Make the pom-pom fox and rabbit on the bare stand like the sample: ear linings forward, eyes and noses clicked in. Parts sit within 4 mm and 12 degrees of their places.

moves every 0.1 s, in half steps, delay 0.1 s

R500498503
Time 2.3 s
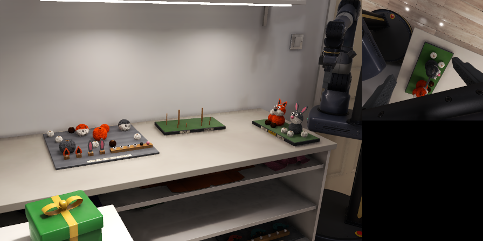C519 R659594655499600500458499409110e700517727

B498501499
B493503498
B487506495
R503500500 B480510493
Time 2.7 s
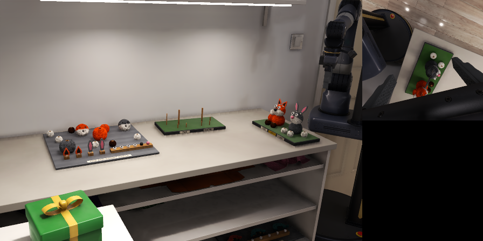C519 R660594653499600500457499410110e702517725

B474513490
B468516488
B462518486
B457521485
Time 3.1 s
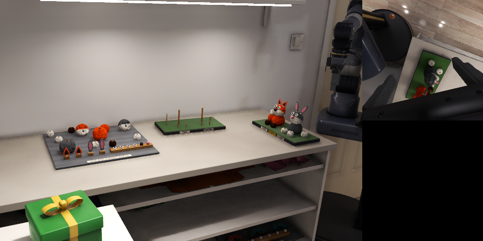C519 R667594643499600500454499411110e711517714

B452524482
B447526481
B444527480
B441529478
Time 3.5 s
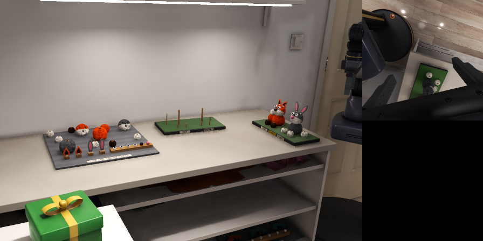C519 R677594627499600500449499414110e725517695

B440530477
B437531477
B435533476
B436532477
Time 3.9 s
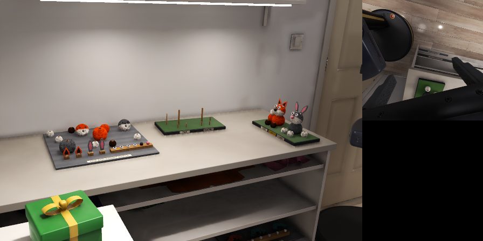C519 R688594606499600500443499418110e741517671

B437532477
B438531477
B439531477
B441529478
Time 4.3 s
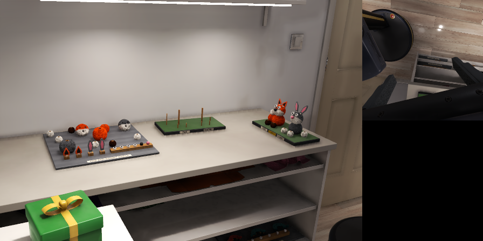C519 R697594584499600500437500422110e754517645

B444528479
B446526480
B451524483
B456521484
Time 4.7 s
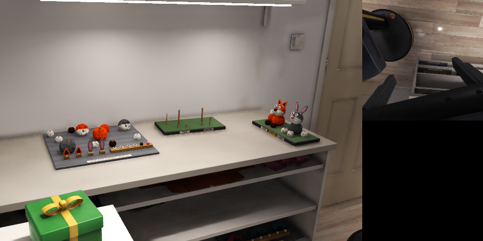C519 R704594566499600500433499426110e765517623

B462519486
B467516488
B473513490
B480510492
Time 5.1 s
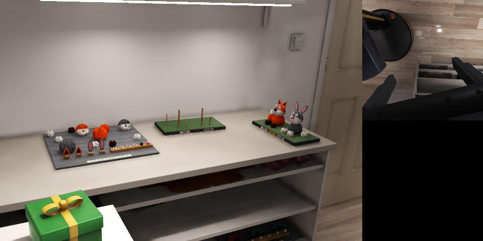C519 R708594553499600500430500429110e771517609

B486507495
B492503497
hold
hold
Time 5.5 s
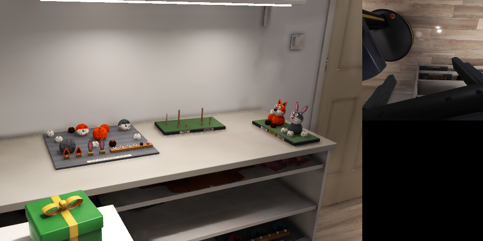C519 R709594550499600500429500429110e772517605

hold
hold
hold
hold
B500501500
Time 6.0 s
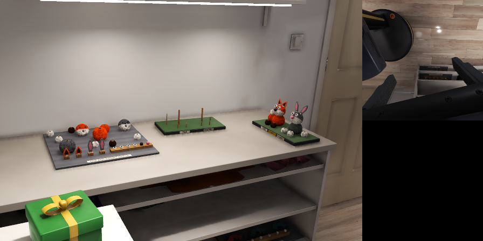C519 R709594551499600500429499429110e772517605

B501505499
B502511498
B504517496
B505522495
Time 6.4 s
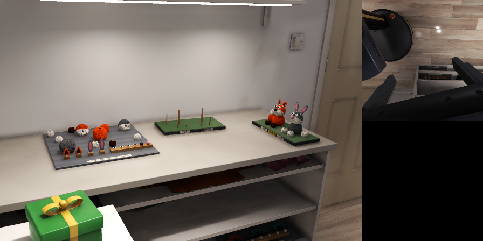C519 R705594549499600500429499430110e769517603

B506527494
B507532493
B508537492
B509542491
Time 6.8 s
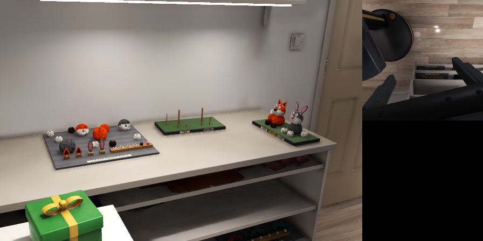C519 R692594543499600500427499431110e757517596

B511547489
B512551488
B512555488
B512558488
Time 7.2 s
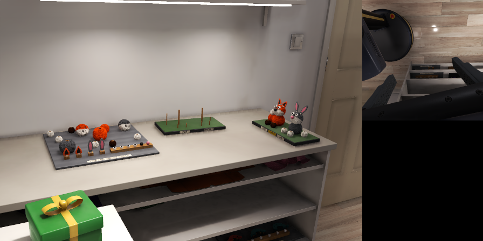C519 R671594535499600500425499434110e737517585

B513561487
B515563486
B515566485
B516569485
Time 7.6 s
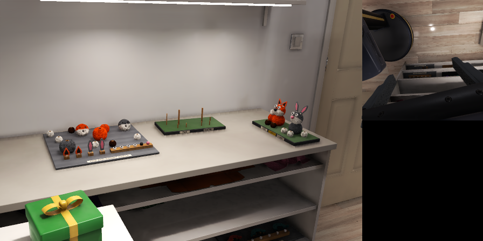C519 R644594526499600500422499437110e712517573

B516571484
B516570484
B516571484
B516573484
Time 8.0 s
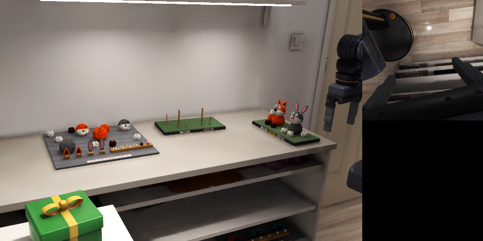C519 R613594517499600500419499441110e684517561

B516573484
B516571485
B516570485
B516569485
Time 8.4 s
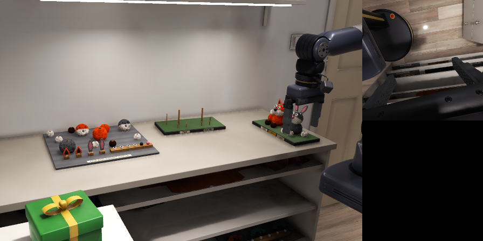C519 R582594508499600500417500445110e654517549

B515566485
B515565485
B514562486
B513559487
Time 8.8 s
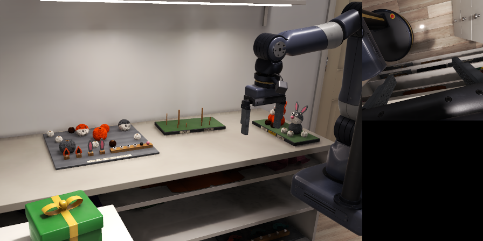C519 R553594503499600500414500449110e627517540

B512554488
B512552489
B511547490
B509542491
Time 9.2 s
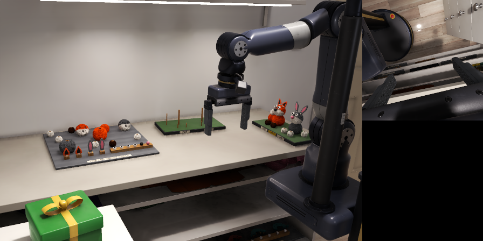C519 R530594499499600500413500451110e606517534

B508538491
B507533492
B506528494
B505522495
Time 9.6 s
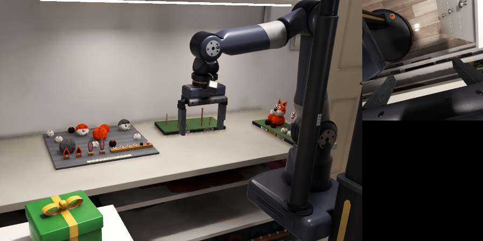C519 R514594497499600500411500453110e591517531

B504517496
B502511498
B501506499
hold
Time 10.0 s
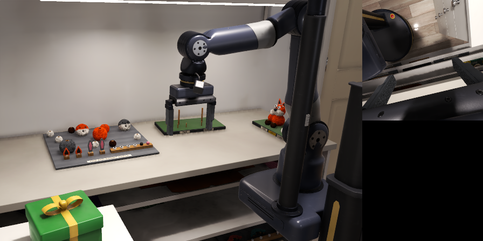C519 R509594497499600500411500454110e586517529

hold
hold
hold
R503504528502500501460
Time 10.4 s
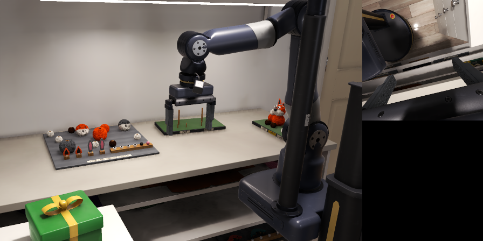C519 R509594497499600500411499454110e586517529

R505510558502502501460
R507514585504502501460
R507518597506502502464
R510518604506502502500
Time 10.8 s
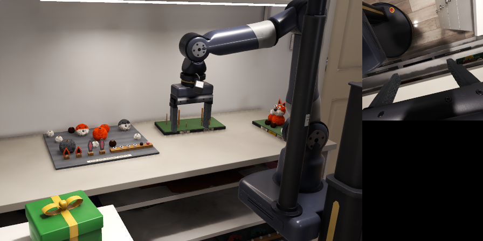C519 R510597513498600503411500455083e590516533

R510518604506502502500
R510518604506502502500
R509518609506502502500
R509518609506502502500
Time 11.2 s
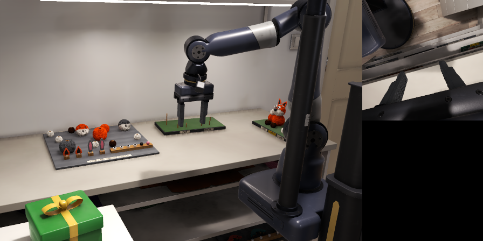C519 R512602536497600507410500457065e594515536

R508518606506502502500
R508520606508502503500
R508520606
R508518606506502502500
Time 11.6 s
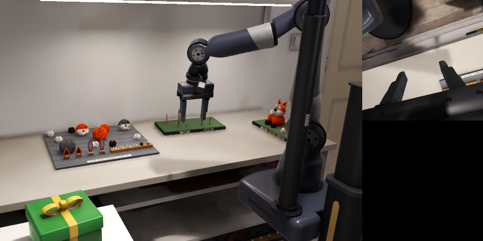C519 R514606559496599510409500458065e594515539

R508518606508502503500
R508520606508502503500
R507520607506502502500
R506518606506502502500
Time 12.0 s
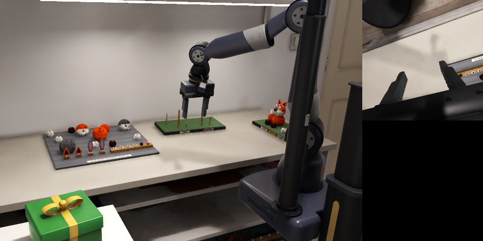C519 R515610582494599515409501459065e589516543

R507518605506502502500
R508518606508502503500
R507518607508502503500
R506518606506502502500
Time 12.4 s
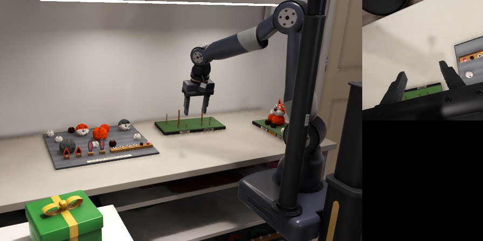C519 R517614605493598519408501460065e584518551

R507520607506502502500
R507518605508502503500
R508518606508502503500
R508518603506502502500
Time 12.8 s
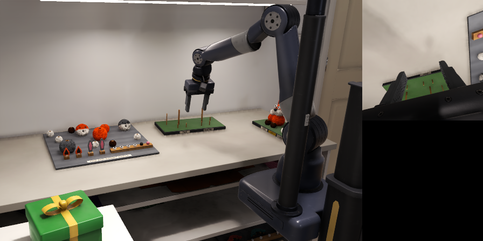C519 R519619628491597523408501462065e578522562

R507518605506502502500
R508518606508502503500
R508518603508502503500
R507518605505502504500
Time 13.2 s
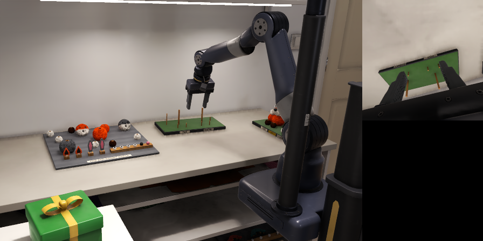C519 R520623651490596527407501463065e573529575

R507518605505502504500
R509516601506502502500
R509514591508502503500
R506512576
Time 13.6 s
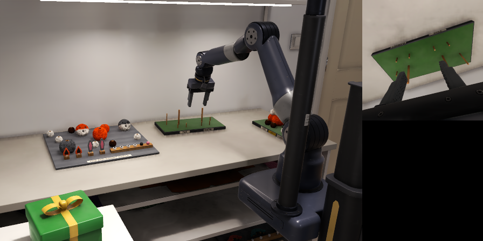C519 R522627673489595530407500464065e571539589

R504508557504500501500
R503504528
R504500508
hold
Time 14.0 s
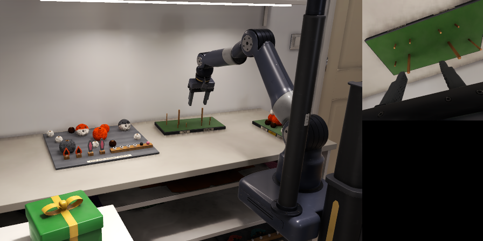C519 R523629681488594532407500465065e570543594

R501498498
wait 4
R502496497
hold
hold
hold
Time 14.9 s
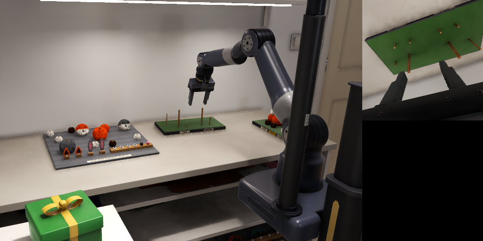C519 R523628681488594532407500465065e570543594

R495520496
R489544494
R485556493
R485556493502498501500
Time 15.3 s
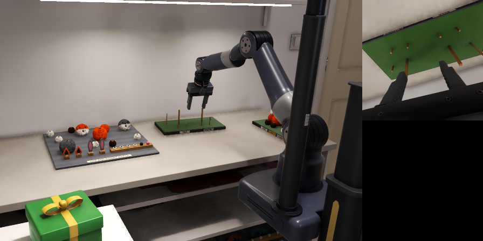C519 R520636680488594532407500465065e568546595

R487558494
R488556496
R494550495499498502500
R500542497
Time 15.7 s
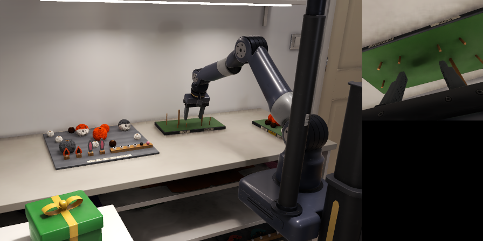C519 R517649679487594532407500463065e565551598

R503524500
hold
hold
hold
R503498492
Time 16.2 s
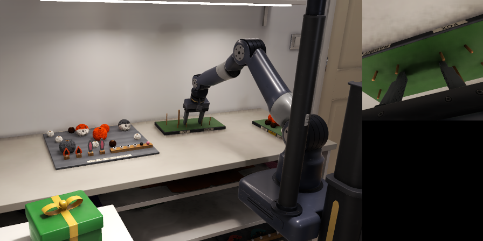C519 R518652679487594532407499463065e564553599

R506498487
R510498477
R513500470
R521502453
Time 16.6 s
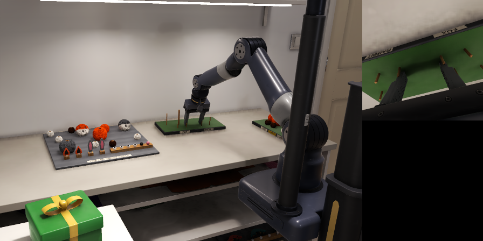C519 R518652677486594533407499463065e565550597

R528504435
R532504424
R535504420
R536506419495500496500
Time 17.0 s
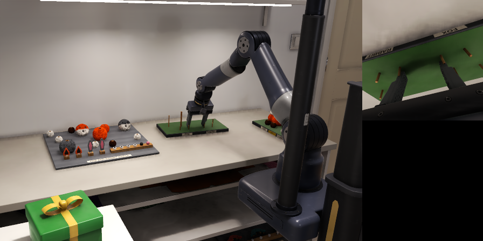C519 R522651667486593534407499463064e568542591

R535506420
R534508418
R536508416
R536508419
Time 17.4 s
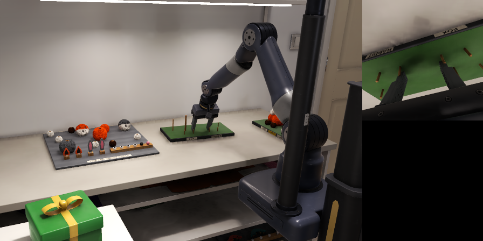C519 R528651654486593535407499463064e571535583

R536508419
R536508419
R537510417
R537510420
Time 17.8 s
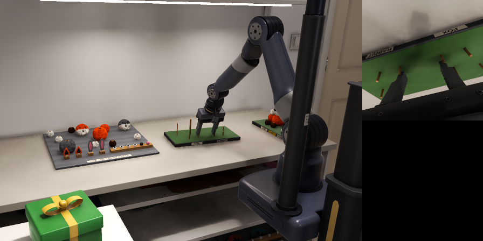C519 R533651641485592535408499462064e574530576

R535510426
R526510447
R519510466
hold
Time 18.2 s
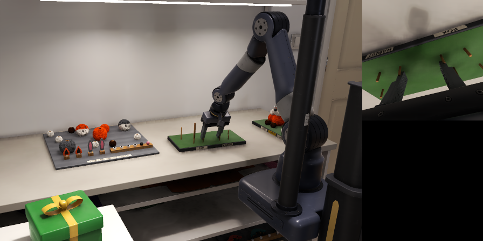C519 R536651632485593534407499462064e575527573

hold
hold
hold
R508486486
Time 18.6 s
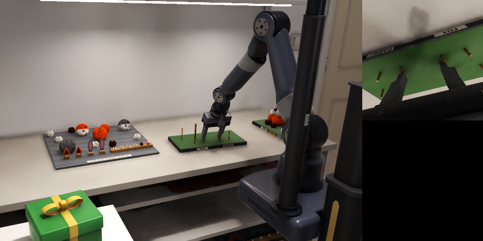C519 R537651631486593534407499462064e575527572

R508462486
R507442491
R504442498
R502466501
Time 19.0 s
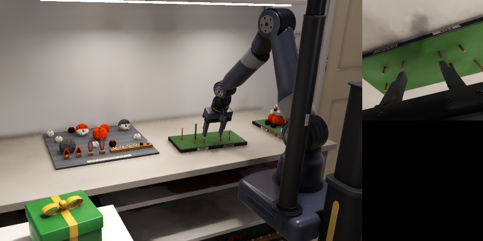C519 R538643629487594532407500463065e581523566

R500488500
hold
hold
hold
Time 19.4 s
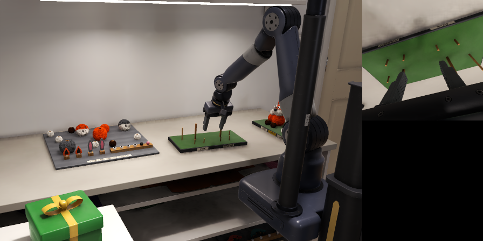C519 R538640629487594532407500463065e581522565

hold
R502500501
R500500503
hold
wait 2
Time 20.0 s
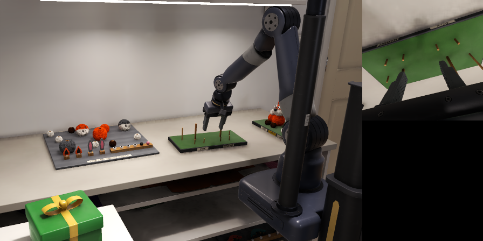C519 R537640630487594532407500463065e581523565

B500503504
B502511516
B503522533
B504532548
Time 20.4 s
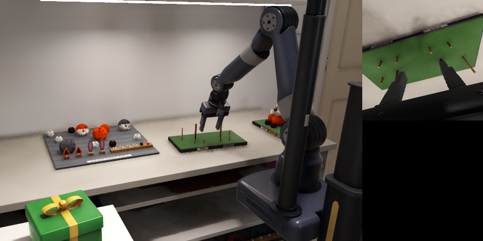C519 R528640624485594531409499458065e574523562

B505539559
B505543564
B505544567
B504542563
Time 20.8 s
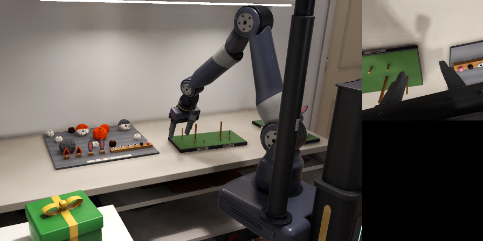C519 R493640600480594528419500442065e551523548

B504536554
B504527541
B502516526
B502507512
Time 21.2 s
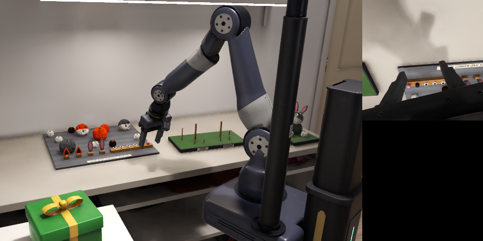C519 R472640579476594525427500432065e537523535

B505506512
B512513526
B518522543
B523529555
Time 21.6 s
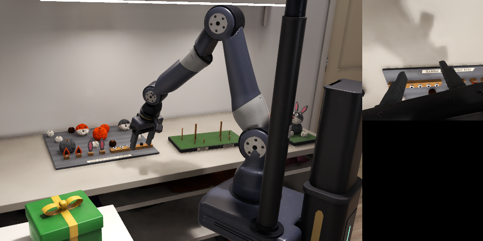C519 R461640570474594523433499426065e527523531

B526532563
B528534566
B527533564
B523529557
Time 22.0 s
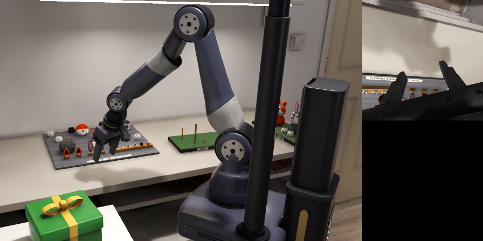C519 R432640542470594518448500415065e506523517

R504498501 B519523548
B513516532
B506508515
hold
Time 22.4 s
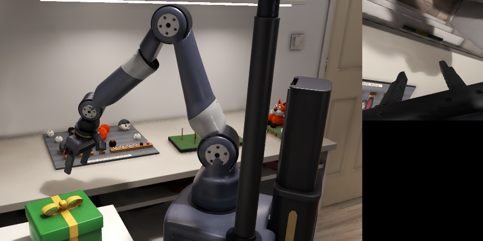C519 R420640525469594515457500410065e496522507

hold
hold
hold
hold
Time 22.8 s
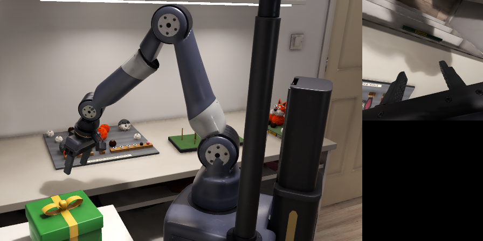C519 R421640525469594515457500410065e496523507

hold
R504498518494508501476
R507496536487516500500
R509496553482524501500
R510496561479530501500
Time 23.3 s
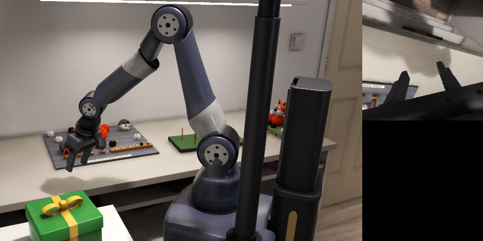C519 R421640530469595511450494414046e496523511

R511494567477532500500
R509494566477530500500
R509494566478530498500
R511494567478532495500
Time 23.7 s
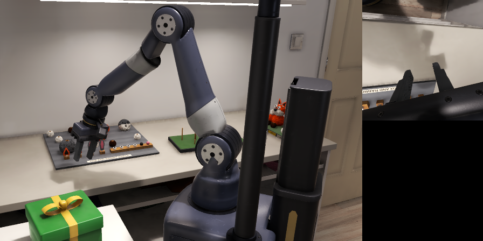C519 R423639545471596502431481430041e496524519

R511494567478532495500
R511494567478532495500
R511494564478532495500
R511494567479532494500
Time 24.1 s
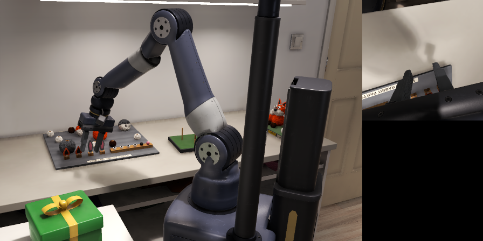C519 R425638559474596492416473453041e494527528

R511494567481532492500
R511494567481530492500
R511494567479530491500
R511494564479532491500
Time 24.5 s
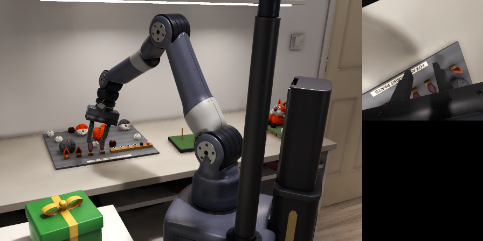C519 R428637574476596483406473478041e493532539

R511494564480532490500
R512494565480530490500
R511494567481530488500
R509494566481530488500
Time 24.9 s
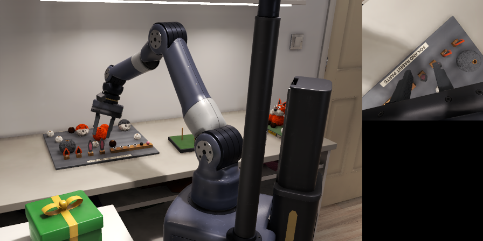C519 R430635589479594473402479505041e491540550

R511492564480530487500
R512492565481530485500
R509496563483528486500
R508502557484526488500
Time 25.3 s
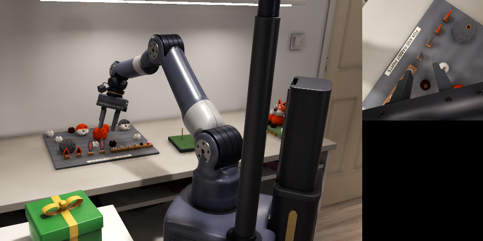C519 R432634603481592465405492529041e489552561

R508520539490518490500
R505536517497508495500
R502528504498504499500
hold
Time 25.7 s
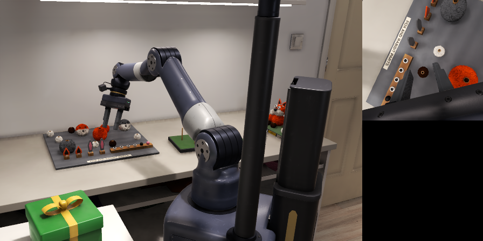C519 R433640610483590460409500540041e488560567

hold
hold
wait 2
R502498497
hold
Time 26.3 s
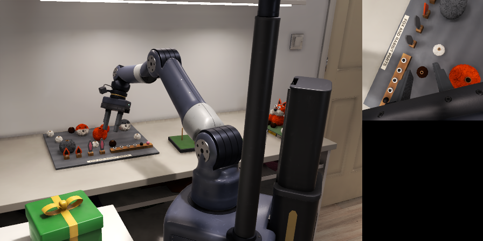C519 R433640610482590460409500541041e488559567

hold
hold
R507516495
R512536494
R511546496
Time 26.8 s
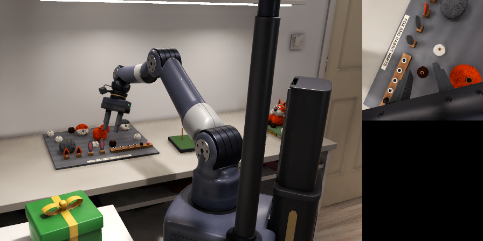C519 R434642610482590460409500541041e488560567

R505546497
R502544497
R501538498
R501524498
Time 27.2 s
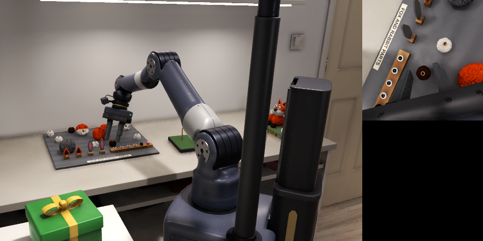C519 R435652609482590460409500541041e487563569

hold
hold
R501498498500500500497
R501498498500500500496
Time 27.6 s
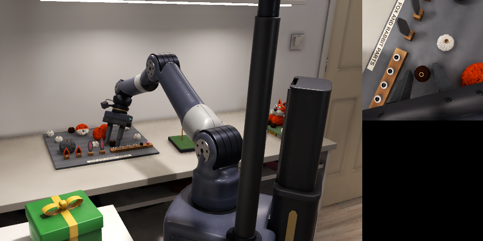C519 R435655609482590460409500541041e487564569

hold
R503498500500500500497
hold
R501498498500500500497
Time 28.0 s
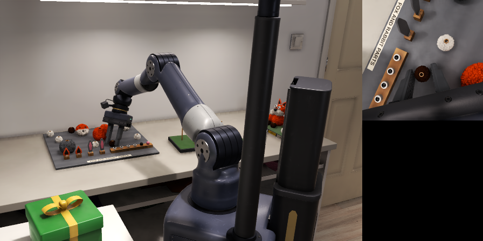C519 R435655609482590460409500541034e487564569

hold
R501498498500498500497
hold
R501500498500500500497
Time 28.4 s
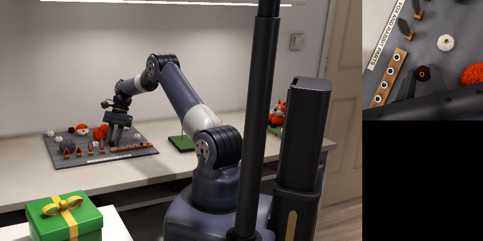C519 R435654609483590460408500540028e487564569

hold
hold
R501498498502500501497
hold
R501498498500500500500
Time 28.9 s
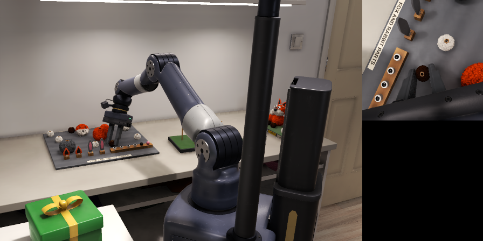C519 R435655609482590460408500540025e487564569

hold
R501498498500500500497
R501496498
R501476498
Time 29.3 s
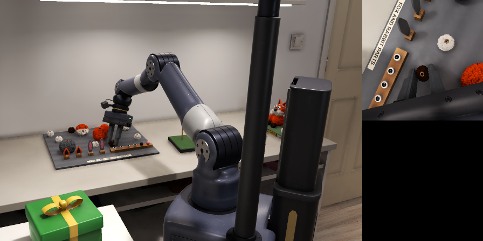C519 R435654609483590460408500540023e487564569

R506456499
R523446503
R548452504
R574466510500502500497
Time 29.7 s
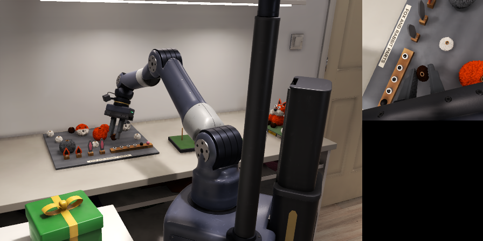C519 R440645610482590460408500540022e491557567

R593484512
R601490514500502500500
R604490513
R604490513500502500500
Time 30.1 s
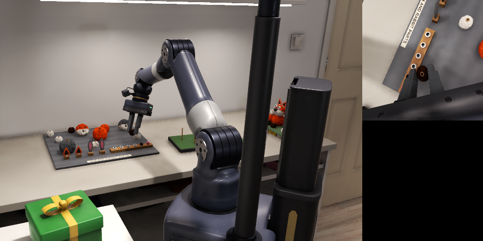C519 R461642613482590461409500542021e502550567

R601490514500502500500
R601490514500502500500
R600490512500502500500
R600490512
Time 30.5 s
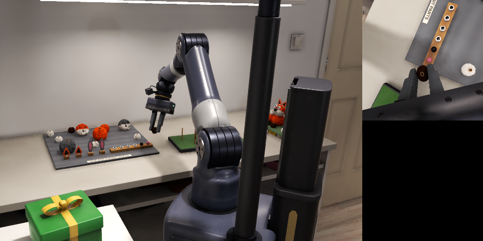C519 R483640616480590461410499543021e514546567

R601490514
R601490514500502500500
R600490512
R603490512501502498500
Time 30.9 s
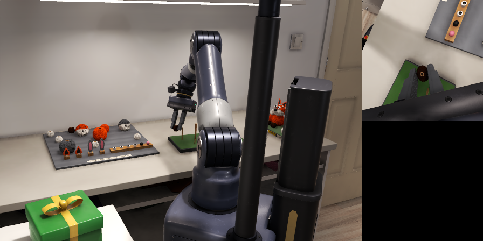C519 R505638619480590461410499544021e525544568

R600492512
R593500512500502500500
R581510510
R551526507
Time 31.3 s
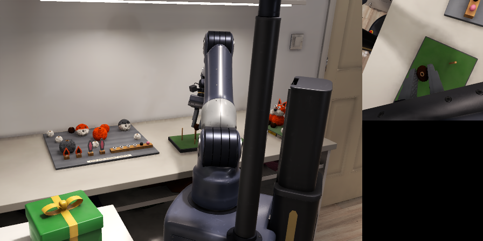C519 R525638622479590462411498546021e534545570

R516538502
R500528500
hold
R500500497
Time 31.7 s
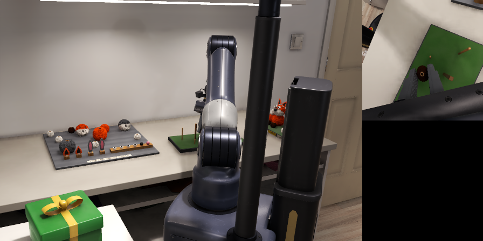C519 R527644622479590462411499546021e536548572

hold
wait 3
R507506498501500498500
R512512497
R510508497
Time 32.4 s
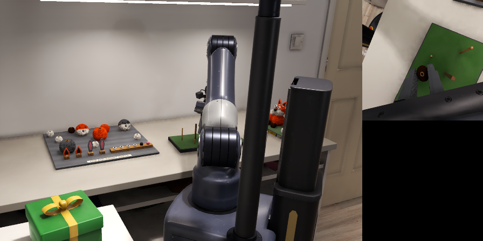C519 R529645622480590462411499546021e536548572

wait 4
R498500499
hold
hold
hold
R500502500
R500506500
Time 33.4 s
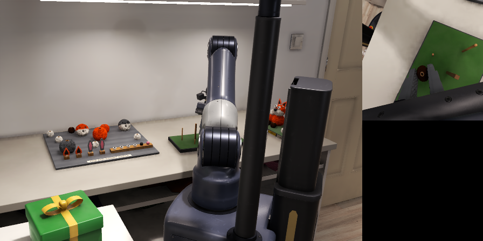C519 R529646622480590462411499546021e536548572

R498508499
R500510497
R500510497501500498500
R500512500
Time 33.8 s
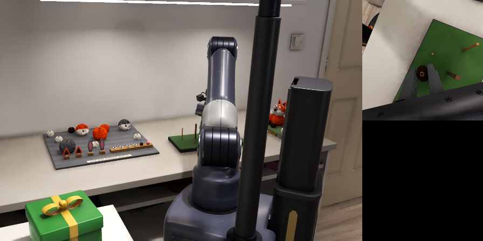C519 R529648622480590462411499546021e536549573

R500512500
R498510499500500500508
R498510499
R498510499500500500508
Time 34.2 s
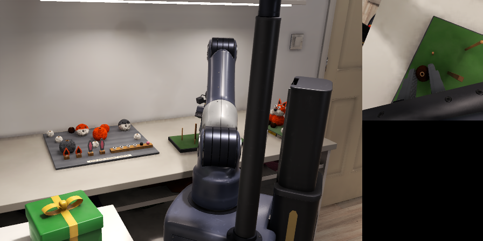C519 R529650622481591462411500545024e536550574

R500510500
R500506500500500500508
R500504500
hold
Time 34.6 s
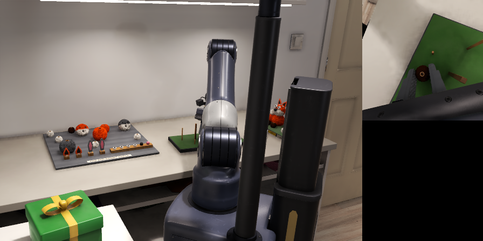C519 R529652622481590462411500545026e536551575

hold
R498498499500500500510
hold
hold
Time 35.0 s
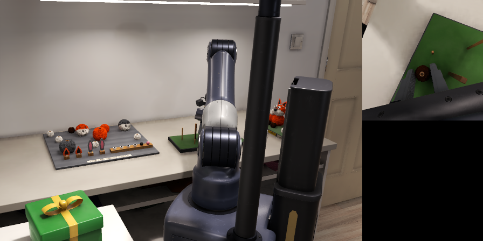C519 R529652622481590462411500545036e536551575

hold
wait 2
R501474498
R497448495502502501500
R480436480503508500500
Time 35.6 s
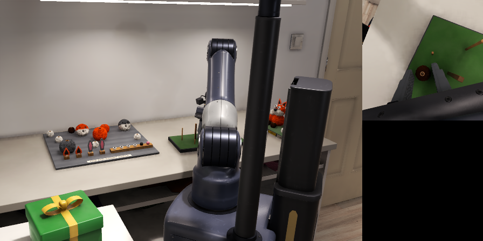C519 R529647622480590462411500546036e536549572

R459442465502514497505
R426458467502518497500
R400482478502522497500
R390496487502524497500
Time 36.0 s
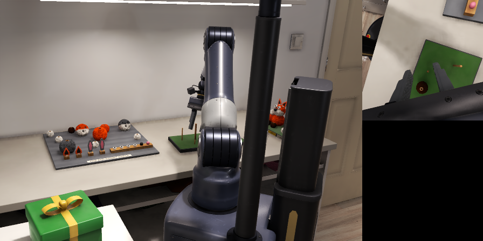C519 R514638616478592467418500557041e530539564

R388498493502526497500
R387498495502526497500
R387500492501526498500
R390500495503524500500
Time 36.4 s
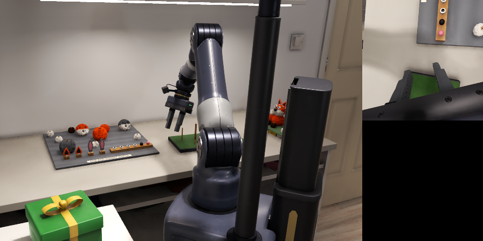C519 R489638615474593473431501572041e519538561

R390498495503524500500
R388498493502524501500
R388500493502526501500
R390500495502526501500
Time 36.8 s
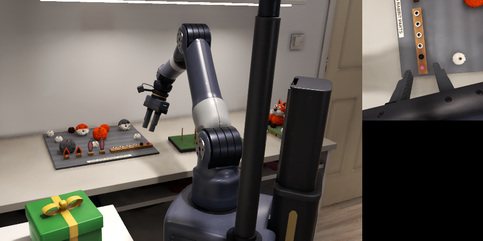C519 R465638614470593480445501584041e509539559

R390498495502524501500
R390498495502524501500
R390498495502526501500
R390498495500526503500
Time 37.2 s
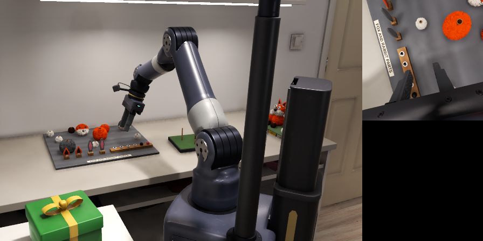C519 R440638613467593487462500593041e498542557

R390498495500526503500
R388498493500526503500
R388498493501524506500
R390498495501524506500
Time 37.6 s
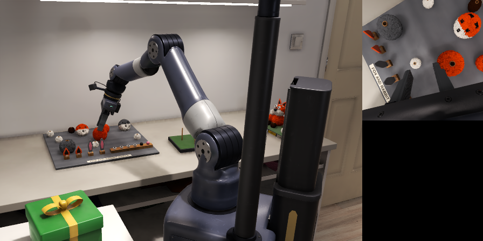C519 R415638612462592493480499598041e487549556

R393498497499524504500
R392498499499524504500
R392498504499524504500
R403498513499520504500
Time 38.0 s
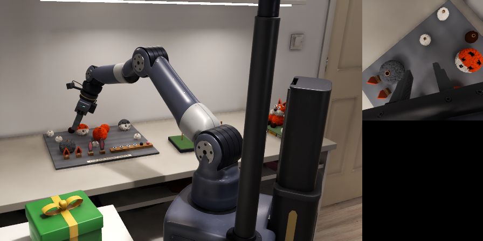C519 R391638612459591500498500600041e474561556

R416500523499516504500
R440512521501512506500
R469532511
R489530504
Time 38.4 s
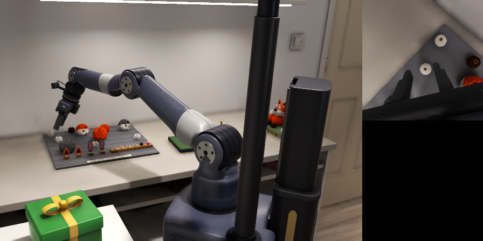C519 R378642616457590503507500600041e466578559

R499514502
hold
R503498500500500500500
hold
hold
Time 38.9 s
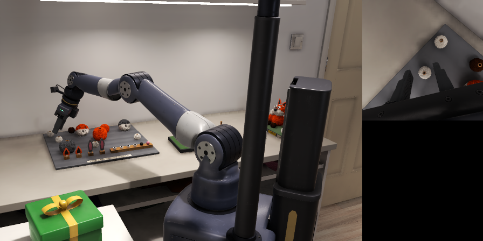C519 R377644616457590503507500600041e466579559

hold
hold
R503498500
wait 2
R503500500
R503518500
R502538497
R502548497
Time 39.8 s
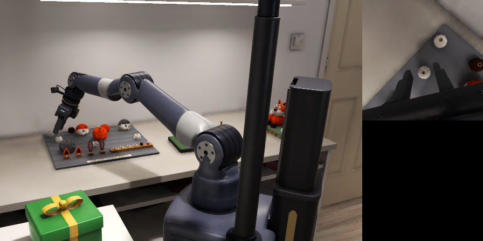C519 R378647616457590503507500600041e466580559

R501542498
R501524498
hold
R501498498
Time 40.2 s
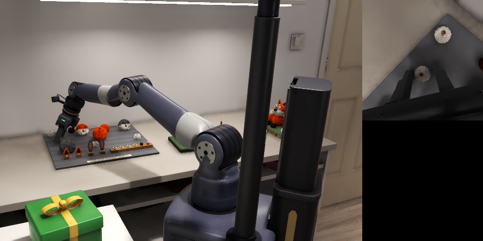C519 R378654616457590503507500600041e465583560

hold
hold
R503498500500500500497
R503498500500500500496
hold
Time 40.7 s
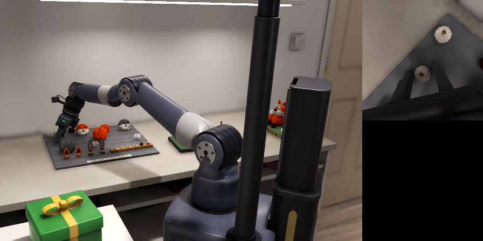C519 R378654616457590503507500600037e465583560

R501498498500500500497
hold
R501498498500500500497
hold
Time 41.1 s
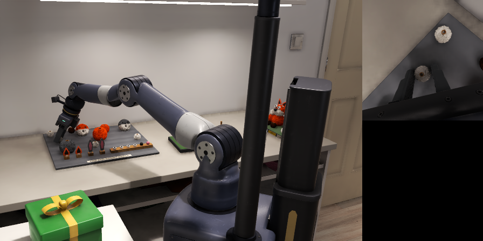C519 R378654616457590503507500600031e465583560

R502498501500500500497
hold
R501500498500500500497
hold
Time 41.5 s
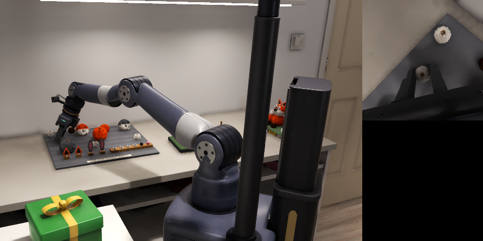C519 R378654616457590503507500600027e465583560

hold
R503498500500500500497
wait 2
R501498498
R501498498500500500497
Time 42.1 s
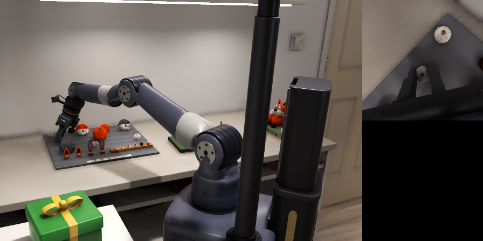C519 R378654616457590503507500600024e465583560

R501486498
R501464498
R515444497
R541438494
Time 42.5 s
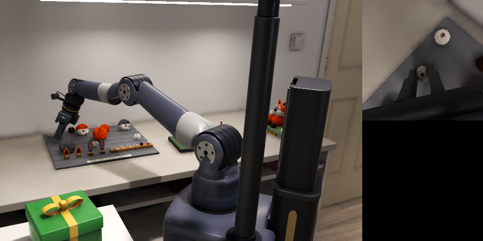C519 R379648616457590503507500600023e466579559

R567442492502502501497
R591454488
R604464485
R608468486
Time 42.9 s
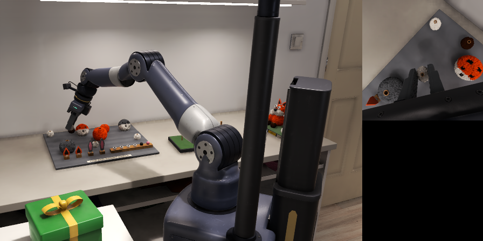C519 R397638614457590504508499600022e478555555

R605470486498502499500
R607472487
R607474490
R606478494
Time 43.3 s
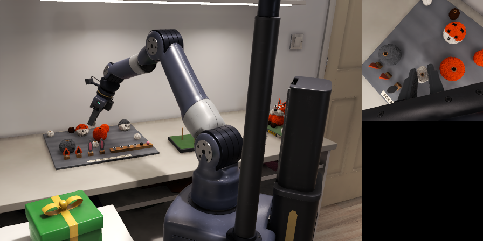C519 R419632611457590504509499600021e492540550

R609482497
R607486500500502500500
R610488503
R607492506
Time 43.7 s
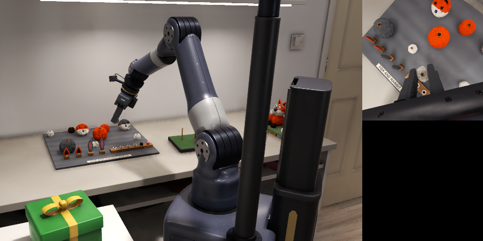C519 R443628611457590505510499600021e506531546

R608496508
R609498510498502499500
R608500511
R610500513
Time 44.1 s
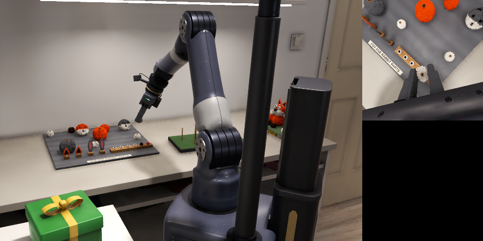C519 R467628613457590505511500599021e516527545

R608500511501502498500
R607498510
R608500511
R608502511
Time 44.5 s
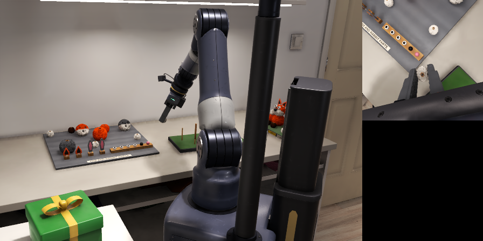C519 R491628616457590506512499599021e526526544

R607502513500502500500
R606502517
R604506520
R604510523
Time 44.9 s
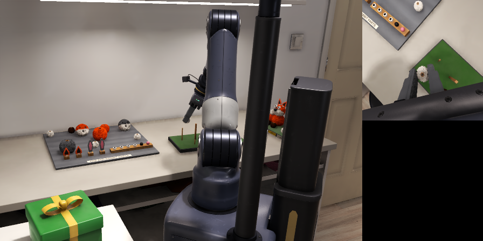C519 R514629619457590506512500599021e535527547

R605512529501502498500
R604516533
R600518535500502500500
R597520538500502500500
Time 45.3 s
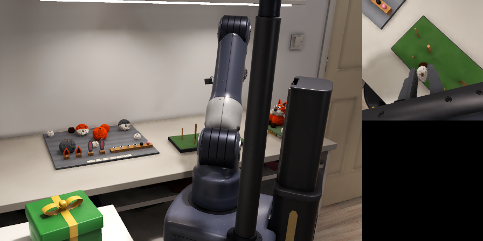C519 R537632626457590506513499599021e545533554

R594524539
R588528536501502498500
R566536526
R531546512
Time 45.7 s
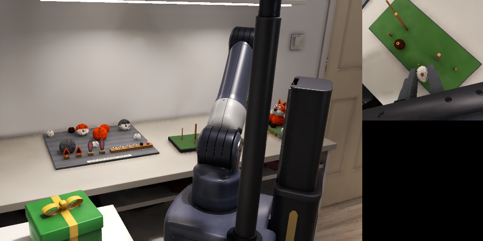C519 R556639634457590507515499599021e555542562

R508540503
R498518499
hold
hold
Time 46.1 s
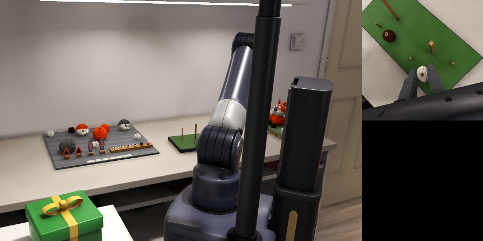C519 R557644634457590507515499599021e556544564

hold
hold
hold
R496500499
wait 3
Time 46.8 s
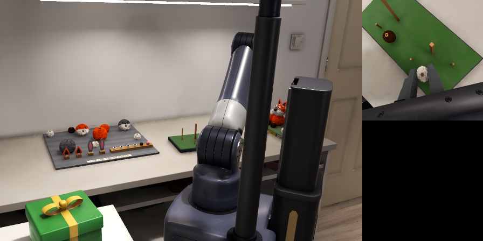C519 R556644634457590507515499599021e556544564

R498500499
R498506499
R498510499498500499500
R498510499
R498510499
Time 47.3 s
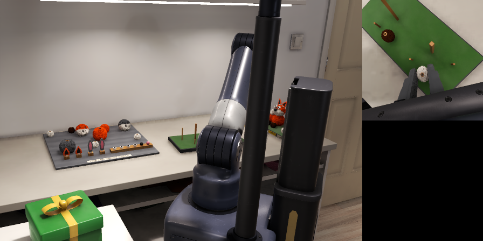C519 R556646635458590506515500599021e556545565

R498510499
R500510500
R500512500
R500514500
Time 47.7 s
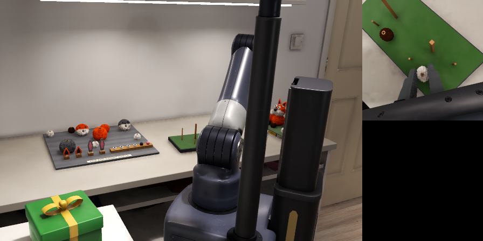C519 R556648634458590506515500599022e556546566

R500518500
R497512500
R497508500503500500508
R498508499
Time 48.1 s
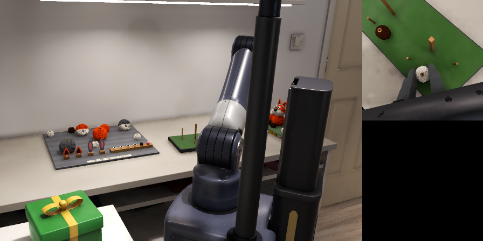C519 R556651634458590507515499599025e557547567

R500506500500500500508
R500504500
R498502499500500500508
hold
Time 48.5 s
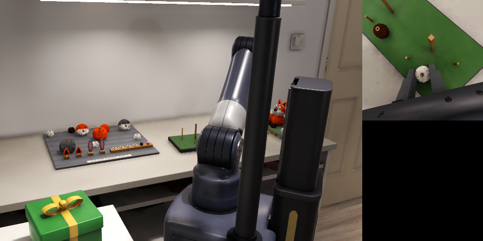C519 R556652634458590507515500599026e557548567

hold
R498498499500500500510
hold
hold
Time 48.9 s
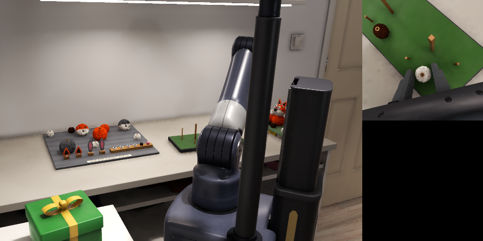C519 R556652634458590507515500599036e557548567

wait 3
R498476499
R495452496
R477446484
R454456471500498500500
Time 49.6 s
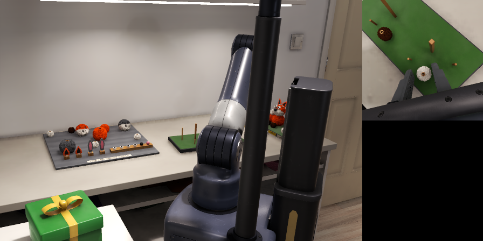C519 R555646634458590507515499599036e555543563

R431474458500496500500
R417490447500494500505
R406496444500494500500
R405496446500494500500
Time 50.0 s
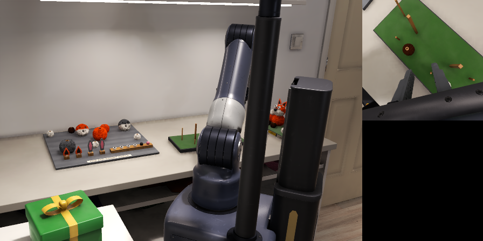C519 R540641625458590506511499599036e546534556

R405496453500494500500
R403496459500494500500
R402496466499494502500
R399496469499494502500
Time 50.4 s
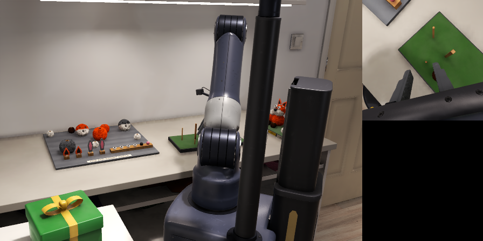C519 R518640615458591504507499600041e536529550

R399496474
R395494476500496500500
R396494477500494500500
R398496478499494502500
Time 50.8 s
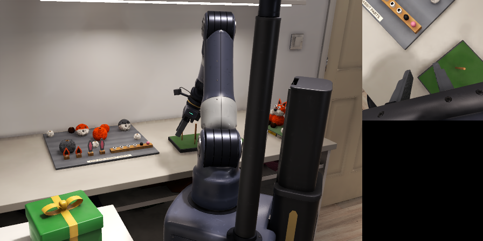C519 R496639609458591502503499600041e526527547

R398496478499494502500
R395496478500494500500
R396496480500494500500
R398496484499494502500
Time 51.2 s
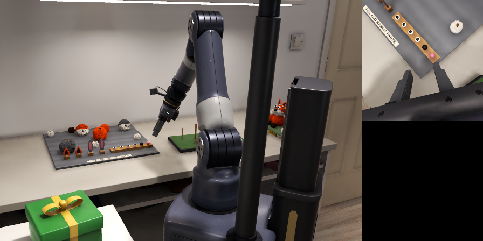C519 R473639605458591500499500600041e516528546

R395496488500496503500
R397496492502496501500
R396496497500494500500
R398494504499494502500
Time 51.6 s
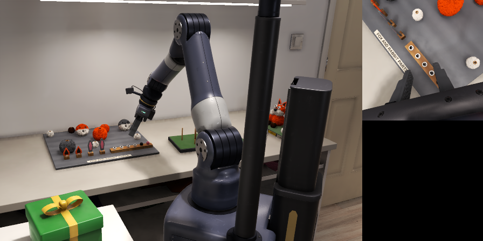C519 R450638603458591498495500600041e505532547

R397496508500496503500
R396496510500496503500
R403498510500494500500
R413504510
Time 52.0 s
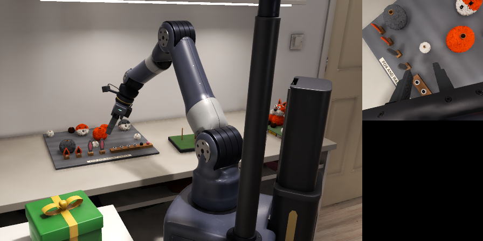C519 R427638605457590496491500600041e494539551

R444522507500498503500
R476536501
R497524500
R503508500
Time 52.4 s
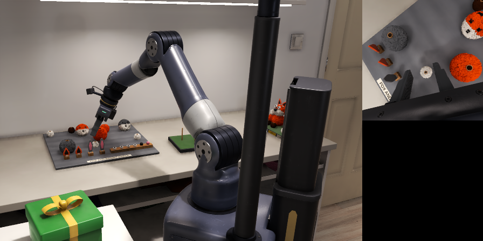C519 R417643606457590495490500599041e488545554

hold
hold
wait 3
R504498498
hold
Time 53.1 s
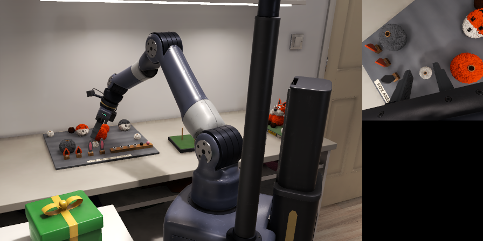C519 R417644606456590495490500599041e489545554

R503498500
hold
hold
R503520500
R502542501
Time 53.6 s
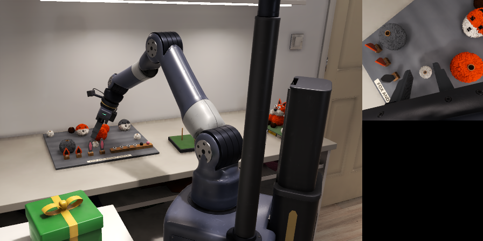C519 R418645606456590495490500599041e488545554

R502552501
R503546500
R503526500
hold
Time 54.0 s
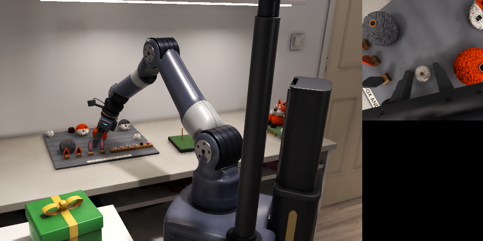C519 R418655606457590495490500599041e486550557

hold
R501498498500500500497
R501498498500500500496
R501498498500500500497
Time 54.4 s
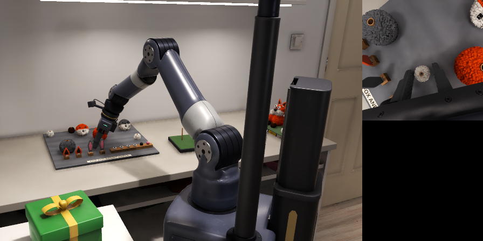C519 R418654606457590495490500599037e486550557

hold
R501498498500500500497
hold
R500498500500500500497
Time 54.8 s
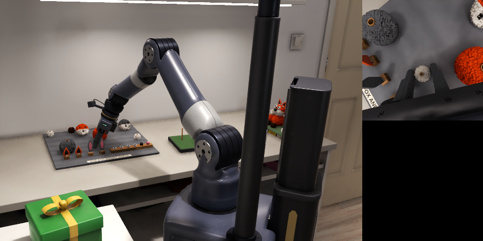C519 R418654606457590495490500599032e486550557

hold
R503498500500500500497
hold
hold
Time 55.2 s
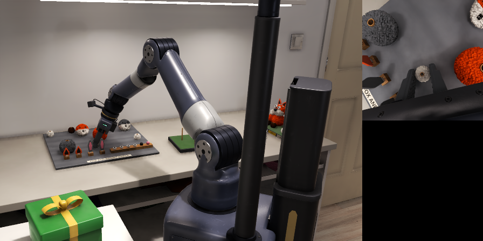C519 R418654606457590495490500599027e486550557

R501500498500500500497
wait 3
R501500498500500500497
hold
hold
R501476498
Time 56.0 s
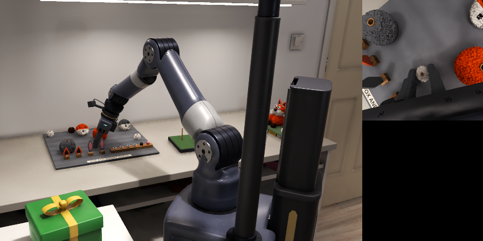C519 R418654606457590495490500599024e486550557

R504452498
R527444495500500500497
R556454490
R581470487
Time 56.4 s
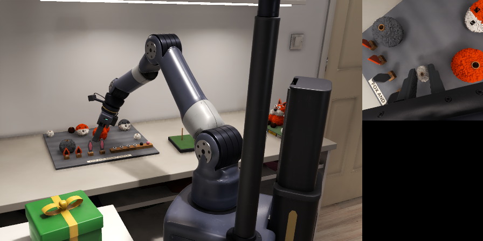C519 R421646606457590495490500599023e491543553

R601486485500502500500
R605494486
R608494489500502500500
R609494494
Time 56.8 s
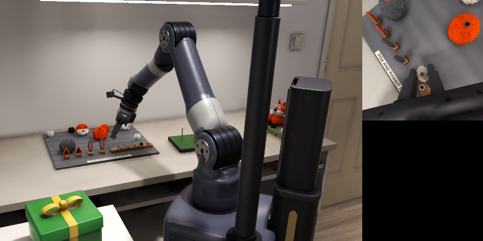C519 R443643603457590496491500600022e504534550

R607494500501502498500
R606494504
R607494510500502500500
R607494516
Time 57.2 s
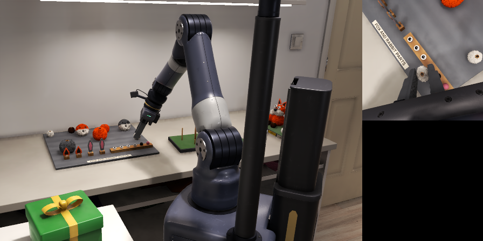C519 R466641603457590497492500600022e515529548

R605492519
R605494519500502497500
R604494520
R605494522501502498500
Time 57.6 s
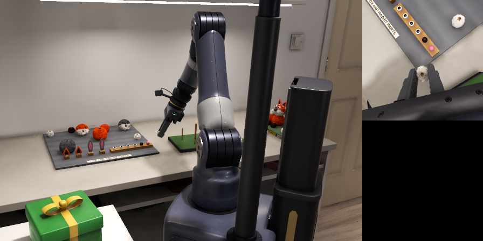C519 R489640607457590497494500600022e526528549

R605494522
R605494524500502500500
R603494528
R600494535
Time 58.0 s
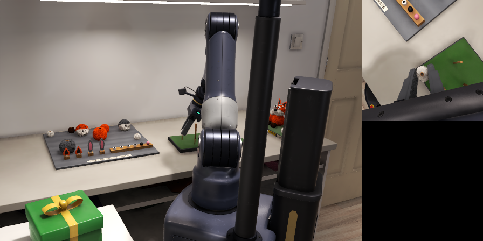C519 R513639612457590498495500600022e536529551

R596494543501502498500
R594494549
R590494553
R586500552498502499500
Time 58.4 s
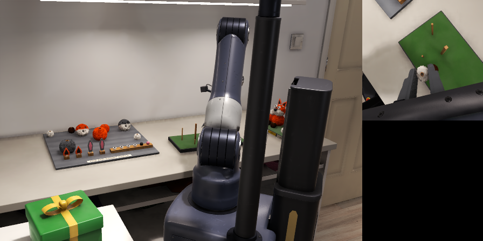C519 R534638622457590499496499600022e545535557

R577510548
R546528529501502498500
R514540511
R499530502
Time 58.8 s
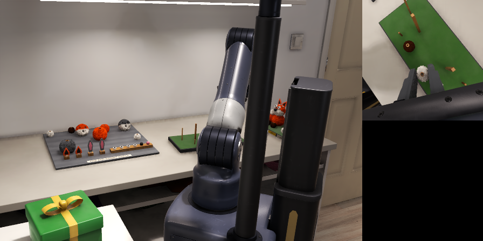C519 R547642630457590499497500600022e551542564

hold
hold
R500498497
hold
hold
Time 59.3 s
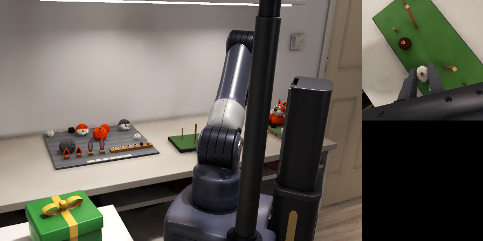C519 R547644630458591499497500600022e551543564

hold
hold
R498500499
R496500499
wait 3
R500500500
R500506497
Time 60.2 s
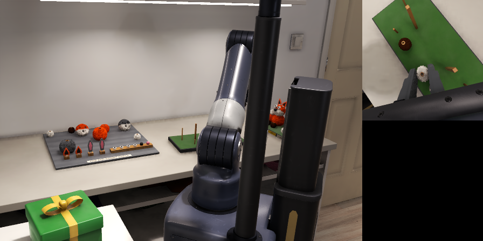C519 R547644630458591499497500600022e551543564

R500510497499500502500
R498510499
R498510499
R498510499
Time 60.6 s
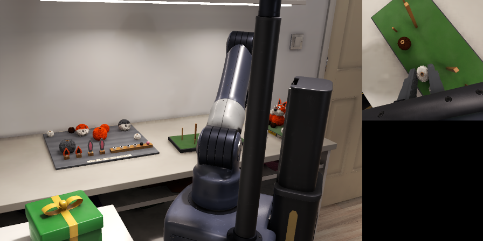C519 R547647630457590499497500600022e551544565

R498510499
R500510500
R498512499
R498510499
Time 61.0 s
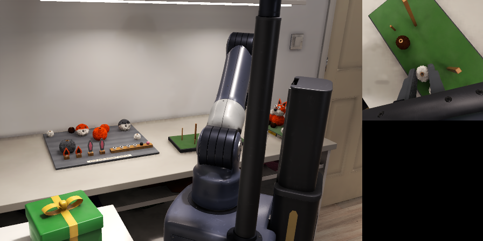C519 R547649630457590499497500600024e552545566

R498510499502500501508
R500510500
R500510500500500500508
R498508499
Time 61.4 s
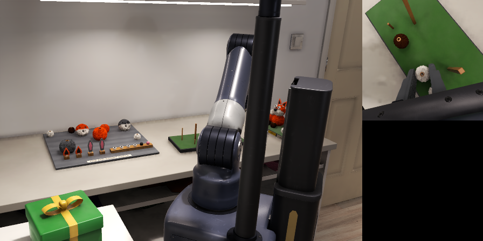C519 R547651630456590499497500600026e552546567

hold
R498500499501500498508
hold
hold
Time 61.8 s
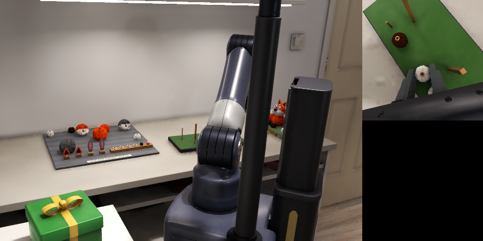C519 R547652630457590499497499600027e552546567

R498500499500500500510
R498500499500500500509
hold
R501498498
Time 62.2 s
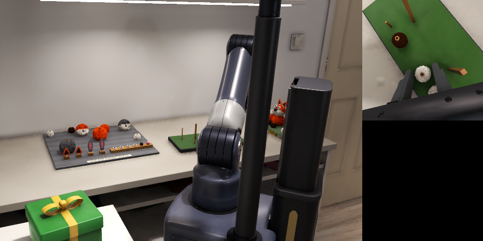C519 R546652630457590499497500600036e552546567

hold
hold
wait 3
R498474499
R496448499
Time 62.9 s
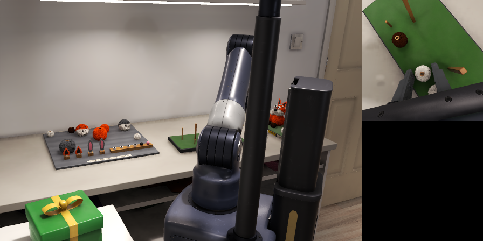C519 R547652630457590499497500600036e552545567

R487426497
R472416496
R447418496
R426430497500498500536
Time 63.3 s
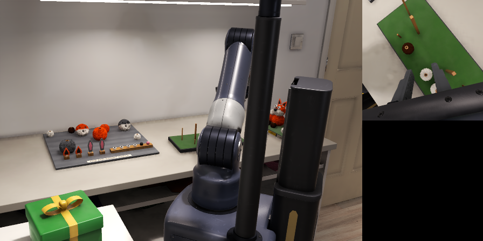C519 R542636630457590500497499600036e547537560

R408458497
R396482497499498502500
R391498496
R391500496500498500500
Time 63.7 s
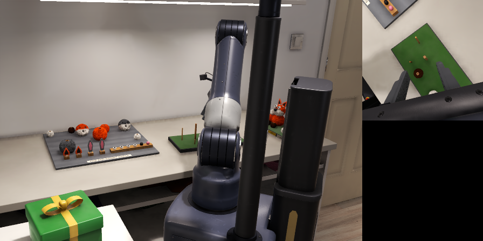C519 R522628630457590498496500600063e537534557

R390498495
R391498496500498500500
R391498496
R393500497499498502500
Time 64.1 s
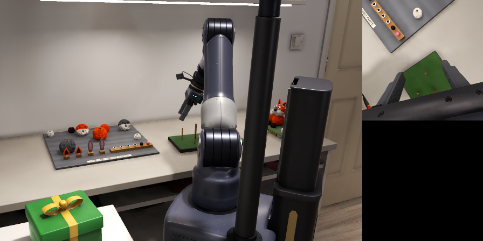C519 R498628629458590498495500600072e527534557

R394500496
R393500494502498501500
R394498496502498501500
R393498497500498500500
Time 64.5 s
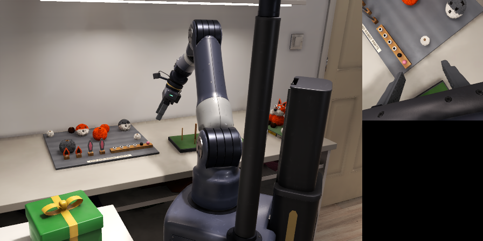C519 R474628629457590497493500600072e516536558

R391500496500498500500
R394498496
R394498496500498503500
R393498497
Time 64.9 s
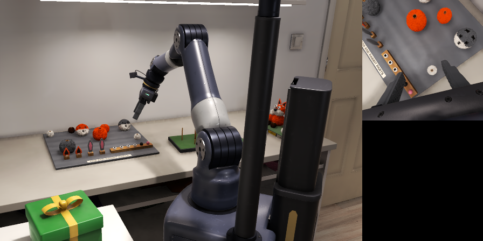C519 R450628628457590497492500600072e505541560

R394498496500498500500
R396502497500498500500
R401518496
R416534497502498501500
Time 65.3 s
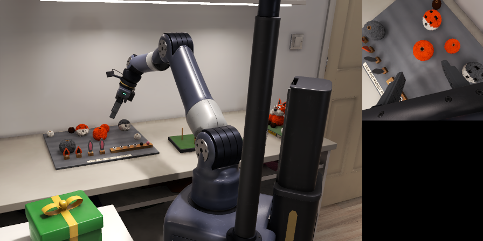C519 R427629628457590496490500600072e493550562

R448544498
R480544500
R498528499
hold
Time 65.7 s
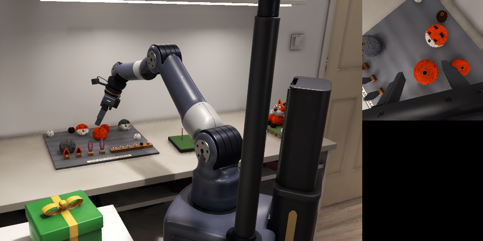C519 R417639628457590495489500599072e488556565

hold
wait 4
R503498500
hold
R503498500
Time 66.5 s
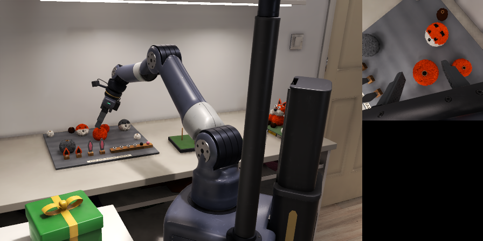C519 R418639628457590496489500599072e488556565

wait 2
R501516498
R501536498
R502546497
R501544498
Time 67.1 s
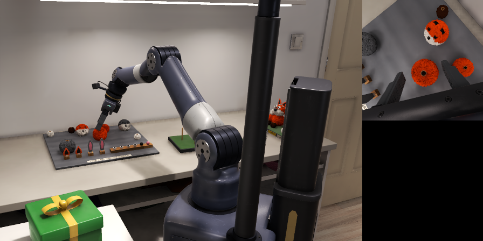C519 R418644627457590496490500599072e487559566

R501542498
R501538498
R501520498
hold
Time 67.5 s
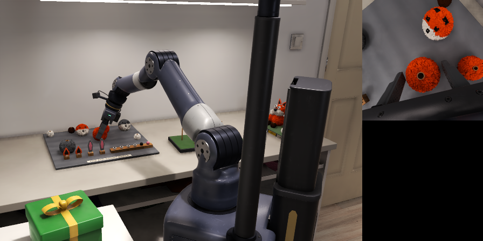C519 R418653627457590496489500599072e486562567

R501498498
hold
hold
R501498498500500500497
hold
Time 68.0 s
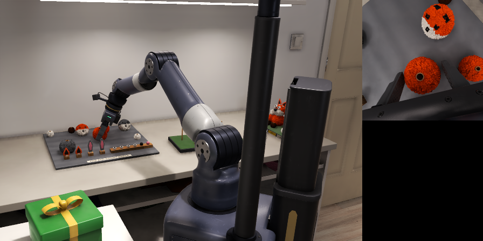C519 R418653627457590496490500599069e486562567

R501498498500500500497
hold
R501498498500500500497
hold
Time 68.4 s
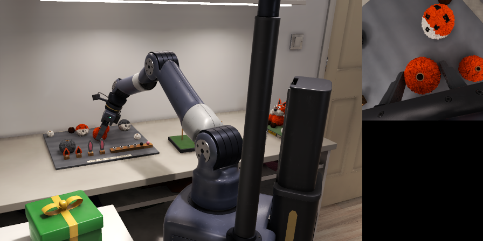C519 R418653627457590496490500599063e486562567

R503498500500500500497
hold
R501498498500500500497
hold
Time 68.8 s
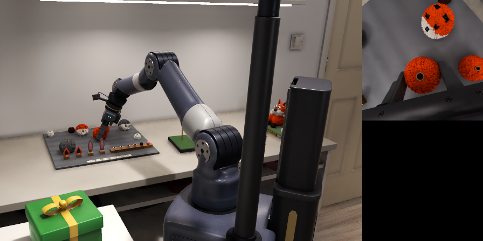C519 R418653627457590495490500599059e486562567

hold
hold
R501498498500500500497
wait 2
R503474500
R506450499500498500497
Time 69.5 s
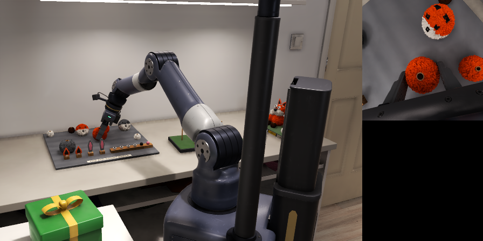C519 R418653627457590495489500599056e486561567

R523442500503490500500
R544450499504482495500
R563464501505474494500
R571478500505468494497
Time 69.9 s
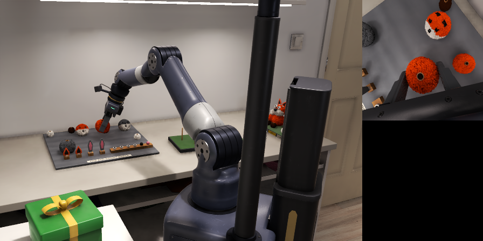C519 R424642628460591493480498598054e491555566

R576484501505466491500
R577484499505466491500
R574484500503466492500
R576484501502464494497
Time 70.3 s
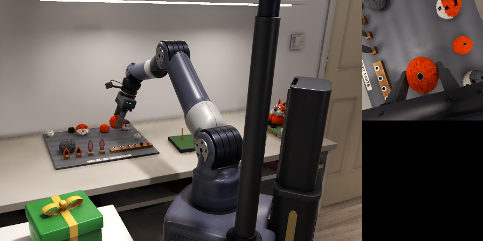C519 R440638628468594487456497590053e498551566

R576484501501464496500
R576484501501466496500
R577484499501466496500
R577484499499464494500
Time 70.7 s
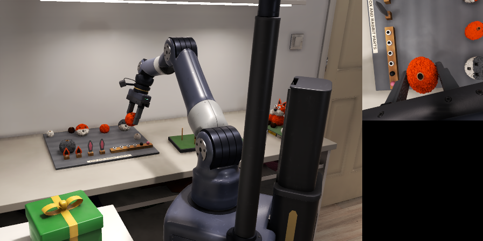C519 R456635628475595481434498575051e504549567

R576484501499464494497
R573484501498466496500
R576484501497466498500
R576484501497464498500
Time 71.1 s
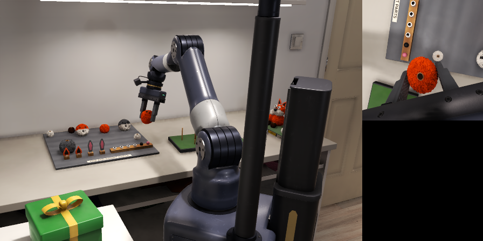C519 R473632629484595475416501555050e509548568

R574484500497464498500
R574482500496466499500
R576482501494466501500
R576484501494466501497
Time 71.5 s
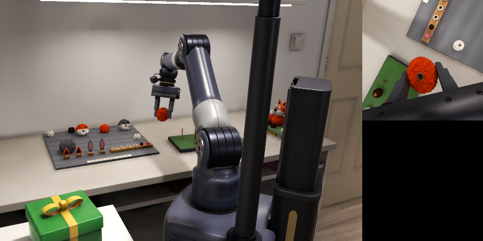C519 R489629629493595469405503531049e515547569

R574486500494466501496
R574484500493466499508
R573482501492466501500
R573484501492466501508
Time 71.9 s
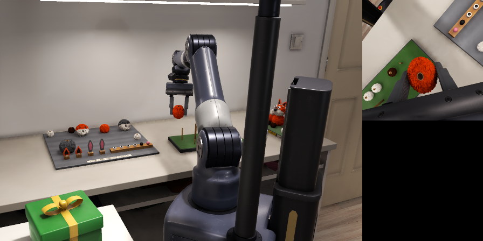C519 R505625630501593463400503505048e520548571

R571488500490466503500
R567496499490470503500
R543520501494482501500
R518540499498492499500
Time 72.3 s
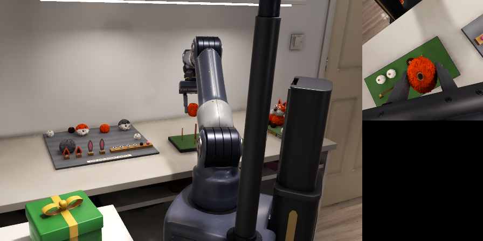C519 R520624630508590458402501482048e524550573

R504532498
hold
hold
hold
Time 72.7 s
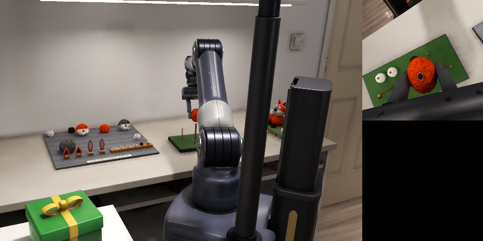C519 R521630630510590458402501480048e524551574

hold
hold
R498498499
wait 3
R498502499
R498506499500500503500
R498510499
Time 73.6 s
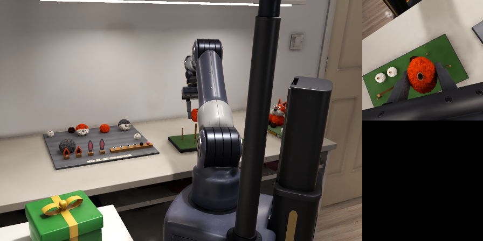C519 R521630630509590458402501480048e524552574

R501510498
R501510498
R501510498
R498510499
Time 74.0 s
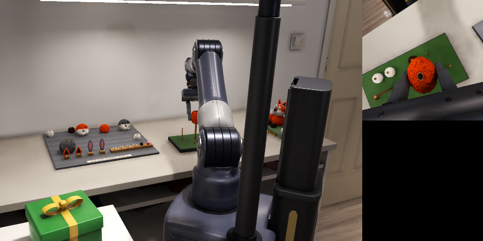C519 R521632630508590458402500480048e524552575

R498510499
R500512497
R500498497
R500490497500500500508
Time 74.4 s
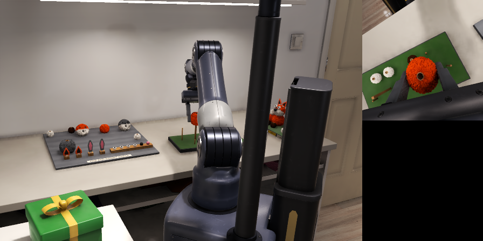C519 R521634630508590458402500480052e524553575

R500492497500500500508
R501500498500500500508
R501500498500500500508
R500498497500500500508
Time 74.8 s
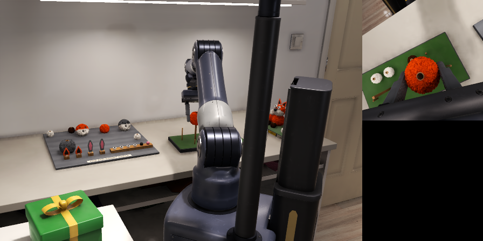C519 R521633630508590458402500480057e524553575

R500498497
R498502499500498500508
R498508499
hold
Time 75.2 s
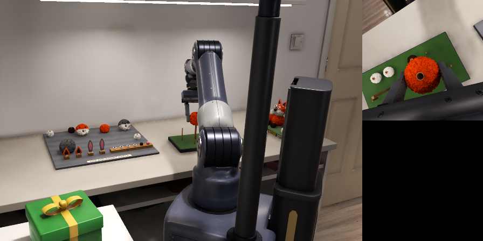C519 R521634630509590458402500480059e524553575

R500502497
R500500497502500501508
hold
hold
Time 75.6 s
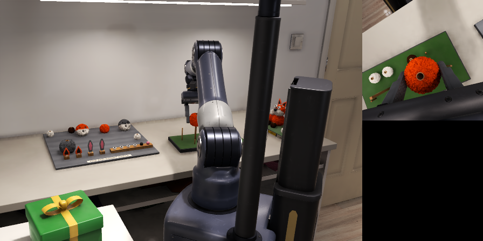C519 R521634630509591458402500479059e524553575

R500520497
R500542500
R500552500
R500554500
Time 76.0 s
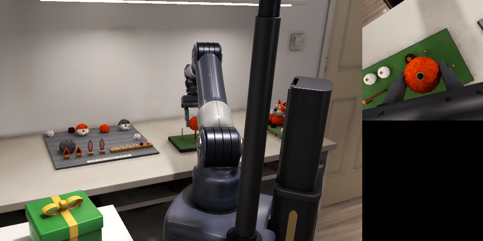C519 R521642630509590458402500479060e524556577

R500550497
R500540497
R500522500
hold
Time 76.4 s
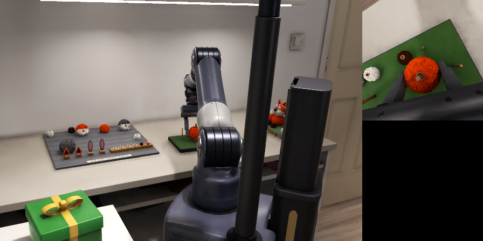C519 R521651630509590458402500479059e524559580

hold
hold
R500498497500500500510
R500498497500500500508
hold
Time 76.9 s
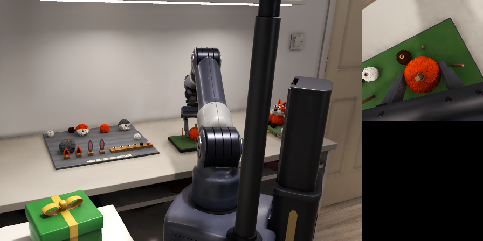C519 R521651630509590458402500479070e524559580

hold
hold
hold
R501470498
R498442499
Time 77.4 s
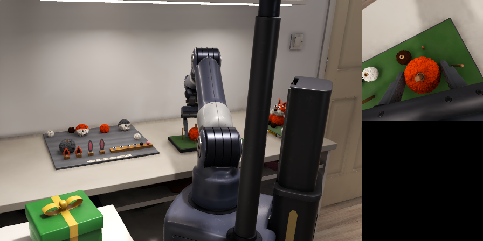C519 R521649630509590458402500479067e524558579

R493426499503494502500
R483426499503488505488
R470432502505478509500
R461444505507470513500
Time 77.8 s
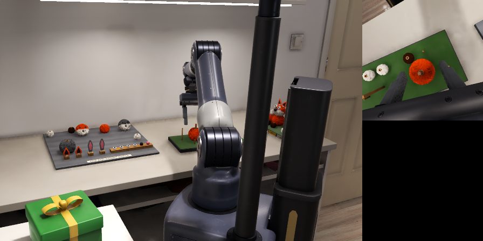C519 R517633631509592462405497470056e522551574

R459450506510468513500
R459450506510468513500
R457452507510466513500
R457454507509466512500
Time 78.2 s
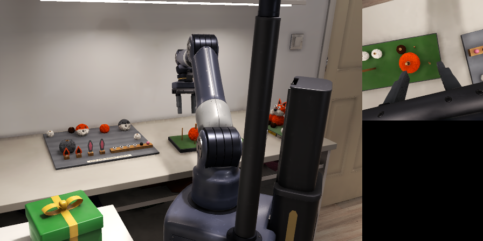C519 R508623633508595470415491447055e519546569

R457458507510466510500
R457464507510466510500
R457468507511466509500
R459474506509466507500
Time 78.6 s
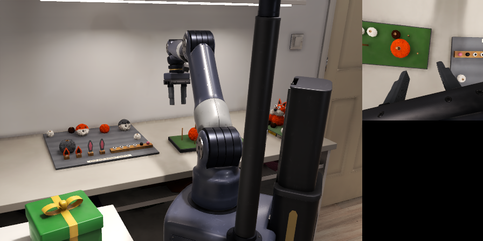C519 R498615635508598480433490427055e515543566

R459478506509466507500
R458482508509466507500
R458482508511466506500
R457486507511464506500
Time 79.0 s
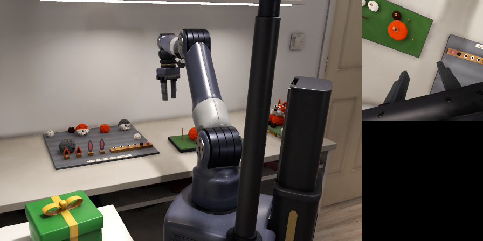C519 R489611637507599489455493411055e511542563

R458490505510464503500
R457492507510466503500
R458494508510466503500
R458496508510464503500
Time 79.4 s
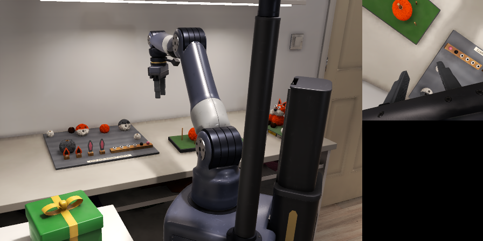C519 R479609639507600498480499402055e507542561

R459498506510464500500
R459498506510466500500
R458498508510466500500
R459498506511464499500
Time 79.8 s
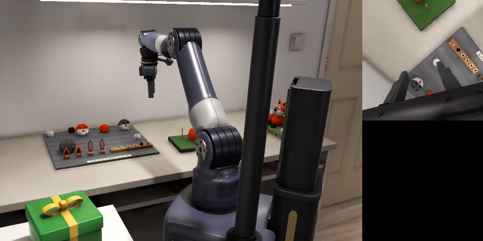C519 R470609640506600507507507400055e503542560

R459500506511464496500
R457498507511466496500
R458500508511466496500
R458500508511464496500
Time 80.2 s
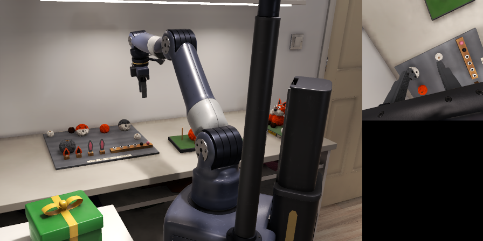C519 R461609642506598517534514407055e499543559

R459504506509466495500
R459508506511466493500
R458510508511466493500
R458510508511466493500
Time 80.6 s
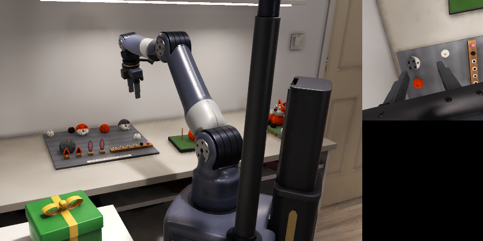C519 R451610644506597526557518420055e494545559

R458514508512466491500
R458518505512466491500
R459520506510466490500
R458524508511466489500
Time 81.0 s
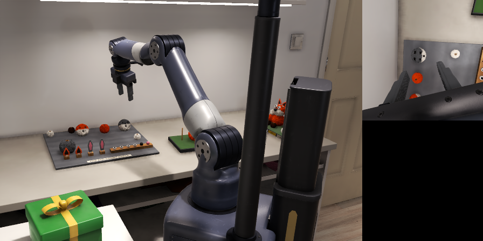C519 R442614646505594534577518439055e490548558

R458530508511468489500
R459534506511468489500
R461538508511468486500
R459542506511468486500
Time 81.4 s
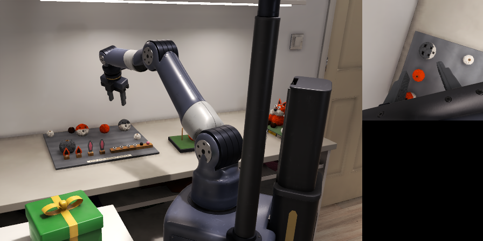C519 R433622648504590543591514461055e484553559

R458546508512468484500
R458544508512470484500
R458546508511470483500
R465546506510474485500
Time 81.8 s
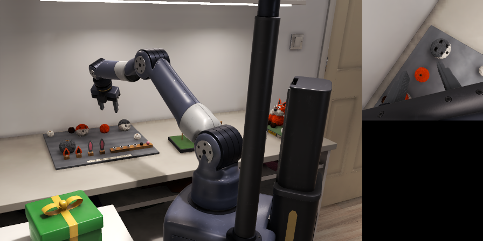C519 R423633650504586551599504485055e477561559

R478550503506482492500
R490548503502492497500
R500530500501498498500
hold
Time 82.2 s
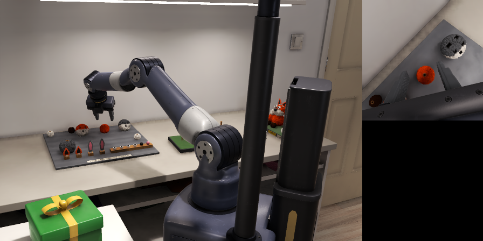C519 R420642650504584554600500493055e474567561

R501498498
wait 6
R503498500
hold
hold
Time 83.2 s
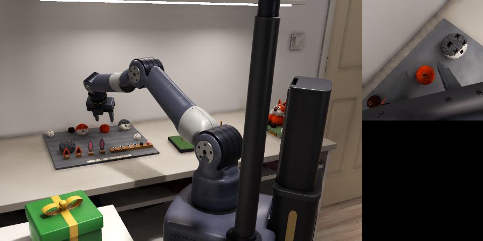C519 R420642650504584554600500493055e474567561

hold
R501522498
R500544497
R500554497
R500544497502500501500
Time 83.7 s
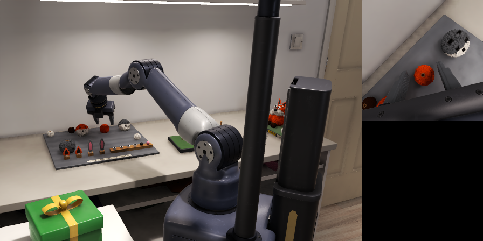C519 R420649650504584554600500493055e473571562

R501528498
R501508498
hold
hold
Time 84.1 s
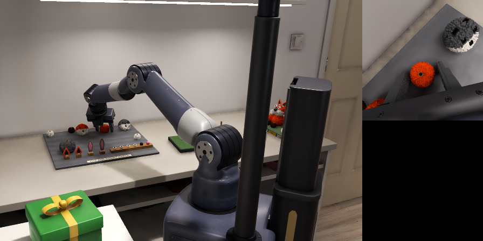C519 R420654650504584555600500493055e472572562

hold
R501498498500500500497
R501498498500500500496
R501498498500500500497
hold
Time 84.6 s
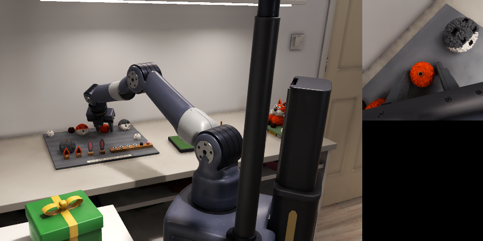C519 R420654650504584555600500493049e472572562

R501498498500500500497
hold
R501498498500500500497
hold
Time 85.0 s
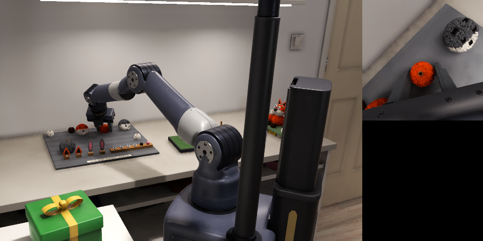C519 R420654650504584554600500493043e472572562

R503498500500500500497
hold
R501498498500500500497
hold
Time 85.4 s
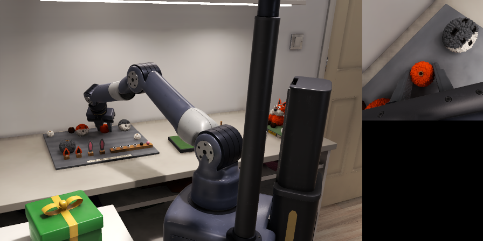C519 R420654650504584554600500493039e472572562

hold
hold
R503500500500500500497
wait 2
R501476498
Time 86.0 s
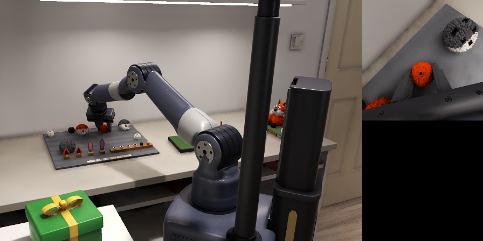C519 R420654650504584554600500493036e472572562

R506452499500502500497
R528440494499506502500
R557448486499512502500
R582460480499520502500
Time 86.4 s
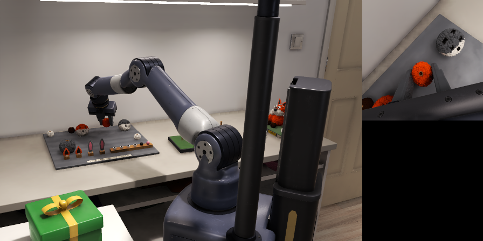C519 R426643648506584554599501488035e477562560

R600474477497526500497
R608478476496528499500
R609478474497528500500
R609480474497528500500
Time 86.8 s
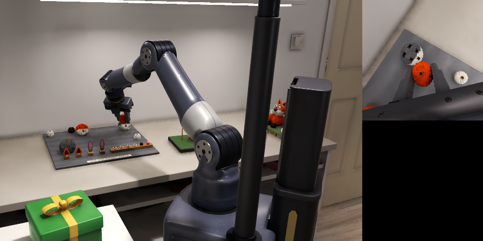C519 R448638643515585550595501469033e487549556

R611480475498528499500
R611480475498528499500
R609478474500528500497
R609478474501528498500
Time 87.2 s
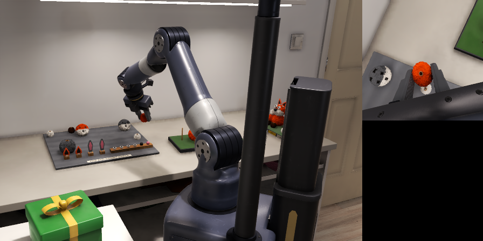C519 R471634638525586545587501450033e497539552

R608478473502528497500
R607480474502528497500
R607480474502528497500
R603486476502526497500
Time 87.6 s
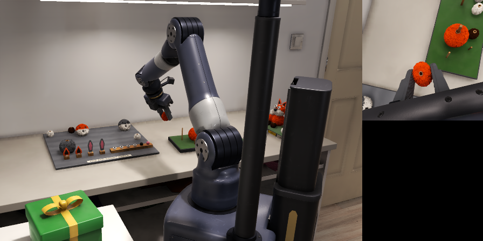C519 R495630633535584540575501433032e507531548

R590496479502522497500
R558520487502514497500
R522538495501506498500
R504530498
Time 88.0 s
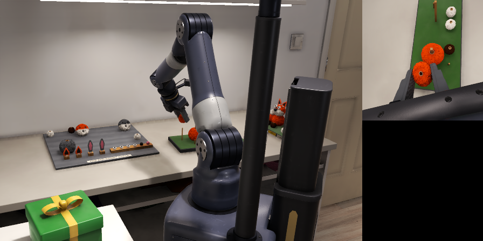C519 R508634630541583537567501426032e511531548

hold
hold
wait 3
R498500499
hold
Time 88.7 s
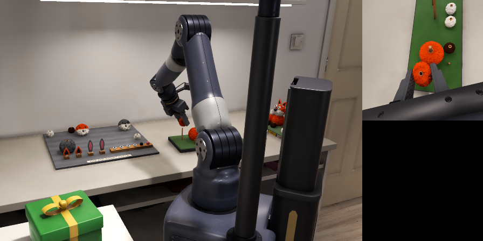C519 R508635630541583537567501426032e510531549

R500500500
hold
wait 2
R498502499
R496506499
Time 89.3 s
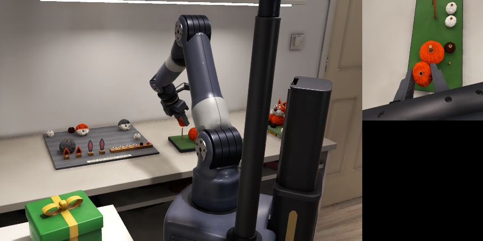C519 R507635630541583537567501426032e510531549

R497510500
R500510500
R501510498
R501510498
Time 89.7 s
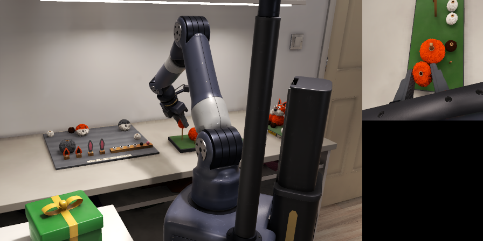C519 R507638630541583537567501426032e509532550

R500510500
R500510500
hold
hold
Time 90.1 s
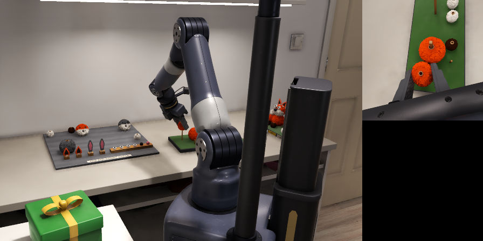C519 R507640630541583537567501426035e509533551

R501500498
R501500498500500500497
hold
hold
R500522500502500501508
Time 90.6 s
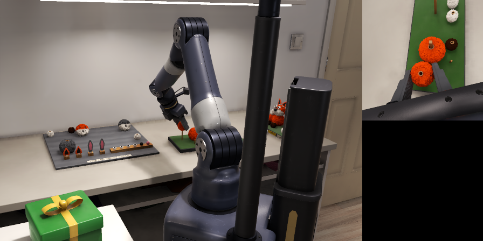C519 R507640630541583537567501426038e509533551

R500546500
R500556500
R500550500500500500508
R501530498
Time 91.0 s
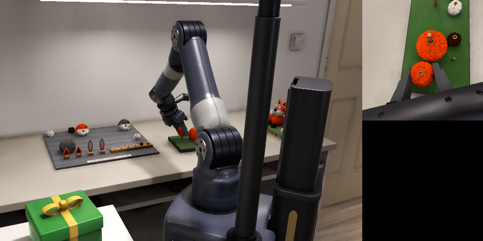C519 R507649630541583537567501425039e507538557

hold
hold
hold
R500500500500500500511
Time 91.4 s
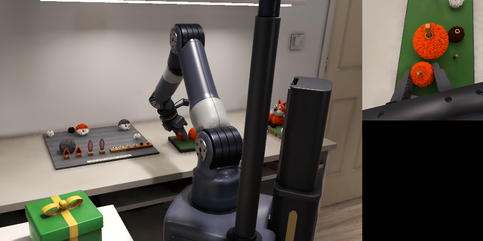C519 R507652630540583537567501426039e506538557

hold
hold
R501498498
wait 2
R501474498
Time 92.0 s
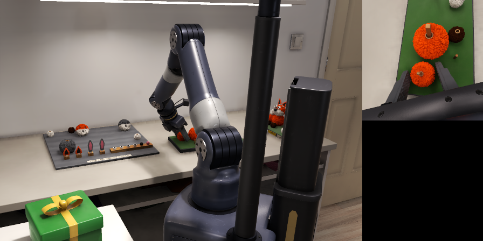C519 R507652630540583537567501426050e506538557

R496450499
R476438499499494502500
R450440499498486503500
R426460500496478505500
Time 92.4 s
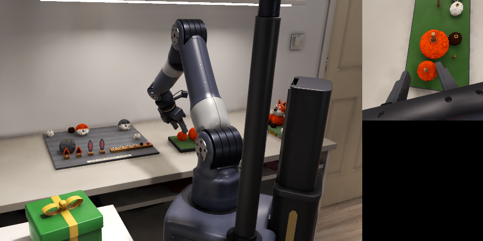C519 R502640630538584539570501429050e507533551

R405480501498472506491
R398494501498470506500
R395498501498470506500
R396500502501470506500
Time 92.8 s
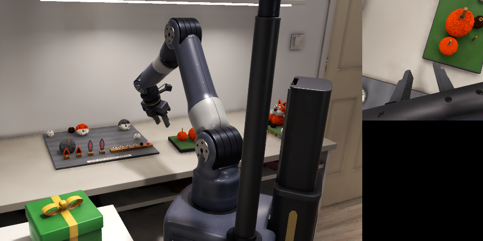C519 R480637630525586544584503446041e501534549

R396500502502468507500
R398500501503470505500
R398500501503470505500
R395498501505468504500
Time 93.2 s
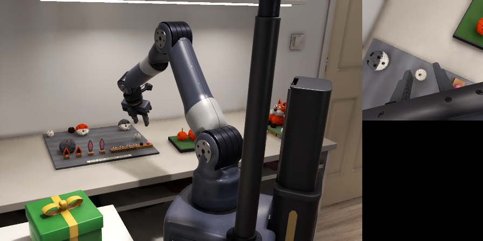C519 R457638631512586550594507466041e494537548

R396498502505468504500
R398498501506470502500
R398498501508472503500
R398496501510472503500
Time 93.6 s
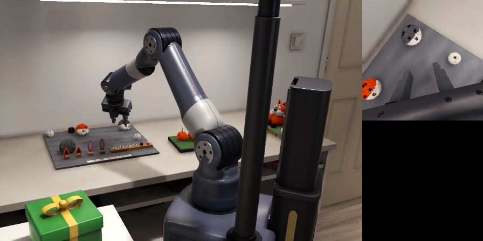C519 R434637631498584555599509489041e485543548

R398496501510470503500
R396498500510470503500
R398498501512470501500
R396496502514472501500
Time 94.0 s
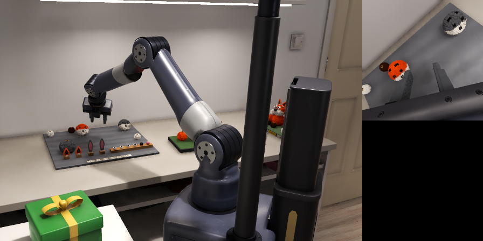C519 R411637631485579560599510512041e477550548

R399494502514472501500
R396496500514472501500
R398496501516474500500
R398496501518474499500
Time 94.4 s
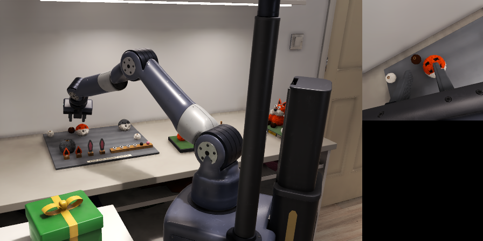C519 R388637632473572564594507532041e467561548

R399494499518474499500
R403498500517476501500
R413506500517478501500
R446526501512486501500
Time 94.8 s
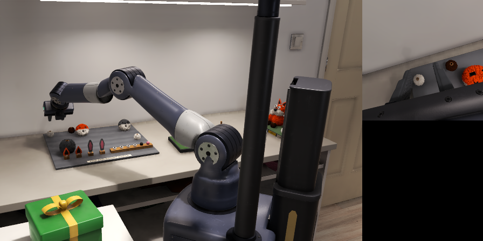C519 R367637632462564567587501549041e459578549

R479538501504494501500
R496526502
hold
hold
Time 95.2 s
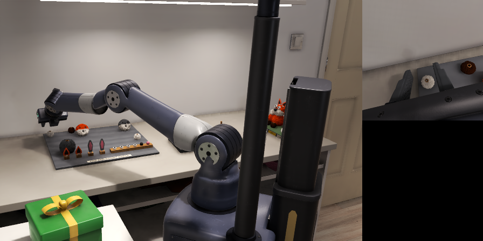C519 R364643632460563567586500552041e457585549

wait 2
R503498500
R503502500
R504520498
R502540497
R502548497
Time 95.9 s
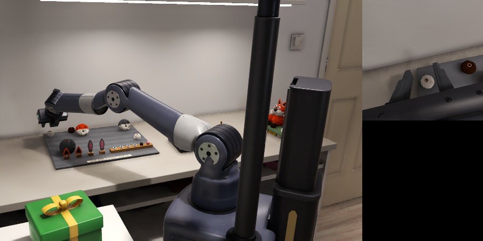C519 R364646632460563567586500552041e456586549

R502544497
R501526498
hold
R503498500
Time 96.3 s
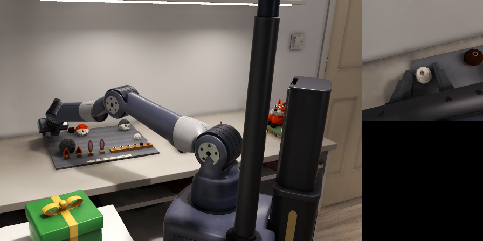C519 R364654632460563567586500552041e456590550

hold
hold
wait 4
R504498498
hold
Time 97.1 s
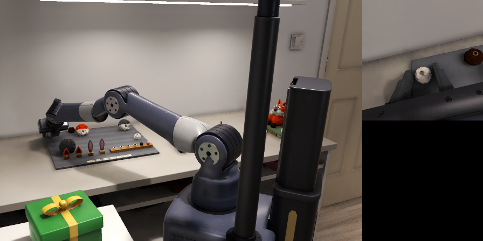C519 R364654632460563567586500552041e456589549

hold
hold
R500498500502500501497
R500498500502500501496
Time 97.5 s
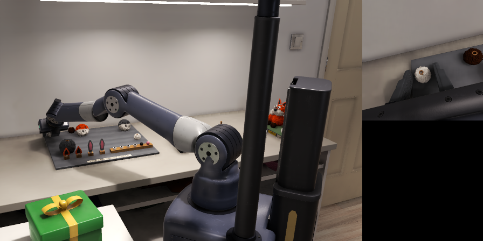C519 R364653632459562567586500552038e456589549

R501498498500500500497
hold
R503498500500500500497
hold
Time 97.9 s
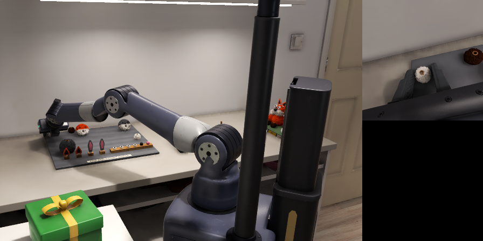C519 R364654631459562567586500552032e456589549

R503498500500500500497
hold
R501498498500500500497
hold
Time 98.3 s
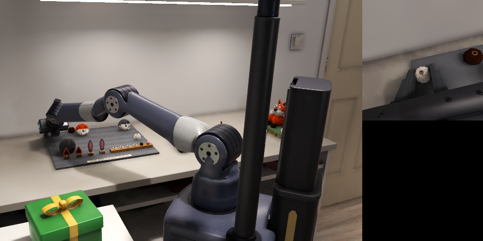C519 R364654631460562567586500552027e456589549

R503498500500500500497
hold
hold
hold
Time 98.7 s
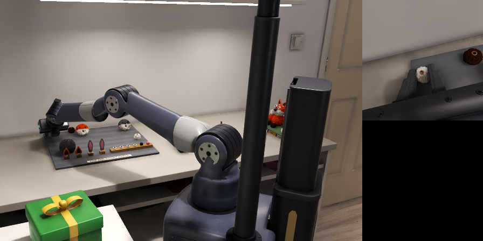C519 R364653631460562567586500552025e456589549

R501474498500500500497
R504450498
R521430499497506500500
R546428500493512499500
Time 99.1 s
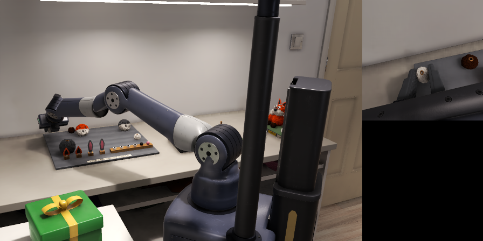C519 R366645631461563567587501550023e457582549

R568440500488518499500
R585464498484524498497
R591480498484528498500
R592490499487528497500
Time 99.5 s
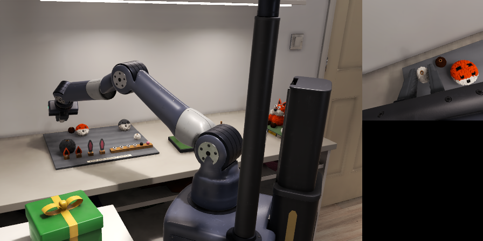C519 R382636631472570566594504535022e464565548

R592496499487528497500
R592496499488528499500
R592494499490528497500
R592494499491528495500
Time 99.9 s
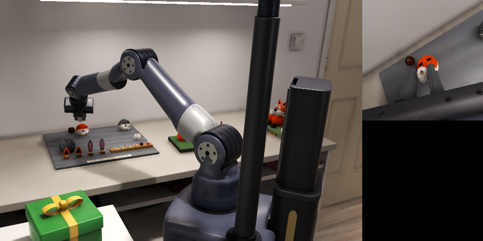C519 R402635631487576564599505514022e472555547

R591494498492530497500
R592494499492530497500
R592494499494530495500
R594494497497530495500
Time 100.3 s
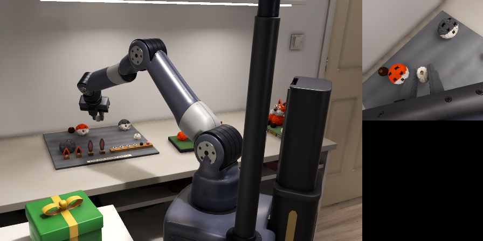C519 R422634631503579561600502492022e478548547

R594492497498530496500
R594492497498530496500
R592492499499530494500
R590492499499530494500
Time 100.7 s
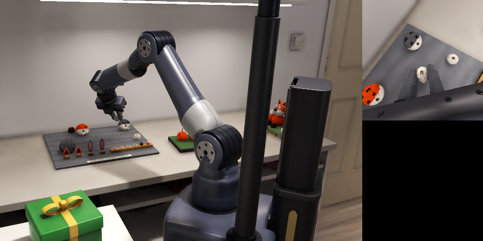C519 R442633631518580558596499470022e484543547

R592492499502530494500
R592492496504530495500
R592492496505530494500
R591490498505528494500
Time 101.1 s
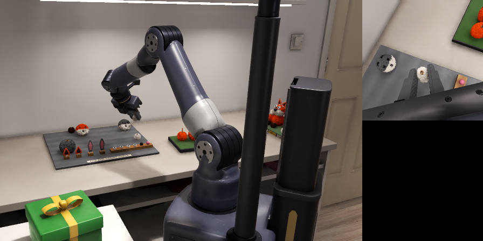C519 R462631631534577553586497450022e490539547

R591490498506528492500
R591490498508528493500
R591492498509528492500
R591490498509528492500
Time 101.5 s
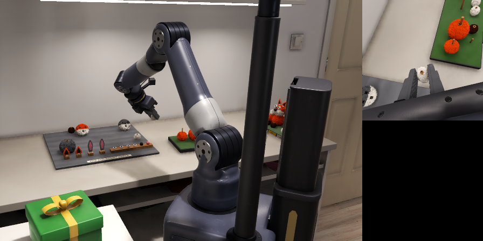C519 R482629630549573549574496432022e495536548

R588490498512528491500
R591490498513528493500
R588496498512524491500
R578502498512522491500
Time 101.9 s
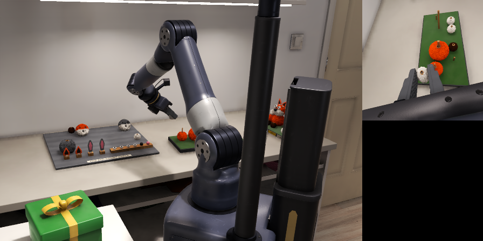C519 R501628630562566544559499419022e501535550

R550522498508514493500
R521540499
R503530500
hold
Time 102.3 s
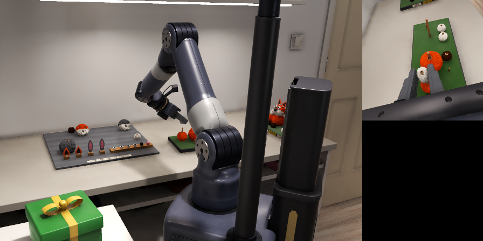C519 R508634630566562542553500415022e500538553

R500500497502500501500
hold
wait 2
R502500501
R502506501
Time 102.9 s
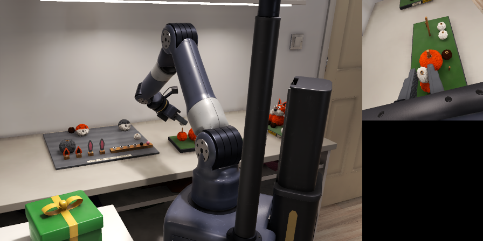C519 R507634630566562542553501415022e500538553

R502510501
R501510498
R501510498
R501510498
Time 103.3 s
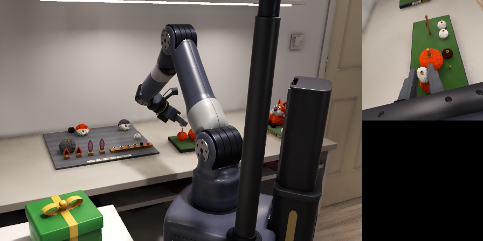C519 R508636630566562542553501415022e500539555

R501510498
R501510498
R500512500
R502514501
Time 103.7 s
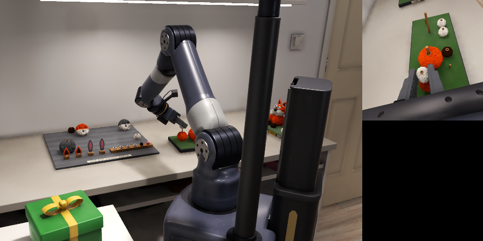C519 R508638630566562542553501415023e499540556

R501510498500500500496
R501510498500500500508
R500510500
R500508500500500500508
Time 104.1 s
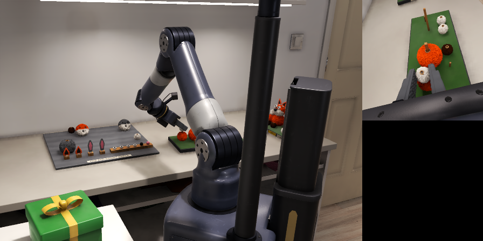C519 R508641630566562542553500415025e498542557

R501504498
hold
R503500500500500500508
hold
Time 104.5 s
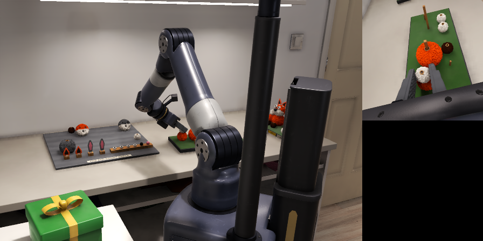C519 R508642630566562542553500415026e498542557

hold
R500498500500500500510
hold
R501500498
hold
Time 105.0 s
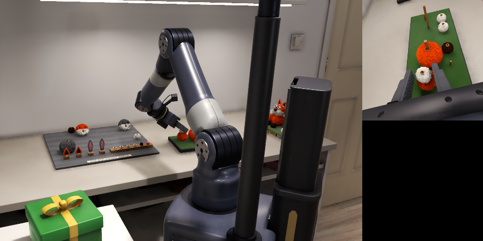C519 R508642630566562542553500415036e498542557

hold
hold
R501474498
R498450499500502503500
R485448493504506508500
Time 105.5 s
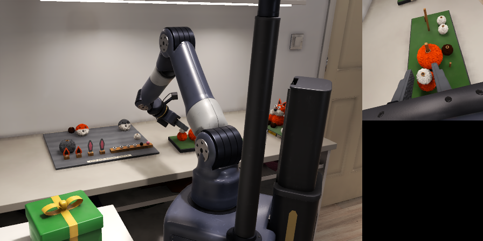C519 R507637630566563542553501415036e500539555

R470460487506512515536
R455480483510520520500
R449496480510524523500
R448502479510524523500
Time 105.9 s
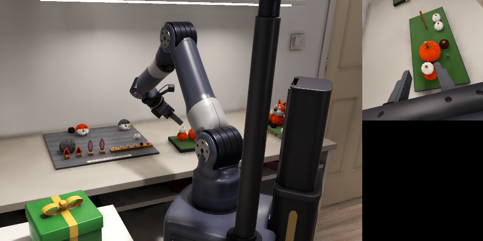C519 R499632627562569537540513409055e499537551

R446500481510524523500
R446500481509526525500
R446502478507526523500
R446502478508528522500
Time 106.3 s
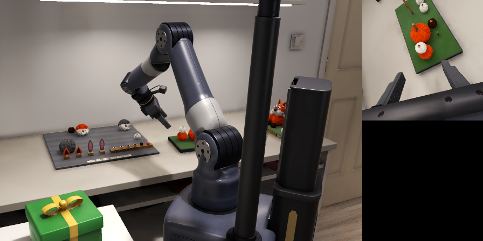C519 R487632622555577531519524405072e496537549

R448502479507528521500
R448500479505528522500
R448500479507528521500
R446500481505528519500
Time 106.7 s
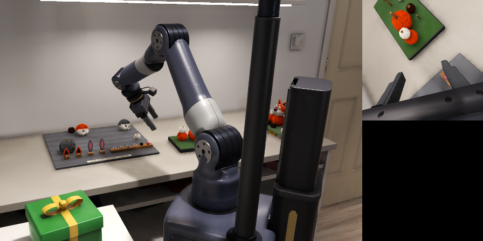C519 R475633618549584524494531405072e492539549

R446500481504528518500
R446500481504530518500
R446500478504530518500
R446500478504530518500
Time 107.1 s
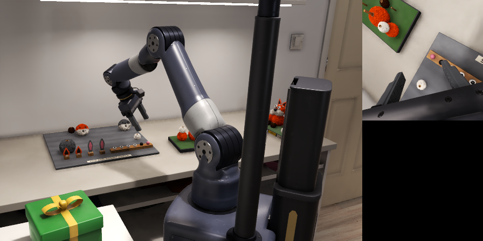C519 R463633614541590516469531410072e489541549

R446500478502532517500
R448500479502532517500
R448500479500532516500
R446498481500532516500
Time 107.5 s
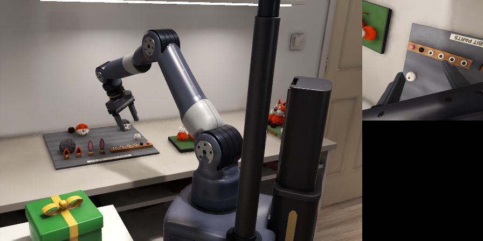C519 R451633609533594509444527421072e486543549

R446498481499532514500
R448498479497532513500
R448500479499532512500
R446500478499534512500
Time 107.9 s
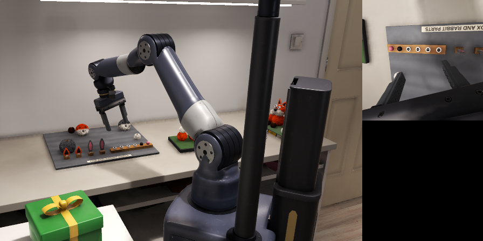C519 R439633605525597501424520438072e482547550

R446498478496534512500
R448498479496534512500
R448498479495534509500
R448498479494532508500
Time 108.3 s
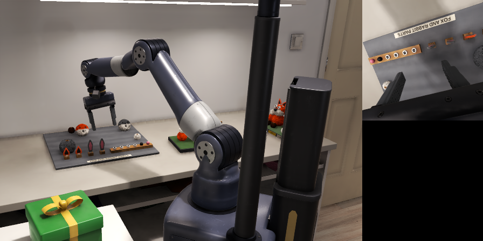C519 R427633601516598492410512459072e478551551

R445498480493534509500
R448498479494534508500
R448496479494534508500
R448496479492534507500
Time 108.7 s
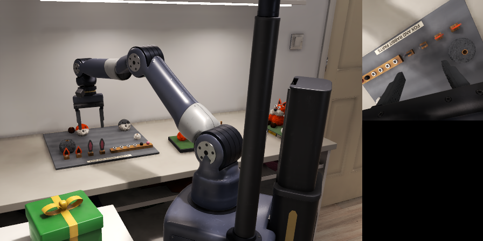C519 R415633596508599485402505483072e473557552

R446498478489534507500
R445498480489534507500
R448498479489532504500
R452498480490532503500
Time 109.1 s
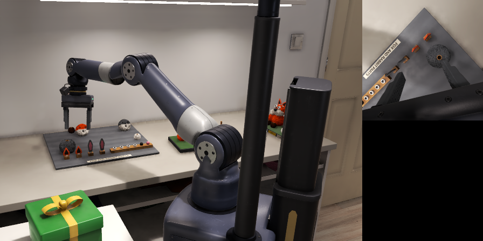C519 R402633592499597476400501508072e469565553

R454504481490530503500
R467522487492520504500
R484538495496510502500
R496528499
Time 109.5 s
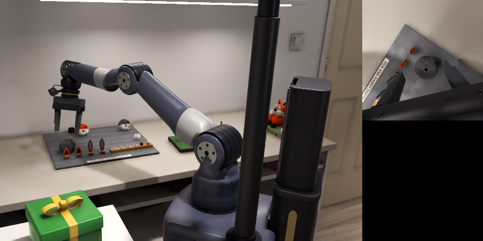C519 R395637589493596471403500524072e465572554

hold
hold
hold
R502518501
R502536504
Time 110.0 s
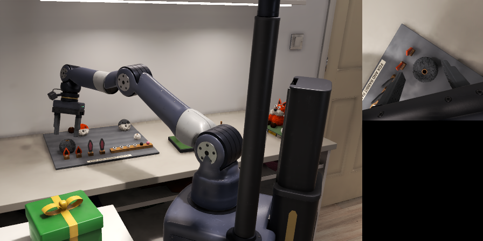C519 R395639589493596472403500524072e465573554

R502546504
R502544501
R503544500
R503540500
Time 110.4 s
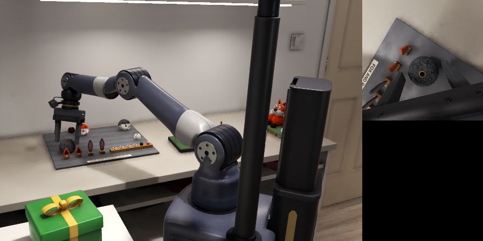C519 R395649590493596471403500524072e464576555

R500522500
R500506500
hold
hold
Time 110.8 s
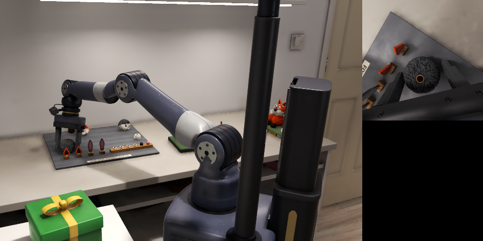C519 R395653590493596472403500524072e464578556

R501498498500500500497
R501498498500500500496
hold
R503498500500500500497
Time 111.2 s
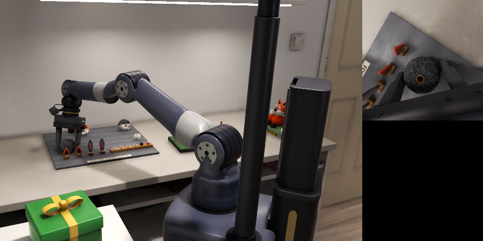C519 R395653590493596472403500524068e464578556

hold
R503498500499500502497
hold
R501498498500500500497
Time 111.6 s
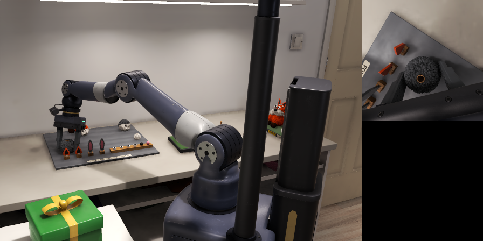C519 R395653590493595471403500524063e464578556

hold
R501498498500500500497
hold
hold
hold
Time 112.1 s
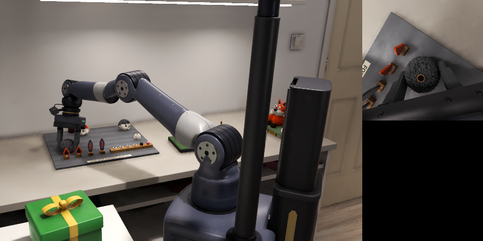C519 R395653590493595471403500524058e464578556

R500498500500500500497
hold
hold
hold
R503474500500500500497
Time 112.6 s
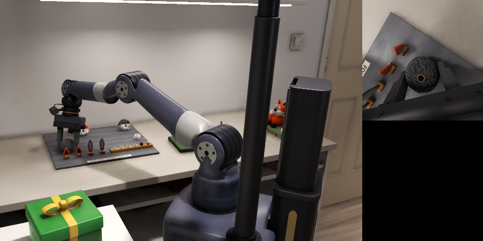C519 R395653590493595471403500524056e464578556

R507450501
R528436507502498501500
R553438516
R577448525500496500497
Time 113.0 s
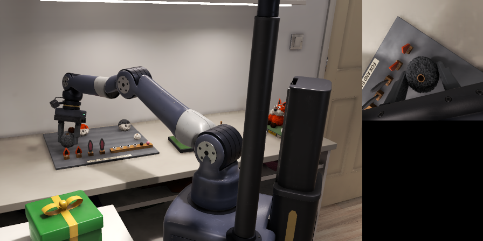C519 R399643591493596472403500523054e468568555

R592458532498494499500
R601462534500494500500
R602464535500496500500
R601468534500496500500
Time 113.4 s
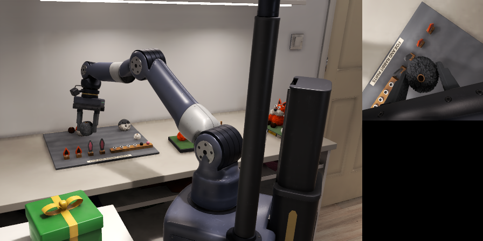C519 R418634598494596471402499520052e481554556

R604474533500494500497
R604480533500494500500
R607484536501494498500
R605488534501494498500
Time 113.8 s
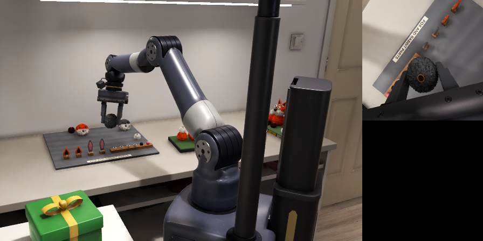C519 R441629606494596471401499516051e493546558

R604492533500494500500
R607496536498494499500
R607498536498494499497
R604496536500494500500
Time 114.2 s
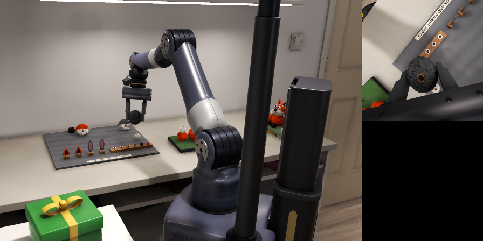C519 R464628614496595470401500512050e503542560

R605496534501494498500
R604498533501494498500
R605498534
R605496534500496500500
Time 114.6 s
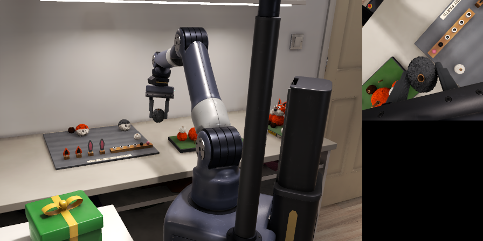C519 R487628621498596471400500507049e514541563

R605496534500494500500
R604494536500494500500
R606492537500494500500
R605488534501494498500
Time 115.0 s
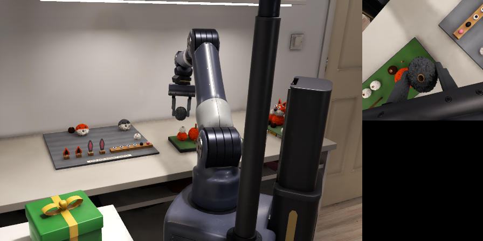C519 R510626629498595470400499503049e524544568

R602488532501494498500
R605486534501494498497
R602488535500494500496
R598490534500494500508
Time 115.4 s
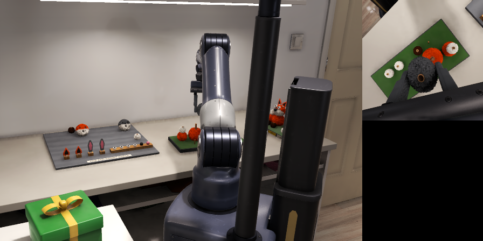C519 R533624637500596471400500499048e533549573

R587500528
R556522516501498498508
R519540505
R500530500
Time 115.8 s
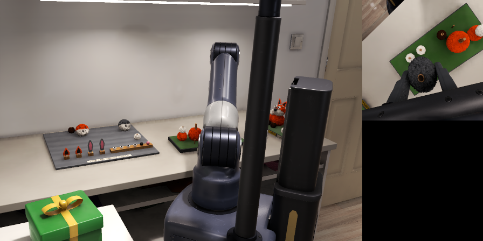C519 R548627642501596471400499496048e539555577

R498510499500500500500
hold
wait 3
R497498498
hold
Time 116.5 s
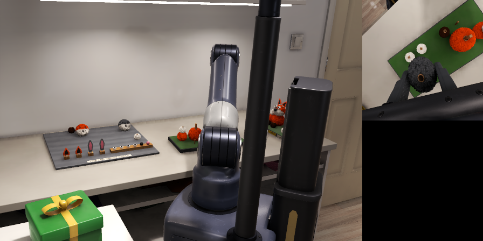C519 R548629643501596470400500496047e539555577

hold
hold
R501502498
R502506497501500498500
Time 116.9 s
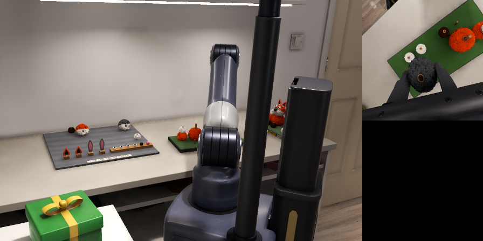C519 R548630643501596471400500496047e539556577

R504508495
R502508497
R501510498
R500510500
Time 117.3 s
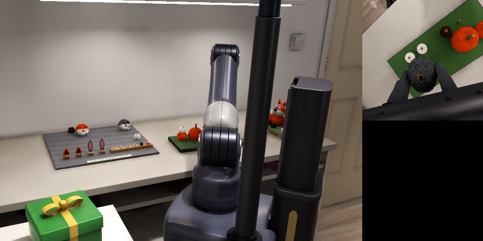C519 R548632642501596471400500496047e539556577

R498510499
R498510499
R500512497
R500512497
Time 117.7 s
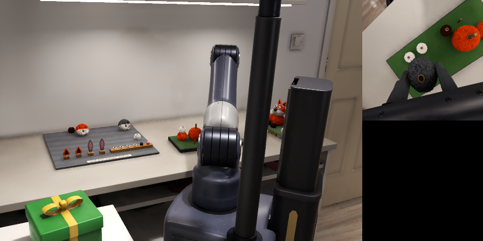C519 R549633642501596471400500496049e539556578

R498498499500500500508
R498498499500500500508
R498498499500500500508
R498498499500500500508
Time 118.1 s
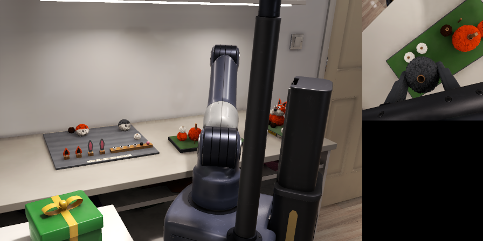C519 R548633642501596471400500496055e539556578

R498498499502500501508
R498498499502500501508
R500498497500500500508
R500502497501500498500
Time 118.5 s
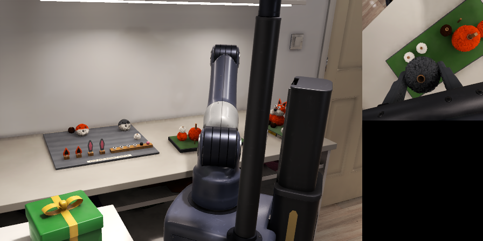C519 R548633642501596471400500496058e539556578

R500508497503500500508
R500508497
hold
hold
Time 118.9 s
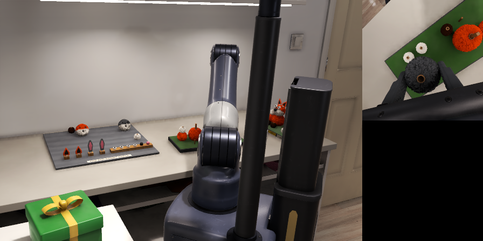C519 R548635642501596472400500496059e539555577

R498520499
R500540500500500500508
R500554500
R500554500
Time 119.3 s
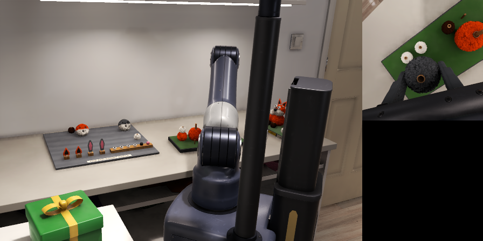C519 R548642642501596472400500496060e540558579

R500550500
R500540500
R501524498
hold
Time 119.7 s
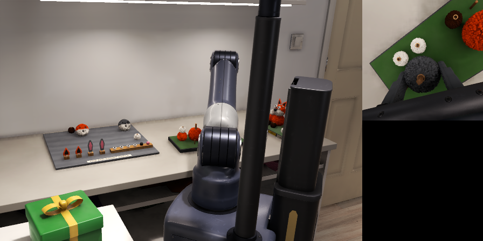C519 R548651642501596472400500496060e540562581

hold
R498498499
R498498499500500500510
R498498499500500500508
hold
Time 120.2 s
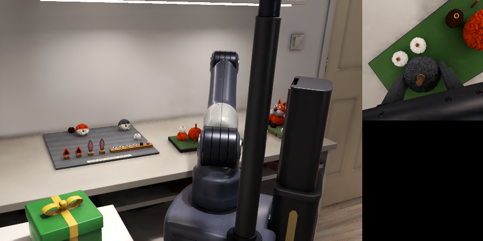C519 R548651642501596472400500496068e540562581

hold
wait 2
R500472497
R498444496
R490428490500504500500
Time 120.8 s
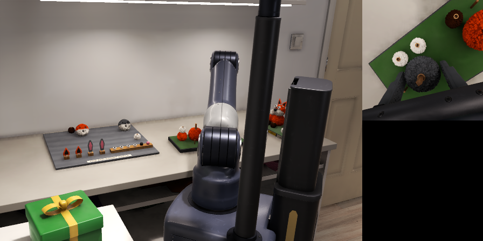C519 R548647642501596472400500496068e540559580

R475430480502510501500
R454444464503522500500
R437462451503530500474
R427472450503534502500
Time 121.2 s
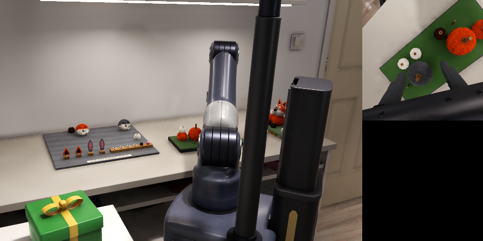C519 R541634637498596473400500508068e536548571

R425474453502534504500
R424480461500534503500
R422484469500534503500
R420490478499534504500
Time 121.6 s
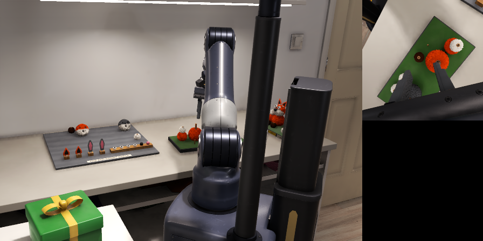C519 R525630628490597476406498533042e531539563

R420494483499534504500
R420498488499534504500
R419498487496534505500
R417498488496534505500
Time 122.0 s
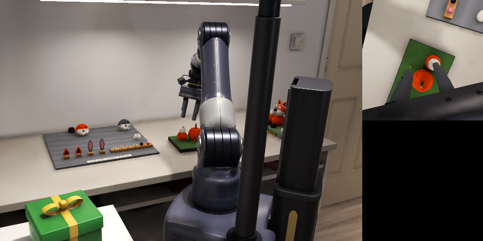C519 R507629625481596480417496556042e525536560

R419500490496534505500
R418502491495534506500
R418504497495534506500
R418508504495534506500
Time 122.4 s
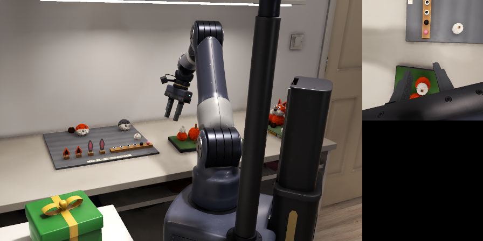C519 R489629623473595482435495576042e520536559

R416514510493534505500
R414520519492532507500
R415526524492532507500
R417530528492530507500
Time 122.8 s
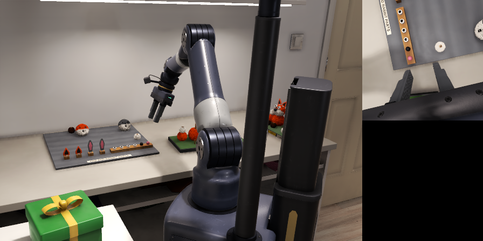C519 R470633626464592485456497590042e512541563

R422536528494528508500
R451542517496518505500
R481544505499508502500
R497528500
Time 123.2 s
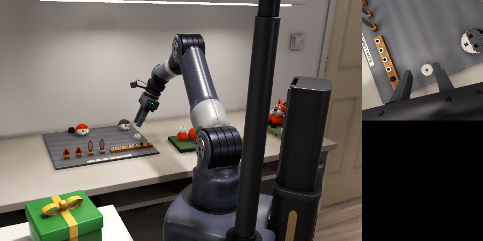C519 R457642631459590488472500596042e507549568

hold
hold
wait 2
R503500500
hold
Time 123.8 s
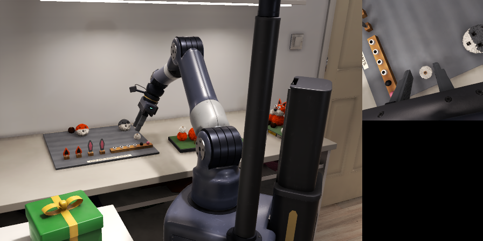C519 R457644631459590488472500596042e507549569

hold
hold
R503520500
R503540500
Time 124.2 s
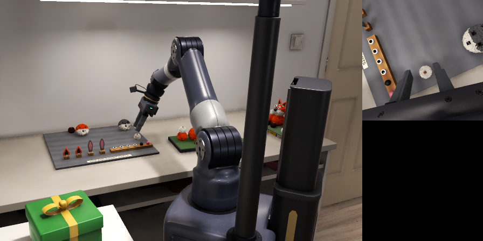C519 R457646631459590488472500596042e507550569

R500548500
R500542500
R501526498
R501506498
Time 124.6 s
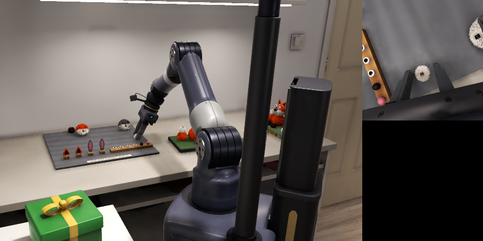C519 R457655631459590488472500596042e506554572

hold
hold
R501498498499500502497
R501498498499500502496
hold
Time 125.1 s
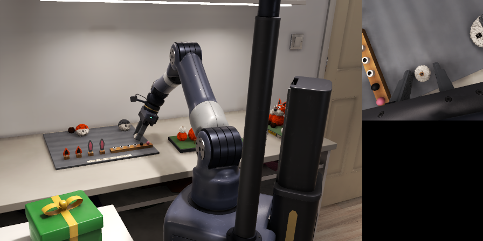C519 R457655631458590487472501596038e506555572

R501498498500500500497
hold
R501498498503500500497
hold
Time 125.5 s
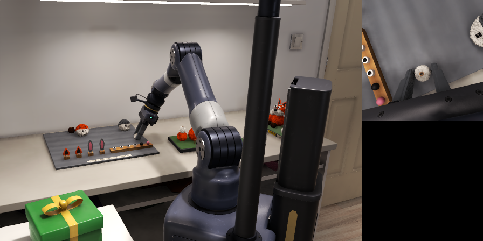C519 R457655632458590488472500596032e506554572

R498500499500500500497
R500500500
R501498498500500500497
hold
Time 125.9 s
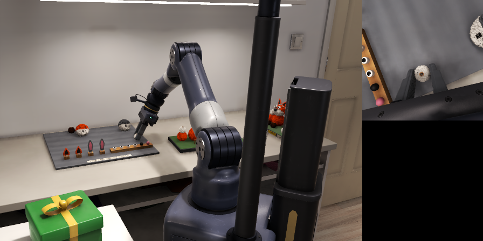C519 R457655632458590488472500596027e506554572

R501498498500500500497
hold
hold
R501498498500500500497
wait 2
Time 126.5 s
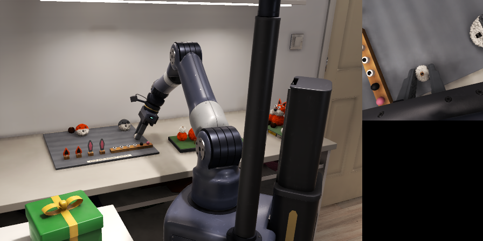C519 R457654631459590488472500596024e506554572

R498474499
R501448498500500500497
R511422499
R524410501
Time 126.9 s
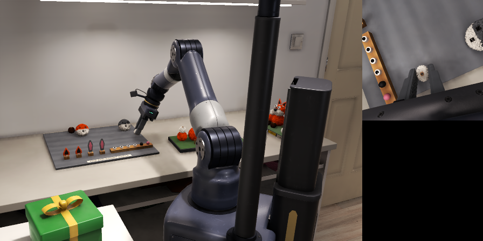C519 R458645632459590488472500596022e507550569

R545406507
R565420511500498500500
R587452515500496500500
R602480516
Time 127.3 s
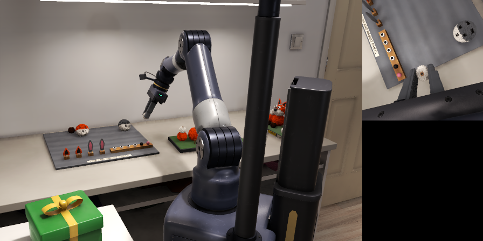C519 R472629634459590488471500596022e515543566

R610496518500496500500
R610498518
R612500519500496500500
R610500518
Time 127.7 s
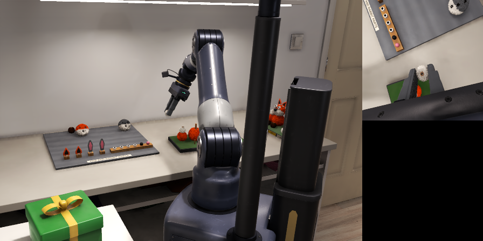C519 R496628638459590486469500595022e526544568

R608500518500498500500
R610498518501496498500
R608498518
R608500518500498500500
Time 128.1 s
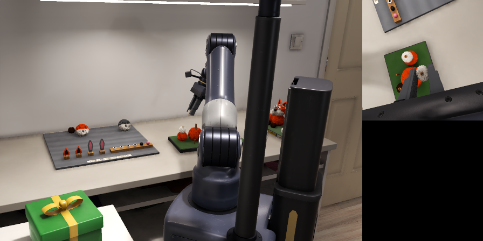C519 R520628643459590486467500594022e537547571

R609500520500496500500
R610500518
R609502517501498498500
R604512516500498500500
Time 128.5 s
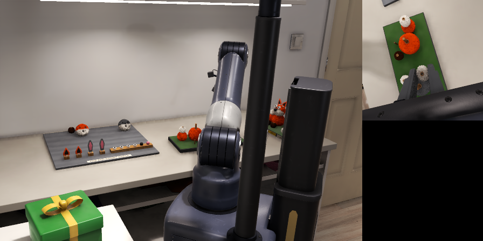C519 R544629647460590485465500594022e549555575

R586538514500498500500
R563564511
R533568506501498498500
R512556501
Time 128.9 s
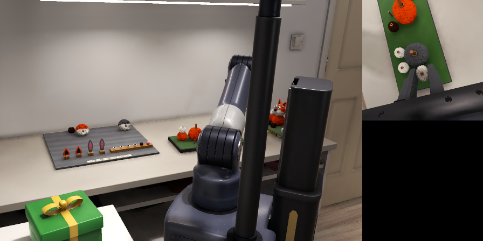C519 R558640650460590484463500593022e557567580

R501532498
R498510499
hold
hold
hold
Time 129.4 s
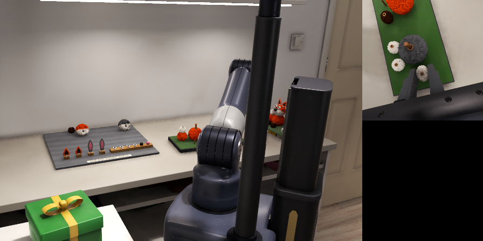C519 R559644650460590485463500593022e557568581

hold
hold
R497498498
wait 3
R498502499
R498506499
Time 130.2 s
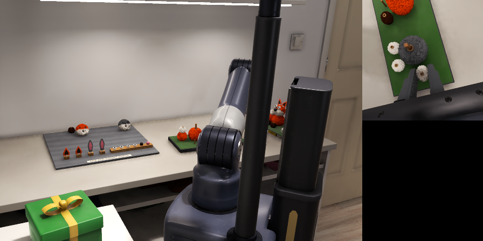C519 R558644649460590485463500593022e557568581

R498508499
R500510497
R500510497
R500510497
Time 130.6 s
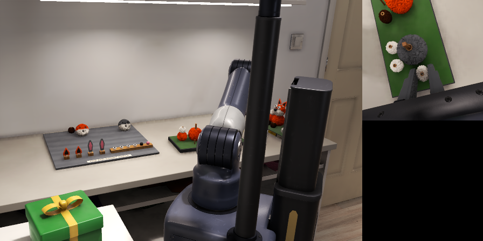C519 R558647649460590485463500593022e557569581

R498510499
R498510499
R498512499
R498510499
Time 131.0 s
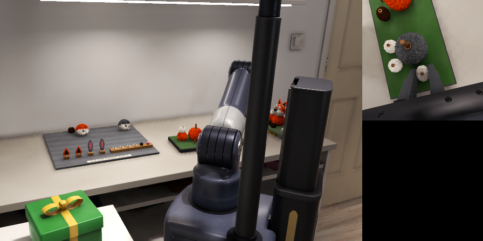C519 R558649649460590484463500593023e557570582

R498510499501500498508
R498510499
R498508499500500500508
R498508499
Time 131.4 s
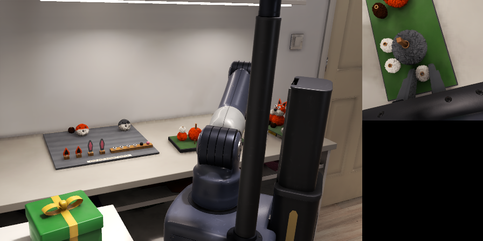C519 R558651649461591485463500593025e557571582

hold
R500500500500500500508
hold
R498500499
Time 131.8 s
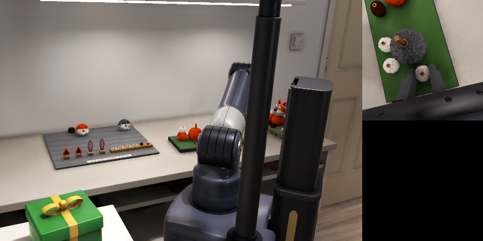C519 R558652649460590484463500593026e557572582

hold
hold
R498500499500500500510
hold
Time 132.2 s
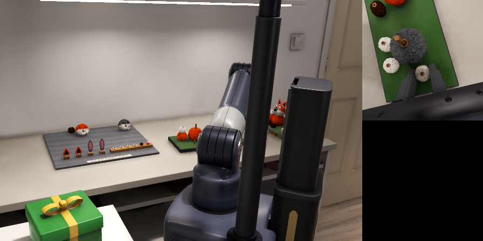C519 R558652649460590484463500593031e557572582

hold
hold
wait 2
R500474497
R497446498
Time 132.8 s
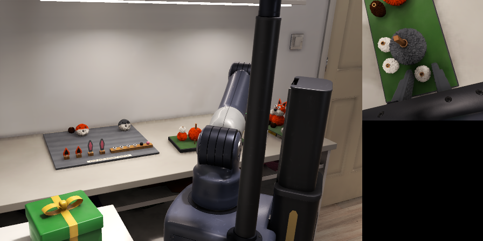C519 R558652649460590484463500593037e557571582

R490422497503498500500
R480412497506496499533
R467406497508492499500
R452404496510488500500
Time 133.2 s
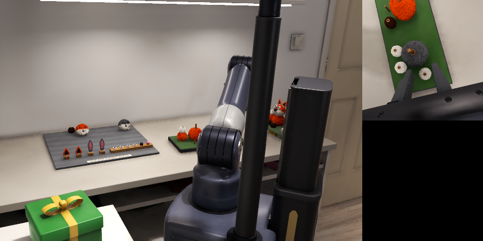C519 R555635649461591486461497592041e554560578

R434420494513484500500
R417438493516480500500
R405464491518476499500
R398484491521474499500
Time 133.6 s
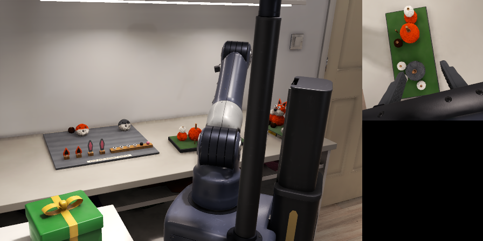C519 R540620648463592491449488585070e544548571

R392496492521472499500
R392498492521472499500
R394500493522472497500
R392500492522472497500
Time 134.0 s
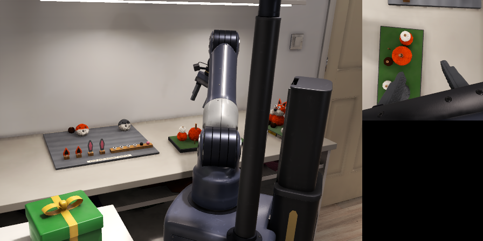C519 R517619647465594498432476570070e533541565

R392500492521472496500
R395498491521474496500
R395498491521474496500
R394498493522472495500
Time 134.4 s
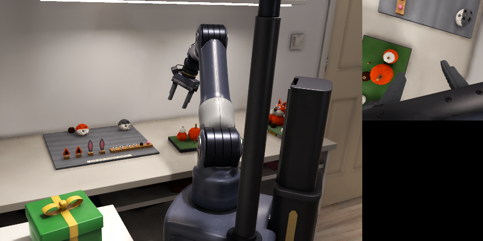C519 R493619646468595506419469550070e522538561

R394500493521472493500
R393500490521472493500
R395498491519472492500
R395498491519472492500
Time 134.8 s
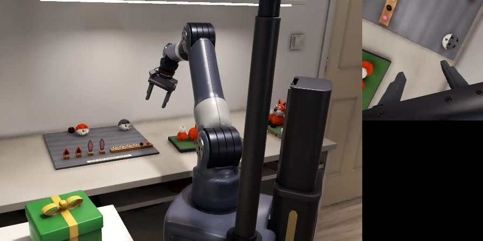C519 R470619644471595514409468526070e511538559

R394498493519472492500
R397498492519474492500
R394498493520474490500
R394498493519472489500
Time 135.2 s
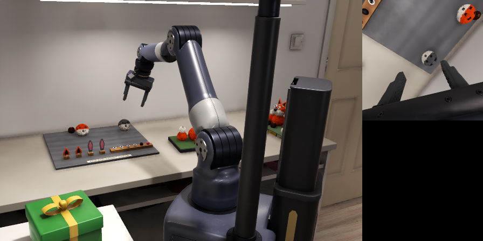C519 R447619643474594522404473502070e499542558

R397498492519472489500
R395498491519472489500
R397498492519474489500
R397502492518474486500
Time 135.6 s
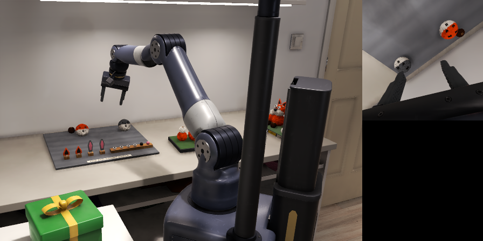C519 R423619641477593530404483479070e486550558

R401520493517474488500
R409540492514476488500
R428560494513482490500
R444574497511486493500
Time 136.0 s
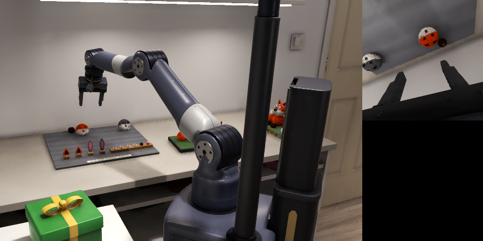C519 R402625640480591536408496460070e473567559

R472566501505492497500
R490554500
R500530500
R501508498
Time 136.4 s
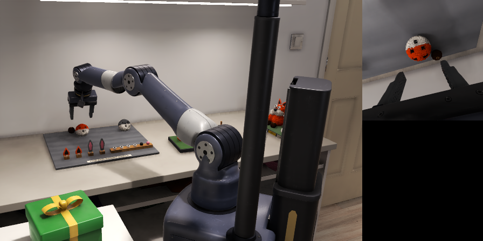C519 R396639640481590539410500456070e469574560

hold
hold
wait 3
R506498499
hold
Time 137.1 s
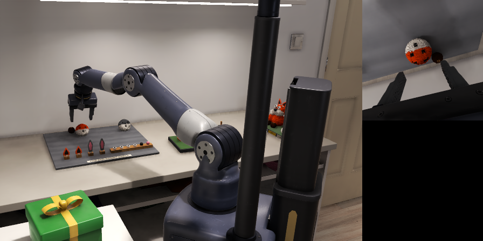C519 R396639640481590539410500456070e469573560

hold
hold
R501516498
R501536498
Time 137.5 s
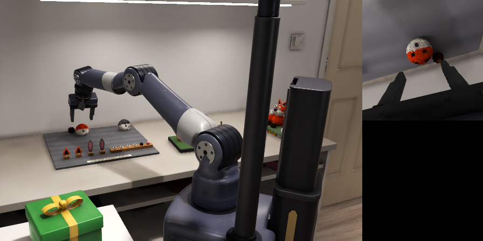C519 R397639640480590539410500456070e469574560

R501546498
R500544497
R500544497
R501538498
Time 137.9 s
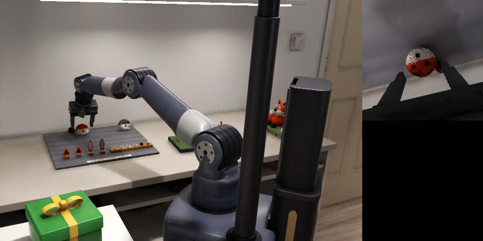C519 R397649639481590538410500456070e468577561

R503522500
hold
hold
hold
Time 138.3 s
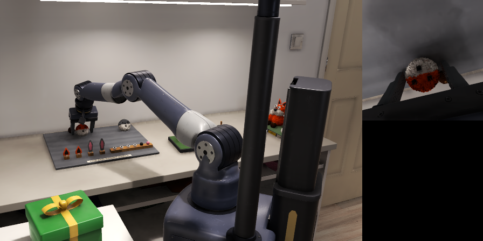C519 R397654640480590539410500456070e468579561

R501498498502500501478
hold
hold
R501498498
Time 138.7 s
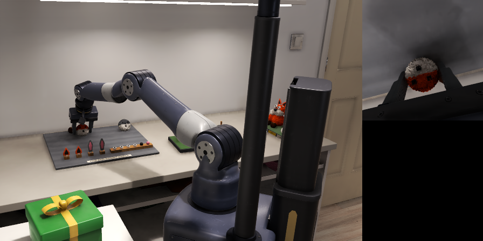C519 R397654639480590539410499456055e468578561

hold
hold
hold
hold
R501476498
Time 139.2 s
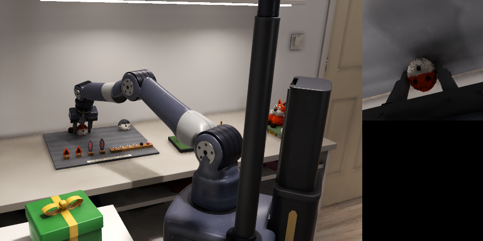C519 R397654639480590539410499456049e468578561

R506452499
R527442495
R550448491
R577462487
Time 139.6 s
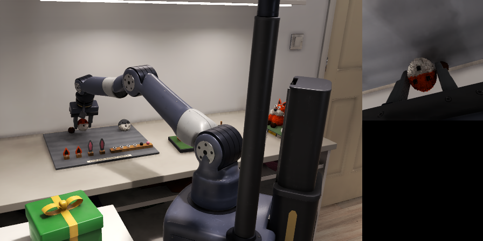C519 R400644639480590539410499456048e472567559

R595476486500502497500
R605480483
R603482482500502500500
R605482483
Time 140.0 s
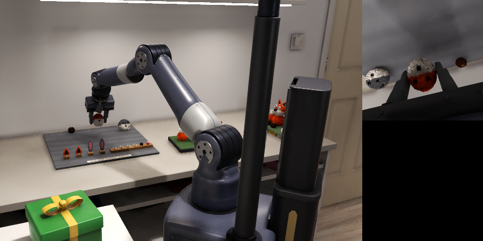C519 R420639636481590540410500456048e485549555

R606482484498502499500
R603482482498504499500
R602484484
R602482484
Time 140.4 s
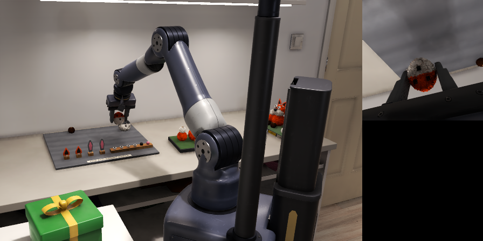C519 R443635632482590540409500458048e498537550

R605482483500502500500
R605482483
R602482484498502499500
R605482483
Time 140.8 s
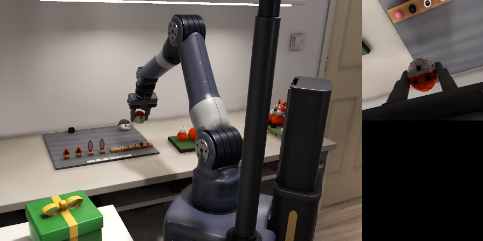C519 R465632629482590540409500459048e510528544

R605482483501502498500
R602484484501504498500
R599484484
R604482485
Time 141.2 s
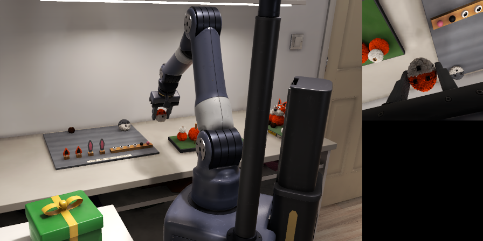C519 R488628625483590541408500461048e521523537

R604482485500502500500
R602482484
R599484484500502500500
R595490486
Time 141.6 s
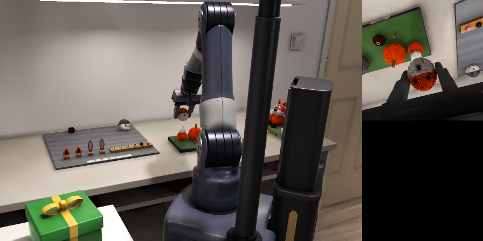C519 R511624622483590541408500462048e529520530

R585502488
R552524492498502499500
R520538498
R503530500
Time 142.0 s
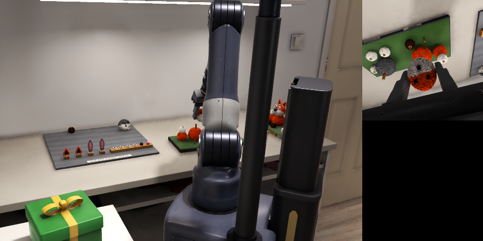C519 R525627620484590541407500463048e533520531

R500510500501500498500
hold
hold
hold
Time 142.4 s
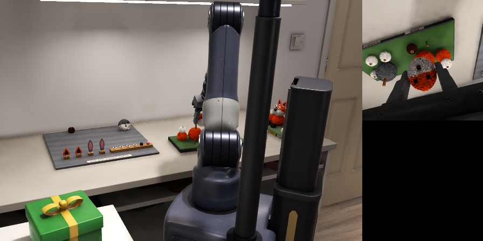C519 R526629620485590541407501463048e533520532

hold
hold
R497500500
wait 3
R492500519500502500500
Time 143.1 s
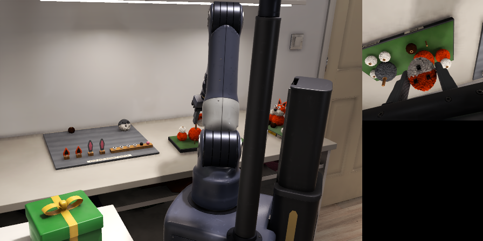C519 R525629620485590541407501463048e533520532

R485498539499502502500
R481496546499502502500
R483496545500504503500
R485500542500504503500
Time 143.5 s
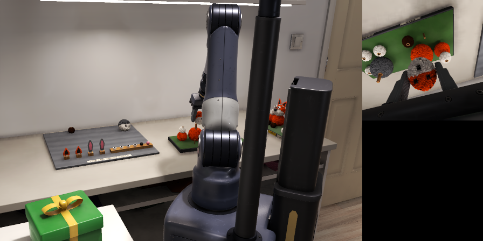C519 R522629628484590541406500465048e531523539

R488504534
R492504519
hold
hold
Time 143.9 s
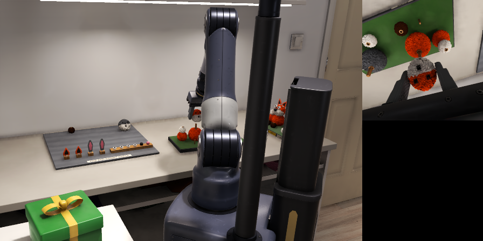C519 R520630634484590541406499466048e531525543

hold
hold
R500506500
R500512500
R498512499
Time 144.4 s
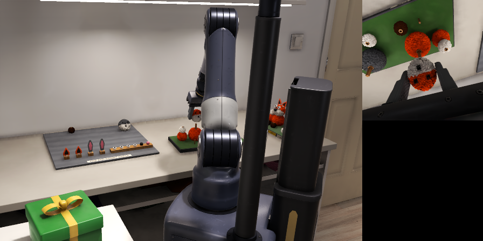C519 R520631634484590541406499466048e531525544

R498508499
R500508500
R501508498
R501506498
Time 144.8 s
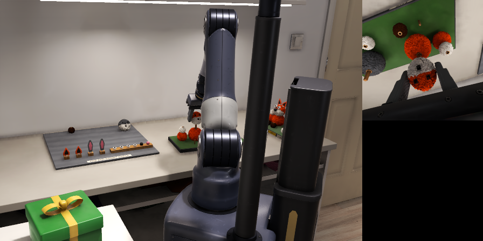C519 R520632634484590541406499466049e531526545

R503506500
R500506500
R498506499
hold
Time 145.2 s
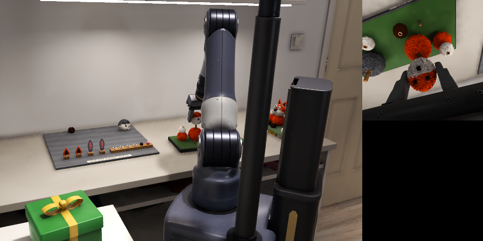C519 R520633634484590541406499466049e531526545

R500504500
hold
hold
hold
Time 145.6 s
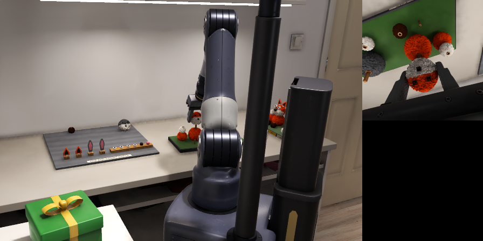C519 R520633634484590541406499466053e531526545

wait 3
R500504500500500500504
hold
R503504500
hold
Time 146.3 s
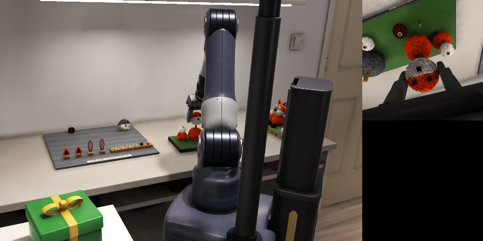C519 R520633634484590541406499466056e531526545

R501506498
hold
R498506499
R500510500
R500514500
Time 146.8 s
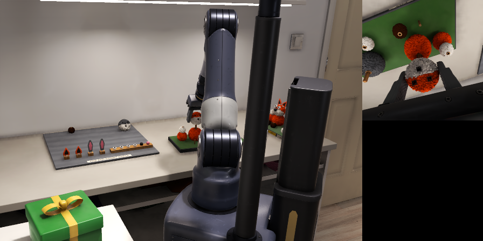C519 R520633634484590541406499466056e531526545

R500518500
R500500500
hold
hold
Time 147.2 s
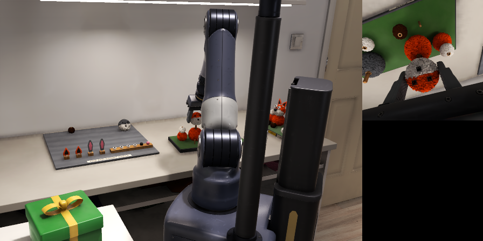C519 R520633634484590541406499466056e531526545

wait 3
R500500500
R500502500
R500504500
R500504500
R500504500
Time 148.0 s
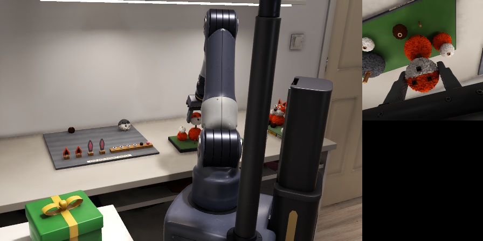C519 R520634634484590541406499466056e531526545

hold
R500502500
R500502500
hold
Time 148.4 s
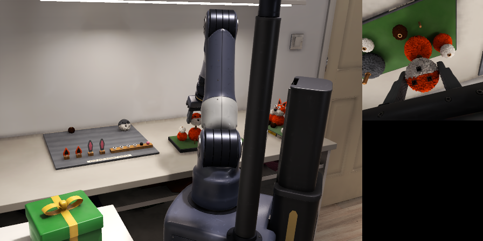C519 R520634634484590541406499466056e531526546

R502504501
hold
R502504501
hold
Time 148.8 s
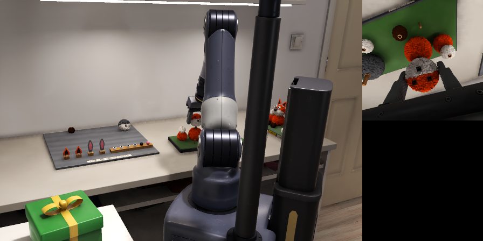C519 R520635634484590541406498466056e531527546

hold
hold
R502502501
hold
R502502501
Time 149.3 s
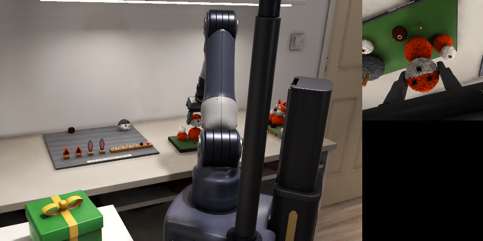C519 R520636634484590541406498466056e531527546

hold
R502502501
hold
R502502501
hold
R502502501
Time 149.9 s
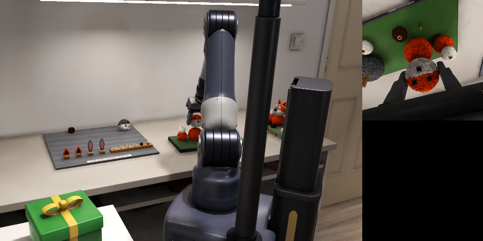C519 R520636634484590541406498466056e531527547

R502502501
hold
R502502501
hold
R502502501
R502502501
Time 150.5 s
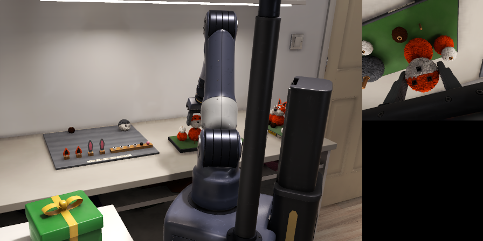C519 R520637634484590541406498466056e531527547

hold
R502502501
hold
R502502501
R502502501
R502504501
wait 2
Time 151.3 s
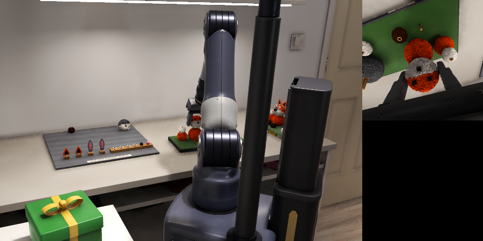C519 R520637634484590541406498466056e531527547

hold
R500502500
R500504500
hold
R500504500
R500506500
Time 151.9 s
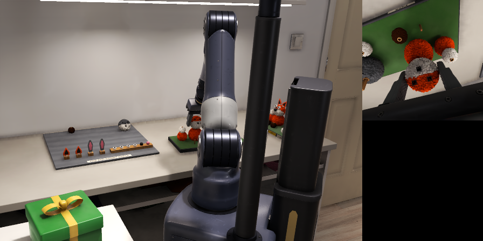C519 R520637634484590541406499466056e531527547

hold
R498506499
R498504499500498500500
hold
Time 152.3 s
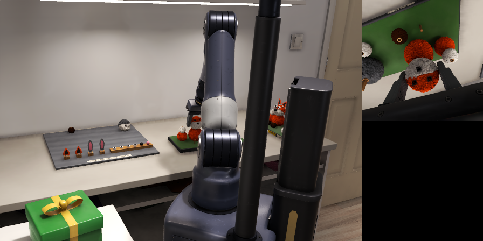C519 R520638634484590541406499466056e531527548

R500502500
R500502500502500501500
hold
R500504500
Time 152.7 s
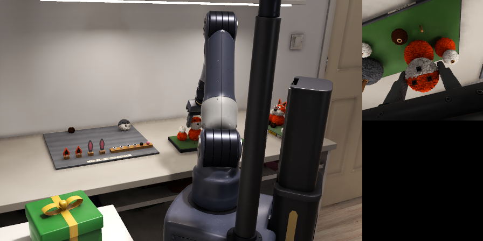C519 R520639634483589542406499465056e531528548

hold
R498506499501500498500
hold
R500502500
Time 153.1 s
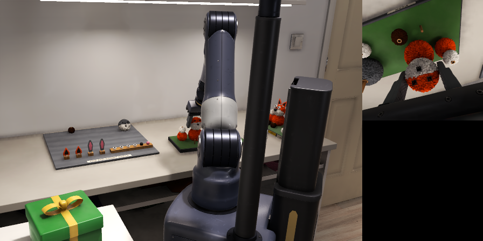C519 R520639634484589543406500465056e531528548

R500502500502500501500
hold
hold
R500504500501500498500
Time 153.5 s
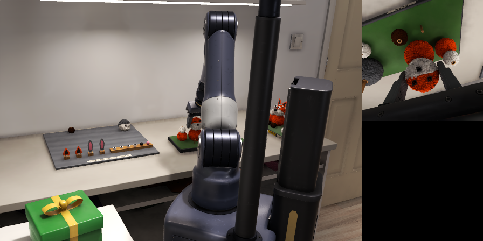C519 R520639634483588544406500465056e531528548

hold
hold
R500502500
hold
R500500500
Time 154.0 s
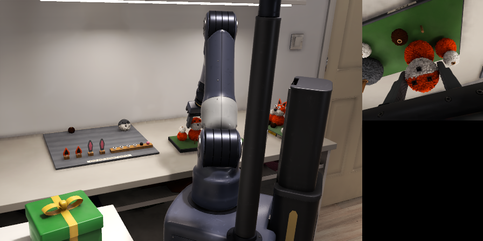C519 R520639634484588544406501465056e531527548

hold
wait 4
R498496499497502500500
R500494497493502502500
R500494497493502502500
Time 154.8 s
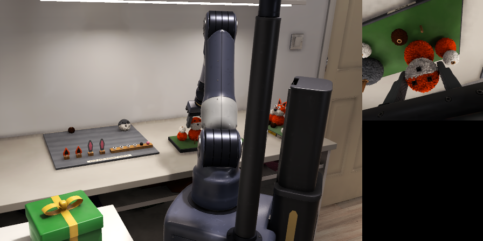C519 R520639634484589542406499466056e531527548

hold
R500496497
hold
R500498497500500500500
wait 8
R498498499500500500510
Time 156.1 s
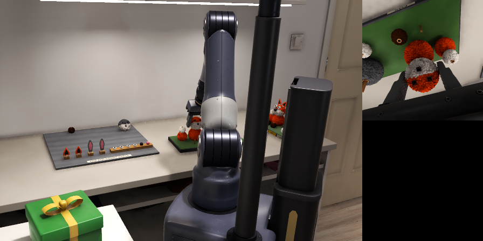C519 R520638634484589542406499466056e531527548

R498498499500500500509
hold
R501500498
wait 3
R501470498498500499500
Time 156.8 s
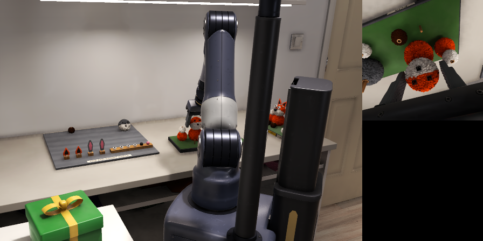C519 R520638634484589542406499466065e531527548

R498442499
R488434499501494498500
R478446498502488494500
R466468501505478491500
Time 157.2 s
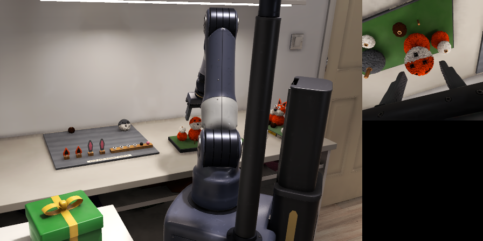C519 R518628634484590541407500463065e530524541

R453492504507470488476
R448506505508468486500
R446506504510468487500
R446504504510468487500
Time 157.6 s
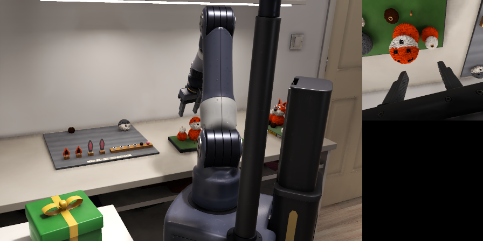C519 R508626635483589542418511444049e526524541

R448504502508468486500
R448504505508468486500
R448504505508468486500
R446504504510468485500
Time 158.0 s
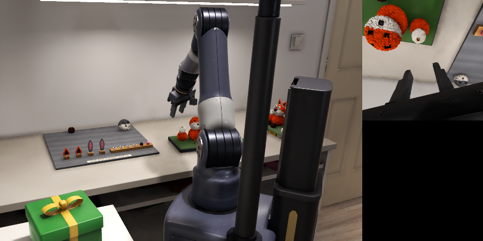C519 R496627636482588544435523427041e522526543

R448502502511468486500
R449502503510468487500
R448504505508468486500
R446504504510468485500
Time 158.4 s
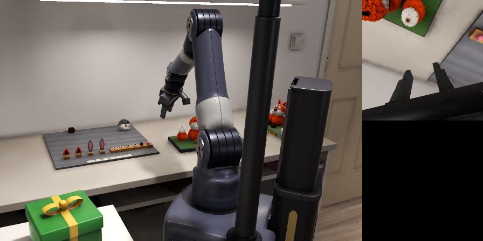C519 R485628637481587546457535416041e517527545

R448504502510468485500
R448504502510468485500
R448504505510470485500
R448504505510468485500
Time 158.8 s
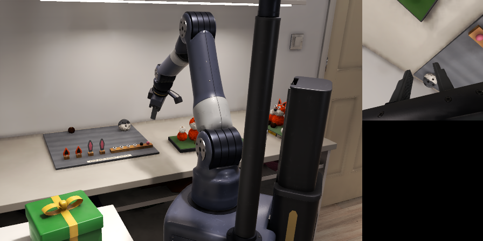C519 R473629637480586547483544412041e512529547

R449504503510468485500
R449502503511470486500
R448504505511470486500
R449502503510470485500
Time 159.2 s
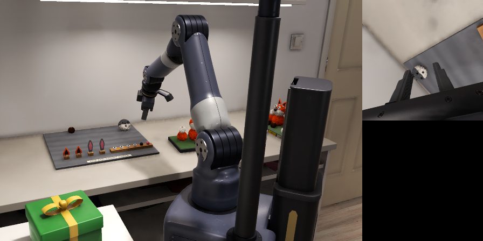C519 R462630639479585549509551415041e506532549

R448502502510470485500
R446502504511468483500
R448504505511468483500
R449504503511470486500
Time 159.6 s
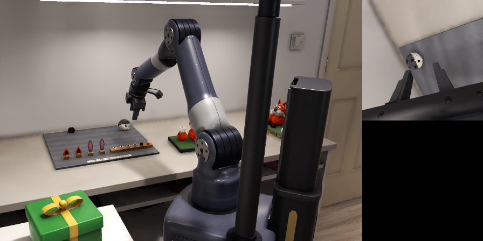C519 R450631640478584550536554424041e500536550

R449504503511470486500
R448502502511470483500
R449502503511470483500
R448502505511470483500
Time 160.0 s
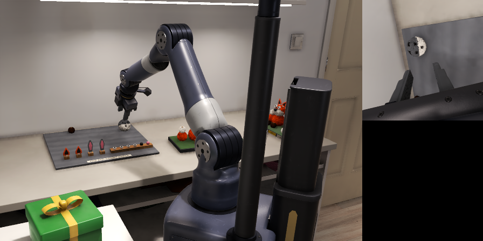C519 R438632640477583552558554439041e494540552

R448504505511470483500
R449504503512470484500
R449502503512470484500
R449502503511470483500
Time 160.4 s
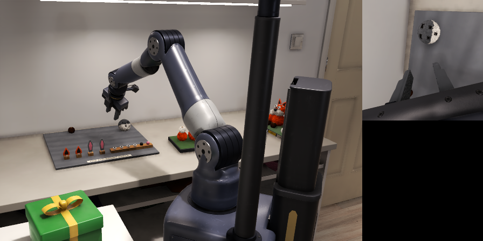C519 R427633642476581553577549459041e488545553

R449502503511470483500
R446502504512470481500
R449502503512472481500
R449502503512472484500
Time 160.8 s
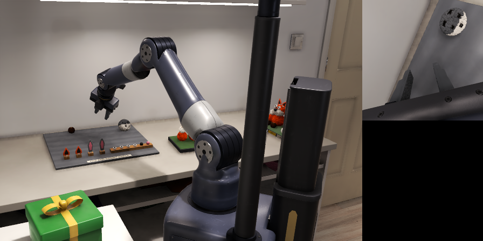C519 R415634643475580554590540482041e481552555

R449502503512470484500
R448504502512470481500
R446504504512470481500
R448502505512470481500
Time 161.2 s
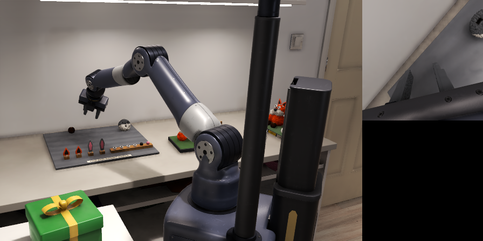C519 R403635643474579556596528505041e475560556

R449502503512472481500
R451502504512472484500
R449502503514472483500
R449504503512472481500
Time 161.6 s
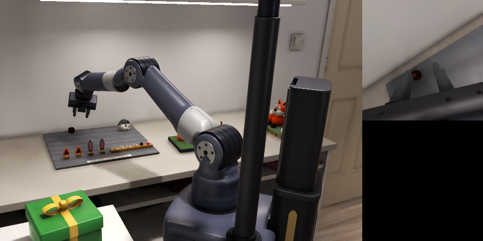C519 R392636645473577557595513528041e468570557

R455510503510476485500
R470526502507482491500
R486538499504492495500
R497526500501498498500
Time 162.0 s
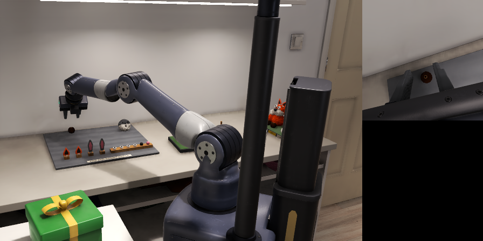C519 R383641645472577558590501543041e464582558

R500508500
R503498500502500501500
hold
hold
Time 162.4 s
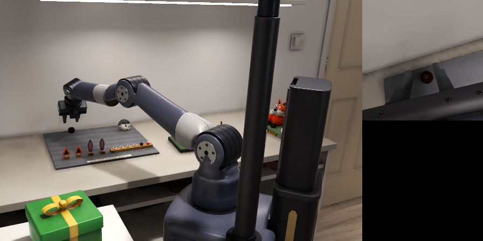C519 R383643645472576558590500544041e464582558

hold
hold
hold
R503496500
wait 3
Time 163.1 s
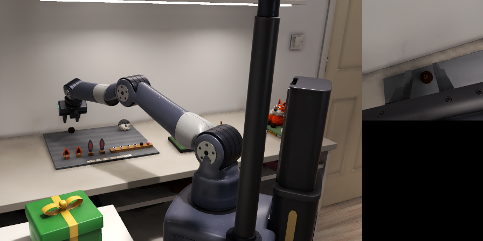C519 R383643645472576558590500544041e464582558

R502518497
R502540497
R501550498
R501544498
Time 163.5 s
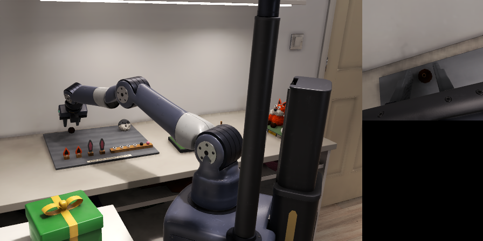C519 R383650645472576558590500544041e463585558

R501524498
hold
hold
hold
R503498500500500500497
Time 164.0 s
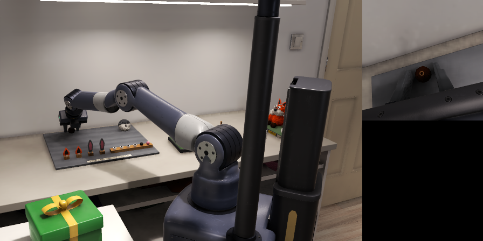C519 R383653645472576558590500544041e463587558

R503498500500500500496
R503498500500500500497
hold
R501498498500500500497
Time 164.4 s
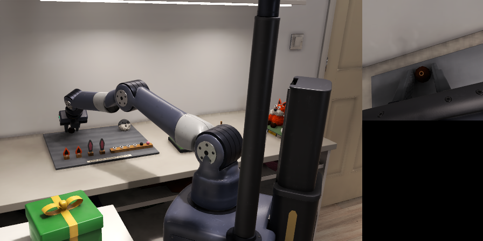C519 R383653645472576558590500544035e463587559

hold
R501498498500500500497
hold
R501498498500500500497
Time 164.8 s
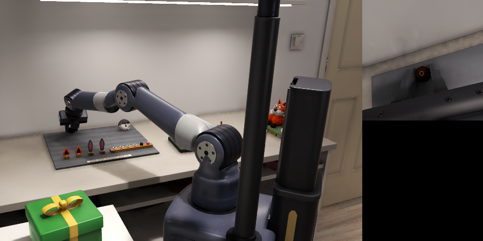C519 R383653645472576558590500544029e463587558

hold
R501498498500500500497
hold
hold
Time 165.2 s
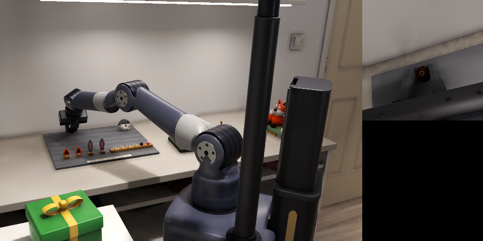C519 R383653645472576558590500544026e463587558

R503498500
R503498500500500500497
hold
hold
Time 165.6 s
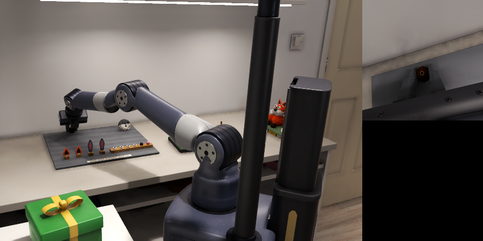C519 R383653645472576558590500544024e463587558

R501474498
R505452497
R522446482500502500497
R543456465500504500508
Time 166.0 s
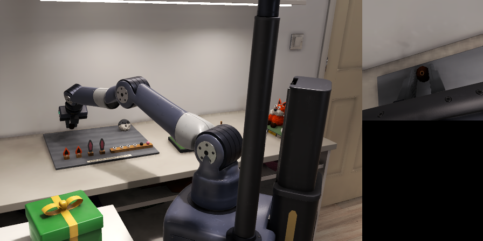C519 R385646644472576558590500543024e465579557

R567472451497508500500
R587486441496510499508
R599496448496514499500
R604496462496518499508
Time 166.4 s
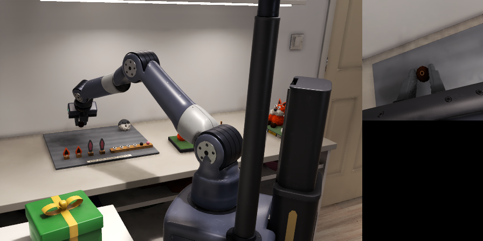C519 R402642632476577559593501537023e473556550

R609496474495520496500
R614496478495522496500
R612496481494522498500
R612494481497522498500
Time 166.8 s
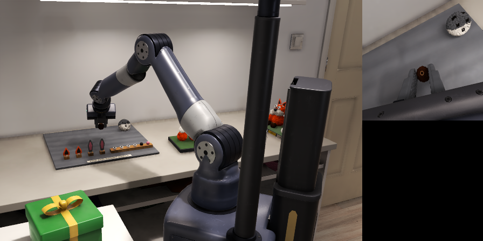C519 R426641627486580559598501522023e484543546

R610494483497524498508
R612494481498524499500
R612494481498524499500
R610494480500522497500
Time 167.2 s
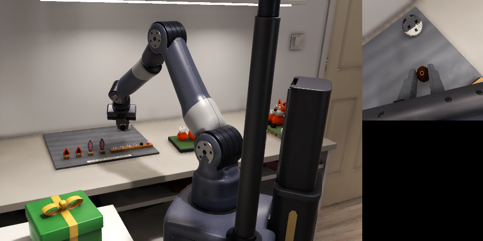C519 R450640623496581559600501505022e494534543

R610494483500522497508
R610494483500522497500
R609494481501522498500
R610492480501522498500
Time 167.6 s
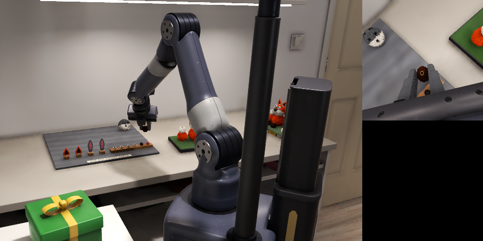C519 R474639619507581559599500489022e503528539

R610492480502522497500
R609494481504524498500
R609494481504524498500
R612492481504522498500
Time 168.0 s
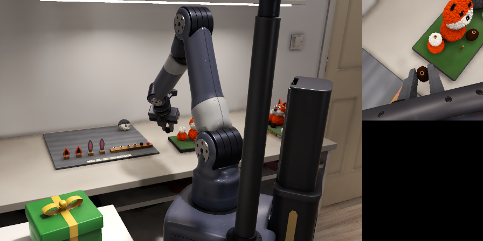C519 R497637615518579558596499472022e513524535

R610492483504522498500
R604494490507522498500
R574500525507520498500
R545508556504518498500
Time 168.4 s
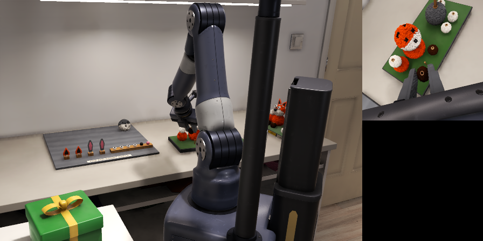C519 R518636614527577558590500457022e519522535

R520526549502512497500
R505540522
R499530504
hold
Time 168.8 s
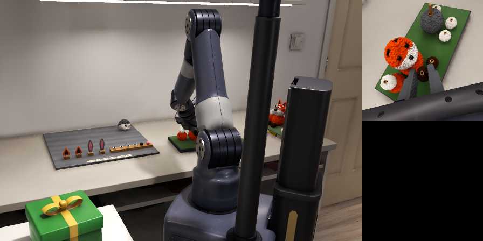C519 R521643621531576557588499452022e517527544

hold
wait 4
R498500499
hold
hold
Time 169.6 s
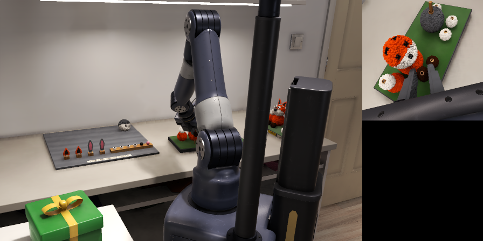C519 R521643621531576557588499453022e517527544

hold
R498502499
R494504498500500503500
R494506498
R497508498
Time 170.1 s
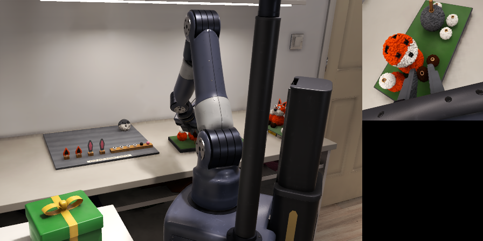C519 R520644621531576557588500453022e517527545

R498512499
R500512500
R501510498
R501510498
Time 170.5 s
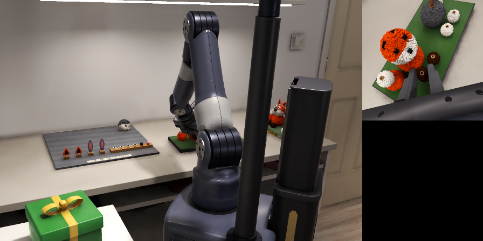C519 R520646620530576557588501452022e516528547

R500510500
R502512501
R500510500
R500510500
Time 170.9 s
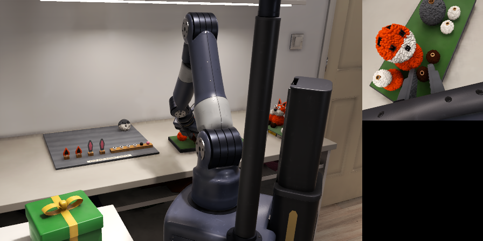C519 R520649620530576557588500453024e515530548

R500510500500500500508
R502510501
R502508501500500500508
hold
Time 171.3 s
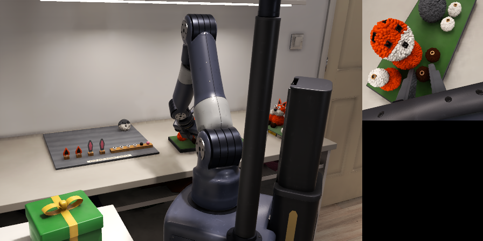C519 R520651620530576557588500452026e515531550

hold
R502500501500500500508
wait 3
R502500501500500500510
hold
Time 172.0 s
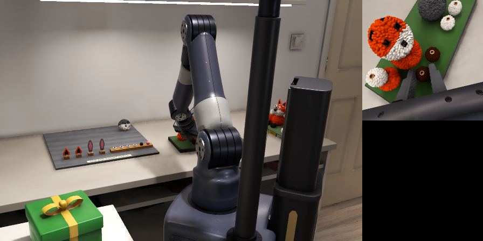C519 R520651620530576557588500453031e515531550

hold
hold
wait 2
R500476497
R500452497500502503500
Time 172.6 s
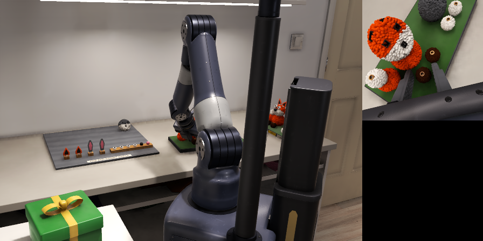C519 R520651620530577557588500453037e515530549

R491446495503506510500
R481456495503514515500
R472472496504520521500
R468486498506524525500
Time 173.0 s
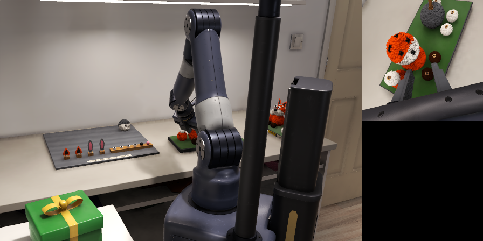C519 R517640620528578556584509446037e517525541

R467492497506524528500
R465494496505524527500
R466492498505526527500
R464494500505526527533
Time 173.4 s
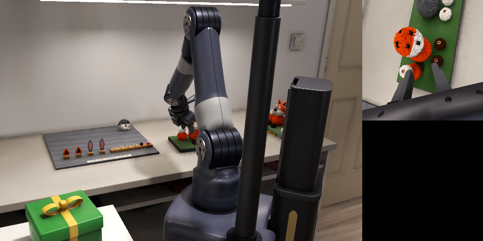C519 R510639619523581555569526432037e516524539

R463494504503526528500
R462494506502526527500
R460494512502526527500
R459496513503526525500
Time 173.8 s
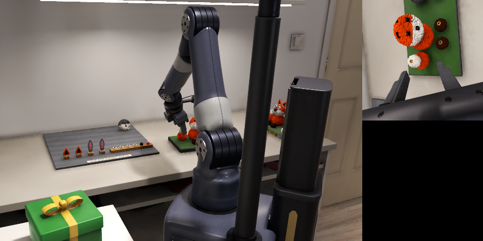C519 R501637621517583553547540421064e514525539

R458498518501526524500
R457498519500526526500
R456496521500528526500
R457496519500528526500
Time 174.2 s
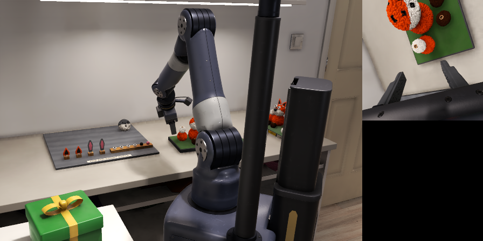C519 R492637625511586551522547415070e512527542

R457496519500526526500
R458496521500526526500
R456496521499528524500
R456496521499528524500
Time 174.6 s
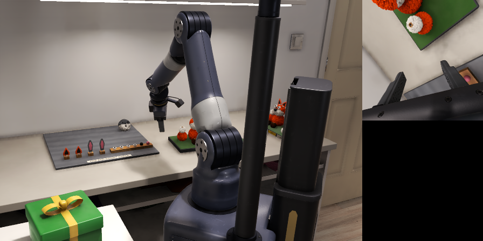C519 R483636629505587549494549413070e509529545

R456496521497528526500
R457496522496528525500
R455496525497528523500
R453496527497528523500
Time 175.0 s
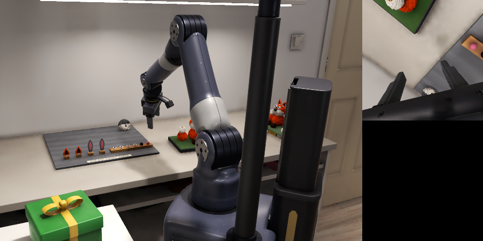C519 R473635635500589546467543416070e505533549

R453496527496528525500
R454494530496528525500
R451494533494528523500
R450494534494528523500
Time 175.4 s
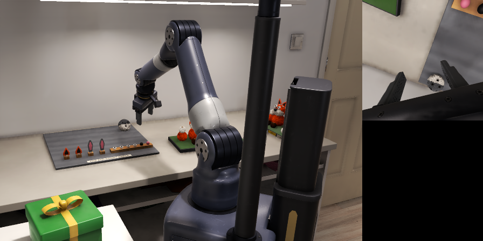C519 R462634641493590544443532425070e502538554

R448494538494528523500
R448494540493528522500
R448494543493530522500
R449492546493530522500
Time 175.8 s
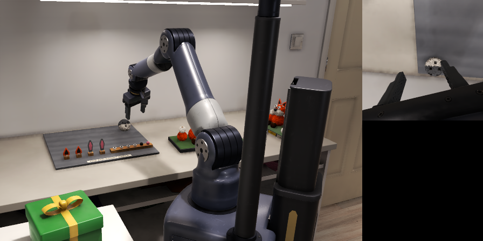C519 R451634650487590541423517438070e497546561

R451494543494526521500
R453502540492524519500
R470522525494516513500
R489536511498508506500
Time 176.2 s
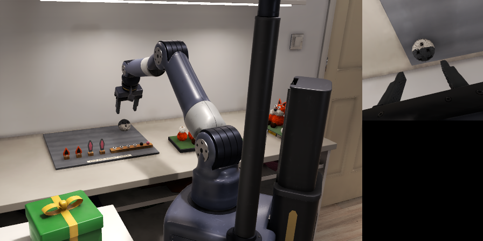C519 R440634659482590539411502454070e492557567

R498526503
R500508500502500501500
hold
hold
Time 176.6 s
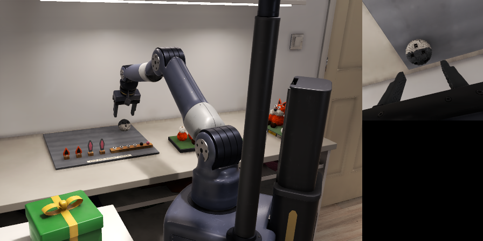C519 R439639660481590539410500456070e492558568

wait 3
R502498497
R502496497
hold
hold
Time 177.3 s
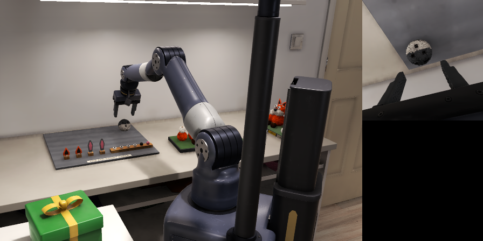C519 R440639660481590539410500456070e492558568

hold
R501518498
R500538500
R502546501
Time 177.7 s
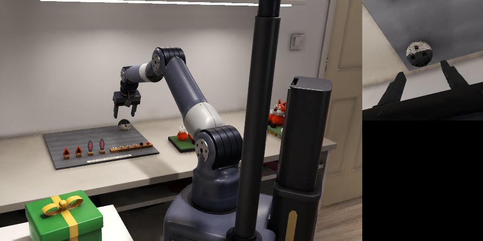C519 R439643660481590539410500456070e491560569

R502546501
R500544500
R501540498
R501522498
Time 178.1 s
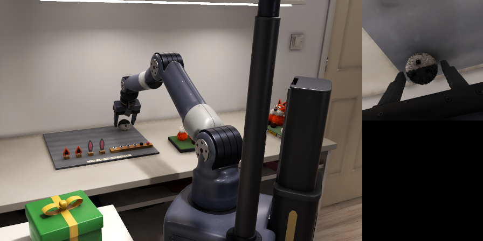C519 R439653660481590539410500456070e490564571

hold
hold
hold
R501498498500500500478
hold
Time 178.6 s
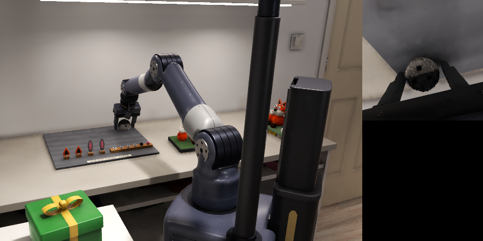C519 R439653660481590539410500456066e490565571

hold
hold
hold
hold
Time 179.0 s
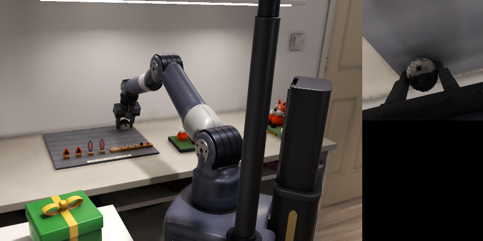C519 R439653660481590539410500456050e490565571

hold
hold
R501474498
R504448498
R521428493
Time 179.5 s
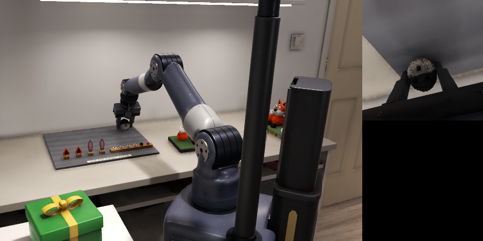C519 R439650660481590539410500456048e491562570

R540422488
R562422483
R576426478
R584430477500502500500
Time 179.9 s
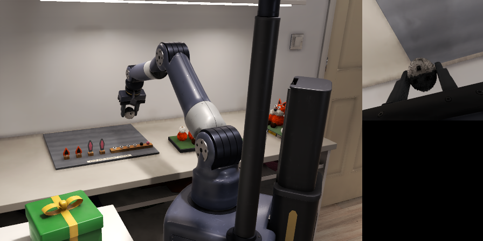C519 R449634658481590539410500456048e499548564

R587436477
R591446475500502500500
R598454473
R599470471
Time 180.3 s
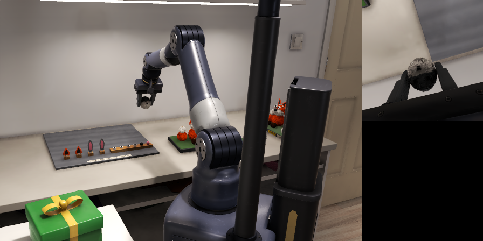C519 R469621653481590540410500457048e511535555

R603482472500502500500
R606490472
R606496472498502499500
R606498472498502499500
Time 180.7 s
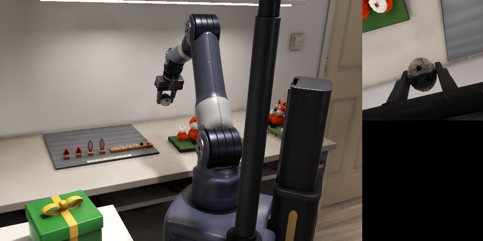C519 R491618647482590540409500458048e522528548

R606500472500502500500
R603500472500502500500
R603502472500502500500
R603502472500502500500
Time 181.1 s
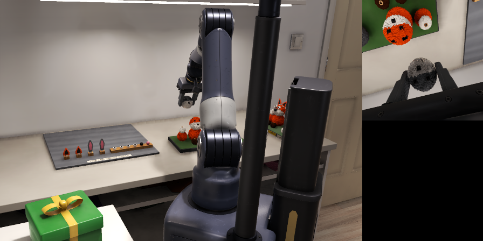C519 R515618641482590540409500459048e530524542

R603506472500502500500
R603508472500504500500
R605512473
R598516475
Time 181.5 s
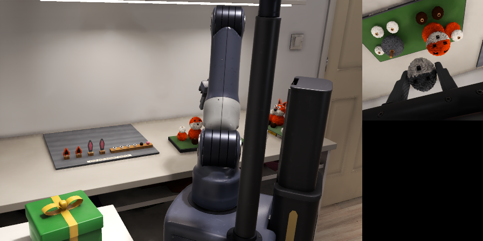C519 R538620634482590540408499461048e538523539

R584524477
R552538485
R521546493
R501532498
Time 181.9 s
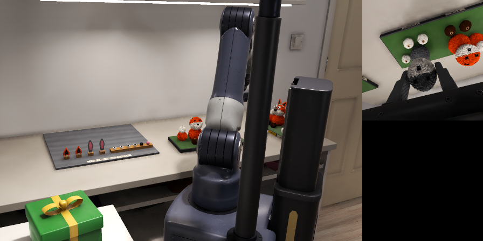C519 R553626630483590540408499461048e543525541

R498510499500502500500
hold
hold
hold
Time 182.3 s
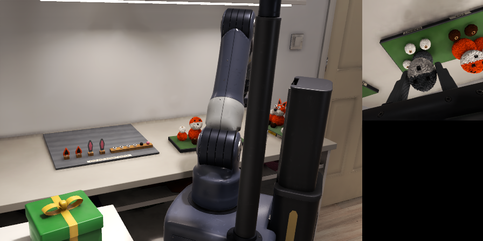C519 R553629630483590540407499462048e544525542

hold
hold
R497498500
R496500502
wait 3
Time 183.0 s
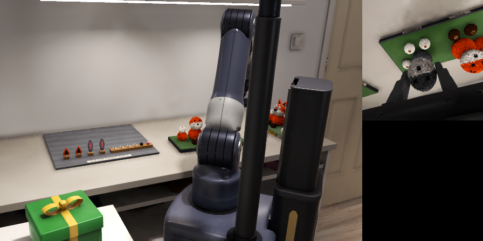C519 R552629631483590540407499462048e543525542

R494498518
R489496537
R484498546500502497500
R483500545
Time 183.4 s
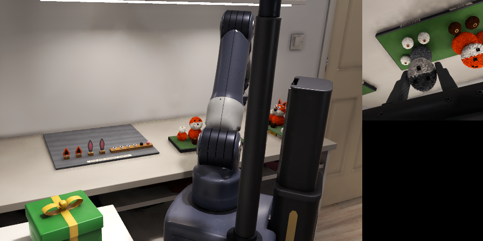C519 R550629637484590540407500463048e543527546

R485502542
R490506533
R494504518
R498500506
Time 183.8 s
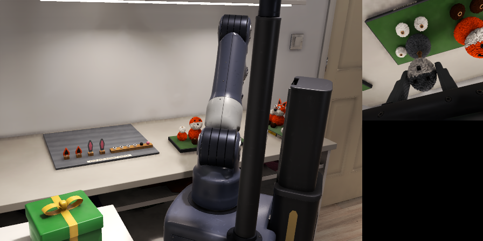C519 R548630645484590540407500463048e542530551

R498498499501500498500
hold
hold
hold
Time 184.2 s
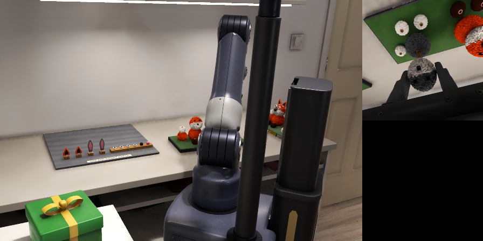C519 R548630645485590541407501463048e542530551

hold
R500506497
R500512497
R498512499
R500510500
R498508499
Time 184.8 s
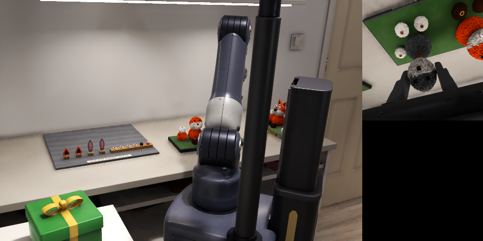C519 R548632644485590541407501463048e542531552

R498506499
R500504500
hold
hold
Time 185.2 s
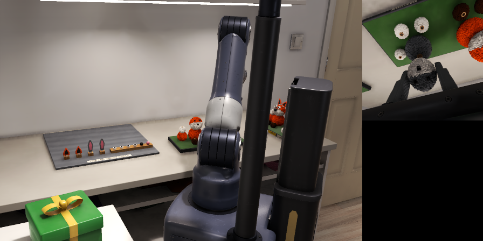C519 R548633644485590541407501463049e542531553

R498504499
hold
hold
hold
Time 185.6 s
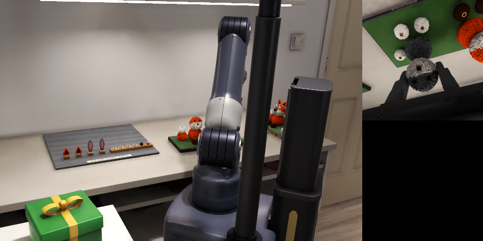C519 R548634644485590541407501463053e542531553

hold
hold
hold
R500502500500500500504
R500506500
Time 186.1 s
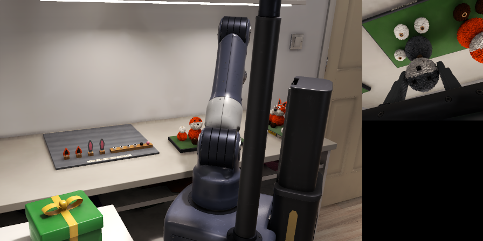C519 R548634645485590541407501463056e542532553

R500510497
R500510497
R498510499
R498510499
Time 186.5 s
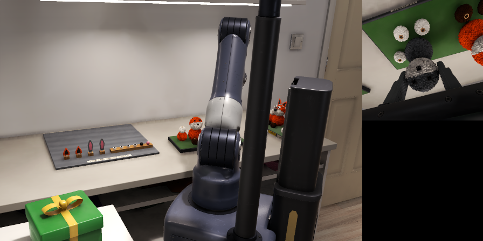C519 R548636644485590541407501463056e543532554

R498510499
R500510497
hold
hold
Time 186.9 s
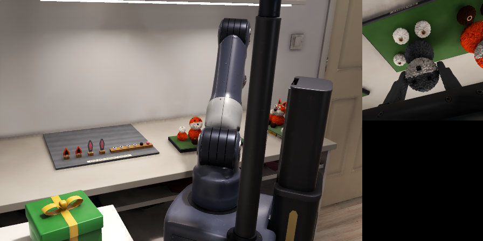C519 R548638644485590541407501463056e543533555

hold
hold
R498498499500500500510
R498498499500500500509
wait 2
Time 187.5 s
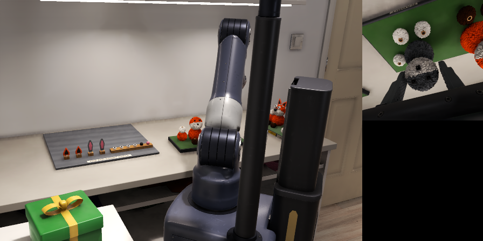C519 R548638644485590541407501463065e543533555

hold
R501500498
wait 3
R498472499
R497444498
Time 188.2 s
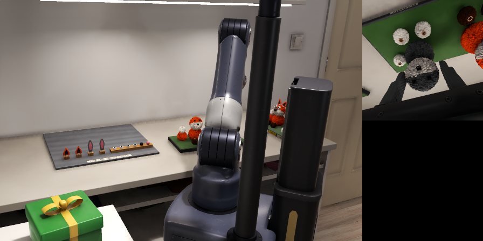C519 R548636644485590540407501463065e543532554

R488432493498496499500
R470436487498492496460
R441454474498482493460
R417472460496474489460
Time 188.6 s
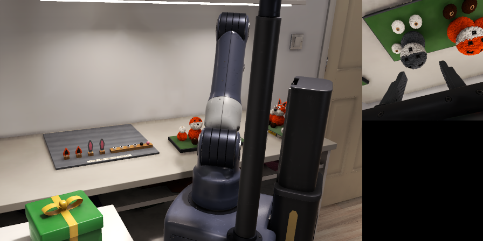C519 R541624641485591538410503457056e539527547

R405482456496470486462
R403482455496468489500
R405484456496468489500
R405486456496468489500
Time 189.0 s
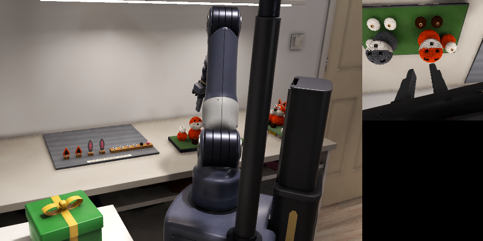C519 R520620632485594532423510437020e531523539

R403492455495468491500
R402494453495466491500
R405496456495468491500
R405498456493468492500
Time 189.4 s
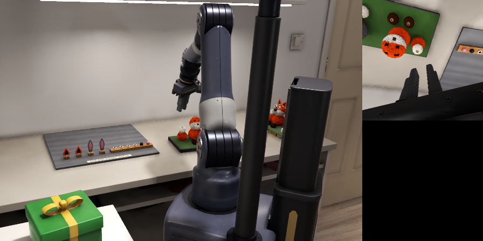C519 R499618622486596525442512420018e524522535

R402498456495466493500
R403500455495466493500
R403500455494468495500
R403500455494466495500
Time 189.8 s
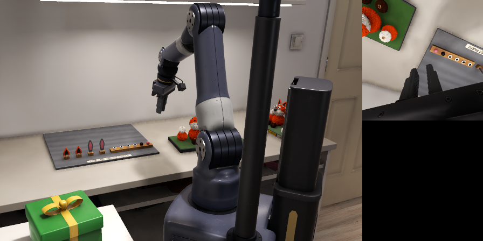C519 R477618613486597517464511407018e517522534

R405500456494466495500
R405500456495466496500
R402504456495466496500
R405508456494468498500
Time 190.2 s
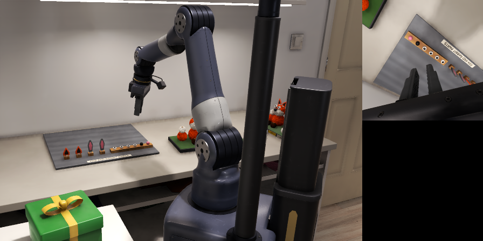C519 R456619603486599510490509401018e508524535

R405514456494466498500
R407520457496466499500
R408528458494468501500
R409534457494468501500
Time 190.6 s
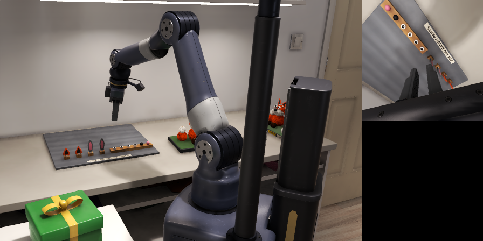C519 R435623594486599503515505401018e497530537

R411538458494468501500
R413538459494470501500
R418540461496472502500
R428542466496474502500
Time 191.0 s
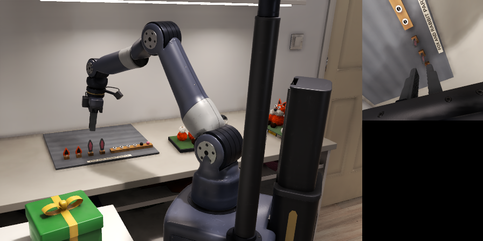C519 R416632585487599496537501407018e484538540

R452546477498484503500
R477546490499494502500
R495526496
R501508498
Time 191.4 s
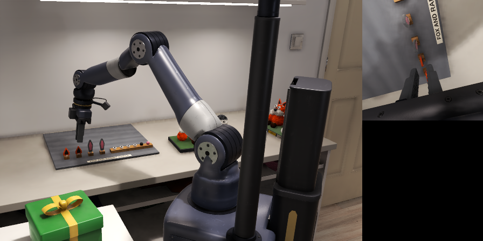C519 R409641582487599493544500410018e478544541

hold
hold
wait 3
R504496501
hold
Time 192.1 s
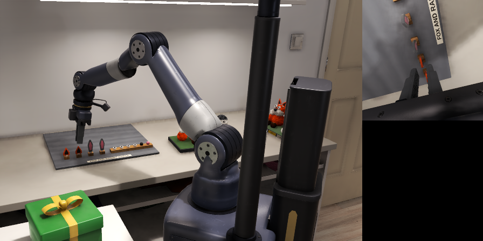C519 R409641582487599493544500410018e478544541

hold
R503500500
hold
R501502498
R500518497
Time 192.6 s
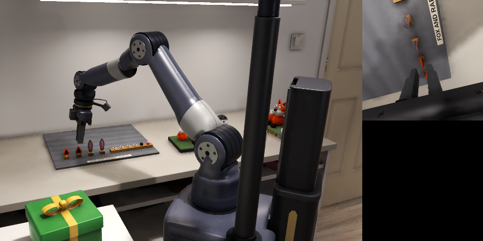C519 R409641582487599493544500410018e478544541

R497538498
R496546499
R496540499500498500500
R498524499
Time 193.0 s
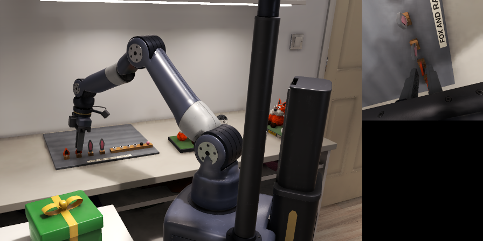C519 R408650582487599493544500410018e475548543

hold
hold
hold
R501498498500500500495
hold
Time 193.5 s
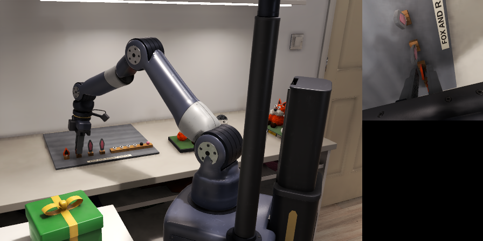C519 R408651581487599493545500410018e474548543

R502498501
R502498501502500501496
hold
R501498498500500500497
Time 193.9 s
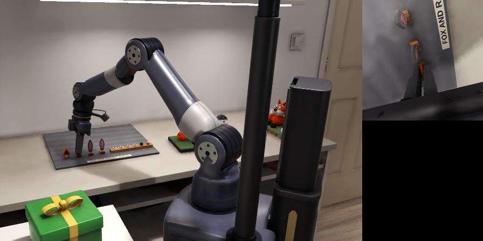C519 R408651582487599494545500410007e475548543

hold
hold
hold
R503498500499500502497
hold
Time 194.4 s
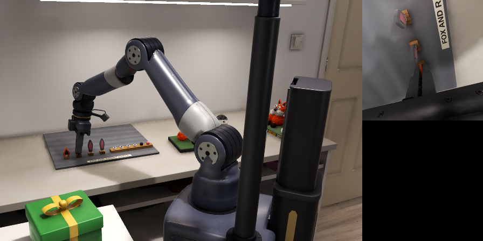C519 R408651582487599493545500410003e475548543

hold
R501498498500500500505
hold
hold
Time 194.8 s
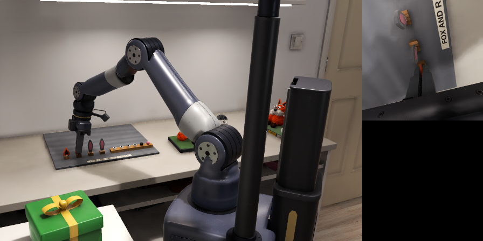C519 R408651582486599493545500410003e475548543

hold
hold
R501476498
R507454498
R532444495500502497500
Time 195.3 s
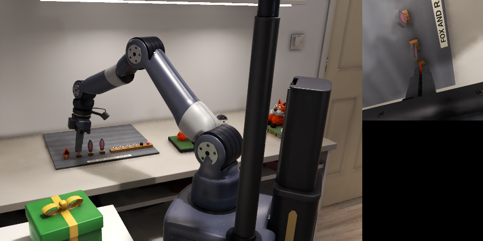C519 R408646581486599493545500410003e476546542

R561450494501502493500
R585460508500502490500
R599470527498502486500
R603474543497504485500
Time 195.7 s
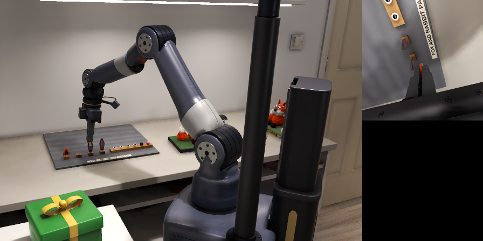C519 R425638583493600493543497410003e486537540

R603474550498504483500
R601474549500504484500
R600474551500504484500
R600472551500504484500
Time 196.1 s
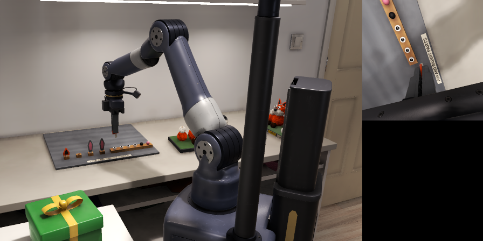C519 R447632594504600492539491408003e495534543

R602474552500504484500
R600474551501504483500
R600474551501504483500
R598472549500504484500
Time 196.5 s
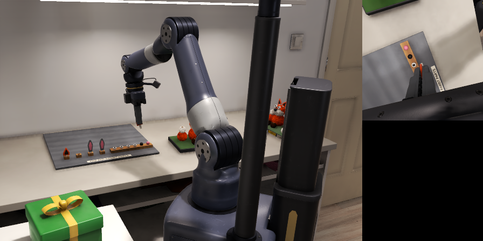C519 R469627605516598491535486407003e502533547

R600472551500504484500
R600472551500504484500
R600474551501504483500
R598474549501504483500
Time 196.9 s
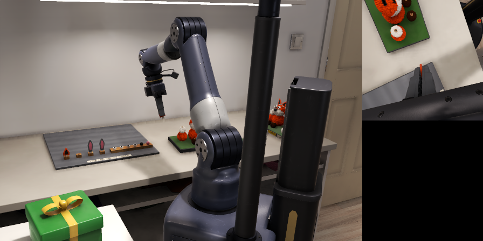C519 R490621617526596490530482406003e509533551

R594474551500504484500
R579480562501502486500
R562490569501502488500
R544514547501502493500
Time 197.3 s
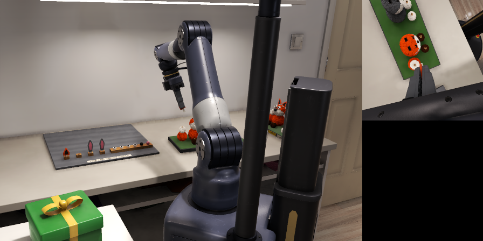C519 R508617630536593489526479406003e513538559

R532532518
R517526501
hold
hold
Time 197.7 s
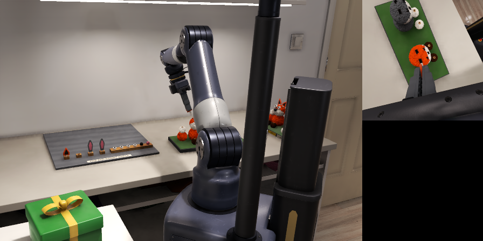C519 R512622632537592489525479406003e514540562

hold
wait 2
R503502500503502500500
R504504501
R506506499503502500500
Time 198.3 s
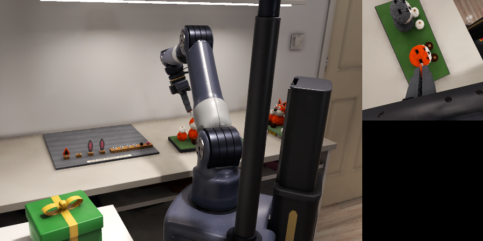C519 R513622633537592490524480405003e514540562

R506506499
R507506498
R507506498
R506506499
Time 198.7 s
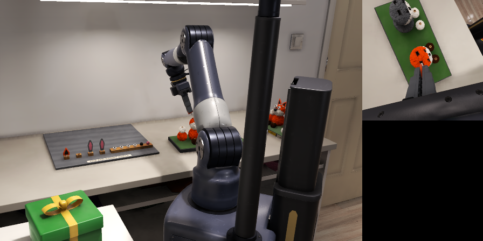C519 R514624633537592490524481405003e514540562

R503504500
R501504498
R500504497
R500506497
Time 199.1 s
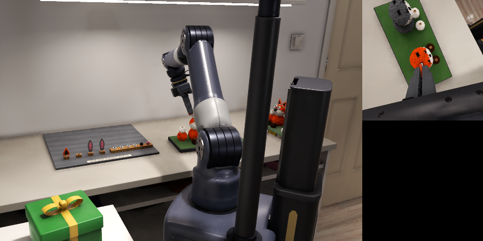C519 R514624633537592490524481405003e514540562

hold
R501506498
R502504497
R503502500
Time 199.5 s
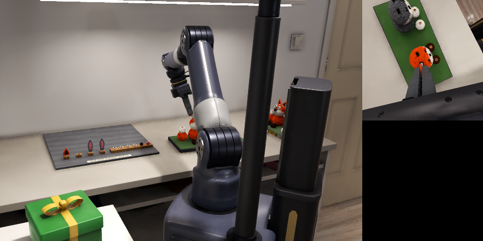C519 R514626632537592490524481405003e514540562

R502498501
R503498500
hold
R502502497
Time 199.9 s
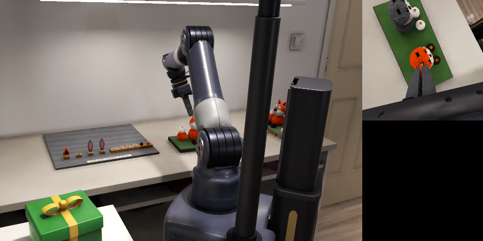C519 R515626633537592490524481405003e515540562

R504506498
R505508497
R505508497
R504504498
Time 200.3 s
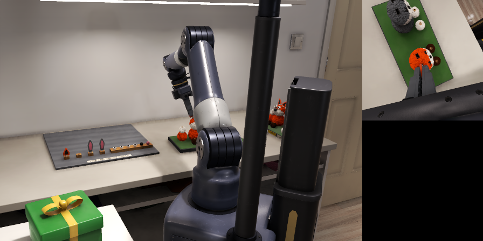C519 R516627632537592490524481405003e515540563

hold
hold
R500500500500500500510
hold
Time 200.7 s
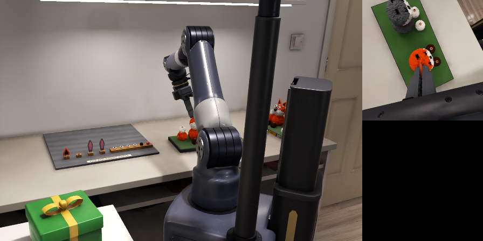C519 R516628632537592490524480405006e515540563

hold
hold
hold
hold
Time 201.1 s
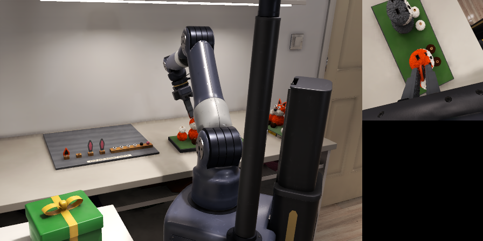C519 R516628633537592490524480405013e515541563

R493478499
R480458500
R457458489500498503500
R435470476501498506505
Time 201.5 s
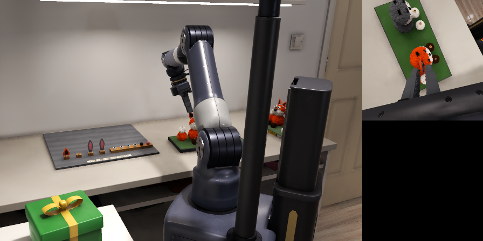C519 R511621632536593491525481405013e513539561

R417490463502498507500
R407506453501496508500
R404514450500496510500
R403514449500496510500
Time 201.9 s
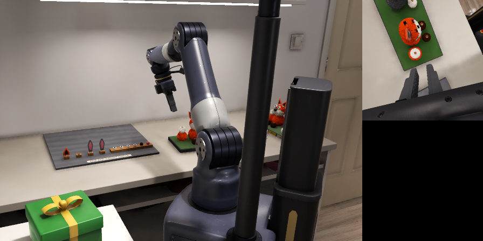C519 R491622623531595492528483405018e507537555

R403512449501496511500
R402514451501496511500
R404514450501496511500
R404514450501496511500
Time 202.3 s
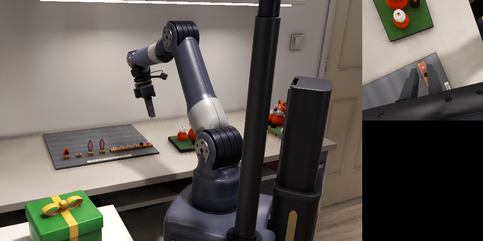C519 R470625612524597494532487406018e499536550

R403512449501496511500
R403514452500496510500
R403514452501496508500
R404514450503496510500
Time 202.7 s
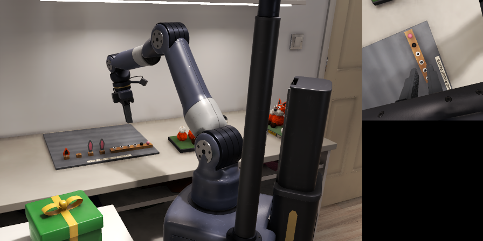C519 R448628602517598496536490407018e491538546

R403514449501494511500
R404512450501494511500
R403512449501496511500
R403512452501496511500
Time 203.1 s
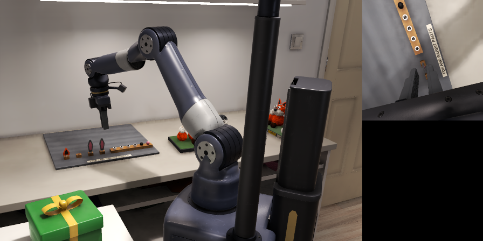C519 R426631591510599498540494409018e482541542

R405512453503496510500
R406514451503496510500
R410514452501496511500
R417518457503496510500
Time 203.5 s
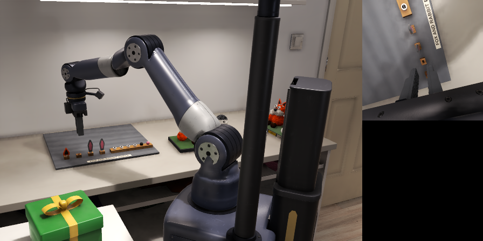C519 R405634580503600499543498410018e472548538

R450530473502498507500
R480540490
R498528499
hold
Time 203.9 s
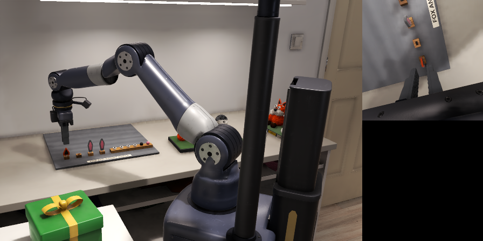C519 R398641577500600500544500410018e467552538

hold
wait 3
R502500501
hold
hold
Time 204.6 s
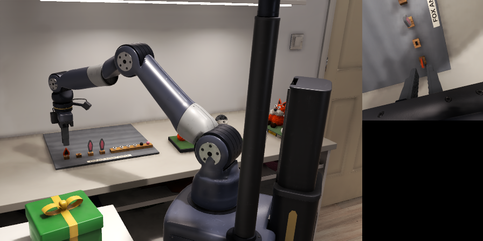C519 R398642577500600500544500410018e467553538

hold
R503518500
R503538500
R500546500
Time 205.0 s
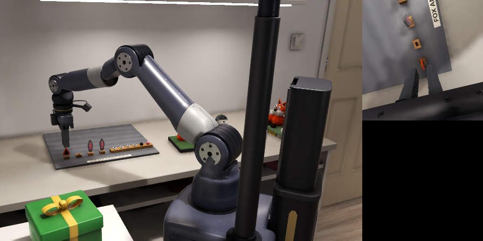C519 R398646577500600500544500410018e466554538

R500538500
R501524498
R503506500
hold
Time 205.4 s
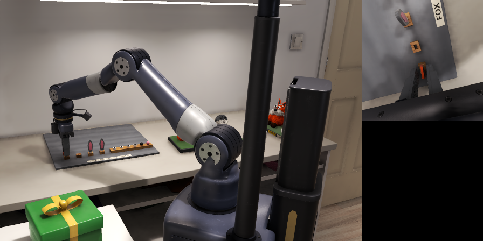C519 R398652577500600500544500410018e465556539

hold
hold
R500498500500498500495
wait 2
R503498500500500500496
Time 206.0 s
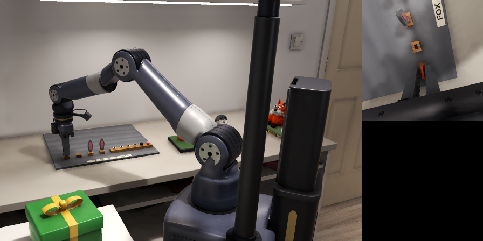C519 R398652577500600500545500411013e465557539

hold
R503498500500500500497
hold
R500498500500500500497
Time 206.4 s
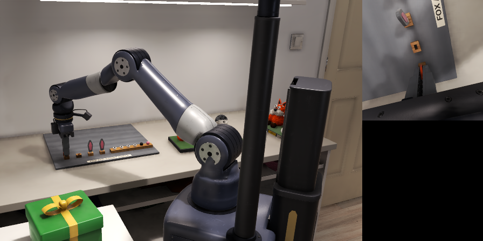C519 R398651577500600500545500411004e465556539

hold
hold
R502500501499500502505
hold
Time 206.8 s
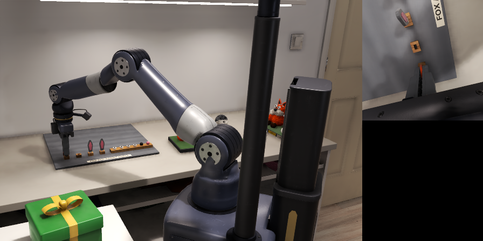C519 R398651577501600500545500411003e465557539

R503500500502500501500
hold
hold
hold
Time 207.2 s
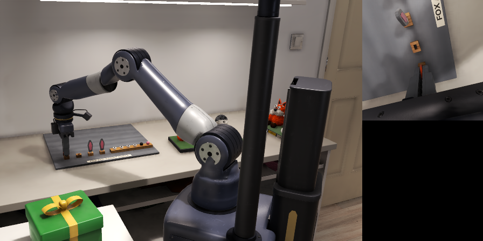C519 R398652577500600500545500411004e465556539

R502476501
R506452502
R524432509499500502500
R548430517495502503500
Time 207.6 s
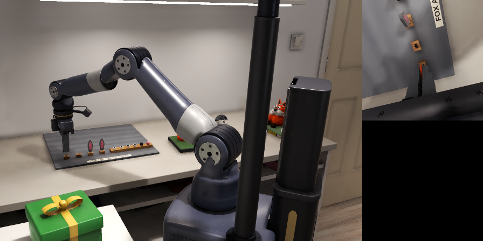C519 R399645577500600500545500411004e468552538

R570430527493502505500
R582438532493500505500
R588442534491500505500
R591446536491500505500
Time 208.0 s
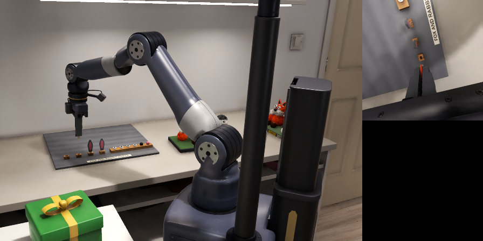C519 R414631583496600496544498410004e482539539

R593454537492500507500
R597458538492500507500
R597468538491500505500
R599478539491500505500
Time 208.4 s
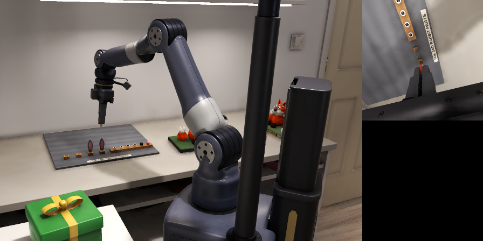C519 R434621592491599489544494410003e496532541

R602486539492500507500
R602492539492500507500
R600496541492500507500
R600498541492500507500
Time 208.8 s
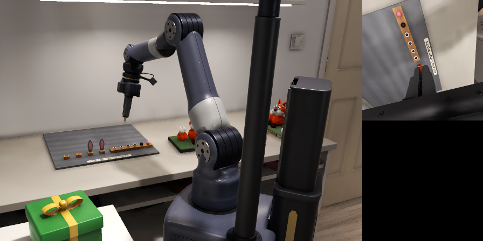C519 R456619600486597483544491411003e507529544

R602498539491500505500
R602498539491500505500
R600498541492500507500
R600498541492502507500
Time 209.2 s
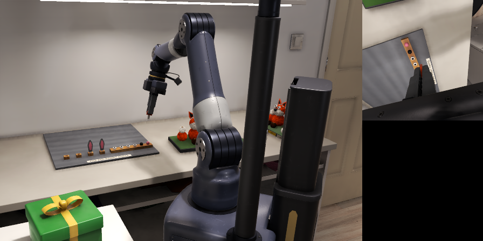C519 R479618609480595476545487412003e517530550

R600496541491502505500
R599494539492500507500
R599492539492500507500
R602490539491500505500
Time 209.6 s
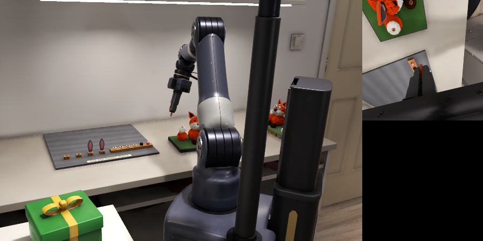C519 R501617618475592471545484412003e526534558

R602490539491500505500
R599488539492500507500
R594490539492500507500
R581496536492500507500
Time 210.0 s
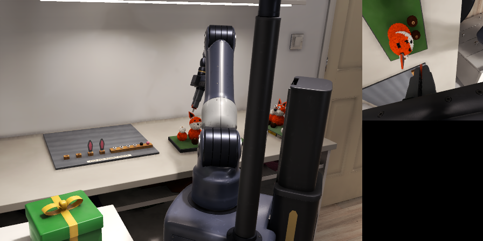C519 R523615627470589464546481413003e537543567

R541518525495500503500
R500536513
R485526503
hold
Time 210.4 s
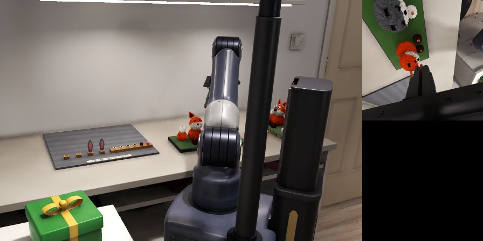C519 R530620632468587461546478414003e539549573

R498500499
hold
hold
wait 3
R497498495
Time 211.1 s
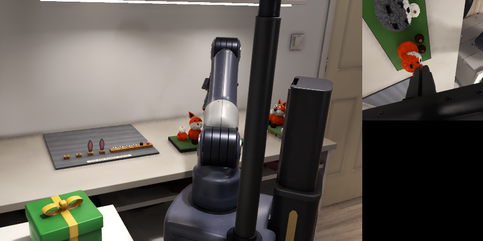C519 R529620632469587462546479414003e539549573

hold
hold
hold
R492504514
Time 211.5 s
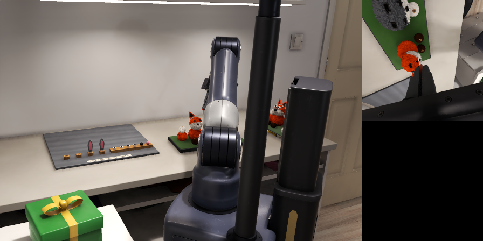C519 R529620632469587462546479414003e539549572

R482512526
R477520523501500498500
R482520514
R489512504
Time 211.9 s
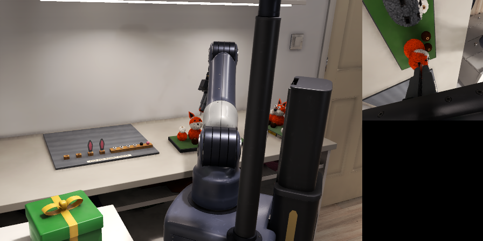C519 R525624637469587462546479414003e537554576

R496504499
hold
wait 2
R501500498
R502502497
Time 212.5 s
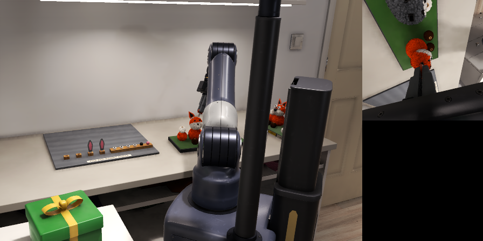C519 R524624637469587462546479414003e537554576

R501504496
R498504496
R495504496
R495504496
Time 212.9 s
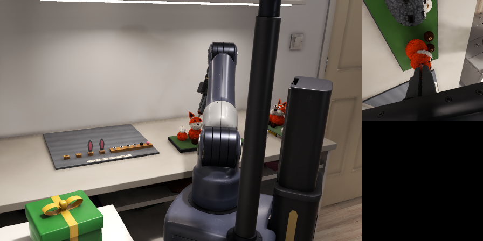C519 R524625636469587462546479414003e537554576

R495504496
R495500496
hold
R500500497
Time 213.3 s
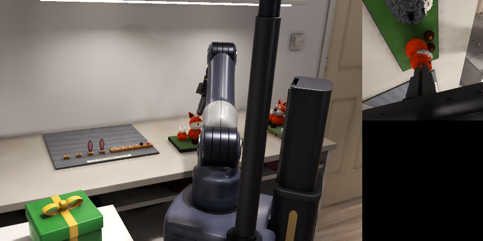C519 R524626636469587462546479414003e536554576

R500500497500502500500
R501500498
R501500498
hold
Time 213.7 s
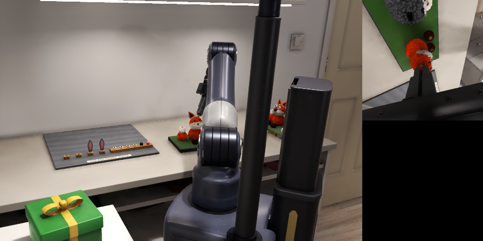C519 R524627636469587462545479413003e537554576

R498502496
R497506495
R495508493
R497508495
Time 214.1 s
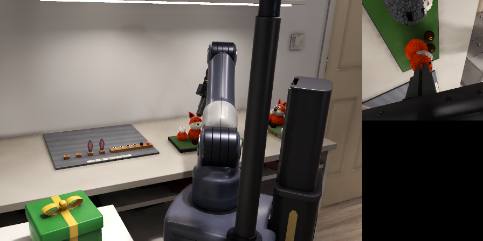C519 R523628635469587462545479413003e536553576

R498504496
hold
hold
hold
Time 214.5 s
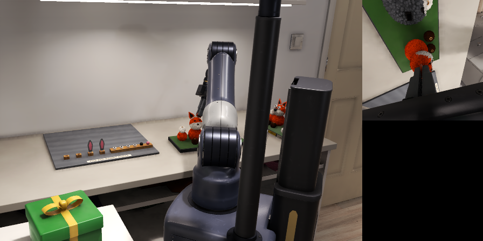C519 R523628635469587462545479413003e536553576

R498498499
hold
hold
hold
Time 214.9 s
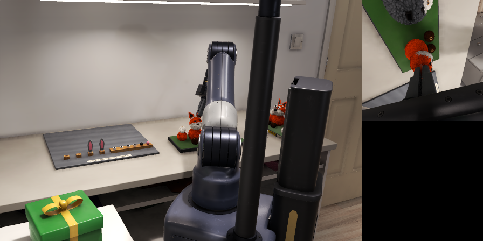C519 R523628635469587462545479413003e536553576

R500498497500500500510
hold
hold
hold
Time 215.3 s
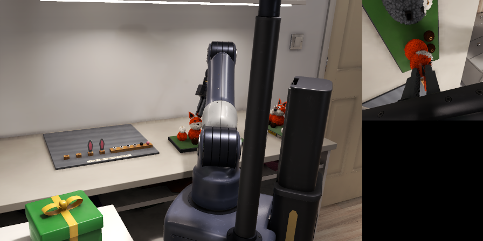C519 R523628635469587462545479413013e536553576

hold
hold
hold
hold
hold
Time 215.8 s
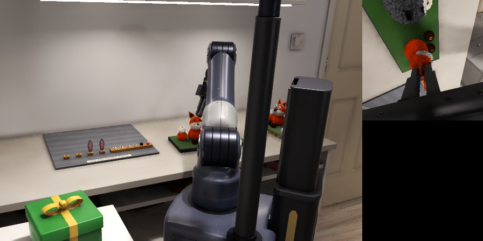C519 R523628635469587462545479413013e536553576

R506482505
R509464512
R489458504503500500500
R461462488505500497505
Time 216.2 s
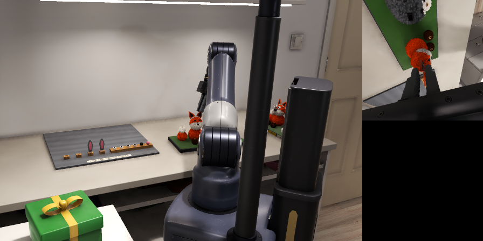C519 R523622637469588463545479413013e536553576

R432474470508500496500
R415488459509500495500
R406496454509498495500
R403496452509498495500
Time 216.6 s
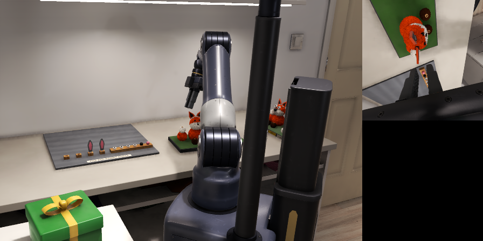C519 R506619629473591468545483412018e527542566

R406498451509500495500
R409498454509500495500
R409498454508500496500
R407498453510500497500
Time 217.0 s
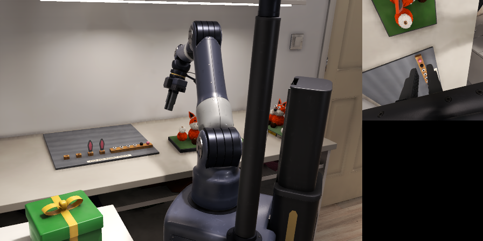C519 R486619619477594475545487411018e518535557

R407500453511500496500
R407500453509500495500
R409502454509500495500
R406506454509500495500
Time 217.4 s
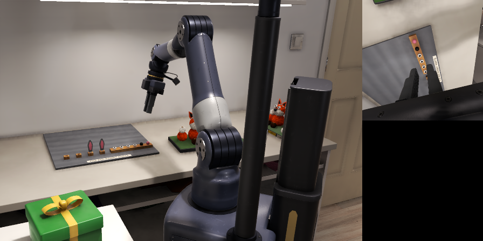C519 R465619609480596482544492411018e510531548

R409514454508500496500
R411524455508500496500
R414532458508500496500
R415536459508500496500
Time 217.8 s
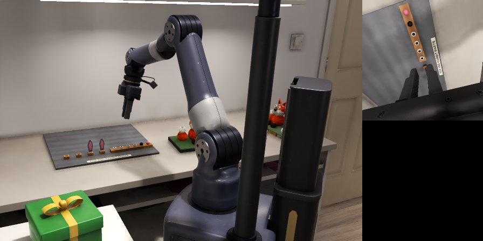C519 R445624600484598488544496410018e500532544

R421540461508500496500
R430544466508500496500
R455546477
R480544490
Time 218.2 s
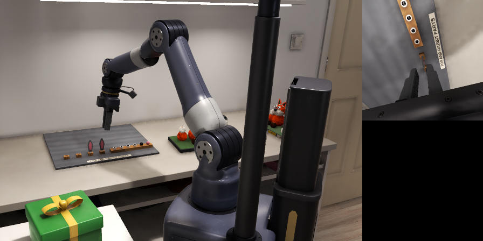C519 R430634593487599493544500410018e491536543

R495528496
R500508497502500501500
hold
R503498500
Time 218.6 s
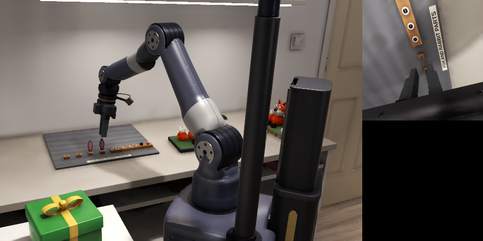C519 R429638592486599494544500410018e490537544

hold
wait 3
R502498501
R503498502
hold
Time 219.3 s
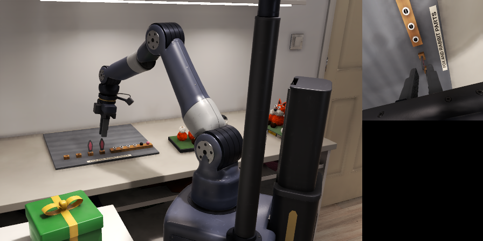C519 R430637593486599494544500410018e490537544

hold
hold
R498524496
R495550496
R494560495
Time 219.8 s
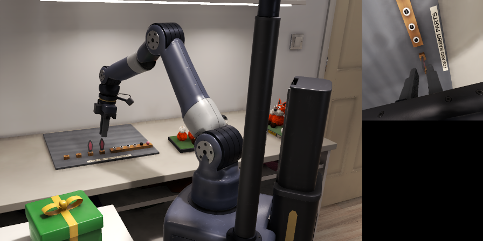C519 R429641592486599494544500410018e488539545

R494552498
R497530498
hold
hold
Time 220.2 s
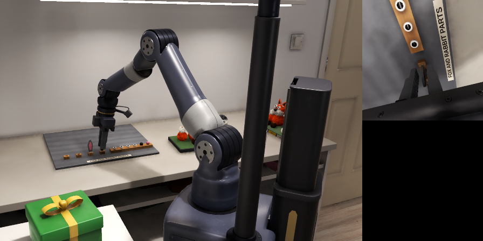C519 R428650592486599494544500410018e485542547

hold
hold
R503498500500500500495
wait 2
R501500498500500500496
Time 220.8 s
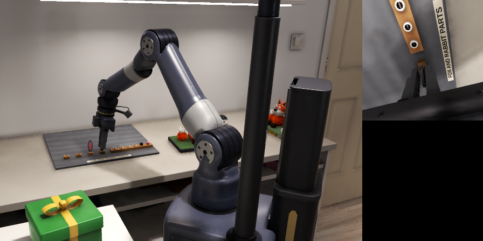C519 R428650592486599494544500410013e485542547

hold
R501498498500500500497
hold
R500498500500500500497
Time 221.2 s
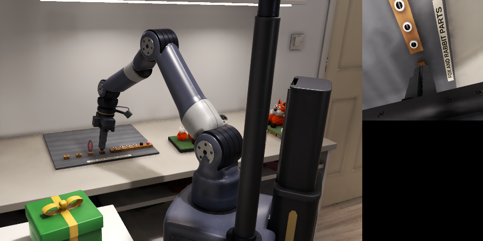C519 R428650592487599494544500410004e485542547

hold
hold
R503498500500500500505
hold
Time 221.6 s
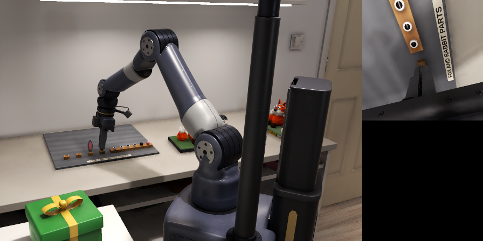C519 R428650592487599493544500410003e485542547

hold
R500500500
hold
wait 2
R501476498
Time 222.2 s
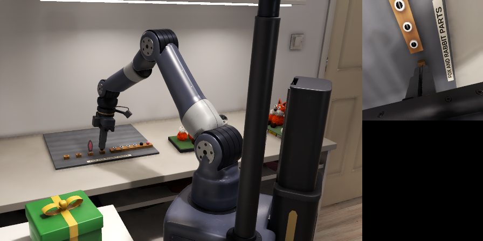C519 R428650592487599493544500410004e485542547

R506454499
R530444501500502497500
R559448503499502494500
R585460506499502492500
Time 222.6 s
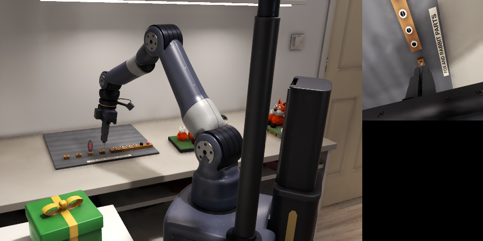C519 R434640592489599493543499410004e491537544

R602472506498504486500
R609478510498504486500
R610478515498504486500
R607476523498504486500
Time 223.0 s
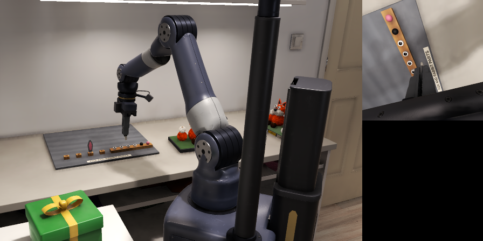C519 R457634594497600492541494409004e501530542

R602476532500502484500
R602476539500502484500
R601478544500504484500
R598476547500504484500
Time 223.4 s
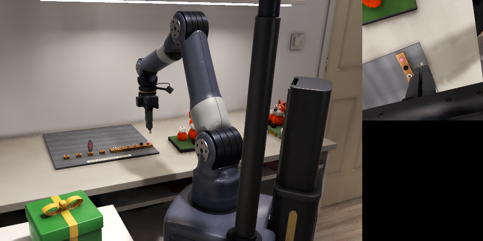C519 R479629603508599492537489408004e509528543

R597476548500504484500
R598476549500504484500
R597478548500504487500
R594476551500502487500
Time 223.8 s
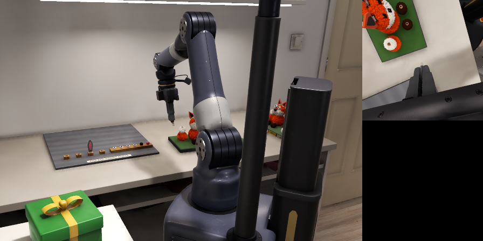C519 R500624613518598491533485407004e515529547

R591476556501502486500
R586478562501504486500
R580478566501504486500
R580476573501504486500
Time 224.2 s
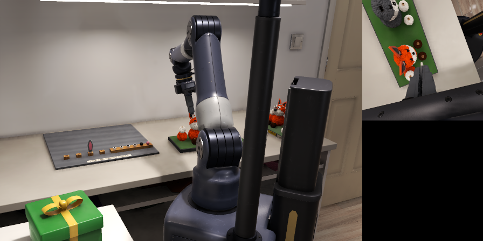C519 R519619627528596490529482406004e520533555

R573478575500502487500
R570486573500502487500
R566496565501502488500
R552514538
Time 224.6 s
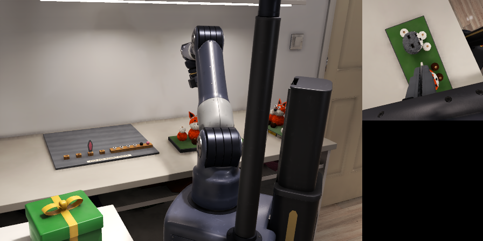C519 R535616642536593489526479406004e524542567

R536530513501500496500
R517524498501500498500
hold
hold
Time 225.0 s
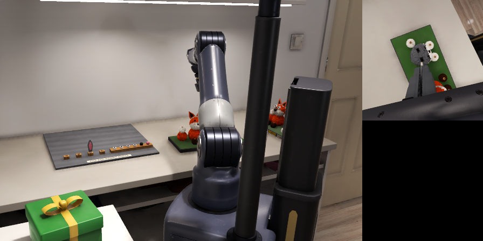C519 R540621644537592490525479406004e526544568

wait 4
R498500499
hold
hold
R500498497
hold
R501500498
R504504498503498500500
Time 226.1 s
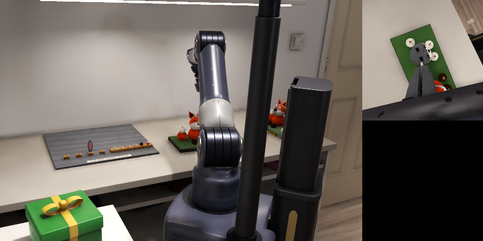C519 R539621644537592490525479406004e525544568

R507506498
R507504498503500500500
R507506498
R507506498
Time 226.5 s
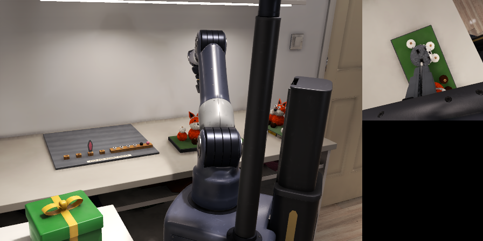C519 R541623644537592492526481405004e526544568

R507506498
R504506498
R501506498
R500504497
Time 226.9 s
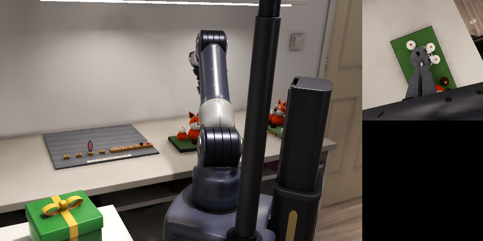C519 R542624644537592492526481405004e526544568

R500506497
R500508497
R500508497
hold
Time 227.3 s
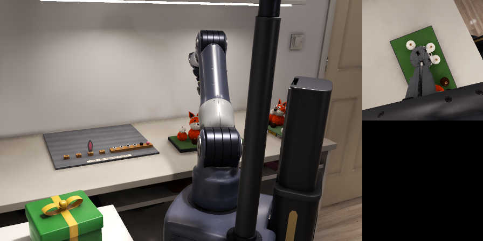C519 R542625644537592491526481405004e526544568

R501500498
R502498501
hold
R501498498
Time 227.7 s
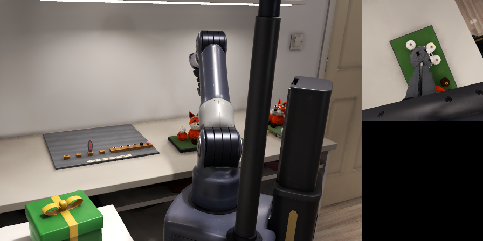C519 R542625644537592491526481405004e527544569

R502500497
R502504497
R504506498
R505508497
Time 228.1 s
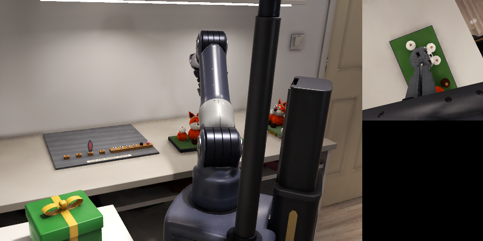C519 R543626644537592492526481405004e527544569

R505506497
hold
hold
hold
R500500500500500500510
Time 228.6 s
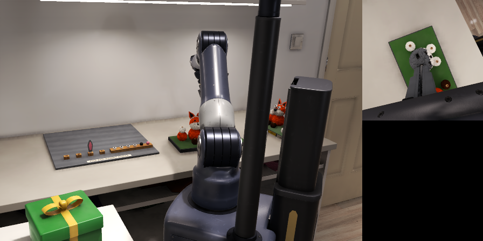C519 R543627643537592491526481405004e527544569

hold
hold
hold
hold
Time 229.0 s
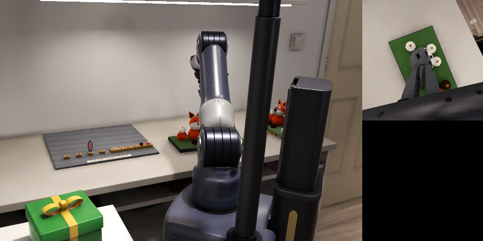C519 R543627644537592491526481405014e527545569

hold
hold
hold
hold
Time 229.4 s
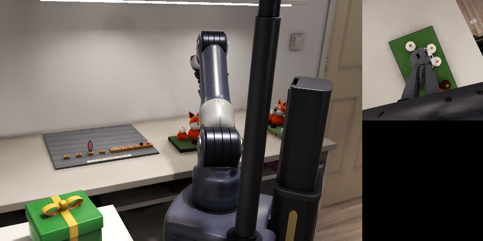C519 R543627644537592491526481405014e527545569

hold
R490472500
R477448500
R459444493503498500500
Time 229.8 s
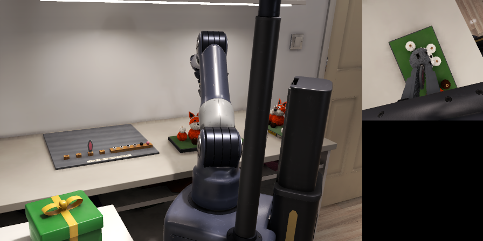C519 R542624644537592492526481405014e526543568

R441456484503498500505
R425476469503498500500
R409494457503496500500
R403502452504494501500
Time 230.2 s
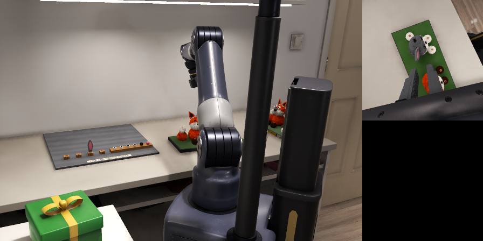C519 R528616639538593494527483405019e519538561

R403502452506496499500
R403502452506496499500
R404500450504496501500
R404500450504496501500
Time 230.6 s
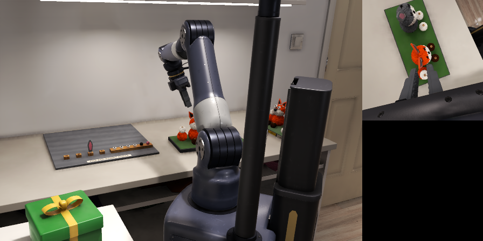C519 R506617629538592499531487406019e511534554

R402500451503496500500
R400502452503496500500
R405502453504496501500
R404502450506496499500
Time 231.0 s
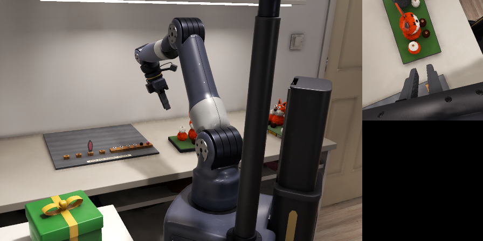C519 R485617619538592504534489407019e502533548

R404500450506496499500
R402500451504496501500
R403500452504496501500
R405502453503496500500
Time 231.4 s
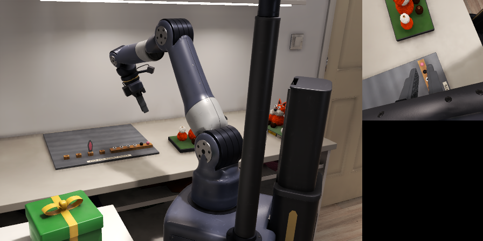C519 R463617608539592509537493407019e493535543

R405502453503496500500
R403502452506496499500
R403500452506494499500
R405500453504494501500
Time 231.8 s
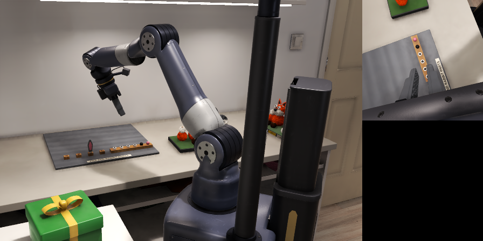C519 R441618598539591513540496408019e481541540

R406504454504496501500
R409518454504496498500
R418536458504496498500
R434560468
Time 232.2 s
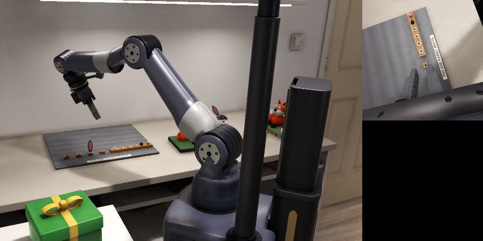C519 R421621588540590517543499410019e468551536

R455574477502498501500
R483570492502498501500
R506552502
R512528504
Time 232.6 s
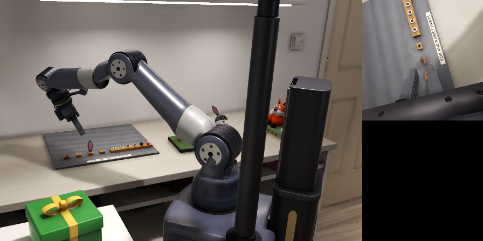C519 R413636584539590519544500410019e462558536

R506508502
hold
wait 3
R504498501
hold
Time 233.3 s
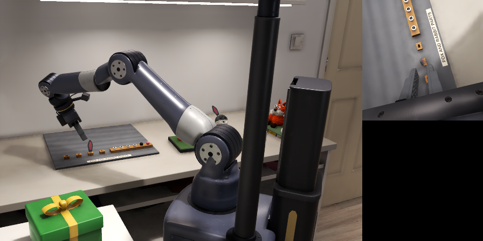C519 R414638584539590519544500410019e463558537

hold
R502498501
hold
R504502501
R512522504
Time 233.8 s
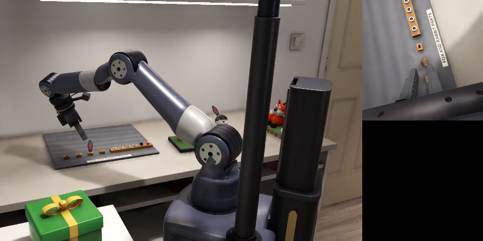C519 R414638585539590519544500410019e463558537

R521544509
R524552511
R521548512
R515528507
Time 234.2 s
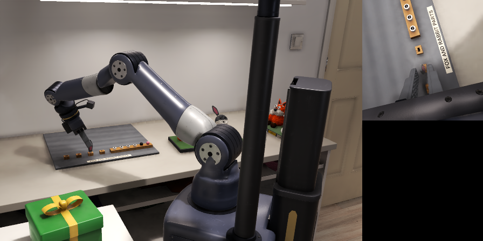C519 R418648587539590519544500410019e463559539

R506510502
hold
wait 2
R503498500500500500495
hold
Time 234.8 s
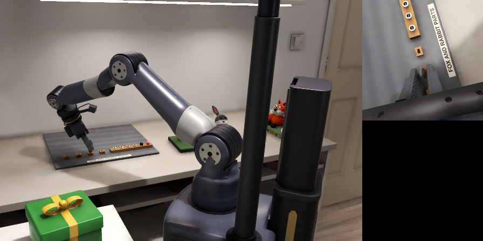C519 R419650587539590519544500410019e463559539

hold
R501498498500500500496
hold
R500498500500498500497
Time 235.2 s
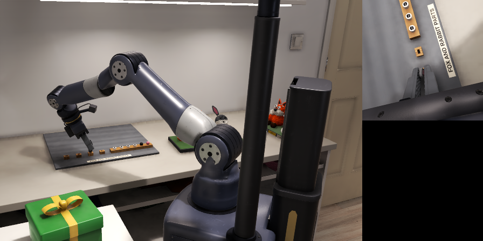C519 R419650587539590519544500410009e463559539

hold
R502498501500500500497
hold
hold
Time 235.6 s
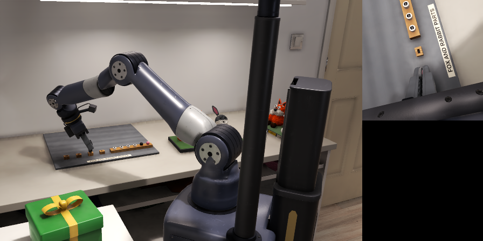C519 R419650587539590519545499411004e463560539

R502498501502500501505
hold
hold
hold
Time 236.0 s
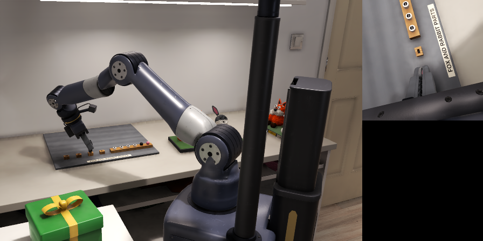C519 R419650587539590519545500411004e463560539

hold
R503476500
R503452500
R508426503499500502500
R515408507
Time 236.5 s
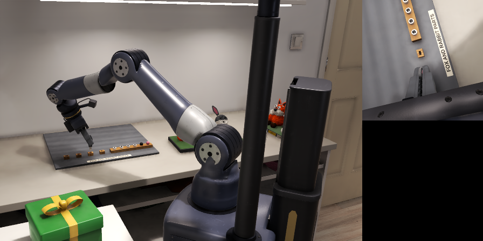C519 R419641588539590519545500411004e465555538

R523398510499500502500
R529398512499500502500
R539402518496500502500
R553412526495500503500
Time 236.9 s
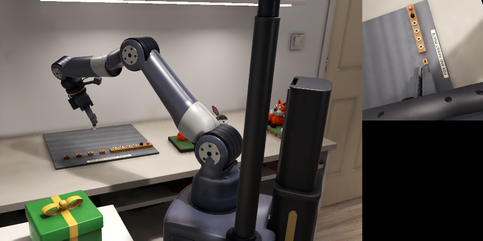C519 R425619591537591518545499411004e474545537

R570434534493500505500
R582456542493502505500
R591478546491502505500
R594492549492500507500
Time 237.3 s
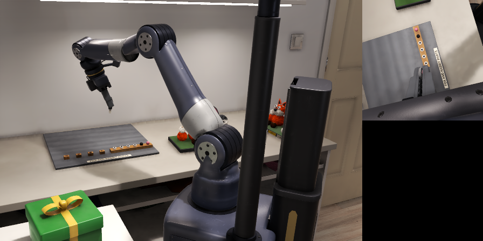C519 R442608599534593513544496410004e486536539

R597500548492500507500
R597500548492500507500
R596500550492500507500
R594498549492500507500
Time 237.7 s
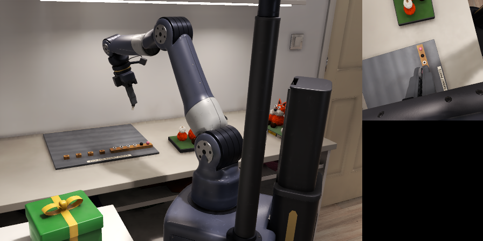C519 R463609610529596507545493411004e498532543

R596500550492500507500
R593498547492500507500
R594498549492502507500
R596500550492502507500
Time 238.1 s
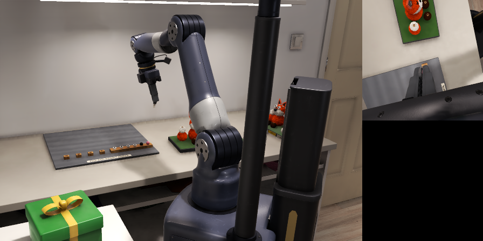C519 R483609621523597500544490411004e508531548

R596500550492500507500
R594498549493500505500
R593500547493500505500
R593500547491500505500
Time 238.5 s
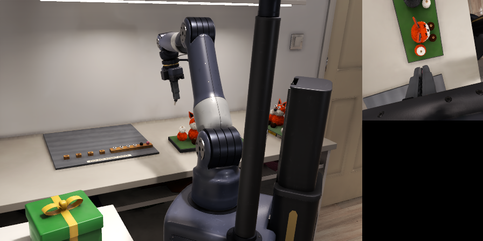C519 R504609632519598495545487412004e516534555

R594500549492500507500
R593498547492500507500
R594498546492500507500
R593500547492500507500
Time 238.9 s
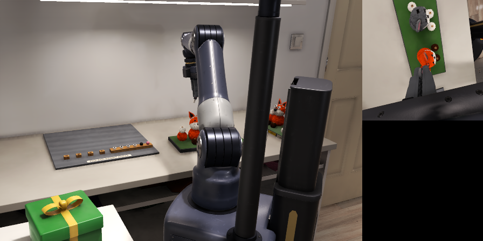C519 R525609643514598488546483413004e525541566

R594504549492500507500
R591510546493500505500
R580532540493500505500
R565552534495500503500
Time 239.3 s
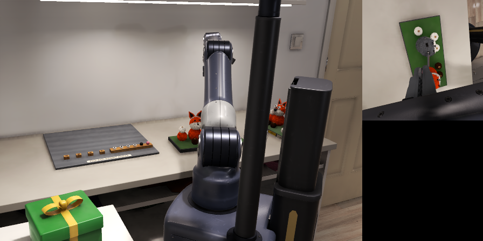C519 R544612653509598482546480414004e535557578

R547556524496500502500
R530544516
R515524507500500500500
hold
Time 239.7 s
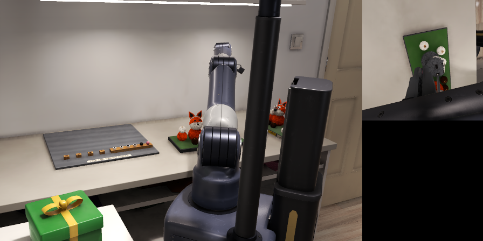C519 R552622657508598480547479414004e539568584

R500500497
hold
hold
hold
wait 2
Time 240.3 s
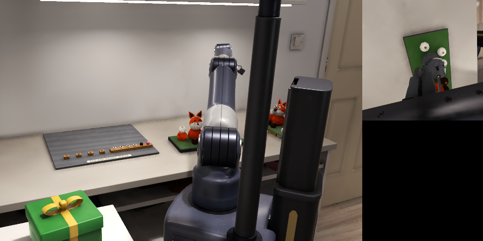C519 R552622657508598480547479414004e539567584

R497498498
hold
R498498496
hold
hold
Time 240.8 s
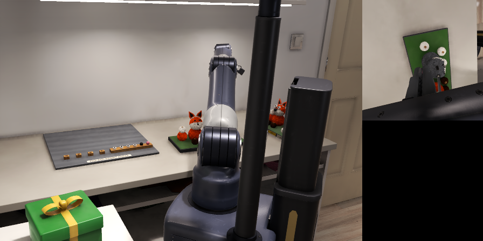C519 R552622656508598480547479414004e539567584

R508496483500502500500
R513494467
R512500461
R508508468501500498500
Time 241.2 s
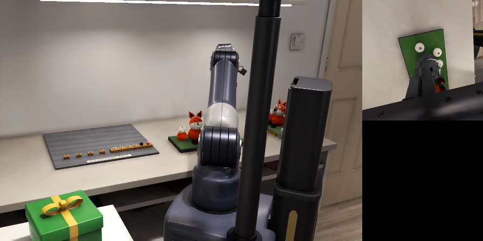C519 R554622651508598480546479414004e540558579

R502508481
R499500492
hold
hold
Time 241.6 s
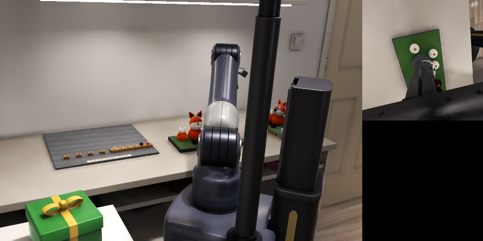C519 R554623649508598480546479414004e540555577

hold
R500502500
hold
R500504497
R497502495
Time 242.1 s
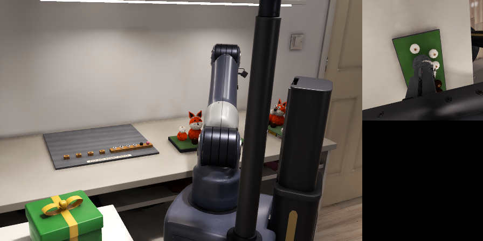C519 R554624649508598480546479414004e540555577

R497502495
R497502495
hold
R497502495
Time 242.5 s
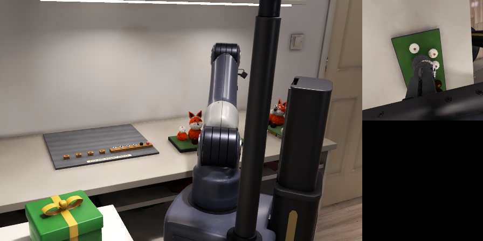C519 R554624648508598481546479414004e540554576

R498502496
R500500497
hold
R497500500
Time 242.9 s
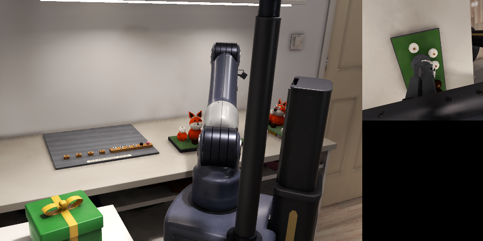C519 R553625648508598480546479414004e540554576

R497500500
R500500497
R501502496
R499504494
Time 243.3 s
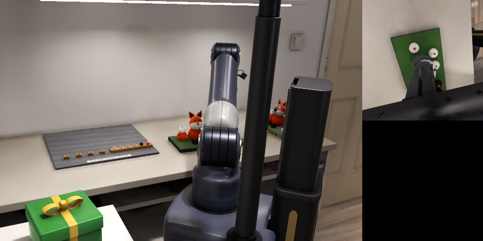C519 R553625648508598480546479414004e540554576

R497506495
R495508493
R497506495
hold
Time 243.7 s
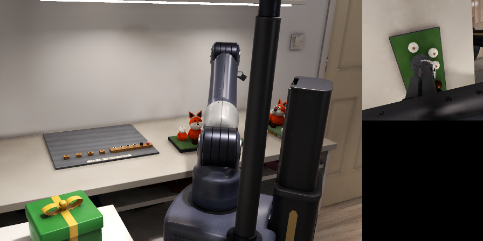C519 R553627647508598480546479414004e539554576

hold
hold
R498498499500502500510
hold
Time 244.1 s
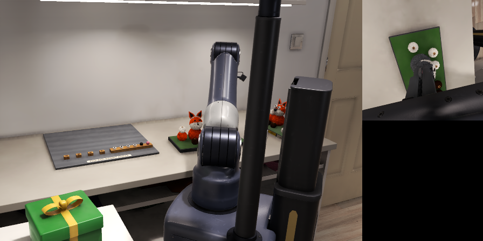C519 R553627647508598480545479413004e539554576

hold
hold
hold
hold
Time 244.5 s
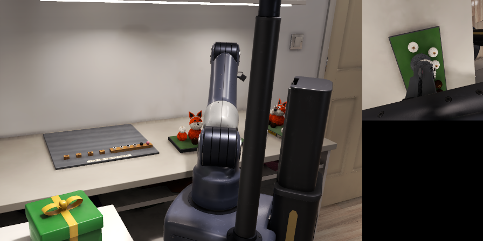C519 R553627647508598480545479413006e539554576

hold
hold
hold
hold
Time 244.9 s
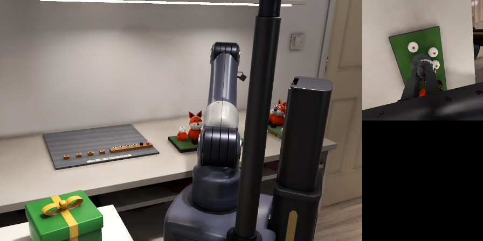C519 R553627647508598480545479413014e539554576

hold
hold
hold
R498474503
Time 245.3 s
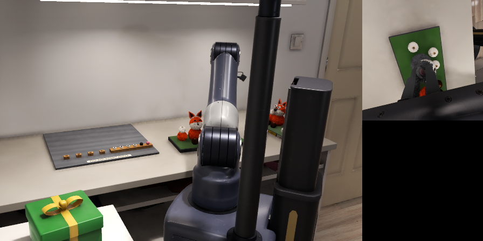C519 R553627647508598480545479413014e539554576

R495448506
R480436502502500501500
R465438493503502500509
R439454477504504501500
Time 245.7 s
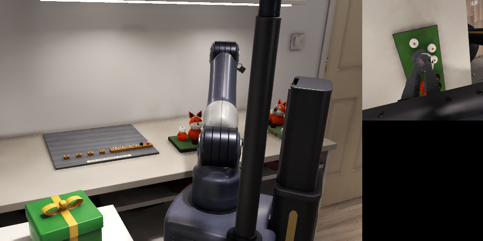C519 R548615648508598481544480413014e537551575

R418472461504506501500
R408480455506508499500
R406482454507508501500
R406488454506508502500
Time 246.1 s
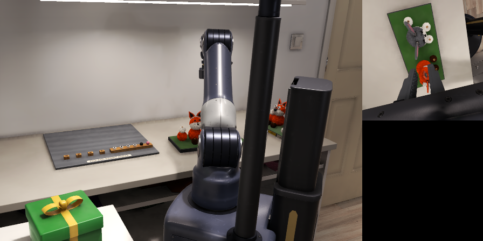C519 R529610640507599486540484410023e529540564

R406492454506508502500
R406496454506508502500
R406498454506508502500
R406500454506508502500
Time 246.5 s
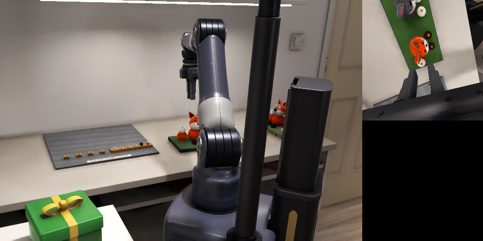C519 R509609630505599490534489407023e522533555

R406502454506508502500
R408508455505508504500
R409518457505508504500
R413532459506508502500
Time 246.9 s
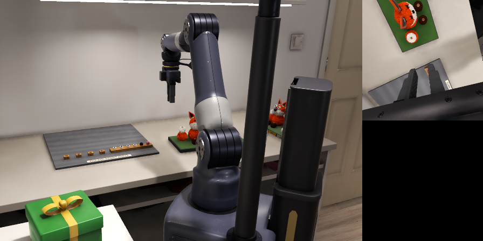C519 R488611621503600494529494404023e515529548

R417544460504508501500
R424558463503506502500
R429568467503506502500
R437576471504506501500
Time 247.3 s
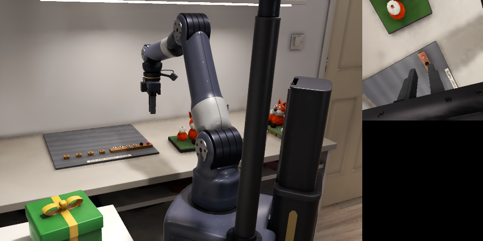C519 R471624613501600497524497403023e507530546

R443578473504506501500
R449578475503504502500
R455574477503504502500
R473562486
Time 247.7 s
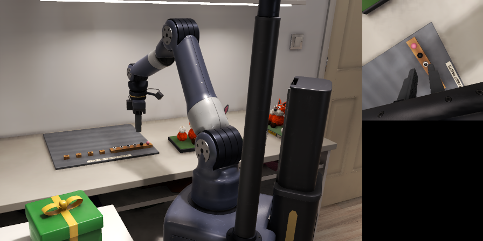C519 R459641607501600500520500402023e499535549

R489550494
R500528500
R501508498
hold
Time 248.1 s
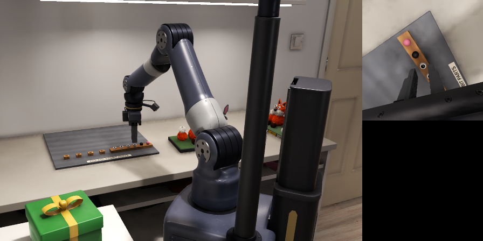C519 R458648607500600500520500402023e497538551

hold
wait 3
R502498501
hold
R503500500
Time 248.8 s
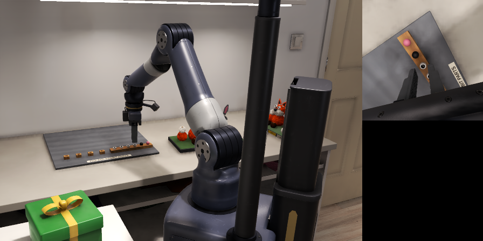C519 R458648607500600500520500402023e497538551

hold
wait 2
R501518498
R502536497
R504528498
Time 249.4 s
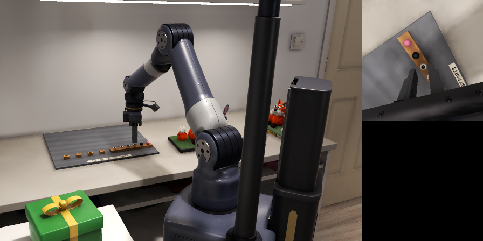C519 R458651607500600500520500402023e496540553

hold
R501500498
hold
hold
R501498498502500501477
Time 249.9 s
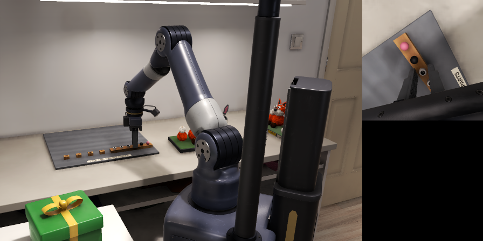C519 R459653606500600500520500402023e496540553

hold
hold
hold
hold
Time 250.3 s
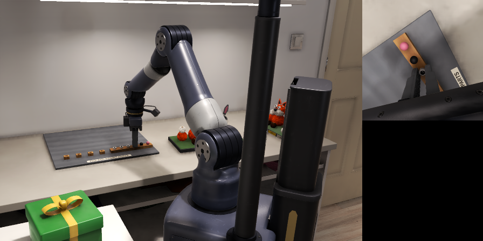C519 R459653606500600501520501402012e496540553

hold
R500482500
R504462498500502500500
R516456490502512501500
R528460481506522502500
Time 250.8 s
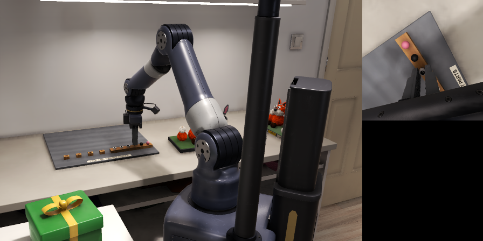C519 R459648606500600501518501402012e498536550

R536474480508530503500
R540486485509534505500
R541492494508534506500
R540492501508536506500
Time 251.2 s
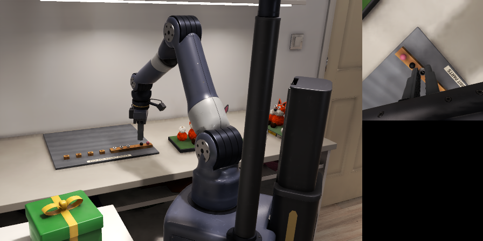C519 R467643603497600507495507400012e505530544

R538492507509536507500
R537492508509536507500
R537490508508536509500
R537492508508536509500
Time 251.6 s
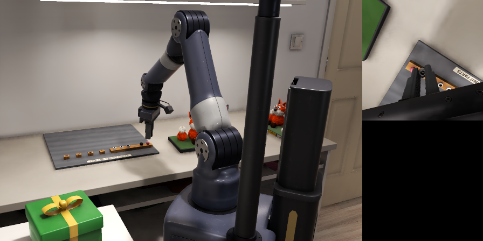C519 R475642604494599515468512406012e510526540

R535492507508534509500
R535492507507534511500
R537492508507534511500
R537492508507534511500
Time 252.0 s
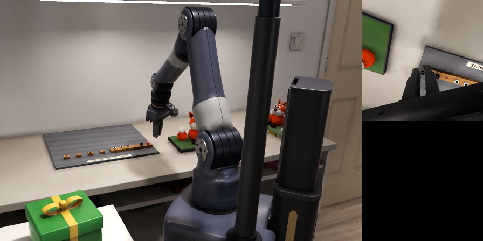C519 R483640606491597522443513419012e515524538

R537492508506534512500
R535492507506534512500
R537490508507534513500
R535492507506534515500
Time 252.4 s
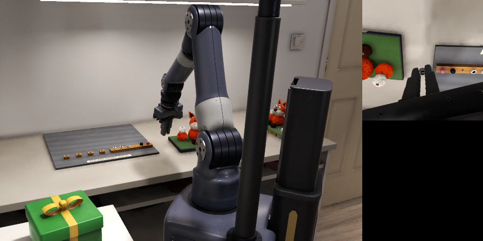C519 R491638608489595529423511437012e519522535

R535492507506534515500
R537492508506534515500
R535492507505532517500
R534490509505532517500
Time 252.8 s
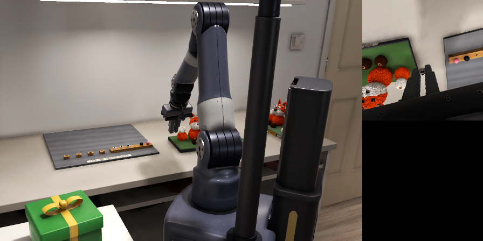C519 R498637610486592537409503458012e523521532

R535490510504532518500
R537492508504532518500
R535492507504530518500
R534490509504530518500
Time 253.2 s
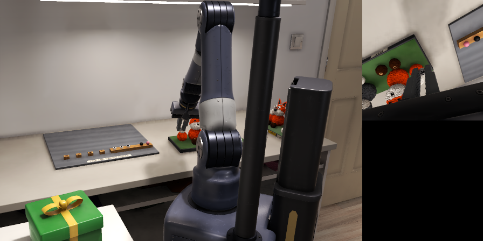C519 R506635611483589543402491482012e527520530

R534490509504530521500
R535492507504532521500
R535492507504530521500
R535490510504530521500
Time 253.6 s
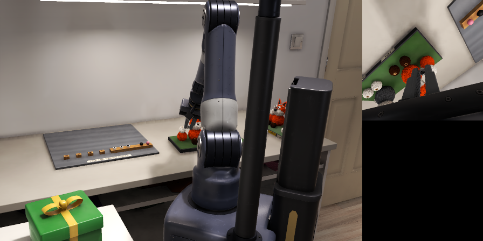C519 R514633613481585550403476504012e530519529

R534490509503528522500
R534490509503528522500
R535490510501530524500
R534490509501528524500
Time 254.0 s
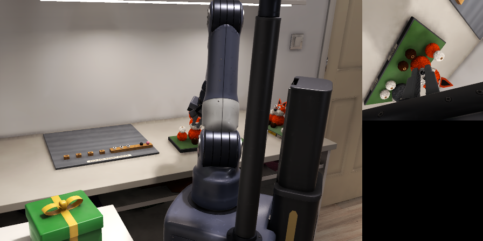C519 R522631615478580556412460524012e533519528

R535490507503528525500
R537490508503528525500
R534490509501526524500
R535490510500526526500
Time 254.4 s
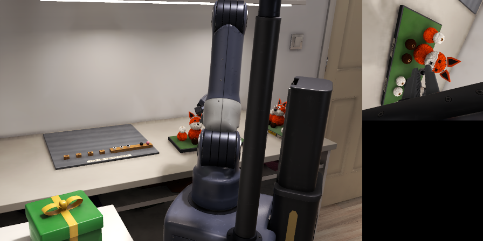C519 R530629617476575562428444541012e536519528

R537490508502526527500
R537490508502526527500
R535490507502526527500
R534490509501524528500
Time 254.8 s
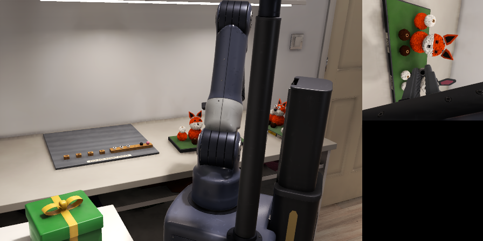C519 R538627619474569567450431552012e540519529

R535490510501522528500
R537490511499524530500
R534490514499524530500
R531490522501522528500
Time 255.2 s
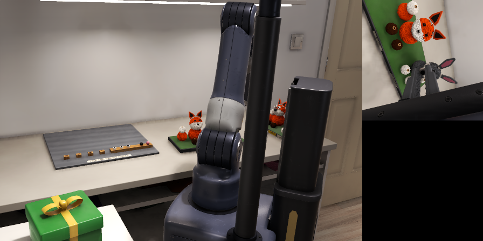C519 R545625621472563572477423559012e544521531

R526492535499520527500
R520500546499518527500
R506512548499512517500
R493522545
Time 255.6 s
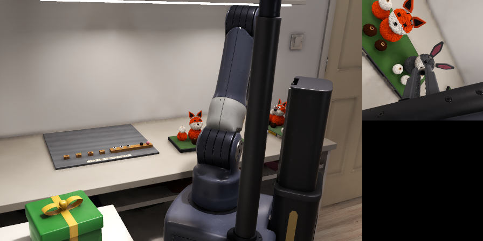C519 R551625629470558576501421561012e547524538

R492516527502502501500
R497506508
R498498499500500500500
R498498499
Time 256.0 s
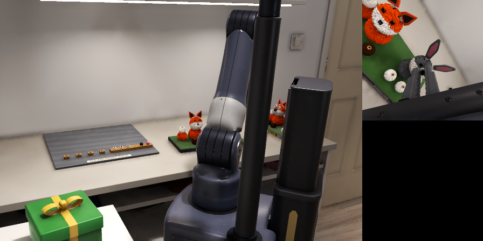C519 R549628634471557576503421561012e548526542

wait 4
R498500499
hold
hold
hold
R497500500
R496502502
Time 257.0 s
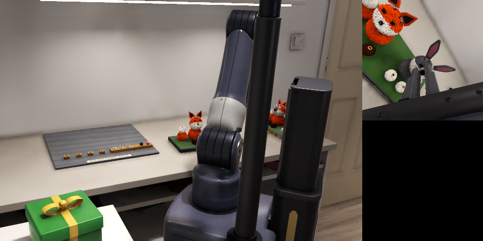C519 R549627634470558576503421561012e548526542

R495504503498500499500
R495504503
R495504503
R495504503
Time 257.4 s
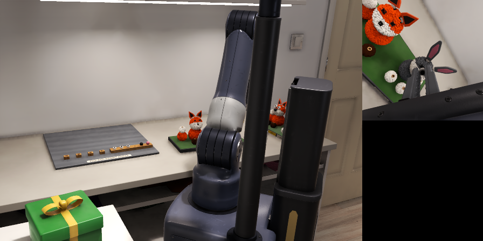C519 R548628635471558576503421562012e547526543

R496504505
R498504506
R499506507
hold
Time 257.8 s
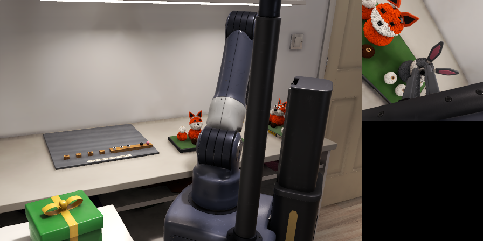C519 R548630636471558576503421562012e548527545

R500502503
R499500502
R497500500
R496500499
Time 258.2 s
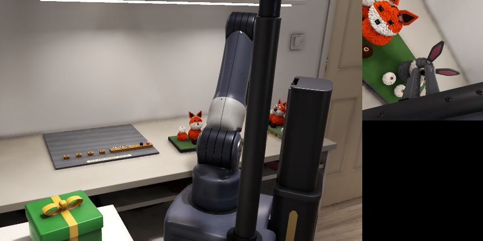C519 R548630637471558576503421562012e548528545

R497502500
hold
R500502503
R498502506
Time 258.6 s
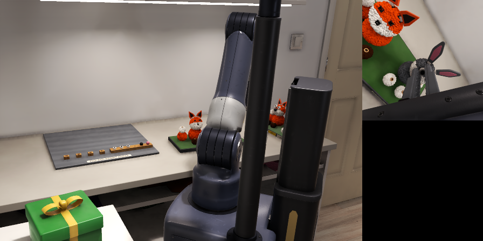C519 R547631637471558576503421562012e548528546

R498504506
R496504505
R498502503
hold
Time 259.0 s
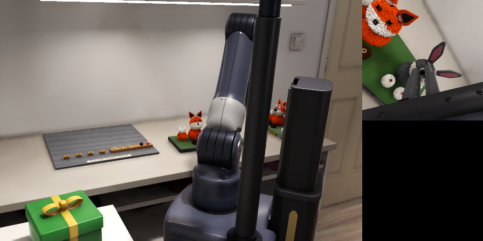C519 R547631638471558576503421562012e548528547

hold
R500498497
R502494494
R502494494
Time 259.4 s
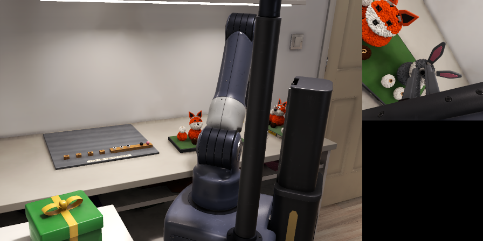C519 R547631638471558576503421562012e548528546

hold
hold
hold
R501500496500500500510
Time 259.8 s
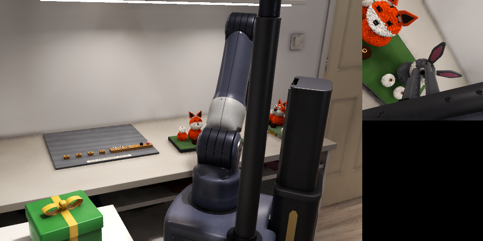C519 R547631638471558576503421561012e548528546

R501500496500500500507
R500498497
hold
hold
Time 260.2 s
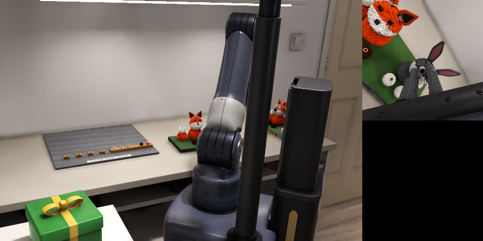C519 R548631637471558576503421561019e548528546

hold
hold
R500498497
R504492488
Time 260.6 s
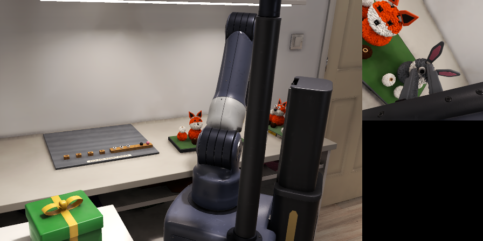C519 R548630637471558576503421561019e548528546

R505484474
R494484449495498496500
R473488431490496490504
R442500434487492484500
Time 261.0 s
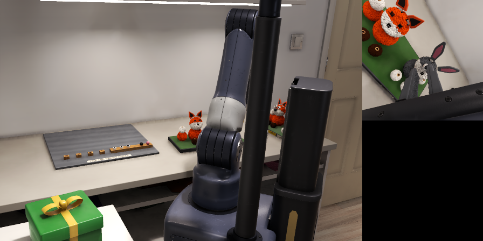C519 R546627627472562574499423564023e545523537

R414512450482490481500
R398520461478488480500
R395520466476486479500
R411516471479488481500
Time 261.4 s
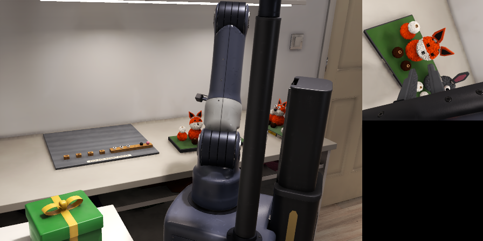C519 R526631618476576561482435574023e535520530

R423512475482490484500
R427514476483490486500
R424514473483490486500
R421512474481490485500
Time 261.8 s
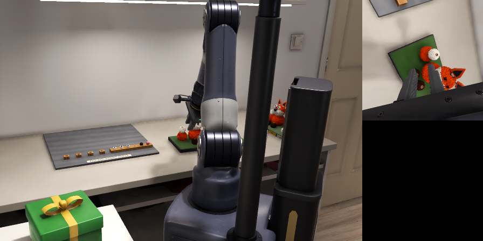C519 R508633613481585550470447579023e528519529

R415512472480488484500
R408514471478486483500
R402514469477486484500
R401514468477484484500
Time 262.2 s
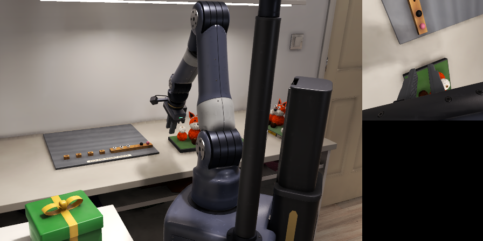C519 R488636607487593534456464582023e519521532

R399514466476484486500
R398512468476484489500
R398512468476482489500
R398512468476482489500
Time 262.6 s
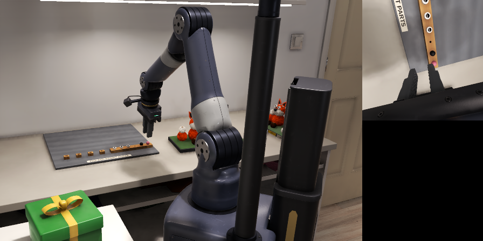C519 R466639600494599516443484580023e506526538

R401512483477484490500
R408512507481486492500
R436524516485490496500
R471540511
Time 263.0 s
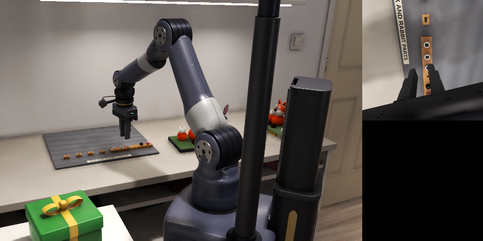C519 R447643600501600501434500575023e493537546

R495534503
R500514500
hold
hold
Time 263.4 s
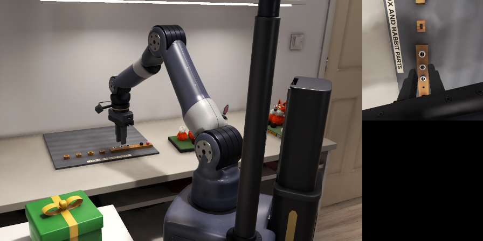C519 R446648600500600500434500575023e491539548

hold
hold
hold
R504498501
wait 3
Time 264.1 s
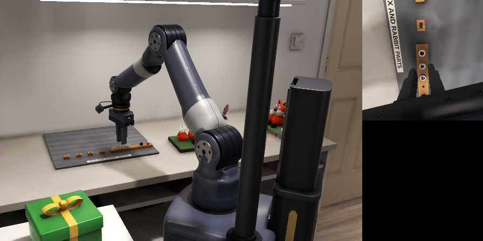C519 R446648600500600500434500575023e491539548

R500520500
R500536500
R501528498
R501508498
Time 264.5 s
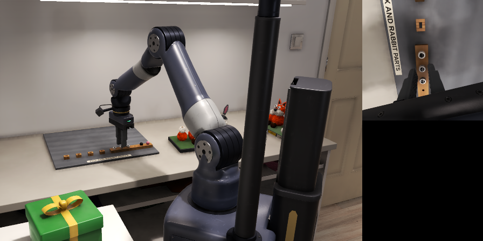C519 R446653601500600500434500575023e490541550

R501500498
hold
hold
R501498498500500500477
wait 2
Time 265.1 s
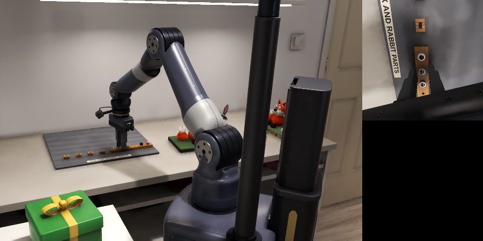C519 R446653600500600500434500575019e490541550

hold
hold
hold
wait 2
R500482500
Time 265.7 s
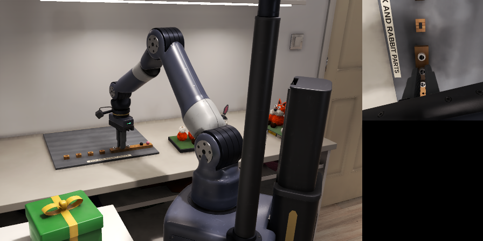C519 R446653600500600500434500575012e490541550

R506464499
R527454495506502502500
R553456491509504505500
R580466489515506507500
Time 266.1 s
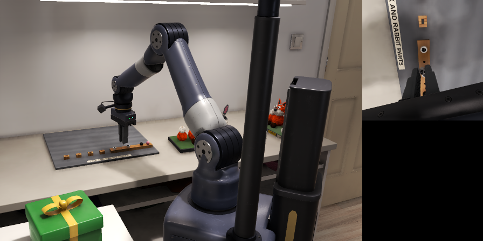C519 R451644600498600504435496576012e496534545

R597480487519508508500
R601484488521508509500
R602484494521508509500
R603482502521510509500
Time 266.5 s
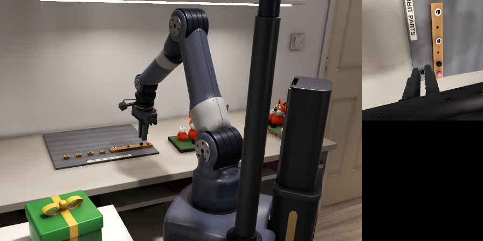C519 R473640597492598519441480578012e510524535

R602482509523510510500
R602482516523508510500
R600482522521508512500
R600482525521508512500
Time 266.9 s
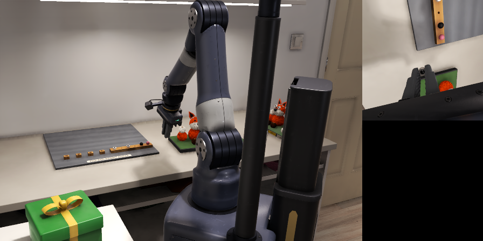C519 R495636601485592536448462577012e523519527

R599482527521508512500
R591482526521508512500
R584482526521506512500
R581484526519506512500
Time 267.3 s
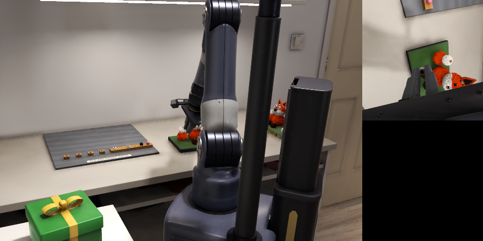C519 R515633606480584550457446573012e530517523

R585482531519506512500
R584480538521506512500
R587478545523506513500
R590476553523506513500
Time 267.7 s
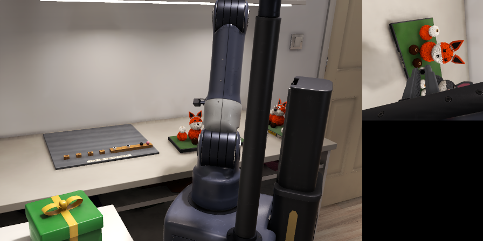C519 R535629613475574563467433566012e537518526

R588476559521506512500
R580480563520506513500
R573486565519504512500
R553496562515504510500
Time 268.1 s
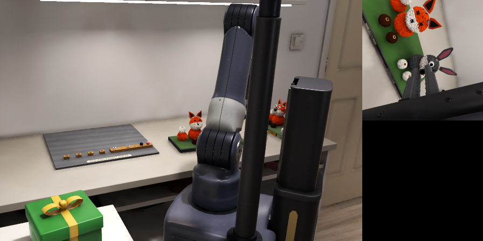C519 R553625627471561574476421556012e547523535

R520512552
R496520538503502502500
R491512518
hold
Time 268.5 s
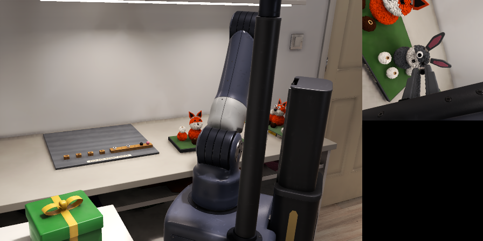C519 R555628635470558576479418554012e551527543

hold
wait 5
R497500500500498500500
R496502502499496502500
R495504503499496502500
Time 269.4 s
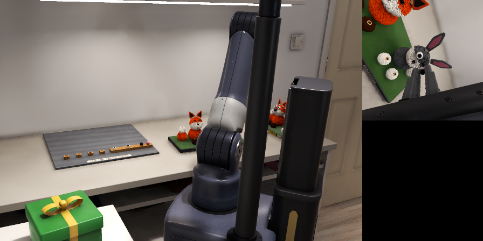C519 R554628635470558576479418554012e551527544

R495504506
R494502508
R495502506
R495504506
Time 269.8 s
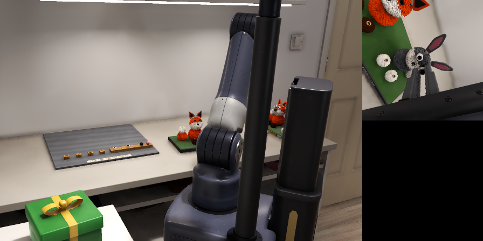C519 R554629637468558575479418554012e551528545

R497504508
R498504506
R501504506
hold
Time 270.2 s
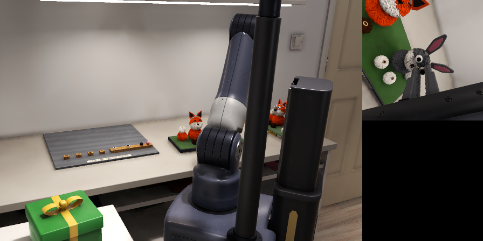C519 R553630638468558575479418554012e551529547

R499500502
R497500500
hold
R498502499
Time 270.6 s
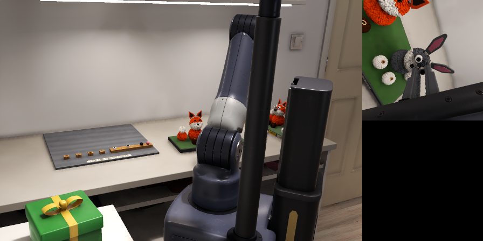C519 R553630639468558575479418554012e551529547

R497502500
R498502503
R496502505
R496502505
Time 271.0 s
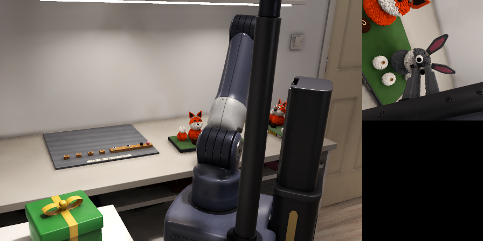C519 R553631639468558575479418554012e551530548

R496504505
R496504505
hold
hold
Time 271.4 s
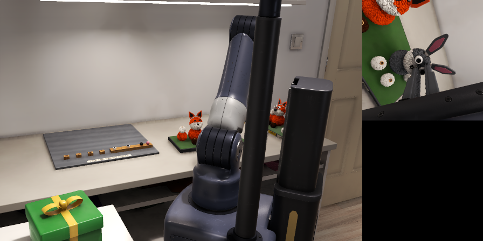C519 R553631640468558575479418554012e551530548

R500500497
R501496493
R501496493
hold
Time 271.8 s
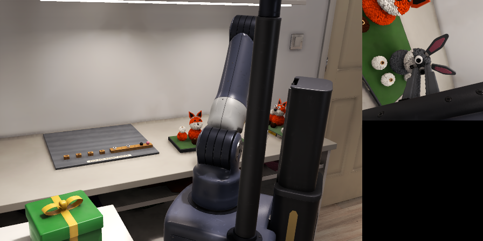C519 R553631640468558575479418554012e551530548

hold
hold
R500498497500500500510
R500498497500500500508
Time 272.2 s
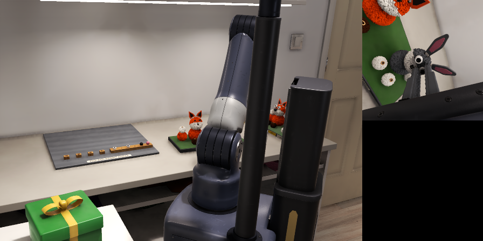C519 R553631639468558575479418554012e551530548

hold
hold
hold
hold
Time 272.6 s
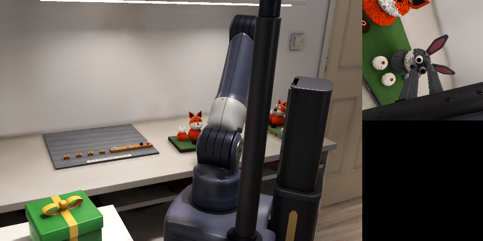C519 R553631639468558575479418554020e551530547

hold
R500498497
R504490488
R505484474498500499503
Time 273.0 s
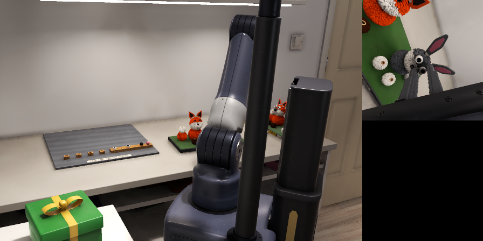C519 R553630639468558575479418554020e551529546

R492484448496496492500
R472488429494490485500
R444500435490486480500
R420512453487484474500
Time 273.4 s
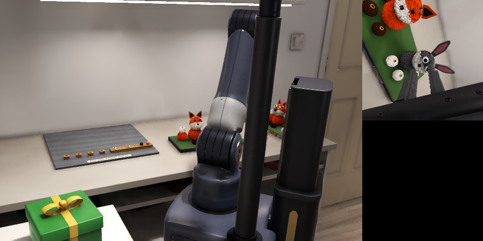C519 R550627627469562572470422555023e546523537

R409516467485482470500
R408516471484480472500
R408516471483478474500
R410516472484478475500
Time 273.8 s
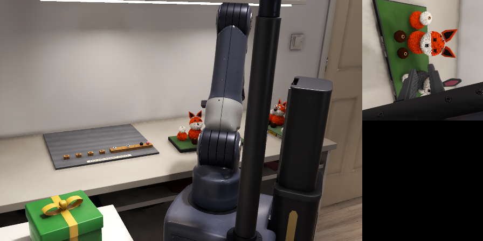C519 R530631620475576560447437557023e536520532

R411516471484476475500
R413514472483476476500
R413512472483476476500
R415514472482476478500
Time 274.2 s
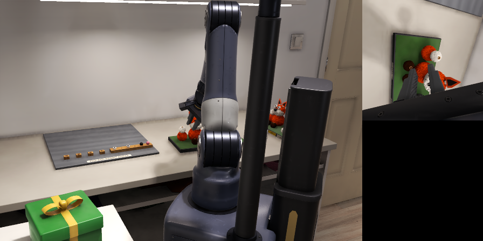C519 R510634615480586547427455552023e528520531

R414514473482476478500
R413514472480476480500
R413512472482474481500
R413510472482474484500
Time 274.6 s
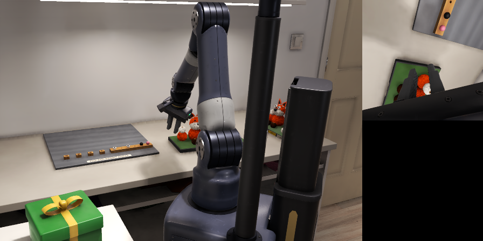C519 R491637609487594531413474542023e518522534

R413510472481474485500
R413510472480472487500
R410512472478472485500
R412510476479472488500
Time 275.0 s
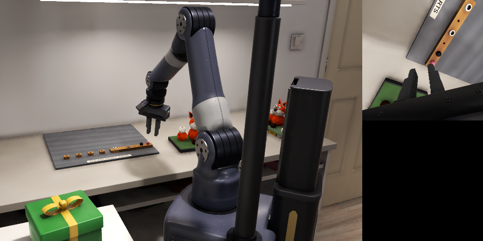C519 R471639603494599516404490525023e507527539

R411512494479472491500
R420514514482476494500
R448530515488486496500
R478542508496494499500
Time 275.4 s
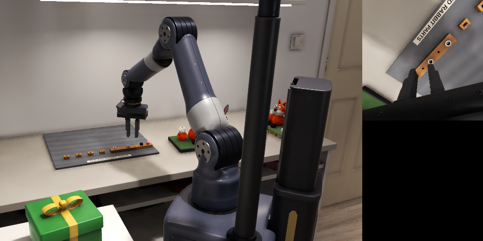C519 R453642603500600501400500508023e495536548

R496528502
R502510501
hold
hold
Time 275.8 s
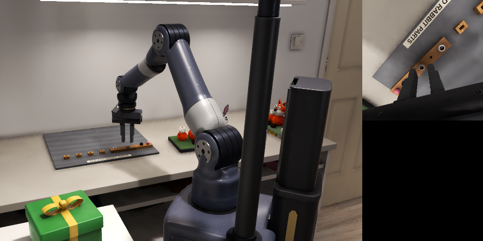C519 R452648603500600500400500506023e494538550

hold
hold
hold
R503498500
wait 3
R501518498
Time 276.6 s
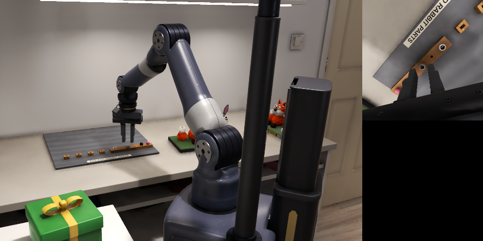C519 R452648603500600500400500506023e494538550

R501536498
R503530500
hold
R500498500500500500500
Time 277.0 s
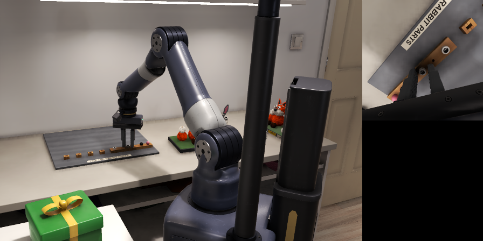C519 R452653603500600500400500506023e493540552

hold
hold
hold
R503500500500500500478
hold
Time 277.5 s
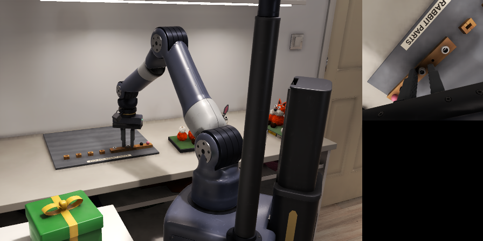C519 R452653603500600500400500506020e493541552

R501498498
hold
hold
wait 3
R501480498
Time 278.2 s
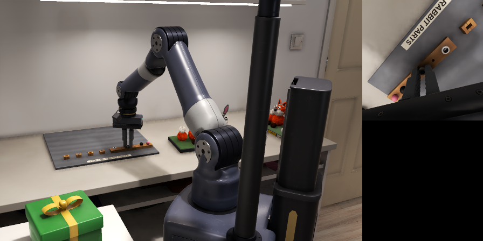C519 R452653603500600500400500506012e493541552

R503462500500502500500
R513456503504510501500
R526460505509522505500
R533472506511528506500
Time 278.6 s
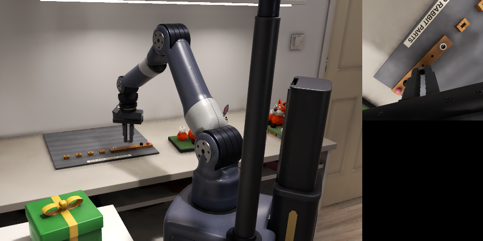C519 R454646604499600502401499512012e497535548

R538484507512532507500
R539490508514534508500
R541490507514534508500
R539490505513534510500
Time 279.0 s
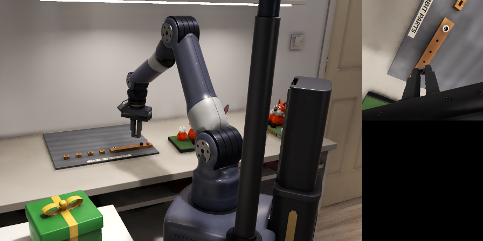C519 R462642606495599512407491535012e503530543

R539488508513534510500
R539488508511532511500
R539490508510532513500
R538490507510534513500
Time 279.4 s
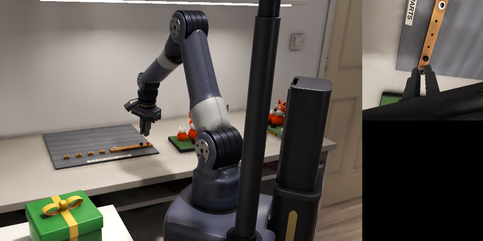C519 R470640607491597523420479556012e509526539

R538488507510534513500
R539488505510532516500
R541490507510532516500
R539490508510532516500
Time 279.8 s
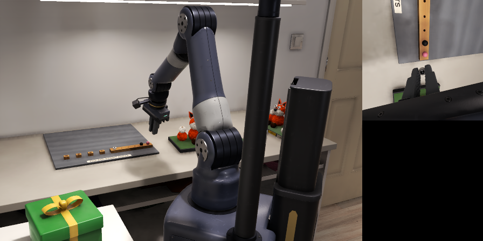C519 R479637609487594533439466572012e515523535

R539488508509532517500
R538488507509530517500
R538488507508528519500
R539488508507530521500
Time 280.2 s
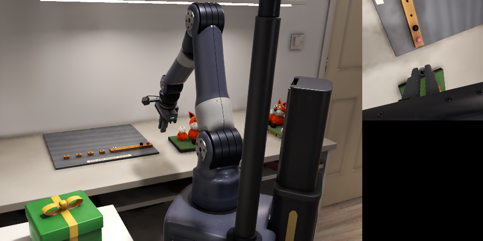C519 R487635610483589542462455581012e520521531

R539488508507530521500
R538490507508528522500
R538490507508528522500
R533488506507526521500
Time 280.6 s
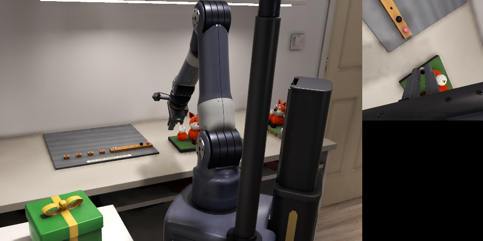C519 R496633612479583551489446583012e524519529

R531488506505524522500
R531490506505522522500
R529490508507520521500
R527488508507520521500
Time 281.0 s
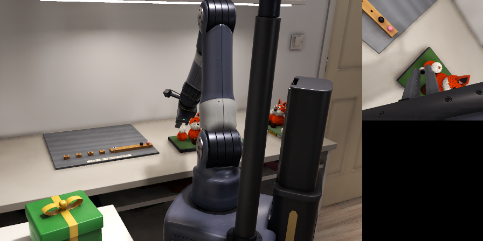C519 R503631613477578559513443581012e527519527

R529488508505520522500
R534486509506522525500
R537484508506524525500
R539484508506524528500
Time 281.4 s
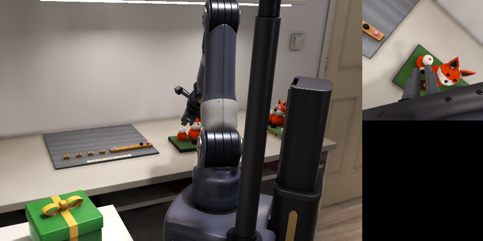C519 R510628615474571565535444575012e530518526

R539486508506524528500
R539486508505522529500
R537488511505520529500
R536492513503520528500
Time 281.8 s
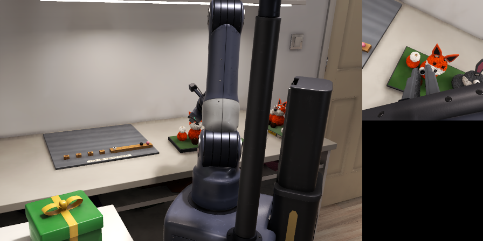C519 R519625616471563573559452565012e533519527

R518506522502514520500
R500518533501508511500
R495516526
R497506510
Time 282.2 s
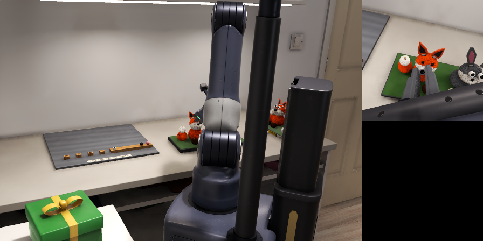C519 R521628622470558576570459559012e535521534

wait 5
R498500499
hold
hold
R500500500502500501500
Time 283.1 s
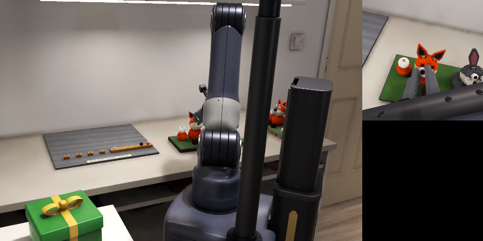C519 R521628622470558576570459558012e535521534

R499500502
R496502505502500501500
R495502506
R495504506
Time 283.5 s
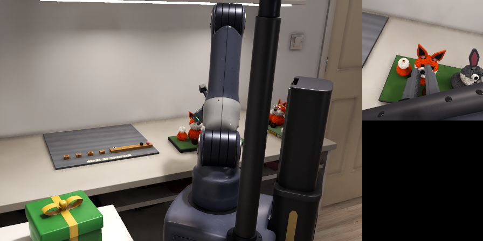C519 R521628623470557577570459558012e535522536

R495502506
R497502508
R498504506
R496508505
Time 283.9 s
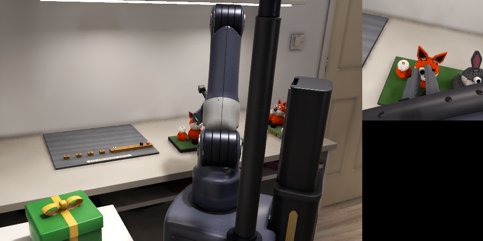C519 R520629625470557577570459558012e534522538

R498508503
R499504504
hold
R500500503
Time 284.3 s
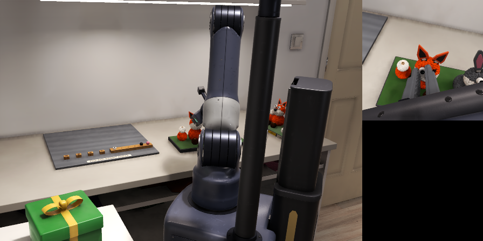C519 R520630625470557577570459558012e534523539

R499500502
R497500500
hold
R499502502
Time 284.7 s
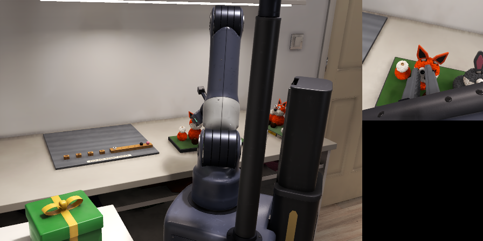C519 R519630626470557577570459558012e534523540

R499502504
R498504506
R498504506
R498504506
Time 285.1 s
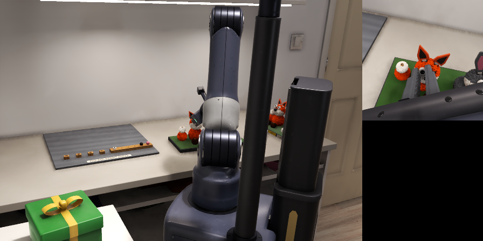C519 R519631627470557577570459558012e534524541

hold
R498502503502500501500
hold
hold
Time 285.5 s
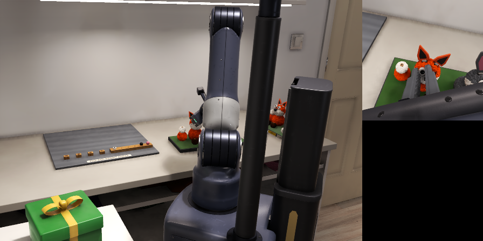C519 R519631627470556577570459558012e534524541

hold
R500498500
R501496496
R502496494
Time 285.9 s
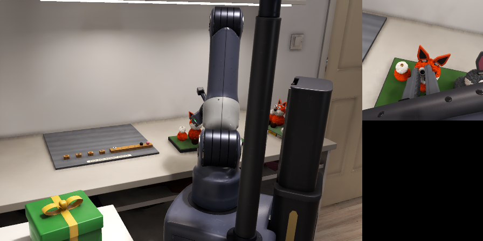C519 R519631627470556577570459558012e534524541

hold
hold
hold
R500498497500500500510
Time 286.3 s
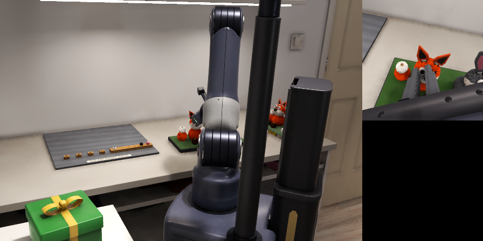C519 R519631626470556577570459558012e534524541

R500498497500500500507
hold
R500500500
hold
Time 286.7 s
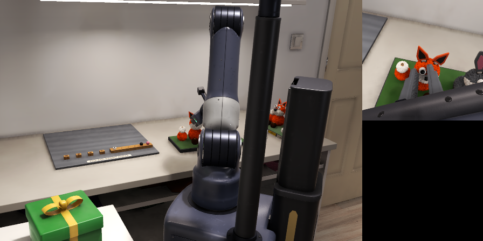C519 R519631626470556577570459558019e534524540

hold
hold
hold
hold
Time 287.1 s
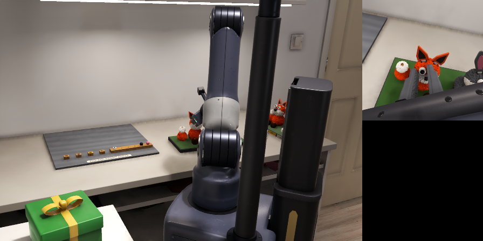C519 R519631626470556577570459558019e534524541

R503492490
R505482478500500497500
R498474468499494492500
R483470466498488483504
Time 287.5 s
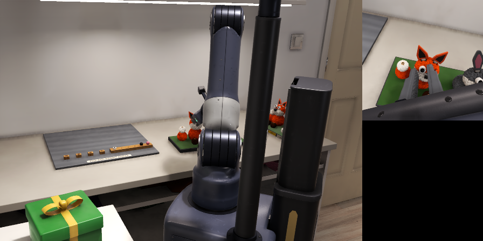C519 R520628623470557577569458558019e534521535

R470474474496484476500
R459478481494482472500
R456482485494480472500
R457484487495478473500
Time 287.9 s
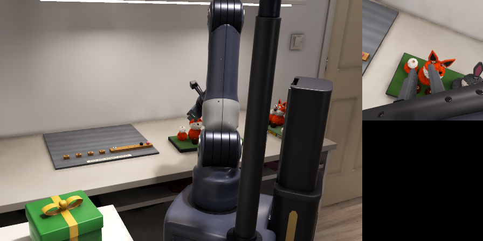C519 R513623618472564571553449567023e531518524

R463488489496480476500
R470492489496484479500
R472492491495484481500
R470494489495482481500
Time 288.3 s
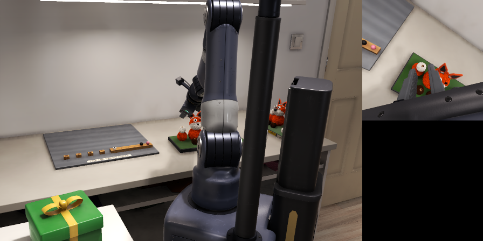C519 R506620616474570566534443575023e529517520

R470494489495482481500
R469494488495482478500
R464494487494478475500
R461496488494476475500
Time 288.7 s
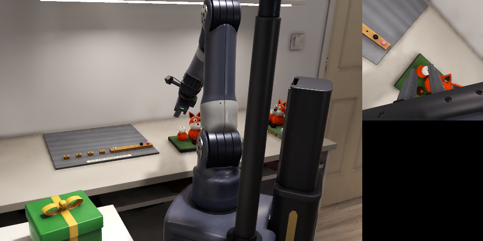C519 R498618614476576560514441580023e527517518

R460498489493474477500
R460500489493474477500
R461502488495474478500
R459500488493472479500
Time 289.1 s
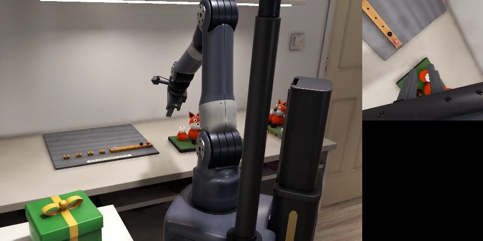C519 R489618612480583552487445583023e525517519

R457502487492472481500
R457502487492472478500
R457500487492472481500
R459500488491470483500
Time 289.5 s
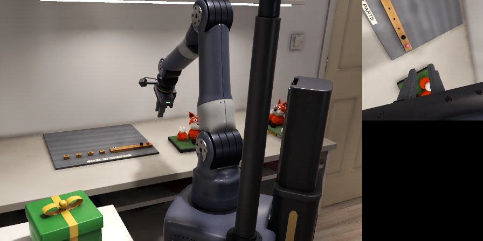C519 R480618609484589543462454580023e521518522

R459502488491470483500
R459504488492470484500
R457504487491470485500
R459506488491470485500
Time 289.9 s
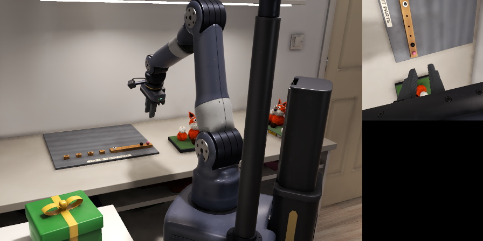C519 R470619606487593534440465572023e516520526

R457510487490468484500
R458514485488468486500
R460518486489470489500
R459522488490470490500
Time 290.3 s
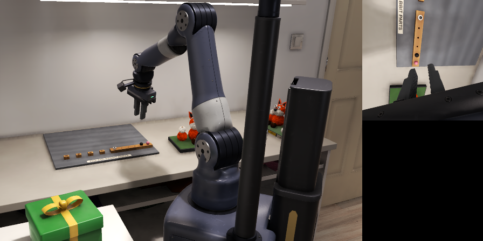C519 R461622603491597523421479557023e509523531

R459526488490468490500
R460530486489468489500
R460536486487468490500
R459540488488468493500
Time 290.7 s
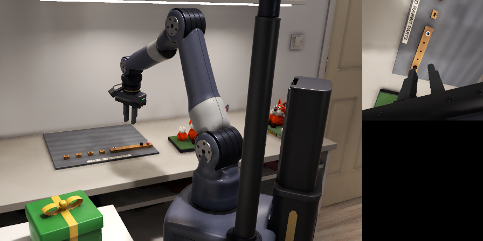C519 R452628601495599514408490538023e501528537

R459544488488468493500
R460546486488468493500
R461548488488470493500
R469548491491476495500
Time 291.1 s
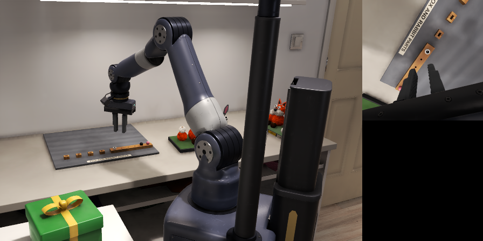C519 R443638598499600504401498515023e492536544

R484550495496486499500
R495540496497494500500
R500520497
hold
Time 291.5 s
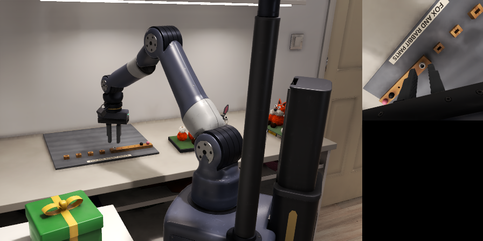C519 R439648597501600500400501506023e488541547

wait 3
R503498500
hold
R503498500
hold
hold
R503520500
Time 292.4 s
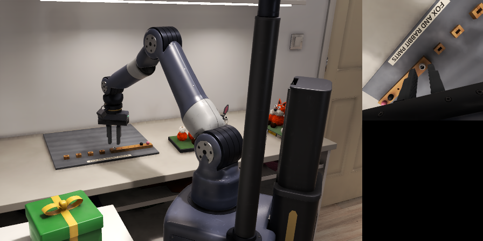C519 R439648597500600500400500506023e488540547

R501538498
R501528498
R500508500
hold
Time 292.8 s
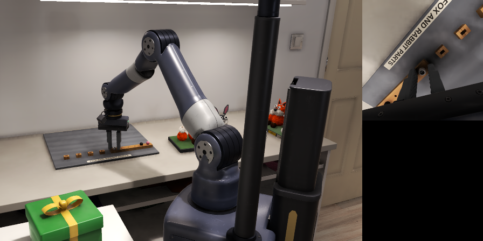C519 R439653597500600500400500506023e486543549

hold
hold
R501498498502500501477
hold
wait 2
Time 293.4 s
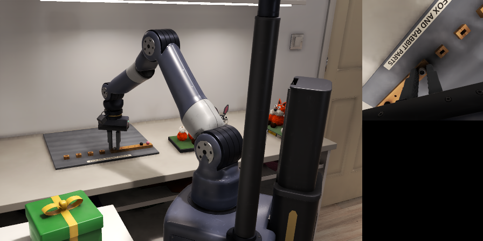C519 R439653597500600500400500506013e486542549

hold
hold
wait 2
R503480500
R504462501500502500500
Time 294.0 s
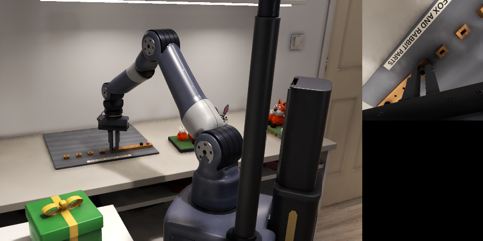C519 R440652597500600500400500506012e487542548

R523454506506508502500
R545458510512516504500
R566466514517522508500
R573476517520526510500
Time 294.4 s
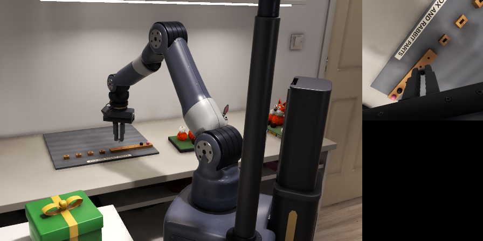C519 R448643599497600508401496517012e495534543

R578482518521528512500
R578484518520528513500
R578482518520528513500
R578482518519528515500
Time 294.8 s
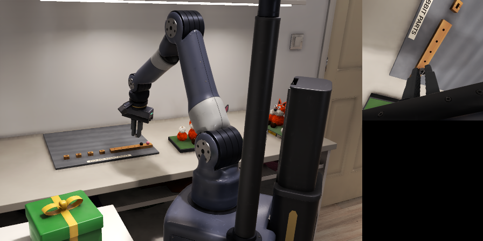C519 R465639603490596525408482535012e507526537

R575482518519526515500
R575482518519526518500
R578482518519526518500
R578482518518526519500
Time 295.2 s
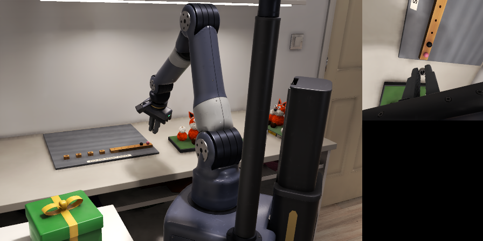C519 R481635607484590540420464548012e517521531

R575482518517524521500
R570482517517522521500
R560484514514518518500
R543488511510512513500
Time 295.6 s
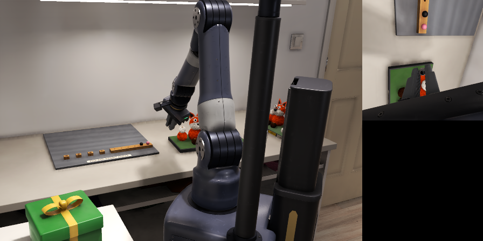C519 R496631611479582553436447555012e524519527

R535490510509510512500
R534492509507510511500
R534490509507510511500
R532490508507510513500
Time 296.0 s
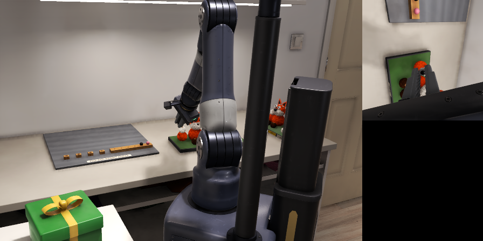C519 R504630613477577560444440557012e527518526

R533488510507510513500
R534488512509510512500
R540488511510510513500
R557482515512514520500
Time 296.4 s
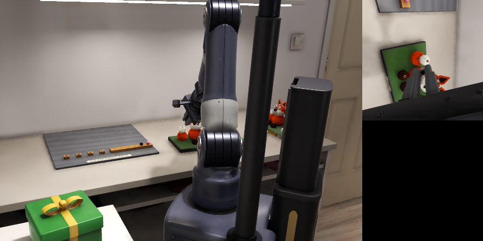C519 R512628614475571565455432558012e530518525

R571478520516518525500
R573482524516518525500
R559492529513514523500
R526510535507508513500
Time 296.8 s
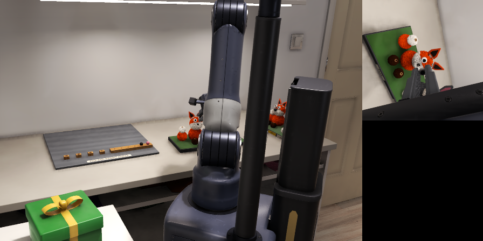C519 R527625619471559575476420554012e536519529

R500520536
R491514521
hold
hold
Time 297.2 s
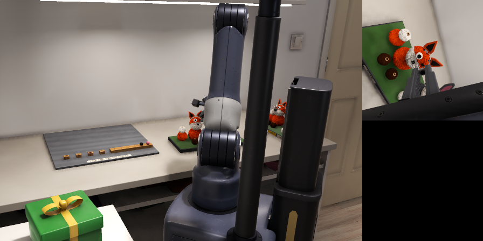C519 R526628624471558576478418554012e537521535

hold
hold
hold
R498500499
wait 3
R498502503
R495504506499500502500
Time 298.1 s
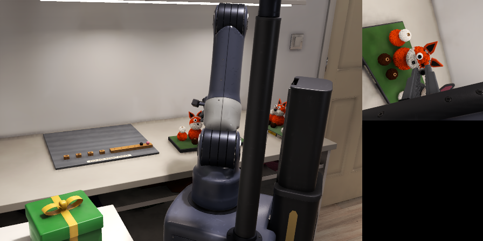C519 R526628624471558576478418554012e537522535

R494504508
R495504506
R495504506
R497504508
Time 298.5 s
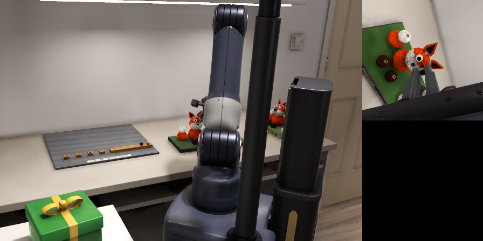C519 R525629625471558576479419554012e537522537

R497504508
R499506507
R501504506
R501504506
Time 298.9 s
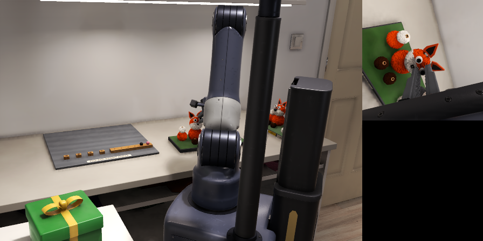C519 R525630627470558576479419554012e537523539

hold
R499500502
hold
R497502500
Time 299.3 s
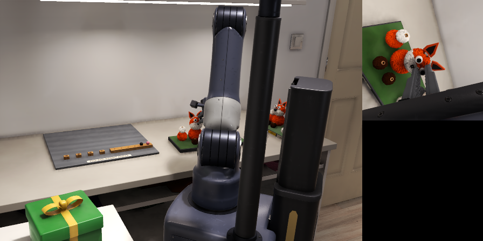C519 R525630628471558576479419554012e537523540

R497504500
R498504503
R498504506
R495506509
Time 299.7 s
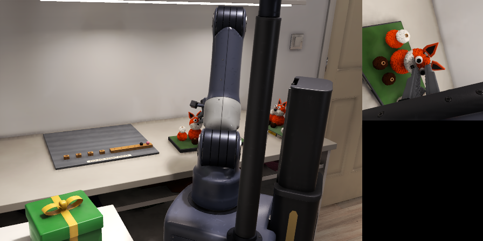C519 R525630628471558576479419554012e537524540

R494508511
R498500499
hold
R499500502
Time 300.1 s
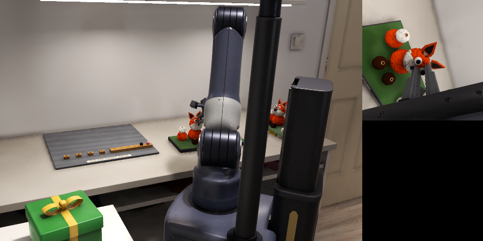C519 R525630628471558576478419554012e537524540

hold
hold
hold
R503490487
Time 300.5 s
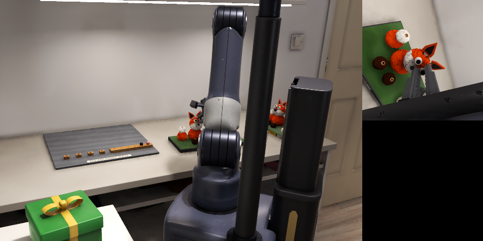C519 R525630628470558576479419554012e537524540

R508480473503498500500
R507484478
R503494492500500500500
R500500500
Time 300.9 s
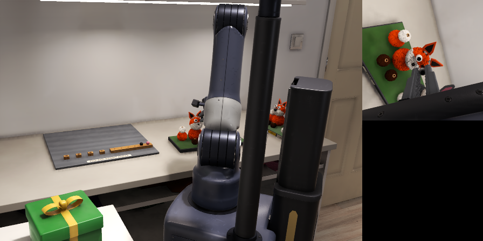C519 R526628624470557576478418553012e537522536

hold
hold
hold
hold
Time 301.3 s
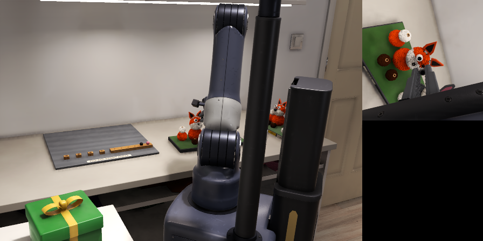C519 R526628624470558576478418553012e537522536

hold
hold
hold
hold
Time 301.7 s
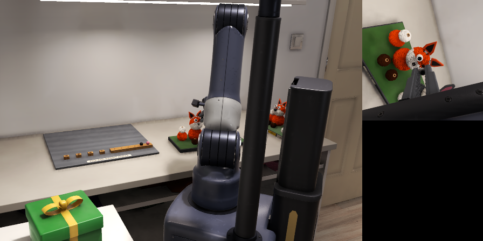C519 R526628624470558576478418553012e537522536

hold
hold
hold
hold
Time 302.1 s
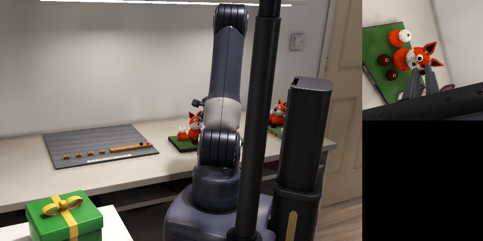C519 R526628624470558576478418553012e537522536

hold
R500500503499496504500
R503502505498490506500
R503506510498490506500
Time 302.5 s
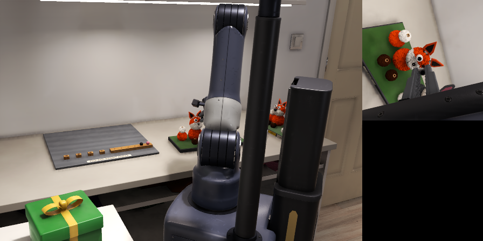C519 R526628625468557575479418553012e538522537

R496510512498492506500
R495506509
R499502502499498502500
R500500500
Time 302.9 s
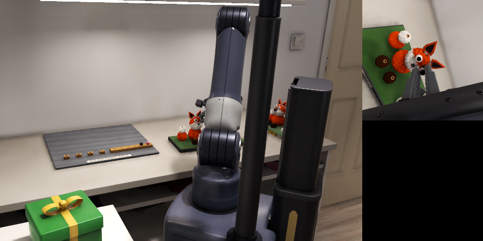C519 R526629627462557573479418553012e540524540

hold
hold
R497498500
R496498499
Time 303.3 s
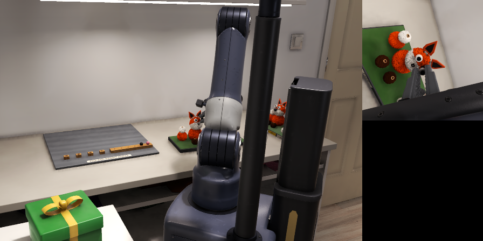C519 R526629627462557573479418553012e540524540

R496502502
R498506506
R499506507
R501504506
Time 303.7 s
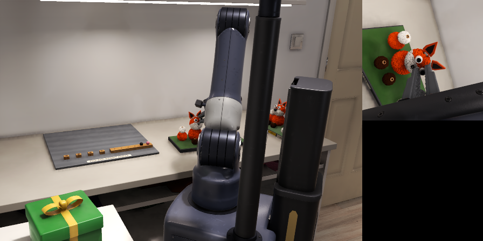C519 R525630628462557573479418553012e539525542

hold
R499498502
R497498500
R496500499
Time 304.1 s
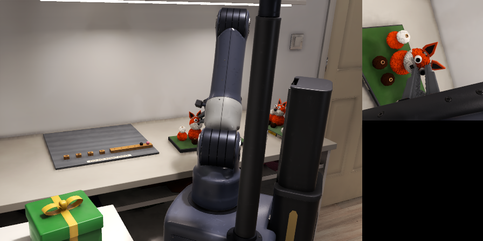C519 R525630628462557573479418553012e539525542

R497502498
R498502496
R502502497
R503502500
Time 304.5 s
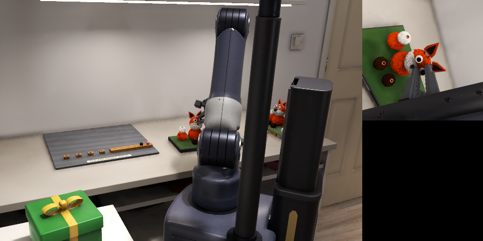C519 R525631628462557573479418553012e539525542

R502500501
R499498502
R498498503
R498502503
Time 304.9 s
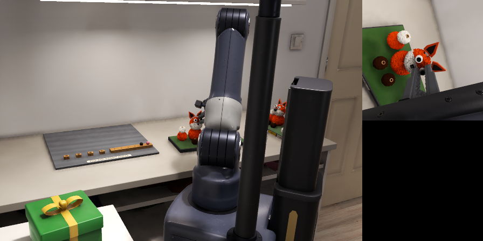C519 R525631629462557573479418553012e539525542

R498504503
R496502505
R496502505
R496504505
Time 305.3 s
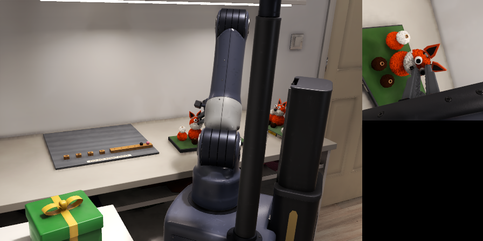C519 R525631629462557573479418553012e539525543

hold
hold
R498500499
hold
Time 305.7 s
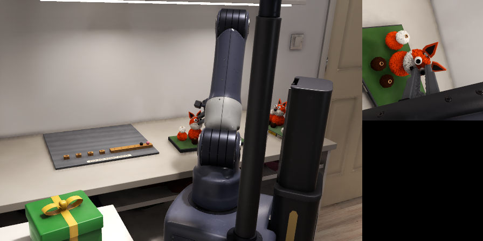C519 R525631629462557573479418553012e539525543

hold
hold
hold
hold
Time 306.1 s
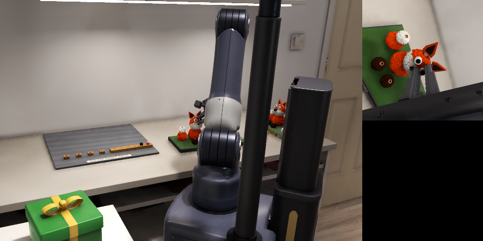C519 R525631629462557573479418553012e539525543

R500500497
R499498494498500499500
R499498494
hold
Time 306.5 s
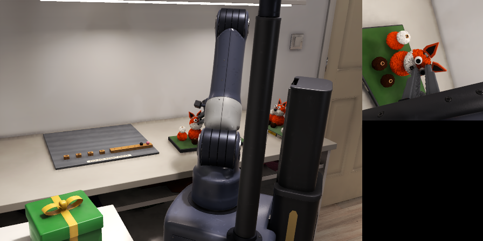C519 R525631629462558572478418554012e539525543

hold
hold
R500500497500500500510
R500500497500500500507
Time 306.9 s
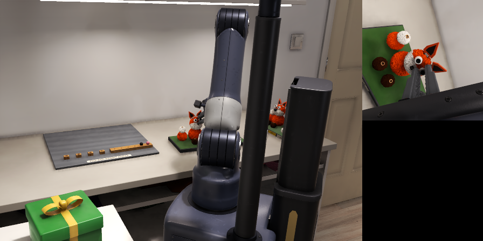C519 R525631629462558572478418554016e539525543

hold
hold
hold
hold
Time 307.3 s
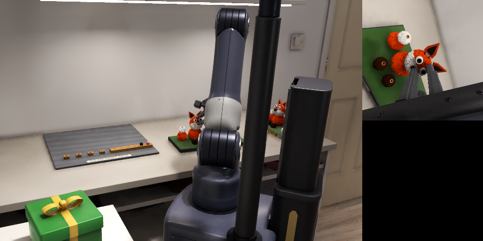C519 R525631629462558572478418554019e539525543

hold
R501498498
R506492489
R510486480501498498500
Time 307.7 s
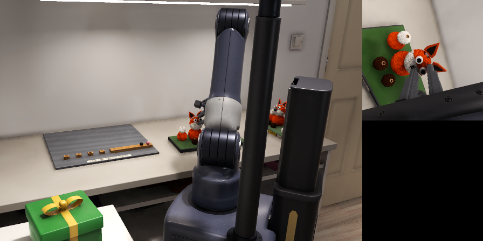C519 R525631628462558572478418554019e539524542

R515484471502494491500
R519490469501490483540
R517502475501484476540
R514512486502482471540
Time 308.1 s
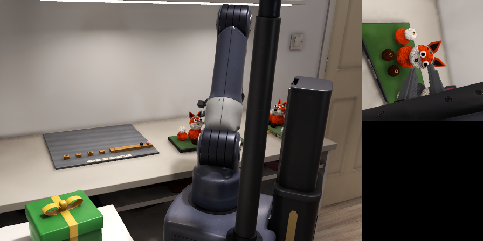C519 R529629622464561570465421551031e540522536

R512514491502480471540
R512516491502478471540
R511516489502478471540
R511516489501480473540
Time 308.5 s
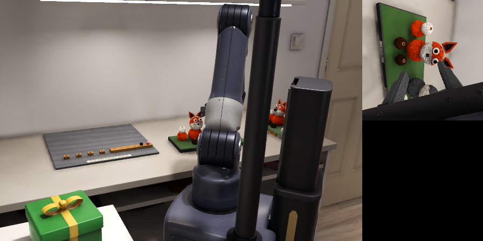C519 R532632620467567566442430542067e540522536

R511516489501478473539
R510516490501478473500
R512516491501478473500
R513516490500476474500
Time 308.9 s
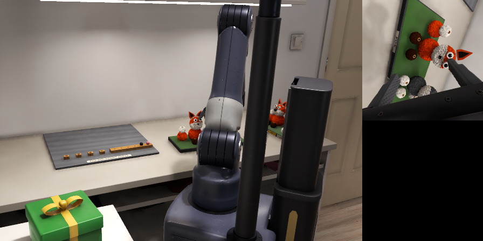C519 R534636618470573561422444529103e540522536

R511516489500476474500
R511516489500476474500
R511516489500476474500
R513514490499476476500
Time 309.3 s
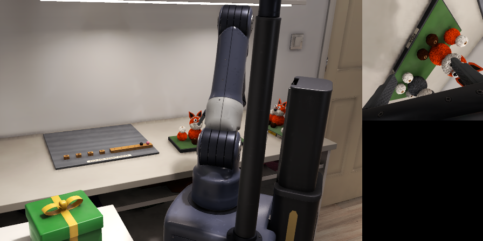C519 R537639616474579556409461514106e541522537

R511514489499474476500
R511516489500474477500
R511516489499474479500
R513516490497474478500
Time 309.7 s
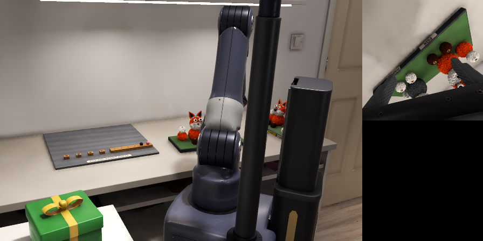C519 R540642613478583550403477495106e541523538

R513516490497472478500
R511516489497472478500
R511514489496474479500
R510512490496476482500
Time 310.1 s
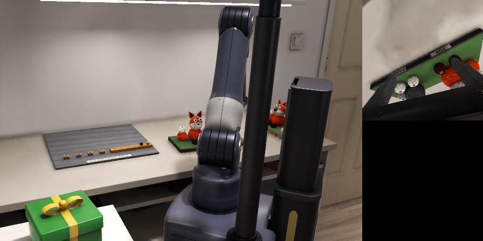C519 R543646611482588544403493475106e541524540

R509510492497480485500
R506508492499484489500
R504504495499490494500
hold
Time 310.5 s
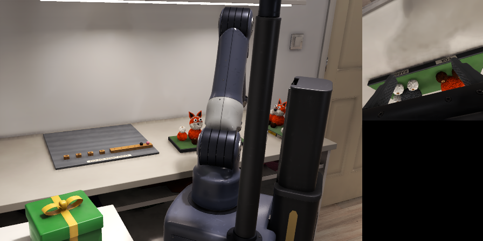C519 R544647610484590541407500463106e542524540

hold
hold
R498526506
R496550512
R492546519
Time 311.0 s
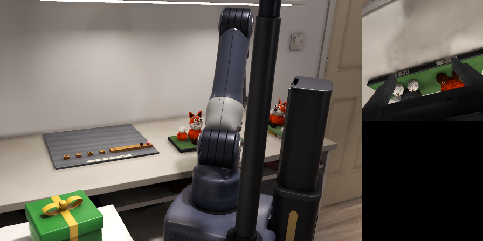C519 R544651611484590540407500463106e543527546

R491524524
R490510523
R491504518
R490500525
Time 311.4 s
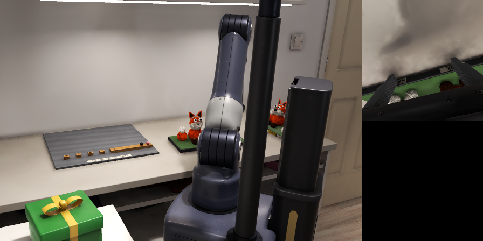C519 R542656615484590540407500463106e542530551

R486498537
R478498554
R474498566
R473498573
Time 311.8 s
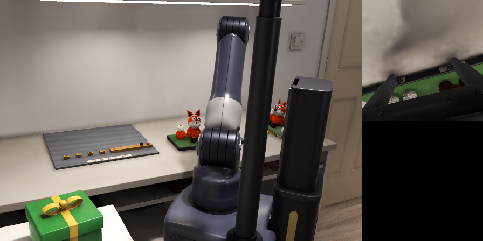C519 R539657623484590540407500463106e540533555

R472498572
R473496570
R473496570
R472496572
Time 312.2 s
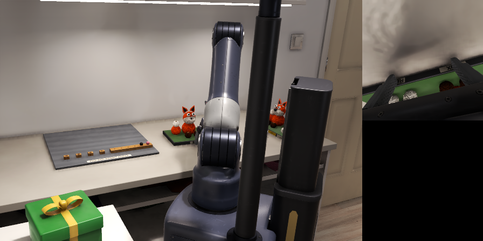C519 R534657637484590540407500463106e537538562

R472498572
R473496570503502500500
R472496572
R472496567
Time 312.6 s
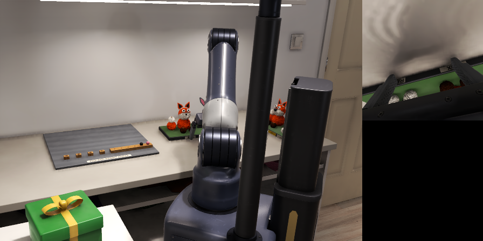C519 R528657651485590540407500464106e534544569

R477498558
R486496537
R492496519
R495498506502500501500
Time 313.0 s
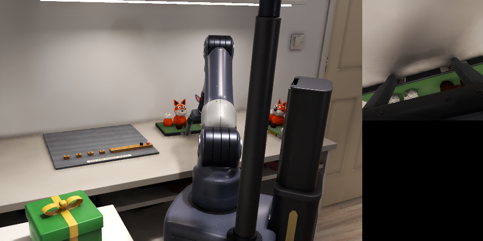C519 R525657660485590540407500464106e533548572

hold
R498496506
hold
hold
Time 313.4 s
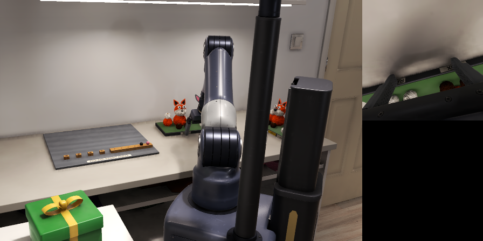C519 R525657660484591539407500464106e533548572

hold
R503488492503500500460
R505478478502500501460
R495476455496508502460
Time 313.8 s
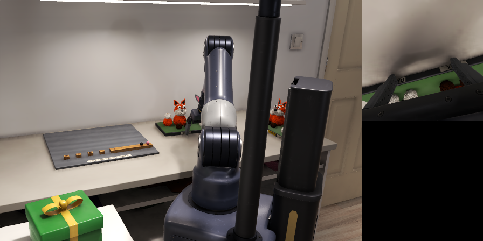C519 R525655659484590540407500464096e533546570

R476474443490516503460
R453476443486524504460
R440482447482530506460
R436486449481530505460
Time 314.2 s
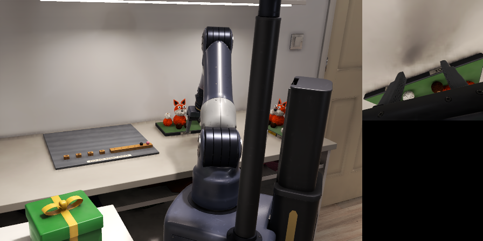C519 R518650648487593535403495477060e528539563

R436486449479530504468
R434484451480532502500
R434486451483532502500
R434486451483532502500
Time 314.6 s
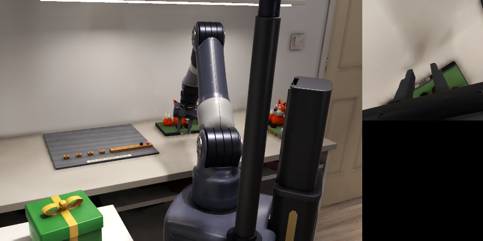C519 R504647637491597524400490501024e520536558

R433484450482534501500
R436484452483532499500
R434484451484532500500
R433484450483534499500
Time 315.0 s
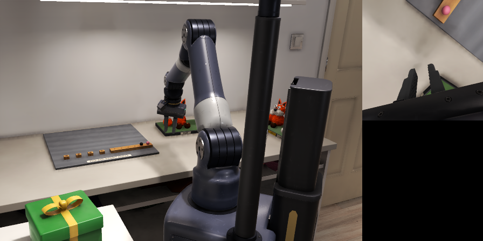C519 R489644626495599514404492527023e513534554

R434486451484534498500
R437488453485532496500
R445494457487528497500
R464516472491518498500
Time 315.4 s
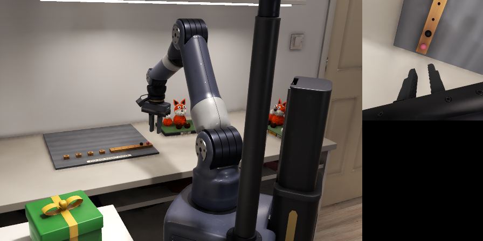C519 R475642616500600503413498550023e506535552

R483534486496508499500
R494528495
hold
hold
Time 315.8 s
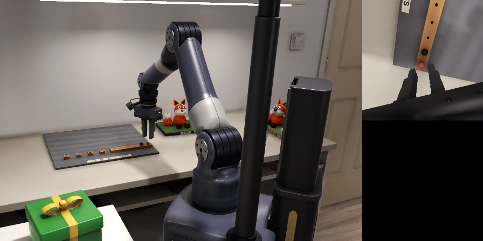C519 R471647613501600500417500555023e503537554

hold
R503498500500502500500
R503500500
R501512498
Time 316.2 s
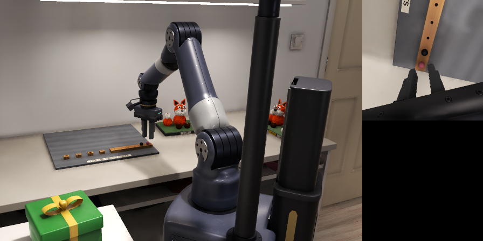C519 R471647614500600500417500556023e503537554

R501526498
R500530500
R502526501
R503514500
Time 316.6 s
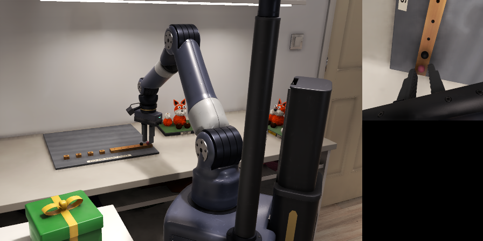C519 R471652614500600500417500556023e502539556

R501506498
hold
hold
R501500498500500500477
hold
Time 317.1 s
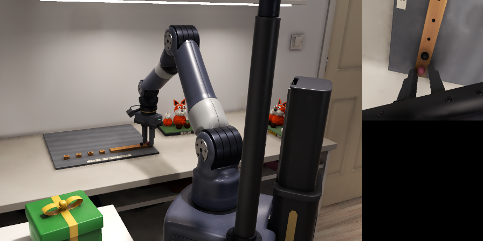C519 R471653614500600500417500556019e502540557

hold
hold
hold
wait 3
R500480500
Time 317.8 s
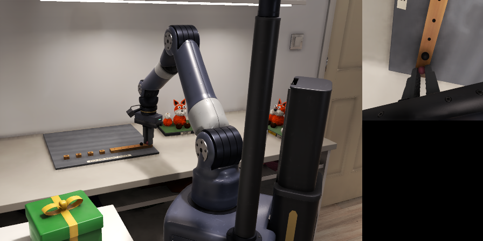C519 R472653613500600500417500556012e502540557

R502462501502502501500
R511456509505510504500
R524460519508520503500
R533472526511528506500
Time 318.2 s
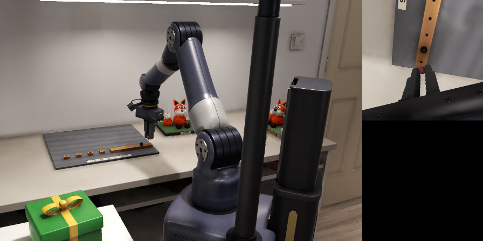C519 R474645616499600503422497562012e505536553

R536484528512532507500
R536490531514534508500
R536490531514536508500
R536492531513534510500
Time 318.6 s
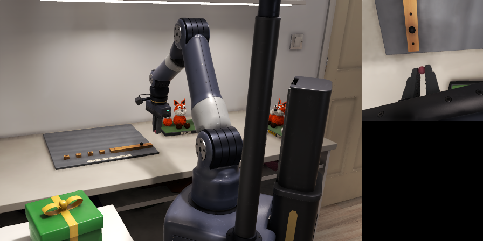C519 R482642622495599513440486579012e511533552

R536490531513532510500
R536490531511534511500
R535490530513534513500
R535492530512532514500
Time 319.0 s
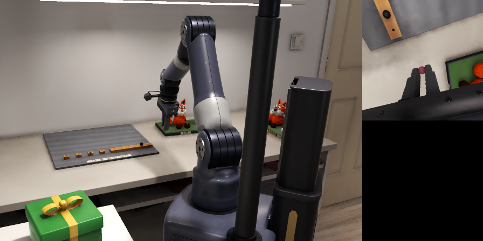C519 R489641629491597524463474589012e516531552

R536490531512532514500
R535490530509532515500
R535490530510532516500
R538490530509532517500
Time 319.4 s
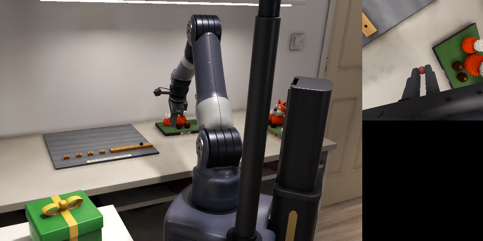C519 R497639636487593534490465593012e520531552

R538488530509532517500
R535490530509530517500
R535490530510530520500
R535490530508530522500
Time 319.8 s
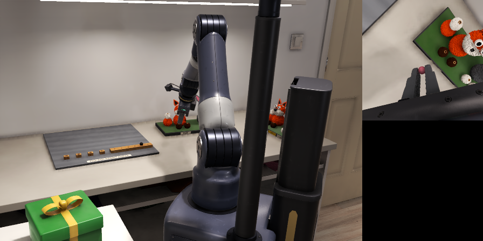C519 R505636643483588544517459590012e525531552

R535488530508530522500
R535488530507528521500
R535488530508528522500
R535488530507528523500
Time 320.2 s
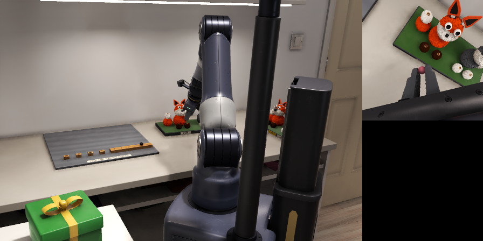C519 R513634650479582553543459581012e529531554

R535488530507526523500
R535488530507526526500
R535488530507526526500
R535488530506526525500
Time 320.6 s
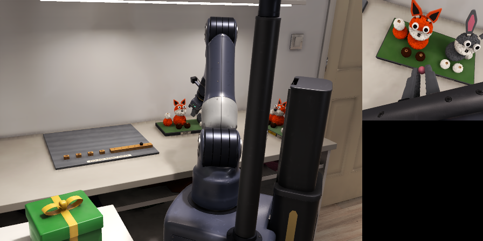C519 R521632656476575561565466568012e533533556

R535488530505524527500
R535486530506524528500
R535486530506524528500
R535486530505522529500
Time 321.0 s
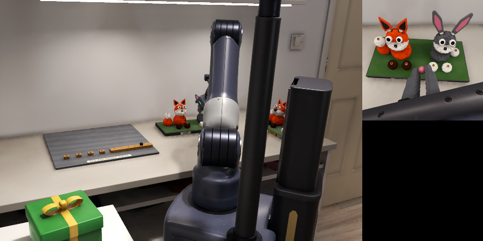C519 R529630663473568569582479553012e538535558

R535488530506522531500
R534492532505520529500
R527494537505518527500
R512508540504512518500
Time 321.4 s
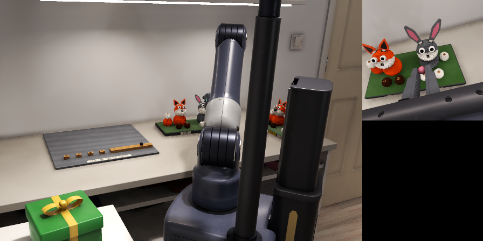C519 R536628670470559575592497539012e542539562

R495520539501504508500
R490518525500502503500
hold
hold
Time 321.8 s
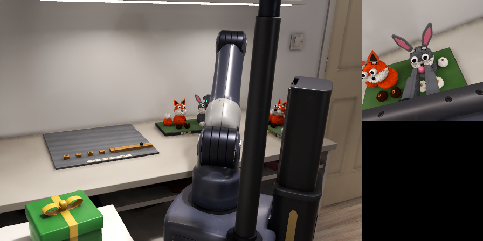C519 R535631676470557576593500536012e542543567

hold
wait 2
R500502503500504497500
R499504504499506494500
R496504505
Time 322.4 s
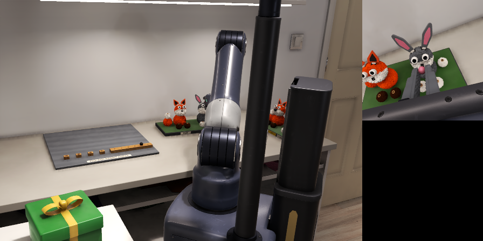C519 R535632677472558577594499535012e542543567

R496504505
R496504505500502500500
R496504505
R496504505
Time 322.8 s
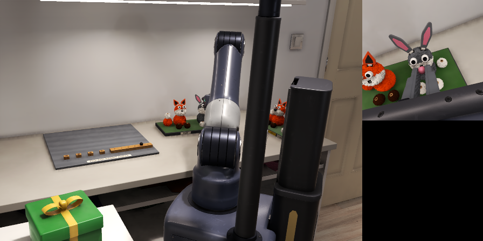C519 R535633678474558577594498533012e541544568

R496506505
R496506502
R497504500
R500502500
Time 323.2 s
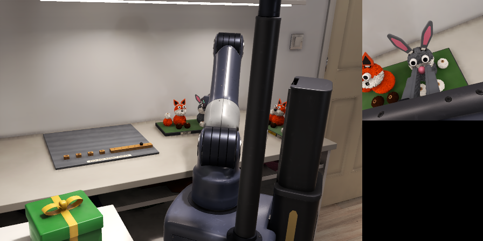C519 R534634679474558577594498533012e541545569

R500502503
R499502502
R496502502
R495502503
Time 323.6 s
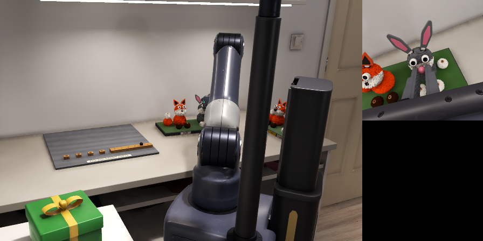C519 R534634679474558577594498533012e541546569

R496504505
R497506508
R500500500
R498498499
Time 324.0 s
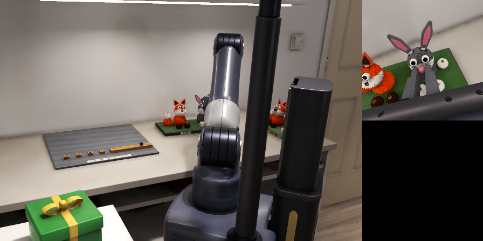C519 R534635679474558577594498533012e541546569

hold
hold
hold
hold
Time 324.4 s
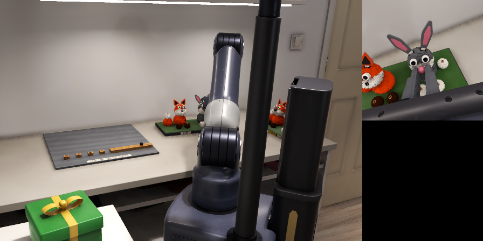C519 R534634679474558577594498533012e541545569

R500498497
R501498496
R501498496
R500500497501498498500
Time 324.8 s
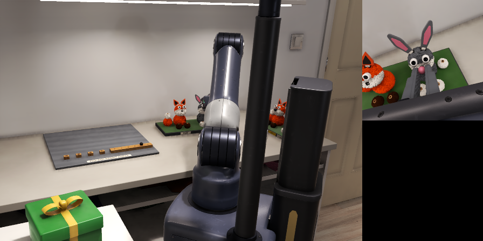C519 R534634679474558577594498533012e541545569

R497502500
R498502503
R497502500
hold
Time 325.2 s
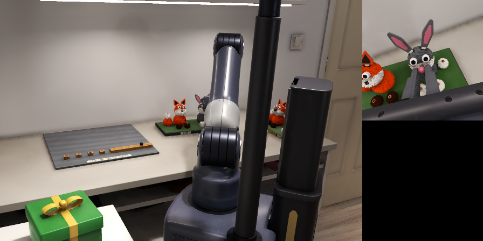C519 R534635679474558577594497534012e541546570

R501500498
R503498500
R502496501
R499494502
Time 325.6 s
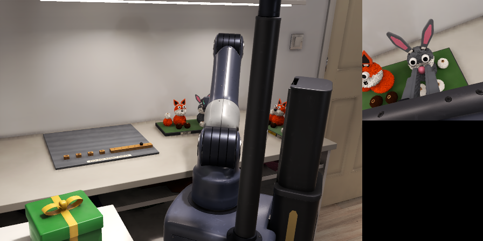C519 R534635679474558577594497534012e541546570

R496496499
R495498496
R498500496
R501502496
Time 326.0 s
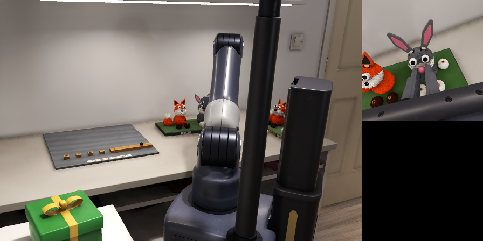C519 R534635679474558577594497534012e541546569

R501500498
hold
hold
hold
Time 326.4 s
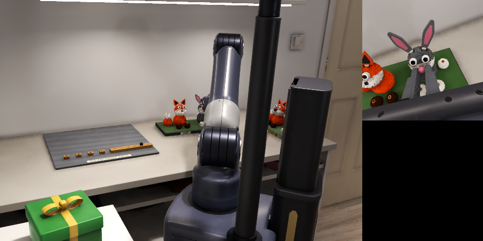C519 R534635679474558577594497534012e541546570

R500498500
R500502503
R498504506
R497504508
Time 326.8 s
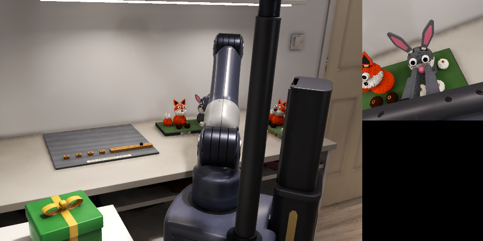C519 R534635680474558577594497534012e541547570

R495504506
hold
R500500500
hold
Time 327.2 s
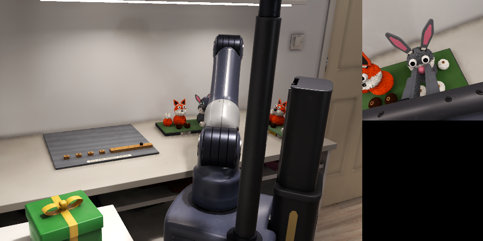C519 R534636680474558577594497534012e541547571

hold
hold
hold
hold
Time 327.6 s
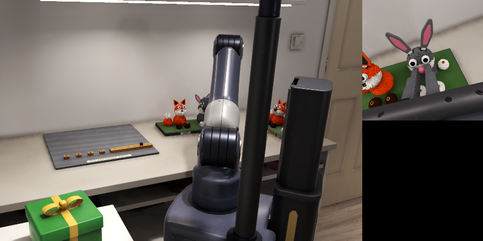C519 R534636680474558577594497534012e541547571

R498498499
R500496497500498500500
R501494496500494500500
hold
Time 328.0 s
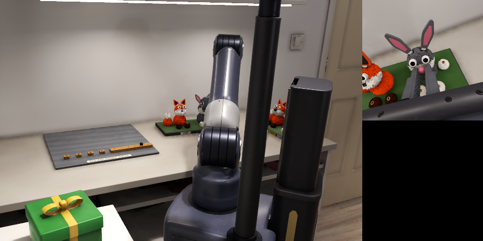C519 R534635680473558577594497535012e541547570

hold
hold
hold
hold
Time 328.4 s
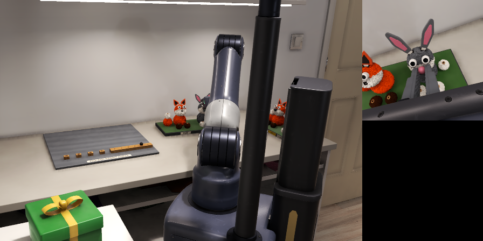C519 R534635680472558576593497536012e541547570

R501498496500500500510
R501498496500500500507
hold
hold
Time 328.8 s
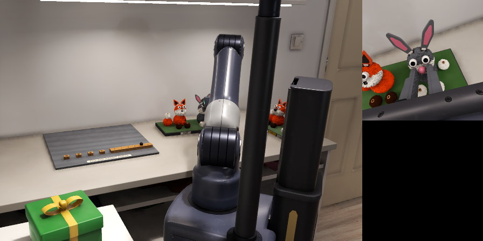C519 R534635680472558576593497536019e542547570

hold
hold
hold
R503490490
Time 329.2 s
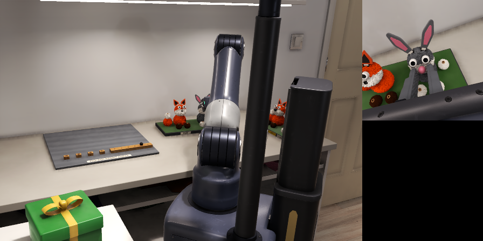C519 R534635680472558576593497536019e542547570

R504482475
R495480458498496493500
R481486450494490485504
R465494447492486478500
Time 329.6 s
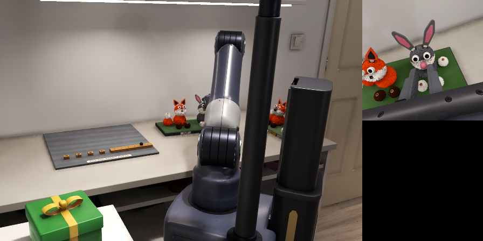C519 R534632673472560575592495539019e540541564

R453504450490484474500
R449510452488482473500
R449510452487480472500
R449508452487478474500
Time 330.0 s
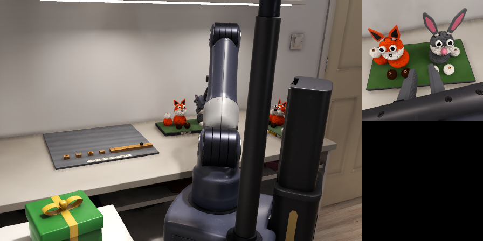C519 R524633663475570567584481551023e534535559

R450508450487478474500
R452508452487478474500
R450510450486478476500
R450508453487476477500
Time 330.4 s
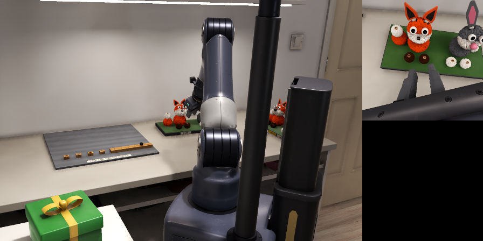C519 R512634653480581556570472566023e528532555

R450506453486476479500
R452506452486476479500
R452506452486474479500
R452506452486474482500
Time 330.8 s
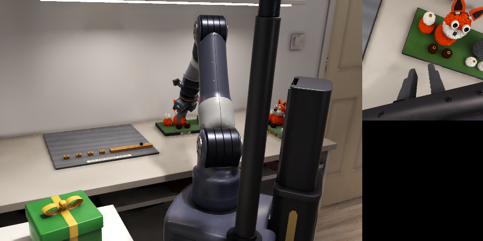C519 R501636643484588544551469580023e522531552

R449506452485474483500
R449506452484472485500
R450506453484472485500
R452506452484474485500
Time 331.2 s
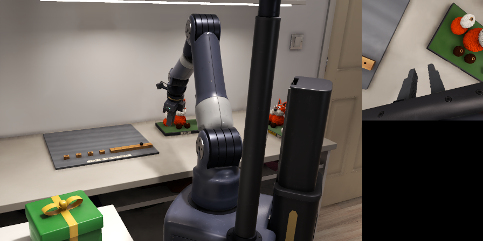C519 R490637633488594531530474592023e516530550

R448506449484472485500
R449506452484472488500
R449504452483472489500
R449504452483472489500
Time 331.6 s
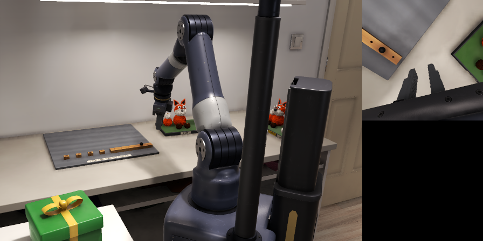C519 R479639622494598517508483598023e510532549

R453504453482472491500
R453508453481472492500
R458512459485476493500
R473526473491484495500
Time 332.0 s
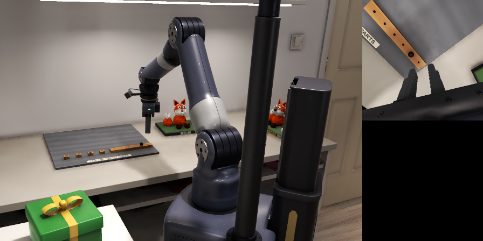C519 R468641612499600503486496599023e503534550

R489538489496492499500
R497528498
hold
R501498498
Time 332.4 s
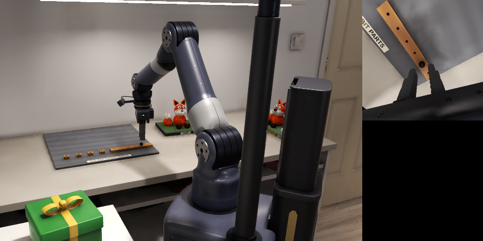C519 R465647610500600500481500598023e501537552

R501498498
hold
hold
R500512500
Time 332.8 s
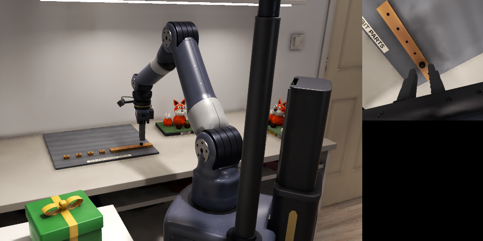C519 R465647610500600500481500598023e501537552

R500524500
R501530498
R501526498
R501514498
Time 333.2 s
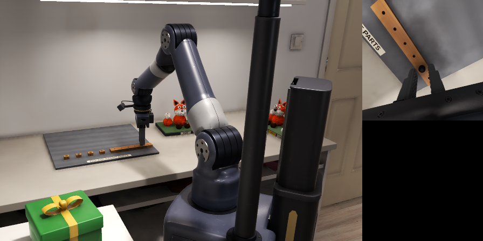C519 R465652610500600500481500598023e499539554

R501504498
hold
hold
R501498498498500499477
hold
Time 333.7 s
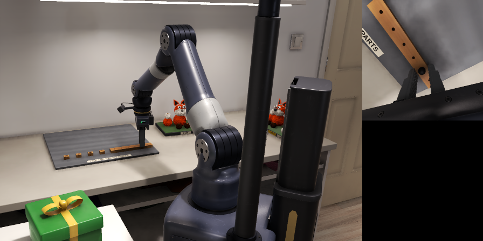C519 R465653610500600500481500598020e499539555

hold
R500500500
hold
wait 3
R500482500
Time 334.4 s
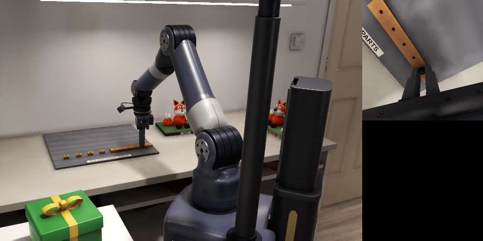C519 R465653610501600500481500598012e499539555

R502464501502500501500
R510454510506508505500
R521458519511516506500
R527470527513524506500
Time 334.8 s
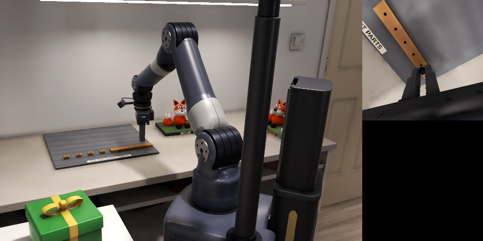C519 R467646611498600503485497599012e503535551

R531482532517528508500
R533488536518530509500
R534490537517528511500
R533488536517528511500
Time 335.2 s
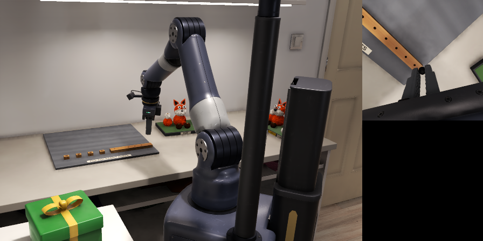C519 R473642619494599515506485599012e508532549

R534488534517528514500
R531488535517528514500
R531488535516528515500
R533488536515528517500
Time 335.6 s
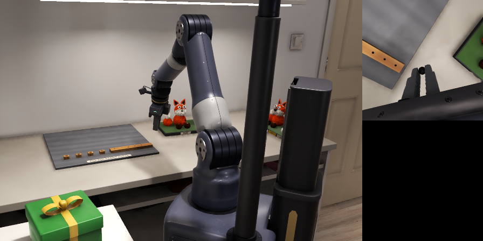C519 R480639627489595529528475592012e513530548

R533486536515526517500
R531486535515526517500
R532488533514526518500
R531488535515526520500
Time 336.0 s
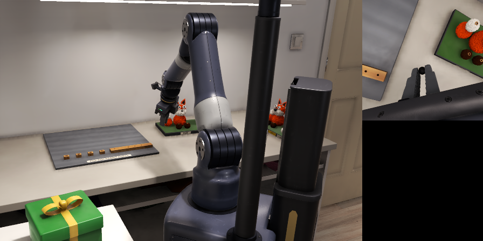C519 R487637634484589542550471582012e517529548

R531486535514526521500
R531486535513524523500
R531486535513524523500
R531486535513524523500
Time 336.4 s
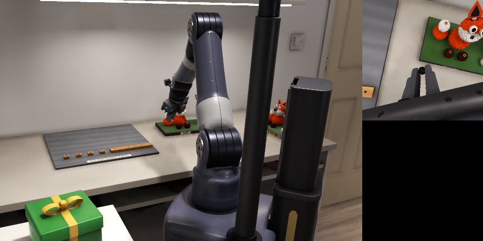C519 R494634642479581554569473567012e521529549

R530486533511522524500
R530486533513520526500
R530484533513520526500
R530482533513520526500
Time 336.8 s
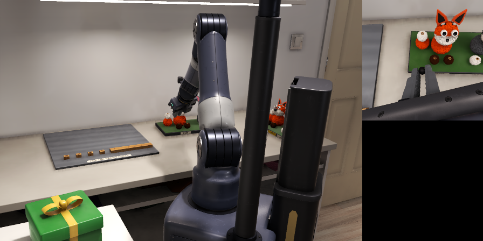C519 R501631650475572565583481552012e525530552

R527482534513518526500
R527486537510516526500
R525490543510516526500
R512502543508512519500
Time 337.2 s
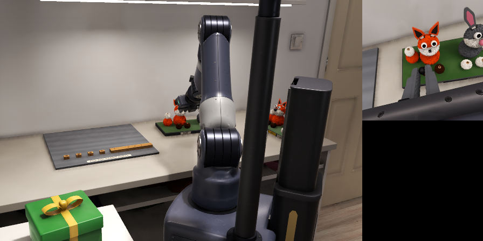C519 R508629657472562573592495540012e528533556

R498516542505506509500
R492516529
hold
R500498500
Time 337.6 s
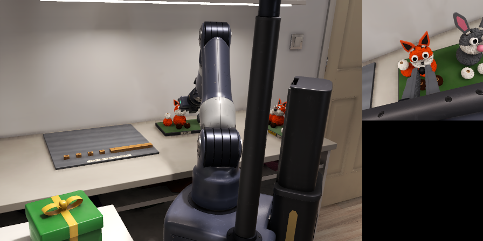C519 R508632665471558576593499536012e528537561

hold
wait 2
R500500500
R498500503
R498500506
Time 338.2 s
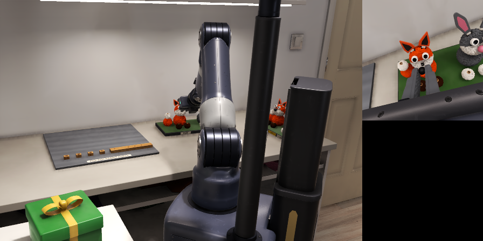C519 R508632665471558576593499536012e528537561

R498502506
R498502506
R498502506
R498502506
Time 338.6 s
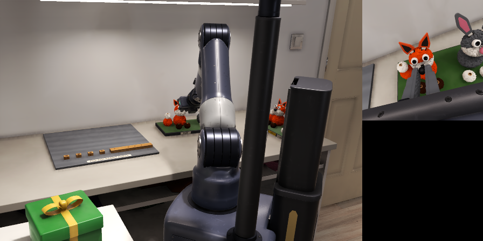C519 R507632667471558576593499536012e528538562

R499504504
R498506503
R499504502
R499502502
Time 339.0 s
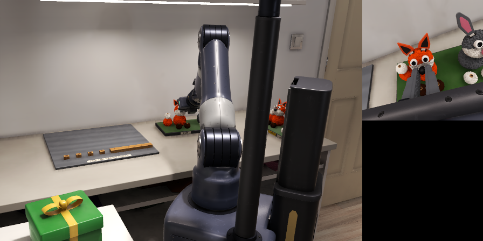C519 R507634668471558576593499536012e528539564

R502500501
R500500500
R497500500
R496500502
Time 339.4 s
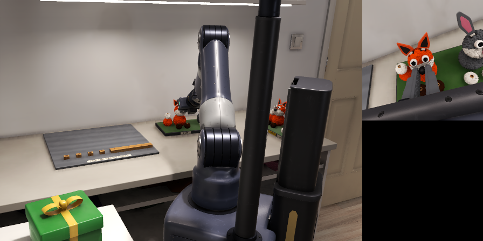C519 R507634668471558576593499536012e528539564

R498502503
R498504506
R497506508
R500500500
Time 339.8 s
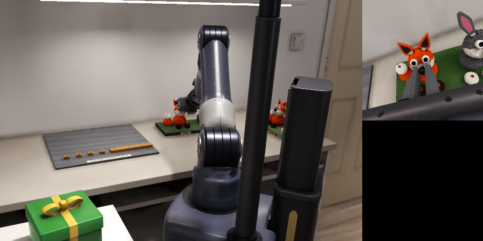C519 R507634668471558576593499536012e527540564

hold
hold
hold
hold
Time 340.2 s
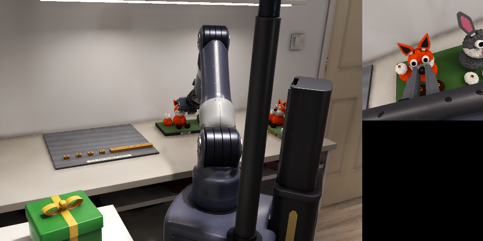C519 R507634668471558576593499536012e528539564

hold
R500498497
R501496496
hold
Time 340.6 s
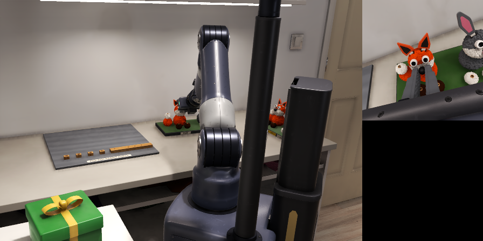C519 R507634668471558576593499536012e528539563

R501500498497500500500
R500502500
R500502503500500500500
R499502502
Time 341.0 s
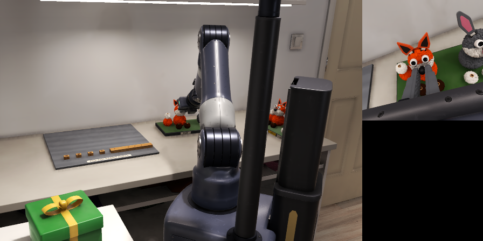C519 R507634668471559576593500536012e528539564

R500502500
R502500501
R502496501
R500496500
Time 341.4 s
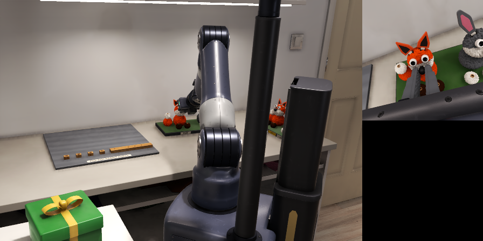C519 R507634668471558576593500536012e528540564

R496496499
R497498498
R498500496
R500502497
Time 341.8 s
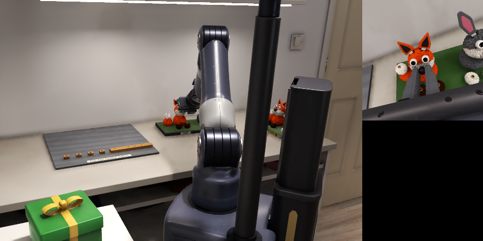C519 R506634668471558576593500536012e527540564

R503500500
hold
hold
R498498499
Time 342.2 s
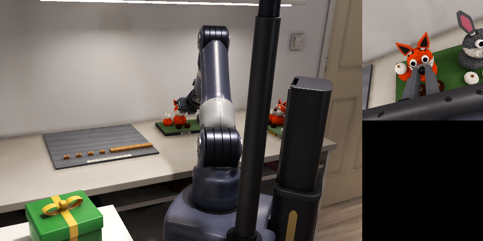C519 R507634668471558576593500536012e528540564

hold
hold
R501498498
hold
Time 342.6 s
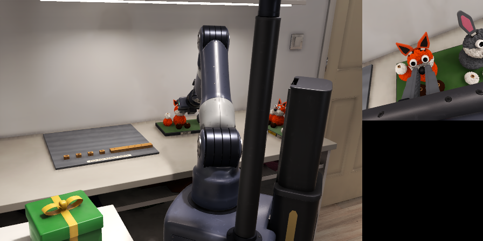C519 R507634668471558576593500536012e528540564

R499500502
R496504505
R498504506
R498504506
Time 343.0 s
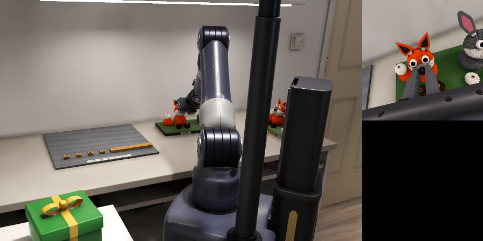C519 R506635669471558576593500536012e527541565

hold
hold
R501498498
R502494494
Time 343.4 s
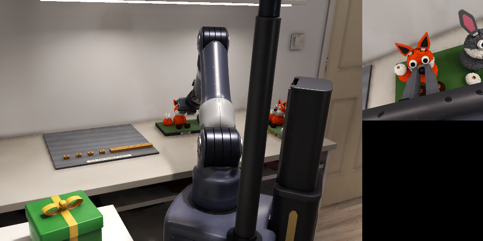C519 R506635669471558576593500536012e527541565

R502494494
hold
R501498496500502500500
hold
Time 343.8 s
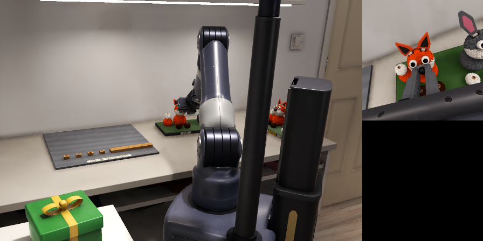C519 R506635669471558576593500536012e527540565

hold
hold
R502498497501500498510
R502498497501500498507
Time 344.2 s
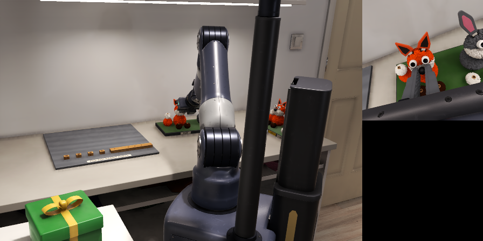C519 R506635669471558576594500535012e527540565

R501498496500500500500
hold
hold
hold
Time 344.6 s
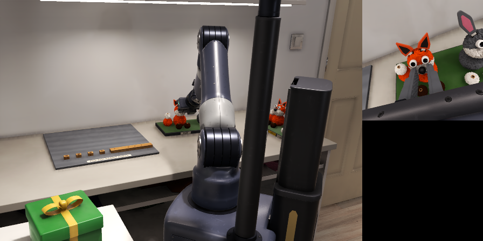C519 R506635669472558576594499535019e527540564

hold
R503492490
R509482476
R512468459
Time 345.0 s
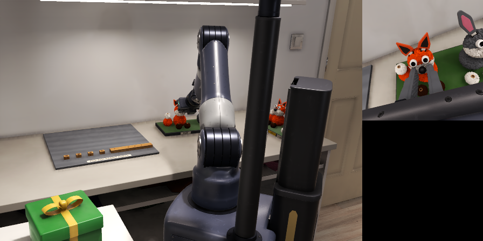C519 R507633667472558576594500535019e528538562

R515460443500500500540
R513454429500500500540
R511450422500500500540
R508452422500500500540
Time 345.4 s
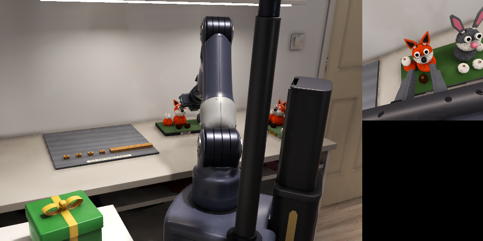C519 R510625654472558576594499535038e529528549

R506456428500500500538
R505466442
R505476458
R503486477
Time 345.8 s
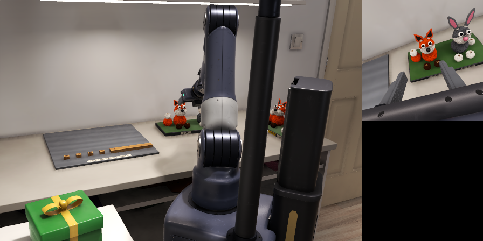C519 R511616640472558577594499535074e530521535

hold
hold
hold
hold
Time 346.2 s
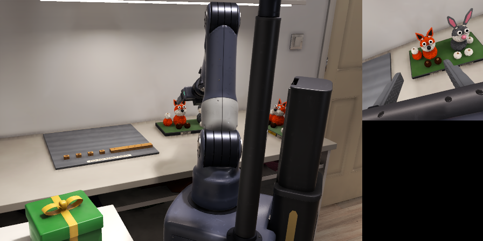C519 R511615638472558577594499535080e530521534

hold
hold
hold
hold
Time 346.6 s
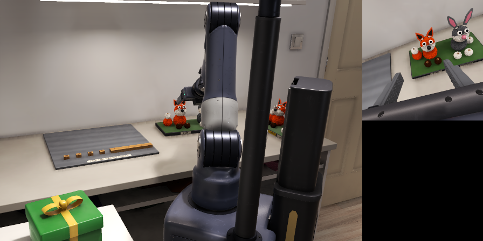C519 R511615638472558577594499535080e530521534

hold
hold
hold
hold
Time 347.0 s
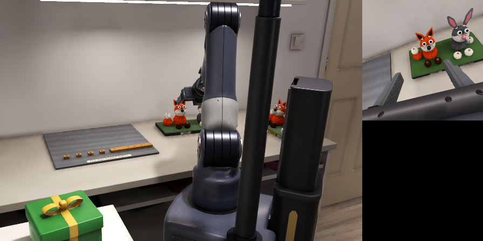C519 R511615638472558577594499535080e530521534

done
